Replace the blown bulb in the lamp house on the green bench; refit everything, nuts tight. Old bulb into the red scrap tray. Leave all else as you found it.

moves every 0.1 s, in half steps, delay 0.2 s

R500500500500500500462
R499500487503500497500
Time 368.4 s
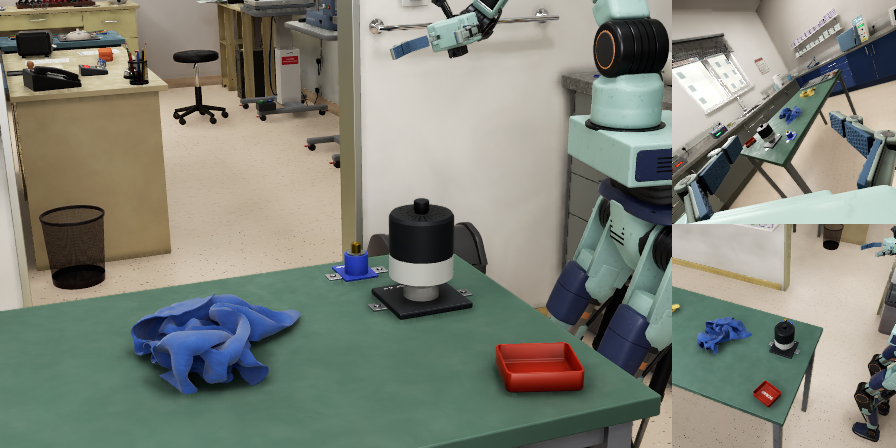C518 R545565739450506414417527550138e622494760

R494502468506498495500
R489504437511494491500
R487506409518492485500
R487506394523494483500
R487506389525494482500
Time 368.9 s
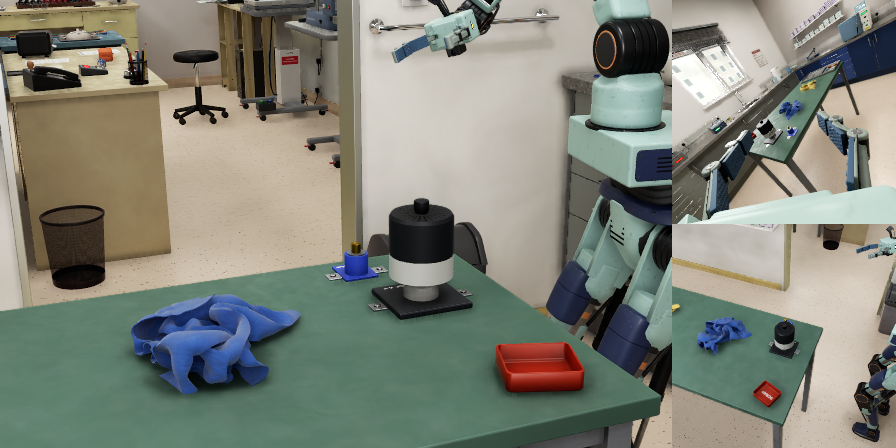C518 R543565727454517413418529549100e621488750

R488506391525494482500
R487508394526494484500
R489508393527494488500
R489508393527496488500
R488510396527498488500
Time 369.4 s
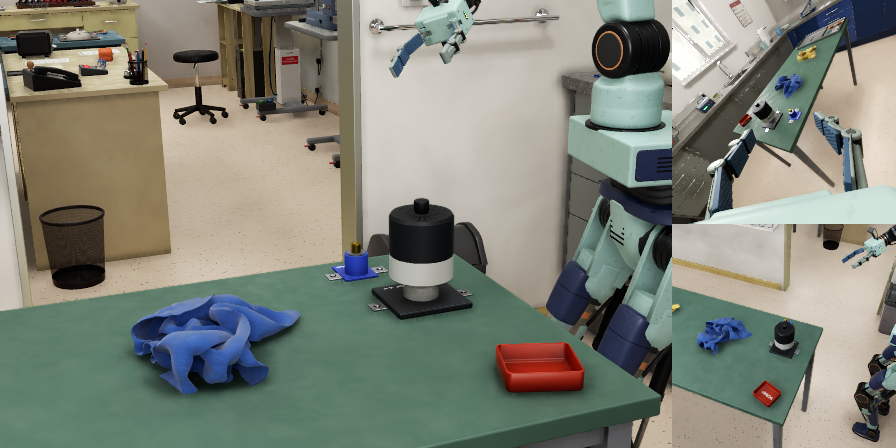C518 R539567697464544418419529551100e622477725

R487510394526498490500
R487510394525498493500
R487512394526500495500
R487512394526500495500
R487514394524498495500
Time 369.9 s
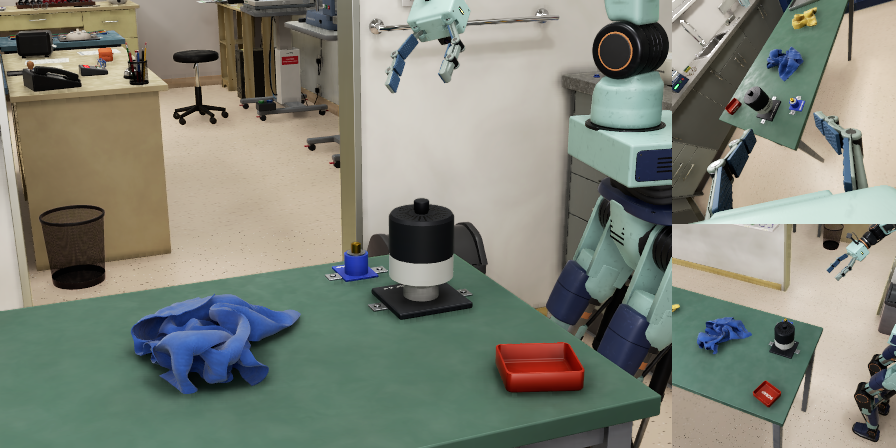C518 R536571668470567432421523556100e628473707

R485516395523498496500
R485514395522500499500
R488514396520500500500
R490514390518500501500
R490516390515500500500
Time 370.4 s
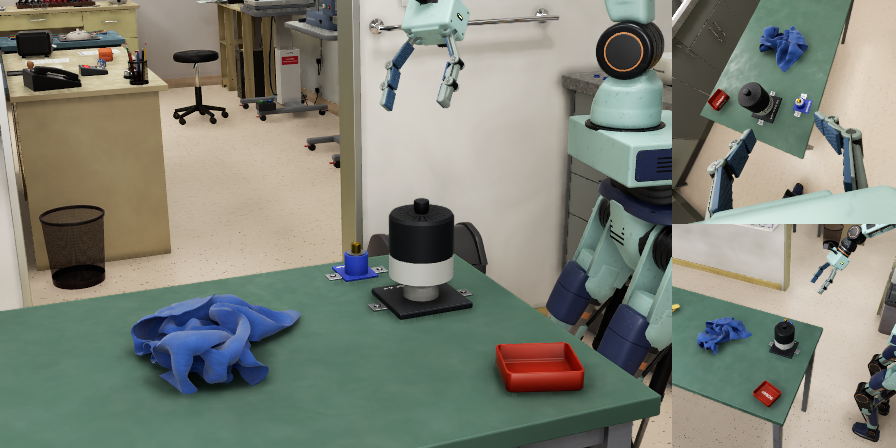C518 R532575636474582449420512559100e621475706

R490516392515500500500
R495516392513498500500
R497518392513498500500
R501518401512500501500
R502516407509500500500
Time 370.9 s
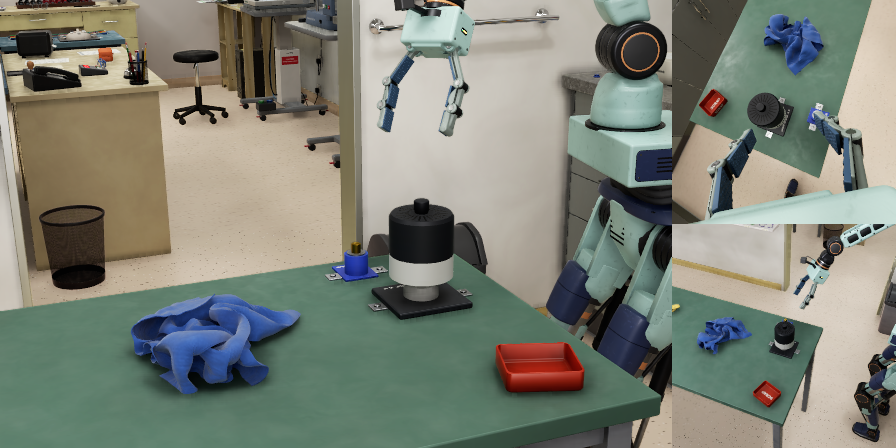C518 R530579609475588460420504559100e604480694

R505512423506498499500
R507510442504498500500
R505506463503500501500
R501502484
hold
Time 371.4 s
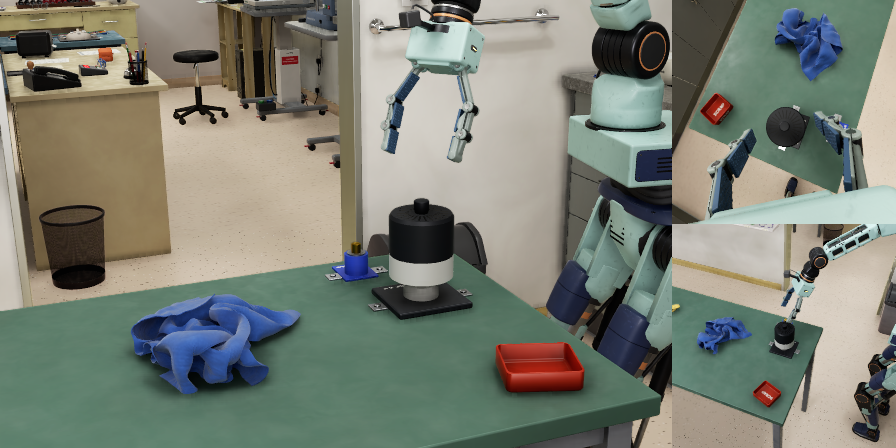C518 R531583590475591466419500559100e602486676

hold
hold
hold
R500522500500500500460e502504486
R500546500500500500460e502508475
R502566499500500500460e497514470
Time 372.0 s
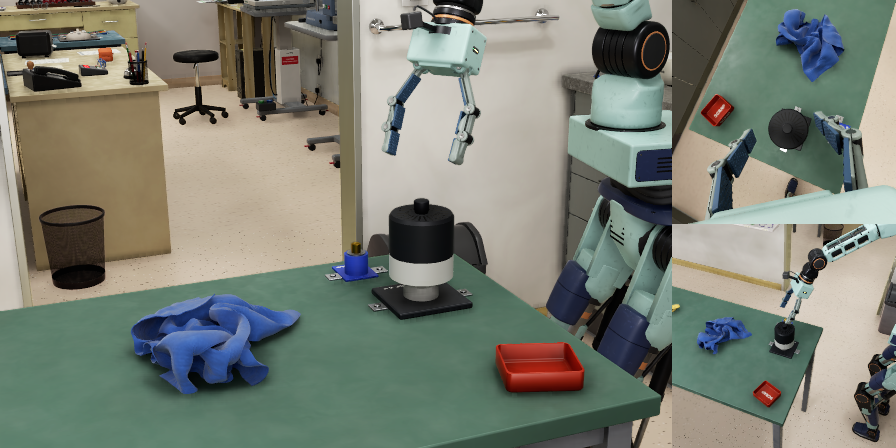C518 R531583590475591465419500559100e602486674

R500568500500500500460e496516467
R500558500500500500464e497516470
R500540500e499512478
R499518503e501506488
R501504502
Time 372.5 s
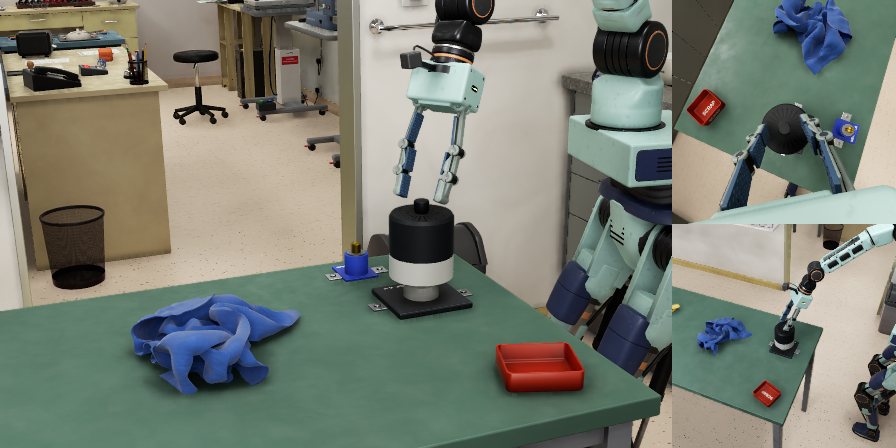C518 R531599590476591466419500559042e602490667

hold
hold
hold
R500500500500500500460
hold
hold
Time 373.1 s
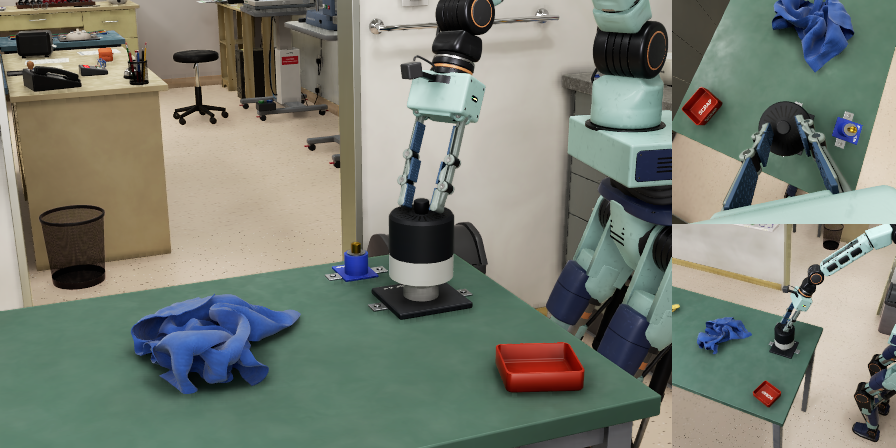C518 R531601590475591466419500559041e602490666

hold
hold
hold
R498494501
R498486501
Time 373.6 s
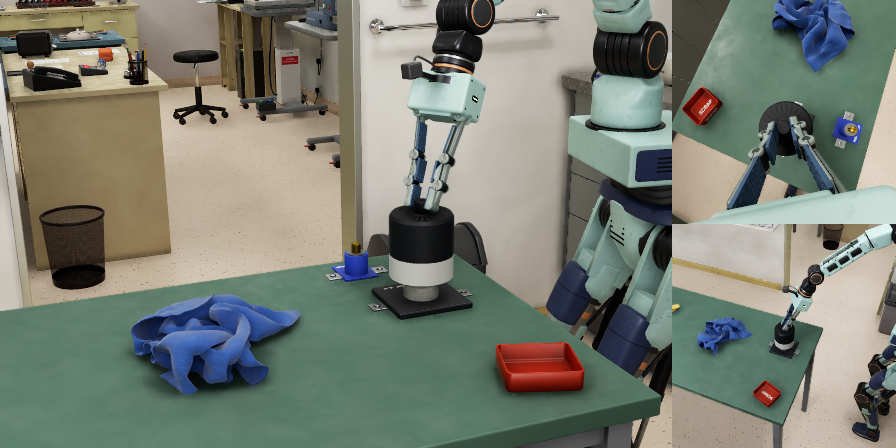C518 R531601590475591466419500559021e602490666

R498474501e514494498
R498462501e523490496
R502448504e526486499
R502446499e527486505
R499436494
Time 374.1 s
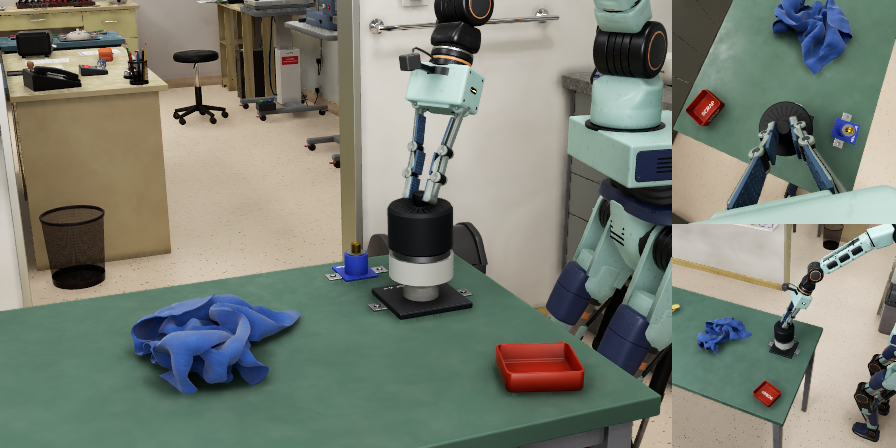C518 R531594590475591466419500559021e606488666

R495438489
R486454474500498500500
R473474451
R461498430500498500500
R456522417
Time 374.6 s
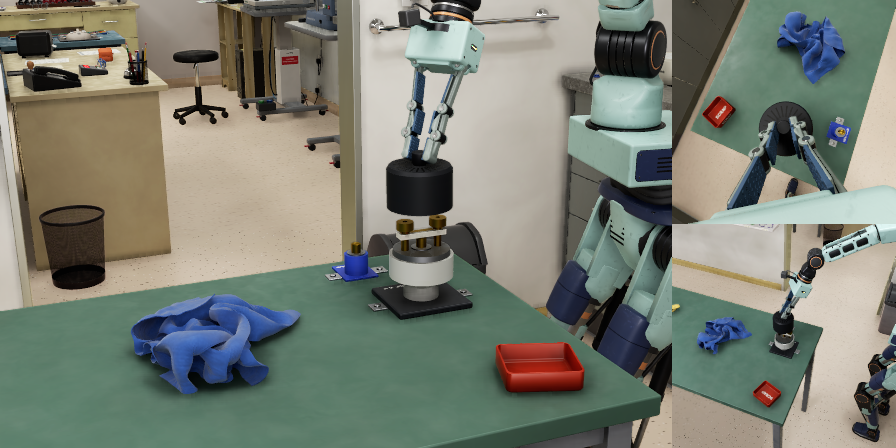C518 R529580586476591466419500558021e607489664

R455544415498498501500
R458560422498496501500
R464574435
R472586449
R480594461497498503500
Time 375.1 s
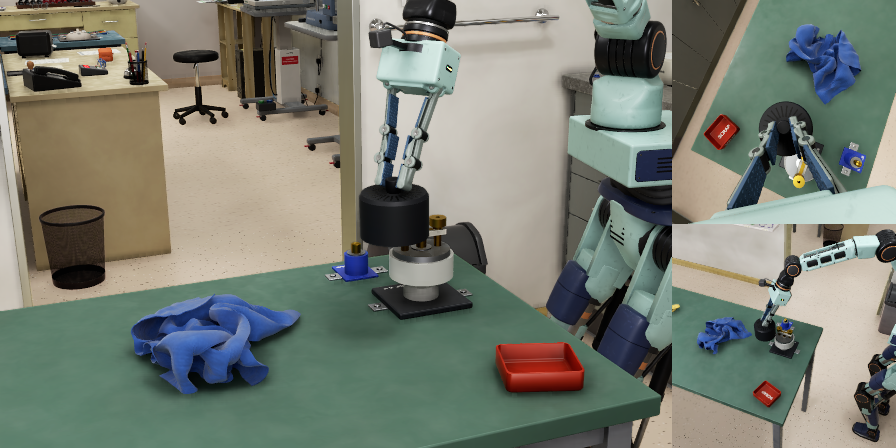C518 R518590565477591466417500556021e594509647

R485598472
R491588484498498501500
R496572495
R498546501
R501528502
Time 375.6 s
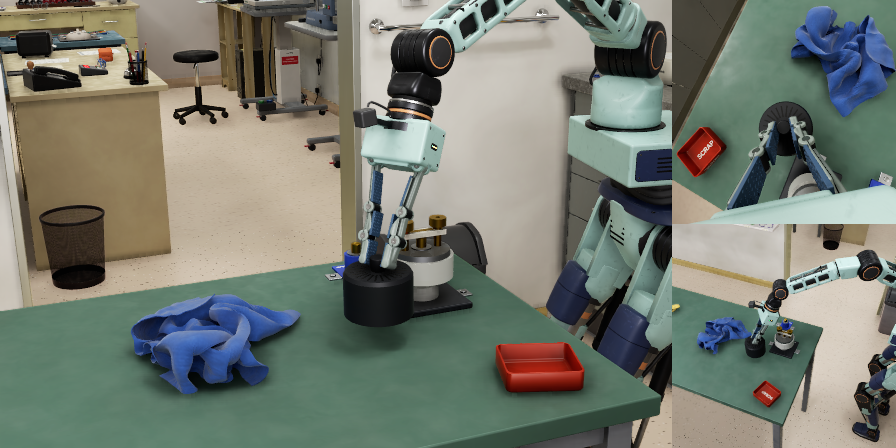C518 R513615557477591465416500555021e588524641

R500514500
R500506500
hold
hold
R500502500502500499515
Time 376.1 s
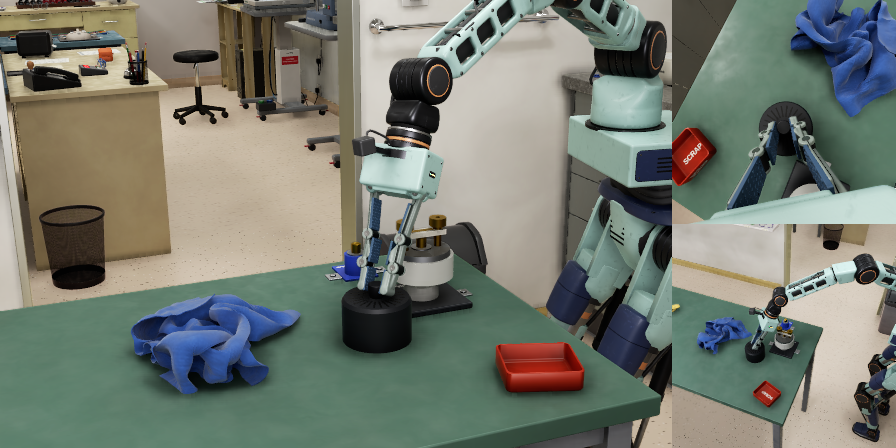C518 R513620557477591464416500555021e588525640

hold
hold
hold
hold
hold
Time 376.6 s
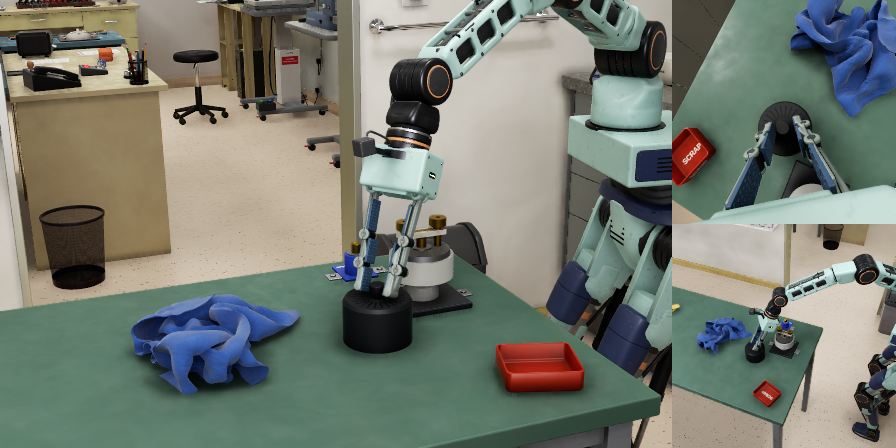C518 R513621557477591465416500555036e588526640

R500490500
R500472500
R503454503504500498500
R507444510508500494500
R514442526513502490500
R525446550517502488500
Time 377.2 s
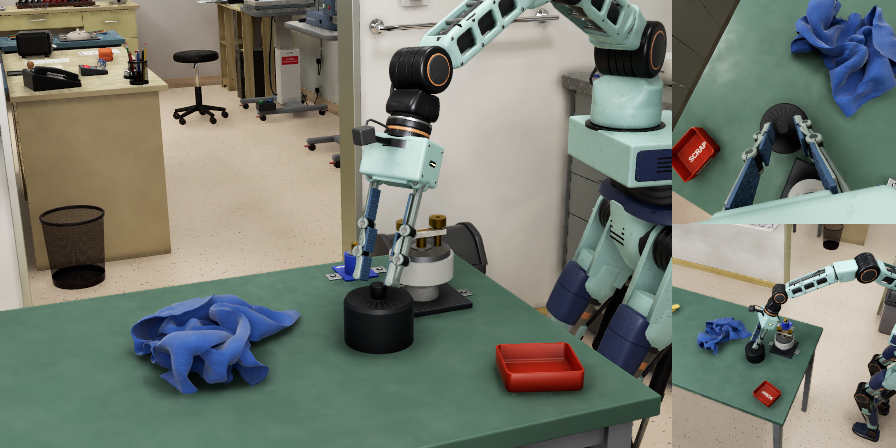C518 R514614558478592467416500555036e589523641

R537454567517502488500
R546462576518502487500
R547470580518502487500
R546478582518502487500
R545486579520502486500e514462526
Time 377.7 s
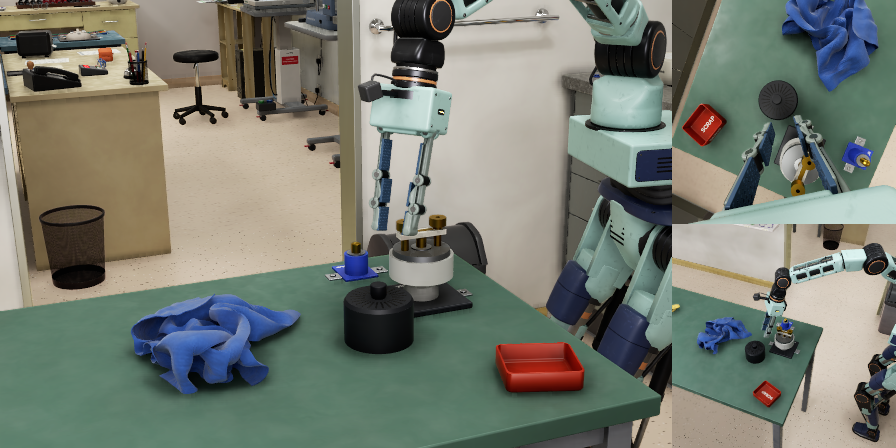C518 R524600575489598482418501557036e594510646

R541494571520502486500
R530504552518502487500
R519514531516502491500
R508516514510502493500
hold
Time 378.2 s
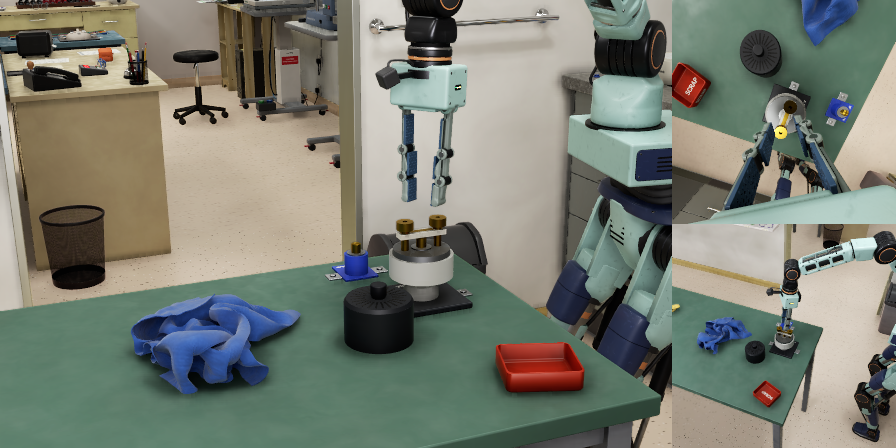C518 R533598591498600497419500558036e597504650

hold
hold
hold
R500500500
hold
hold
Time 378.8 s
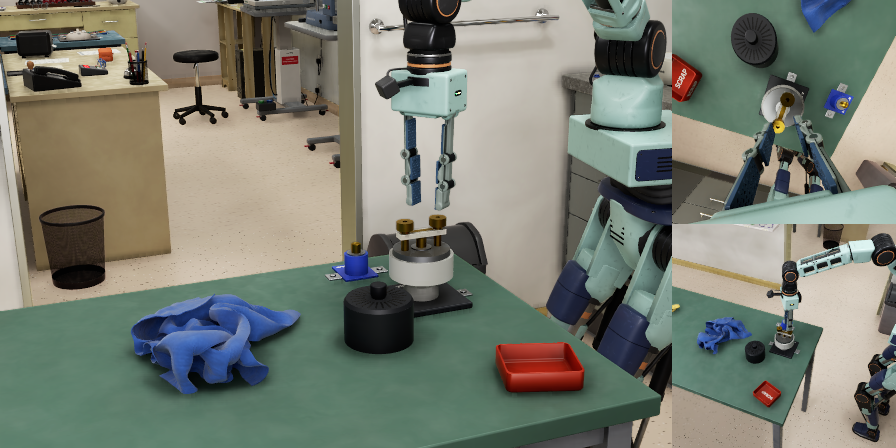C518 R533600592500600500419500559036e596505649

R514514498
R527526496
R523534496
R508532498
R500522500
hold
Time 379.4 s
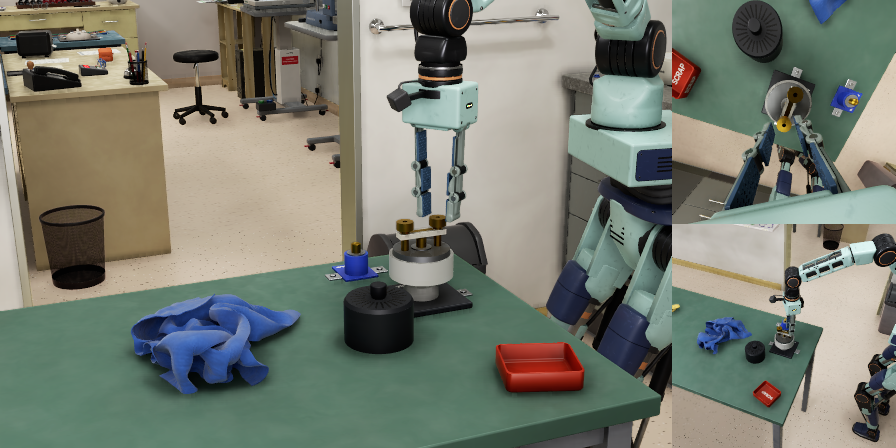C518 R537606591500600500419500559036e597505648

hold
hold
hold
R500500500500500500464
hold
hold
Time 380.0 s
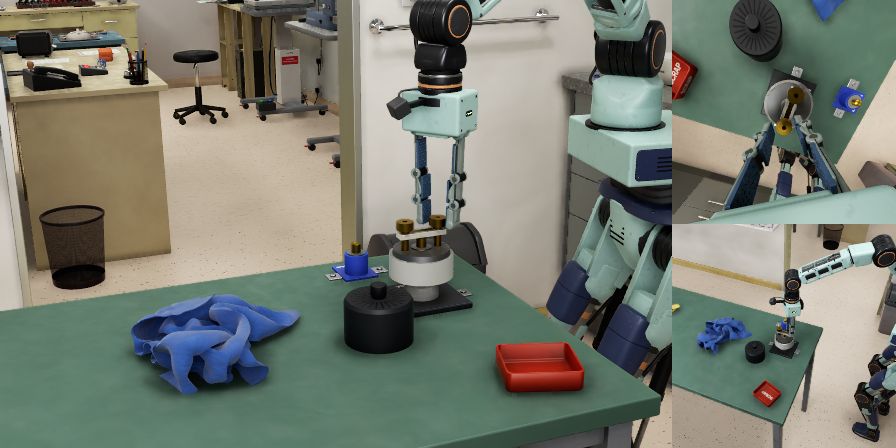C518 R537607591500600500419500559035e597506648

hold
R500500500
hold
R500500500500474500500
R500500500501430502500
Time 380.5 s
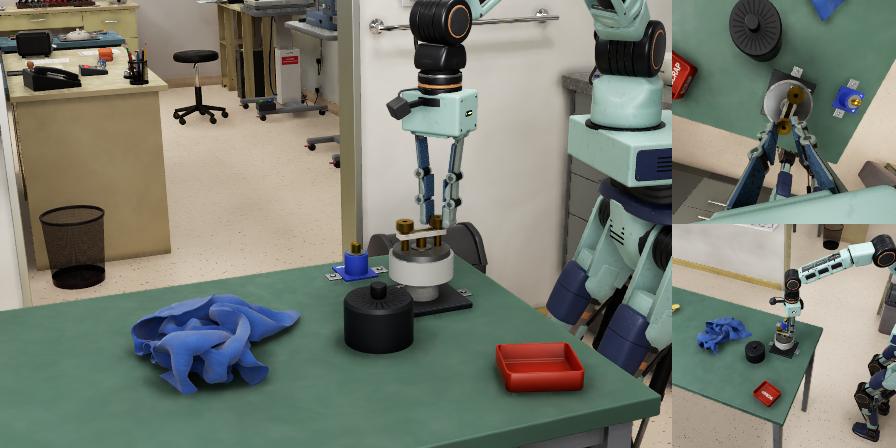C518 R537607591500600500419500559024e597506648

R500500500501400502500
R500500500500392500500
R500500500500388500500
R500500500500390500500
R502498499500388500500
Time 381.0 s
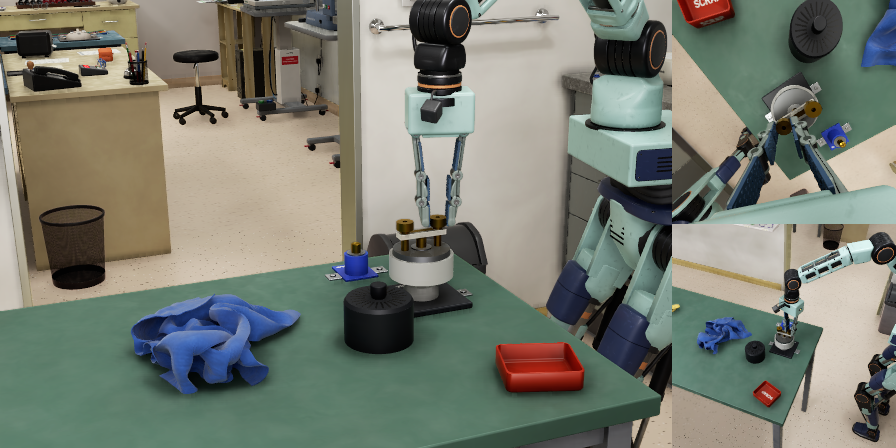C518 R537607591500600500403500477024e593505652

R502498499501388502500
R502498499501390502500
R503498501500388500500
R503498501499388498500
R503498501502388499500e474508521
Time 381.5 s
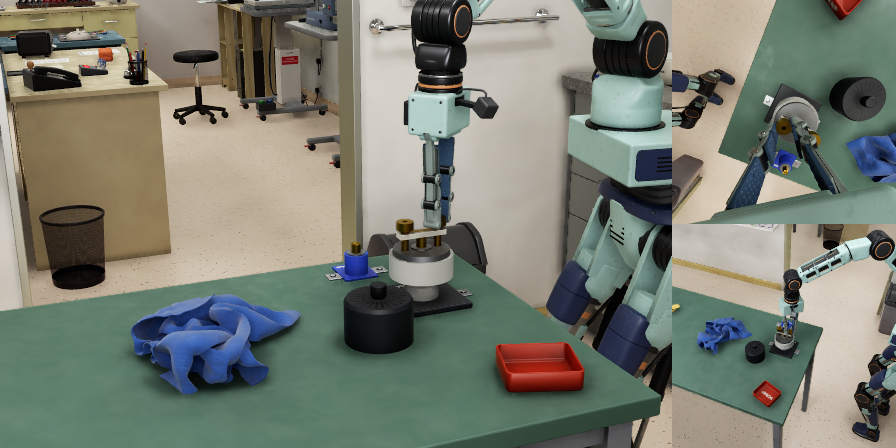C518 R537607591499600500472500404024e588505656

R503498501502388499500
R503498501502390499500
R501498502502388499500
R502498504502390499500
R502498504502388499500
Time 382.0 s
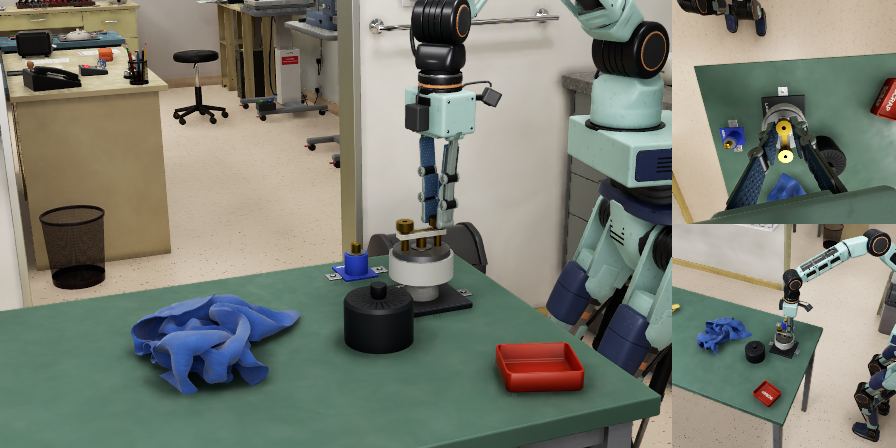C518 R537607591500600500569500427024e582508661

R502498504500388500500
R502496504501388502500
R502496504503390501500
R501496502503390501500
R499496503500388500500e475516518
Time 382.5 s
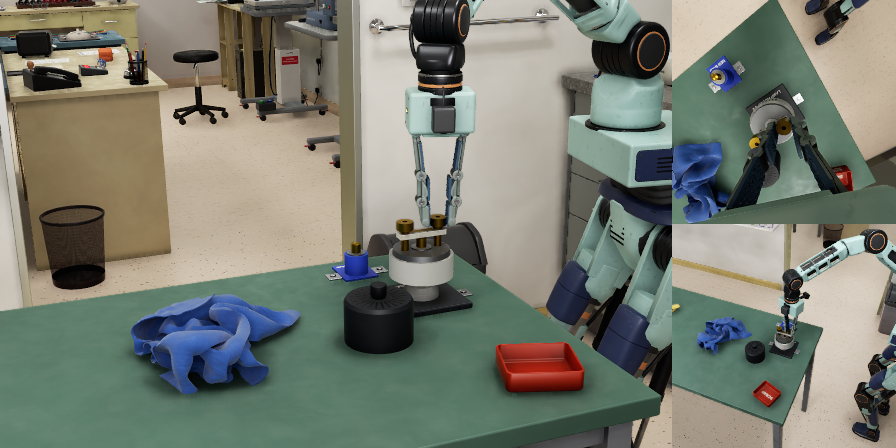C518 R537607591500600500597500523024e577510665

R499496503500388500500
R499496503500388500500
R499496503501390502500
R499496503501388502500
R499496503503390501500e480522514
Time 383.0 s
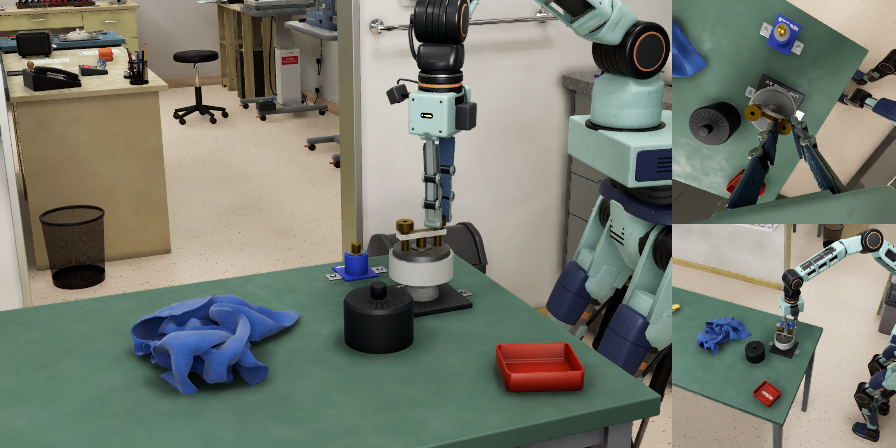C518 R537607591500600500528500596024e572514669

R499496503503388501500
R499496503502390499500
R498496501500388500500
R498496501500414500500
R498496501500458500500
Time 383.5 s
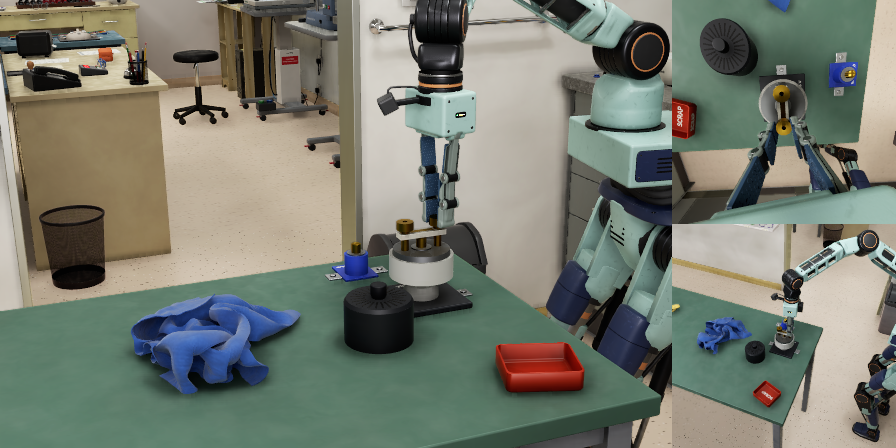C518 R537607591500600500425500567024e567519672

hold
hold
R500496500500500500510
R500496500500500500509
hold
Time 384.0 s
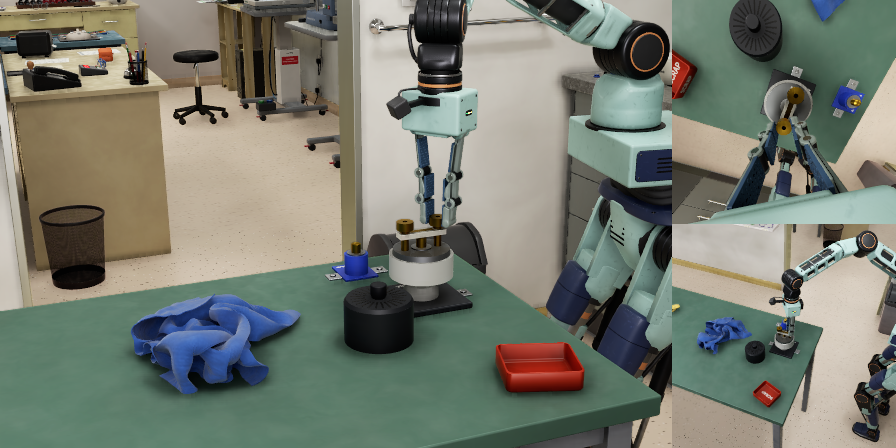C518 R537607591500600500419500558024e566520673

R503500501500502500500
R502502499500510500500
R500502500500548500500
R500500500500588500500
R500500500500606500500e513484494
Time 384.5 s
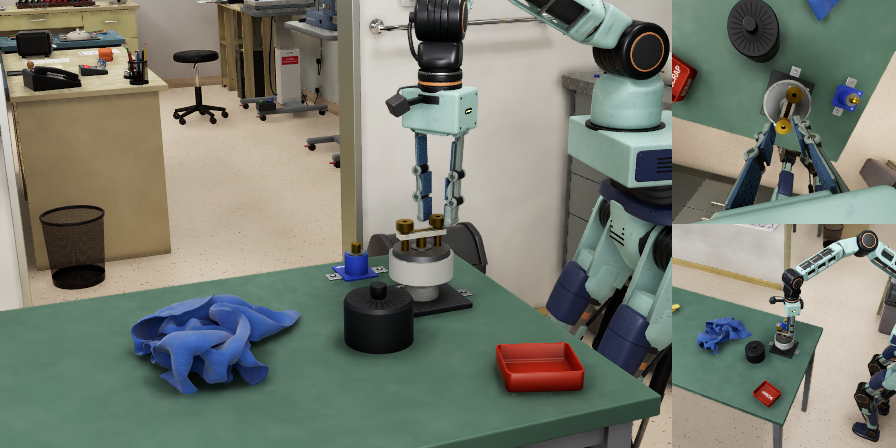C518 R537606591500600500429500570033e567519672

R502500499498610501500
R500502500498612501500
R500500500499610498500
R500500500499612498500
R500500500500610500500
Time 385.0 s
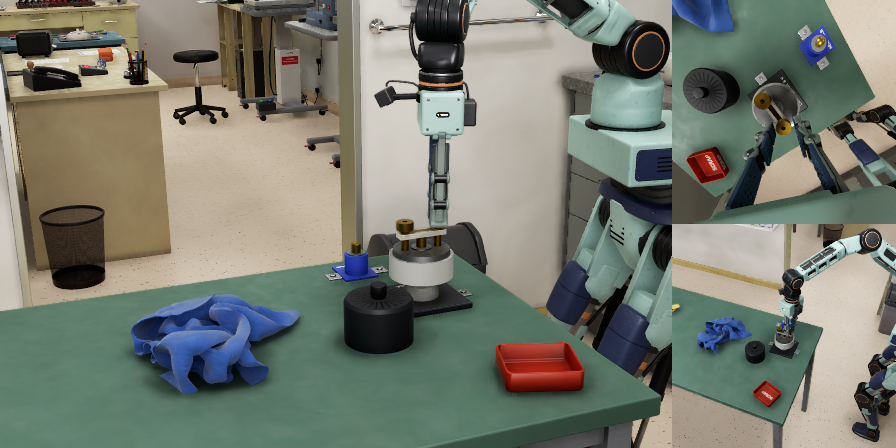C518 R537606591500600500533500594033e571514670

R502500499500612500500
R500500500500610500500
R500500500500612500500e515492489
R500500500500610500500
R500500500499610498500
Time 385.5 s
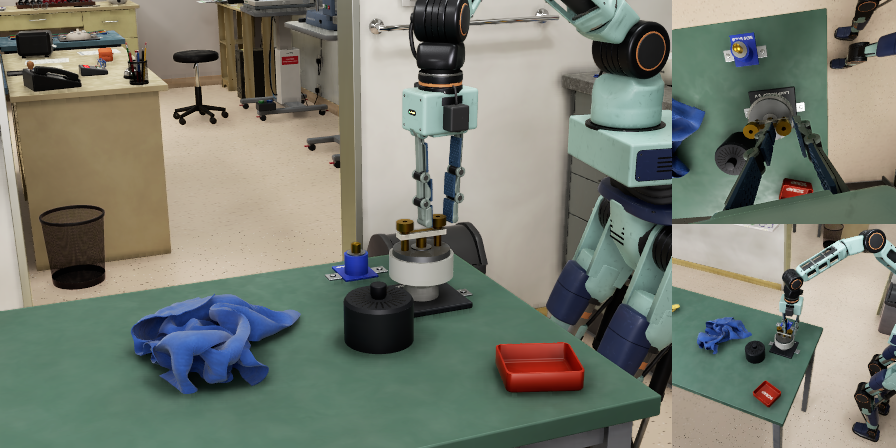C518 R537607591500600500598500518033e576511666

R500500500497610499500
R500500500500610500500
R500500500500610500500
R500500500500610500500
R501500502500610500500
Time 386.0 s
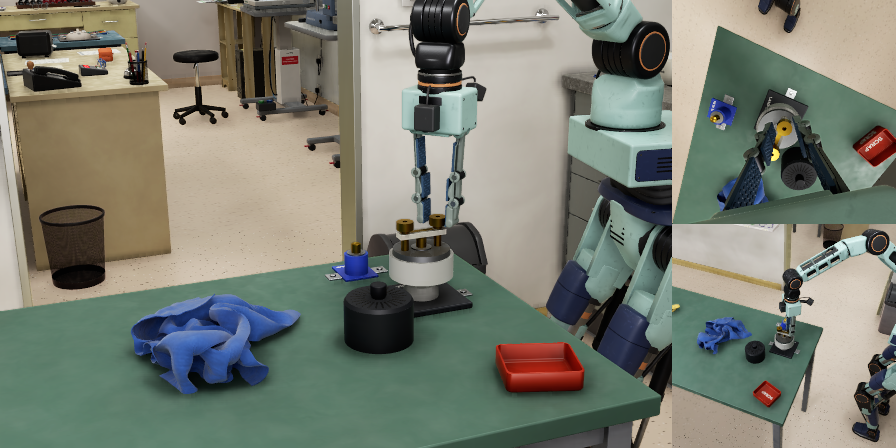C518 R537607591500600500572500431033e582508661

R500500500500612500500
R500500500500610500500
R500500500498610501500
R500500500498610501500
R500500500499612498500
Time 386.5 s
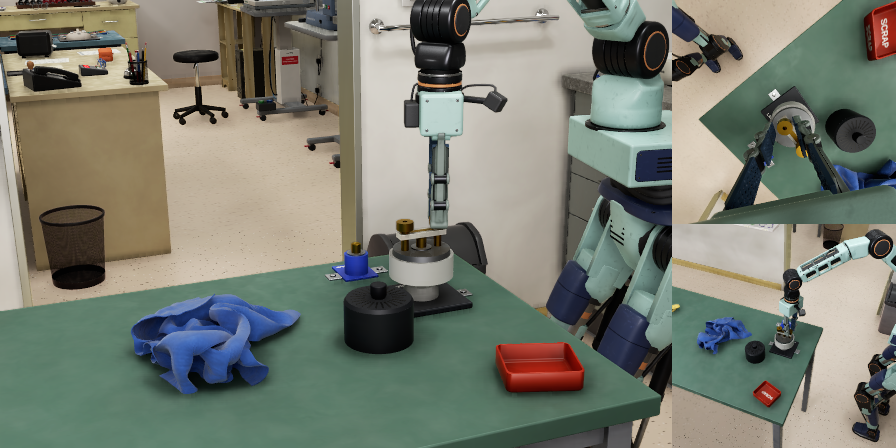C518 R537607591500600500477500403033e588506657

R499500498499610498500
R500502500500612500500
R502500499500610500500e516498486
R500500500500610500500
R498500501500612500500
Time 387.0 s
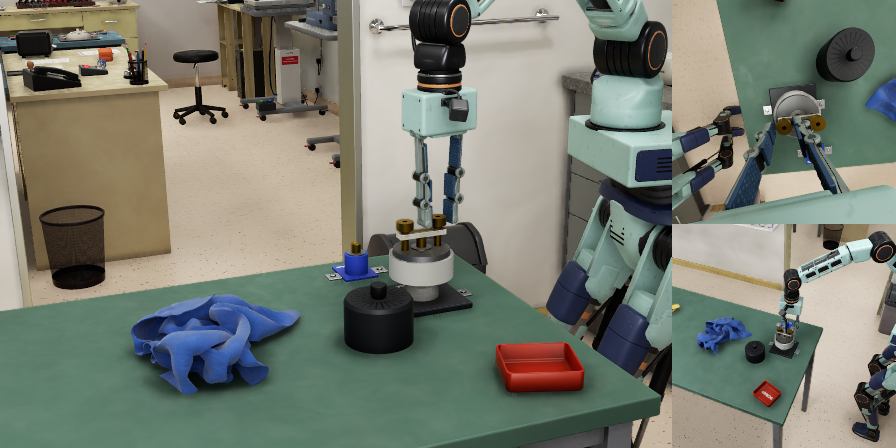C518 R537607591500600500402500481033e593505652

R500502500500610500500
R502500499500604500500
R500500500500566500500
hold
hold
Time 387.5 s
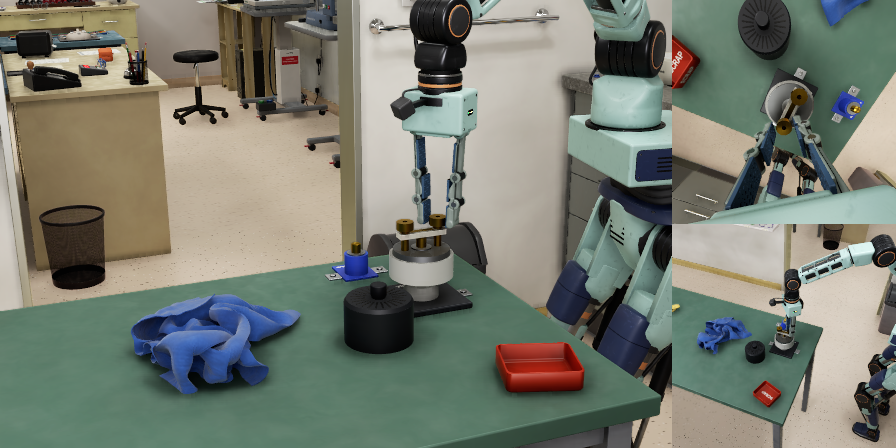C518 R537607591500600500418500558033e597506648

hold
R502500499500500500467
hold
R500500500
hold
hold
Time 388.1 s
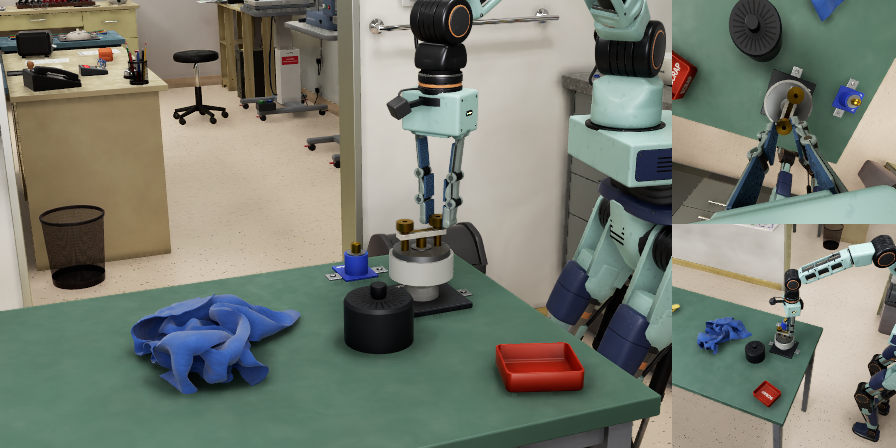C518 R537607591500600500419500559024e598506648

hold
R500500500500474500500
R500500500500430500500
R500500500500400500500
R500500500500390500500
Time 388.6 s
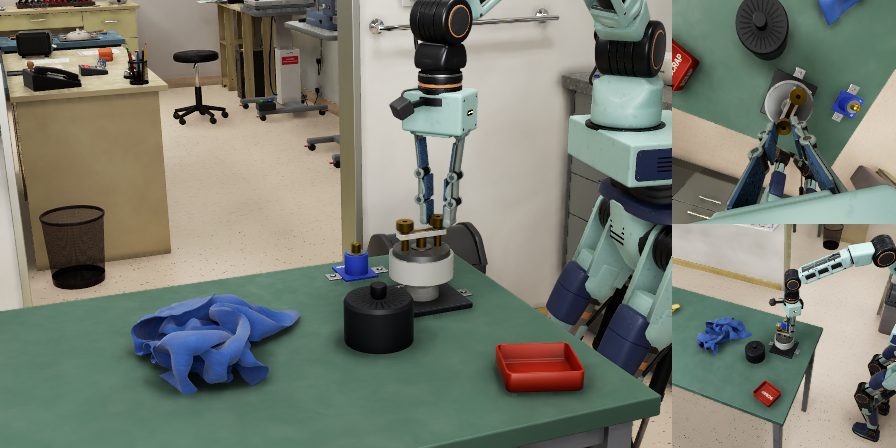C518 R537607591500600500407500537024e596506649

R500500500500390500500
R502498499500388500500
R502498499500390500500
R502498499500390500500
R502498499500390500500e476502524
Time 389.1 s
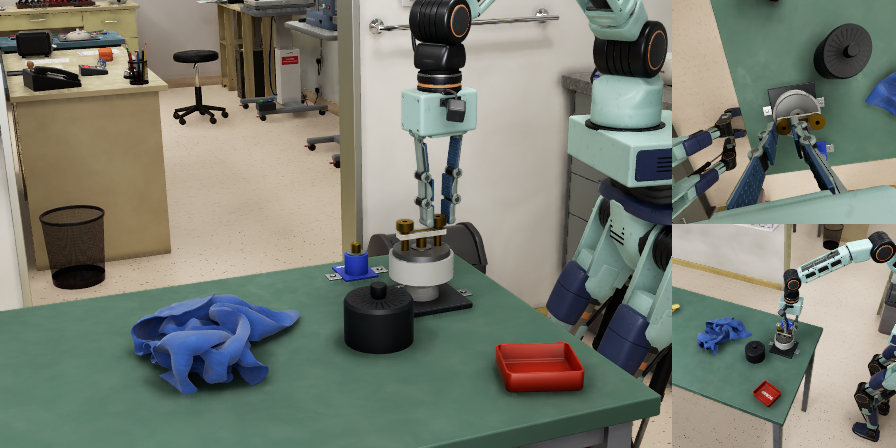C518 R537607591500600500428500431024e591505653

R503498501500390500500
R501498502500388500500
R501498502500388500500
R501498502500388500500
R501498502502390499500
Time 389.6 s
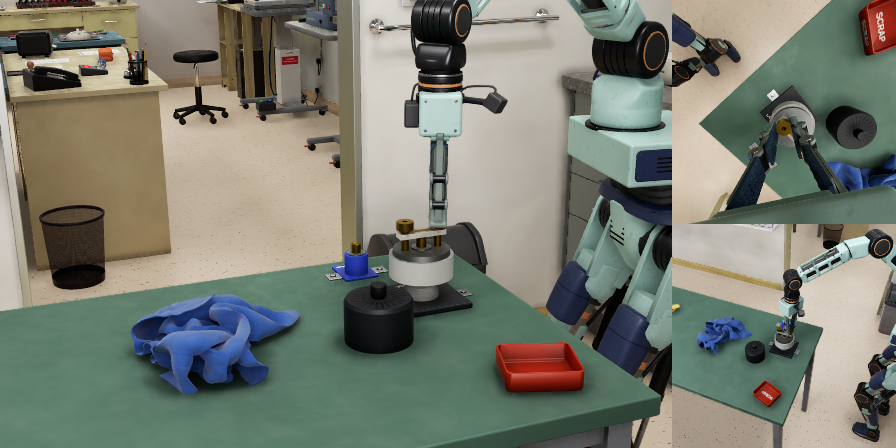C518 R537607591500600500514500401023e585506659

R501498502503388501500
R501496502501388502500
R501496502500388500500
R501496502503388501500
R501496502503390501500
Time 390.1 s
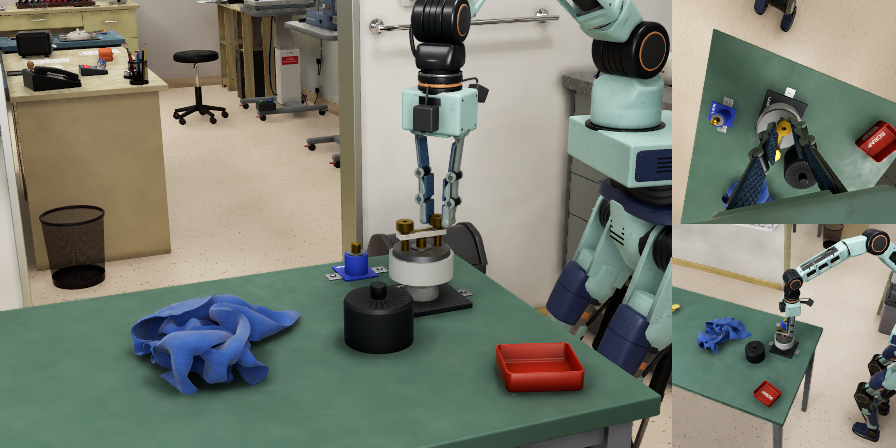C518 R537607591500600500592500462023e580508663

R501496502501390502500e475514518
R501496502500388500500
R501496502500388500500
R501496502500388500500
R501496502500390500500
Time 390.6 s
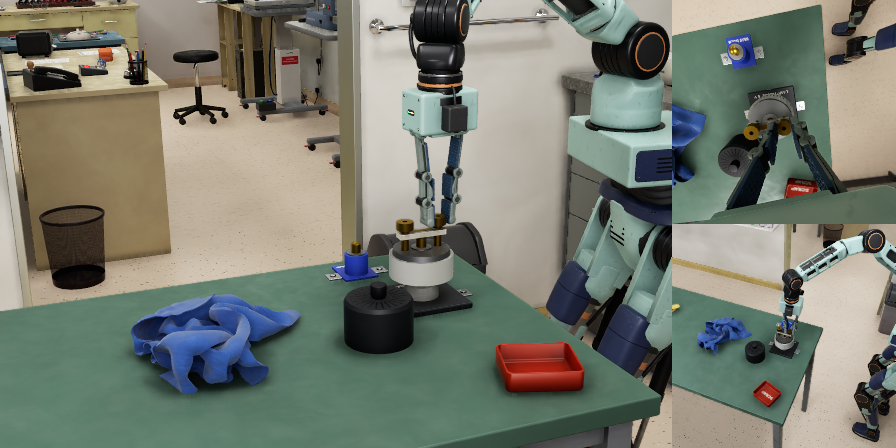C518 R537607591500600500572500569023e574512667

R501496502501390502500
R501496502501390502500
R501496502501390502500
R500496500502388499500
R500496500503388501500e478526510
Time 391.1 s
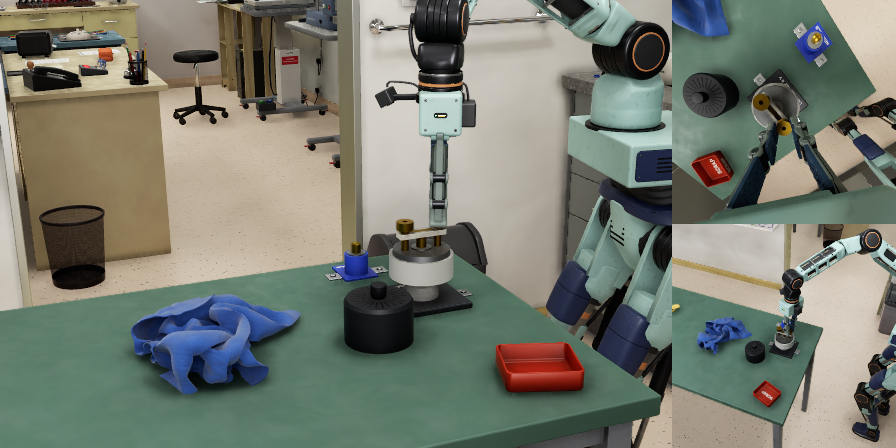C518 R537607591500600499487500599023e570516671

R501494502501390502500
R501494502500416500500
R501494502500458500500
hold
hold
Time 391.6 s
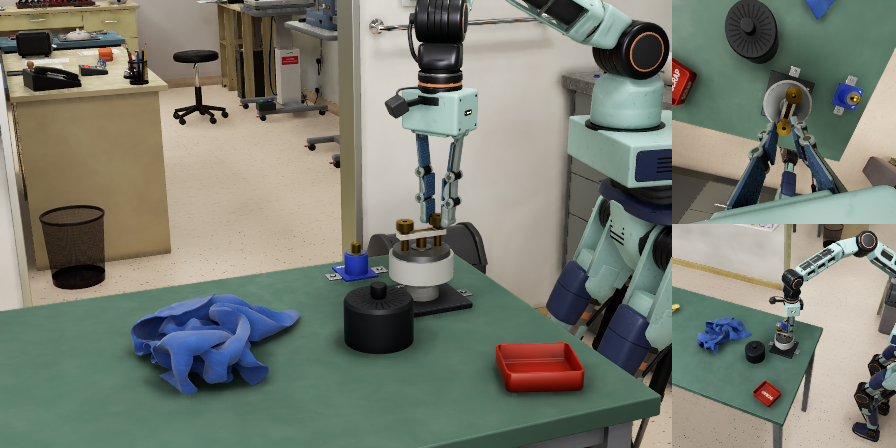C518 R537607591500600500419500559023e566521673

R500494500500500500510
hold
R501496502
hold
R500502500500508500500
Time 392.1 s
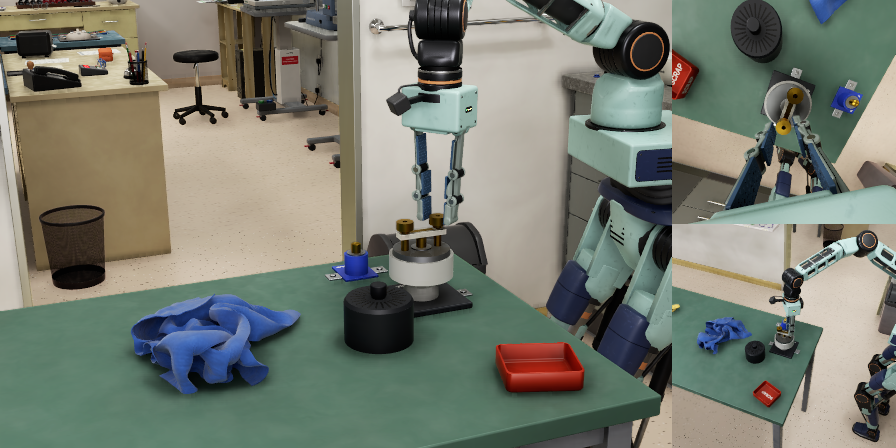C518 R537606591500600500419500558033e566520673

R500502500500548500500
R502502499500588500500
R500500500500606500500
R500500500500610500500
R500500500497612499500
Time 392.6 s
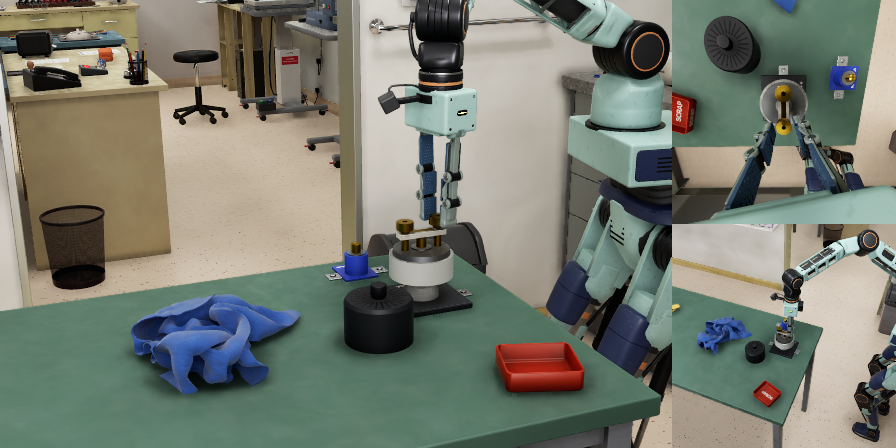C518 R537606591500600500461500592033e568517671

R500500500498612501500
R500500500500612500500e515488489
R500500500499612498500
R500500500499610498500
R500500500500610500500
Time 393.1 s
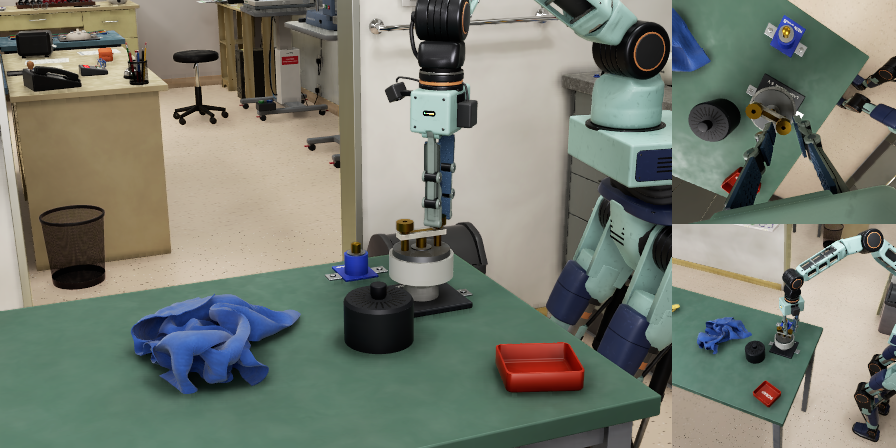C518 R537606591500600500561500579033e573513668

R500500500500612500500
R500500500500610500500
R500500500500610500500
R502500499500612500500
R500500500498610501500
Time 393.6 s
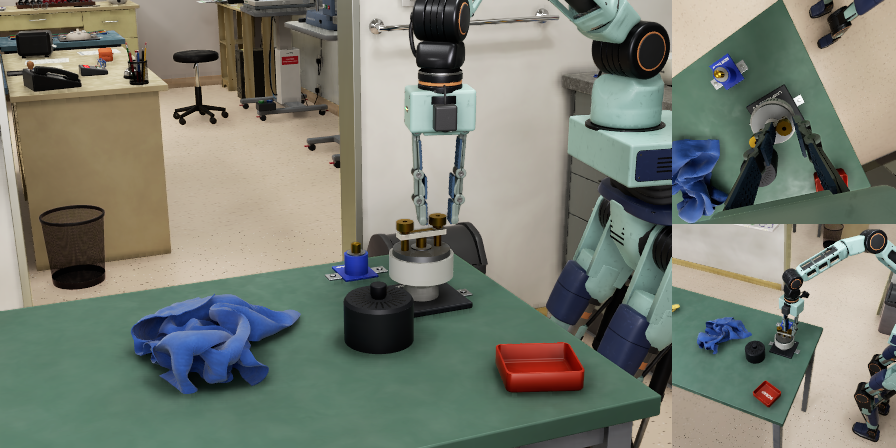C518 R537606591500600500599500487033e579509664

R498500501498610501500
R501500502499612498500
R500500500499612498500e514496487
R500500500500610500500
R500500500500612500500
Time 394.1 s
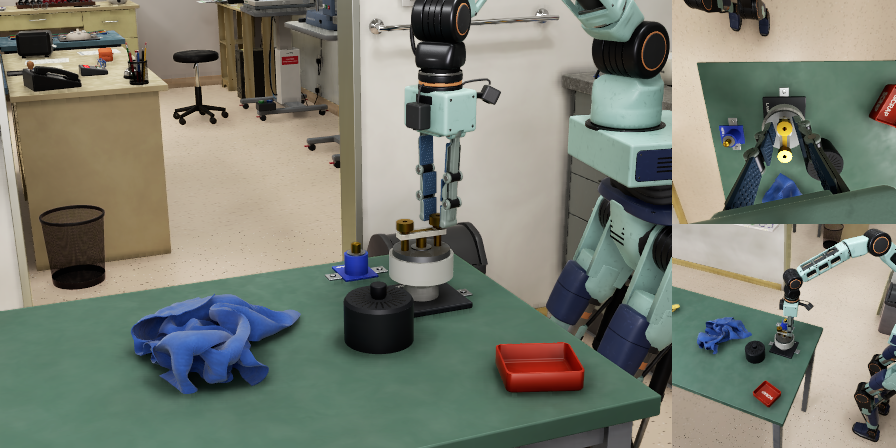C518 R537606591500600500539500408033e584507660

R501500497498612501500
R500502500500610500500
R501500502499612498500
R500500500500610500500
R500500500500612500500
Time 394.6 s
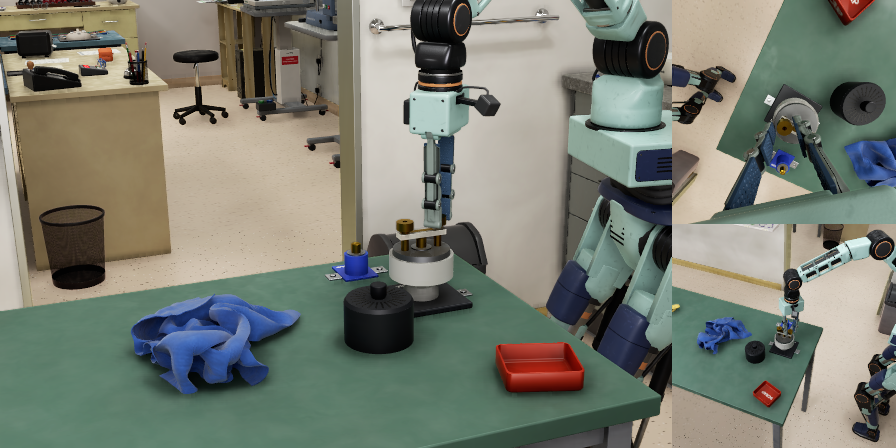C518 R537607591500600500439500420033e590506655

R502500499500610500500
R500500500498612501500
R500500500498610501500
R500500500500610500500e514502487
R500502500499604498500
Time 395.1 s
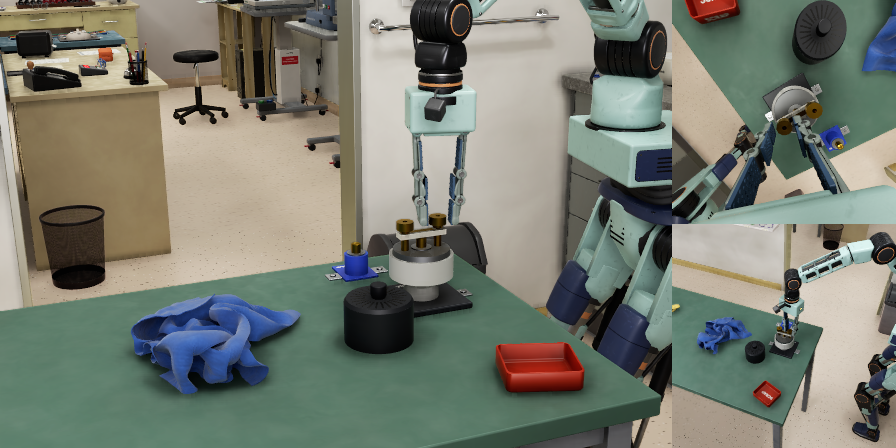C518 R537606591500600500401500513033e596505650

R498502501500564500500
R500500500500522500500
R500500500500504500500
R500500500
hold
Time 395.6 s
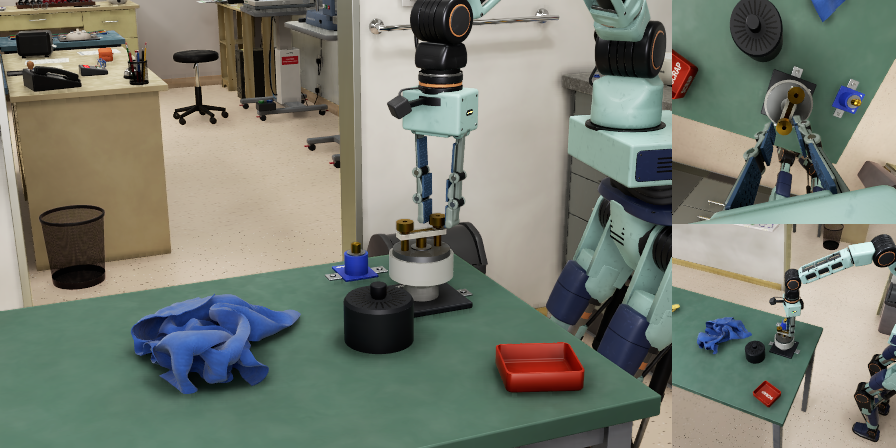C518 R537607591500600500419500559033e597506648

hold
hold
R500500500500500500467
hold
hold
hold
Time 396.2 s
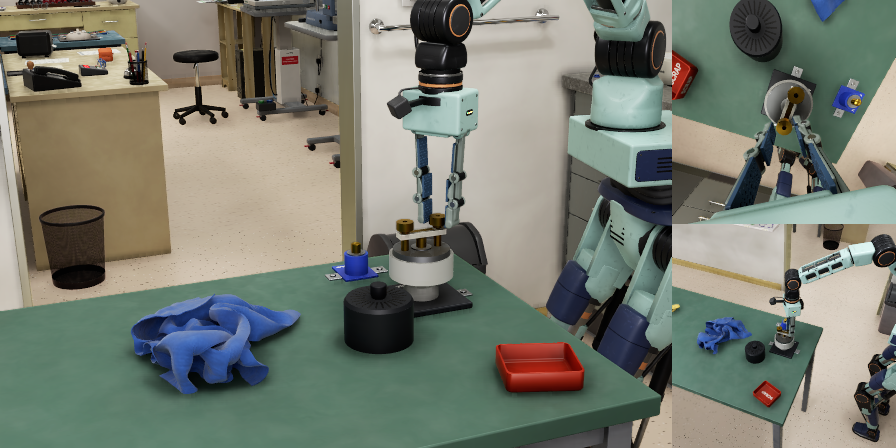C518 R537607591500600500419500559026e597506648

hold
hold
R500498500500474500500
R500498500500430500500
R500498500500400500500
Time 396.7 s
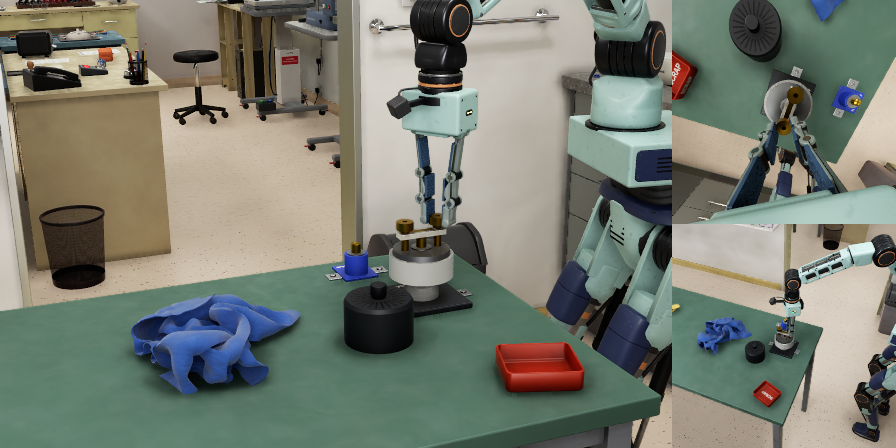C518 R537607591500600500418500557023e597506649

R500498500501390502500
R502498499501390502500
R502498499501388502500
R502498499500388500500
R502498499500388500500
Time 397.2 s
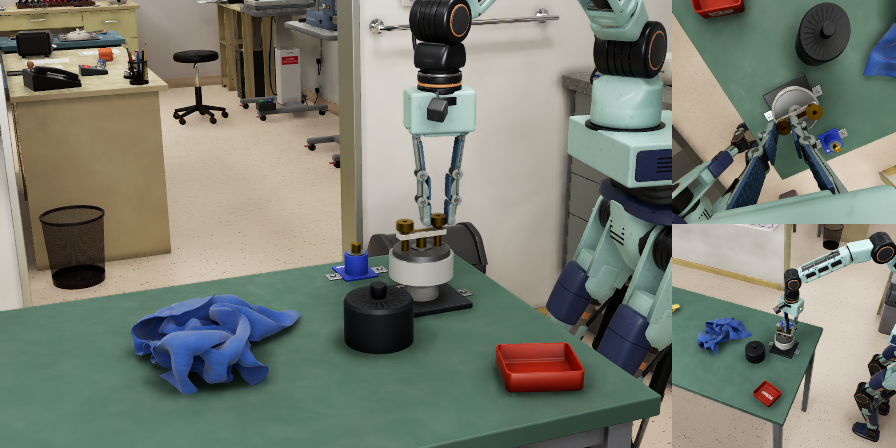C518 R537607591500600500405500467023e592505653

R502498499500388500500
R503496501500388500500
R503496501500388500500
R503496501500388500500
R503496501501388502500e476506520
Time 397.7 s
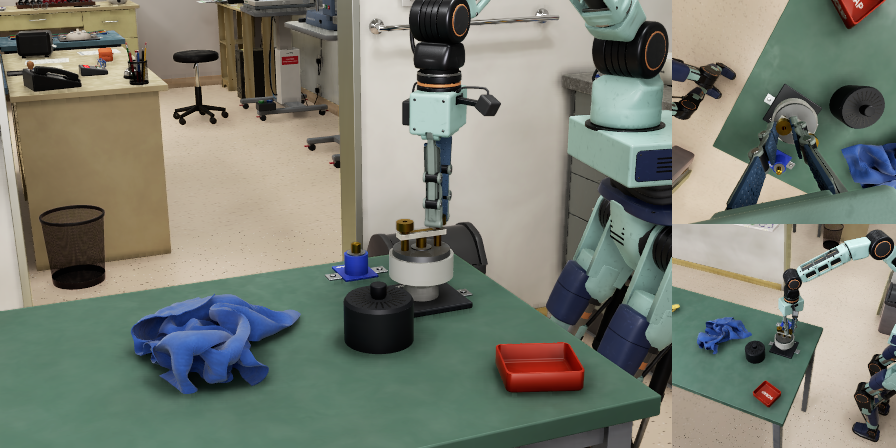C518 R537607591500600500481500402023e587506657

R503496501501388502500
R503496501502390499500
R503496501502390499500
R503496503500390500500
R502496504501388502500
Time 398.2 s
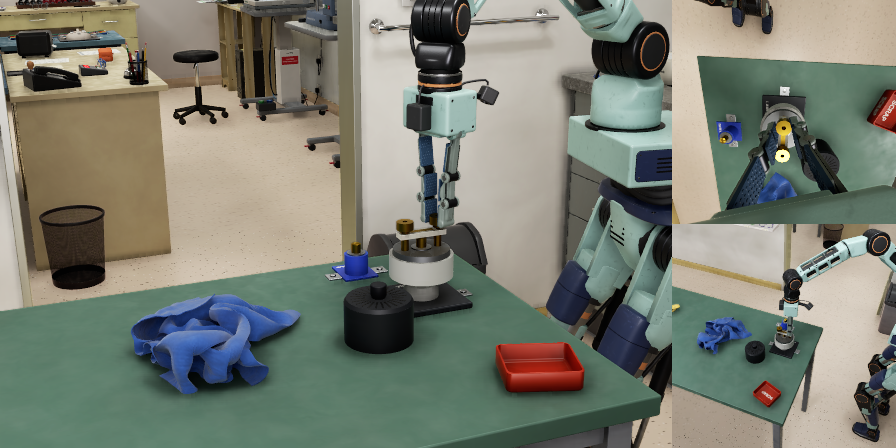C518 R537607591500600500576500435023e581508662

R502496504503390501500
R501496502503390501500
R501496502501388502500
R501498502500388500500
R499500503502390499500e475518518
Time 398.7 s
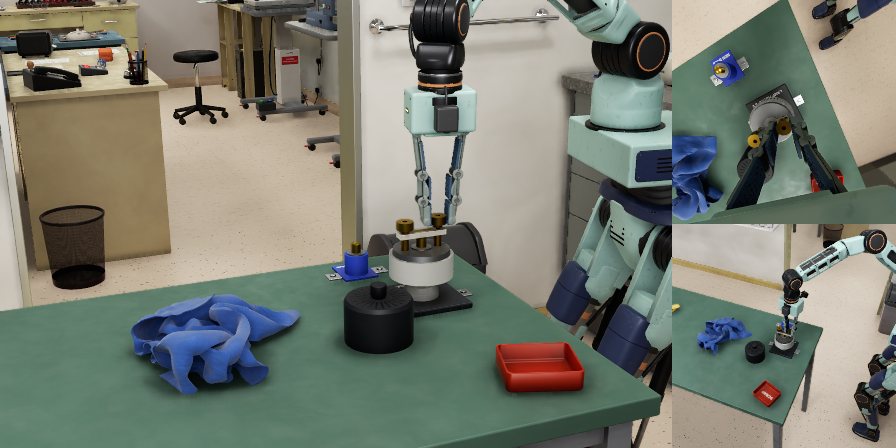C518 R537606591500600500594500533023e576511666

R501500502503388501500
R500500500501390502500
R500500500500390500500
R500500500500388500500
R498500501500388500500
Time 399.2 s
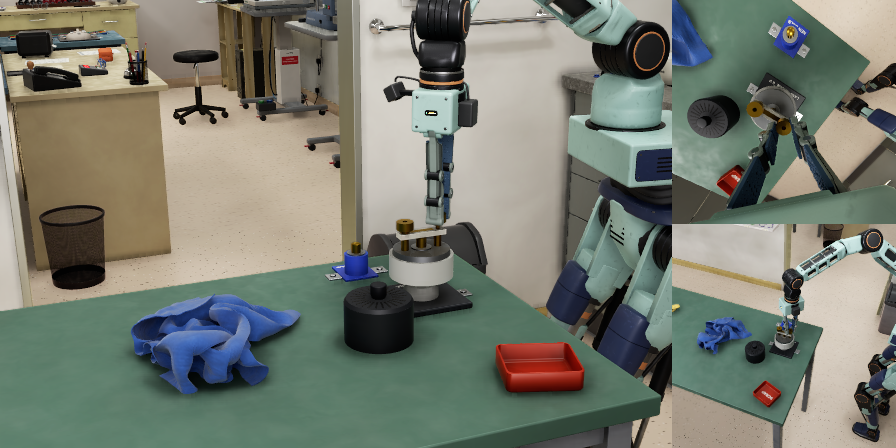C518 R537606591499600500519500598023e571515670

R500500500502390499500e479526512
R500500500502388499500
R500500500500416500500
R500498500500458500500
hold
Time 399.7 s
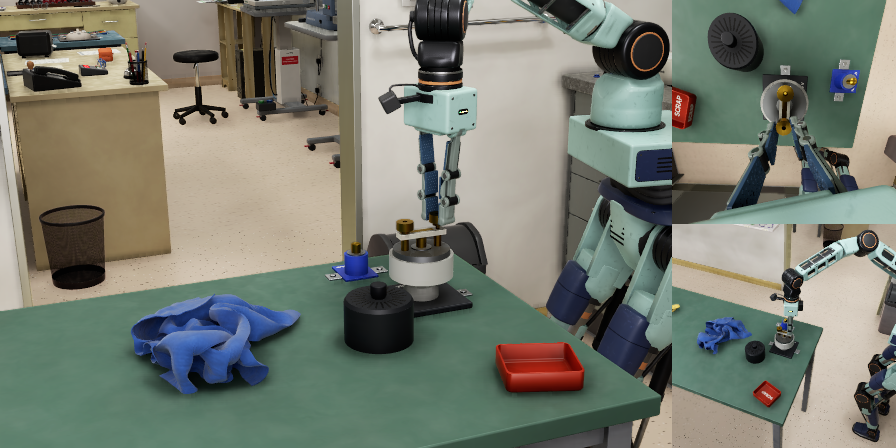C518 R537606591500600500425500567023e566520673

hold
hold
R500484500500502500500
R501468502500506500500
R500458509500520500500
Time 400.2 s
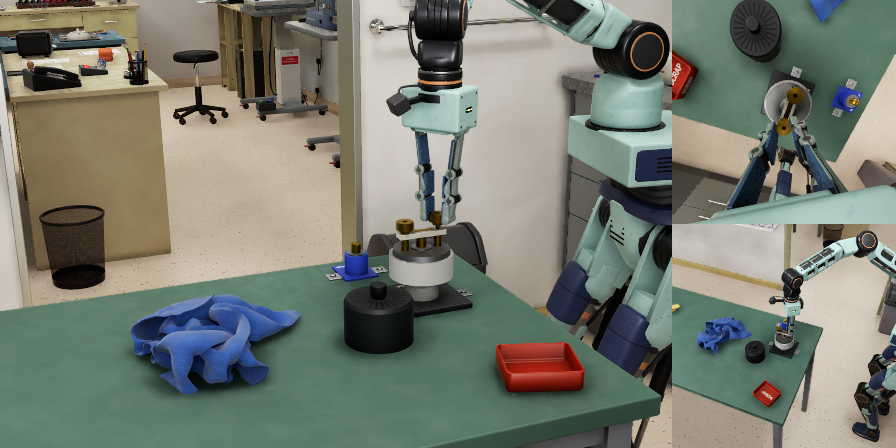C518 R537605591500600500419500559023e566520673

R494460520500532500500
R489478543500536500500
R484502567500536500500
R480534577499536498500
R479560575499536498500
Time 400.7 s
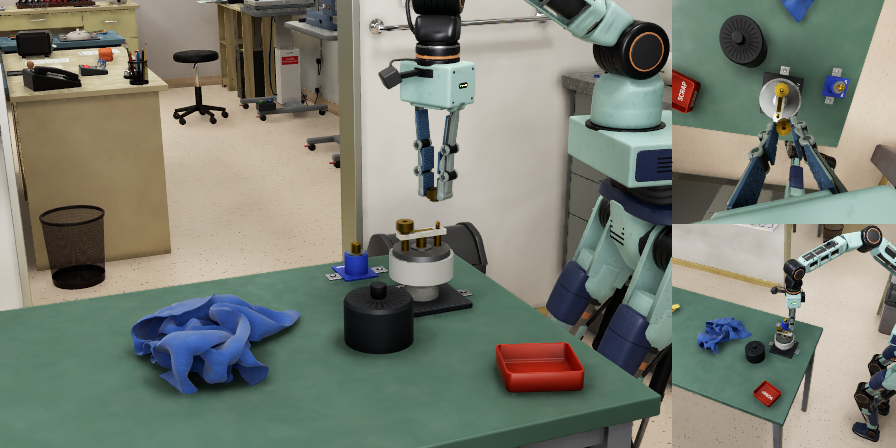C518 R535598600500600500438500579023e568512680

R483584563500536500500
R488594547500536500500e482518524
R491602533502538499500e479530507
R494598520500536500500e481532493
R498584510500536500500e485528487
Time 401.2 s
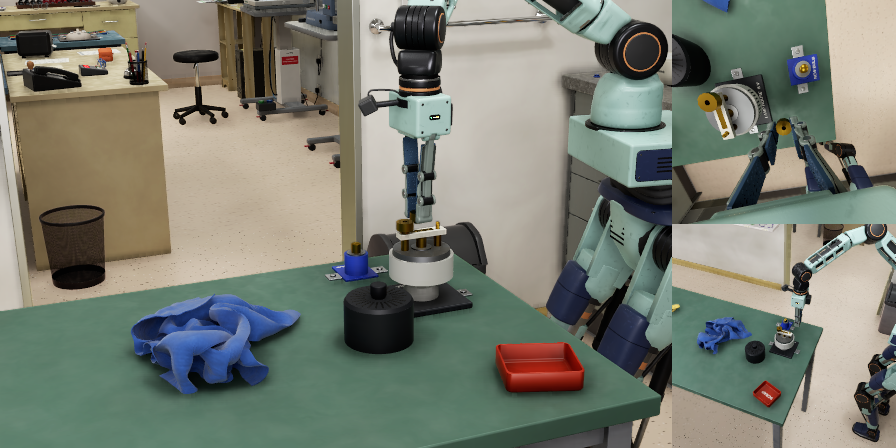C518 R531617615500600500466500594023e564515689

R499562503501534502500e491520484
R500540500501522502500
R500522500
R500508500
R500502500
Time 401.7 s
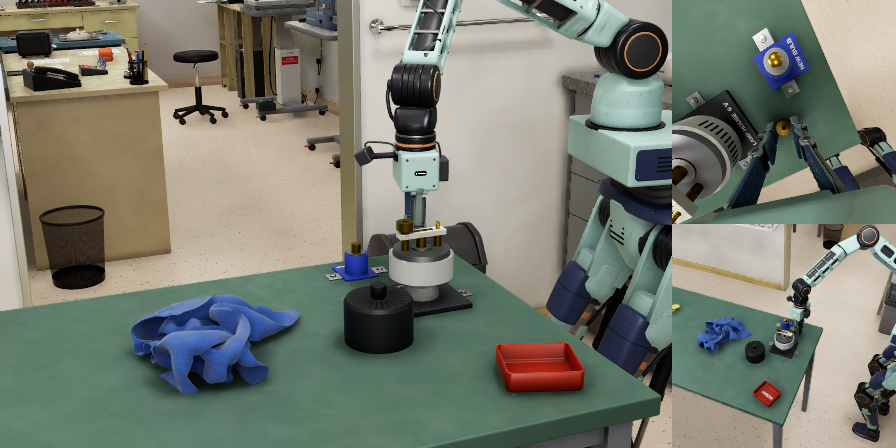C518 R531636617500600500492500600023e561520686

hold
hold
R500502500500500500513
hold
R500502500
hold
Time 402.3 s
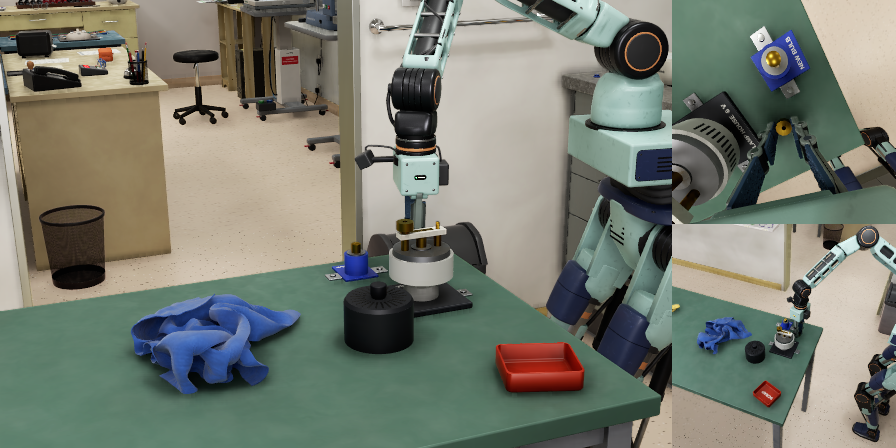C518 R531636617500600500492500600034e561521686

R500490500500506500500
R500470500500520500500
R501444497500532500500
R500422496498536501500
R499408487500536500500
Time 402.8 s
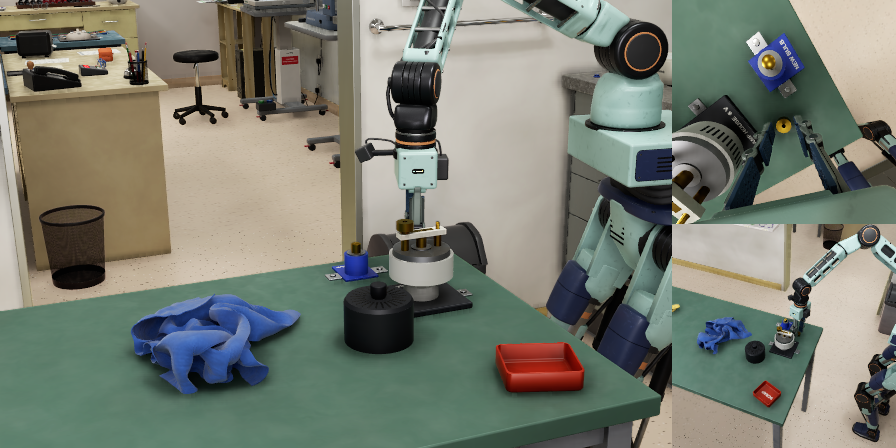C518 R531630617500600500506500600036e564517686

R496402477499534498500
R493406461499534498500
R488410450500536500500
R488426435502534499500
R483444420500534500500
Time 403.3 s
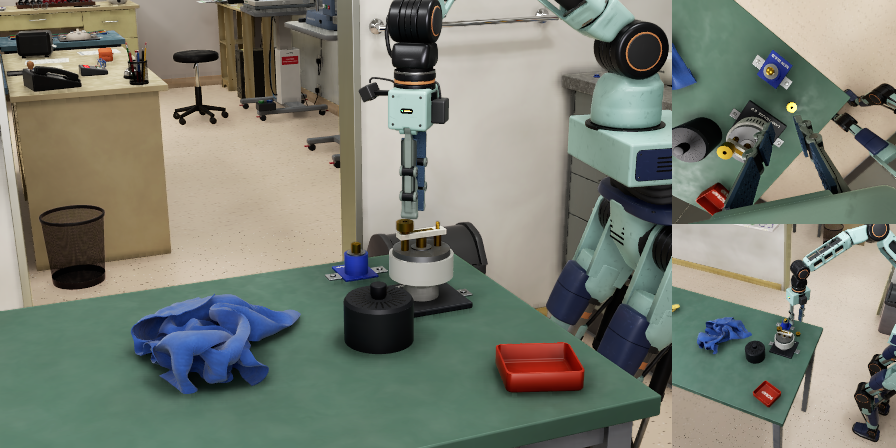C518 R529604609500600500538500592036e571508682

R482470416500534500500
R485496423500534500500
R488522440500534500500
R492542462499534503500
R494548483499534503500
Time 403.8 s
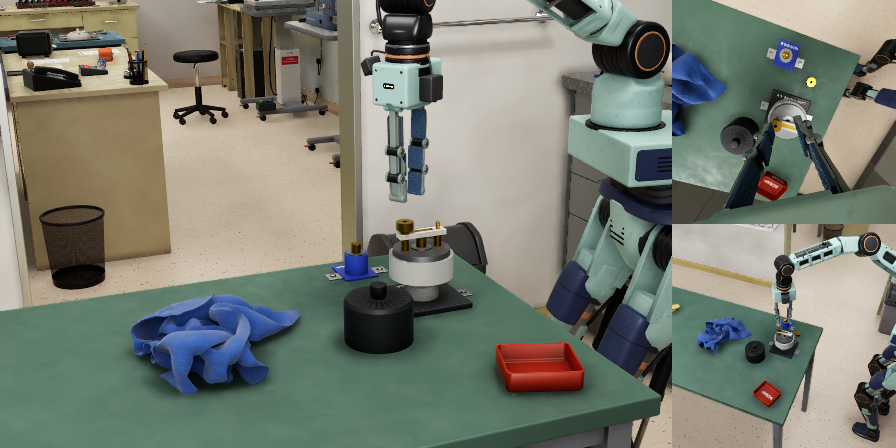C518 R525599588501600500568499573036e572519662

R498542495498534501500
R499528498498550501500
R500512500500580500500e505500496
R500500500500600500500e506498495
R500500500499606498500
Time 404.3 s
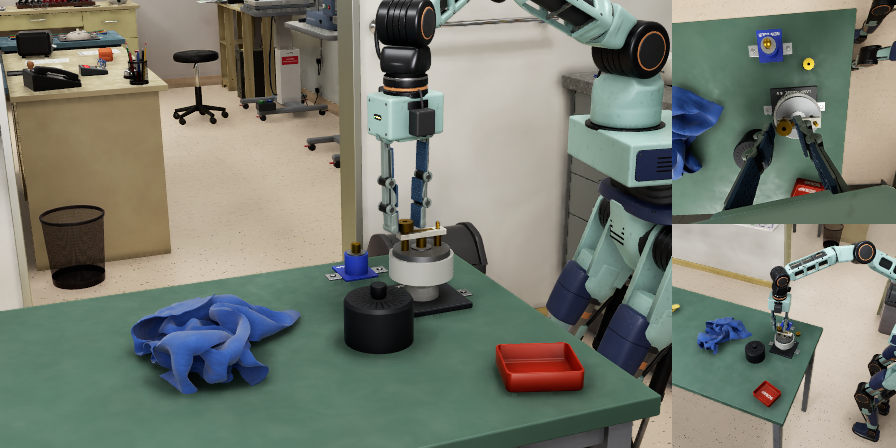C518 R524607587500600500593500537036e572522659

R500500500498606501500
R500500500500606500500
R500500500499604498500
R500500500500604500500
R500500500500606500500
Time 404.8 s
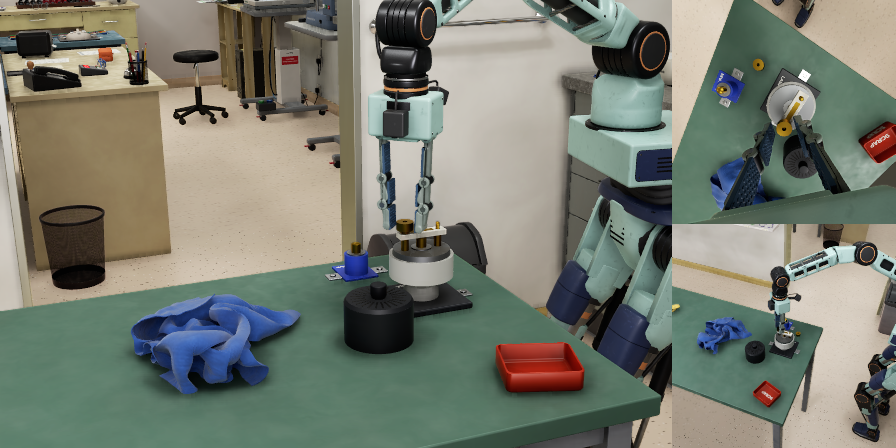C518 R524607587500600500581500442036e575521657

R502500499498608501500
R500500500498606501500
R498498501500606500500
R500500500499604498500
R500502500499604498500
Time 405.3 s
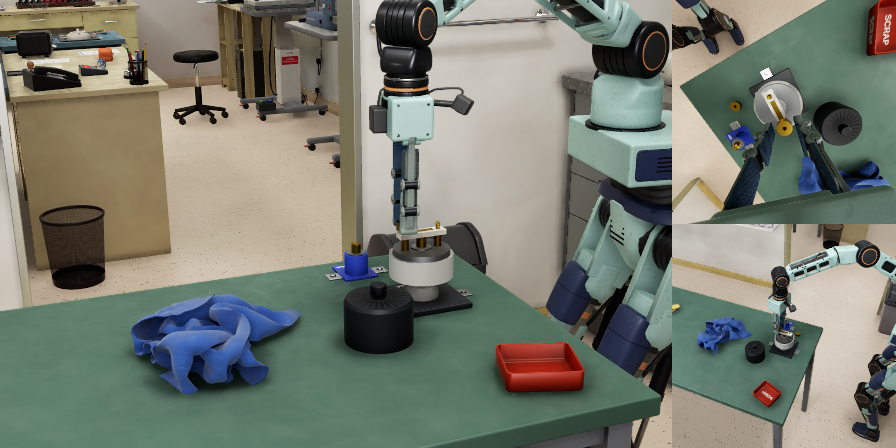C518 R524607587500600500485500401036e579518653

R500500500500606500500
R500500500500606500500e509498491
R502500499500606500500
R498500501500606500500
R499498498500604500500
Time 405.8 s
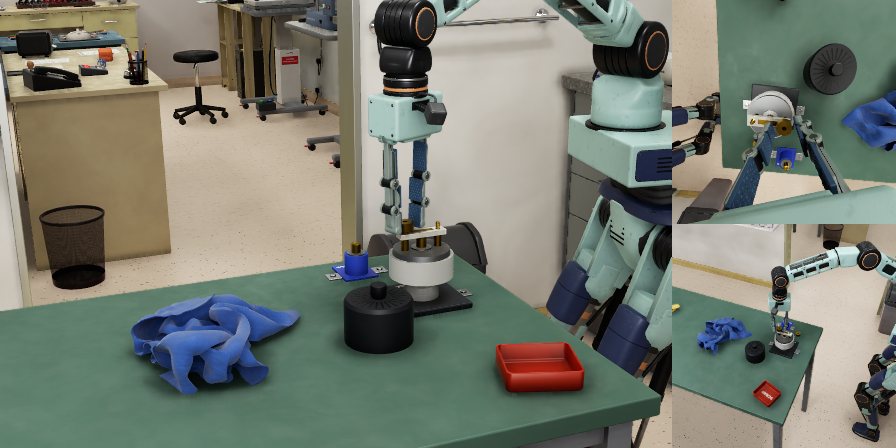C518 R524607587500600500413500450036e582518650

R500500500500606500500
R501500502498606501500
R500500500498606501500
R502500499500582500500
R500502500500540500500
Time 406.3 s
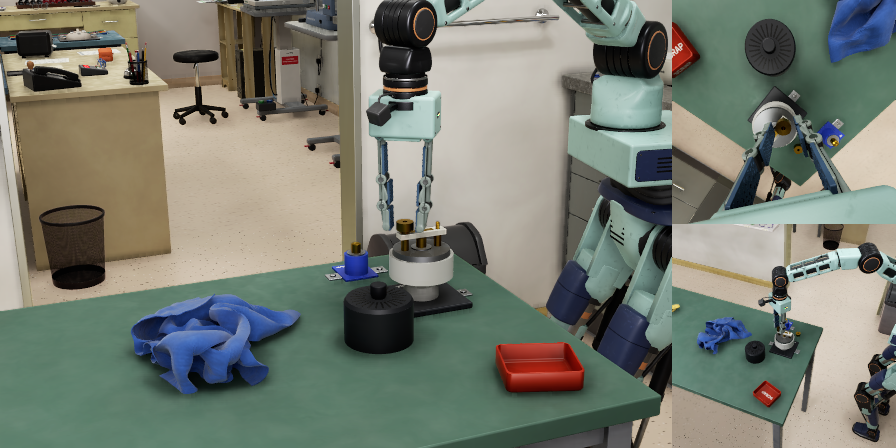C518 R524607587500600500411500545036e586517647

R500500500
hold
hold
R500500500500500500464
hold
hold
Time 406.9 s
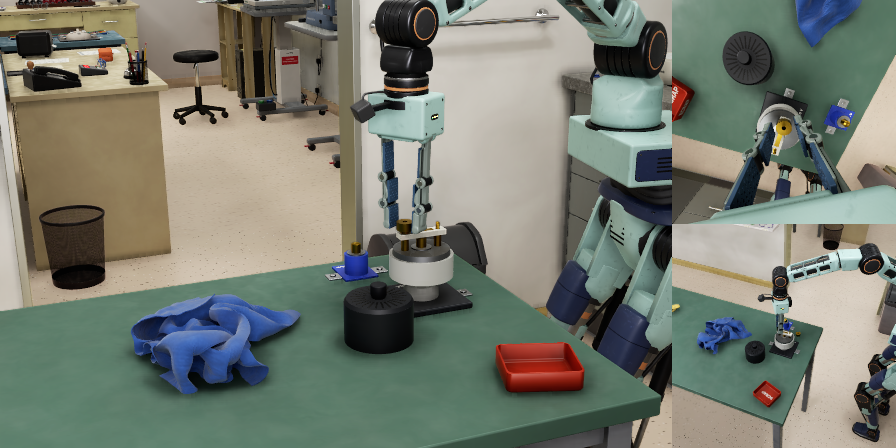C518 R524607587500600500420500560036e587517646

hold
hold
hold
R500500500500474500500
R500500500502430499500
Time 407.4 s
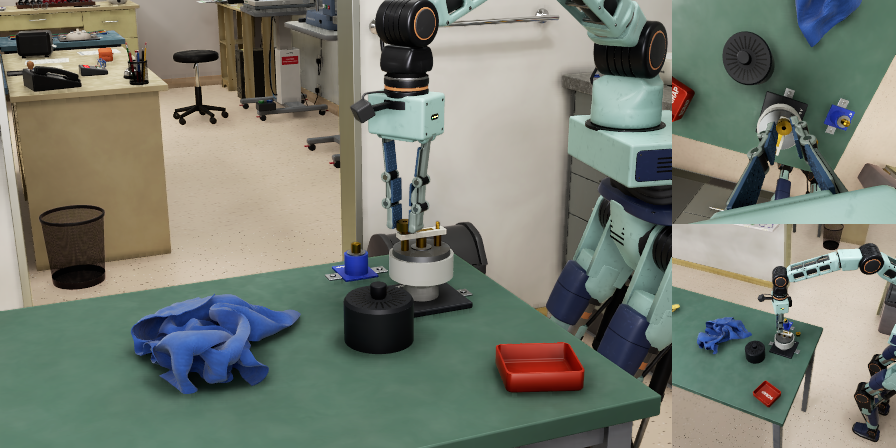C518 R524607587500600500420500560024e587517646

R500500500502400499500
R500500500500388500500
R500500500500390500500
R500500500500390500500e480502518
R500498500500388500500
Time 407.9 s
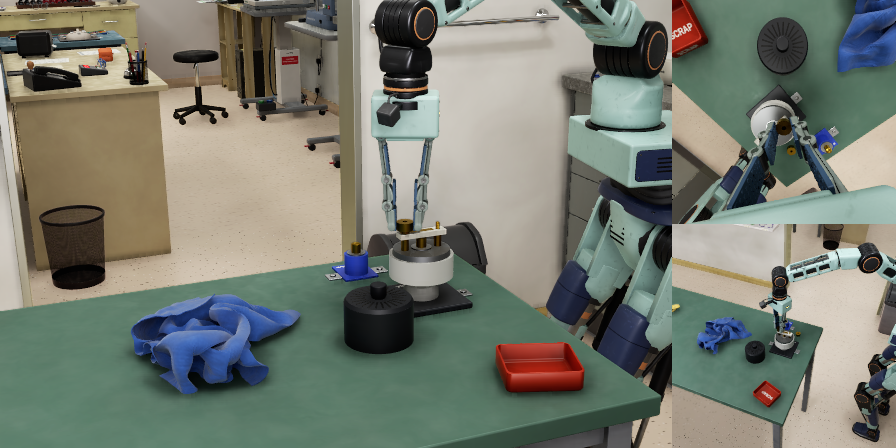C518 R524607587500600500401500489024e584518649

R500498500500388500500
R500498500500388500500
R500498500500390500500
R500498500500388500500
R500498500500388500500
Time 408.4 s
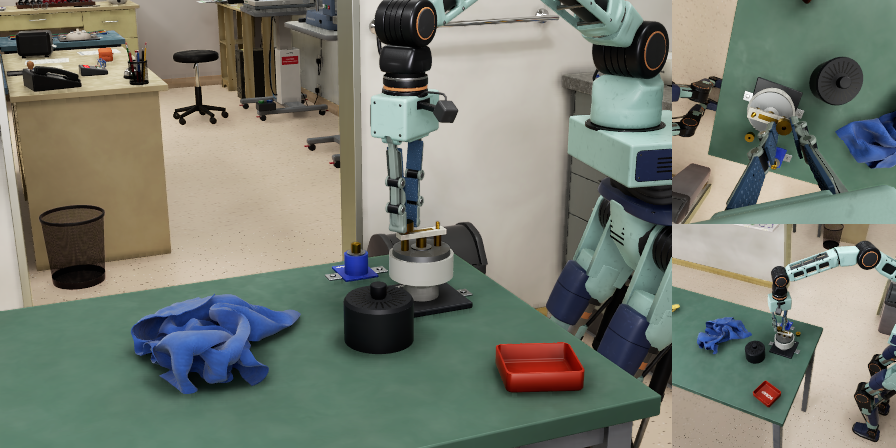C518 R524607587500600500460500408024e580518653

R500498500501390502500
R501498502501388502500
R501498502503388501500
R501498502503388501500
R501496502502388499500e482512513
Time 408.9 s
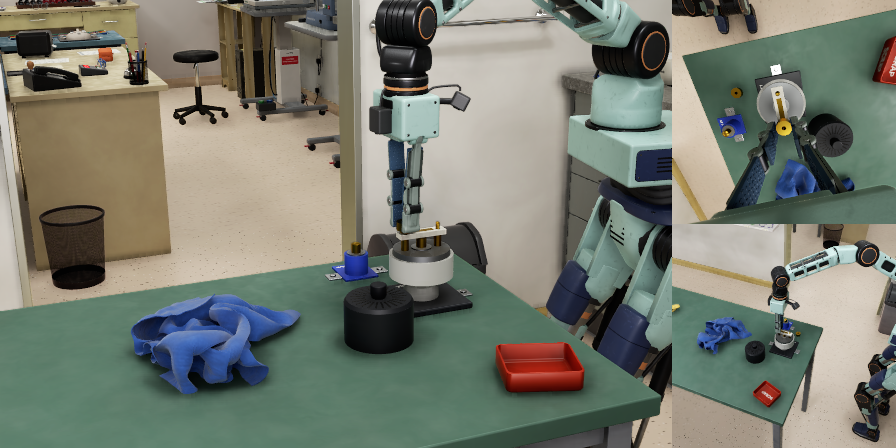C518 R524607587500600500567500426024e576519656

R501496502500388500500
R499496503500388500500
R499496503501388502500
R499496503501388502500
R498496501501390502500
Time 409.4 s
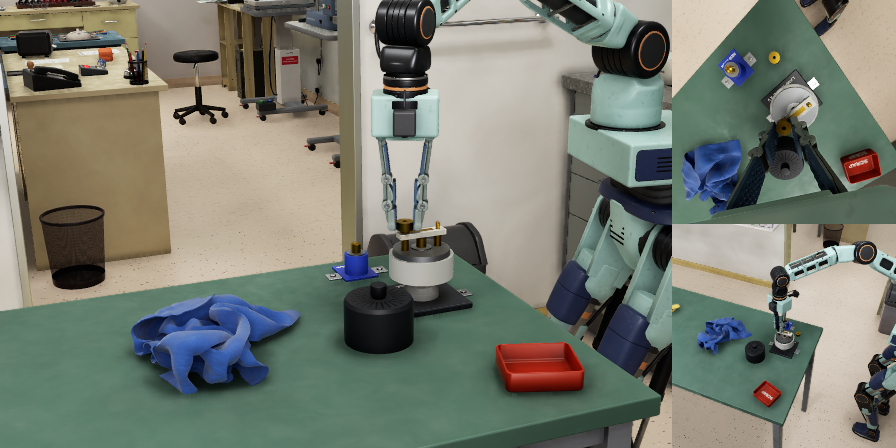C518 R524607587500600500599500511024e572522659

R498496501501390502500
R498496501500388500500
R498496501500388500500
R498496501501390502500e487514510
R498496501501390502500
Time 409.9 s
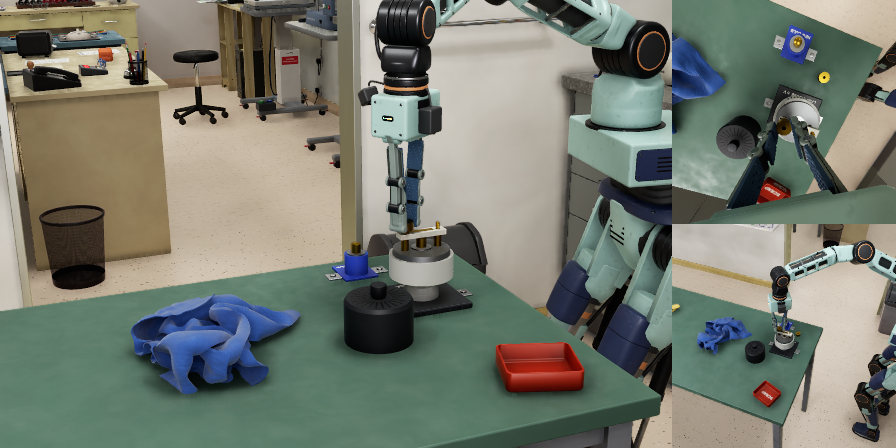C518 R524607587500600500540500592024e569524661

R498496501501388502500
R498494501500388500500
R498494501500390500500
R498494501501414502500
R498494501501458502500
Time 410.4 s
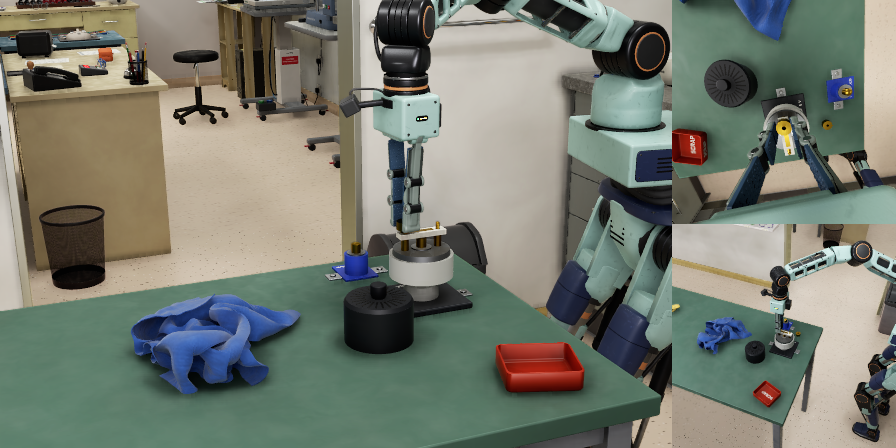C518 R524607587501600500440500580024e567528663

hold
hold
R498494501498500501510
R498494501498502501509
hold
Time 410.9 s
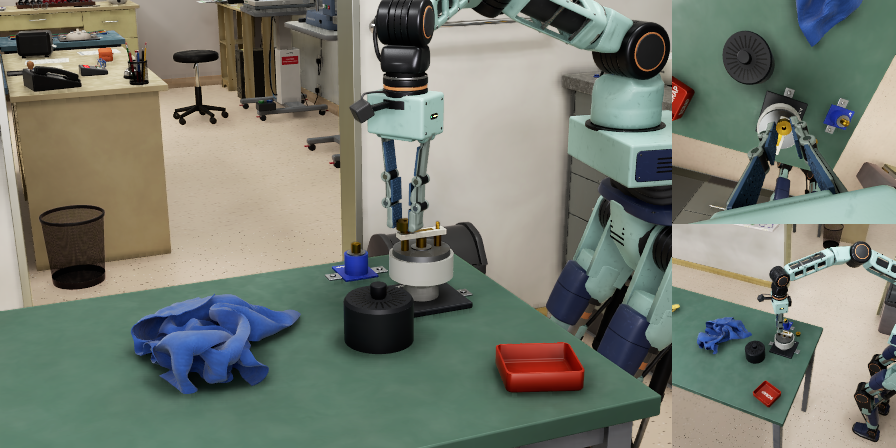C518 R524607587500600500420500560023e566528664

R502502499
R504504498502508499500
R502502499500546500500
R500500500500588500500e504496498
R500500500500606500500
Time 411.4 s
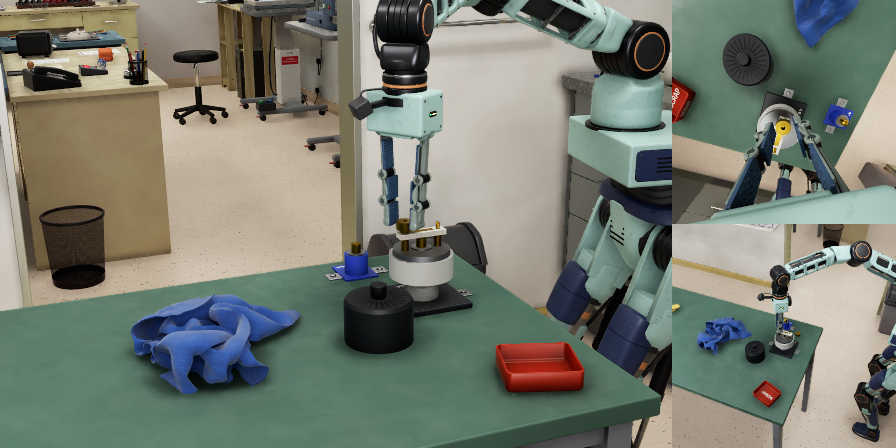C518 R524606587500600500425500566033e567527663

R502502499499610498500
R502500499500612500500
R500498500500612500500
R500500500498612501500
R500500500498610501500
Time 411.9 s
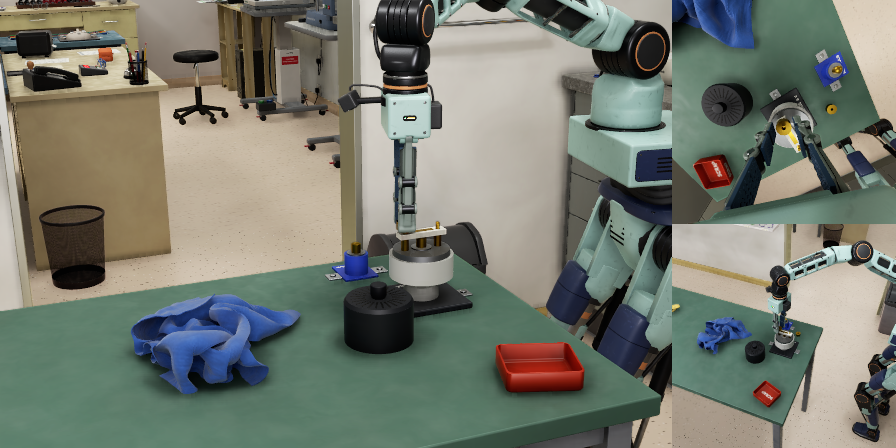C518 R524606587500600500515500599033e569525661

R500500500500610500500
R500500500499612498500
R500500500499612498500
R500500500500610500500e508496494
R500502500500610500500
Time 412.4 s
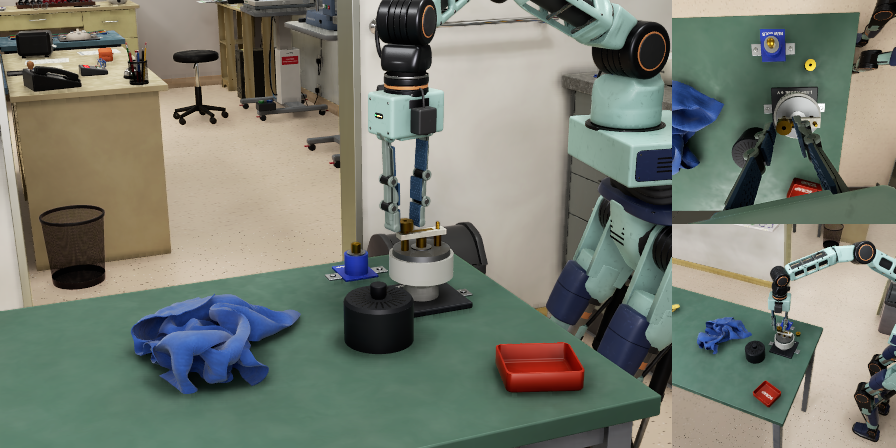C518 R524606587500600500593500537033e573522659

R500502500500610500500
R500500500500612500500
R500498500498612501500
R500500500497610499500
R500500500499612498500
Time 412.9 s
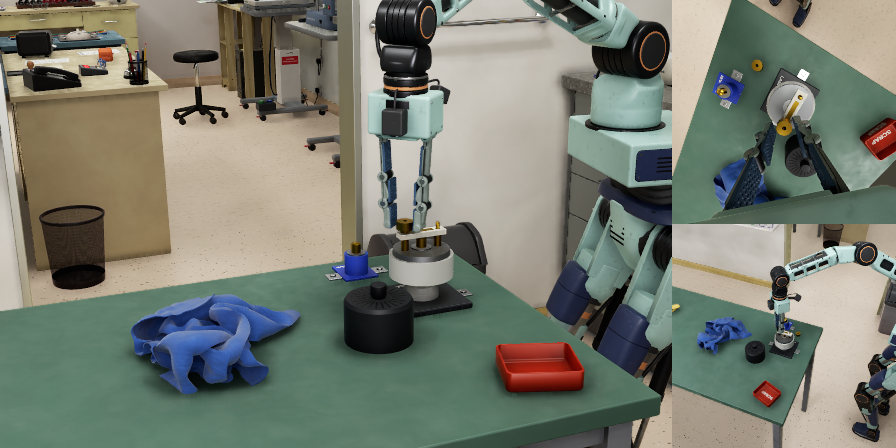C518 R524607587500600500578500438033e576520656

R500500500500610500500
R500500500500612500500
R501500502500612500500
R498500501500610500500
R500500500498610501500
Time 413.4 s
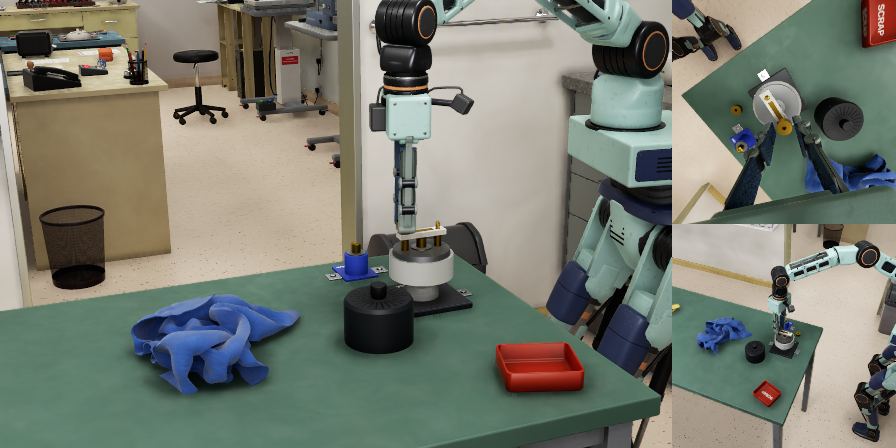C518 R524607587500600500485500401033e580518653

R500500500498612501500
R502502499499612498500e507500492
R500502500499610498500
R498500501500610500500
R500498500500610500500
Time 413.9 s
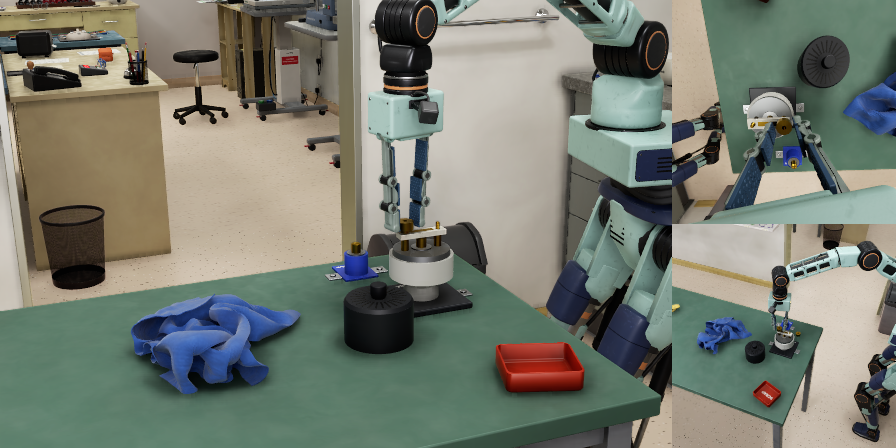C518 R524607587500600500407500463033e583518650

R502500499500612500500
R500502500500604500500
R500500500500564500500
R500500500500522500500
hold
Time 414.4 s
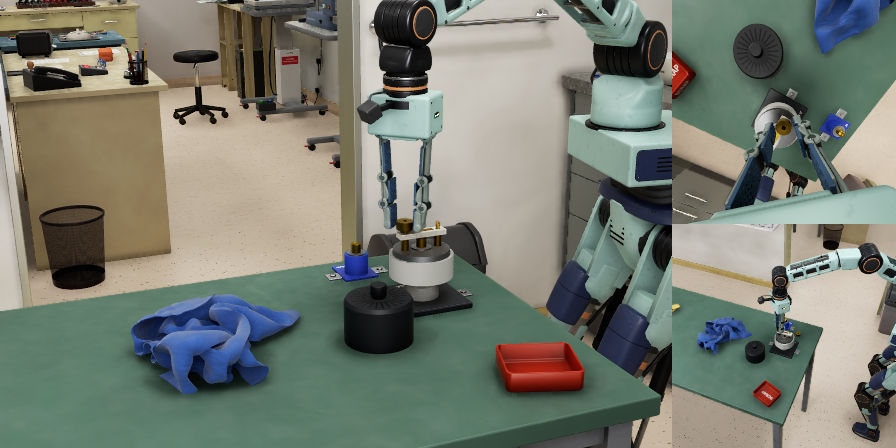C518 R524607587500600500418500557033e586518646

R500500500500500500500
R500500500500500500467
hold
hold
hold
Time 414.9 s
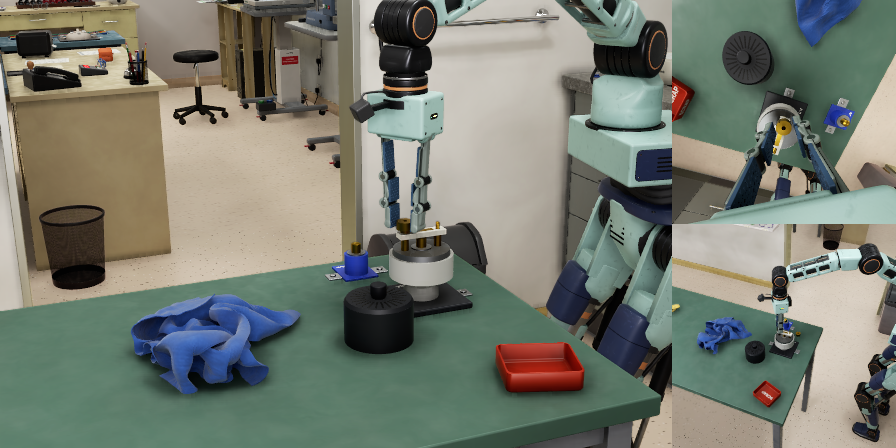C518 R524607587500600500420500560024e587518646

hold
hold
R498500501500492500500
R498500501500454500500
R500500500500412500500
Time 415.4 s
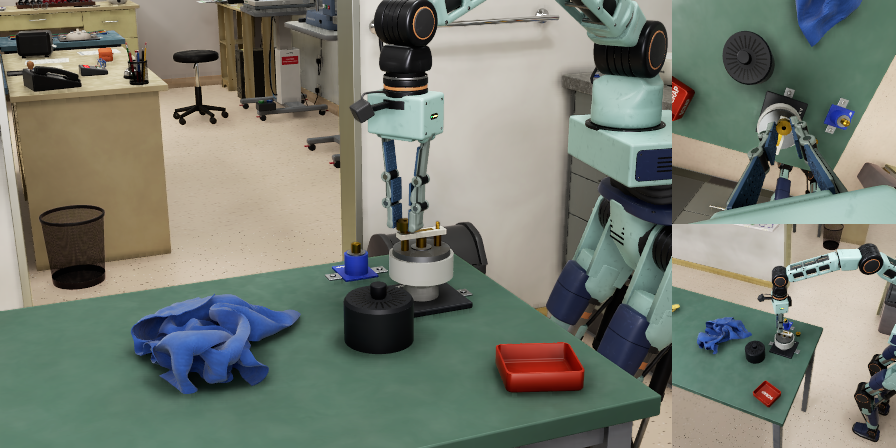C518 R524607587500600500419500558023e586518646

R500500500500392500500
R500500500500390500500
R500498500500390500500
R500498500500388500500
R500498500500388500500e483502521
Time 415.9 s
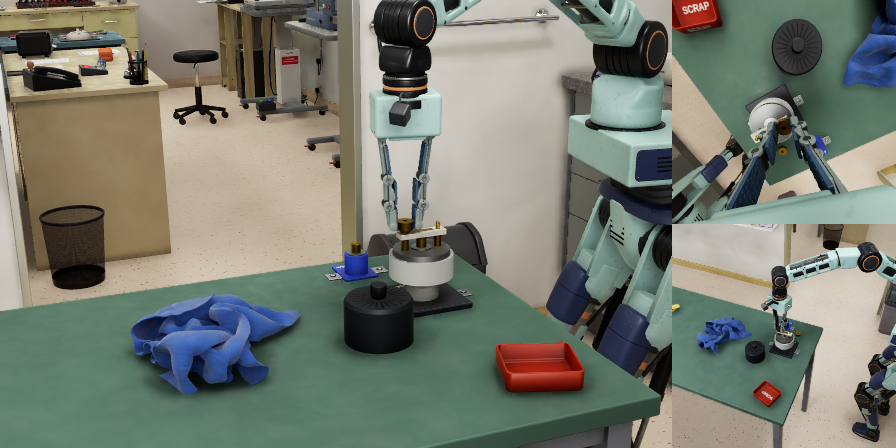C518 R524607587500600500405500469023e583518649

R500498500500388500500
R500498500500388500500
R501498502500390500500
R501498502500390500500
R501498502500388500500
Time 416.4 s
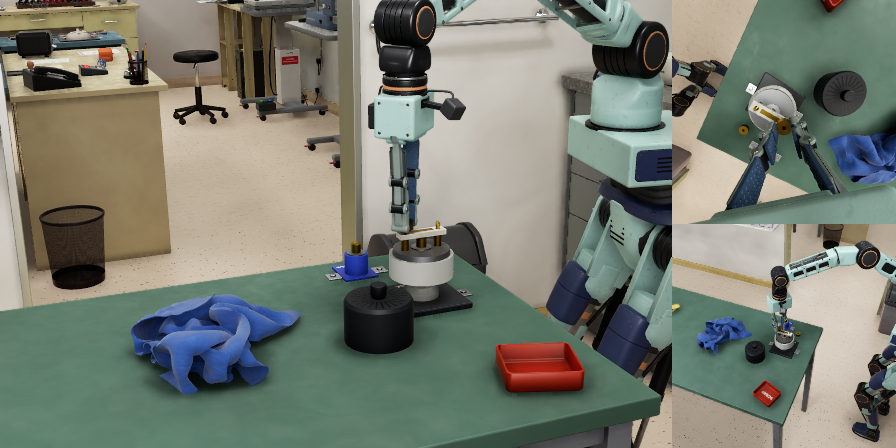C518 R524607587500600500480500402023e579519653

R501498502500388500500
R501498502501388502500
R501496502501388502500
R501496502501388502500
R501496502503388501500
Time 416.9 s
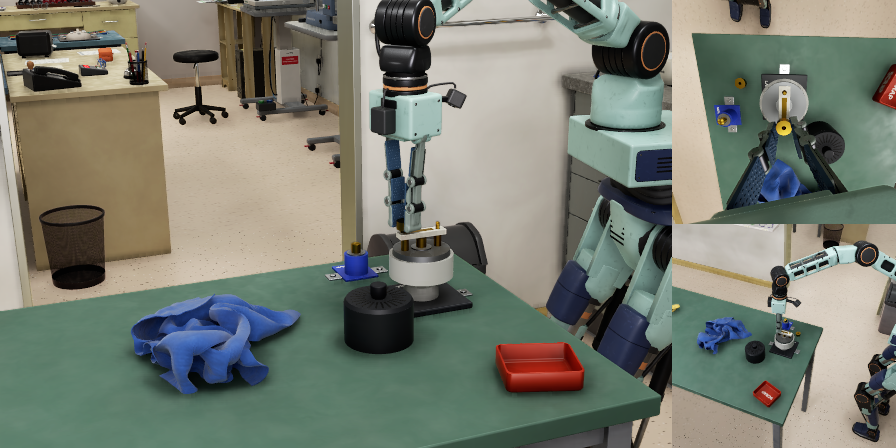C518 R524607587500600500575500433023e576520656

R501496502503388501500e484512514
R501496502501390502500
R501496502500390500500
R499496503500388500500
R499496503501390502500
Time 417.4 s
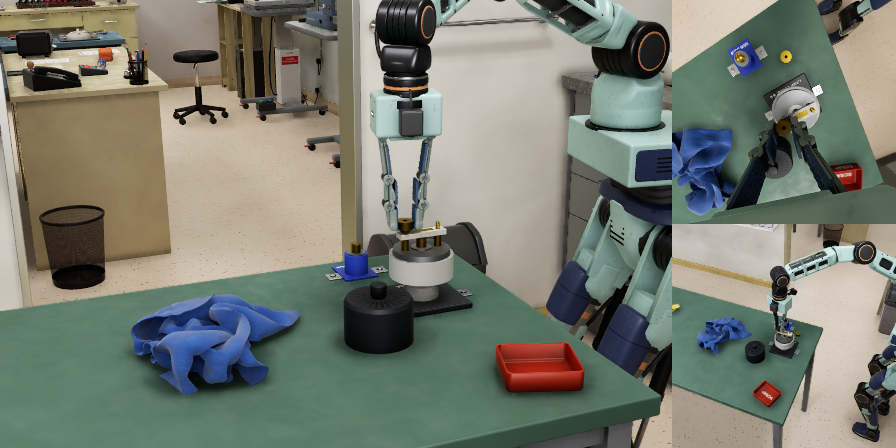C518 R524607586500600500595500532023e572522659

R499496503501390502500
R499496503501388502500
R499496503501390502500
R499494503501388502500
R498494501501388502500
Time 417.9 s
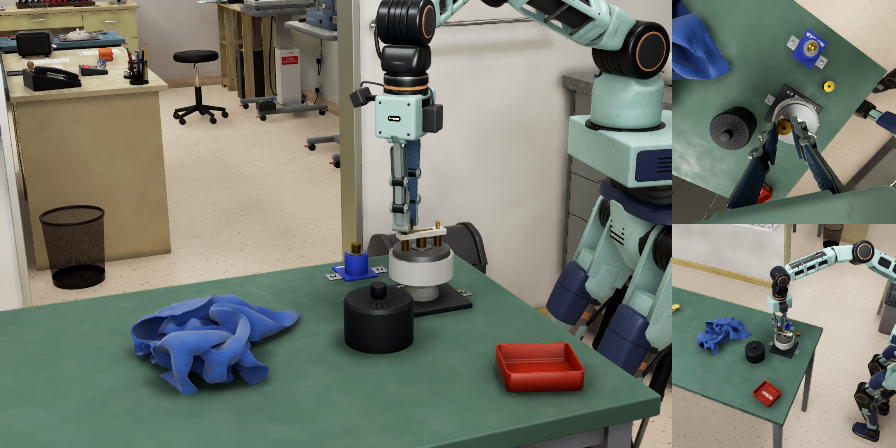C518 R525607587500600500520500598023e569525662

R498494501501388502500e486516508
R500494500501390502500
R500494500501396502500
R500494500501434502500
R500494500500476500500
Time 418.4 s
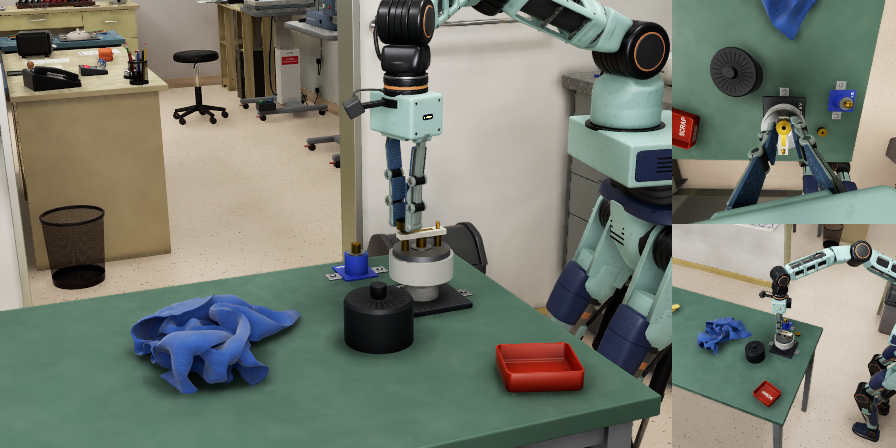C518 R524607587500600500427500568023e566528664

hold
hold
R500494500500500500510
hold
hold
hold
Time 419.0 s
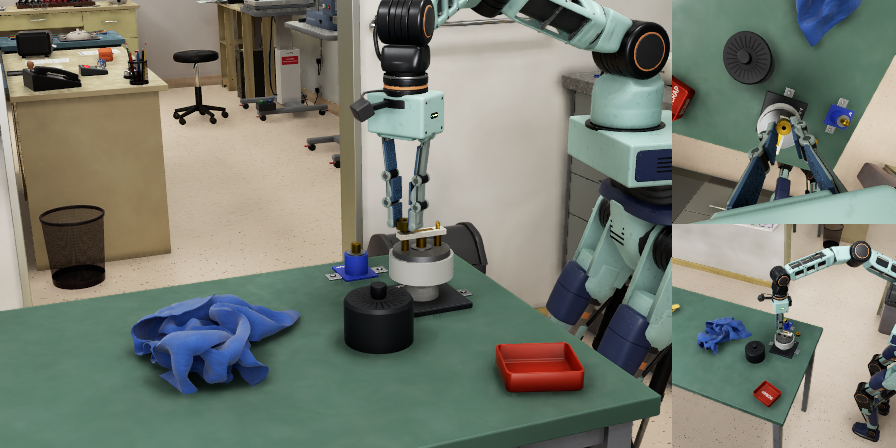C518 R524606587500600500420500560026e566528664

R500504500500508500500
R500502500500548500500
R500502500500588500500
R502502499500608500500
R503500501500610500500
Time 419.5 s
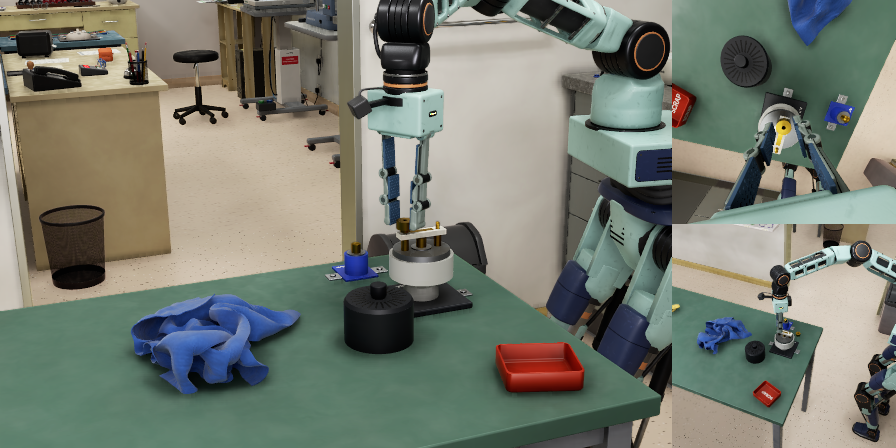C518 R524606587500600500437500578033e567527663

R501498502500612500500
R500500500499612498500e506494495
R499500498497610499500
R498502501500610500500
R500500500500612500500
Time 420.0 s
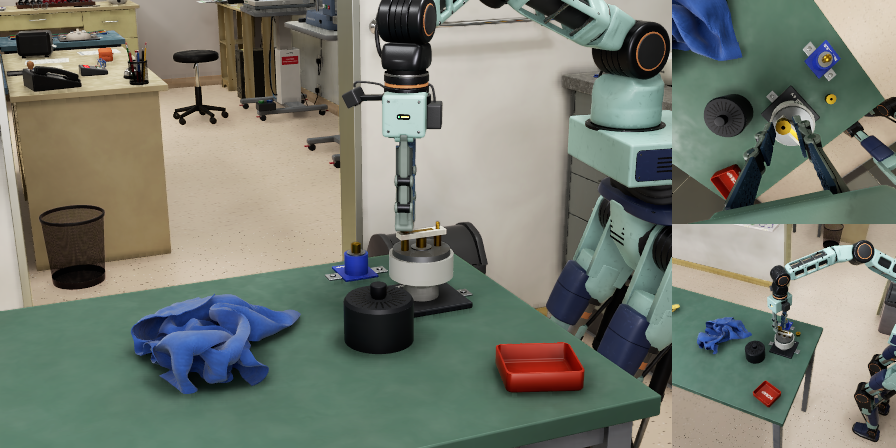C518 R524606587500600500544500590033e570524661

R502500499500612500500
R501500502500610500500
R500500500499612498500
R500500500497610499500
R498500501500610500500e508496494
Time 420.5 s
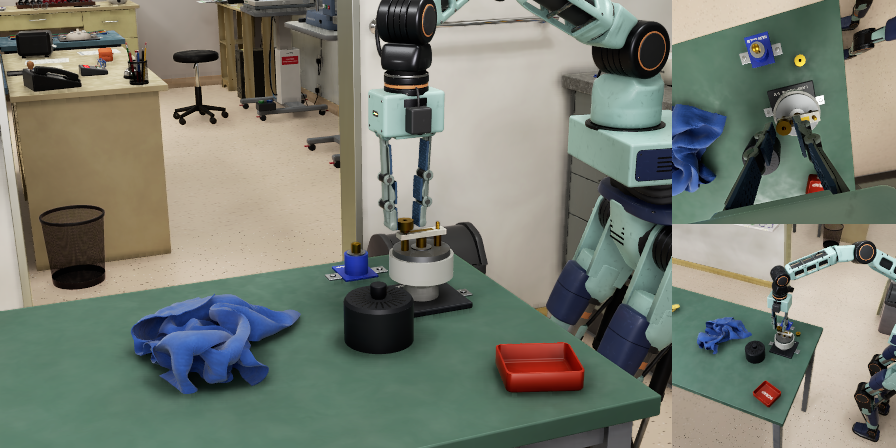C518 R524606587500600500599500516033e573521658

R500500500500612500500
R502502499500612500500
R500500500500612500500
R500500500499610498500
R498500501497610499500
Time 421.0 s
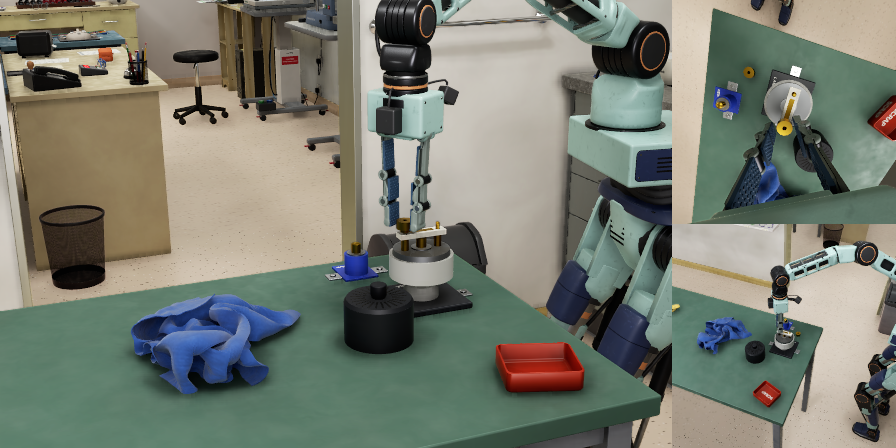C518 R524606587500600500563500423033e577519656

R500500500500610500500
R502500499500610500500
R502502499500612500500
R498500501500610500500
R498500501500612500500
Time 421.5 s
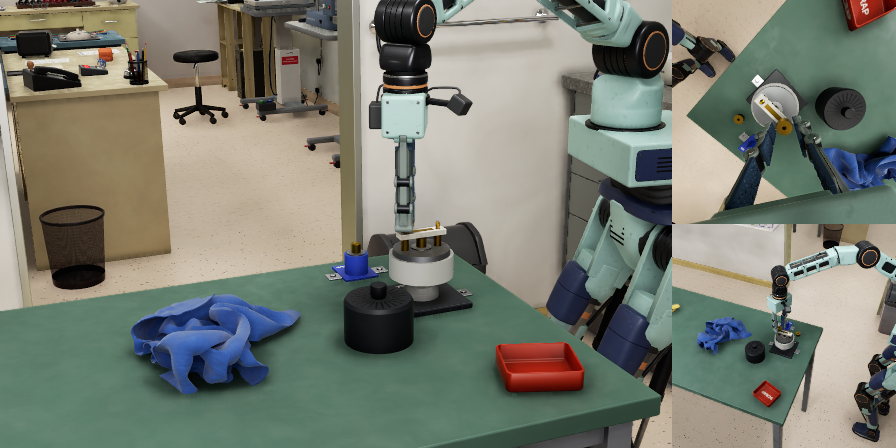C518 R524607587500600500456500410033e581518652

R500500500500610500500
R500500500498610501500e510496493
R500500500498610501500
R500500500499612498500
R502500499499612498500
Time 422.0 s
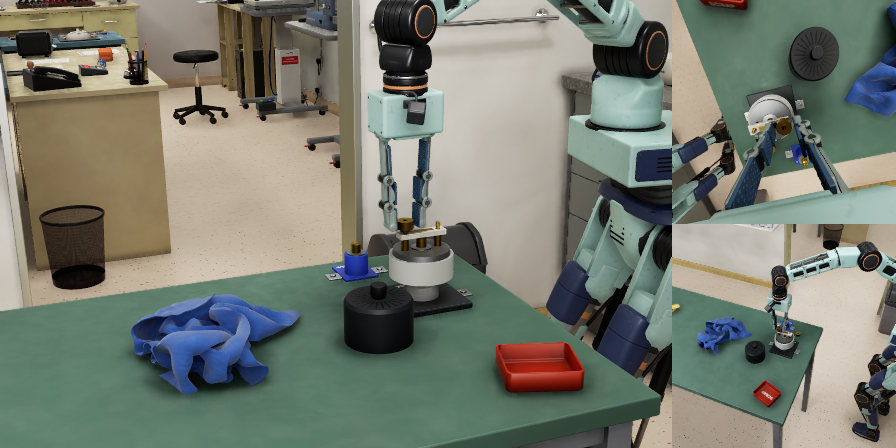C518 R524607587500600500402500483033e584517649

R500502500500604500500
R500500500500566500500
R500500500500524500500
hold
hold
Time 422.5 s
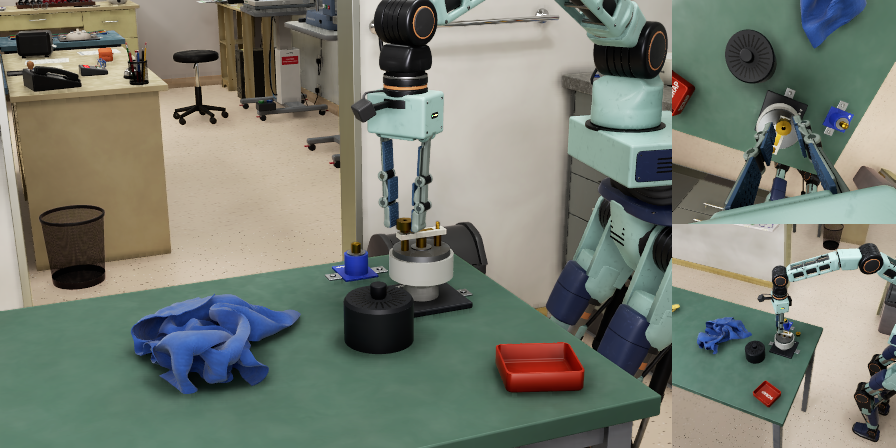C518 R524607587500600500420500560033e587518647

R500500500500500500467
hold
hold
hold
hold
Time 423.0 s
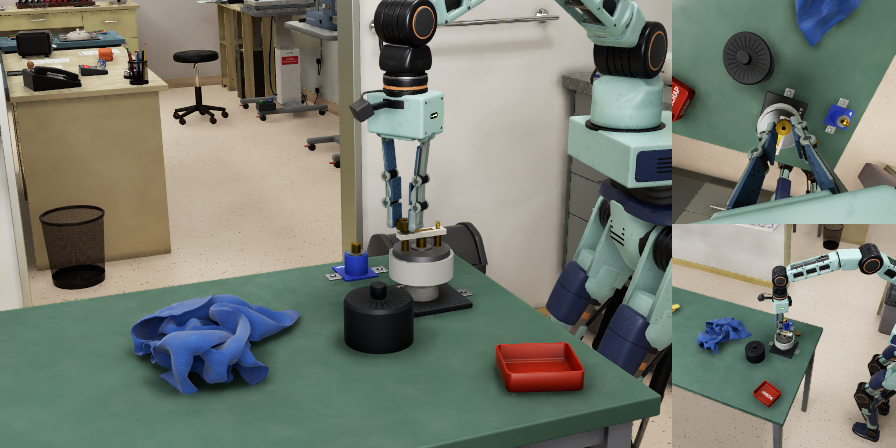C518 R524607587500600500420500560023e587518647

hold
R500500500500492500500
R500500500500452500500
R500498500501412502500
R500498500501392502500
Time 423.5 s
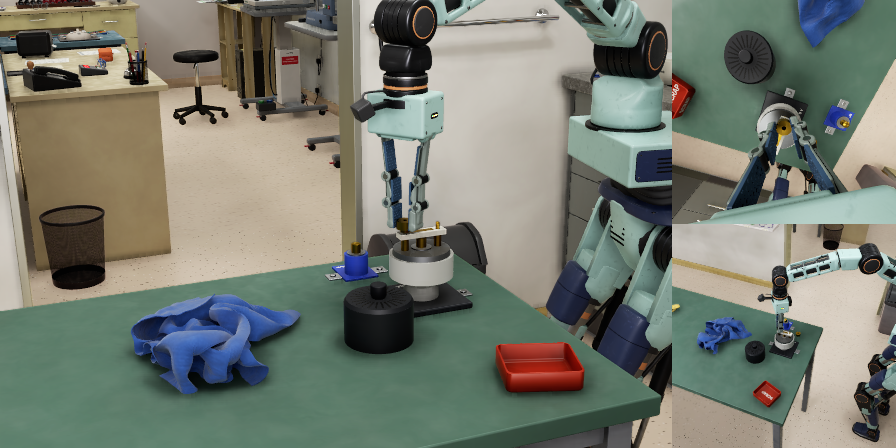C518 R524607587500600500412500548023e586518647

R500498500501390502500
R500498500501390502500
R500498500501390502500
R500498500501386502500
R500498500500390500500e481502517
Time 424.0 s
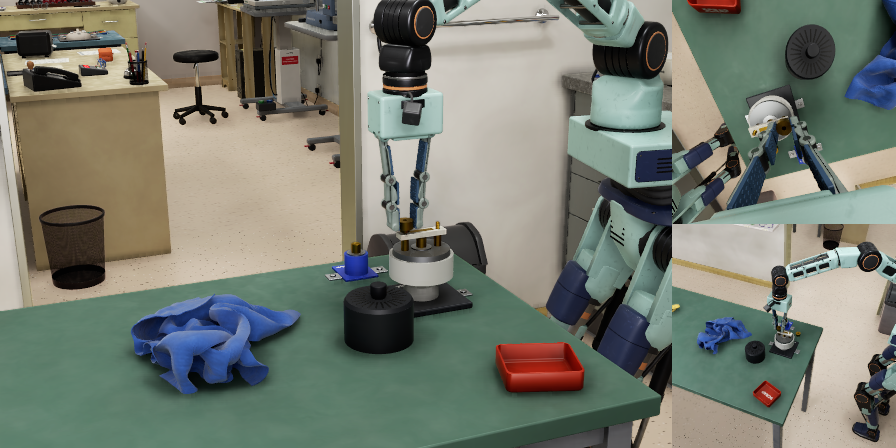C518 R524607587500600500414500449023e583518650

R500498500500388500500
R501498502500388500500
R501498502500388500500
R501496502500390500500
R501496502501390502500
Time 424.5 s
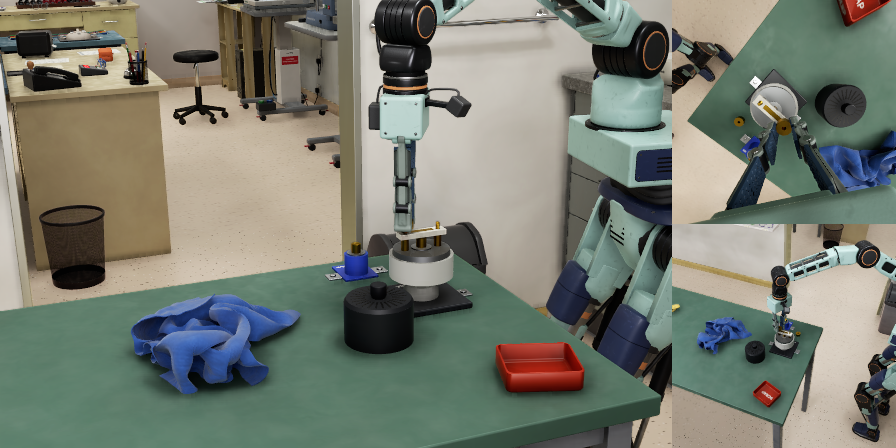C518 R524607587500600500501500400023e578518654

R501496502501388502500
R501496502503388501500
R501496502503390501500
R501496502501388502500e482508515
R501496502501388502500
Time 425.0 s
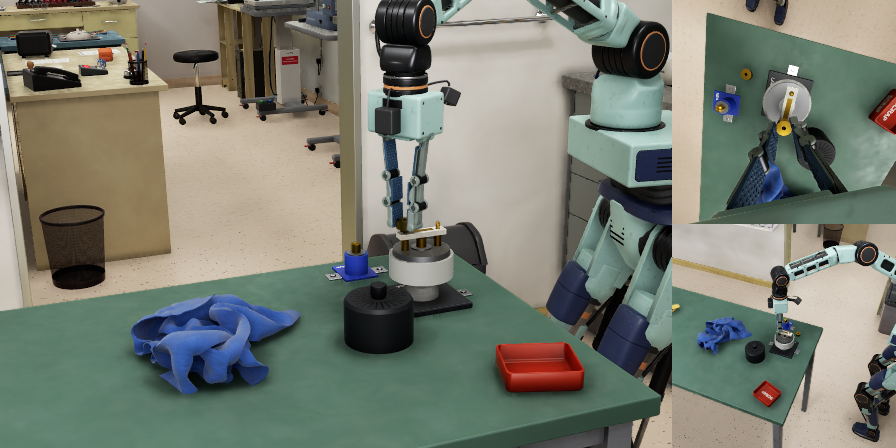C518 R524607587500600500587500451023e575520657

R501496502501388502500
R501496502501390502500
R499496503501390502500
R501500502503388501500
R500500500503388501500
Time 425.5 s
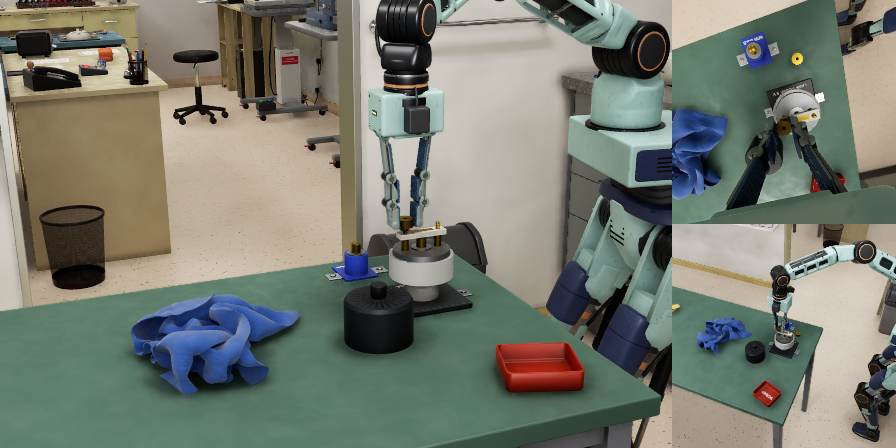C518 R524606587500600499586501551023e571522660

R500500500502390499500
R500498500500388500500
R500500500500390500500e485514516
R500500500500388500500
R500500500500390500500
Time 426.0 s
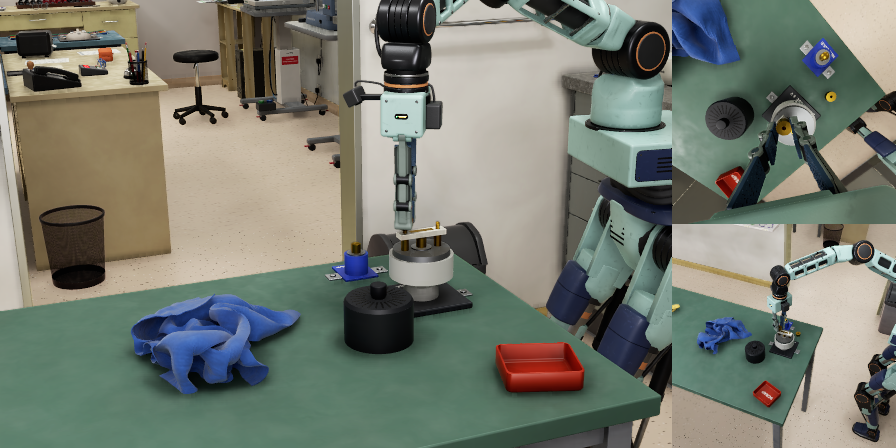C518 R524606587500600500499500600023e568525662

R500498500500390500500
R500498500500396500500
R500500500500434500500
hold
hold
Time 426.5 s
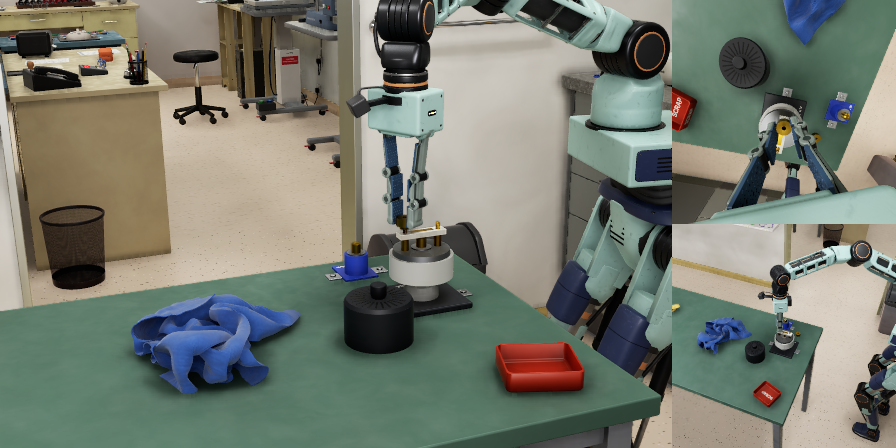C518 R524606587500600500420500560023e566528664

R500500500500500500500
hold
R500496500
R500484500
R502470499500504500500
R505456498500512500500
R512448492500518500500
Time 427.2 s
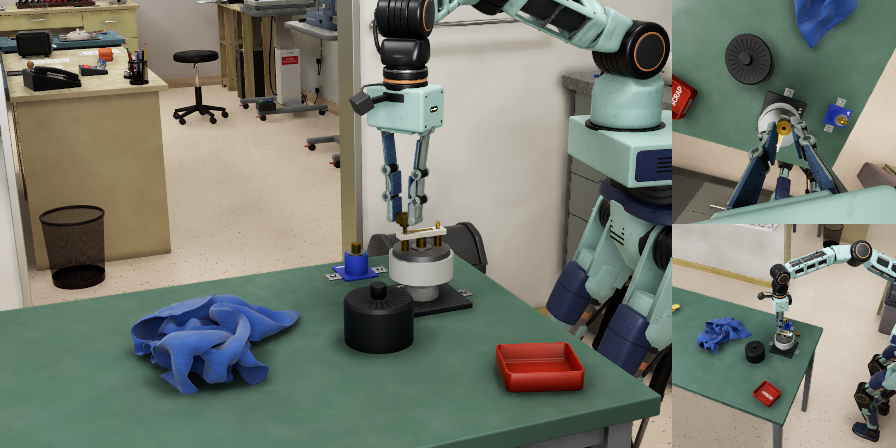C518 R524603587500600500421500561023e567527664

R528458479500520500500
R546480466502522499500
R562510452500522500500
R570536446500522500500
R565560450500522500500e509518472
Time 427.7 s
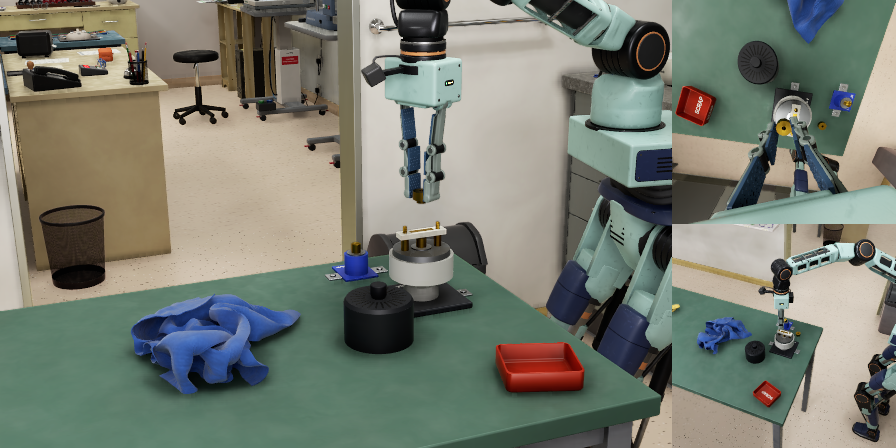C518 R534595580500600500434500575023e572523659

R557576456500522500500
R543584465497520499500
R534592473497520499500
R523596483500522500500
R514594487500522500500
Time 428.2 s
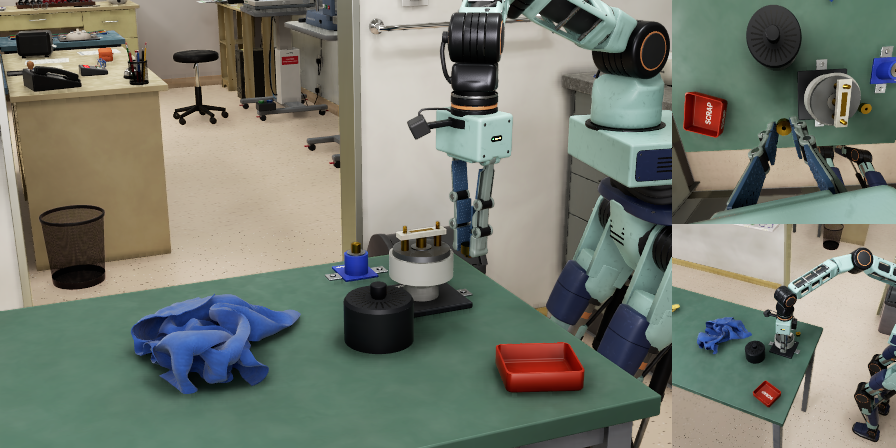C518 R548616569500600500450500587023e574530651

R506576493498520501500
R502556499498518501500
R500534500498512501500
R500522500500504500500
R500508500
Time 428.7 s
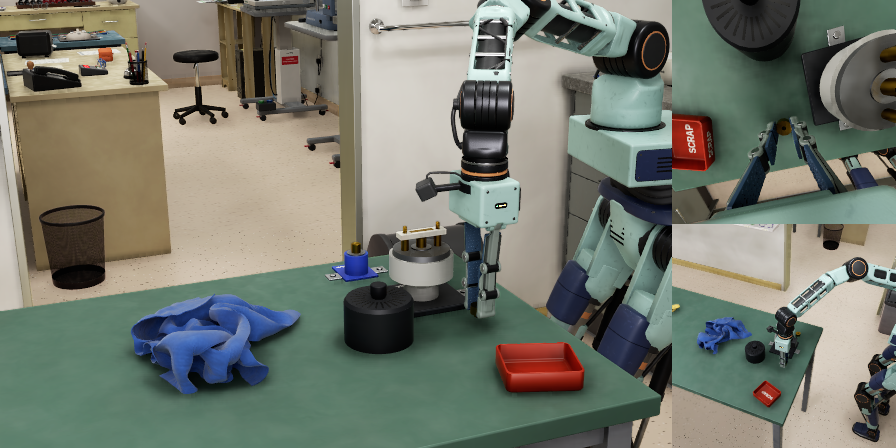C518 R550635567500600500466500594023e573537648

hold
hold
R500500500500500500513
hold
hold
R500500500
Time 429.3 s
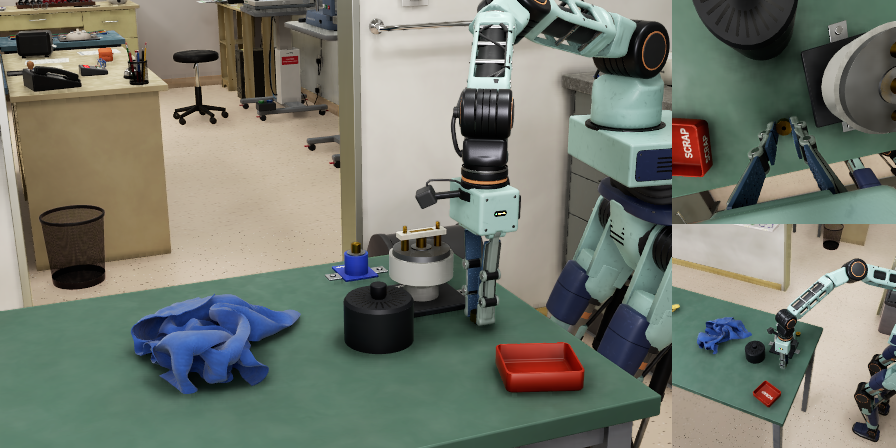C518 R550636567500600500466500594031e573538648

hold
hold
R500488500
R500468500499500503500
R499440503496500506500
R499414507494500511500e506436528
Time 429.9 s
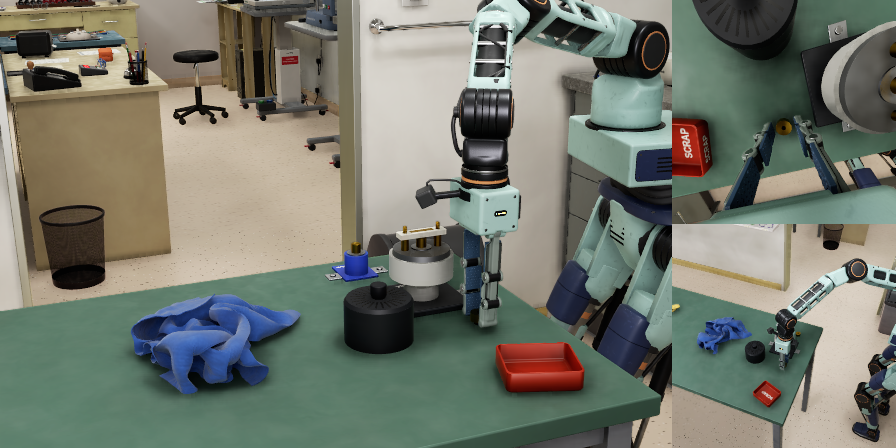C518 R550634567499600500466500594036e573536648

R493400514494500516500e509426535
R486398522495500518500
R473402532495500518500
R463412543494500516500
R452428553494500516500
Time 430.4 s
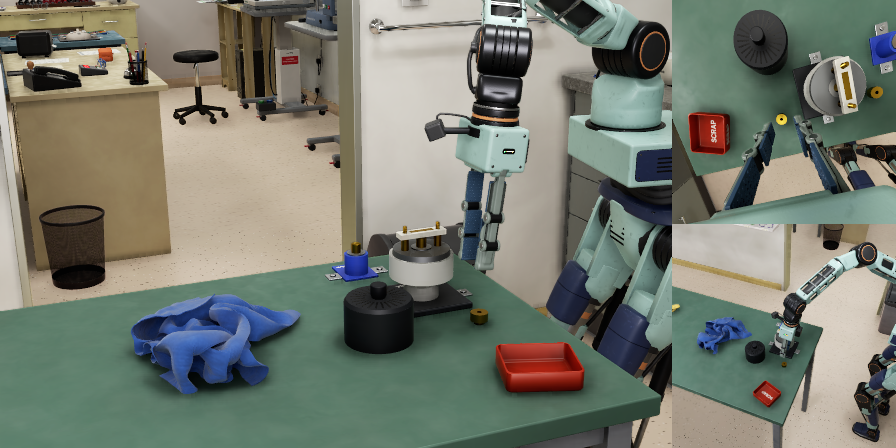C518 R546607572484599494466500594036e577515659

R442450561496500515500
R444482561497500517500
R454514549495500518500
R471538533494500516500
R486556517494500516500
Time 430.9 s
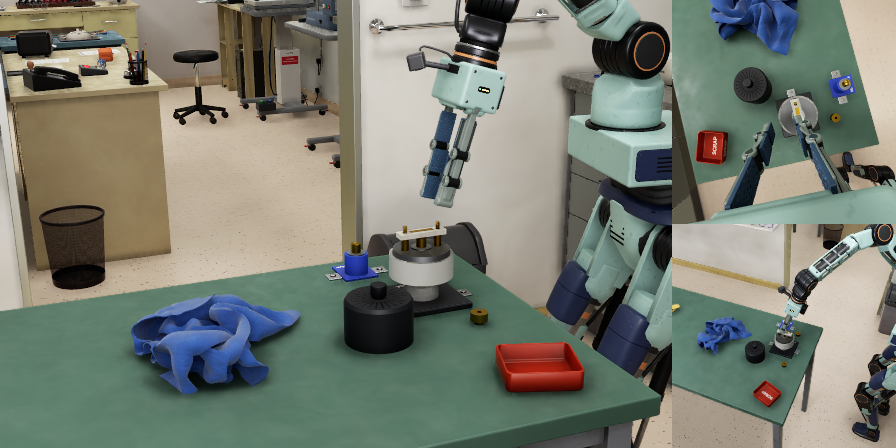C518 R533597587469594488466500594036e579502674

R498558505495500513500
R502544499e497510488
R500526500e490512493
hold
hold
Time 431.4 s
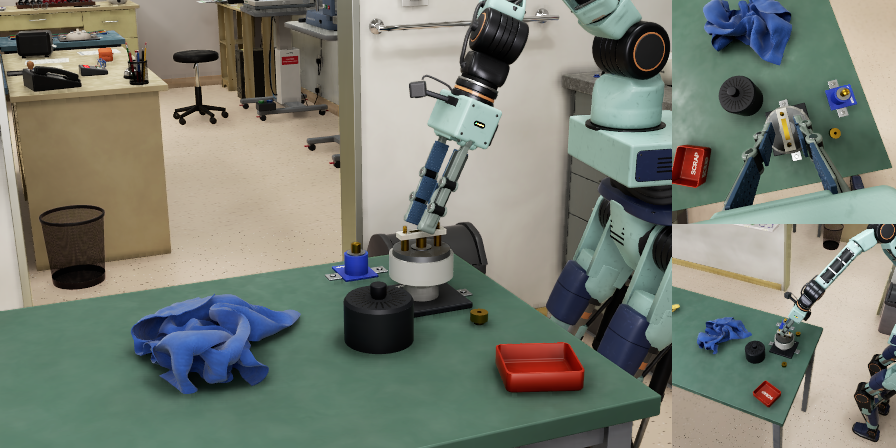C518 R531610589461591485466500594036e580503673

hold
R500502500
hold
hold
hold
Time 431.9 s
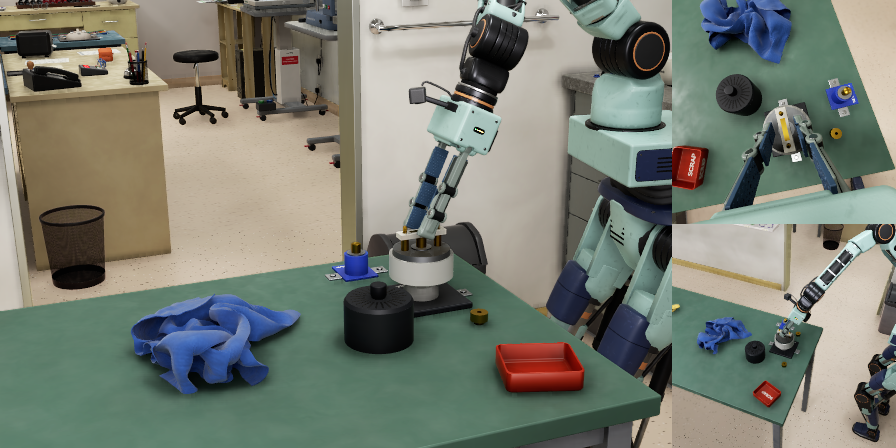C518 R531610589461591485466500594036e579503673

R500498500500500500464
hold
R500500500
hold
hold
hold
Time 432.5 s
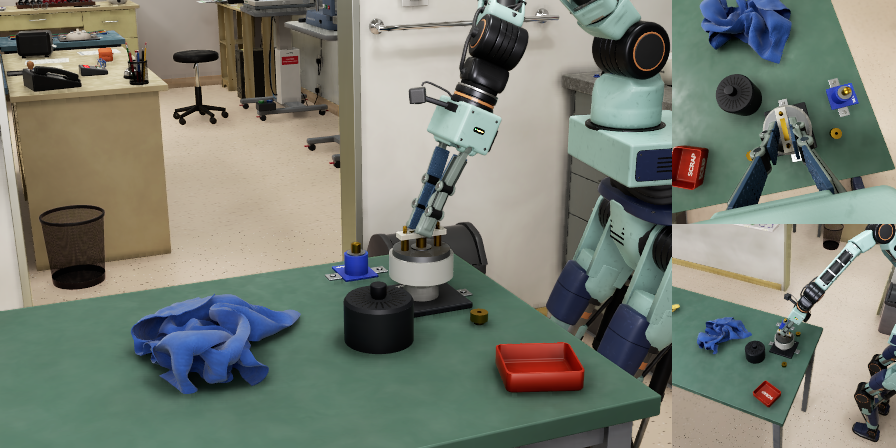C518 R531610589461591485466500594018e579503673

hold
hold
R500492500
R500478500
R500464500
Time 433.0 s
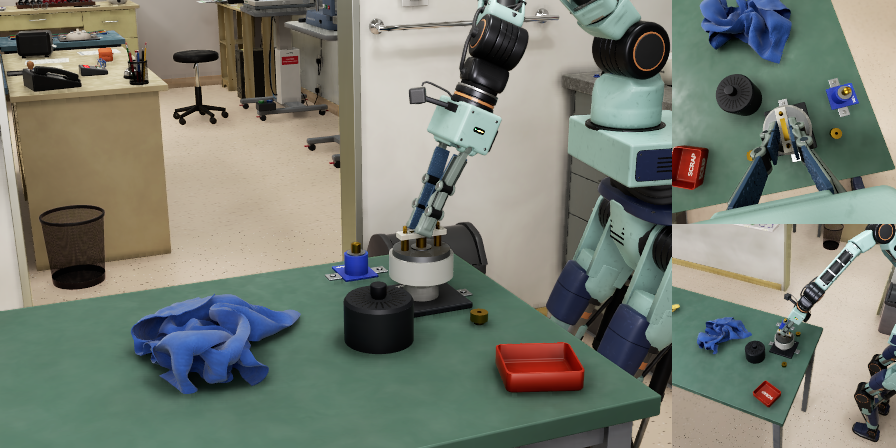C518 R531609589461591485466500594017e579502673

R500454500
R503454488500498500500
R510464465500494500500
R517482435500492500500
R525504410501492502500
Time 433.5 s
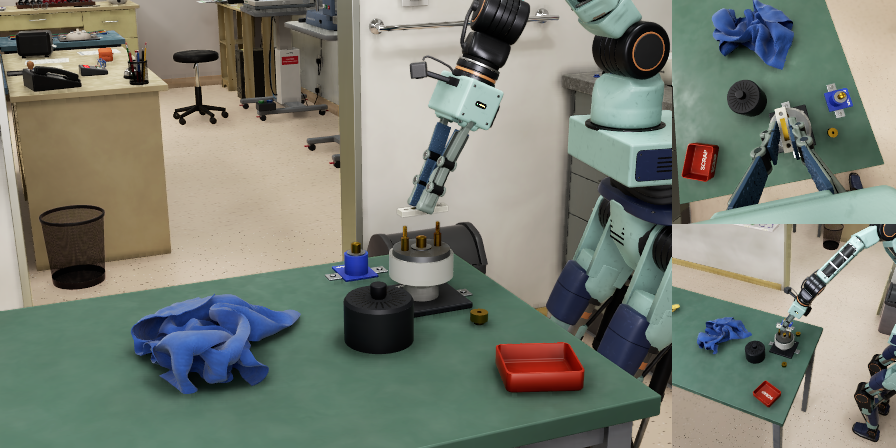C518 R532599586461591484464501593017e582500674

R529526399501492502500
R528546402500492500500
R523564415498492501500
R518580428498490501500
R514592443496490502500e491568451
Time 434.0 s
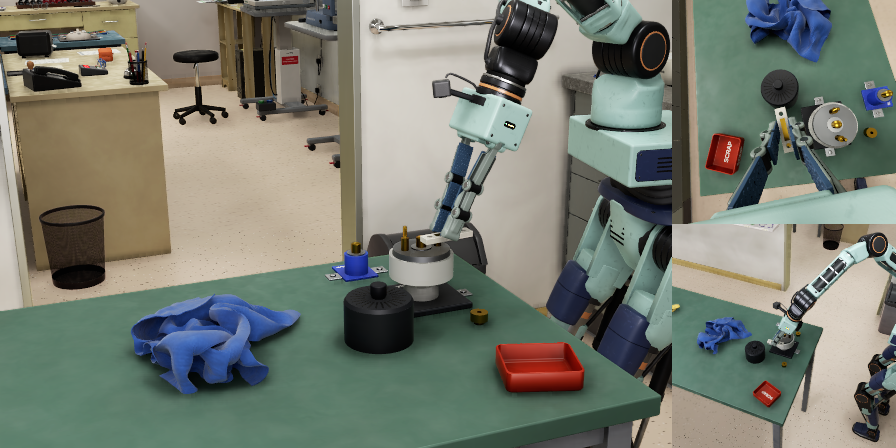C518 R539607561463591483457499590017e581514655

R510602460496492502500
R505598478498492501500
R502578490498492501500
R501554497
R499534503
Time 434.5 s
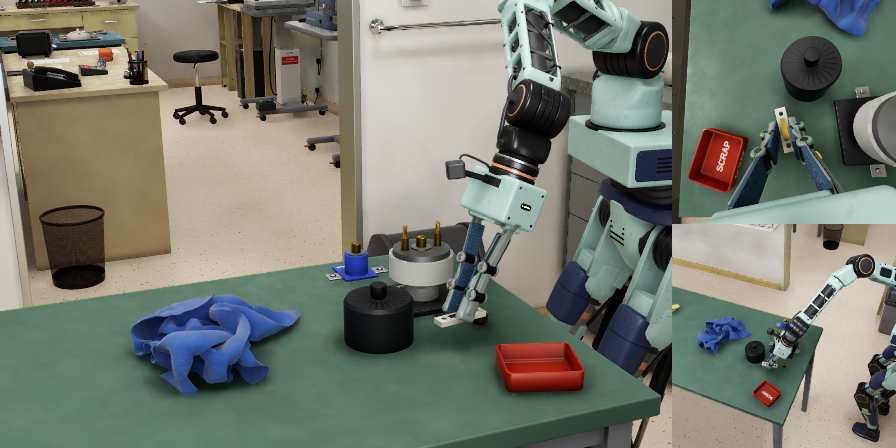C518 R541633552464591479450500587017e580530645

R500516500
R500506500
hold
hold
R499502503500498500519
hold
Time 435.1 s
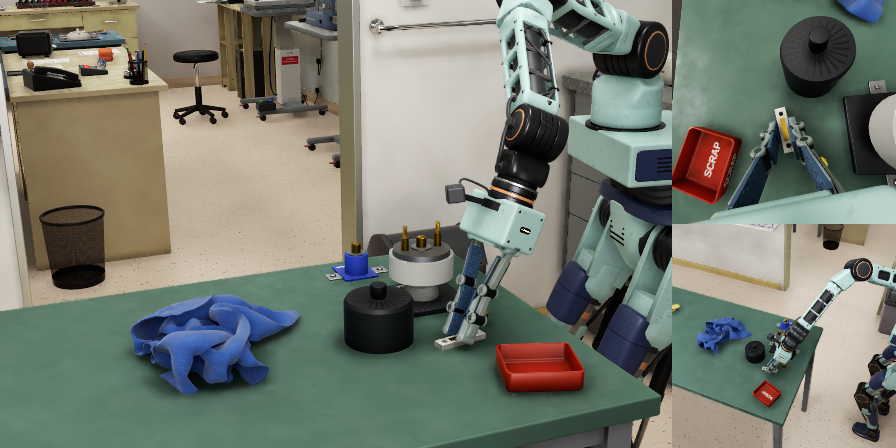C518 R541636552464591479450500586017e579532644

hold
R500502500
hold
hold
R498492501
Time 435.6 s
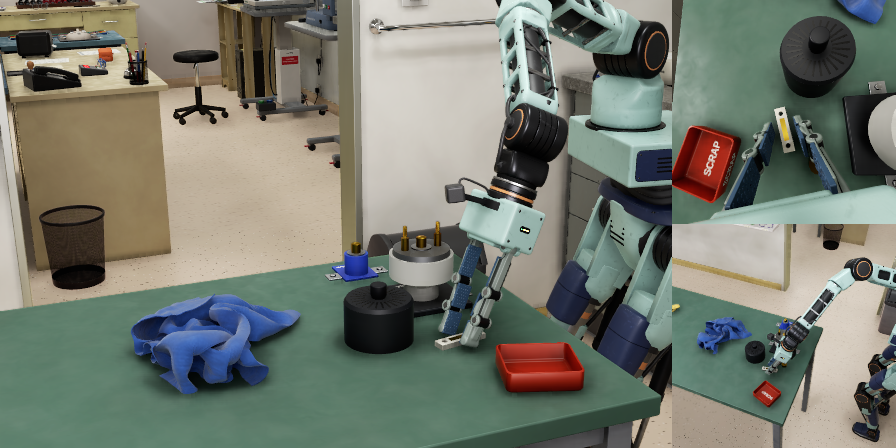C518 R542636552464591478449500586036e579532644

R498472501500502500500
R499442503500504500500
R501416506500506500500
R496404520500508500500
R492404535502508499500e499446540
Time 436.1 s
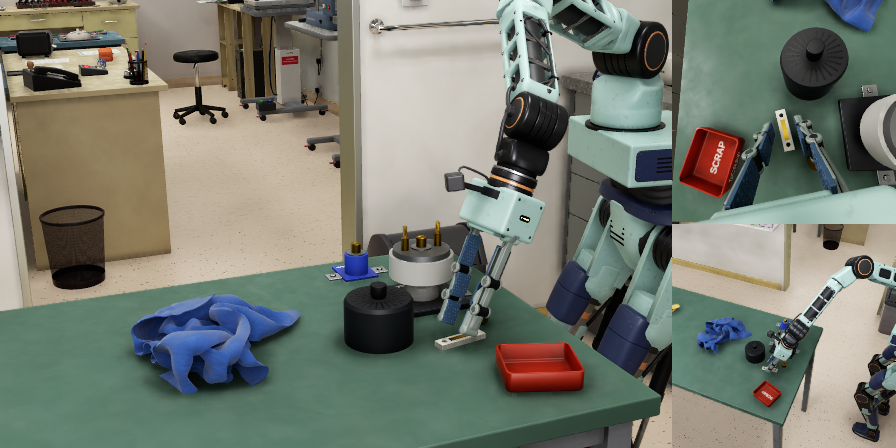C518 R541628553463591479451500587036e580526647

R486414551502508499500
R480426566500508500500
R476440581500508500500
R476458592502510499500
R474478593502510499500
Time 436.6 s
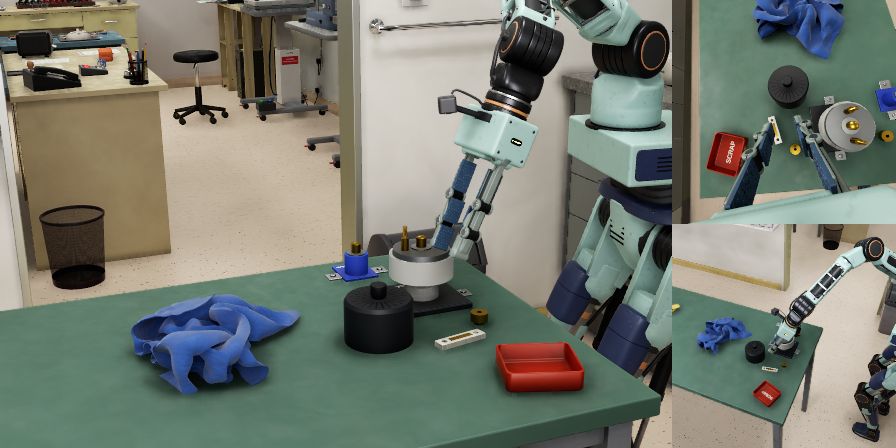C518 R538604565462590482457500590036e580509661

R474494589502508499500
R479508574502508499500
R488522545500508500500
R494538520
R496552506502502499500
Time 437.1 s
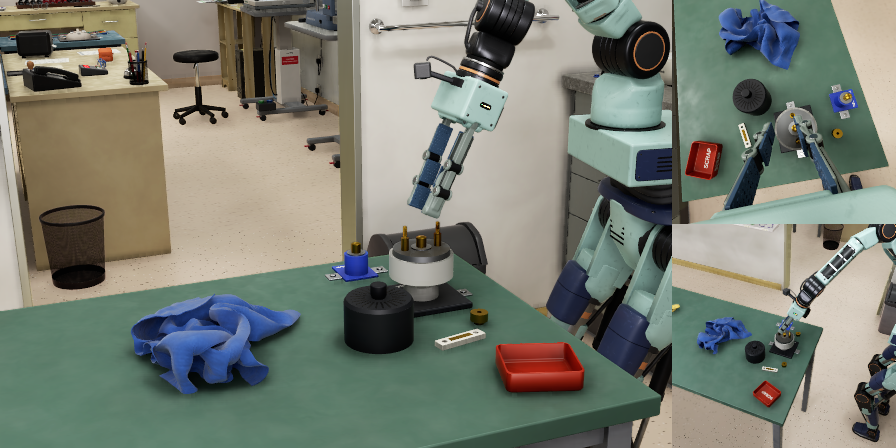C518 R532601588460591485465500594036e582500675

R499556503
R500544500
R502524499
hold
R500502500
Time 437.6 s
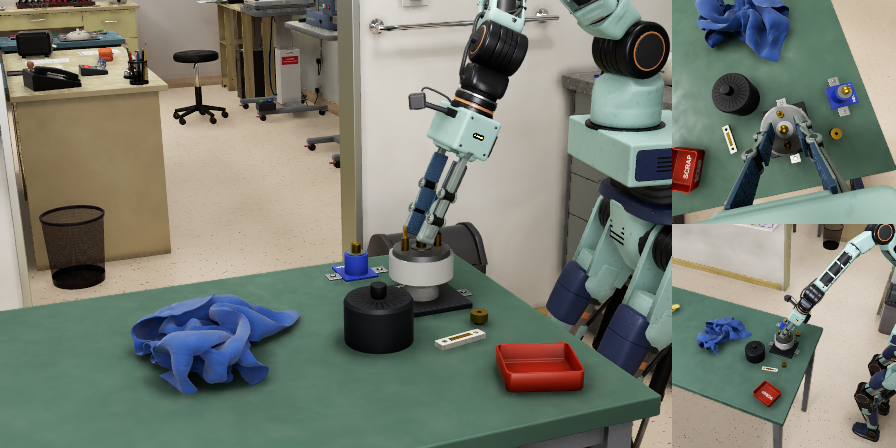C518 R531613589461591486466500594036e579504671

hold
hold
hold
R500500500500500500464
hold
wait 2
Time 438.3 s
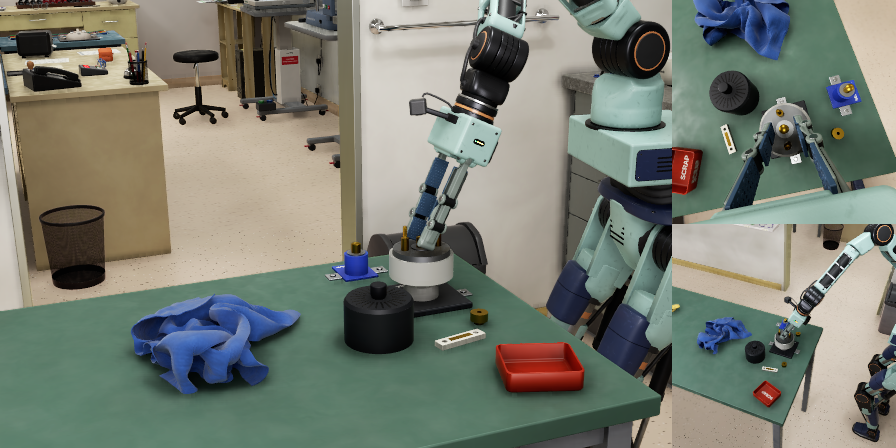C518 R531614589461591486466500594031e579504671

hold
hold
hold
hold
R500490500e497500508
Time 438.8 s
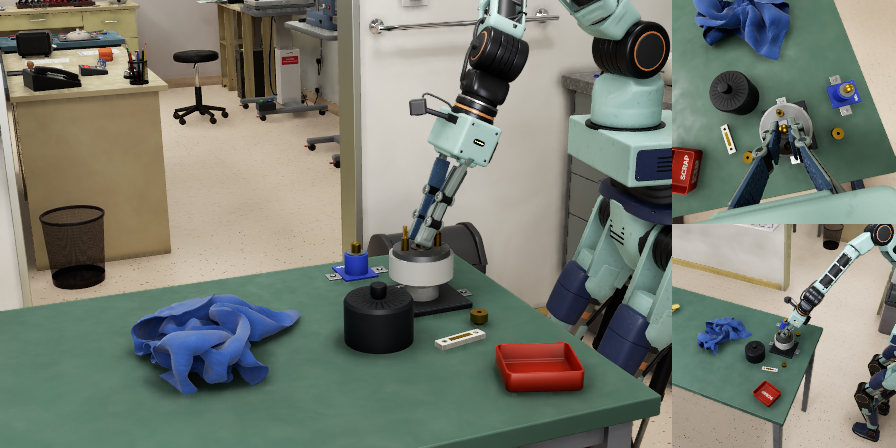C518 R531614589461591486466500594014e579504671

R500474500
R500458500
R500448500500498500500
R500436500500496500500
R498422501500492500500
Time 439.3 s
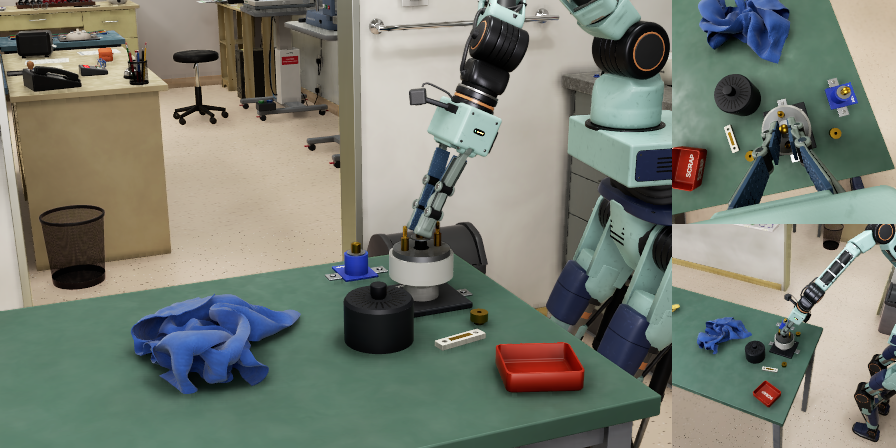C518 R531607589461591486466500594014e580501674

R504426494502490499500
R511448480501490497500
R521472455500490500500
R534492430500490500500
R543506412500490500500
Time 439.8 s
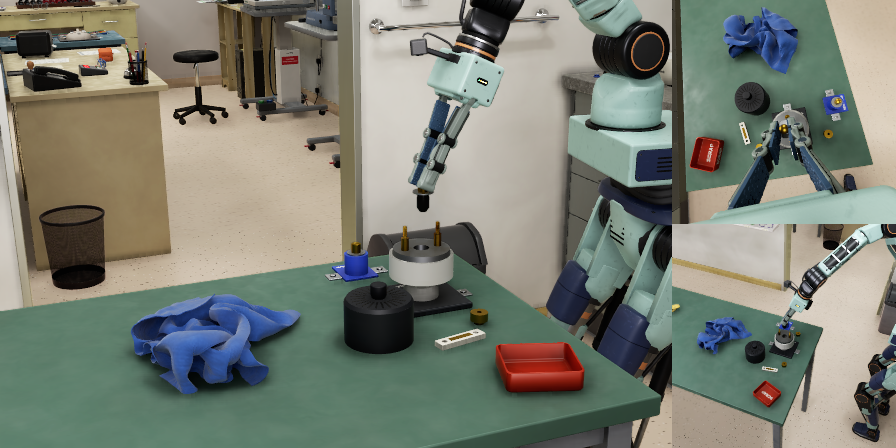C518 R533590586463591483459500591014e583498677

R545518407500490500500
R546524404498490501500
R546528404498488501500e502550431
R546532404498488501500
R545534407498490501500
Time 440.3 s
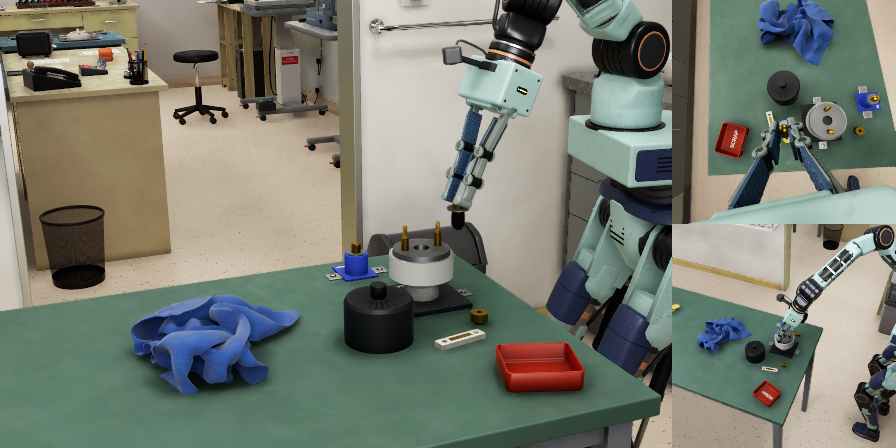C518 R546595560465591480449500586014e583509658

R547536406498490501500
R544540409496488502500
R542544413496488502500
R538544419498490501500
R530544436498490501500
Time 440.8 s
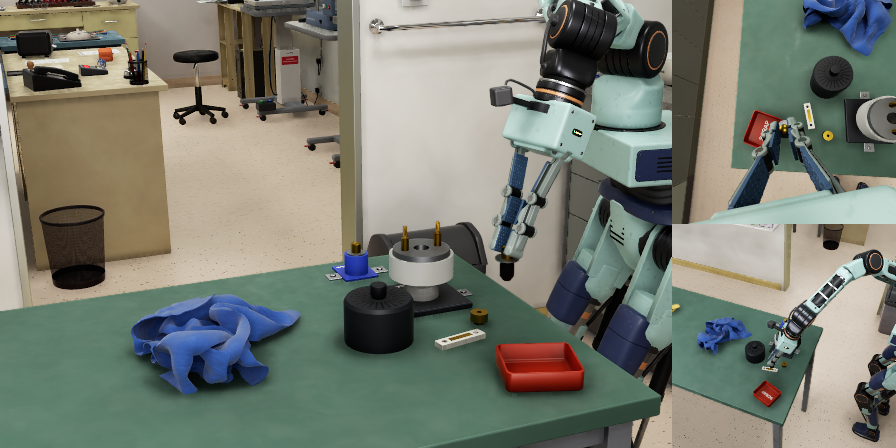C518 R557604537467591476441500581014e590526638

R517540461498492501500
R506524484496494502500
R502510495
hold
hold
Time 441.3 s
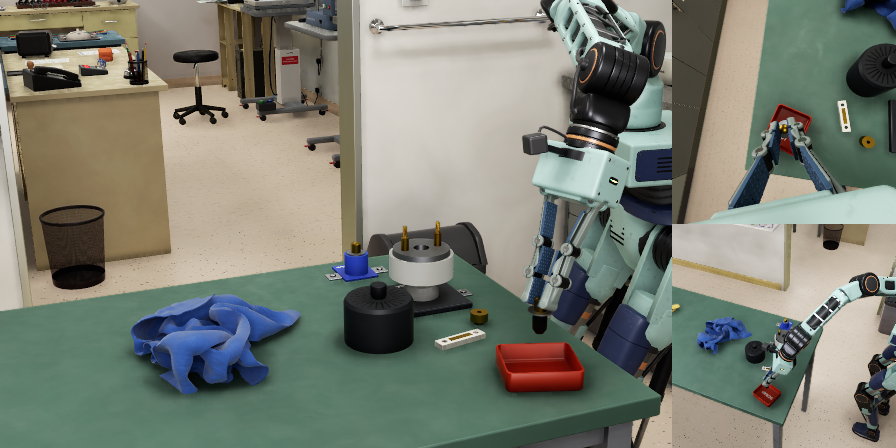C518 R562614525468591473436500577014e595536630

hold
hold
R500520500
R500542500
R499556498
R500556500
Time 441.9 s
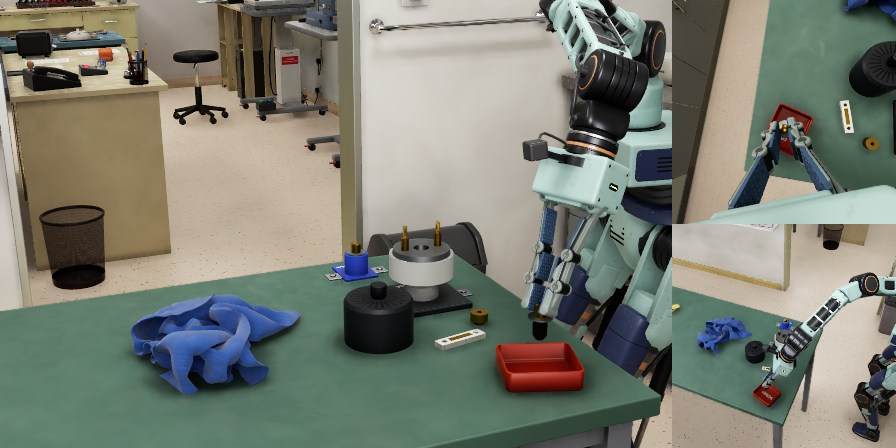C518 R563618525468591473436500577014e595537630

R500540500
R500524500
R500510500
hold
hold
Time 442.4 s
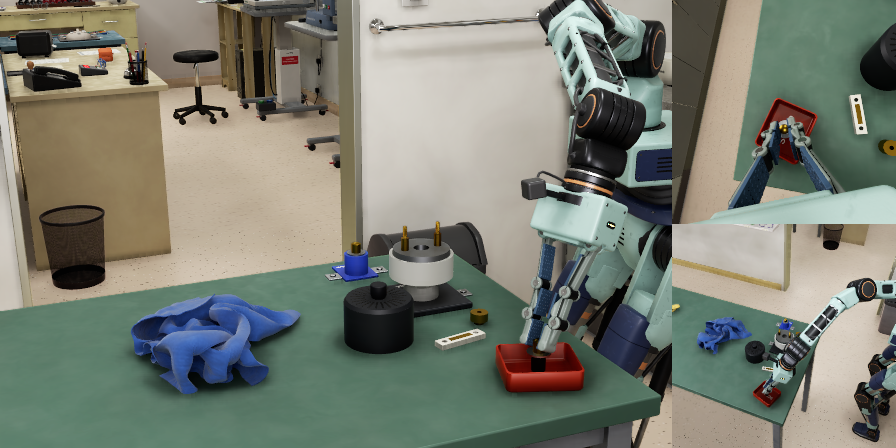C518 R563628525468591473436500577014e594542629

hold
R500500500502500499522
hold
R500500500500500500500
hold
hold
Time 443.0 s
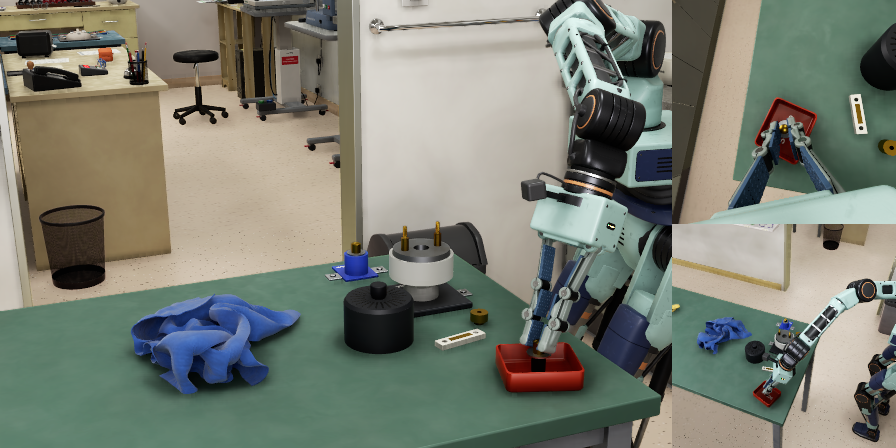C518 R563628525468591473436500577014e595542628

hold
hold
hold
R500490500e495500502
R500470500
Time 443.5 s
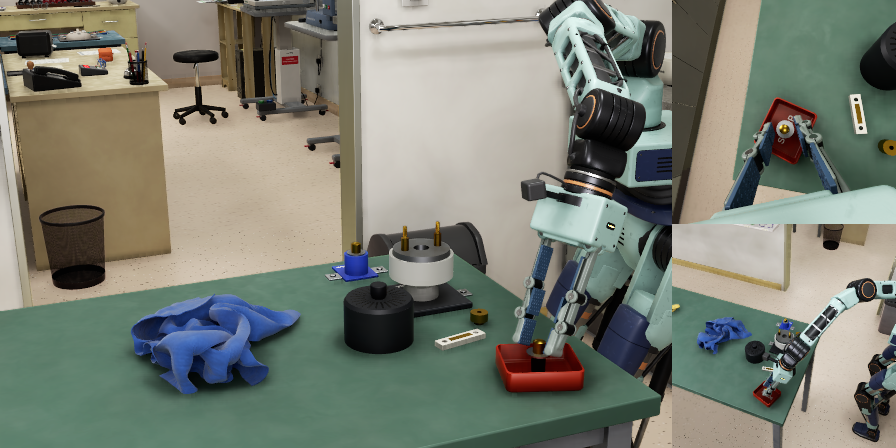C518 R563628525468591473436500577036e594542628

R496454506500502500500
R492448517500504500500
R479448536500506500500
R464452560500508500500
R452454579502508499500
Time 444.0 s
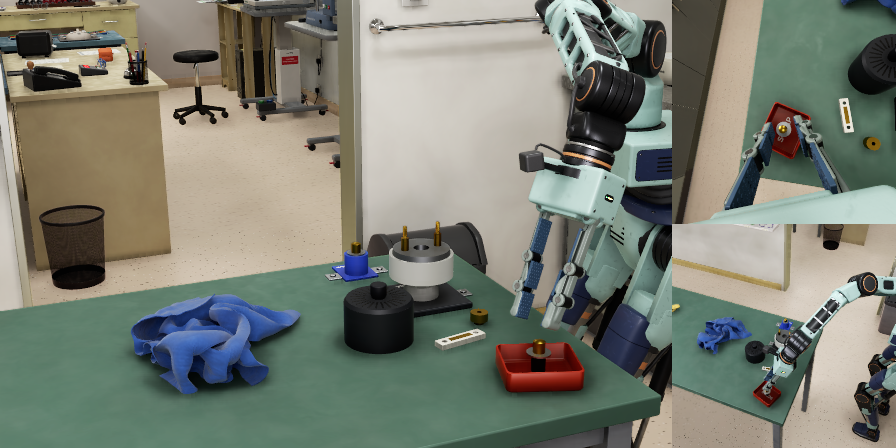C518 R559615530467591474438500579036e592534633

R449458587501508497500
R449466587501508497500e463444572
R448470588502508499500e468452570
R448474588502508499500e476454568
R448476589502508499500e482456567
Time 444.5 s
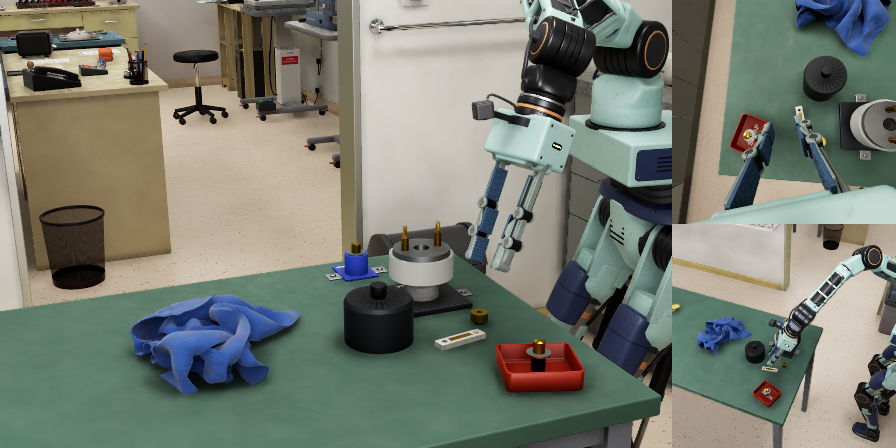C518 R545605554465591476444500583036e582516652

R447478590502510499500e485460568
R447482590502510499500
R447486590502508499500
R445488591502508499500
R445492591500508500500
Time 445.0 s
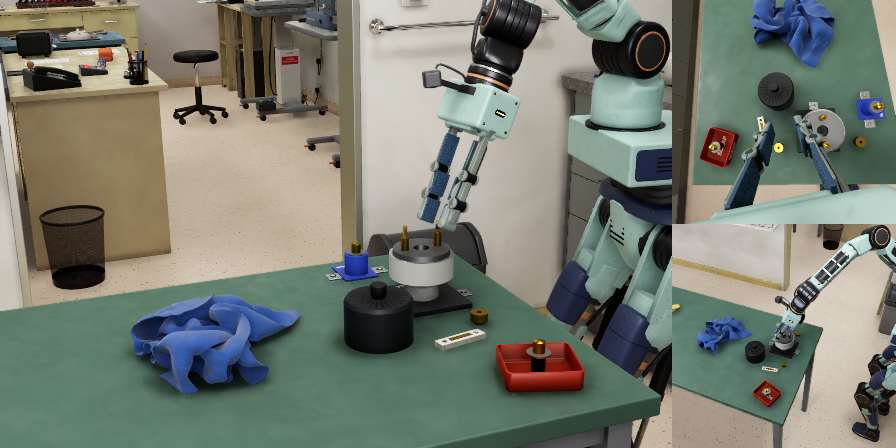C518 R531600579464591479451500587036e578505671

R446498593500508500500
R446504593502508499500
R447510590503508501500
R446522588501508502500e489498549
R449534585500508500500
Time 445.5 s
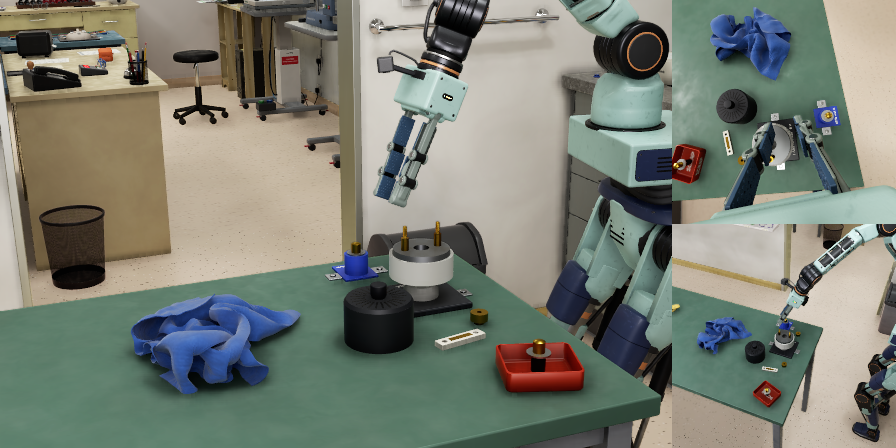C518 R518600602463591482457500590036e577499687

R456550573500508500500
R466566555500510500500
R480566533500508500500
R490554518501506502500
R498532505501504502500
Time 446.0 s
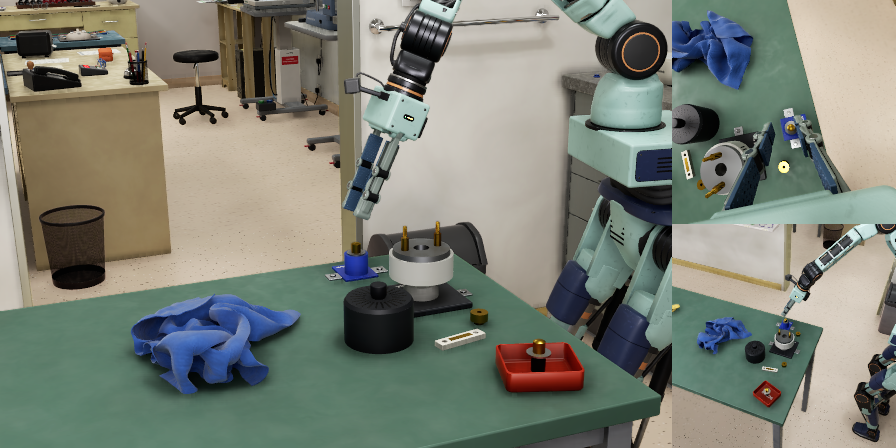C518 R507616619461591485465501594036e573503693

R502514499
hold
hold
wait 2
R501516497
R501532497
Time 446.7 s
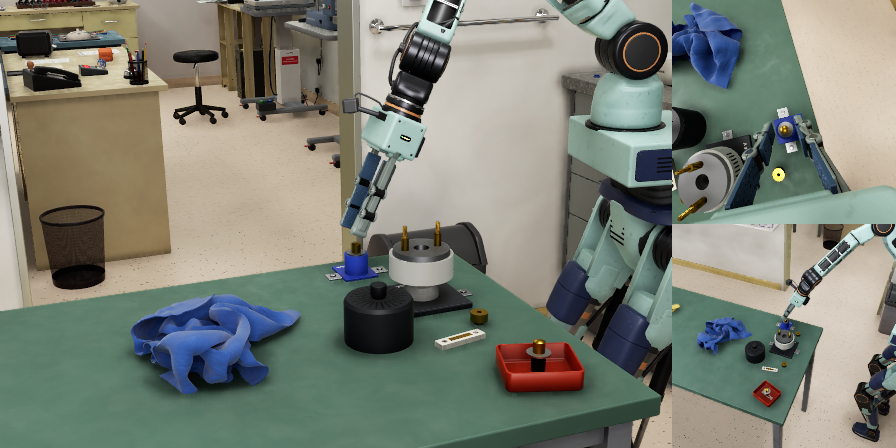C518 R507619620460591485466500594036e572504691

R501536497
R500528500
R501516502
hold
hold
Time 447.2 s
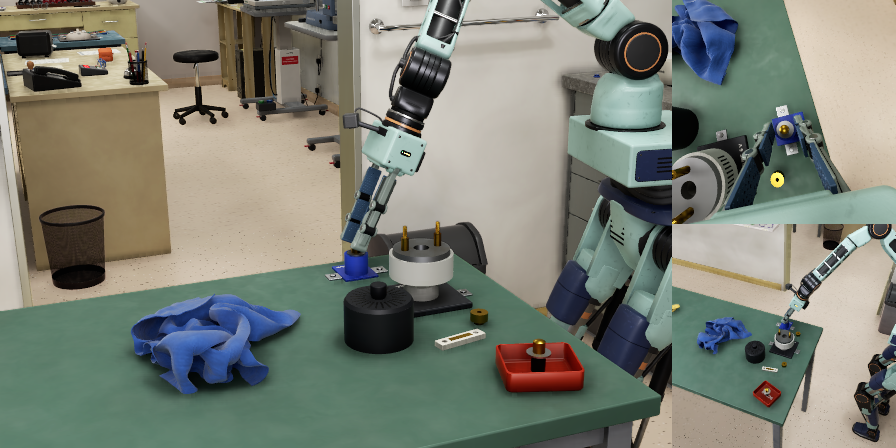C518 R507626619460591485466500594036e570507688

hold
hold
R500500500500500500464
hold
hold
hold
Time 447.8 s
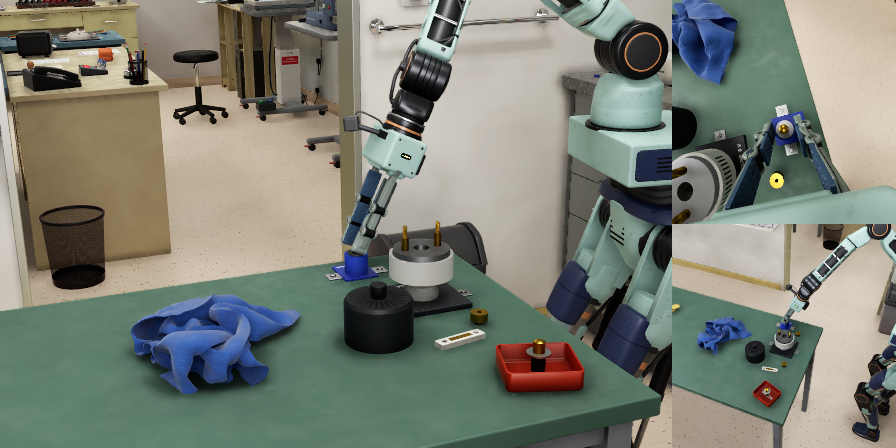C518 R507626619460591485466500594019e570507688

hold
hold
hold
hold
R500490500
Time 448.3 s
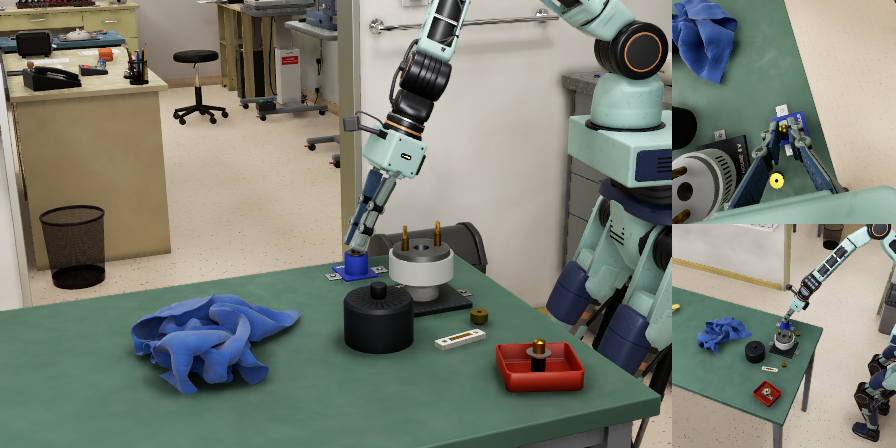C518 R507626619460591485466500594014e570507688

R500474500
R500458500
R500446500
R501434497
R507418490
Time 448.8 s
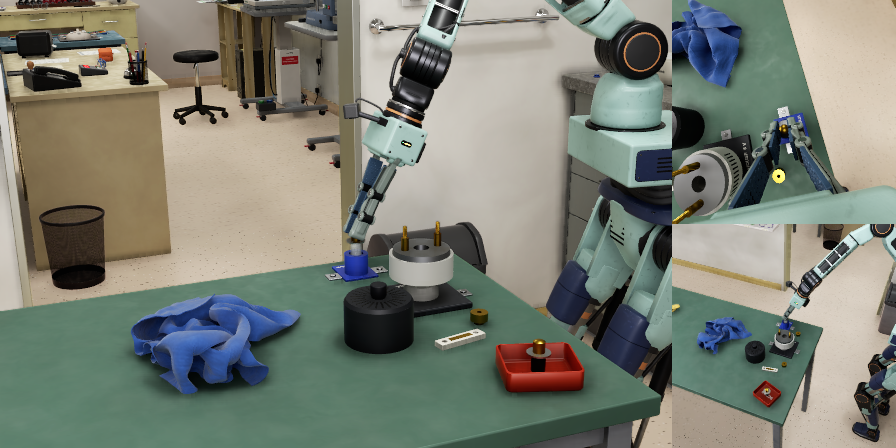C518 R507618619460591485466500594014e573503691

R519412478
R536416457e527476496
R550430440
R559446427
R564462418
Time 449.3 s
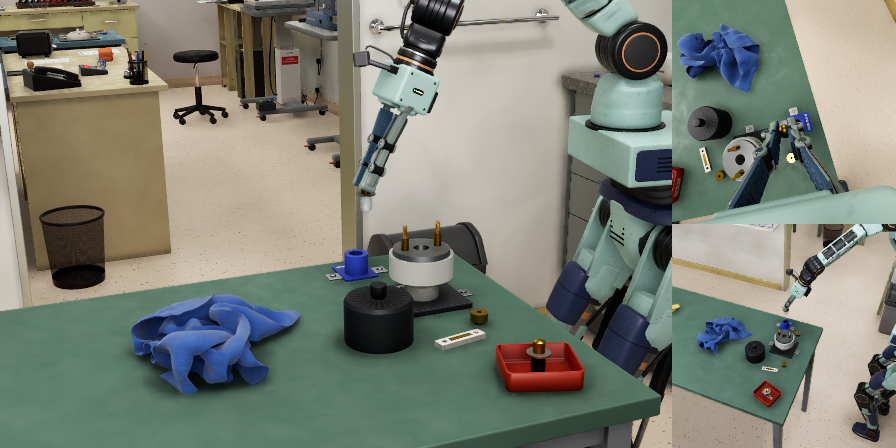C518 R514596611460591485466500594014e580496692

R564478418
R557494428
R544512447
R527530468
R510550484
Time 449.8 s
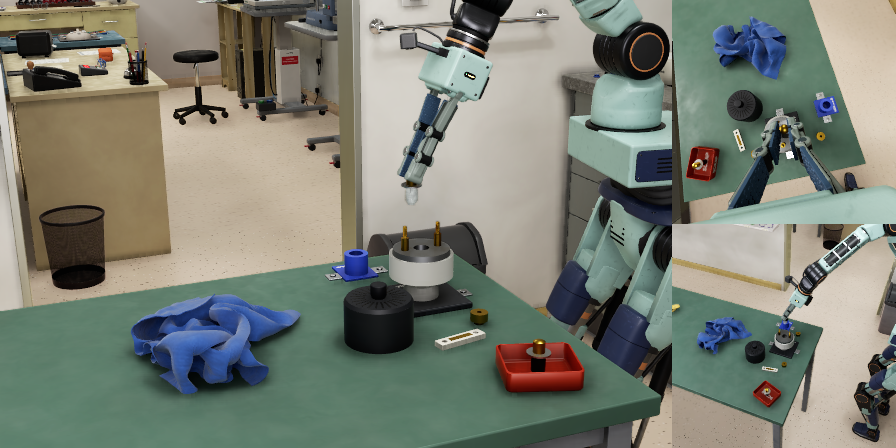C518 R530592591460591486466500594014e584496679

R501558497
R500550500
R500530500
R500512500
hold
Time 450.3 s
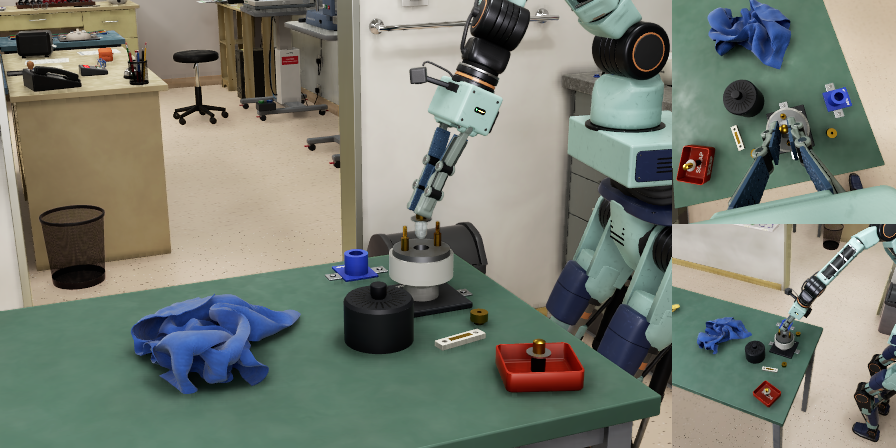C518 R531604589460591485466500594014e581500675

hold
R500500500
R500504500
R501510502
R503514501
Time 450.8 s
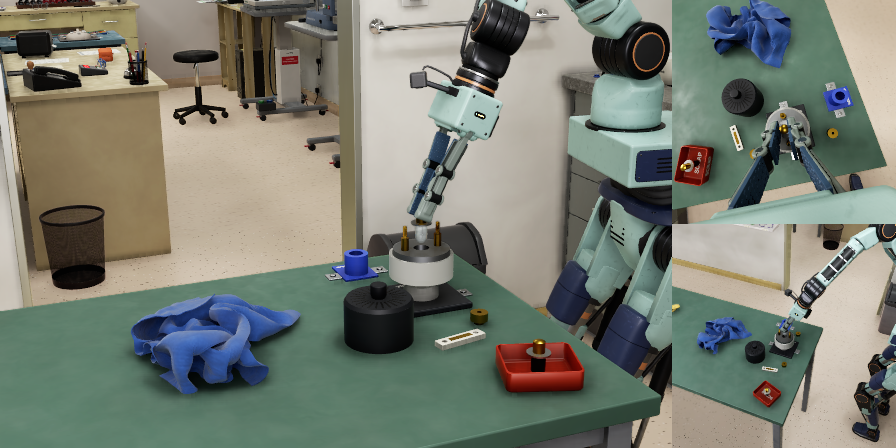C518 R531605589460591486466500594014e581500674

R502514499
R500510500
R500506500
hold
hold
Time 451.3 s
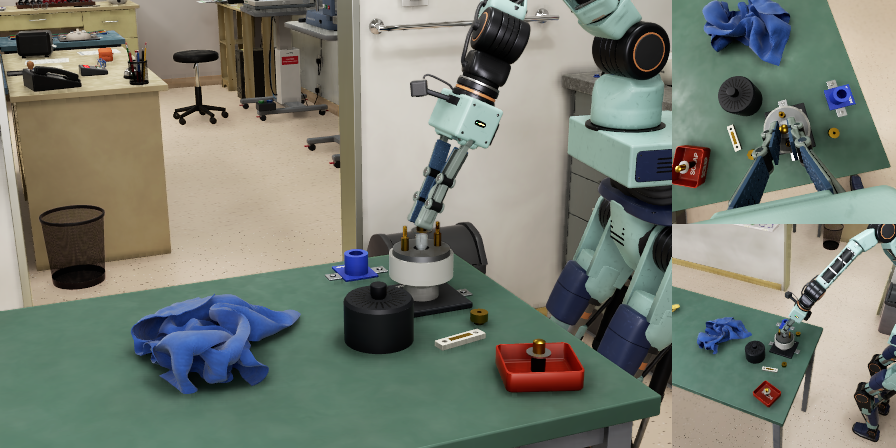C518 R532607590460591486466500594014e581501674

hold
R500514500
R500530500
R499532498
R500524500
hold
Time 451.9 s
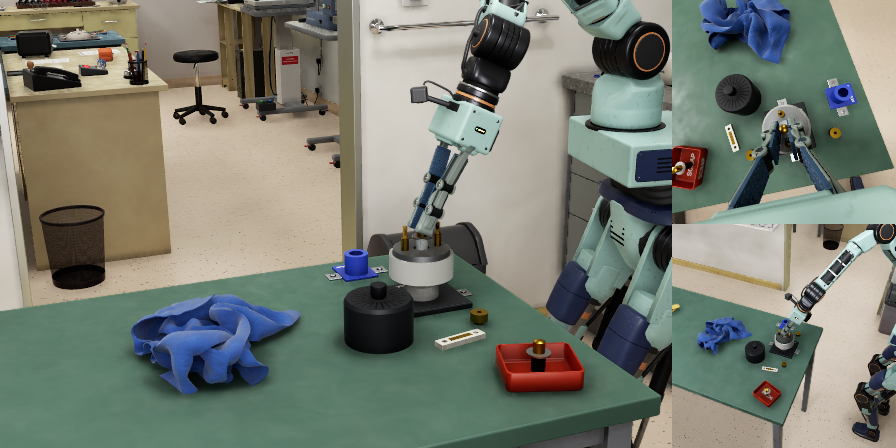C518 R532612589460591486466500594014e580503672

R500504500
hold
hold
R500502500500500500522
hold
hold
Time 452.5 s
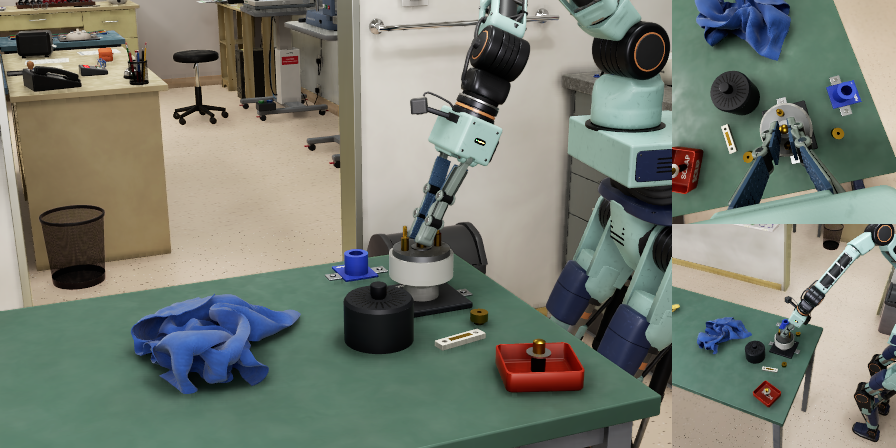C518 R532614589460591486466500594017e579504671

hold
R500496500
R500478500e497496512
R500458500e501488517
R498444501e510480517
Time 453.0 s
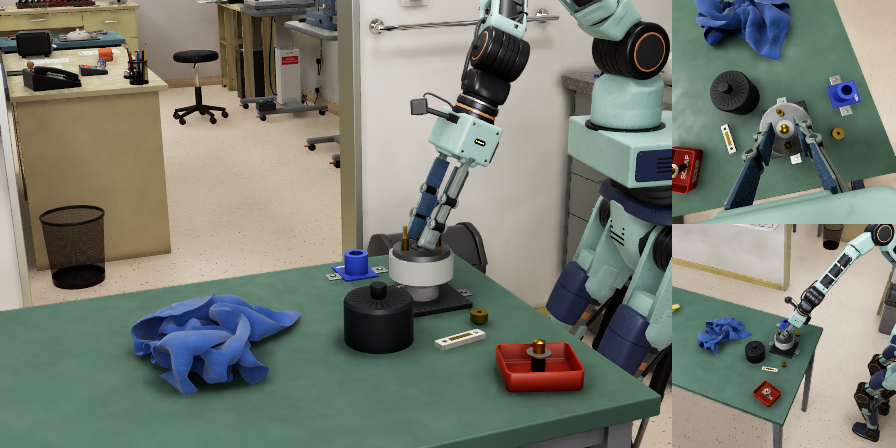C518 R532613589460591486466500594036e579503672

R502440495
R505450478499496498500
R512472455501492497500
R518496428502492499500
R526512407500492500500
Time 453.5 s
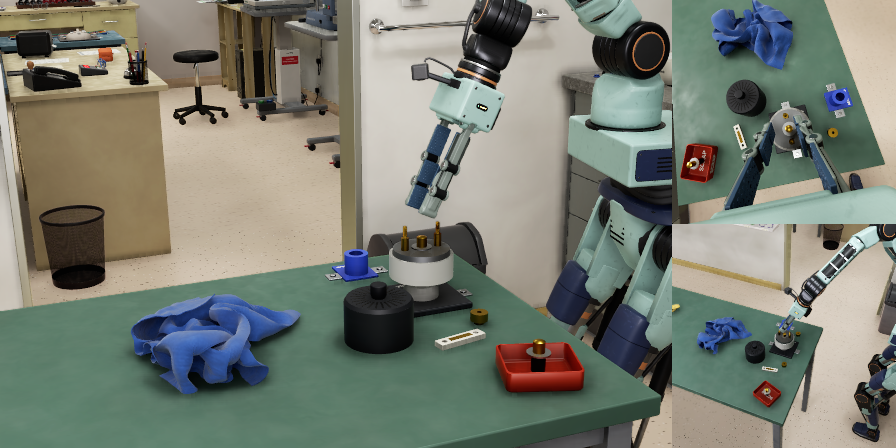C518 R533599585462591484463500593036e581501674

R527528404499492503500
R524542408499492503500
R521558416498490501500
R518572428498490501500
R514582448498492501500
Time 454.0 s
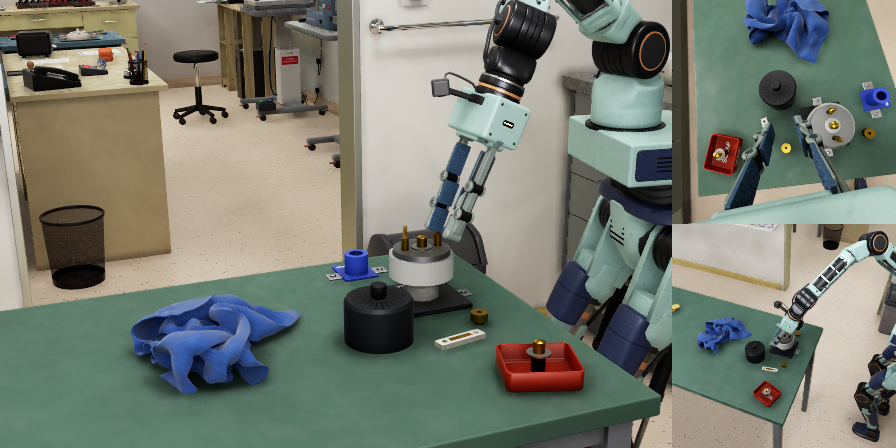C518 R539606562462591482457500590036e581515654

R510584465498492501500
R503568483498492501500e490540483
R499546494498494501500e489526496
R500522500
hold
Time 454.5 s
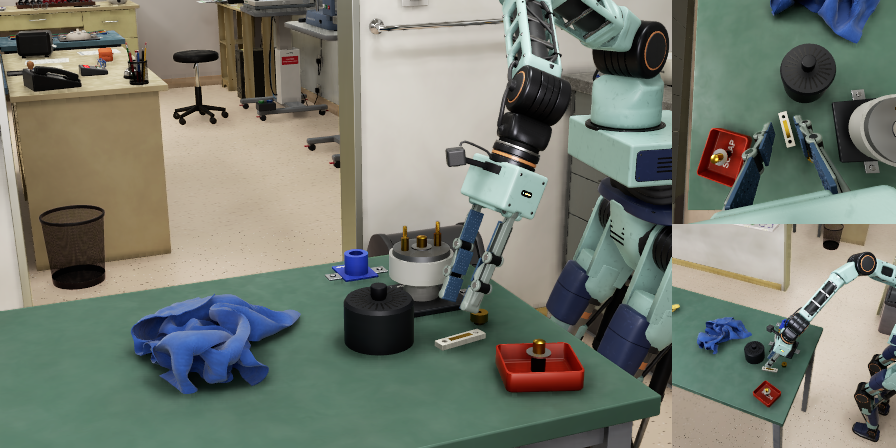C518 R541626552464591480450500587036e580528646

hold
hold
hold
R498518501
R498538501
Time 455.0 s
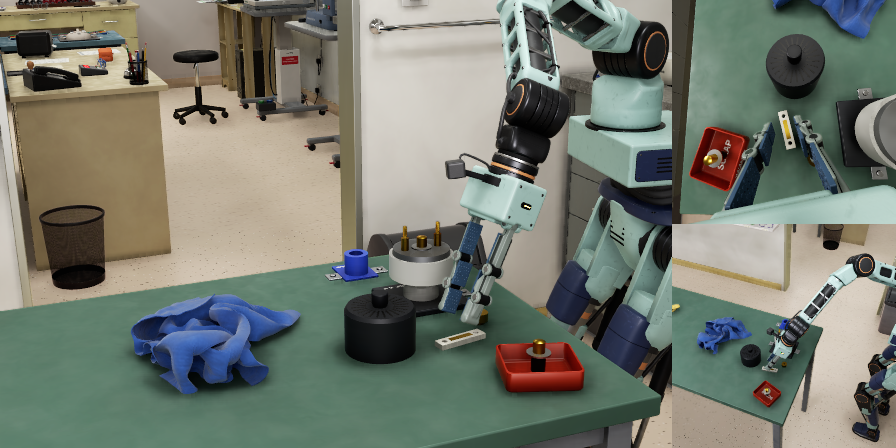C518 R541628552464591479450500586036e579528646

R500542500
R500532500
R501518502
hold
hold
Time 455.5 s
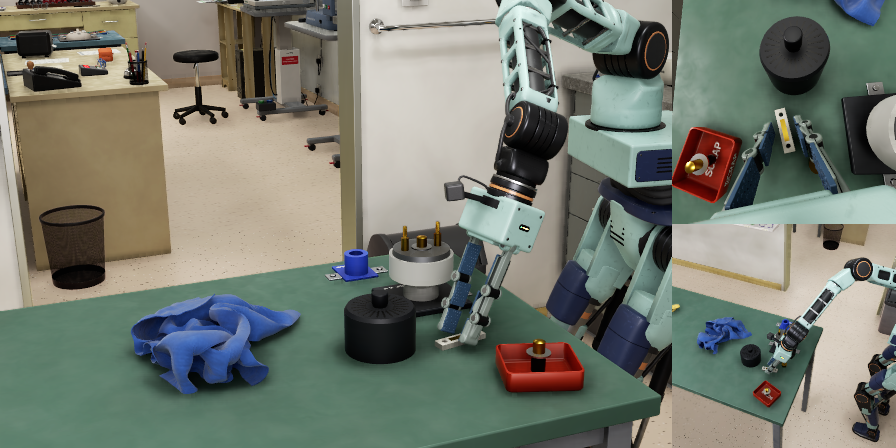C518 R541636552464591479450500586036e579532644

hold
hold
R500500500500500500464
hold
hold
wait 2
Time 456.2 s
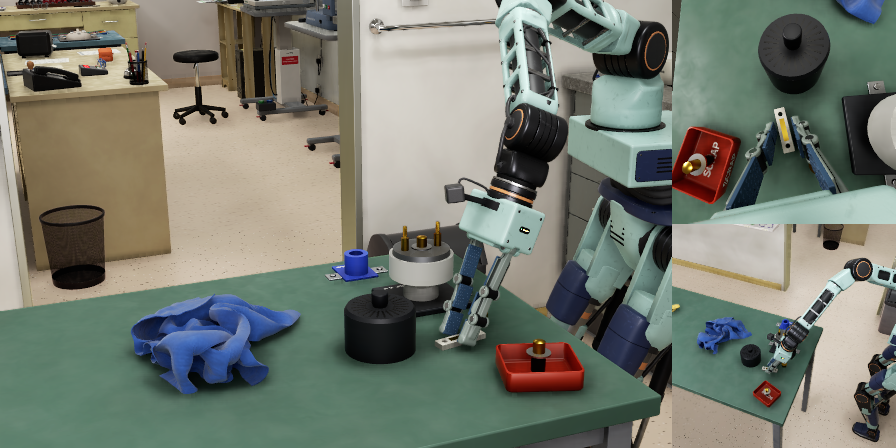C518 R541636552464591479450500586018e579532644

hold
R500490500
R500470500500502500500
R499444503500504500500
R498418510500506500500
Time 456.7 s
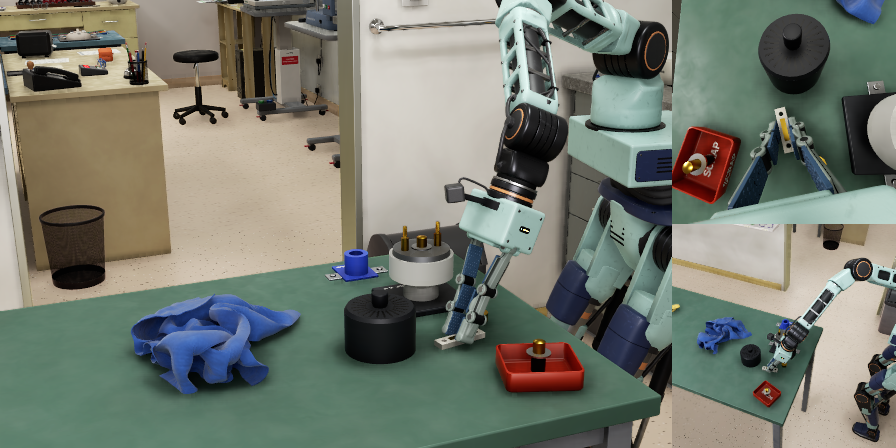C518 R541634552464591479450500587017e579531645

R495404522500508500500
R491400537502508499500e500444539
R486408552502508499500
R481420568502508499500
R478436582500508500500
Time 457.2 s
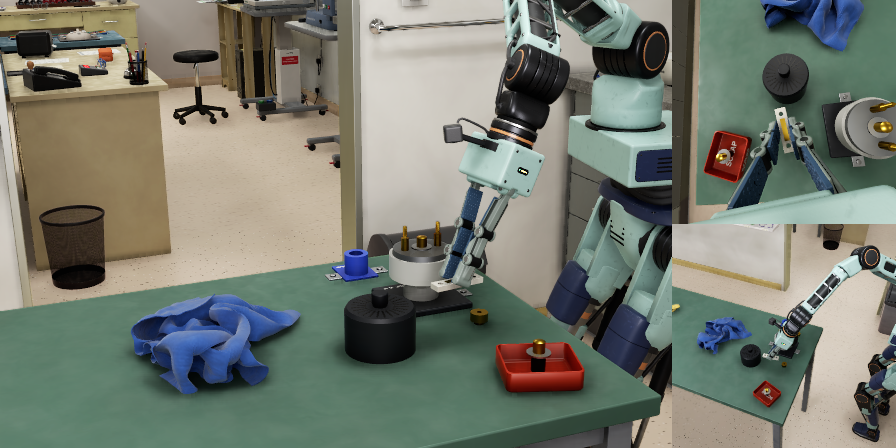C518 R540611558462591481455500589017e581515654

R472452594500508500500
R472474598502508499500
R474494593502510499500
R481512568502508499500
R488524541502506499500
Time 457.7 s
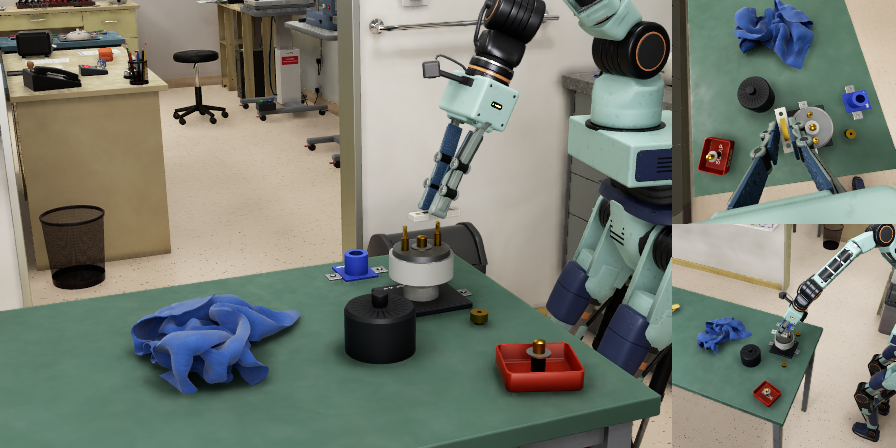C518 R533598584461591484463500593017e582500673

R494524516502504499500
hold
R502502499
hold
hold
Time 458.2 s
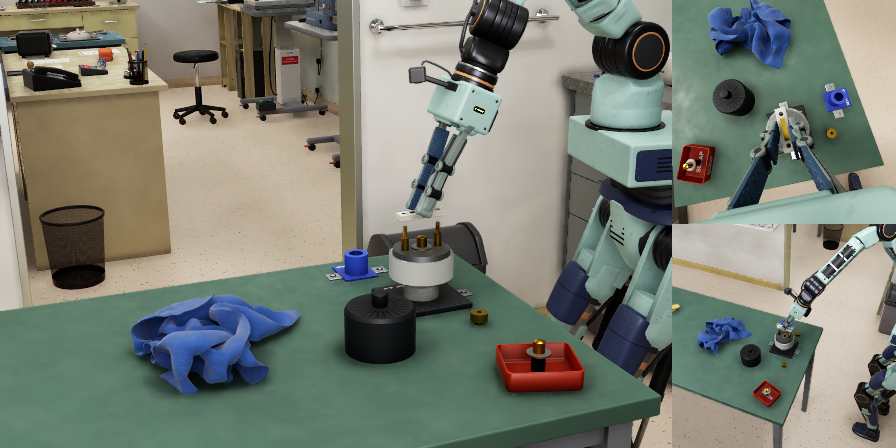C518 R531602589461591486466500594017e582500675

hold
R500508500
R500518500
R500520500e491510500
R500516500
hold
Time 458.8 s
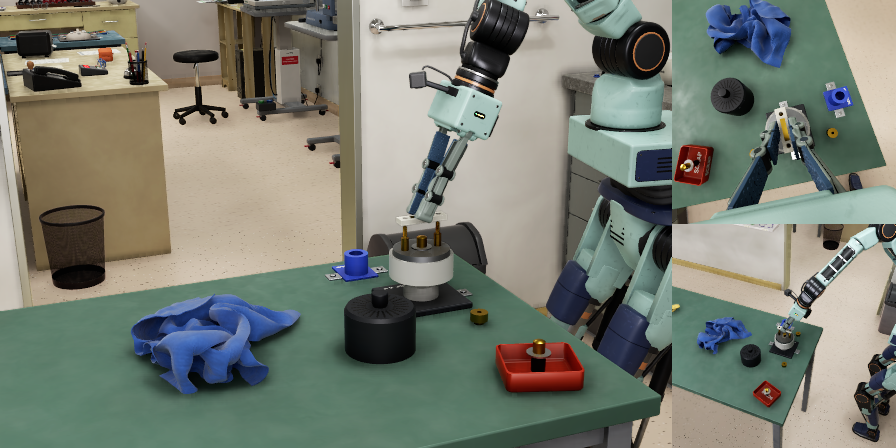C518 R531605589461591486466500594017e581501674

hold
hold
R500508500
R500518500
R500520500
R500516500
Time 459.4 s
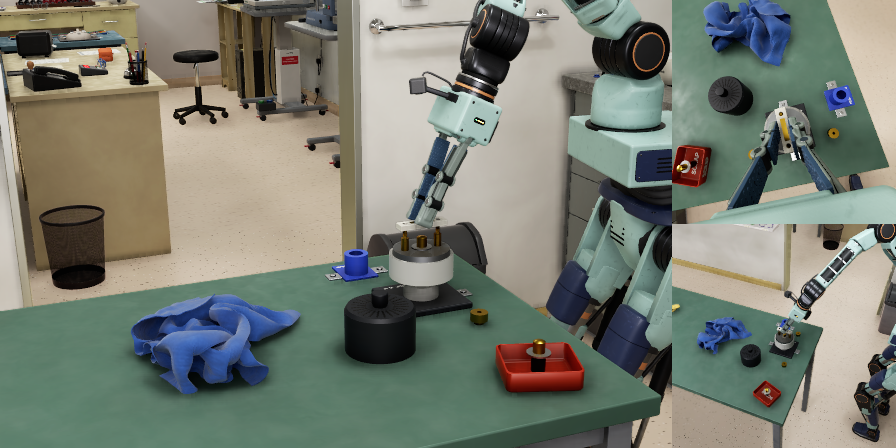C518 R531607589461591486466500594017e580502674

hold
hold
hold
R500504500500500500519
hold
R500502500
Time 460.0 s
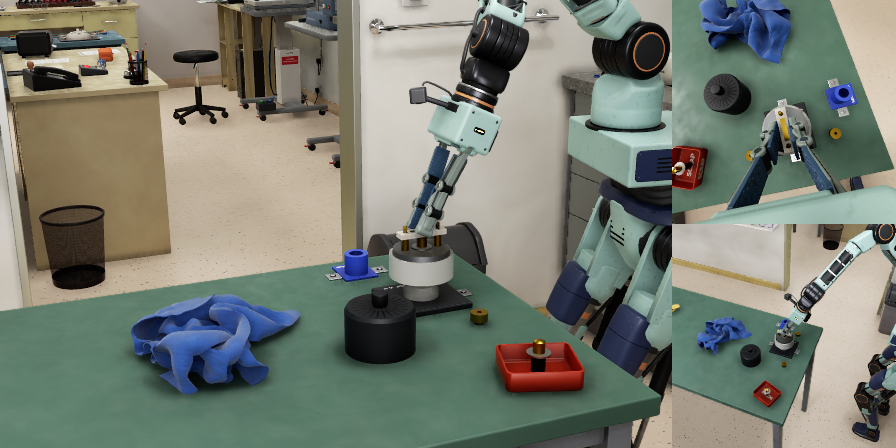C518 R531610589461591486466500594019e579503673

hold
hold
hold
R500488500502498499500
R500468500503494497500
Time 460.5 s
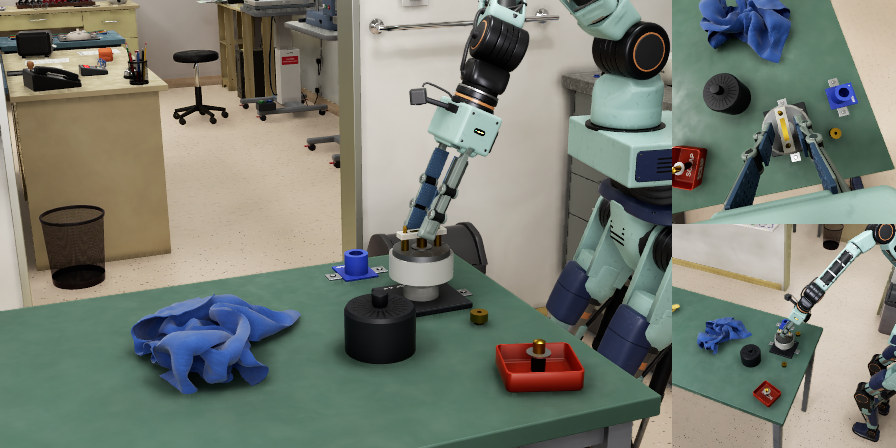C518 R531610589461591486466500594036e579503673

R501454497507490492500
R501452493513482490500
R518460476516476486500
R539472456515474484500
R557494437514472483500
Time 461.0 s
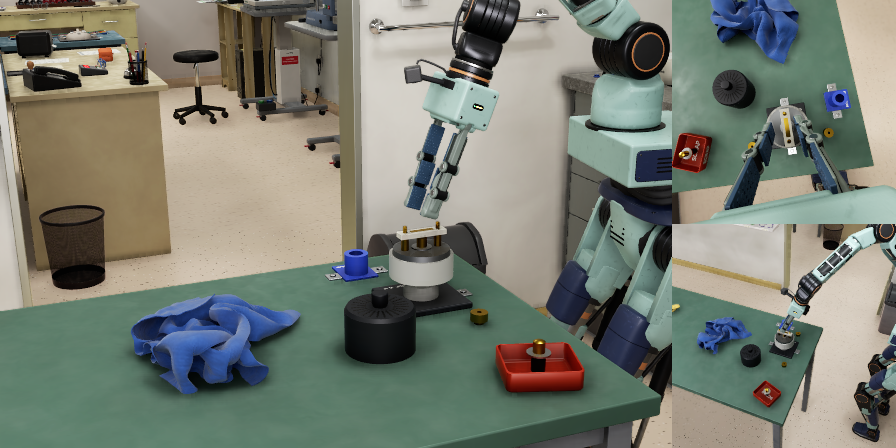C518 R533599587470595489453495588036e578504674

R564522429514472483500
R556550435512474483500
R544572447510474484500
R528588465510472482500
R516596477508472483500
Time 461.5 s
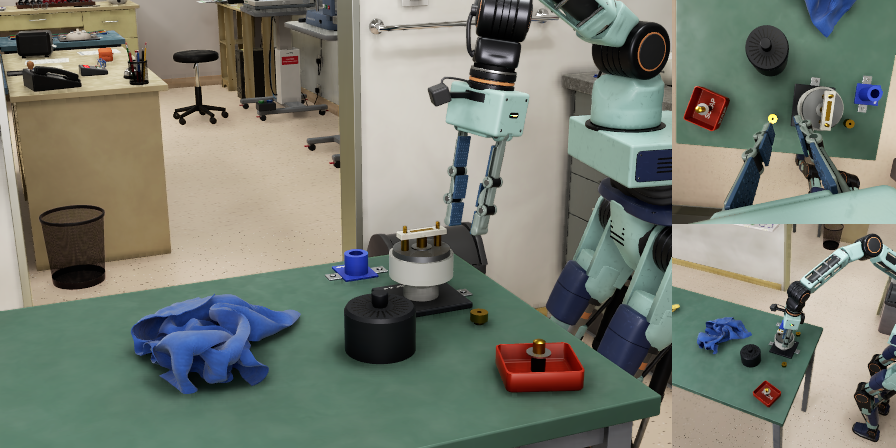C518 R548607570488599496431495573036e575519657

R508584488507478486500
R502562495504484489500
R499536498
R498514501499498498500
hold
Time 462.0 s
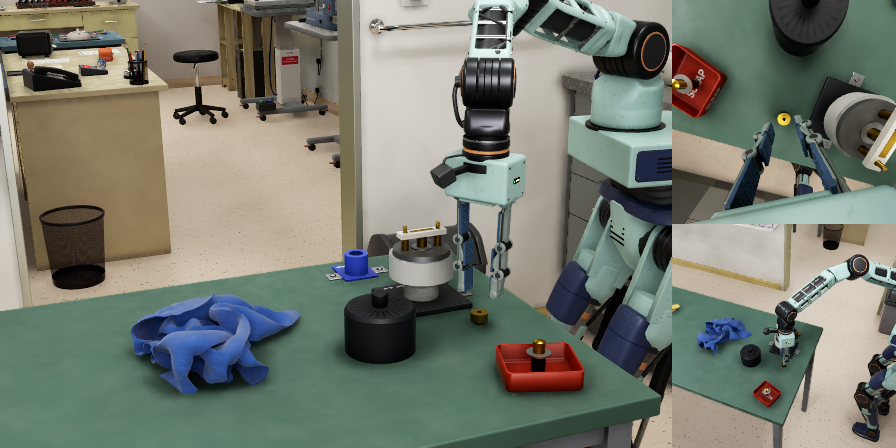C518 R550627567500600500419500559036e573536649

hold
hold
hold
R500518500
R499538498e493522499
R499542498e494524496
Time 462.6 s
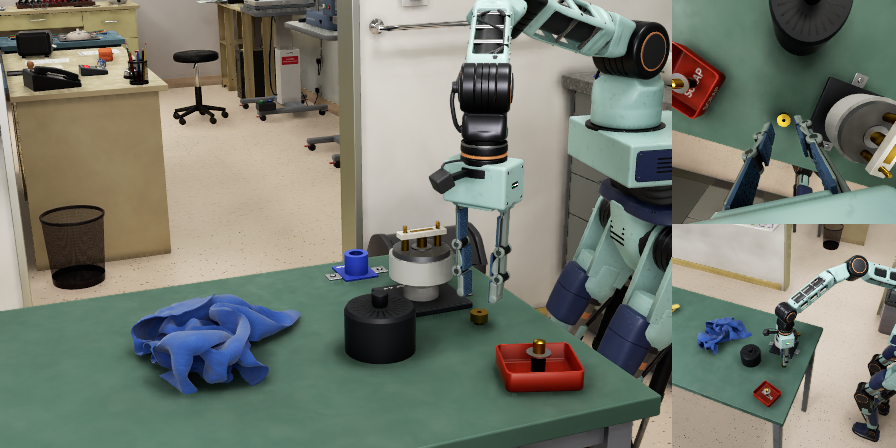C518 R550628567500600500419500559036e572536649

R500534500e495520498
R501518502
hold
hold
hold
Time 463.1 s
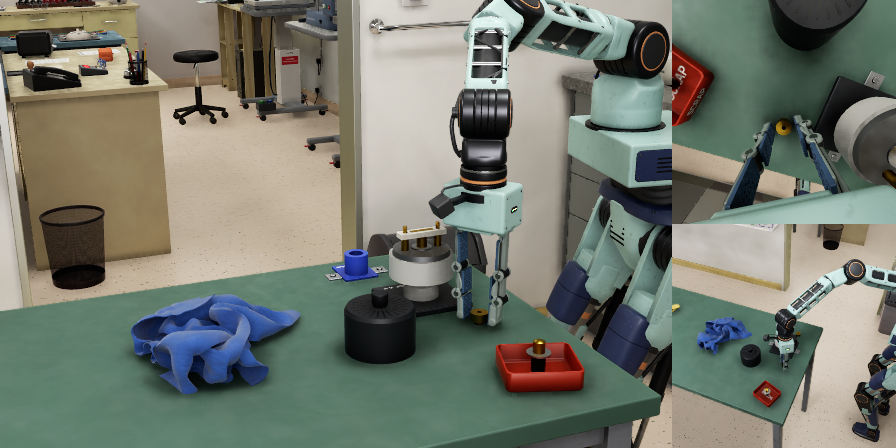C518 R550635567500600500419500559036e571541649

hold
R500500500500500500464
hold
hold
hold
hold
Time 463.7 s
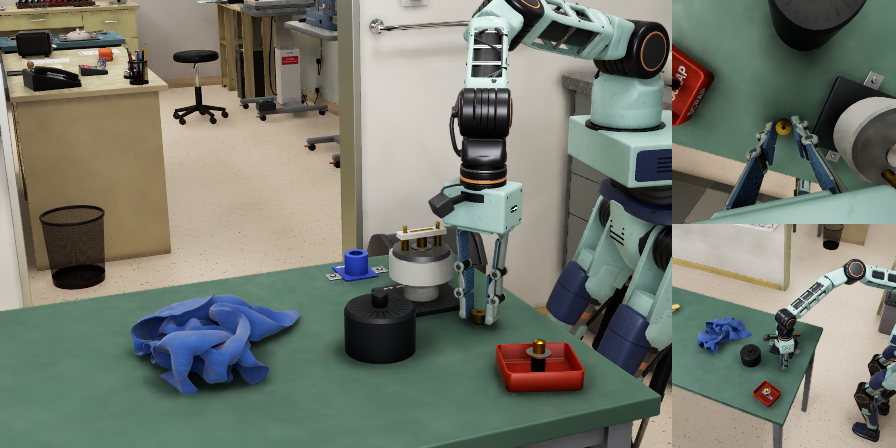C518 R550635567500600500419500559025e571541649

hold
R500490500
R500472500500498500500
R498444501
R497420503500496500500
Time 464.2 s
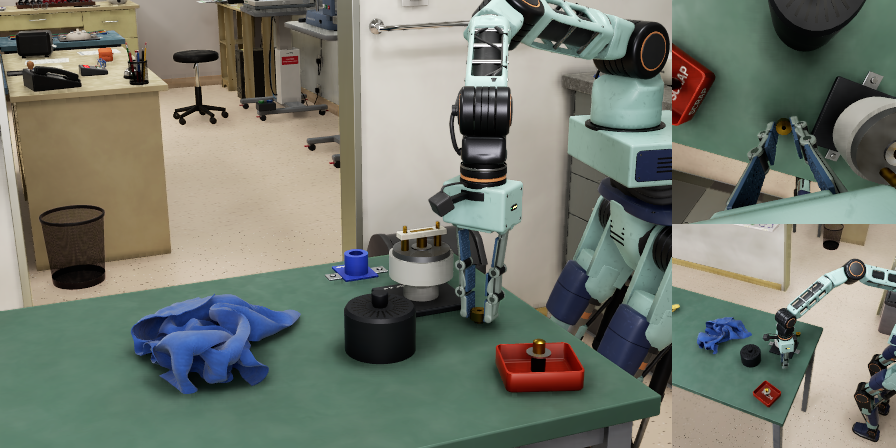C518 R550633567500600500419500558024e571539649

R492404506500496500500
R486396513500496500500
R476400520500496500500
R463408530502496499500
R448426539502496499500
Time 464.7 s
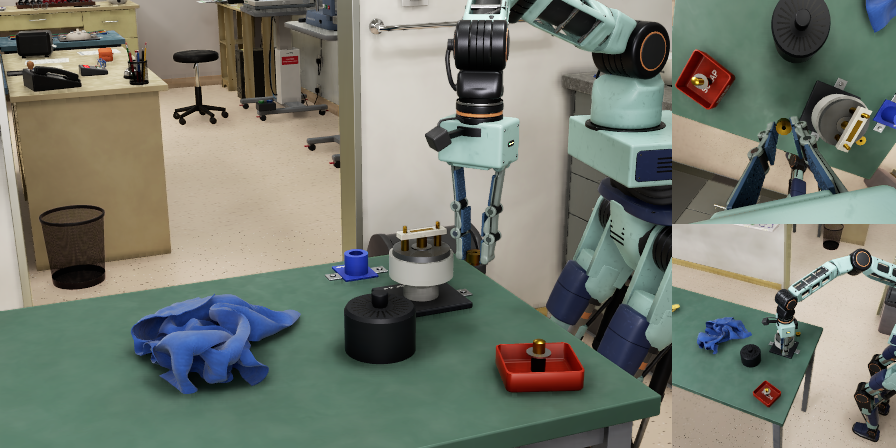C518 R547608570500600499417500555024e573527654

R437450549
R428480555500496500500
R427506557
R441524544501496502500e472518530
R464530527e475522518
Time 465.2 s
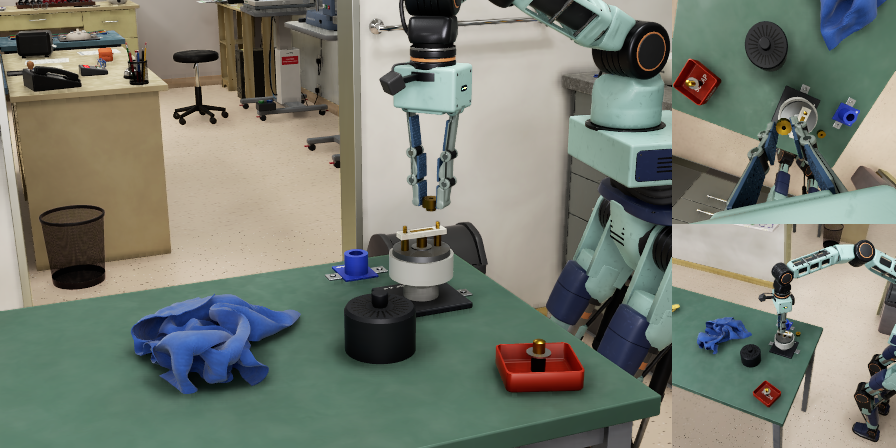C518 R529597583501600499415501553024e569525662

R485524511
R497510503
hold
R500500500
hold
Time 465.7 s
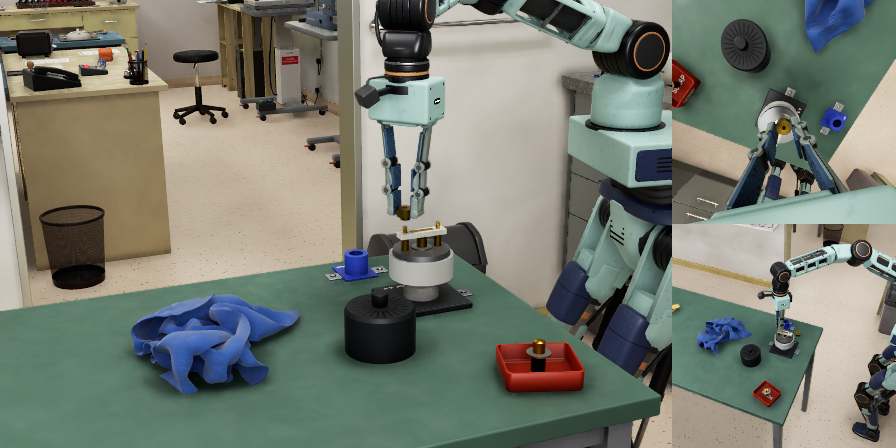C518 R525602587500600500414500552024e566527665

hold
R500500500
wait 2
R500506500
R500512500
R500516500
R500514500
R500512500
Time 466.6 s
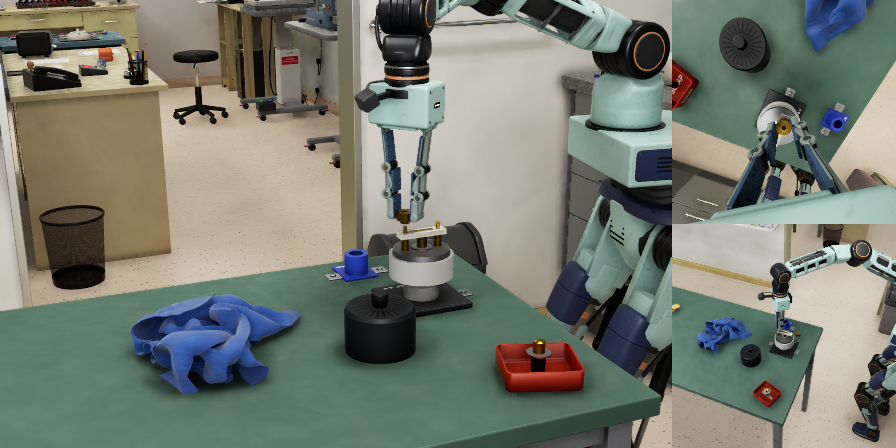C518 R525604587500600500414500551024e566528665

R500512500
hold
R500502500
hold
hold
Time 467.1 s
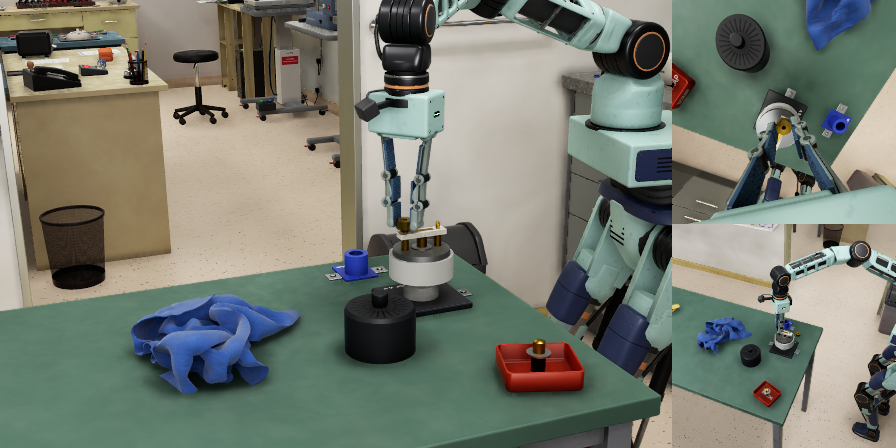C518 R525606587500600500414500552024e565529665

R500502500500544500500
R500502500499590498500
R500502500499608498500
R500502500500608500500
R500502500500608500500e506492495
R498502501500608500500
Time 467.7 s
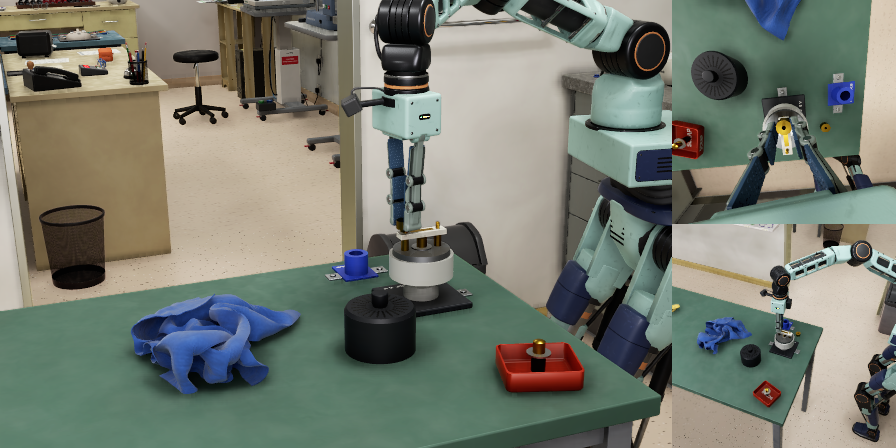C518 R525606587500600500471500596024e567526663

R499502503499610498500
R499502503500608500500
R499502503500606500500
R499502503500608500500
R499502503500608500500
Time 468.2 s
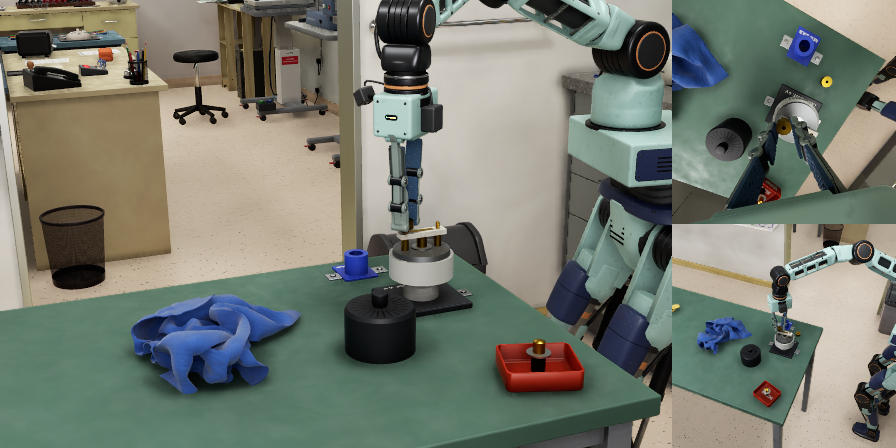C518 R525606587500600500566500575024e570524661

R499502503500608500500e508494494
R501500502500606500500
R501500502499608498500
R501500502499610498500
R501500502499608498500
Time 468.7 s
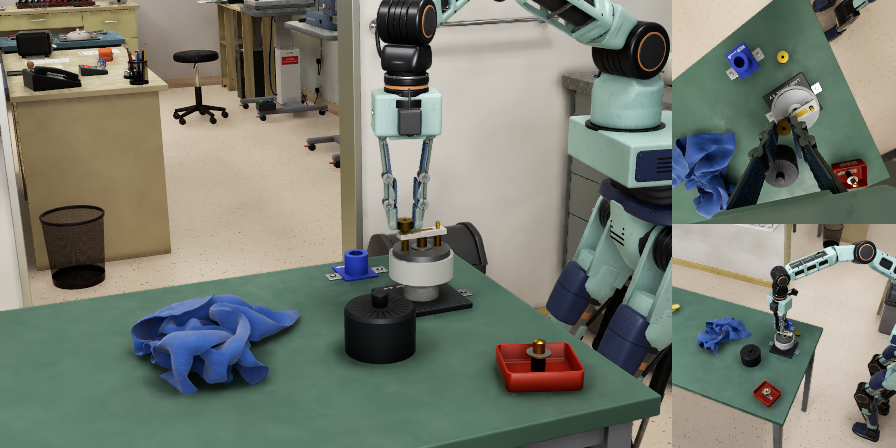C518 R524607587500600500599500484023e573521659

R501500502499608498500
R501500502499610498500
R501500502499608498500
R501500502499606498500
R501500502499608498500e507496492
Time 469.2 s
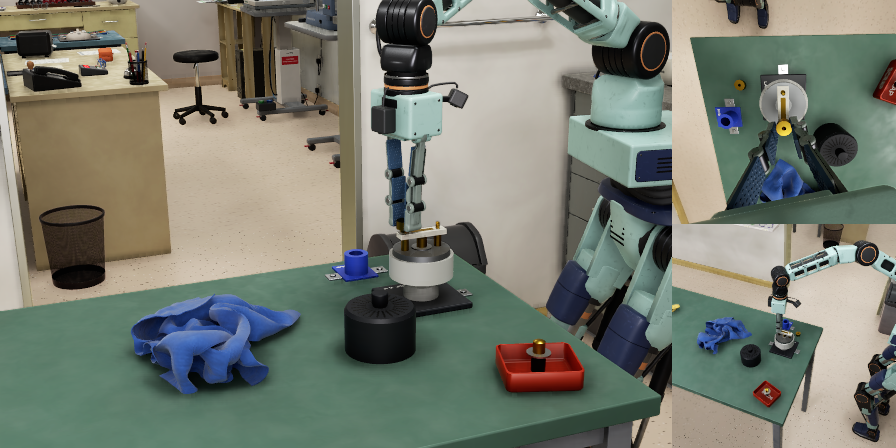C518 R524607587500600500538500408023e577519656

R501500502499608498500
R501500502499608498500
R501500502500608500500
R501500502500608500500
R501500502500608500500
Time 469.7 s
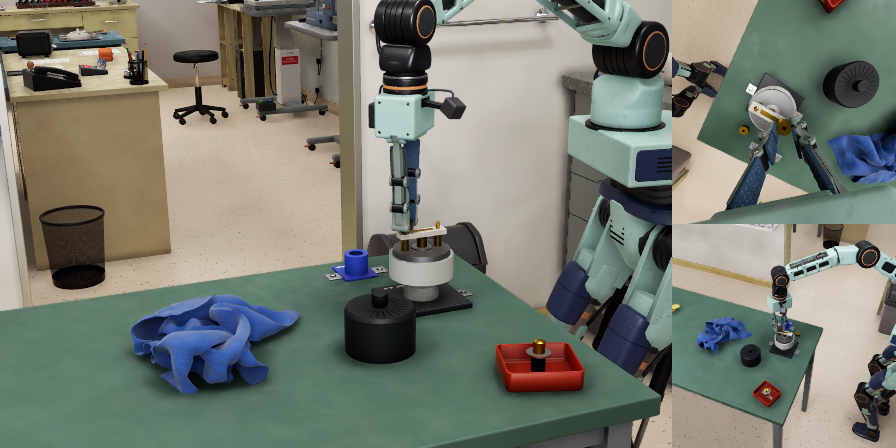C518 R524607587500600500442500418023e580518653

R501500502500610500500
R501502502500610500500
R501502502500608500500
R501502502499602498500e507500492
R501502502499578498500
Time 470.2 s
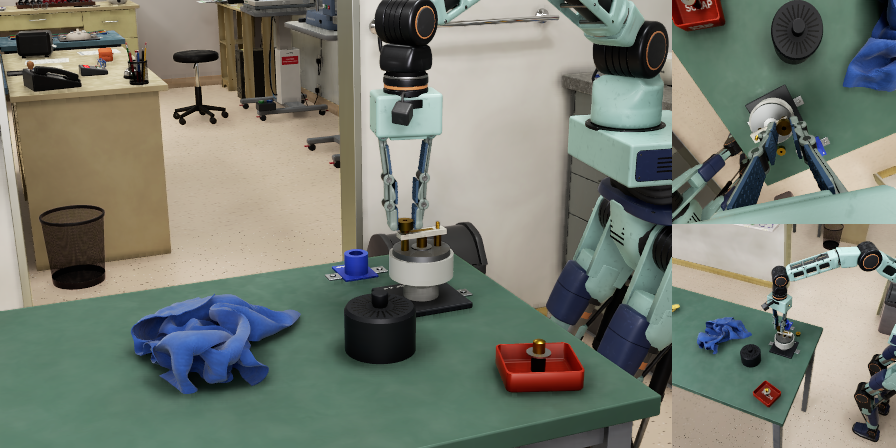C518 R524607587500600500400500507023e584517649

R501500502500552500500
R501500502500540500500
R501502502500538500500
R502502504502536499500e514504483
R501502502499532498500e530506469
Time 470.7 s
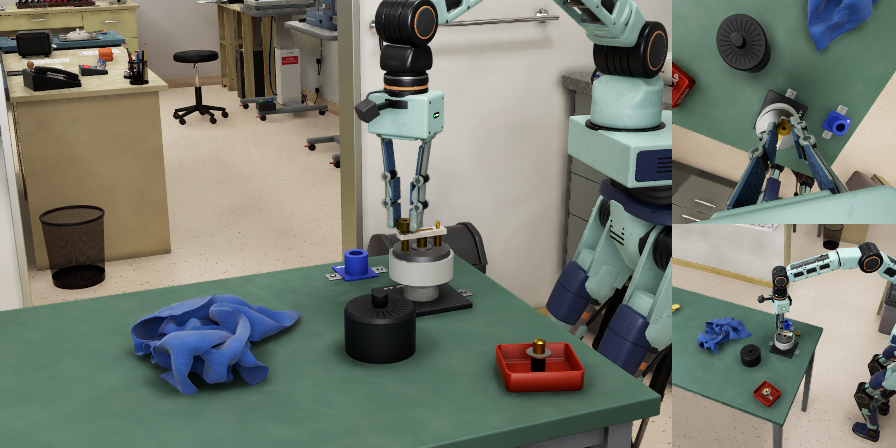C518 R524607587500600500418500557023e586517648

R501502502500518500500
hold
hold
R501502502502500499510
hold
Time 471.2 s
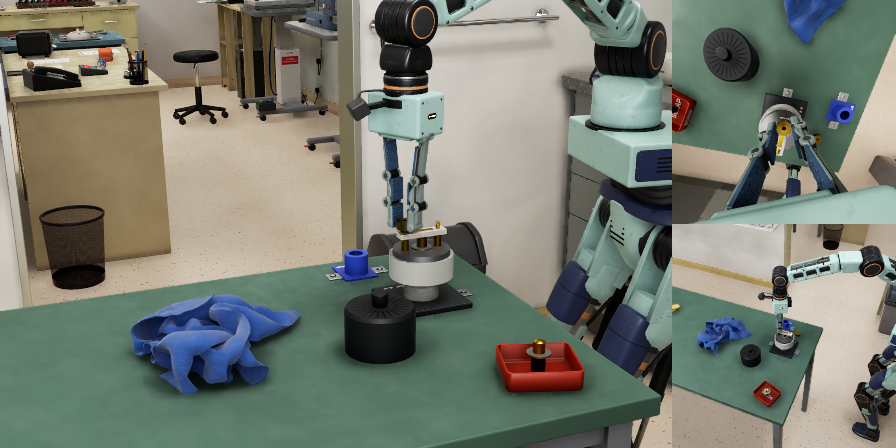C518 R524607587500600499427500568023e590518644

hold
hold
R499498498500484500500
R499500498500444500500
R500500500500406500500
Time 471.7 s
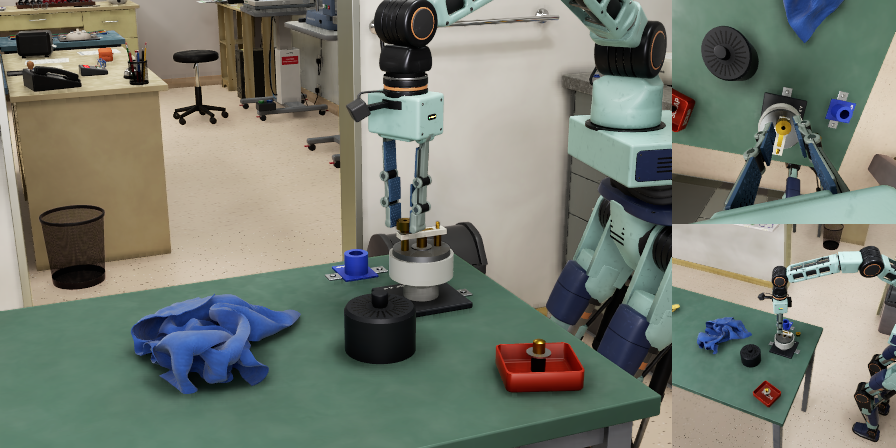C518 R524607587500600500424500565033e589518643

R500500500500392500500
R500498500501390502500
R500500500501390502500
R500500500500388500500
R500500500500388500500
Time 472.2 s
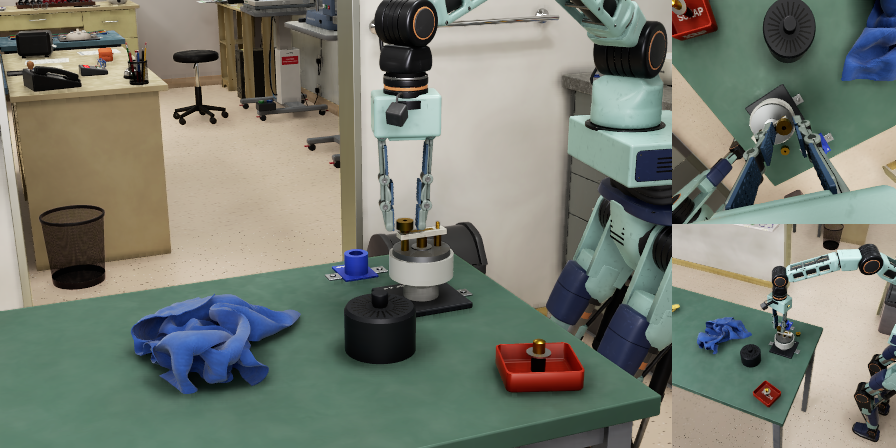C518 R524607587500600501403500475033e586517647

R500500500500390500500
R500498500500388500500
R498500501500388500500
R500500500500390500500
R502500499502390499500
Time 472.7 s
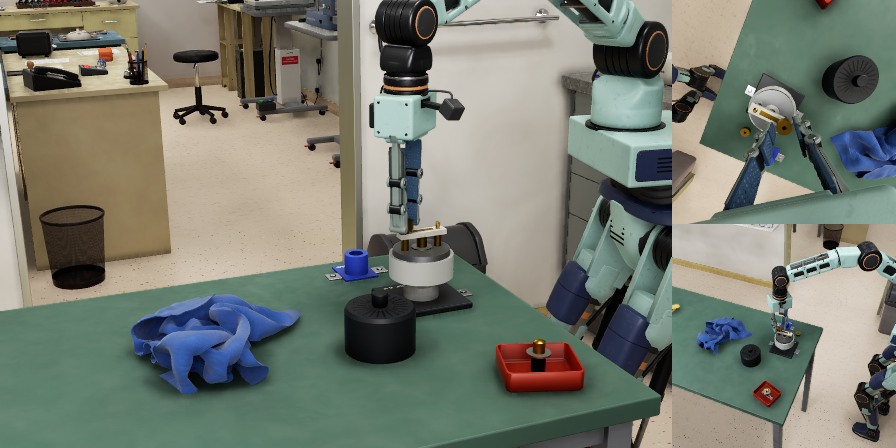C518 R524607587500600500475500403033e583517650

R502500499502390499500
R500502500500390500500
R500502500500390500500
R500500500501390502500
R500500500501390502500
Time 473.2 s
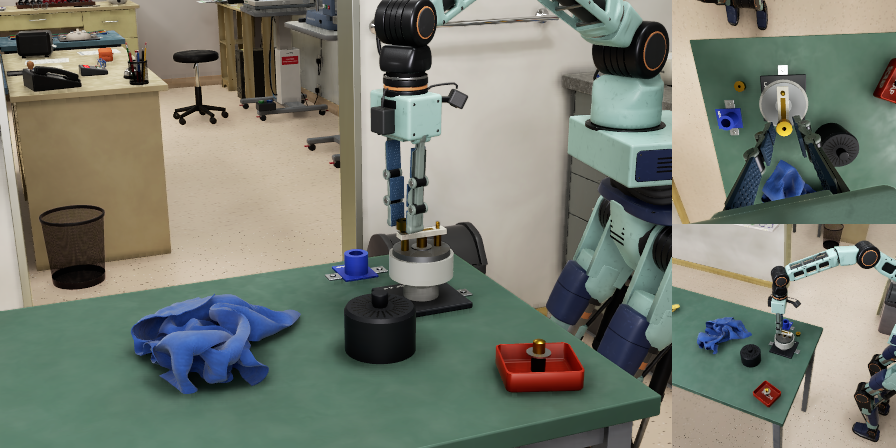C518 R524607587500600500571500429033e579519653

R500498500500388500500
R500500500500388500500
R500500500500390500500
R500500500502388499500
R500500500503388501500
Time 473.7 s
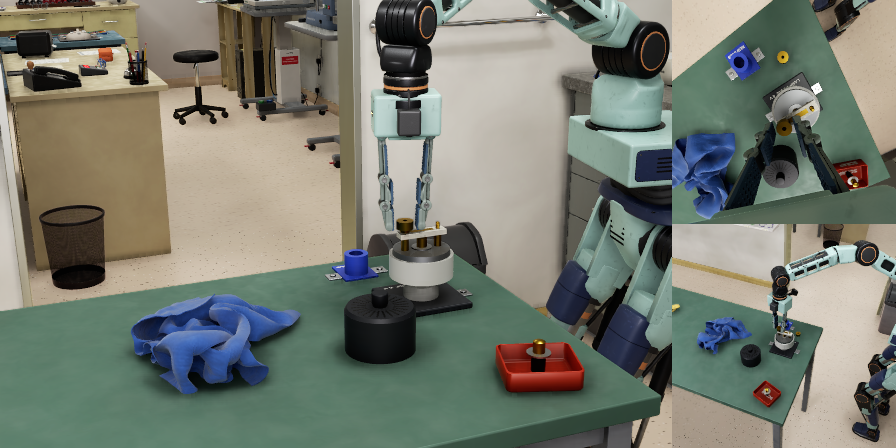C518 R524607587500600500597500525033e575520657

R499502498501388502500
R500500500500388500500
R500500500500390500500e482512515
R500500500500388500500
R500500500500390500500
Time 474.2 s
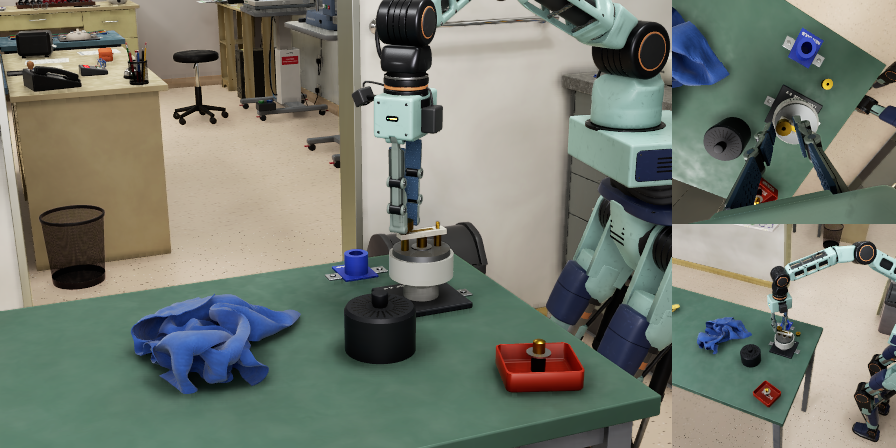C518 R524607587500600500526500597033e572522660

R500500500500390500500
R500500500500388500500
R500500500501404502500
R500500500501446502500
R502500499500482500500
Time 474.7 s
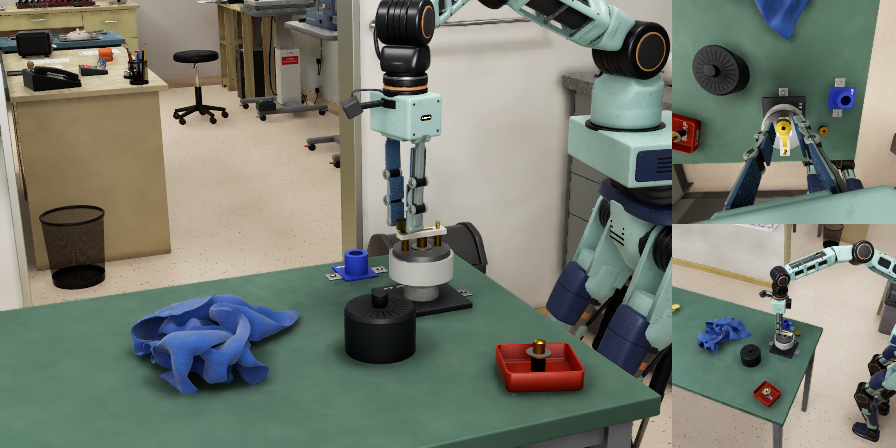C518 R524607587500600500433500574033e569525662

hold
hold
R500500500500500500467
hold
hold
hold
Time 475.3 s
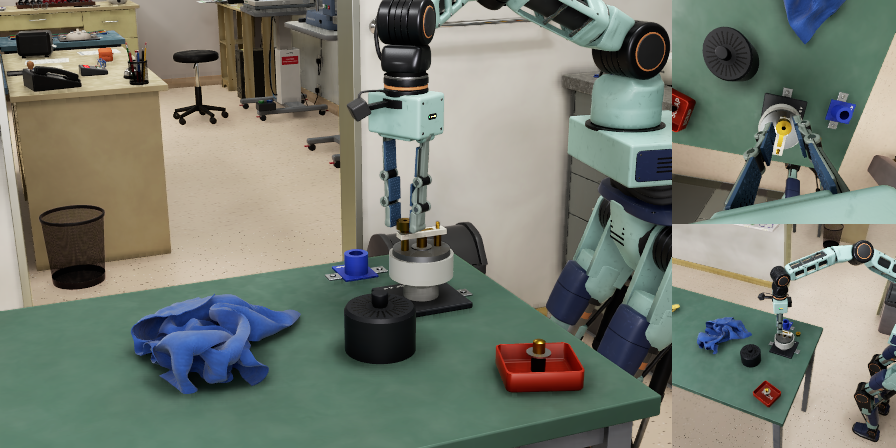C518 R524607587500600500427500568025e569525662

hold
hold
R500500500500514500500
R500500500500556500500
R500500500500594500500
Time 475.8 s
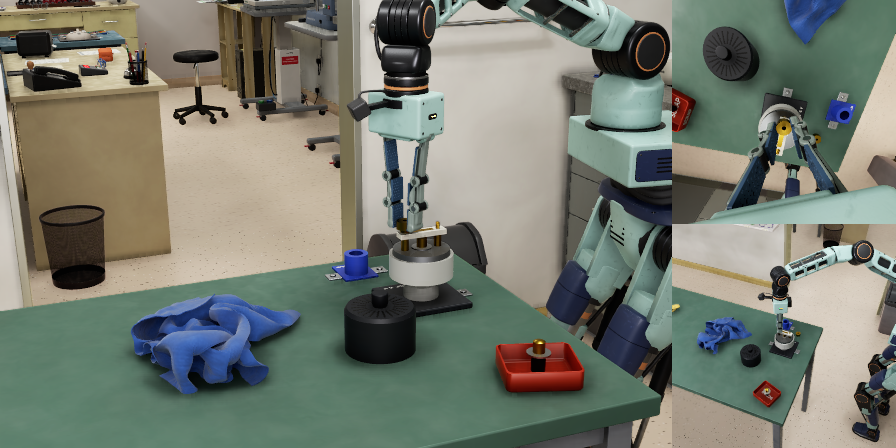C518 R524607587500600500427500569023e569525662

R500500500499608498500
R500500500499612498500
R498500501500612500500e508494494
R498500501500612500500
R498500501498612501500
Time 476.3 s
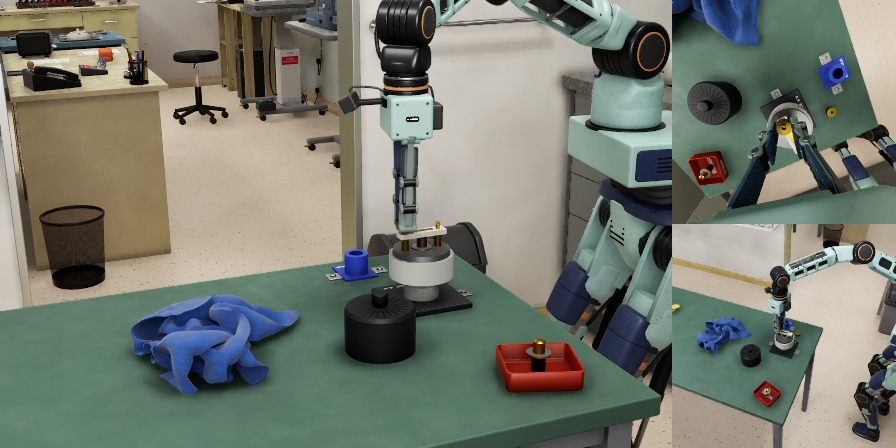C518 R524607587500600500508500600023e571523660

R500500500498610501500
R500500500498610501500
R500500500500612500500
R498500501500612500500
R499500503500610500500
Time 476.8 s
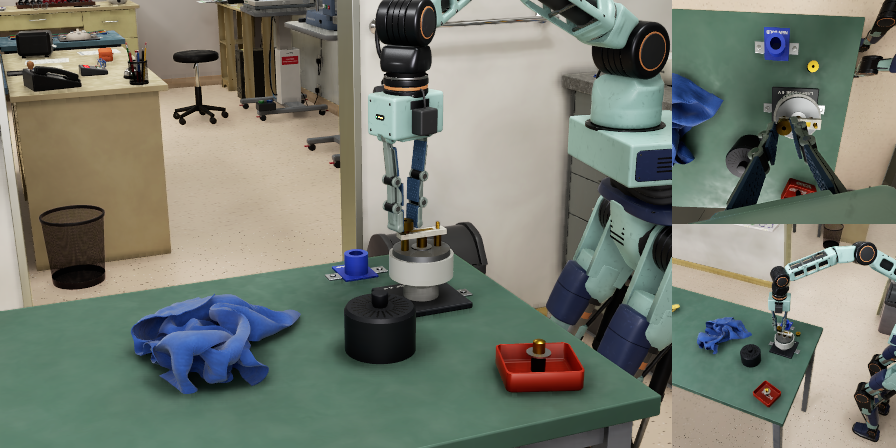C518 R524607587500600500591500542023e575521657

R501500502498610501500
R501500502498612501500
R501500502500612500500
R501500502499610498500
R501500502499610498500
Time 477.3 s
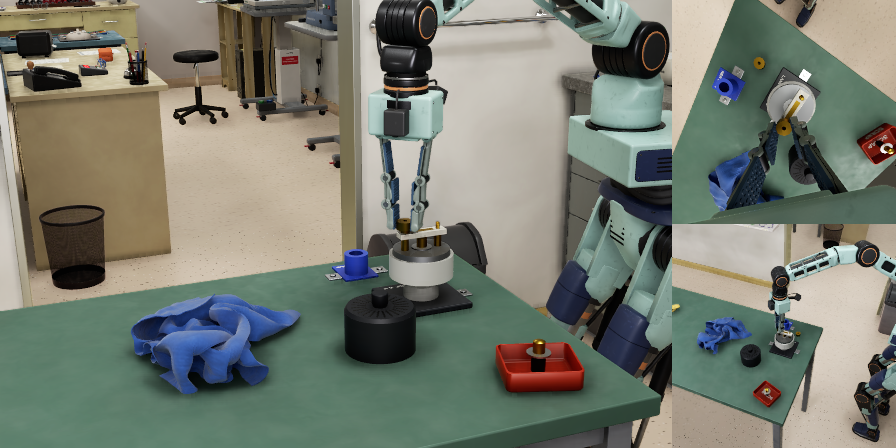C518 R524607587500600500582500443023e579518654

R501500502499612498500
R501500502499614498500
R501500502499612498500
R500500500499610498500
R500500500500610500500
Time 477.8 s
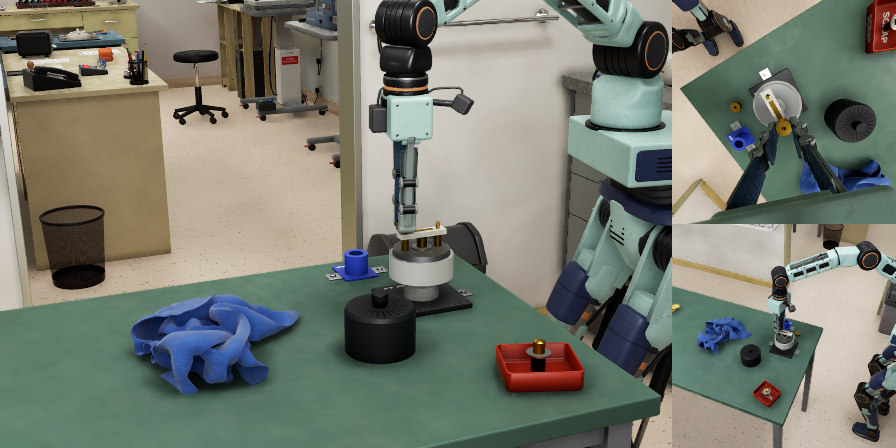C518 R524607587500600500491500400023e583518650

R500500500500612500500e512498492
R500500500500612500500
R500500500500610500500
R500500500500612500500
R500500500498612501500
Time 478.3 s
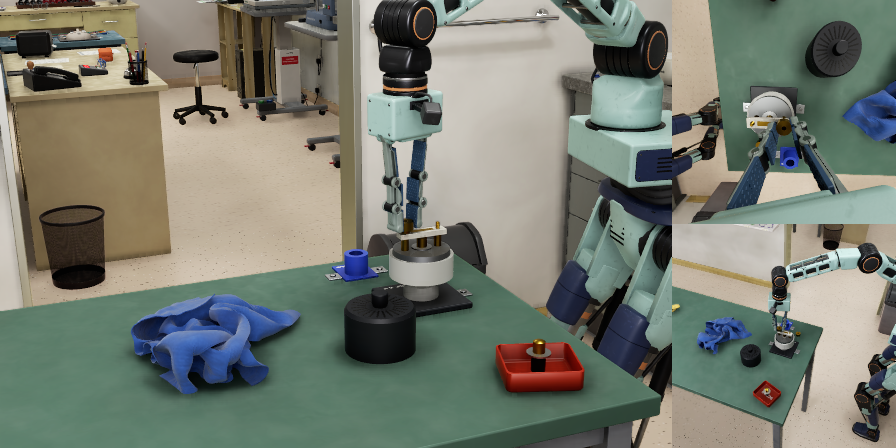C518 R524607587500600500406500467023e586518647

R500500500498610501500
R500500500500610500500
R500500500500598500500
R500500500500556500500
hold
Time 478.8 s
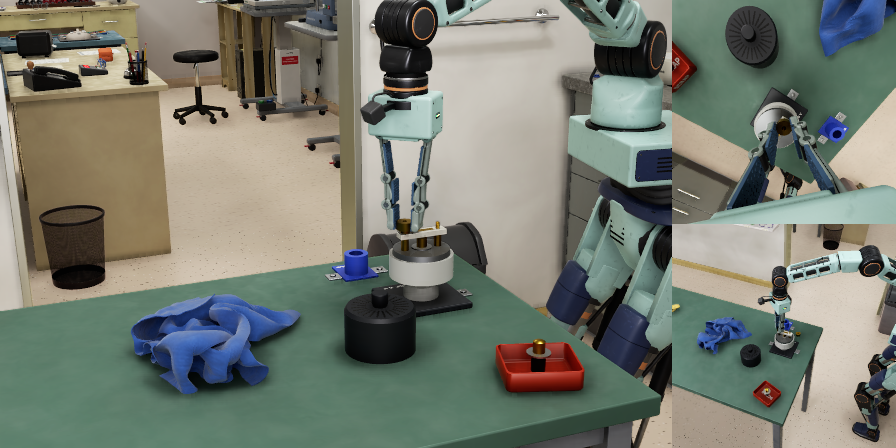C518 R524607587500600500417500556023e590518643

hold
R500500500500500500510
hold
hold
hold
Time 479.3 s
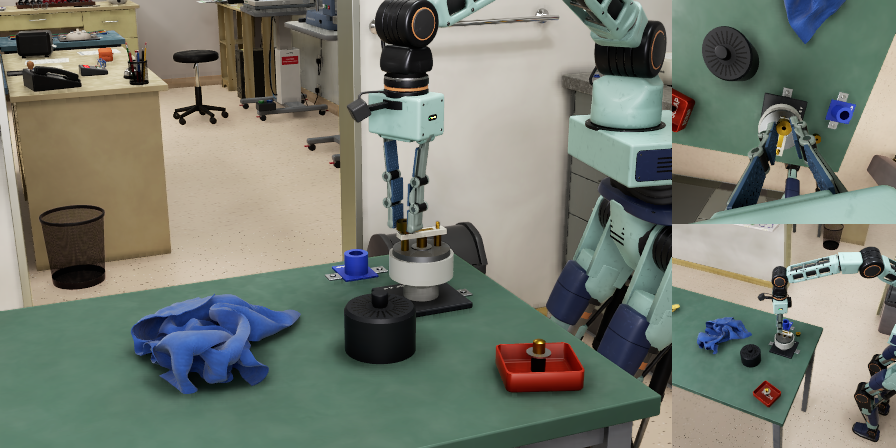C518 R524607587500600500427500568025e590518643

hold
R500500500500468500500
R500500500500426500500
R500500500500400500500
R498500501500394500500
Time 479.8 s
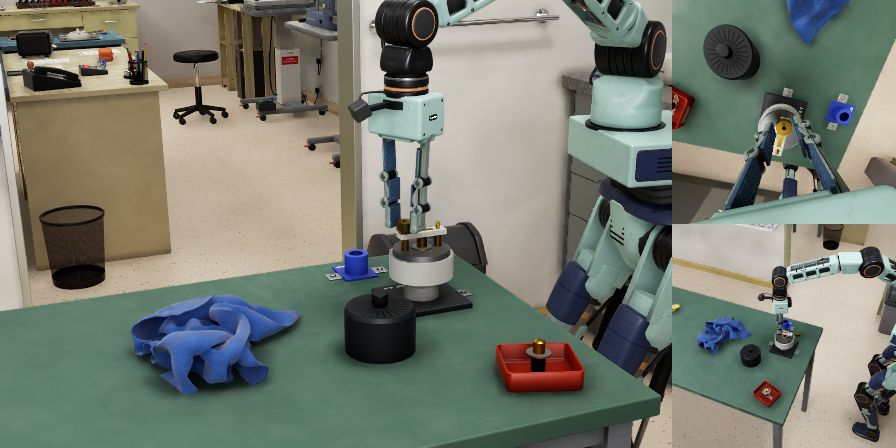C518 R524607587500600500416500555033e589518644

R500500500500394500500
R500500500500394500500
R500500500500396500500
R500500500501392502500
R500500500501392502500
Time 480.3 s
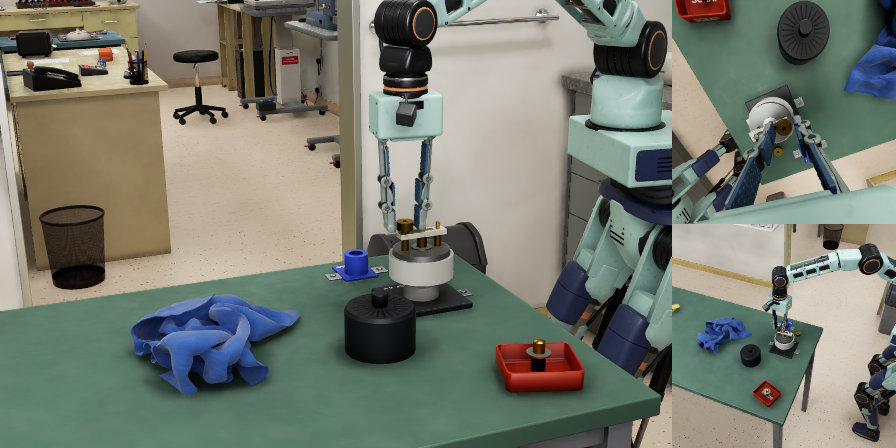C518 R524607587500600500412500452033e586518647

R500500500500394500500
R500500500502394499500
R500500500502394499500
R500500500500394500500
R499500503500394500500
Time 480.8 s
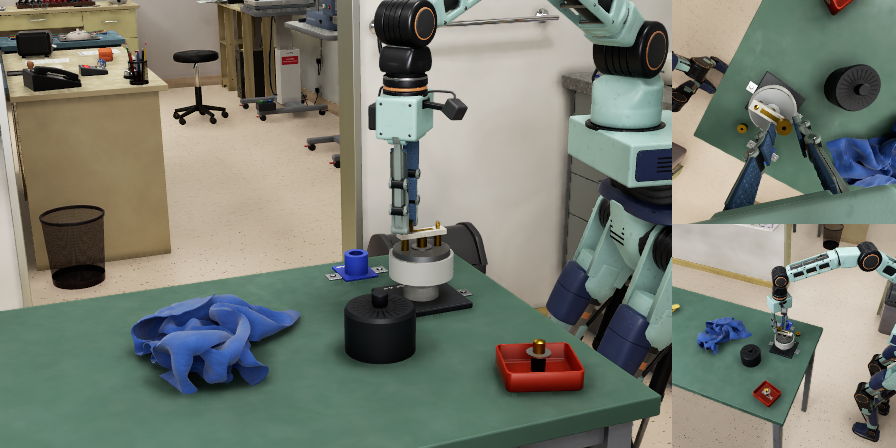C518 R524607587500600500484500401033e582518650

R500500500501394502500
R502500499501394502500
R500500500500394500500
R498500501500394500500e481508515
R500502500500396500500
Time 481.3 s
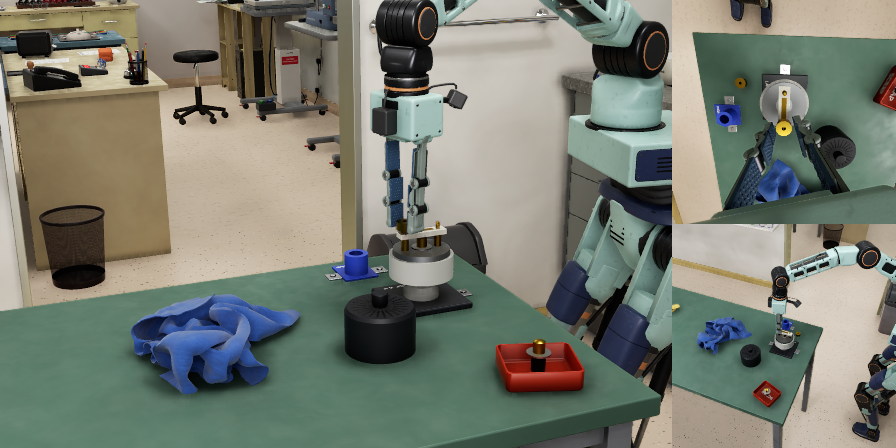C518 R524607587500600500575500433033e579518654

R500500500500394500500
R500500500503394501500
R500500500503394501500
R500500500500396500500
R500500500500394500500
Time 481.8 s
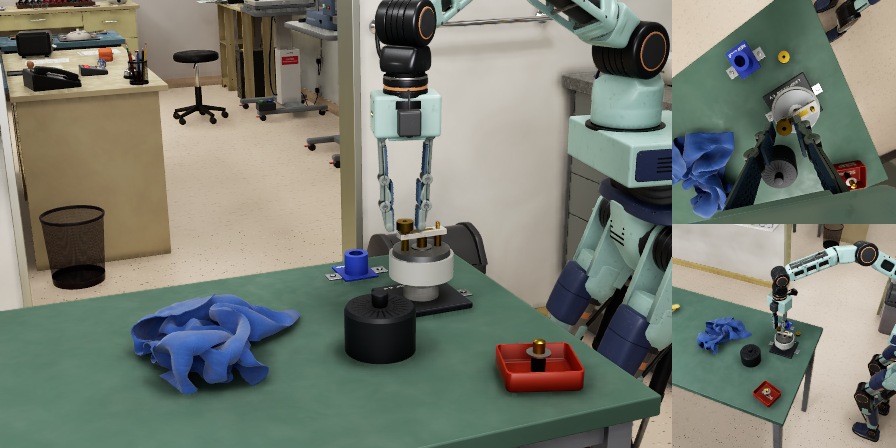C518 R524607587500600501593500536033e575521657

R500500500500392500500
R500500500500394500500
R500500500501394502500
R500500500501394502500
R502500499500394500500
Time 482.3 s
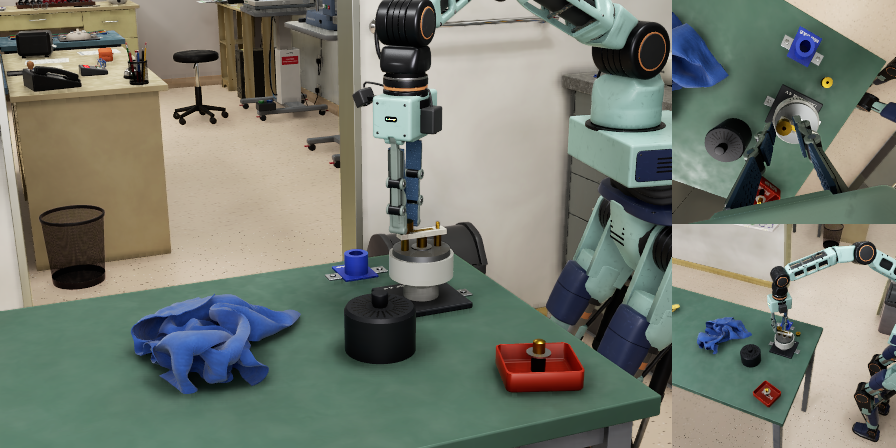C518 R524607587500600500531500595033e572522660

R500500500500394500500
R498500501500394500500e483516512
R500502500503394501500
R498502501500426500500
R502500499500468500500
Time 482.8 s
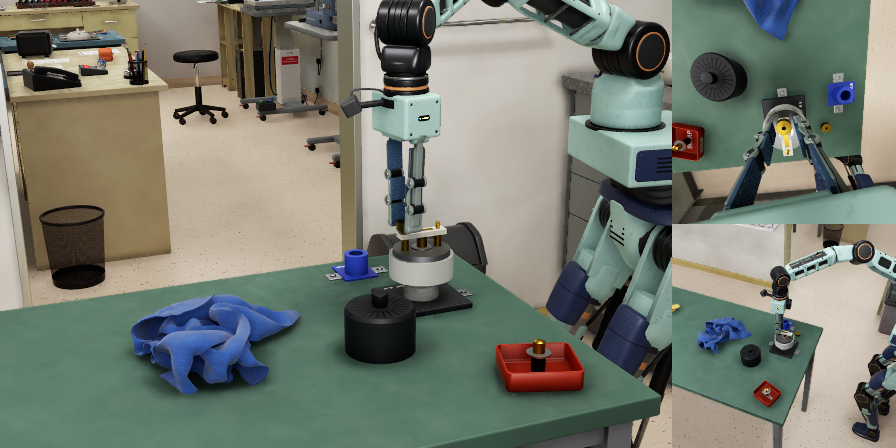C518 R524607587500600500437500578033e568526662

hold
hold
R500500500500500500467
hold
hold
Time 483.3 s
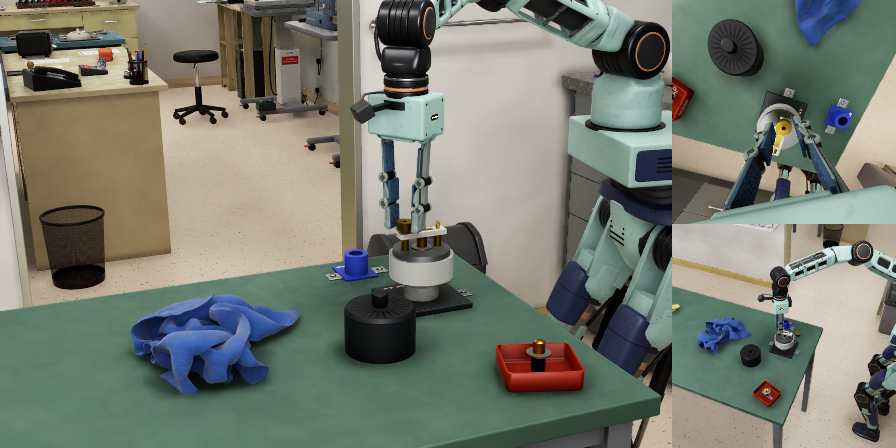C518 R524607587500600500420500560033e568526662

hold
hold
hold
R500500500500502500500
R500500500500532500500
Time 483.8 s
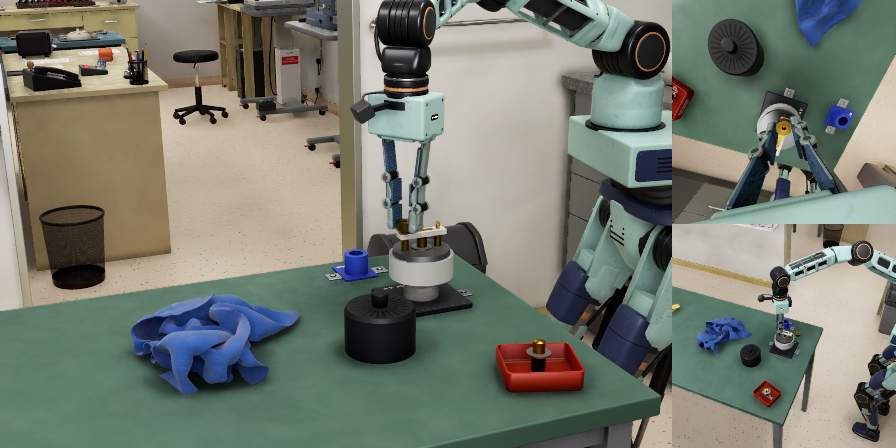C518 R524607587500600500420500560023e568526662

R500500500500574500500
R500500500500600500500
R498500501498606501500
R498500501498606501500
R498500501499606498500
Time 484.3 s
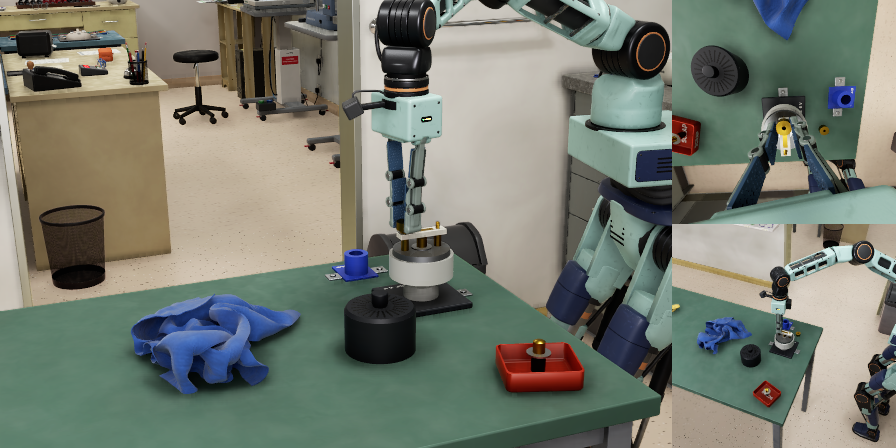C518 R525607587500600500474500596023e570524661

R498500501499608498500
R498500501498606501500
R498500501498606501500
R498500501500606500500e506496495
R498500501500608500500
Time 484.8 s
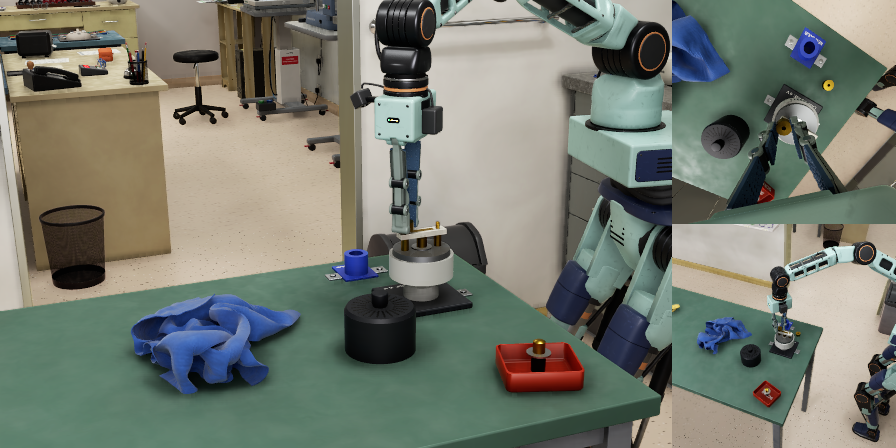C518 R524607587500600500559500581023e574521658

R499500503500606500500
R499500503500606500500
R499500503500606500500
R501500502500606500500
R501500502500606500500
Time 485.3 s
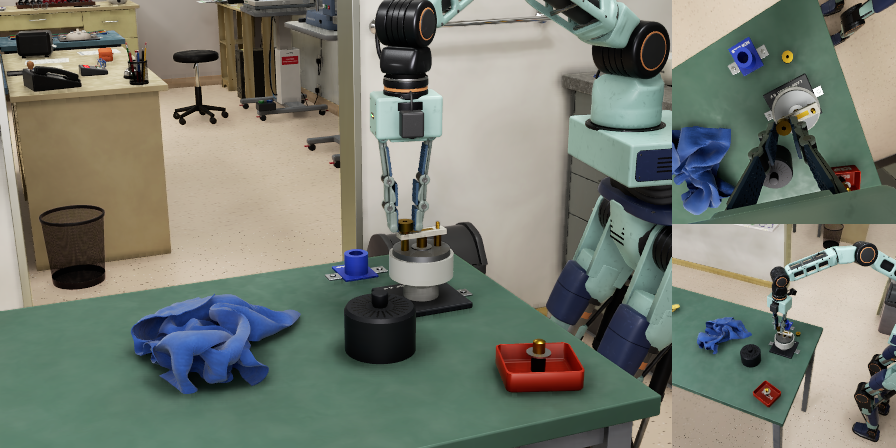C518 R524607587500600500600500494023e576520655

R501500502500608500500
R501500502500608500500
R501500502500606500500
R501500502498606501500
R501500502498608501500
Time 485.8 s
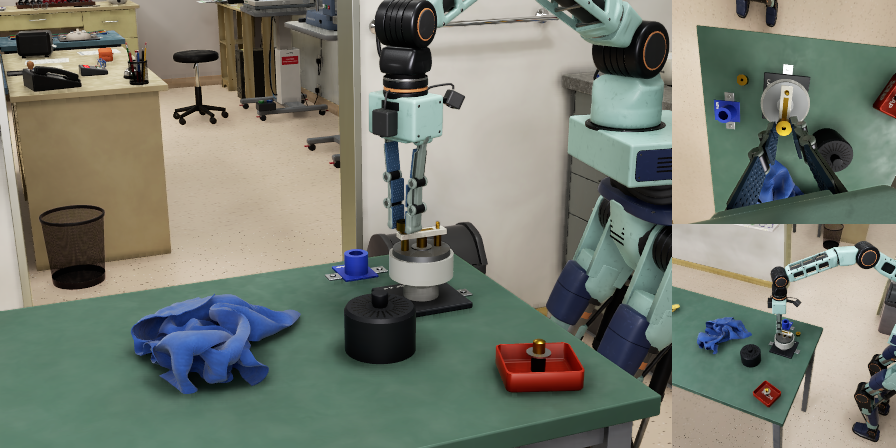C518 R524607587500600501549501413023e580519652

R501500502499608498500
R500500500499610498500
R500500500500612500500
R500500500500610500500
R500500500500610500500
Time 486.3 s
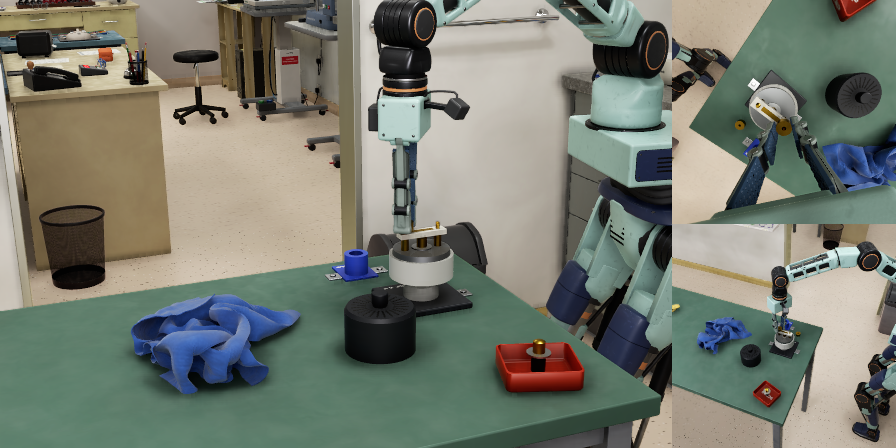C518 R524607587500600500455500411025e584518649

R500500500500608500500
R502500499500608500500
R500500500500610500500
R500500500498610501500
R500500500498606501500
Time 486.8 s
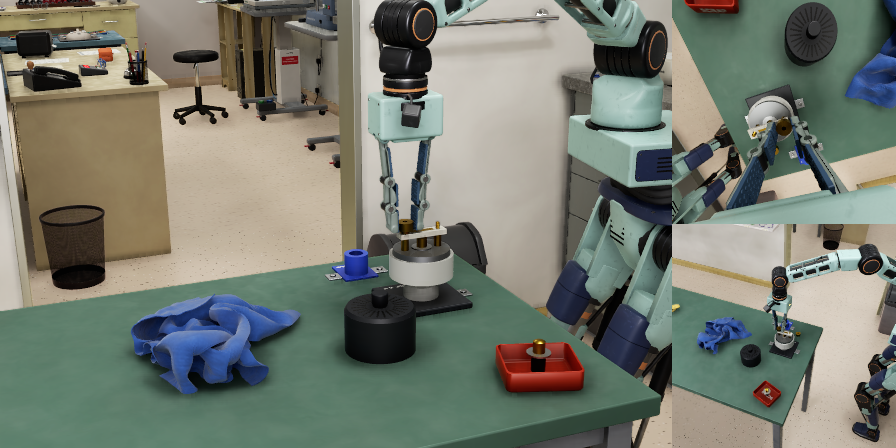C518 R524607587500600500400500491025e588518645

R500500500499606498500
R500500500500578500500
R500500500500534500500
hold
hold
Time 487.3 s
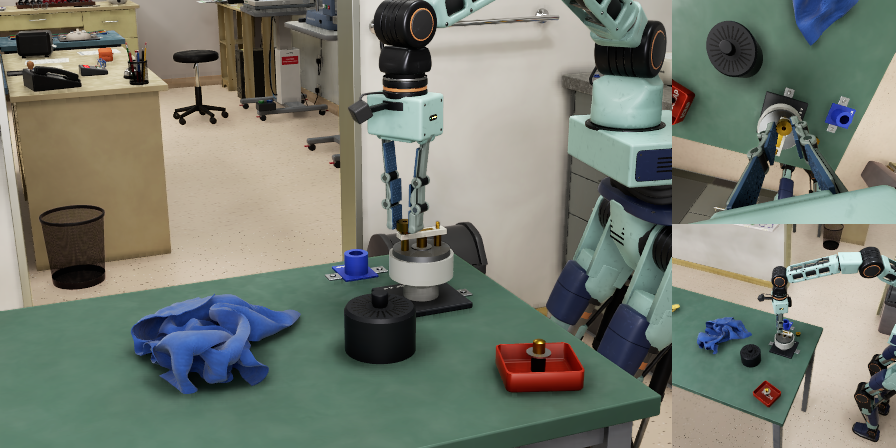C518 R524607587500600500426500568024e590518642

hold
R501502502500514500500e519510478
R501502502502528499500e542528452
R500500500503524501500e538530454
R499500498501512502500
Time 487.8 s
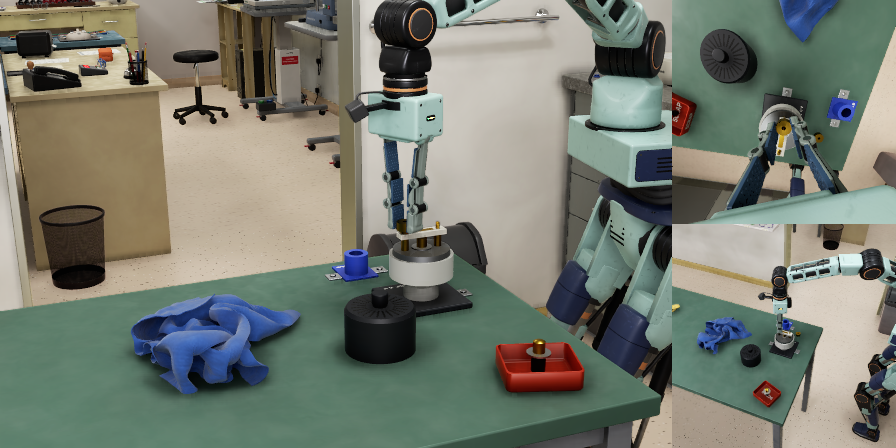C518 R524607587501600499434501575023e594521638

hold
hold
hold
R499500498500502500513
hold
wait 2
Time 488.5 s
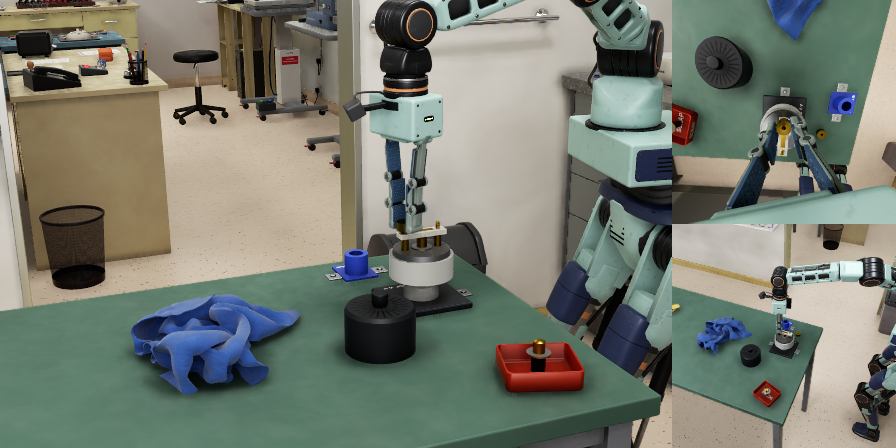C518 R524607587500600500438500578023e597523635

hold
hold
hold
hold
R499496503
R501480502500496500500
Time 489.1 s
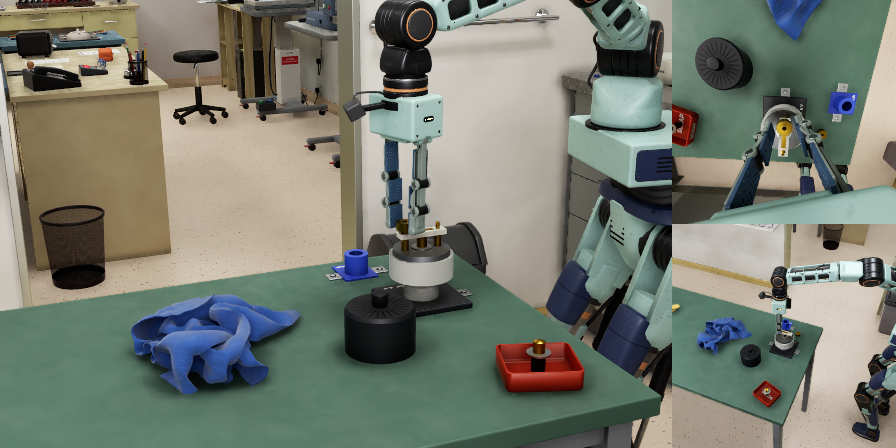C518 R524607587500600500438500579036e597523635

R502464504500490500500
R503462512500480500500
R505470531500470500500
R510486555500468500500
R515504577500466500500
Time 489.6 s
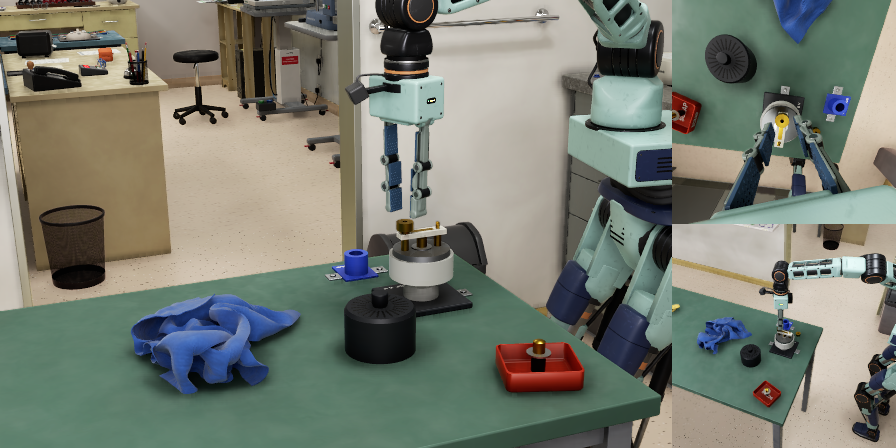C518 R525600590500600500428500569036e598517638

R518528584500466500500
R518546582502466499500e522462523
R515564572502466499500
R511574557503466501500
R506582541503466501500
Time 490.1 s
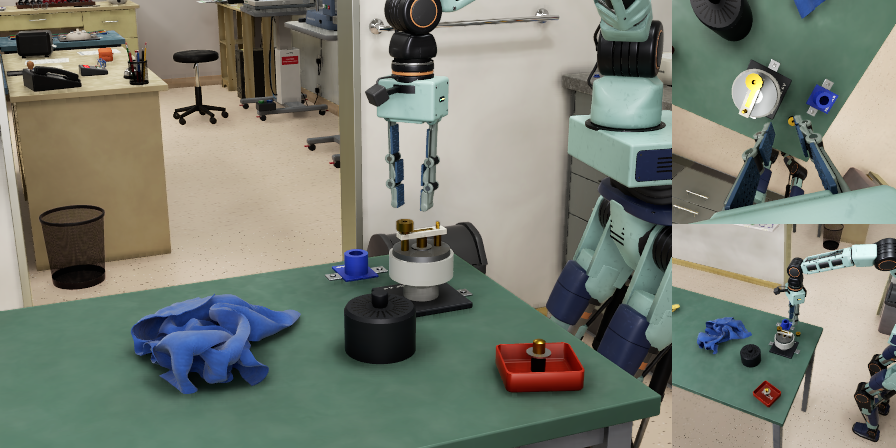C518 R530611612500600499408500540036e603505645

R505578524500470500500
R503562512500480500500
R502540504500488500500
R500518500
hold
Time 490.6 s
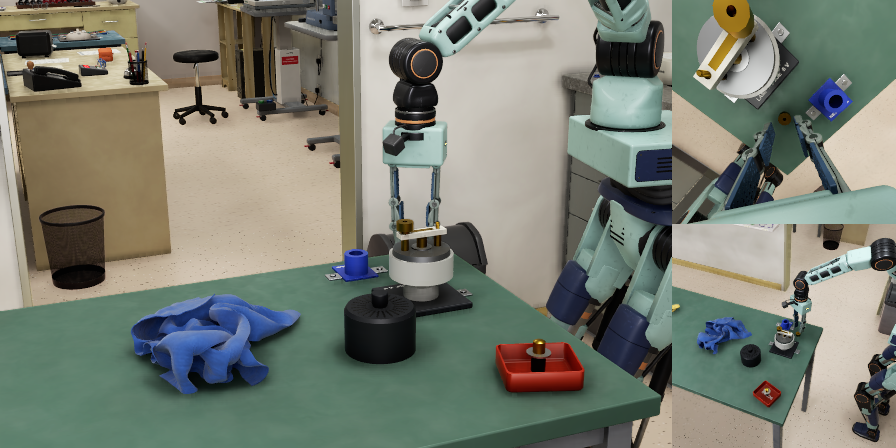C518 R531626617500600500402500521036e599508645

R500500500
hold
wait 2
R500518500
R498536501
R498540501
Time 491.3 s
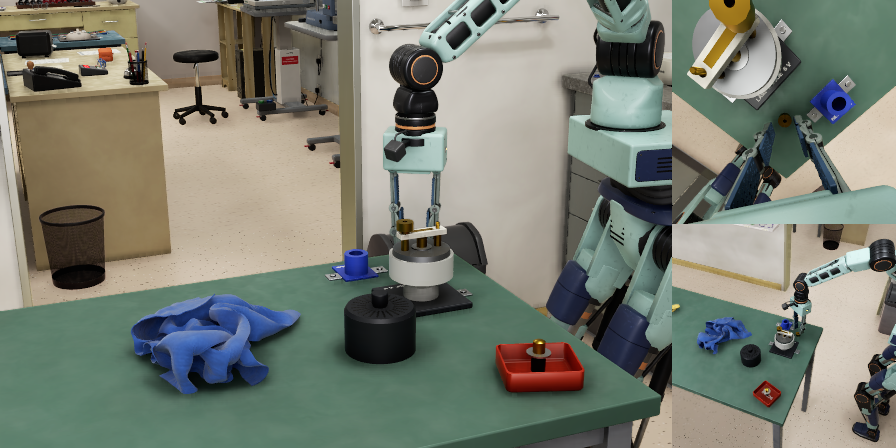C518 R531628617500600500402500520036e598509644

R500532500
R500518500
hold
R500500500
hold
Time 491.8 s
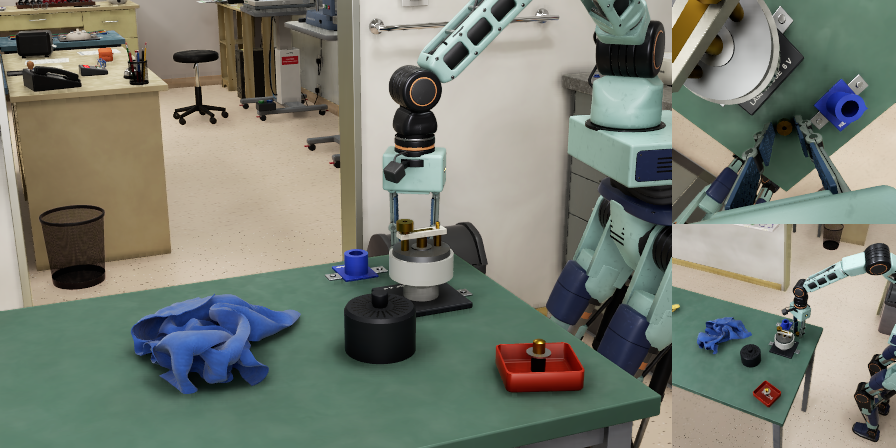C518 R530635617500600500402500520036e596512643

hold
R500500500500500500464
hold
hold
hold
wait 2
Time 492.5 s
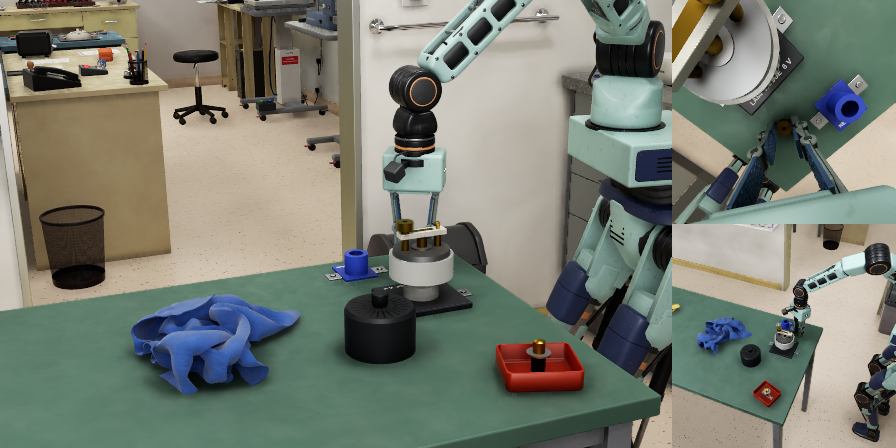C518 R530635617500600500402500520025e596512643

R500490500500496500500
R500474500500488500500
R500448500500480500500
R501422497500472500500
R503404492500466500500
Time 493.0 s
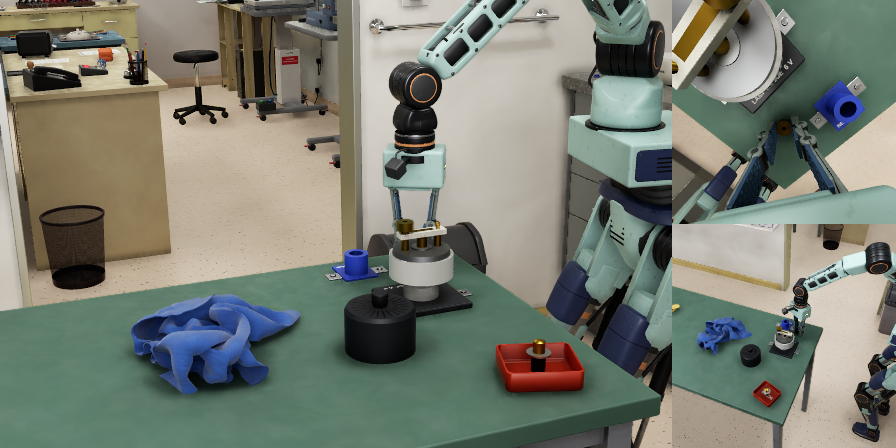C518 R530632617500600500401500515024e597509645

R505398487500464500500
R506402475502464499500
R509406463502464499500
R514424448500464500500
R517448435500466500500
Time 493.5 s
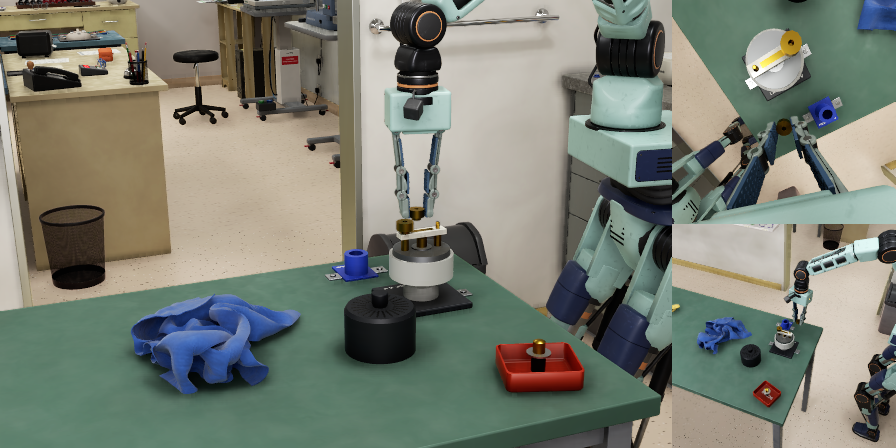C518 R532603612500600500402500479024e603499652

R518478428500466500500
R521506425500464500500
R516524438500470500500
R510530460500480500500
R505524482498466501500
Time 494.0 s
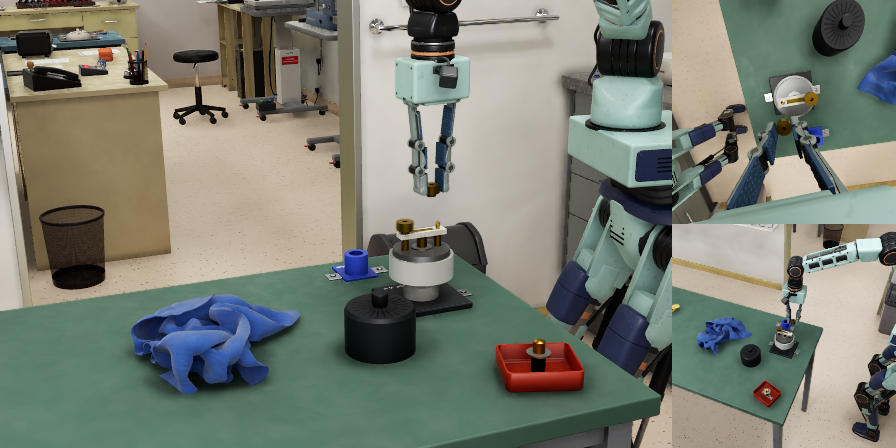C518 R536598595500600500413500451024e603504646

R502510495498430501500
R500500500500402500500
R498498501500396500500
R498500501500394500500
R500500500500394500500
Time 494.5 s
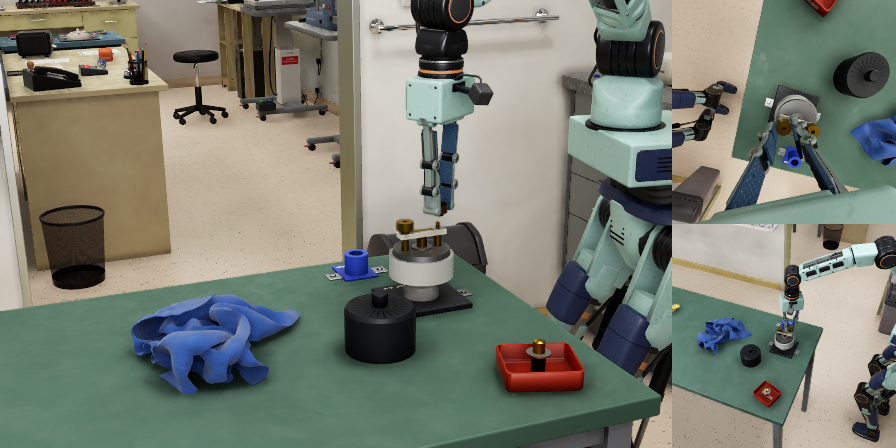C518 R537602591500600500464500407024e599505648

R500500500500394500500
R500500500500392500500
R501500502500396500500
R500500500500396500500e488498512
R500500500500394500500
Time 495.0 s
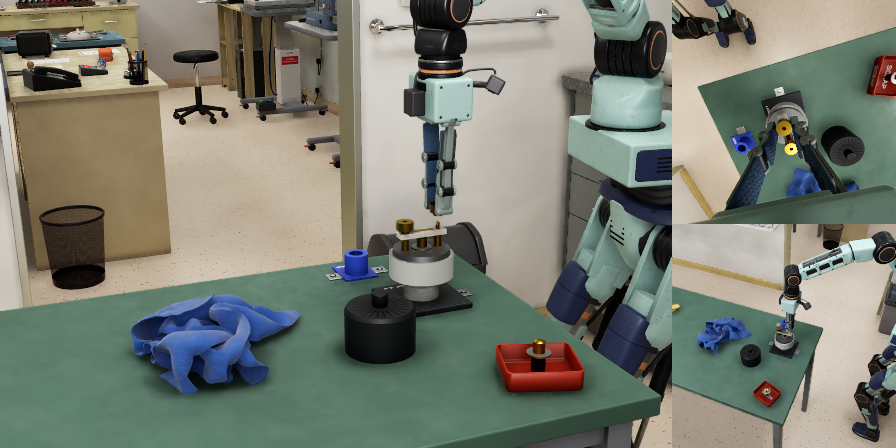C518 R537602591500600500559500419024e594504653

R500500500501392502500
R500500500501394502500
R500498500500396500500
R500500500500396500500
R498500501501396502500
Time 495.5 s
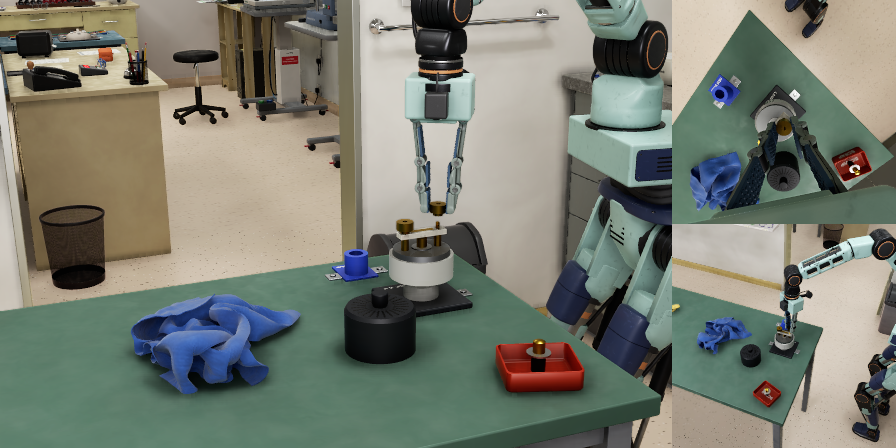C518 R537602591500600500600500497024e590504656

R501500502501394502500
R503500501502394499500
R500500500502394499500
R497500499500394500500
R500500500500394500500
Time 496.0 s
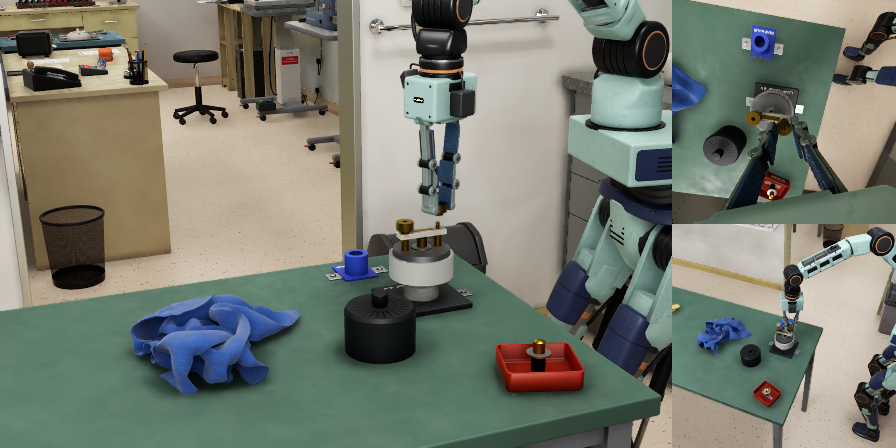C518 R537602591500600500558500582024e585505661

R500500500500396500500
R500500500500394500500
R500500500500394500500
R500500500500406500500
R500500500500434500500
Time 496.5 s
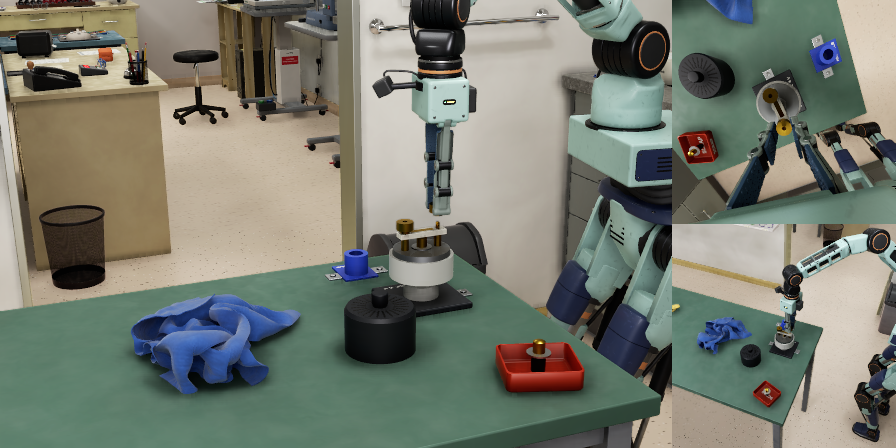C518 R537602591500600500462500593024e579508665

R500498500500452500500
R502498499500456500500
R502502499500458500500e483512512
R500502500500468500500e472520521
R498500501500484500500
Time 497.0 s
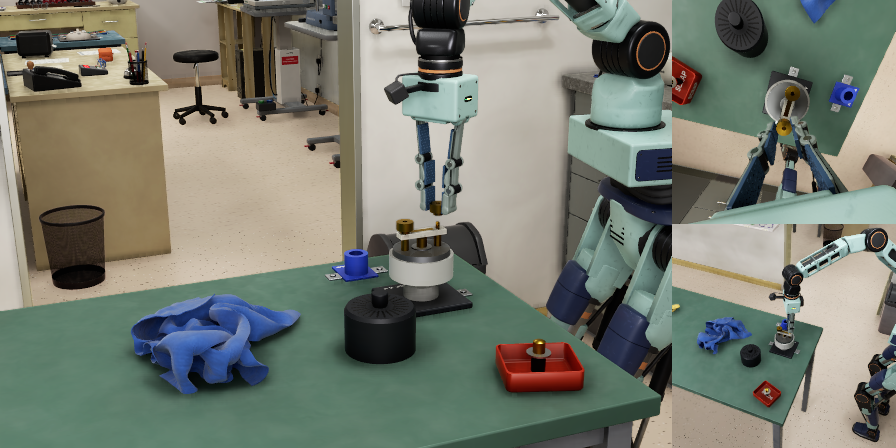C518 R537602591500600500416500554024e576510667

hold
hold
hold
hold
R500506500
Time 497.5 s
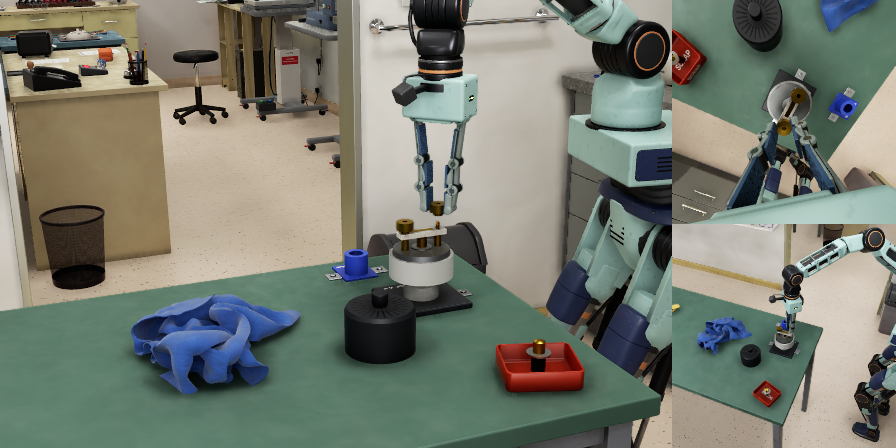C518 R537602591500600500412500548024e573512669

R500514500
R500516500
R500514500
R503512501
R502512499
R500508500
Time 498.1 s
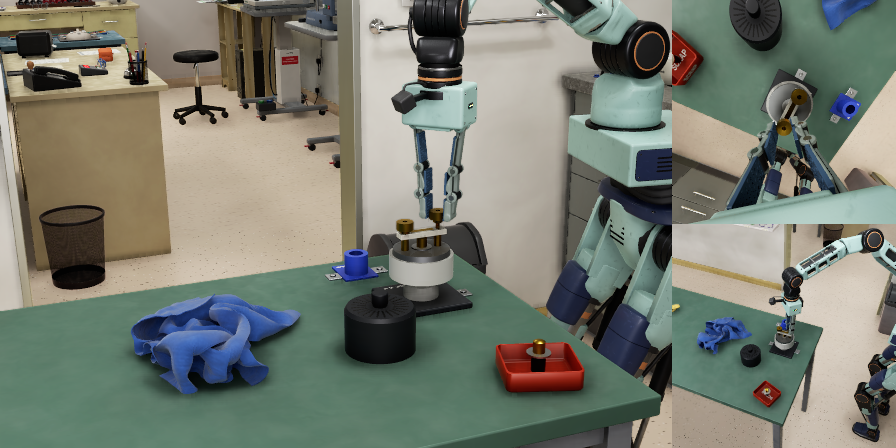C518 R537605591500600500412500548024e573513668

hold
hold
R500502500500546500500
R502502499499590498500
R500502500497608499500
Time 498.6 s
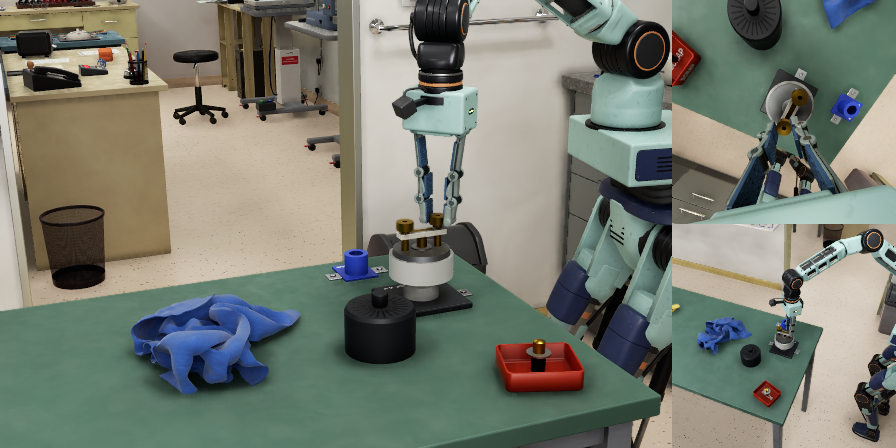C518 R537606591500600500414500551024e573513668

R500502500498606501500
R500502500500608500500
R500502500499608498500
R500502500499608498500
R500502500500606500500
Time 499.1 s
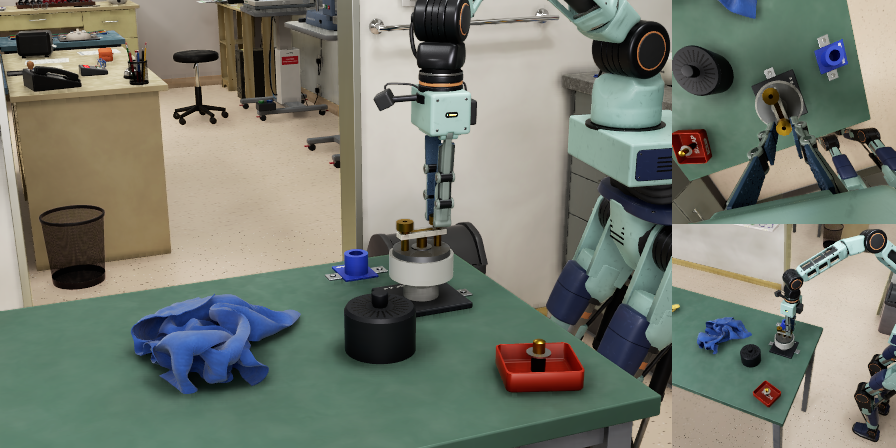C518 R537607591500600500497500600024e579509664

R500502500500608500500
R501502502500608500500
R501502502500608500500
R501502502500608500500
R501502502500608500500
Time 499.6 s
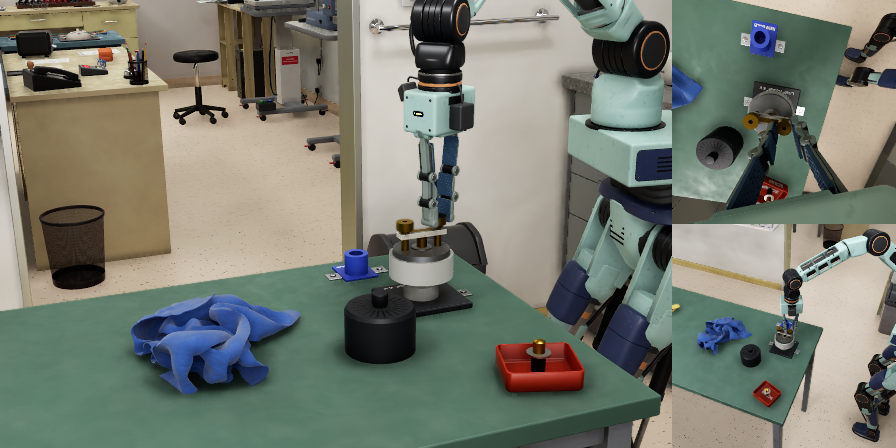C518 R537607591500600500583500556024e584507660

R501502502500608500500
R501502502500608500500
R501502502499606498500
R501502502499606498500
R501502502499608498500
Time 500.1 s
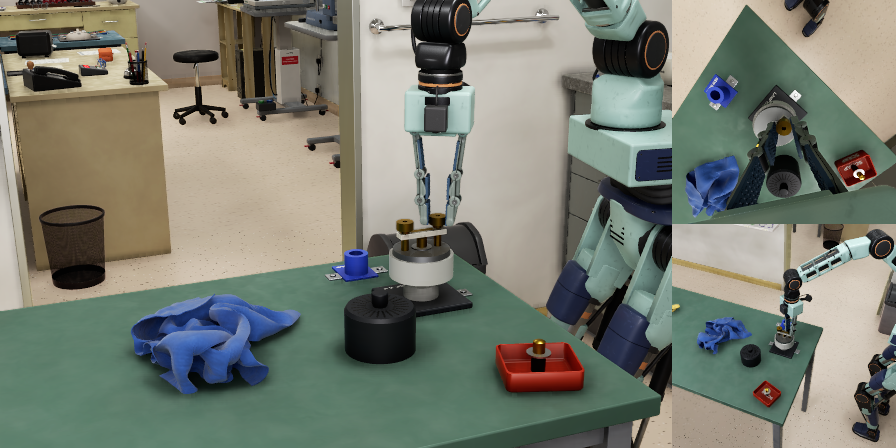C518 R537607591500600500591500458024e589505655

R503502501499608498500
R503502501499606498500
R503502501499606498500
R503502501499610498500
R503502501499610498500
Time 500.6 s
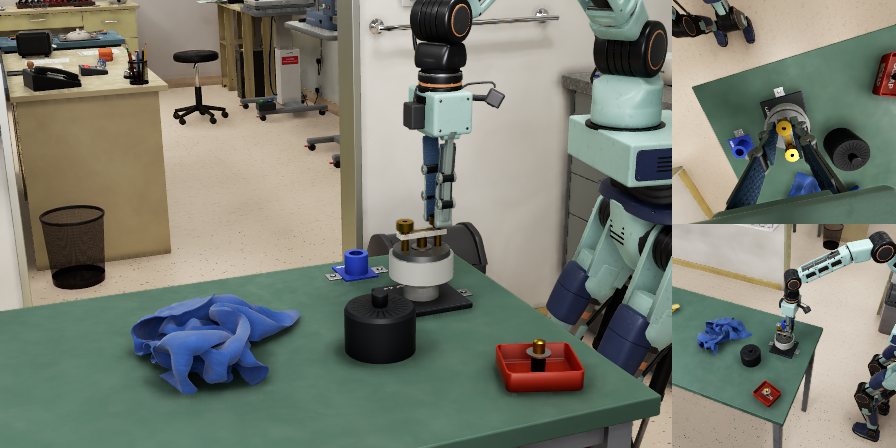C518 R537607591500600500514500401024e594505651

R503502501500608500500
R503502501500608500500
R503502501499608498500
R502502499499608498500
R502502499500608500500
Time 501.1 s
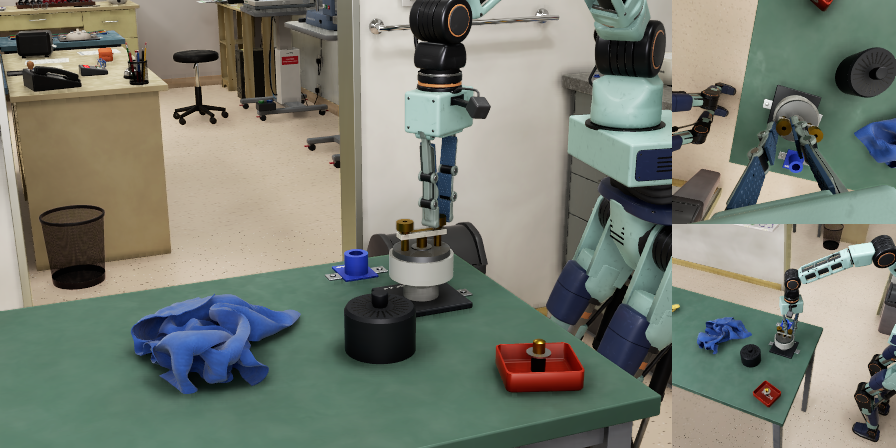C518 R537607591500600500422500437024e599506646

R502502499502606499500
R500502500501606497500
R500502500499608498500
R500502500500602500500
R500502500500564500500
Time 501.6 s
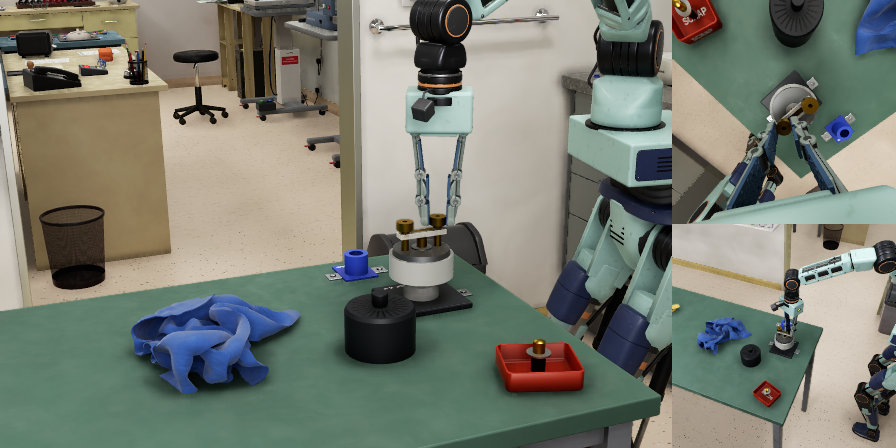C518 R537607591500600500405500532024e604508641

hold
hold
R500502500500500500500
hold
R500502500500500500510
R500502500500500500509
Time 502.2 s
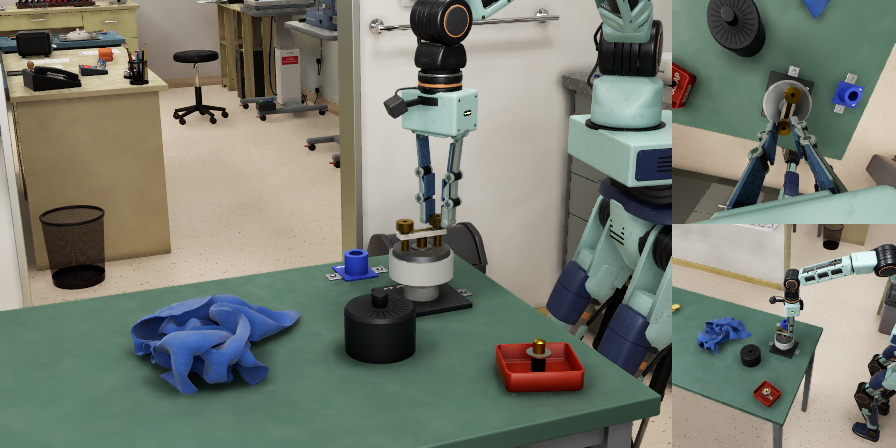C518 R537607591500600500424500566024e605509640

hold
hold
R500498500500492500500
R500498500500452500500
R500500500500412500500
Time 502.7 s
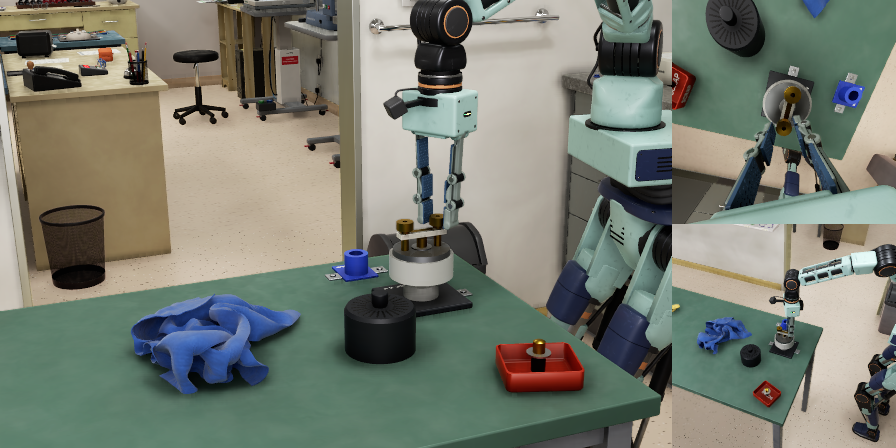C518 R537607591500600500424500565033e605509640

R498500501500394500500
R500500500500388500500
R500500500501390502500
R500500500501388502500
R500500500500388500500
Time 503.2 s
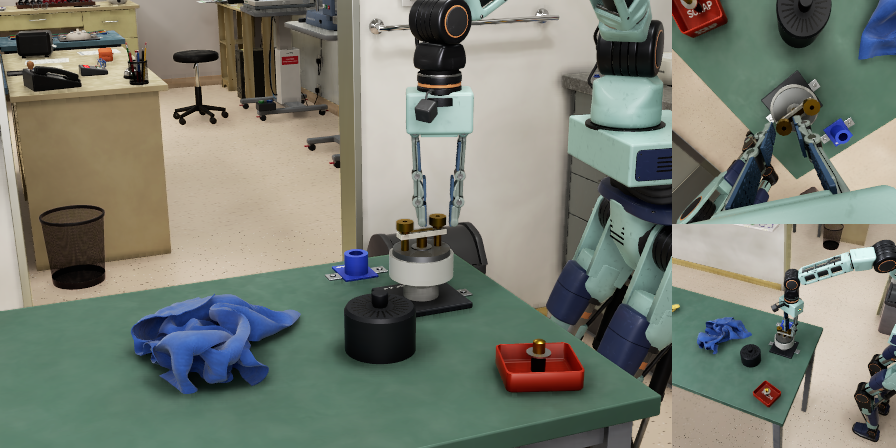C518 R537607591500600500403500475033e601507645

R500500500500388500500
R500500500500390500500
R500500500500388500500
R498498501500388500500
R498498501501388502500
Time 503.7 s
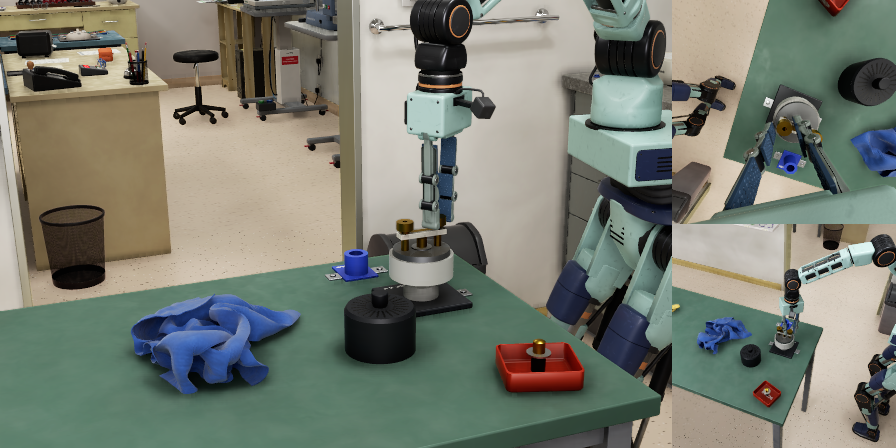C518 R537607591500600500463500407033e595505650

R500500500501388502500
R502500499500388500500
R500500500502390499500
R498500501502390499500
R500500500500390500500
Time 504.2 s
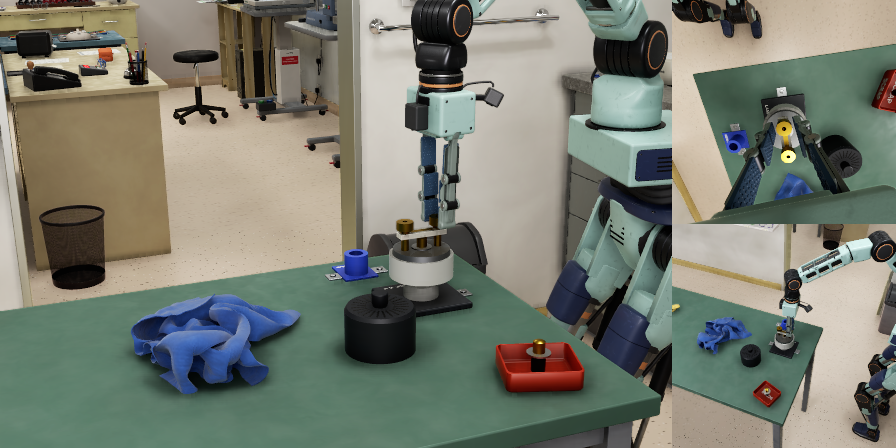C518 R537607591500600500563500422033e590505655

R500500500500390500500
R500500500500390500500
R500502500500388500500
R501502502501390502500
R502500499501390502500
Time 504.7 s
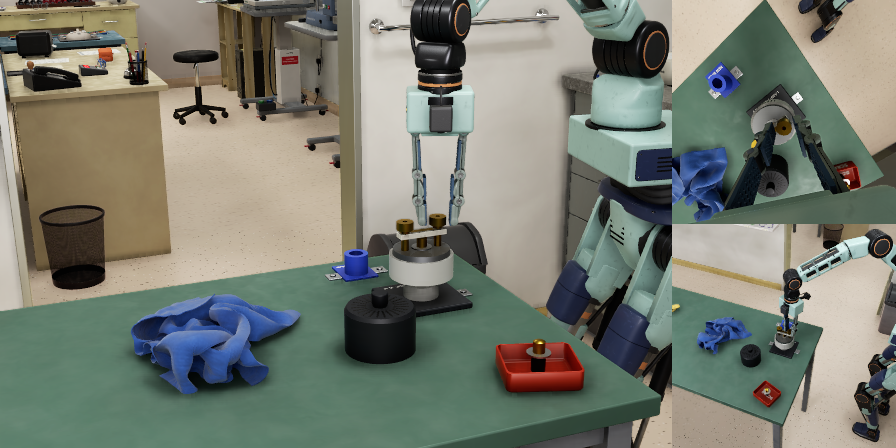C518 R537607591500600500599500515033e584507659

R500498500500390500500
R498500501500390500500
R500500500500388500500
R502500499503388501500
R500500500501390502500
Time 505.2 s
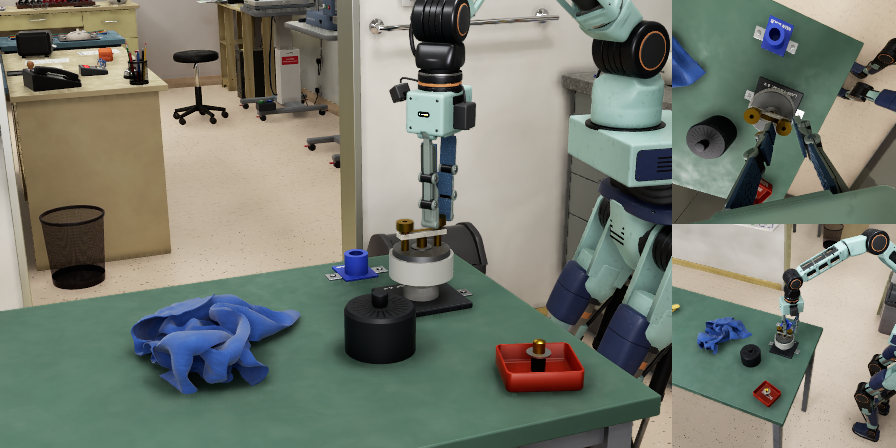C518 R537607591500600500536500593033e579509664

R500502500500388500500
R498502501500388500500
R499500498500396500500
R500500500500436500500
R500500500
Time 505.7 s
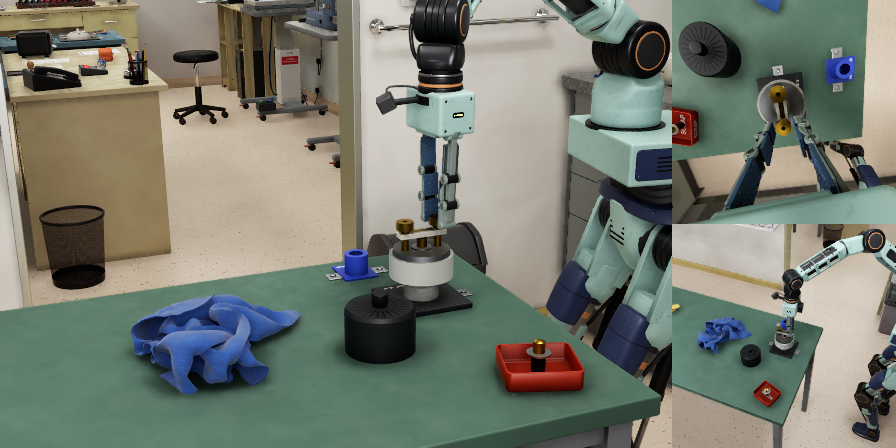C518 R537607591500600500438500579033e573512668

R500500500500496500500
hold
R500500500
R500500500500502500467
hold
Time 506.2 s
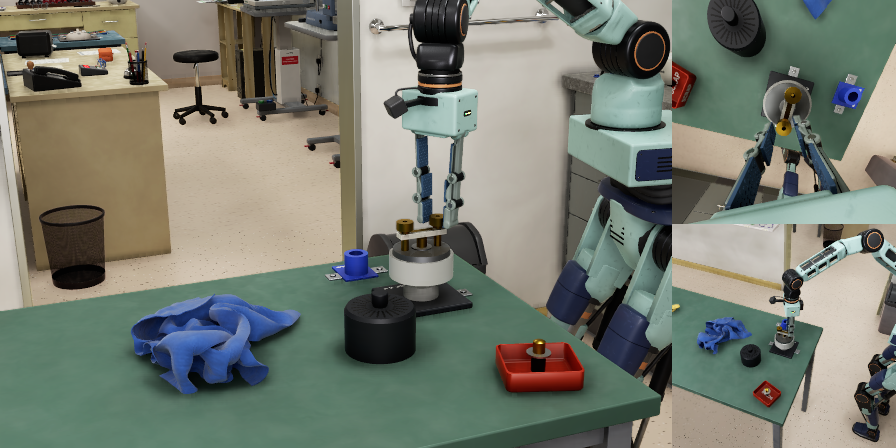C518 R537607591500600500424500565033e573513668

hold
hold
hold
hold
R500498500500508500500
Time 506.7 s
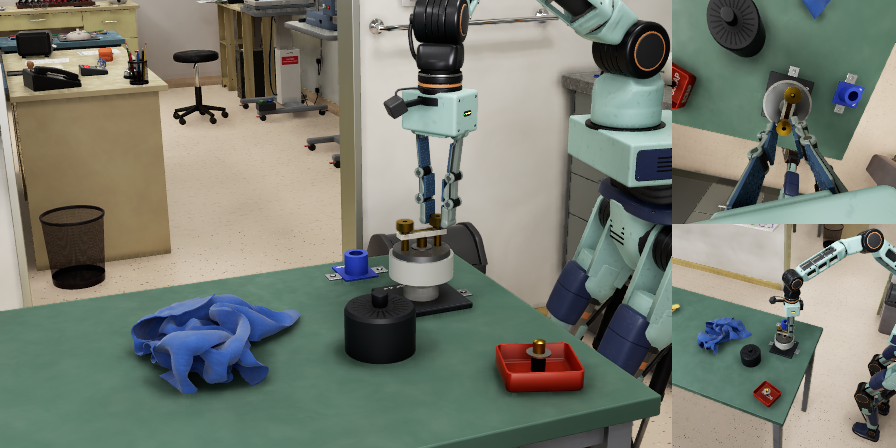C518 R537607591500600500424500565024e573513668

R500498500500546500500
R500498500500588500500
R500498500500606500500
R500498500500610500500
R500498500500612500500
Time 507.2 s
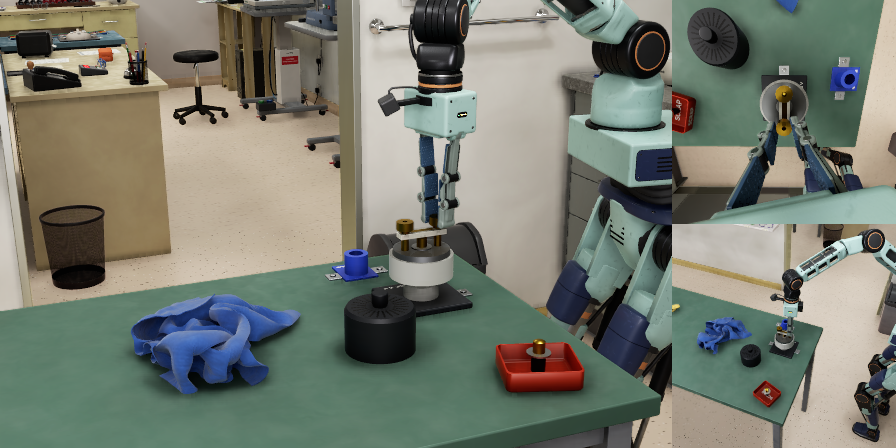C518 R537607591500600500469500595024e576511666

R500498500498612501500
R500498500498610501500
R500498500498610501500
R500498500500610500500
R500498500500612500500
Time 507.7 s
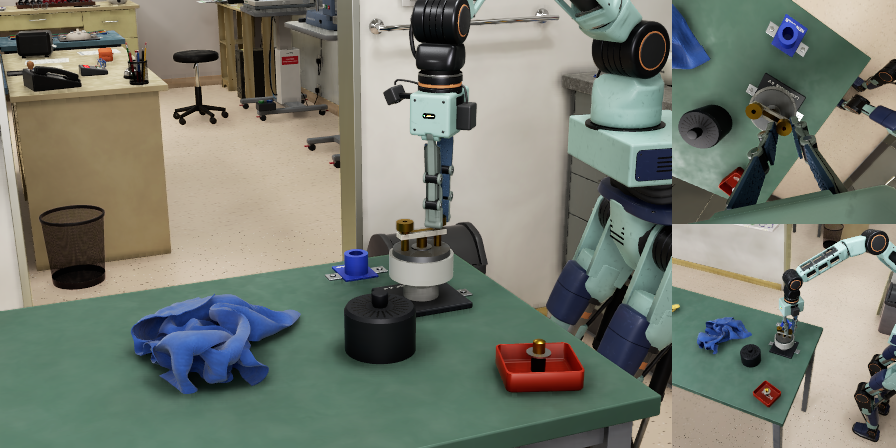C518 R537607591500600500559500581024e582508661

R501498502498610501500
R501498502498610501500
R501498502500612500500
R500498500499612498500
R500498500499612498500
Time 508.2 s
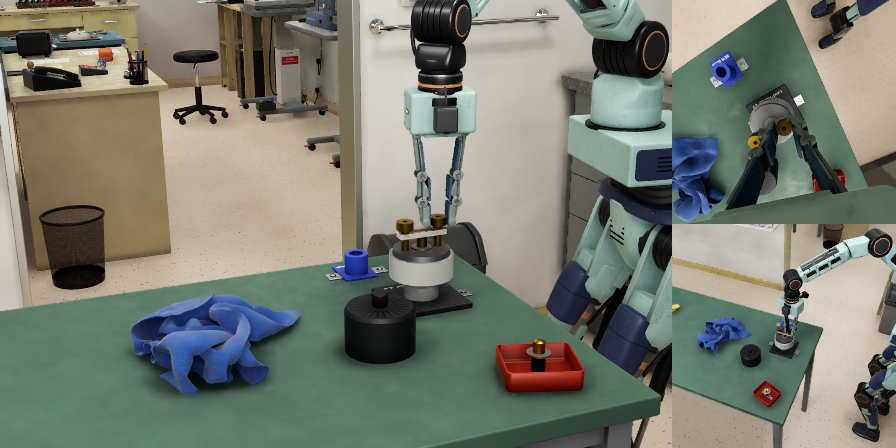C518 R537607591500600500598500479024e587506657

R500498500499612498500
R500498500500612500500
R501498502500612500500
R501498502500610500500
R501498502500610500500
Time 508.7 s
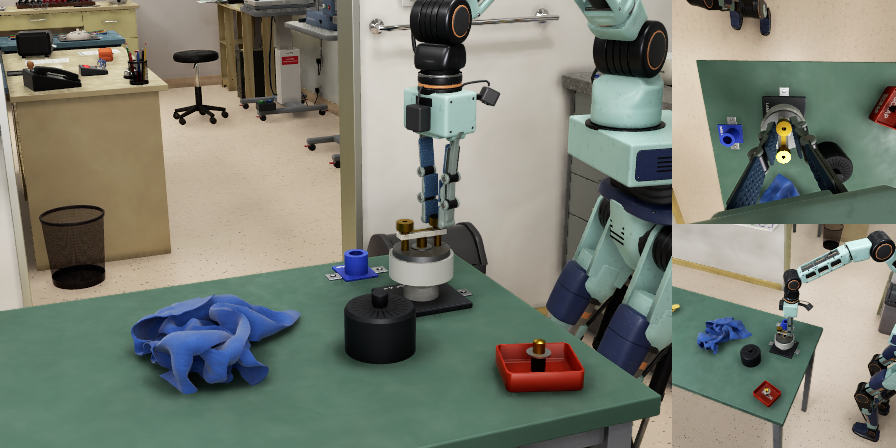C518 R537607591500600500530500405024e592505652

R501498502500610500500
R501498502498610501500
R501498502498612501500
R501498502500612500500
R501498502500610500500
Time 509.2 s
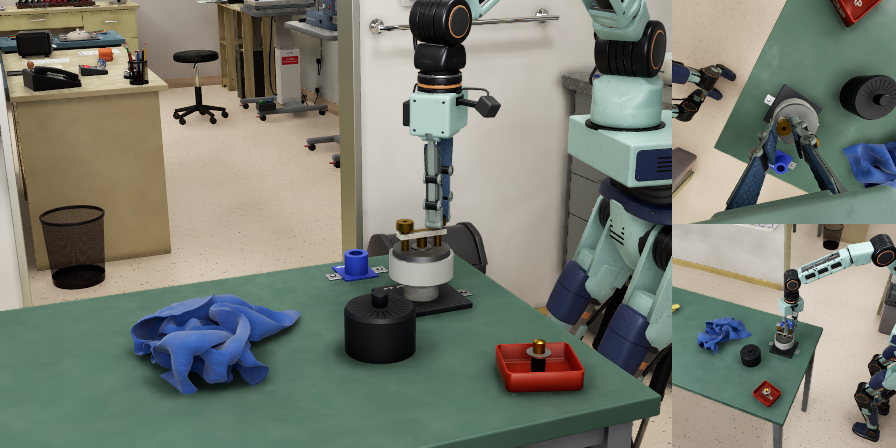C518 R537607591500600500441500419024e598506648

R501500502500612500500
R501500502500612500500
R501500502499612498500
R501500502499610498500
R501500502500602500500
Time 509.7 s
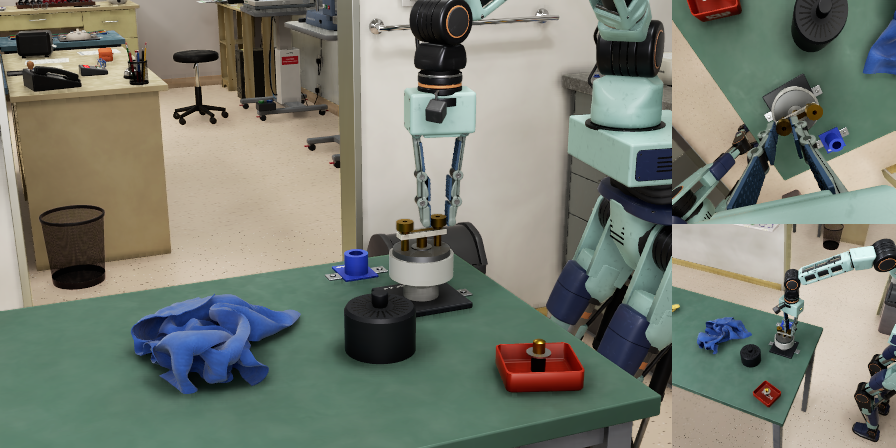C518 R537607591500600500401500511024e603507643

R500500500500564500500
R500500500502524499500
hold
R501498502500500500500
hold
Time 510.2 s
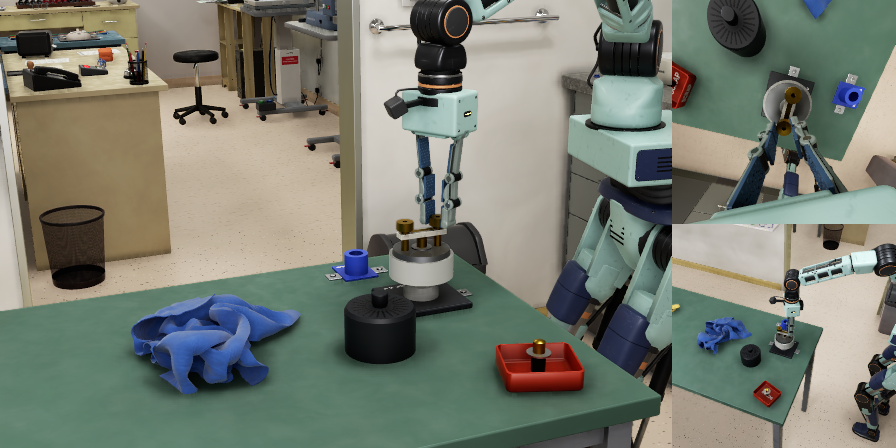C518 R537607591500600500425500566024e605509640

hold
R500498500500498500510
R500498500500498500509
R500500500500500500500
hold
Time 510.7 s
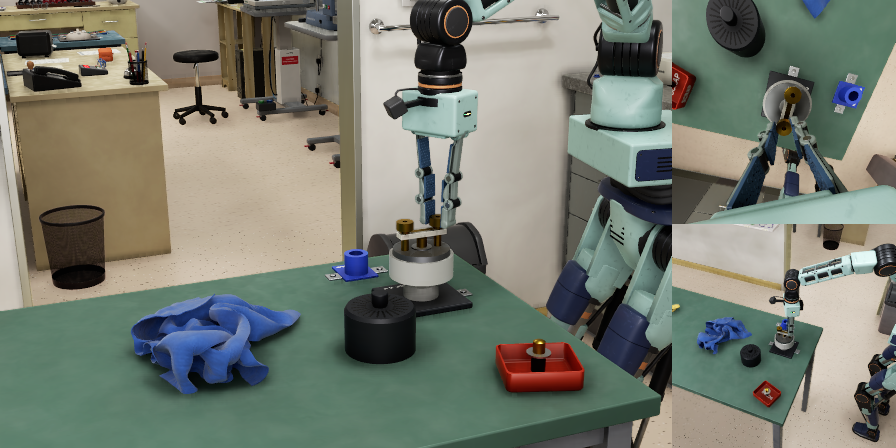C518 R537607591500600500424500565028e605509640

R500500500500492500500
R500500500500456500500
R500500500500416500500
R500500500500398500500
R500500500500396500500
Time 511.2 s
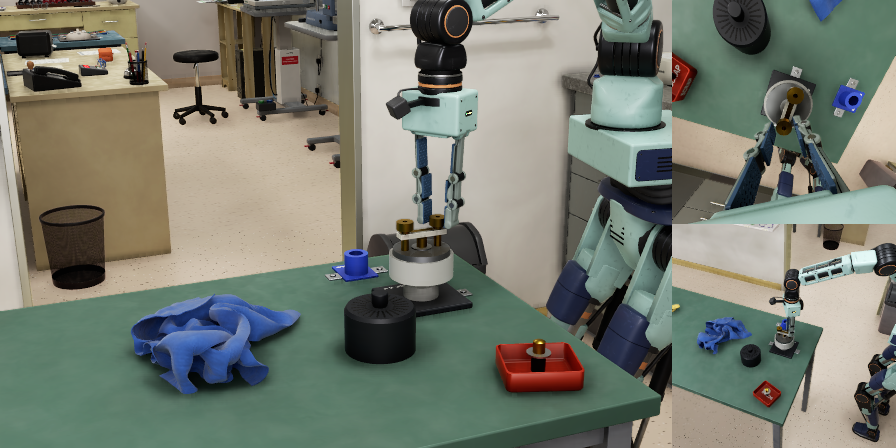C518 R537607591500600500411500546033e603508642

R500500500500394500500
R500498500501394502500
R500498500501394502500
R500500500500394500500
R500500500500396500500
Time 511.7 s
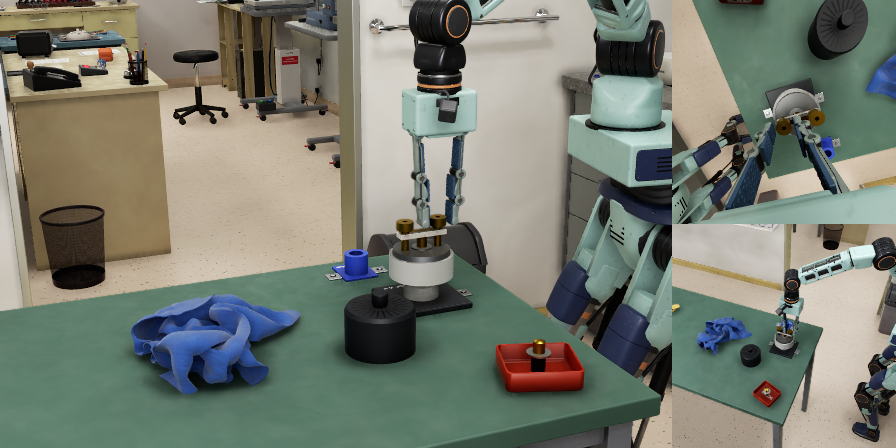C518 R537607591500600500413500451033e599506647

R500500500500396500500
R500500500500394500500
R498500501500394500500
R500500500500394500500
R502500499501392502500
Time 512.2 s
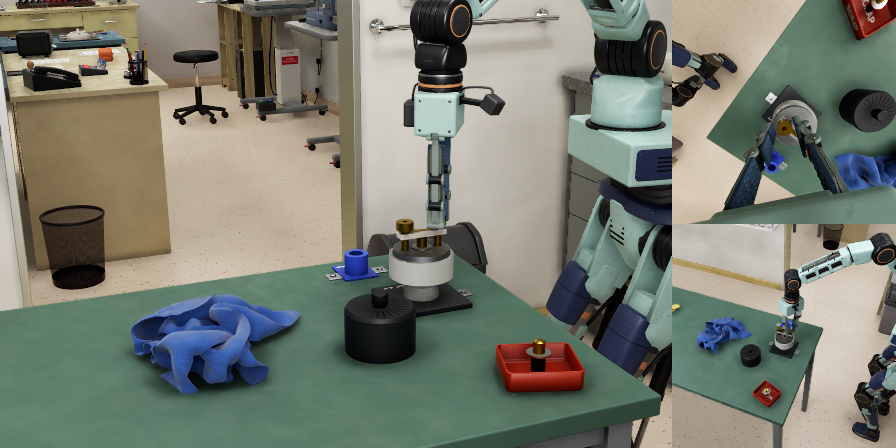C518 R537607591500600500493500400033e593505652

R500500500501394502500
R500500500500394500500
R500500500502396499500
R500500500502394499500
R500500500500394500500
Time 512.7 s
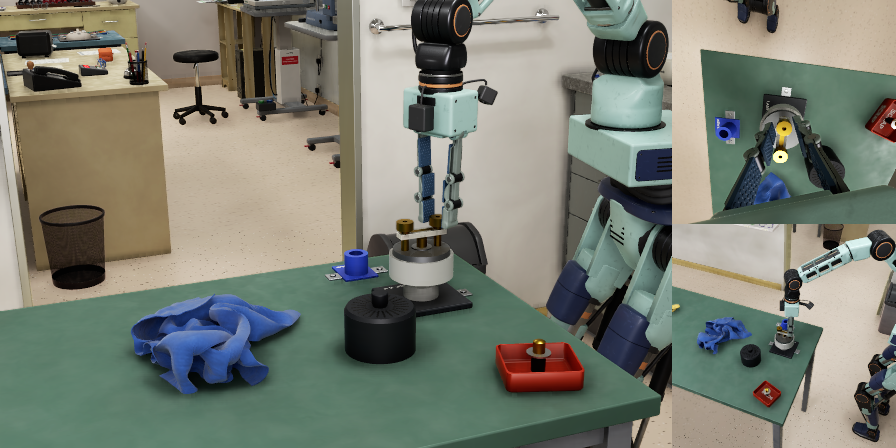C518 R537607591500600500581500441033e588506656

R500502500500394500500
R500502500501396502500
R500500500501396502500
R500498500500396500500
R500500500500394500500
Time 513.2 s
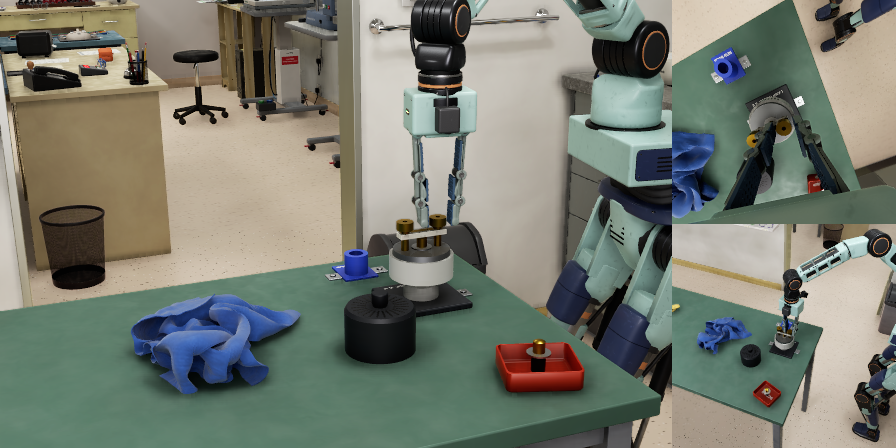C518 R537607591500600500590500544033e583507660

R500500500500394500500
R500500500500392500500
R500500500501394502500
R500502500501394502500
R500502500502394499500
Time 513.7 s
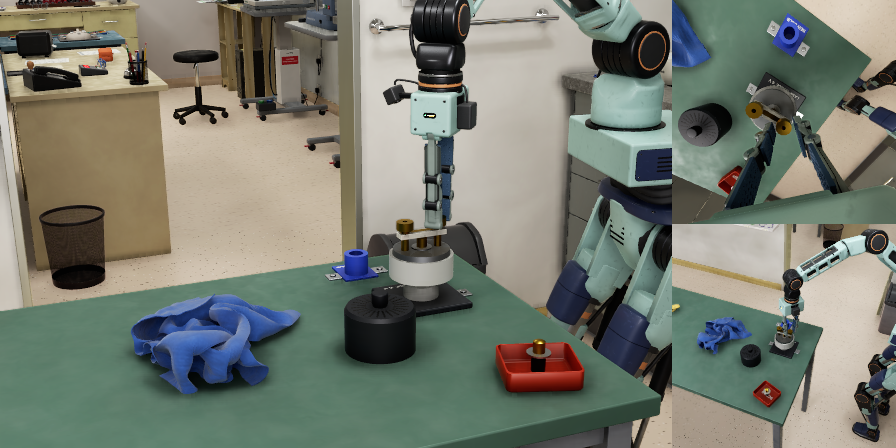C518 R537607591500600500521500598033e578509665

R500500500502394499500
R500500500500396500500
R502500499500400500500
R498500501500438500500
hold
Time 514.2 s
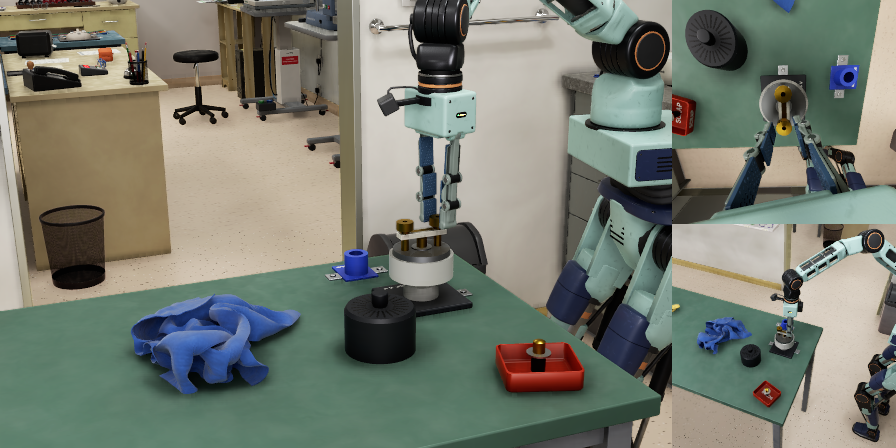C518 R537607591500600500430500571033e573513668

R500500500500498500500
hold
R502500499500500500467
hold
R500500500
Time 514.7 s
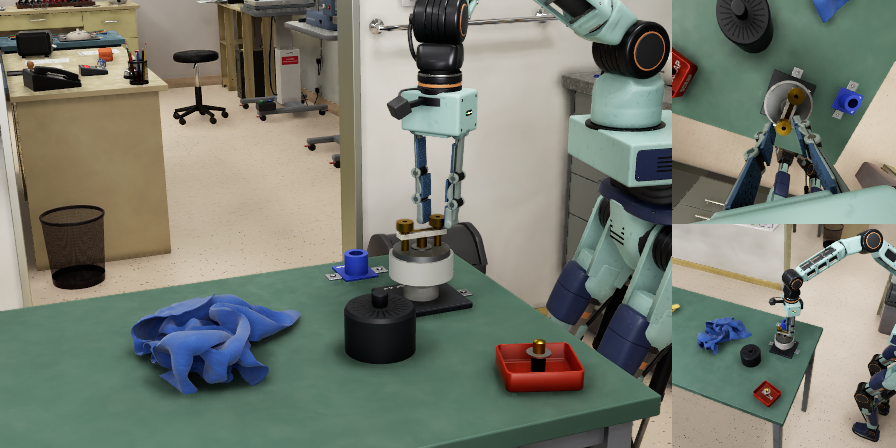C518 R537607591500600500418500557033e572514668

hold
hold
hold
R500500500500508500500
R500500500500544500500
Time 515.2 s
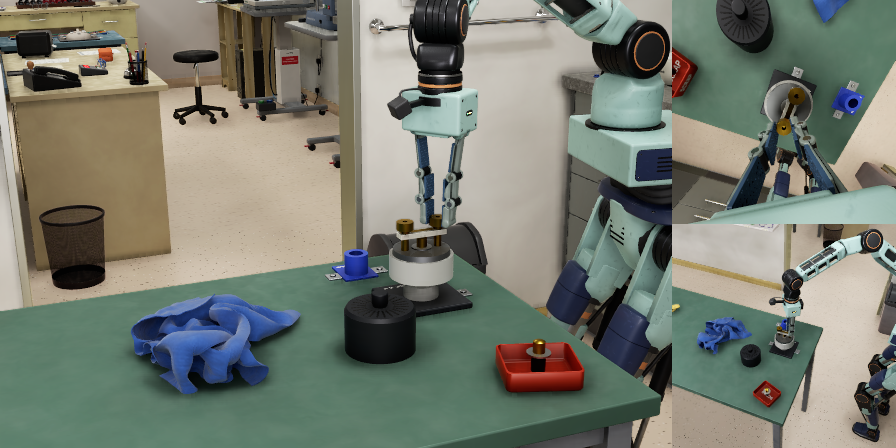C518 R537607591500600500418500557023e572514668

R500500500500584500500
R500500500500602500500
R500500500498604501500
R500500500498604501500
R500500500500606500500
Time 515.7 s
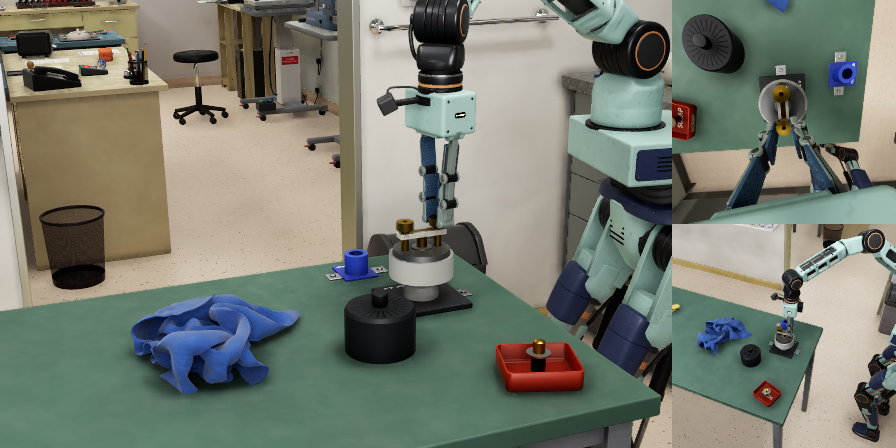C518 R537607591500600500467500594023e576511666

R500500500499608498500
R500500500497606499500
R500500500498606501500
R501500502500606500500
R501500502500606500500
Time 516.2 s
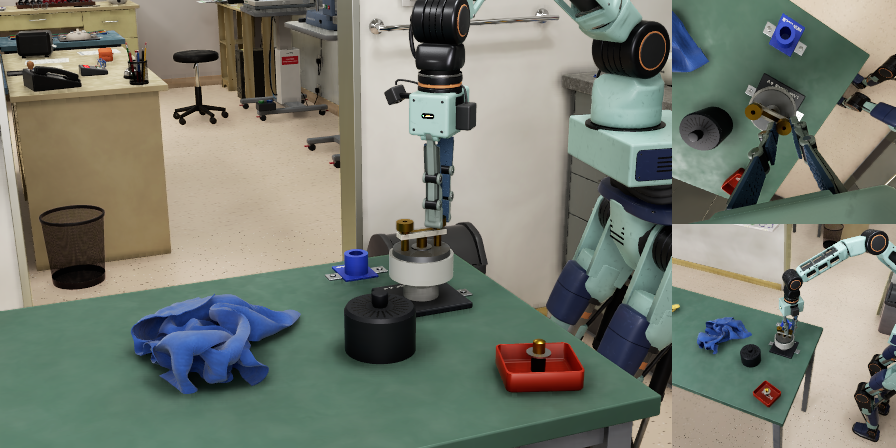C518 R537607591500600500561500580023e581508662

R501500502500604500500
R501500502500606500500
R501500502500608500500
R501500502500606500500
R501500502500606500500
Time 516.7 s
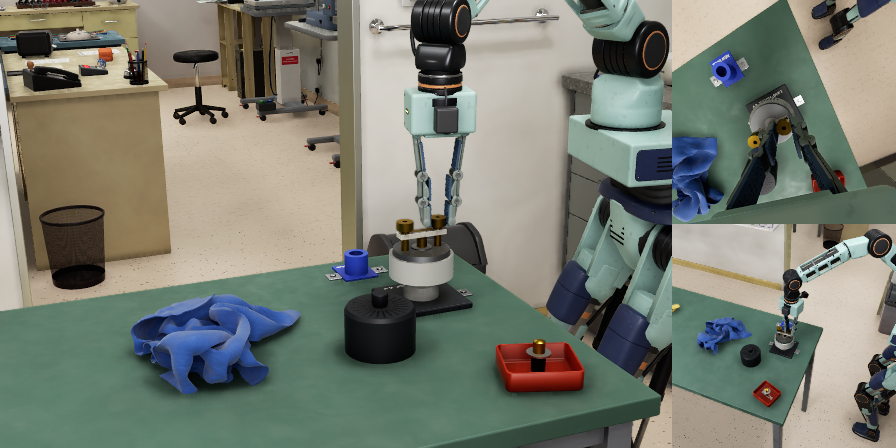C518 R537607591500600500600500492023e587506657

R501500502500606500500
R501500502497606499500
R501500502497606499500
R501500502499606498500
R501500502499606498500
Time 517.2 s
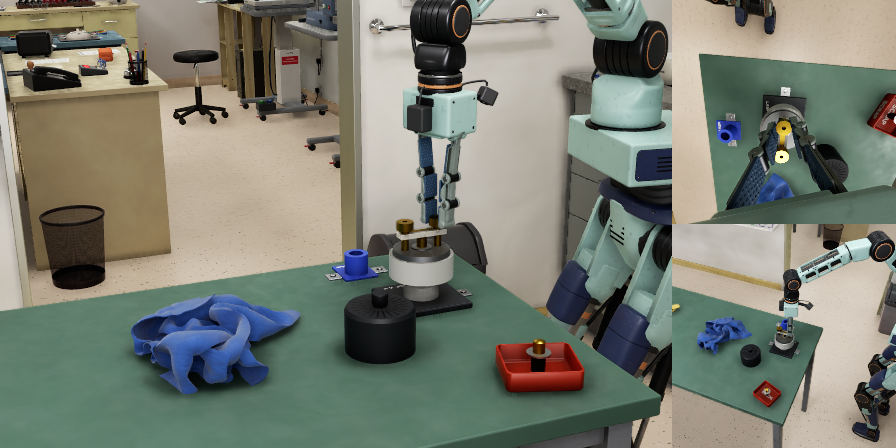C518 R537607591500600500547500412023e592505653

R501500502500608500500
R501500502500610500500
R500500500500610500500
R498502501499610498500
R501502502499610498500
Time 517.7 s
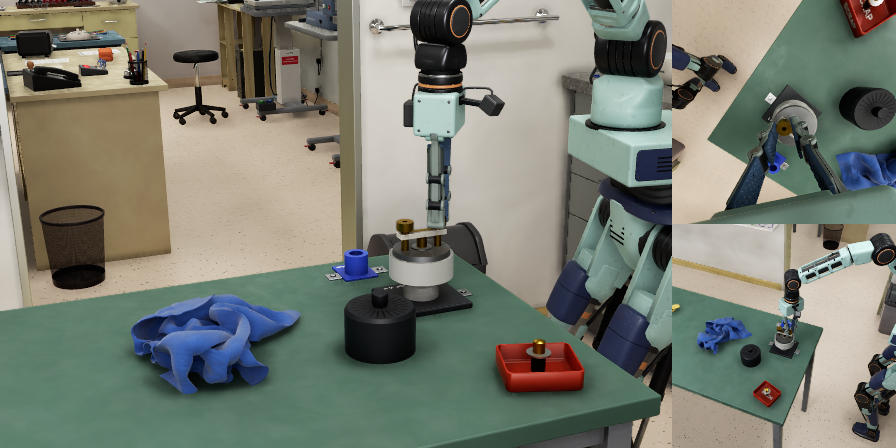C518 R537607591500600500453500412025e597506648

R501502502500608500500
R502502499500608500500
R500502500500608500500
R501500502500608500500
R500500500500608500500
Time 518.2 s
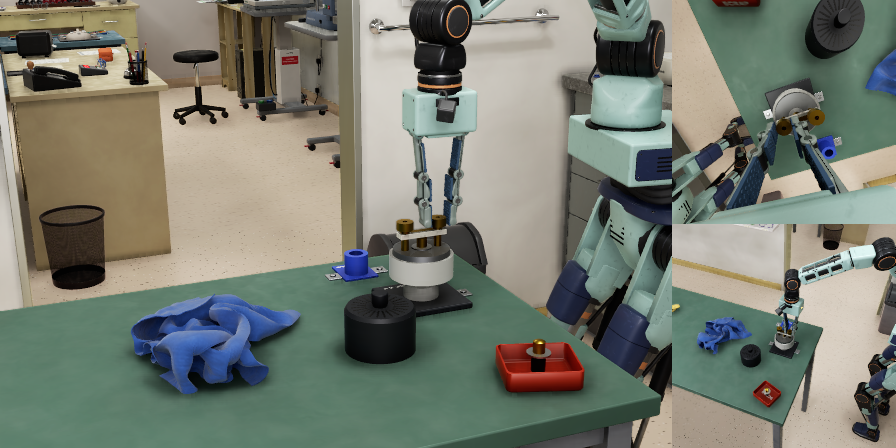C518 R537607591500600500400500503024e602507644

R500500500499600498500
R499500498500564500500
hold
R500500500500504500500
hold
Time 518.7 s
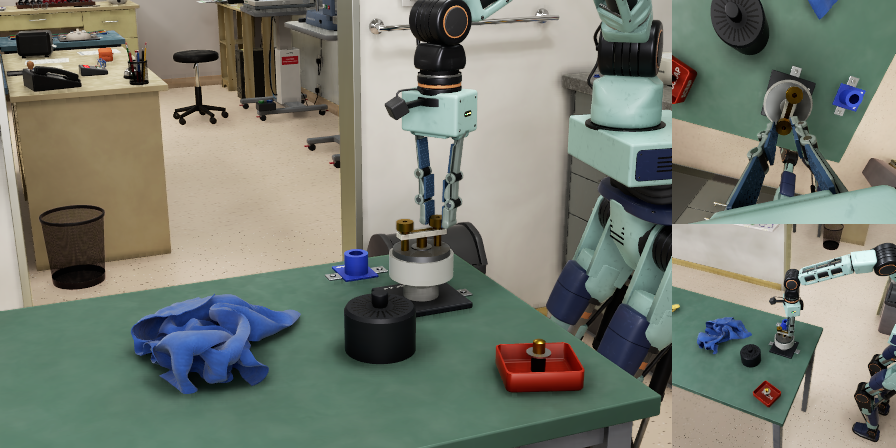C518 R537607591500600500424500565024e605509640

hold
R500500500500516500500
R500500500500532500500
R500500500500524500500
R500500500500508500500
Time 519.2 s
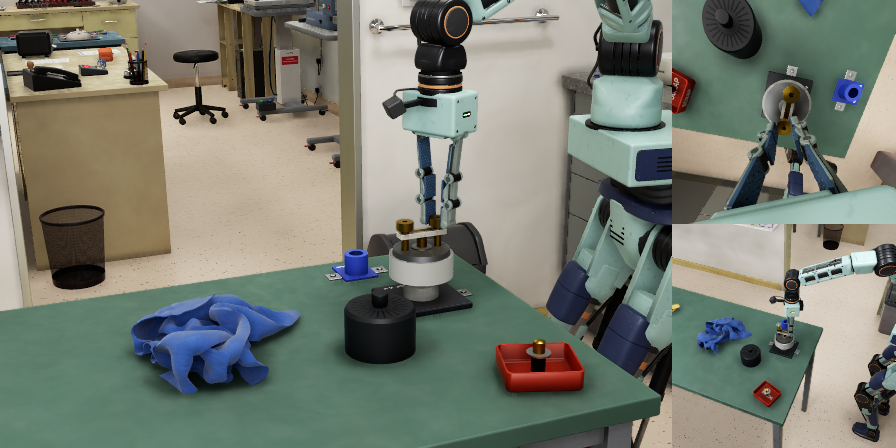C518 R537607591500600500435500576023e605509640

hold
hold
hold
R500500500500500500513
hold
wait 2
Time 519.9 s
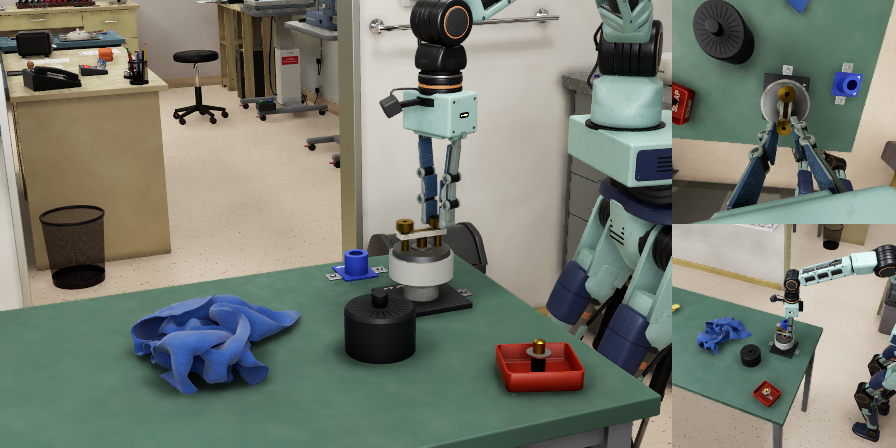C518 R537607591500600500436500577025e606509640

hold
hold
R500490500
R500472500
R497462493496496502500
R488468479490490507500
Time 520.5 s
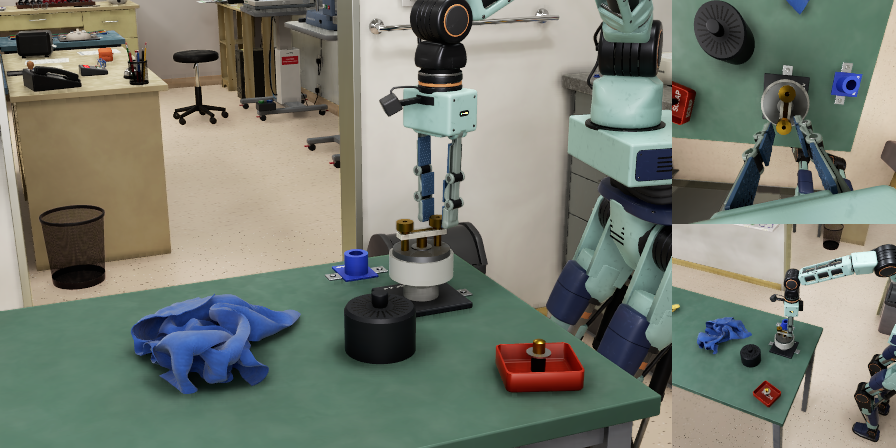C518 R537603591499600499435500576036e606508640

R476484458484486509500
R465496433483484512500
R456506417482484513500
R450514411482484513500
R450518411482486515500
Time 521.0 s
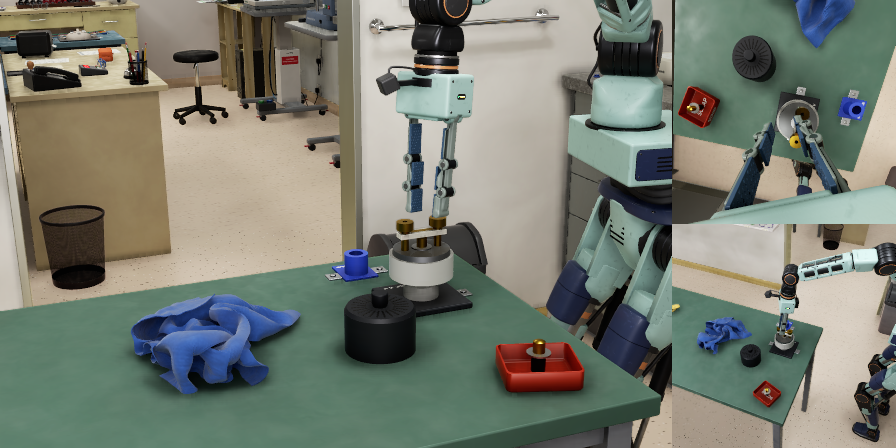C518 R528601575491598484425504566036e603511640

R450524411482486515500
R453528412482484515500
R455530421483486516500
R465530437483488516500
R478526462486488513500
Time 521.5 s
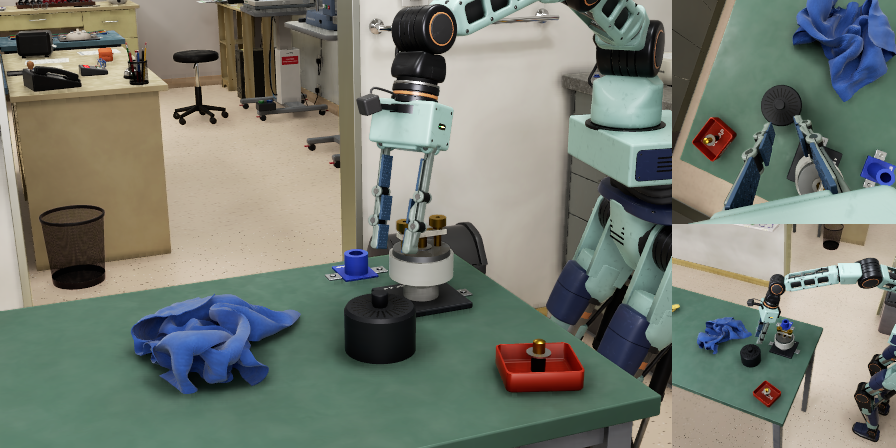C518 R517607554483594471417502556036e593528634

R490518483491492509500
R498510495
hold
R500500500498500501500
hold
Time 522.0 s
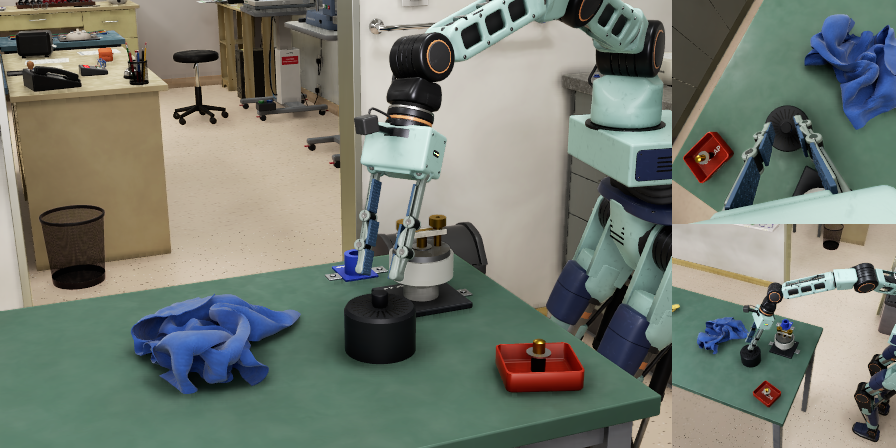C518 R514611549478590463414500551036e592531634

hold
hold
R499520498
R497540499
R498546501
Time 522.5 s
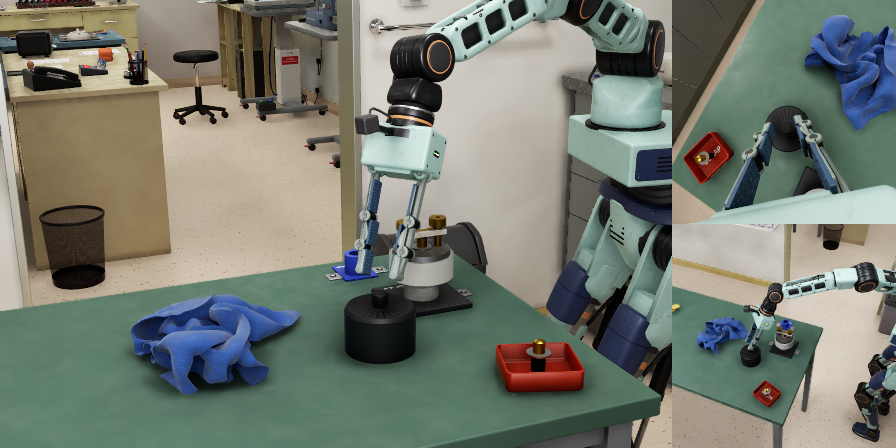C518 R514613549478590463414500551036e592531634

R498534501
R500518500
hold
hold
hold
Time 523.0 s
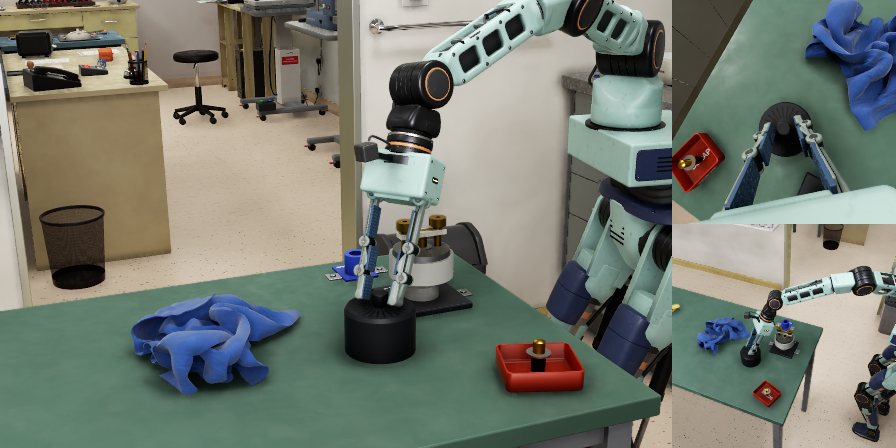C518 R514620549478590463414500551036e591534633

hold
R498500501500500500464
hold
hold
hold
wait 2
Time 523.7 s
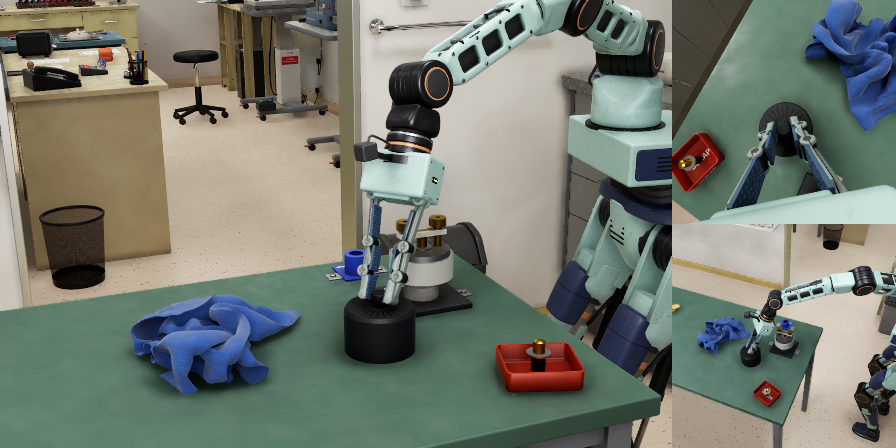C518 R513620549478590463414500551022e591534633

R500496500
R500482500
R503462501
R504434505500502500500
R506414513500504500500
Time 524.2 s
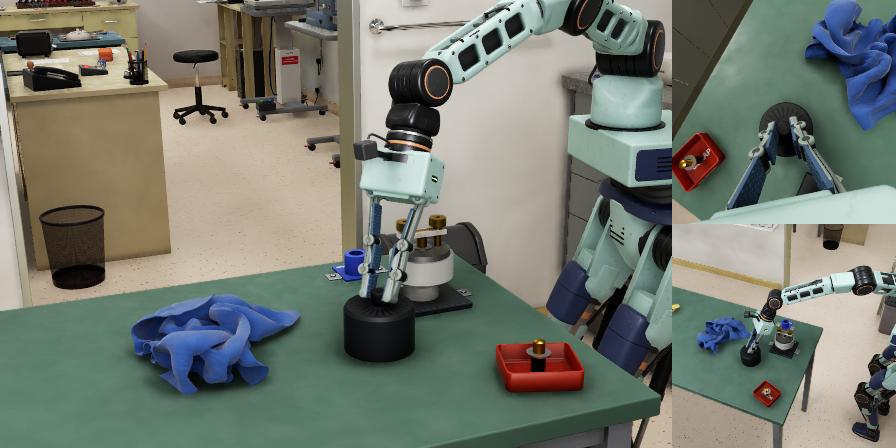C518 R513617549478590463414500551021e592532634

R512406525
R518410540502504499500
R523416555502504499500e544420528
R528426566502504499500
R533440577
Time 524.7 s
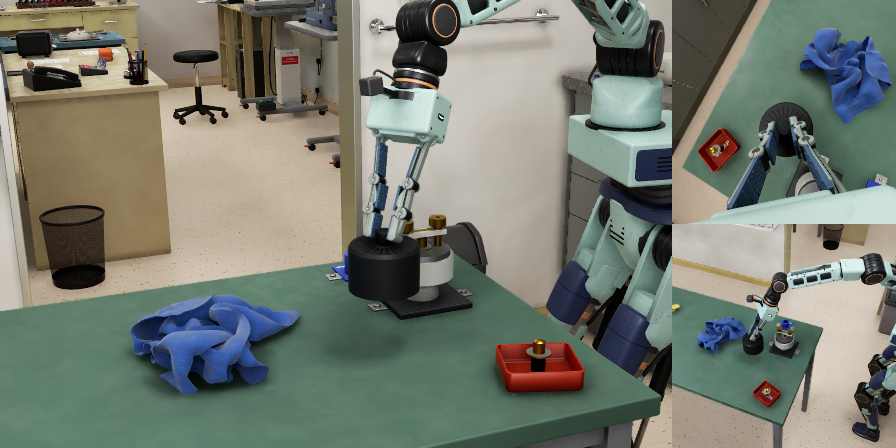C518 R516595556477590463416500554021e600514639

R536454585502504499500
R538470588
R539482590502504499500
R534500584
R529512568502504499500
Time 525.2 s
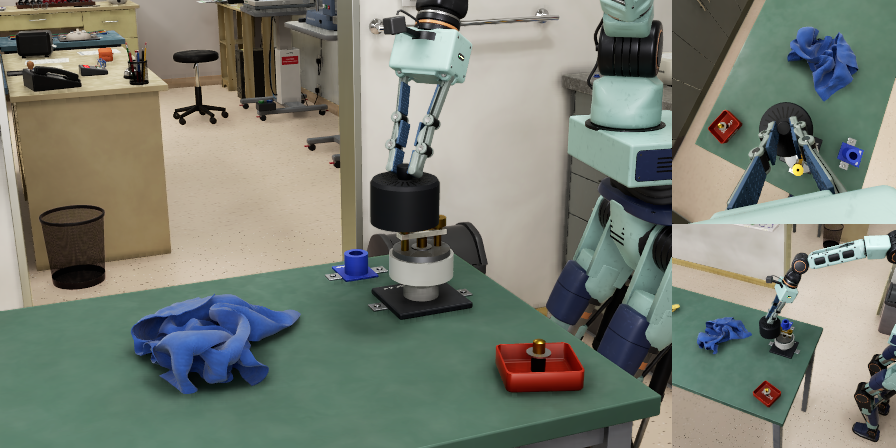C518 R527581580475590464418500557021e613492655

R518522540
R507522516
R502516504
hold
hold
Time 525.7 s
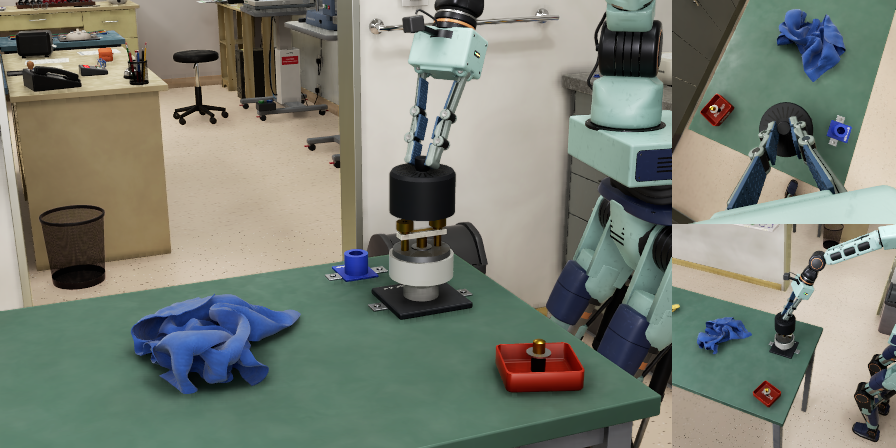C518 R531585590475590465419500558021e616487661

hold
R499518498
R499536498
R499548498
R500546500
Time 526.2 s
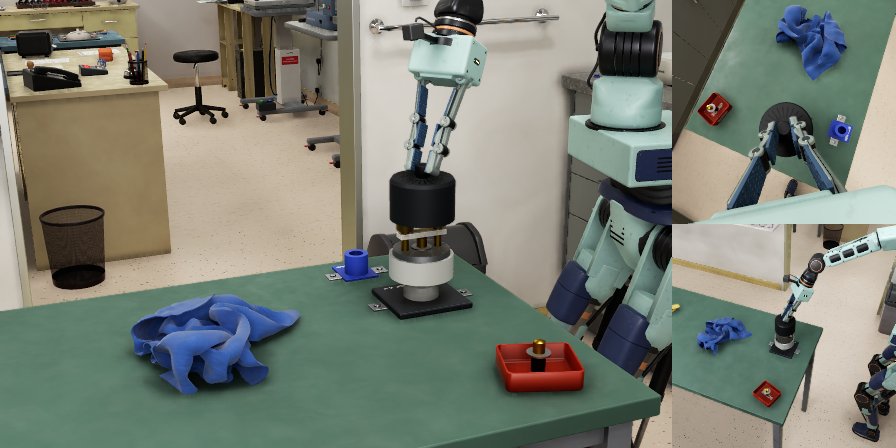C518 R531590590475590465419500558021e615488659

R503540501
R500532500
R500524500
R500518500
R500508500
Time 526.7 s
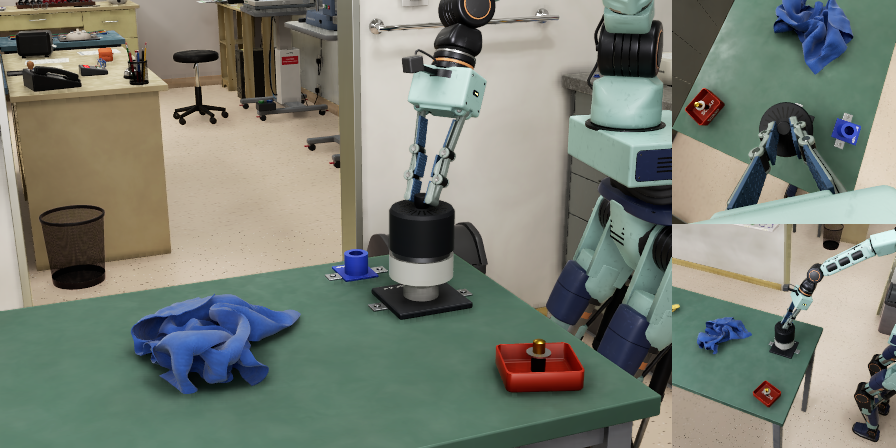C518 R531600590475590465419500558021e612491657

hold
hold
R499514498
R498520496
R498528496
R496536495
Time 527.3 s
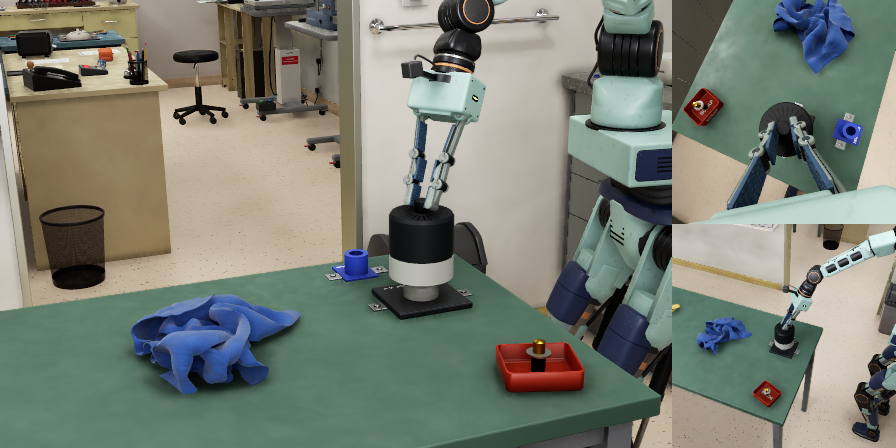C518 R531600590475590465419500558021e611492656

R495540494
R498544495
hold
hold
R498526495
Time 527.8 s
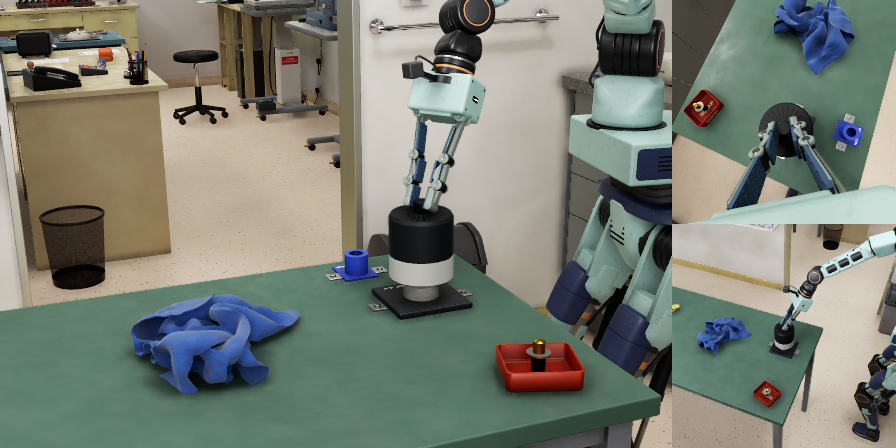C518 R531601590474589463419500558021e611492656

R499510498503500497500
R500502500
R500496500
R500494500
hold
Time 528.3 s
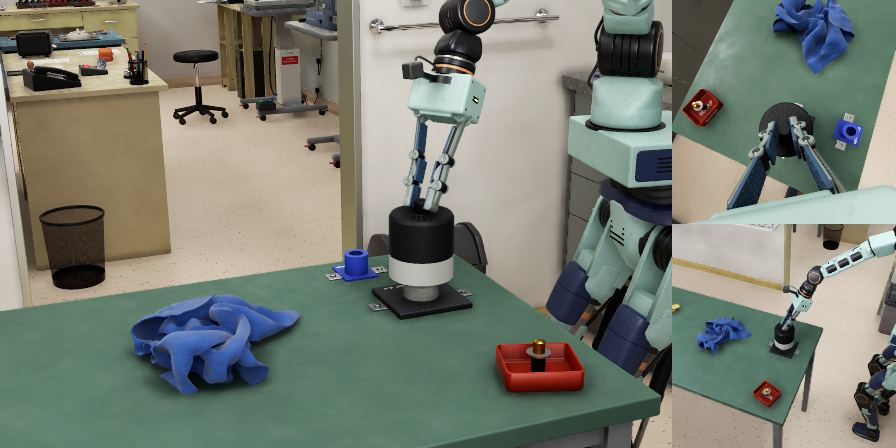C518 R531601590474590465419500559021e612491657

hold
R500494500500500500525
hold
hold
hold
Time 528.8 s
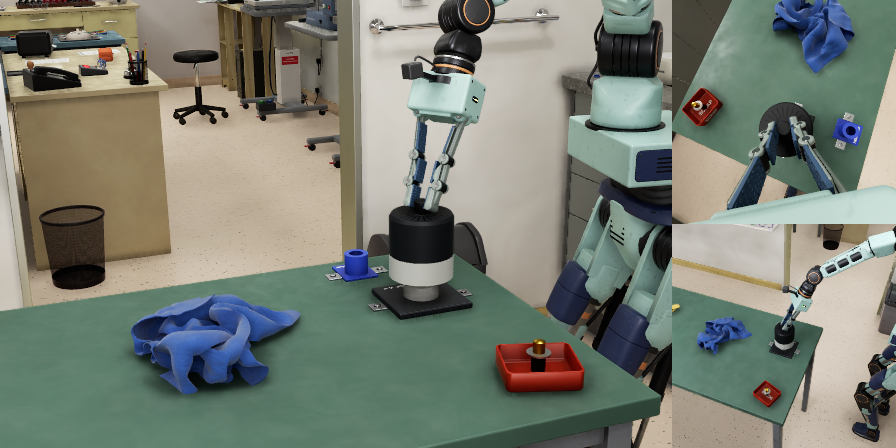C518 R531600590474590465419500559027e612491656

hold
hold
R501492502
R501474502
R504452505
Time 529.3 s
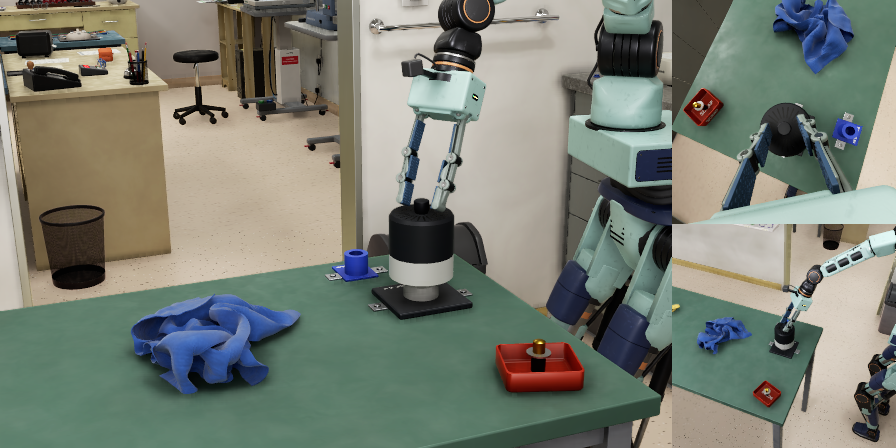C518 R531598590475590465419500559046e612491657

R511436515
R520430528
R530434541
R530448541
R523462531
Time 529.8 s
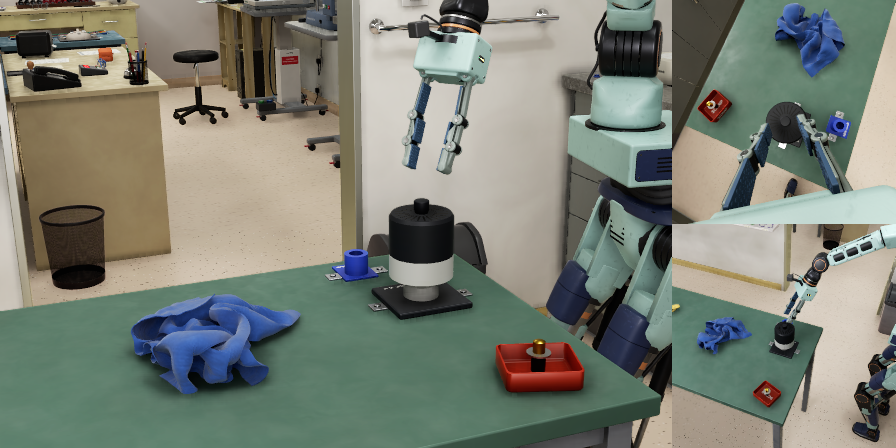C518 R535583596474590465419500558046e620484666

R512480517
hold
R500500500
hold
hold
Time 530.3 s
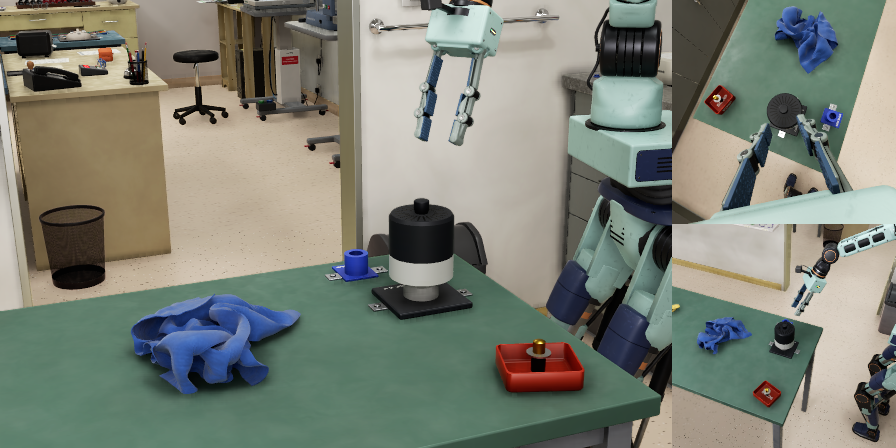C518 R539577600475590465419500559046e623480672

R500500500
hold
hold
hold
hold
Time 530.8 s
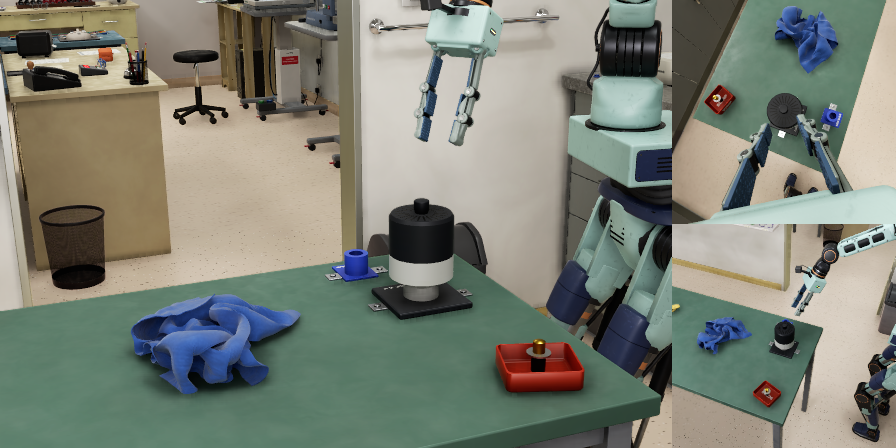C518 R539577600475590465419500559046e623480672

hold
hold
hold
hold
hold
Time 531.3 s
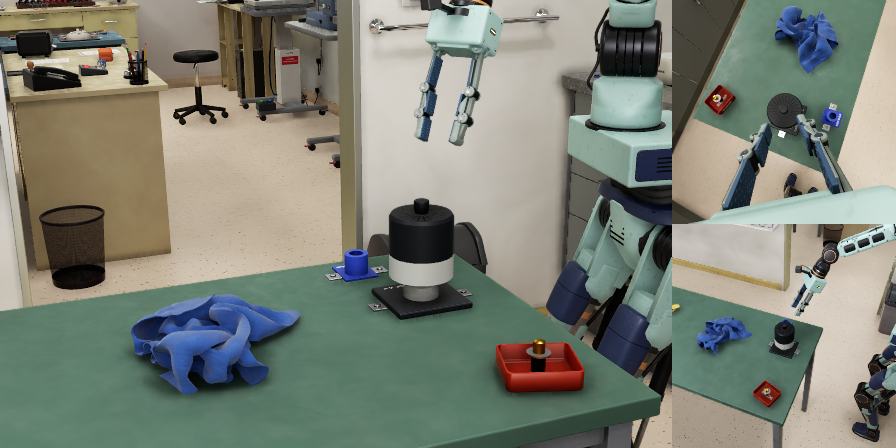C518 R539577600475590465419500559046e623480672

done
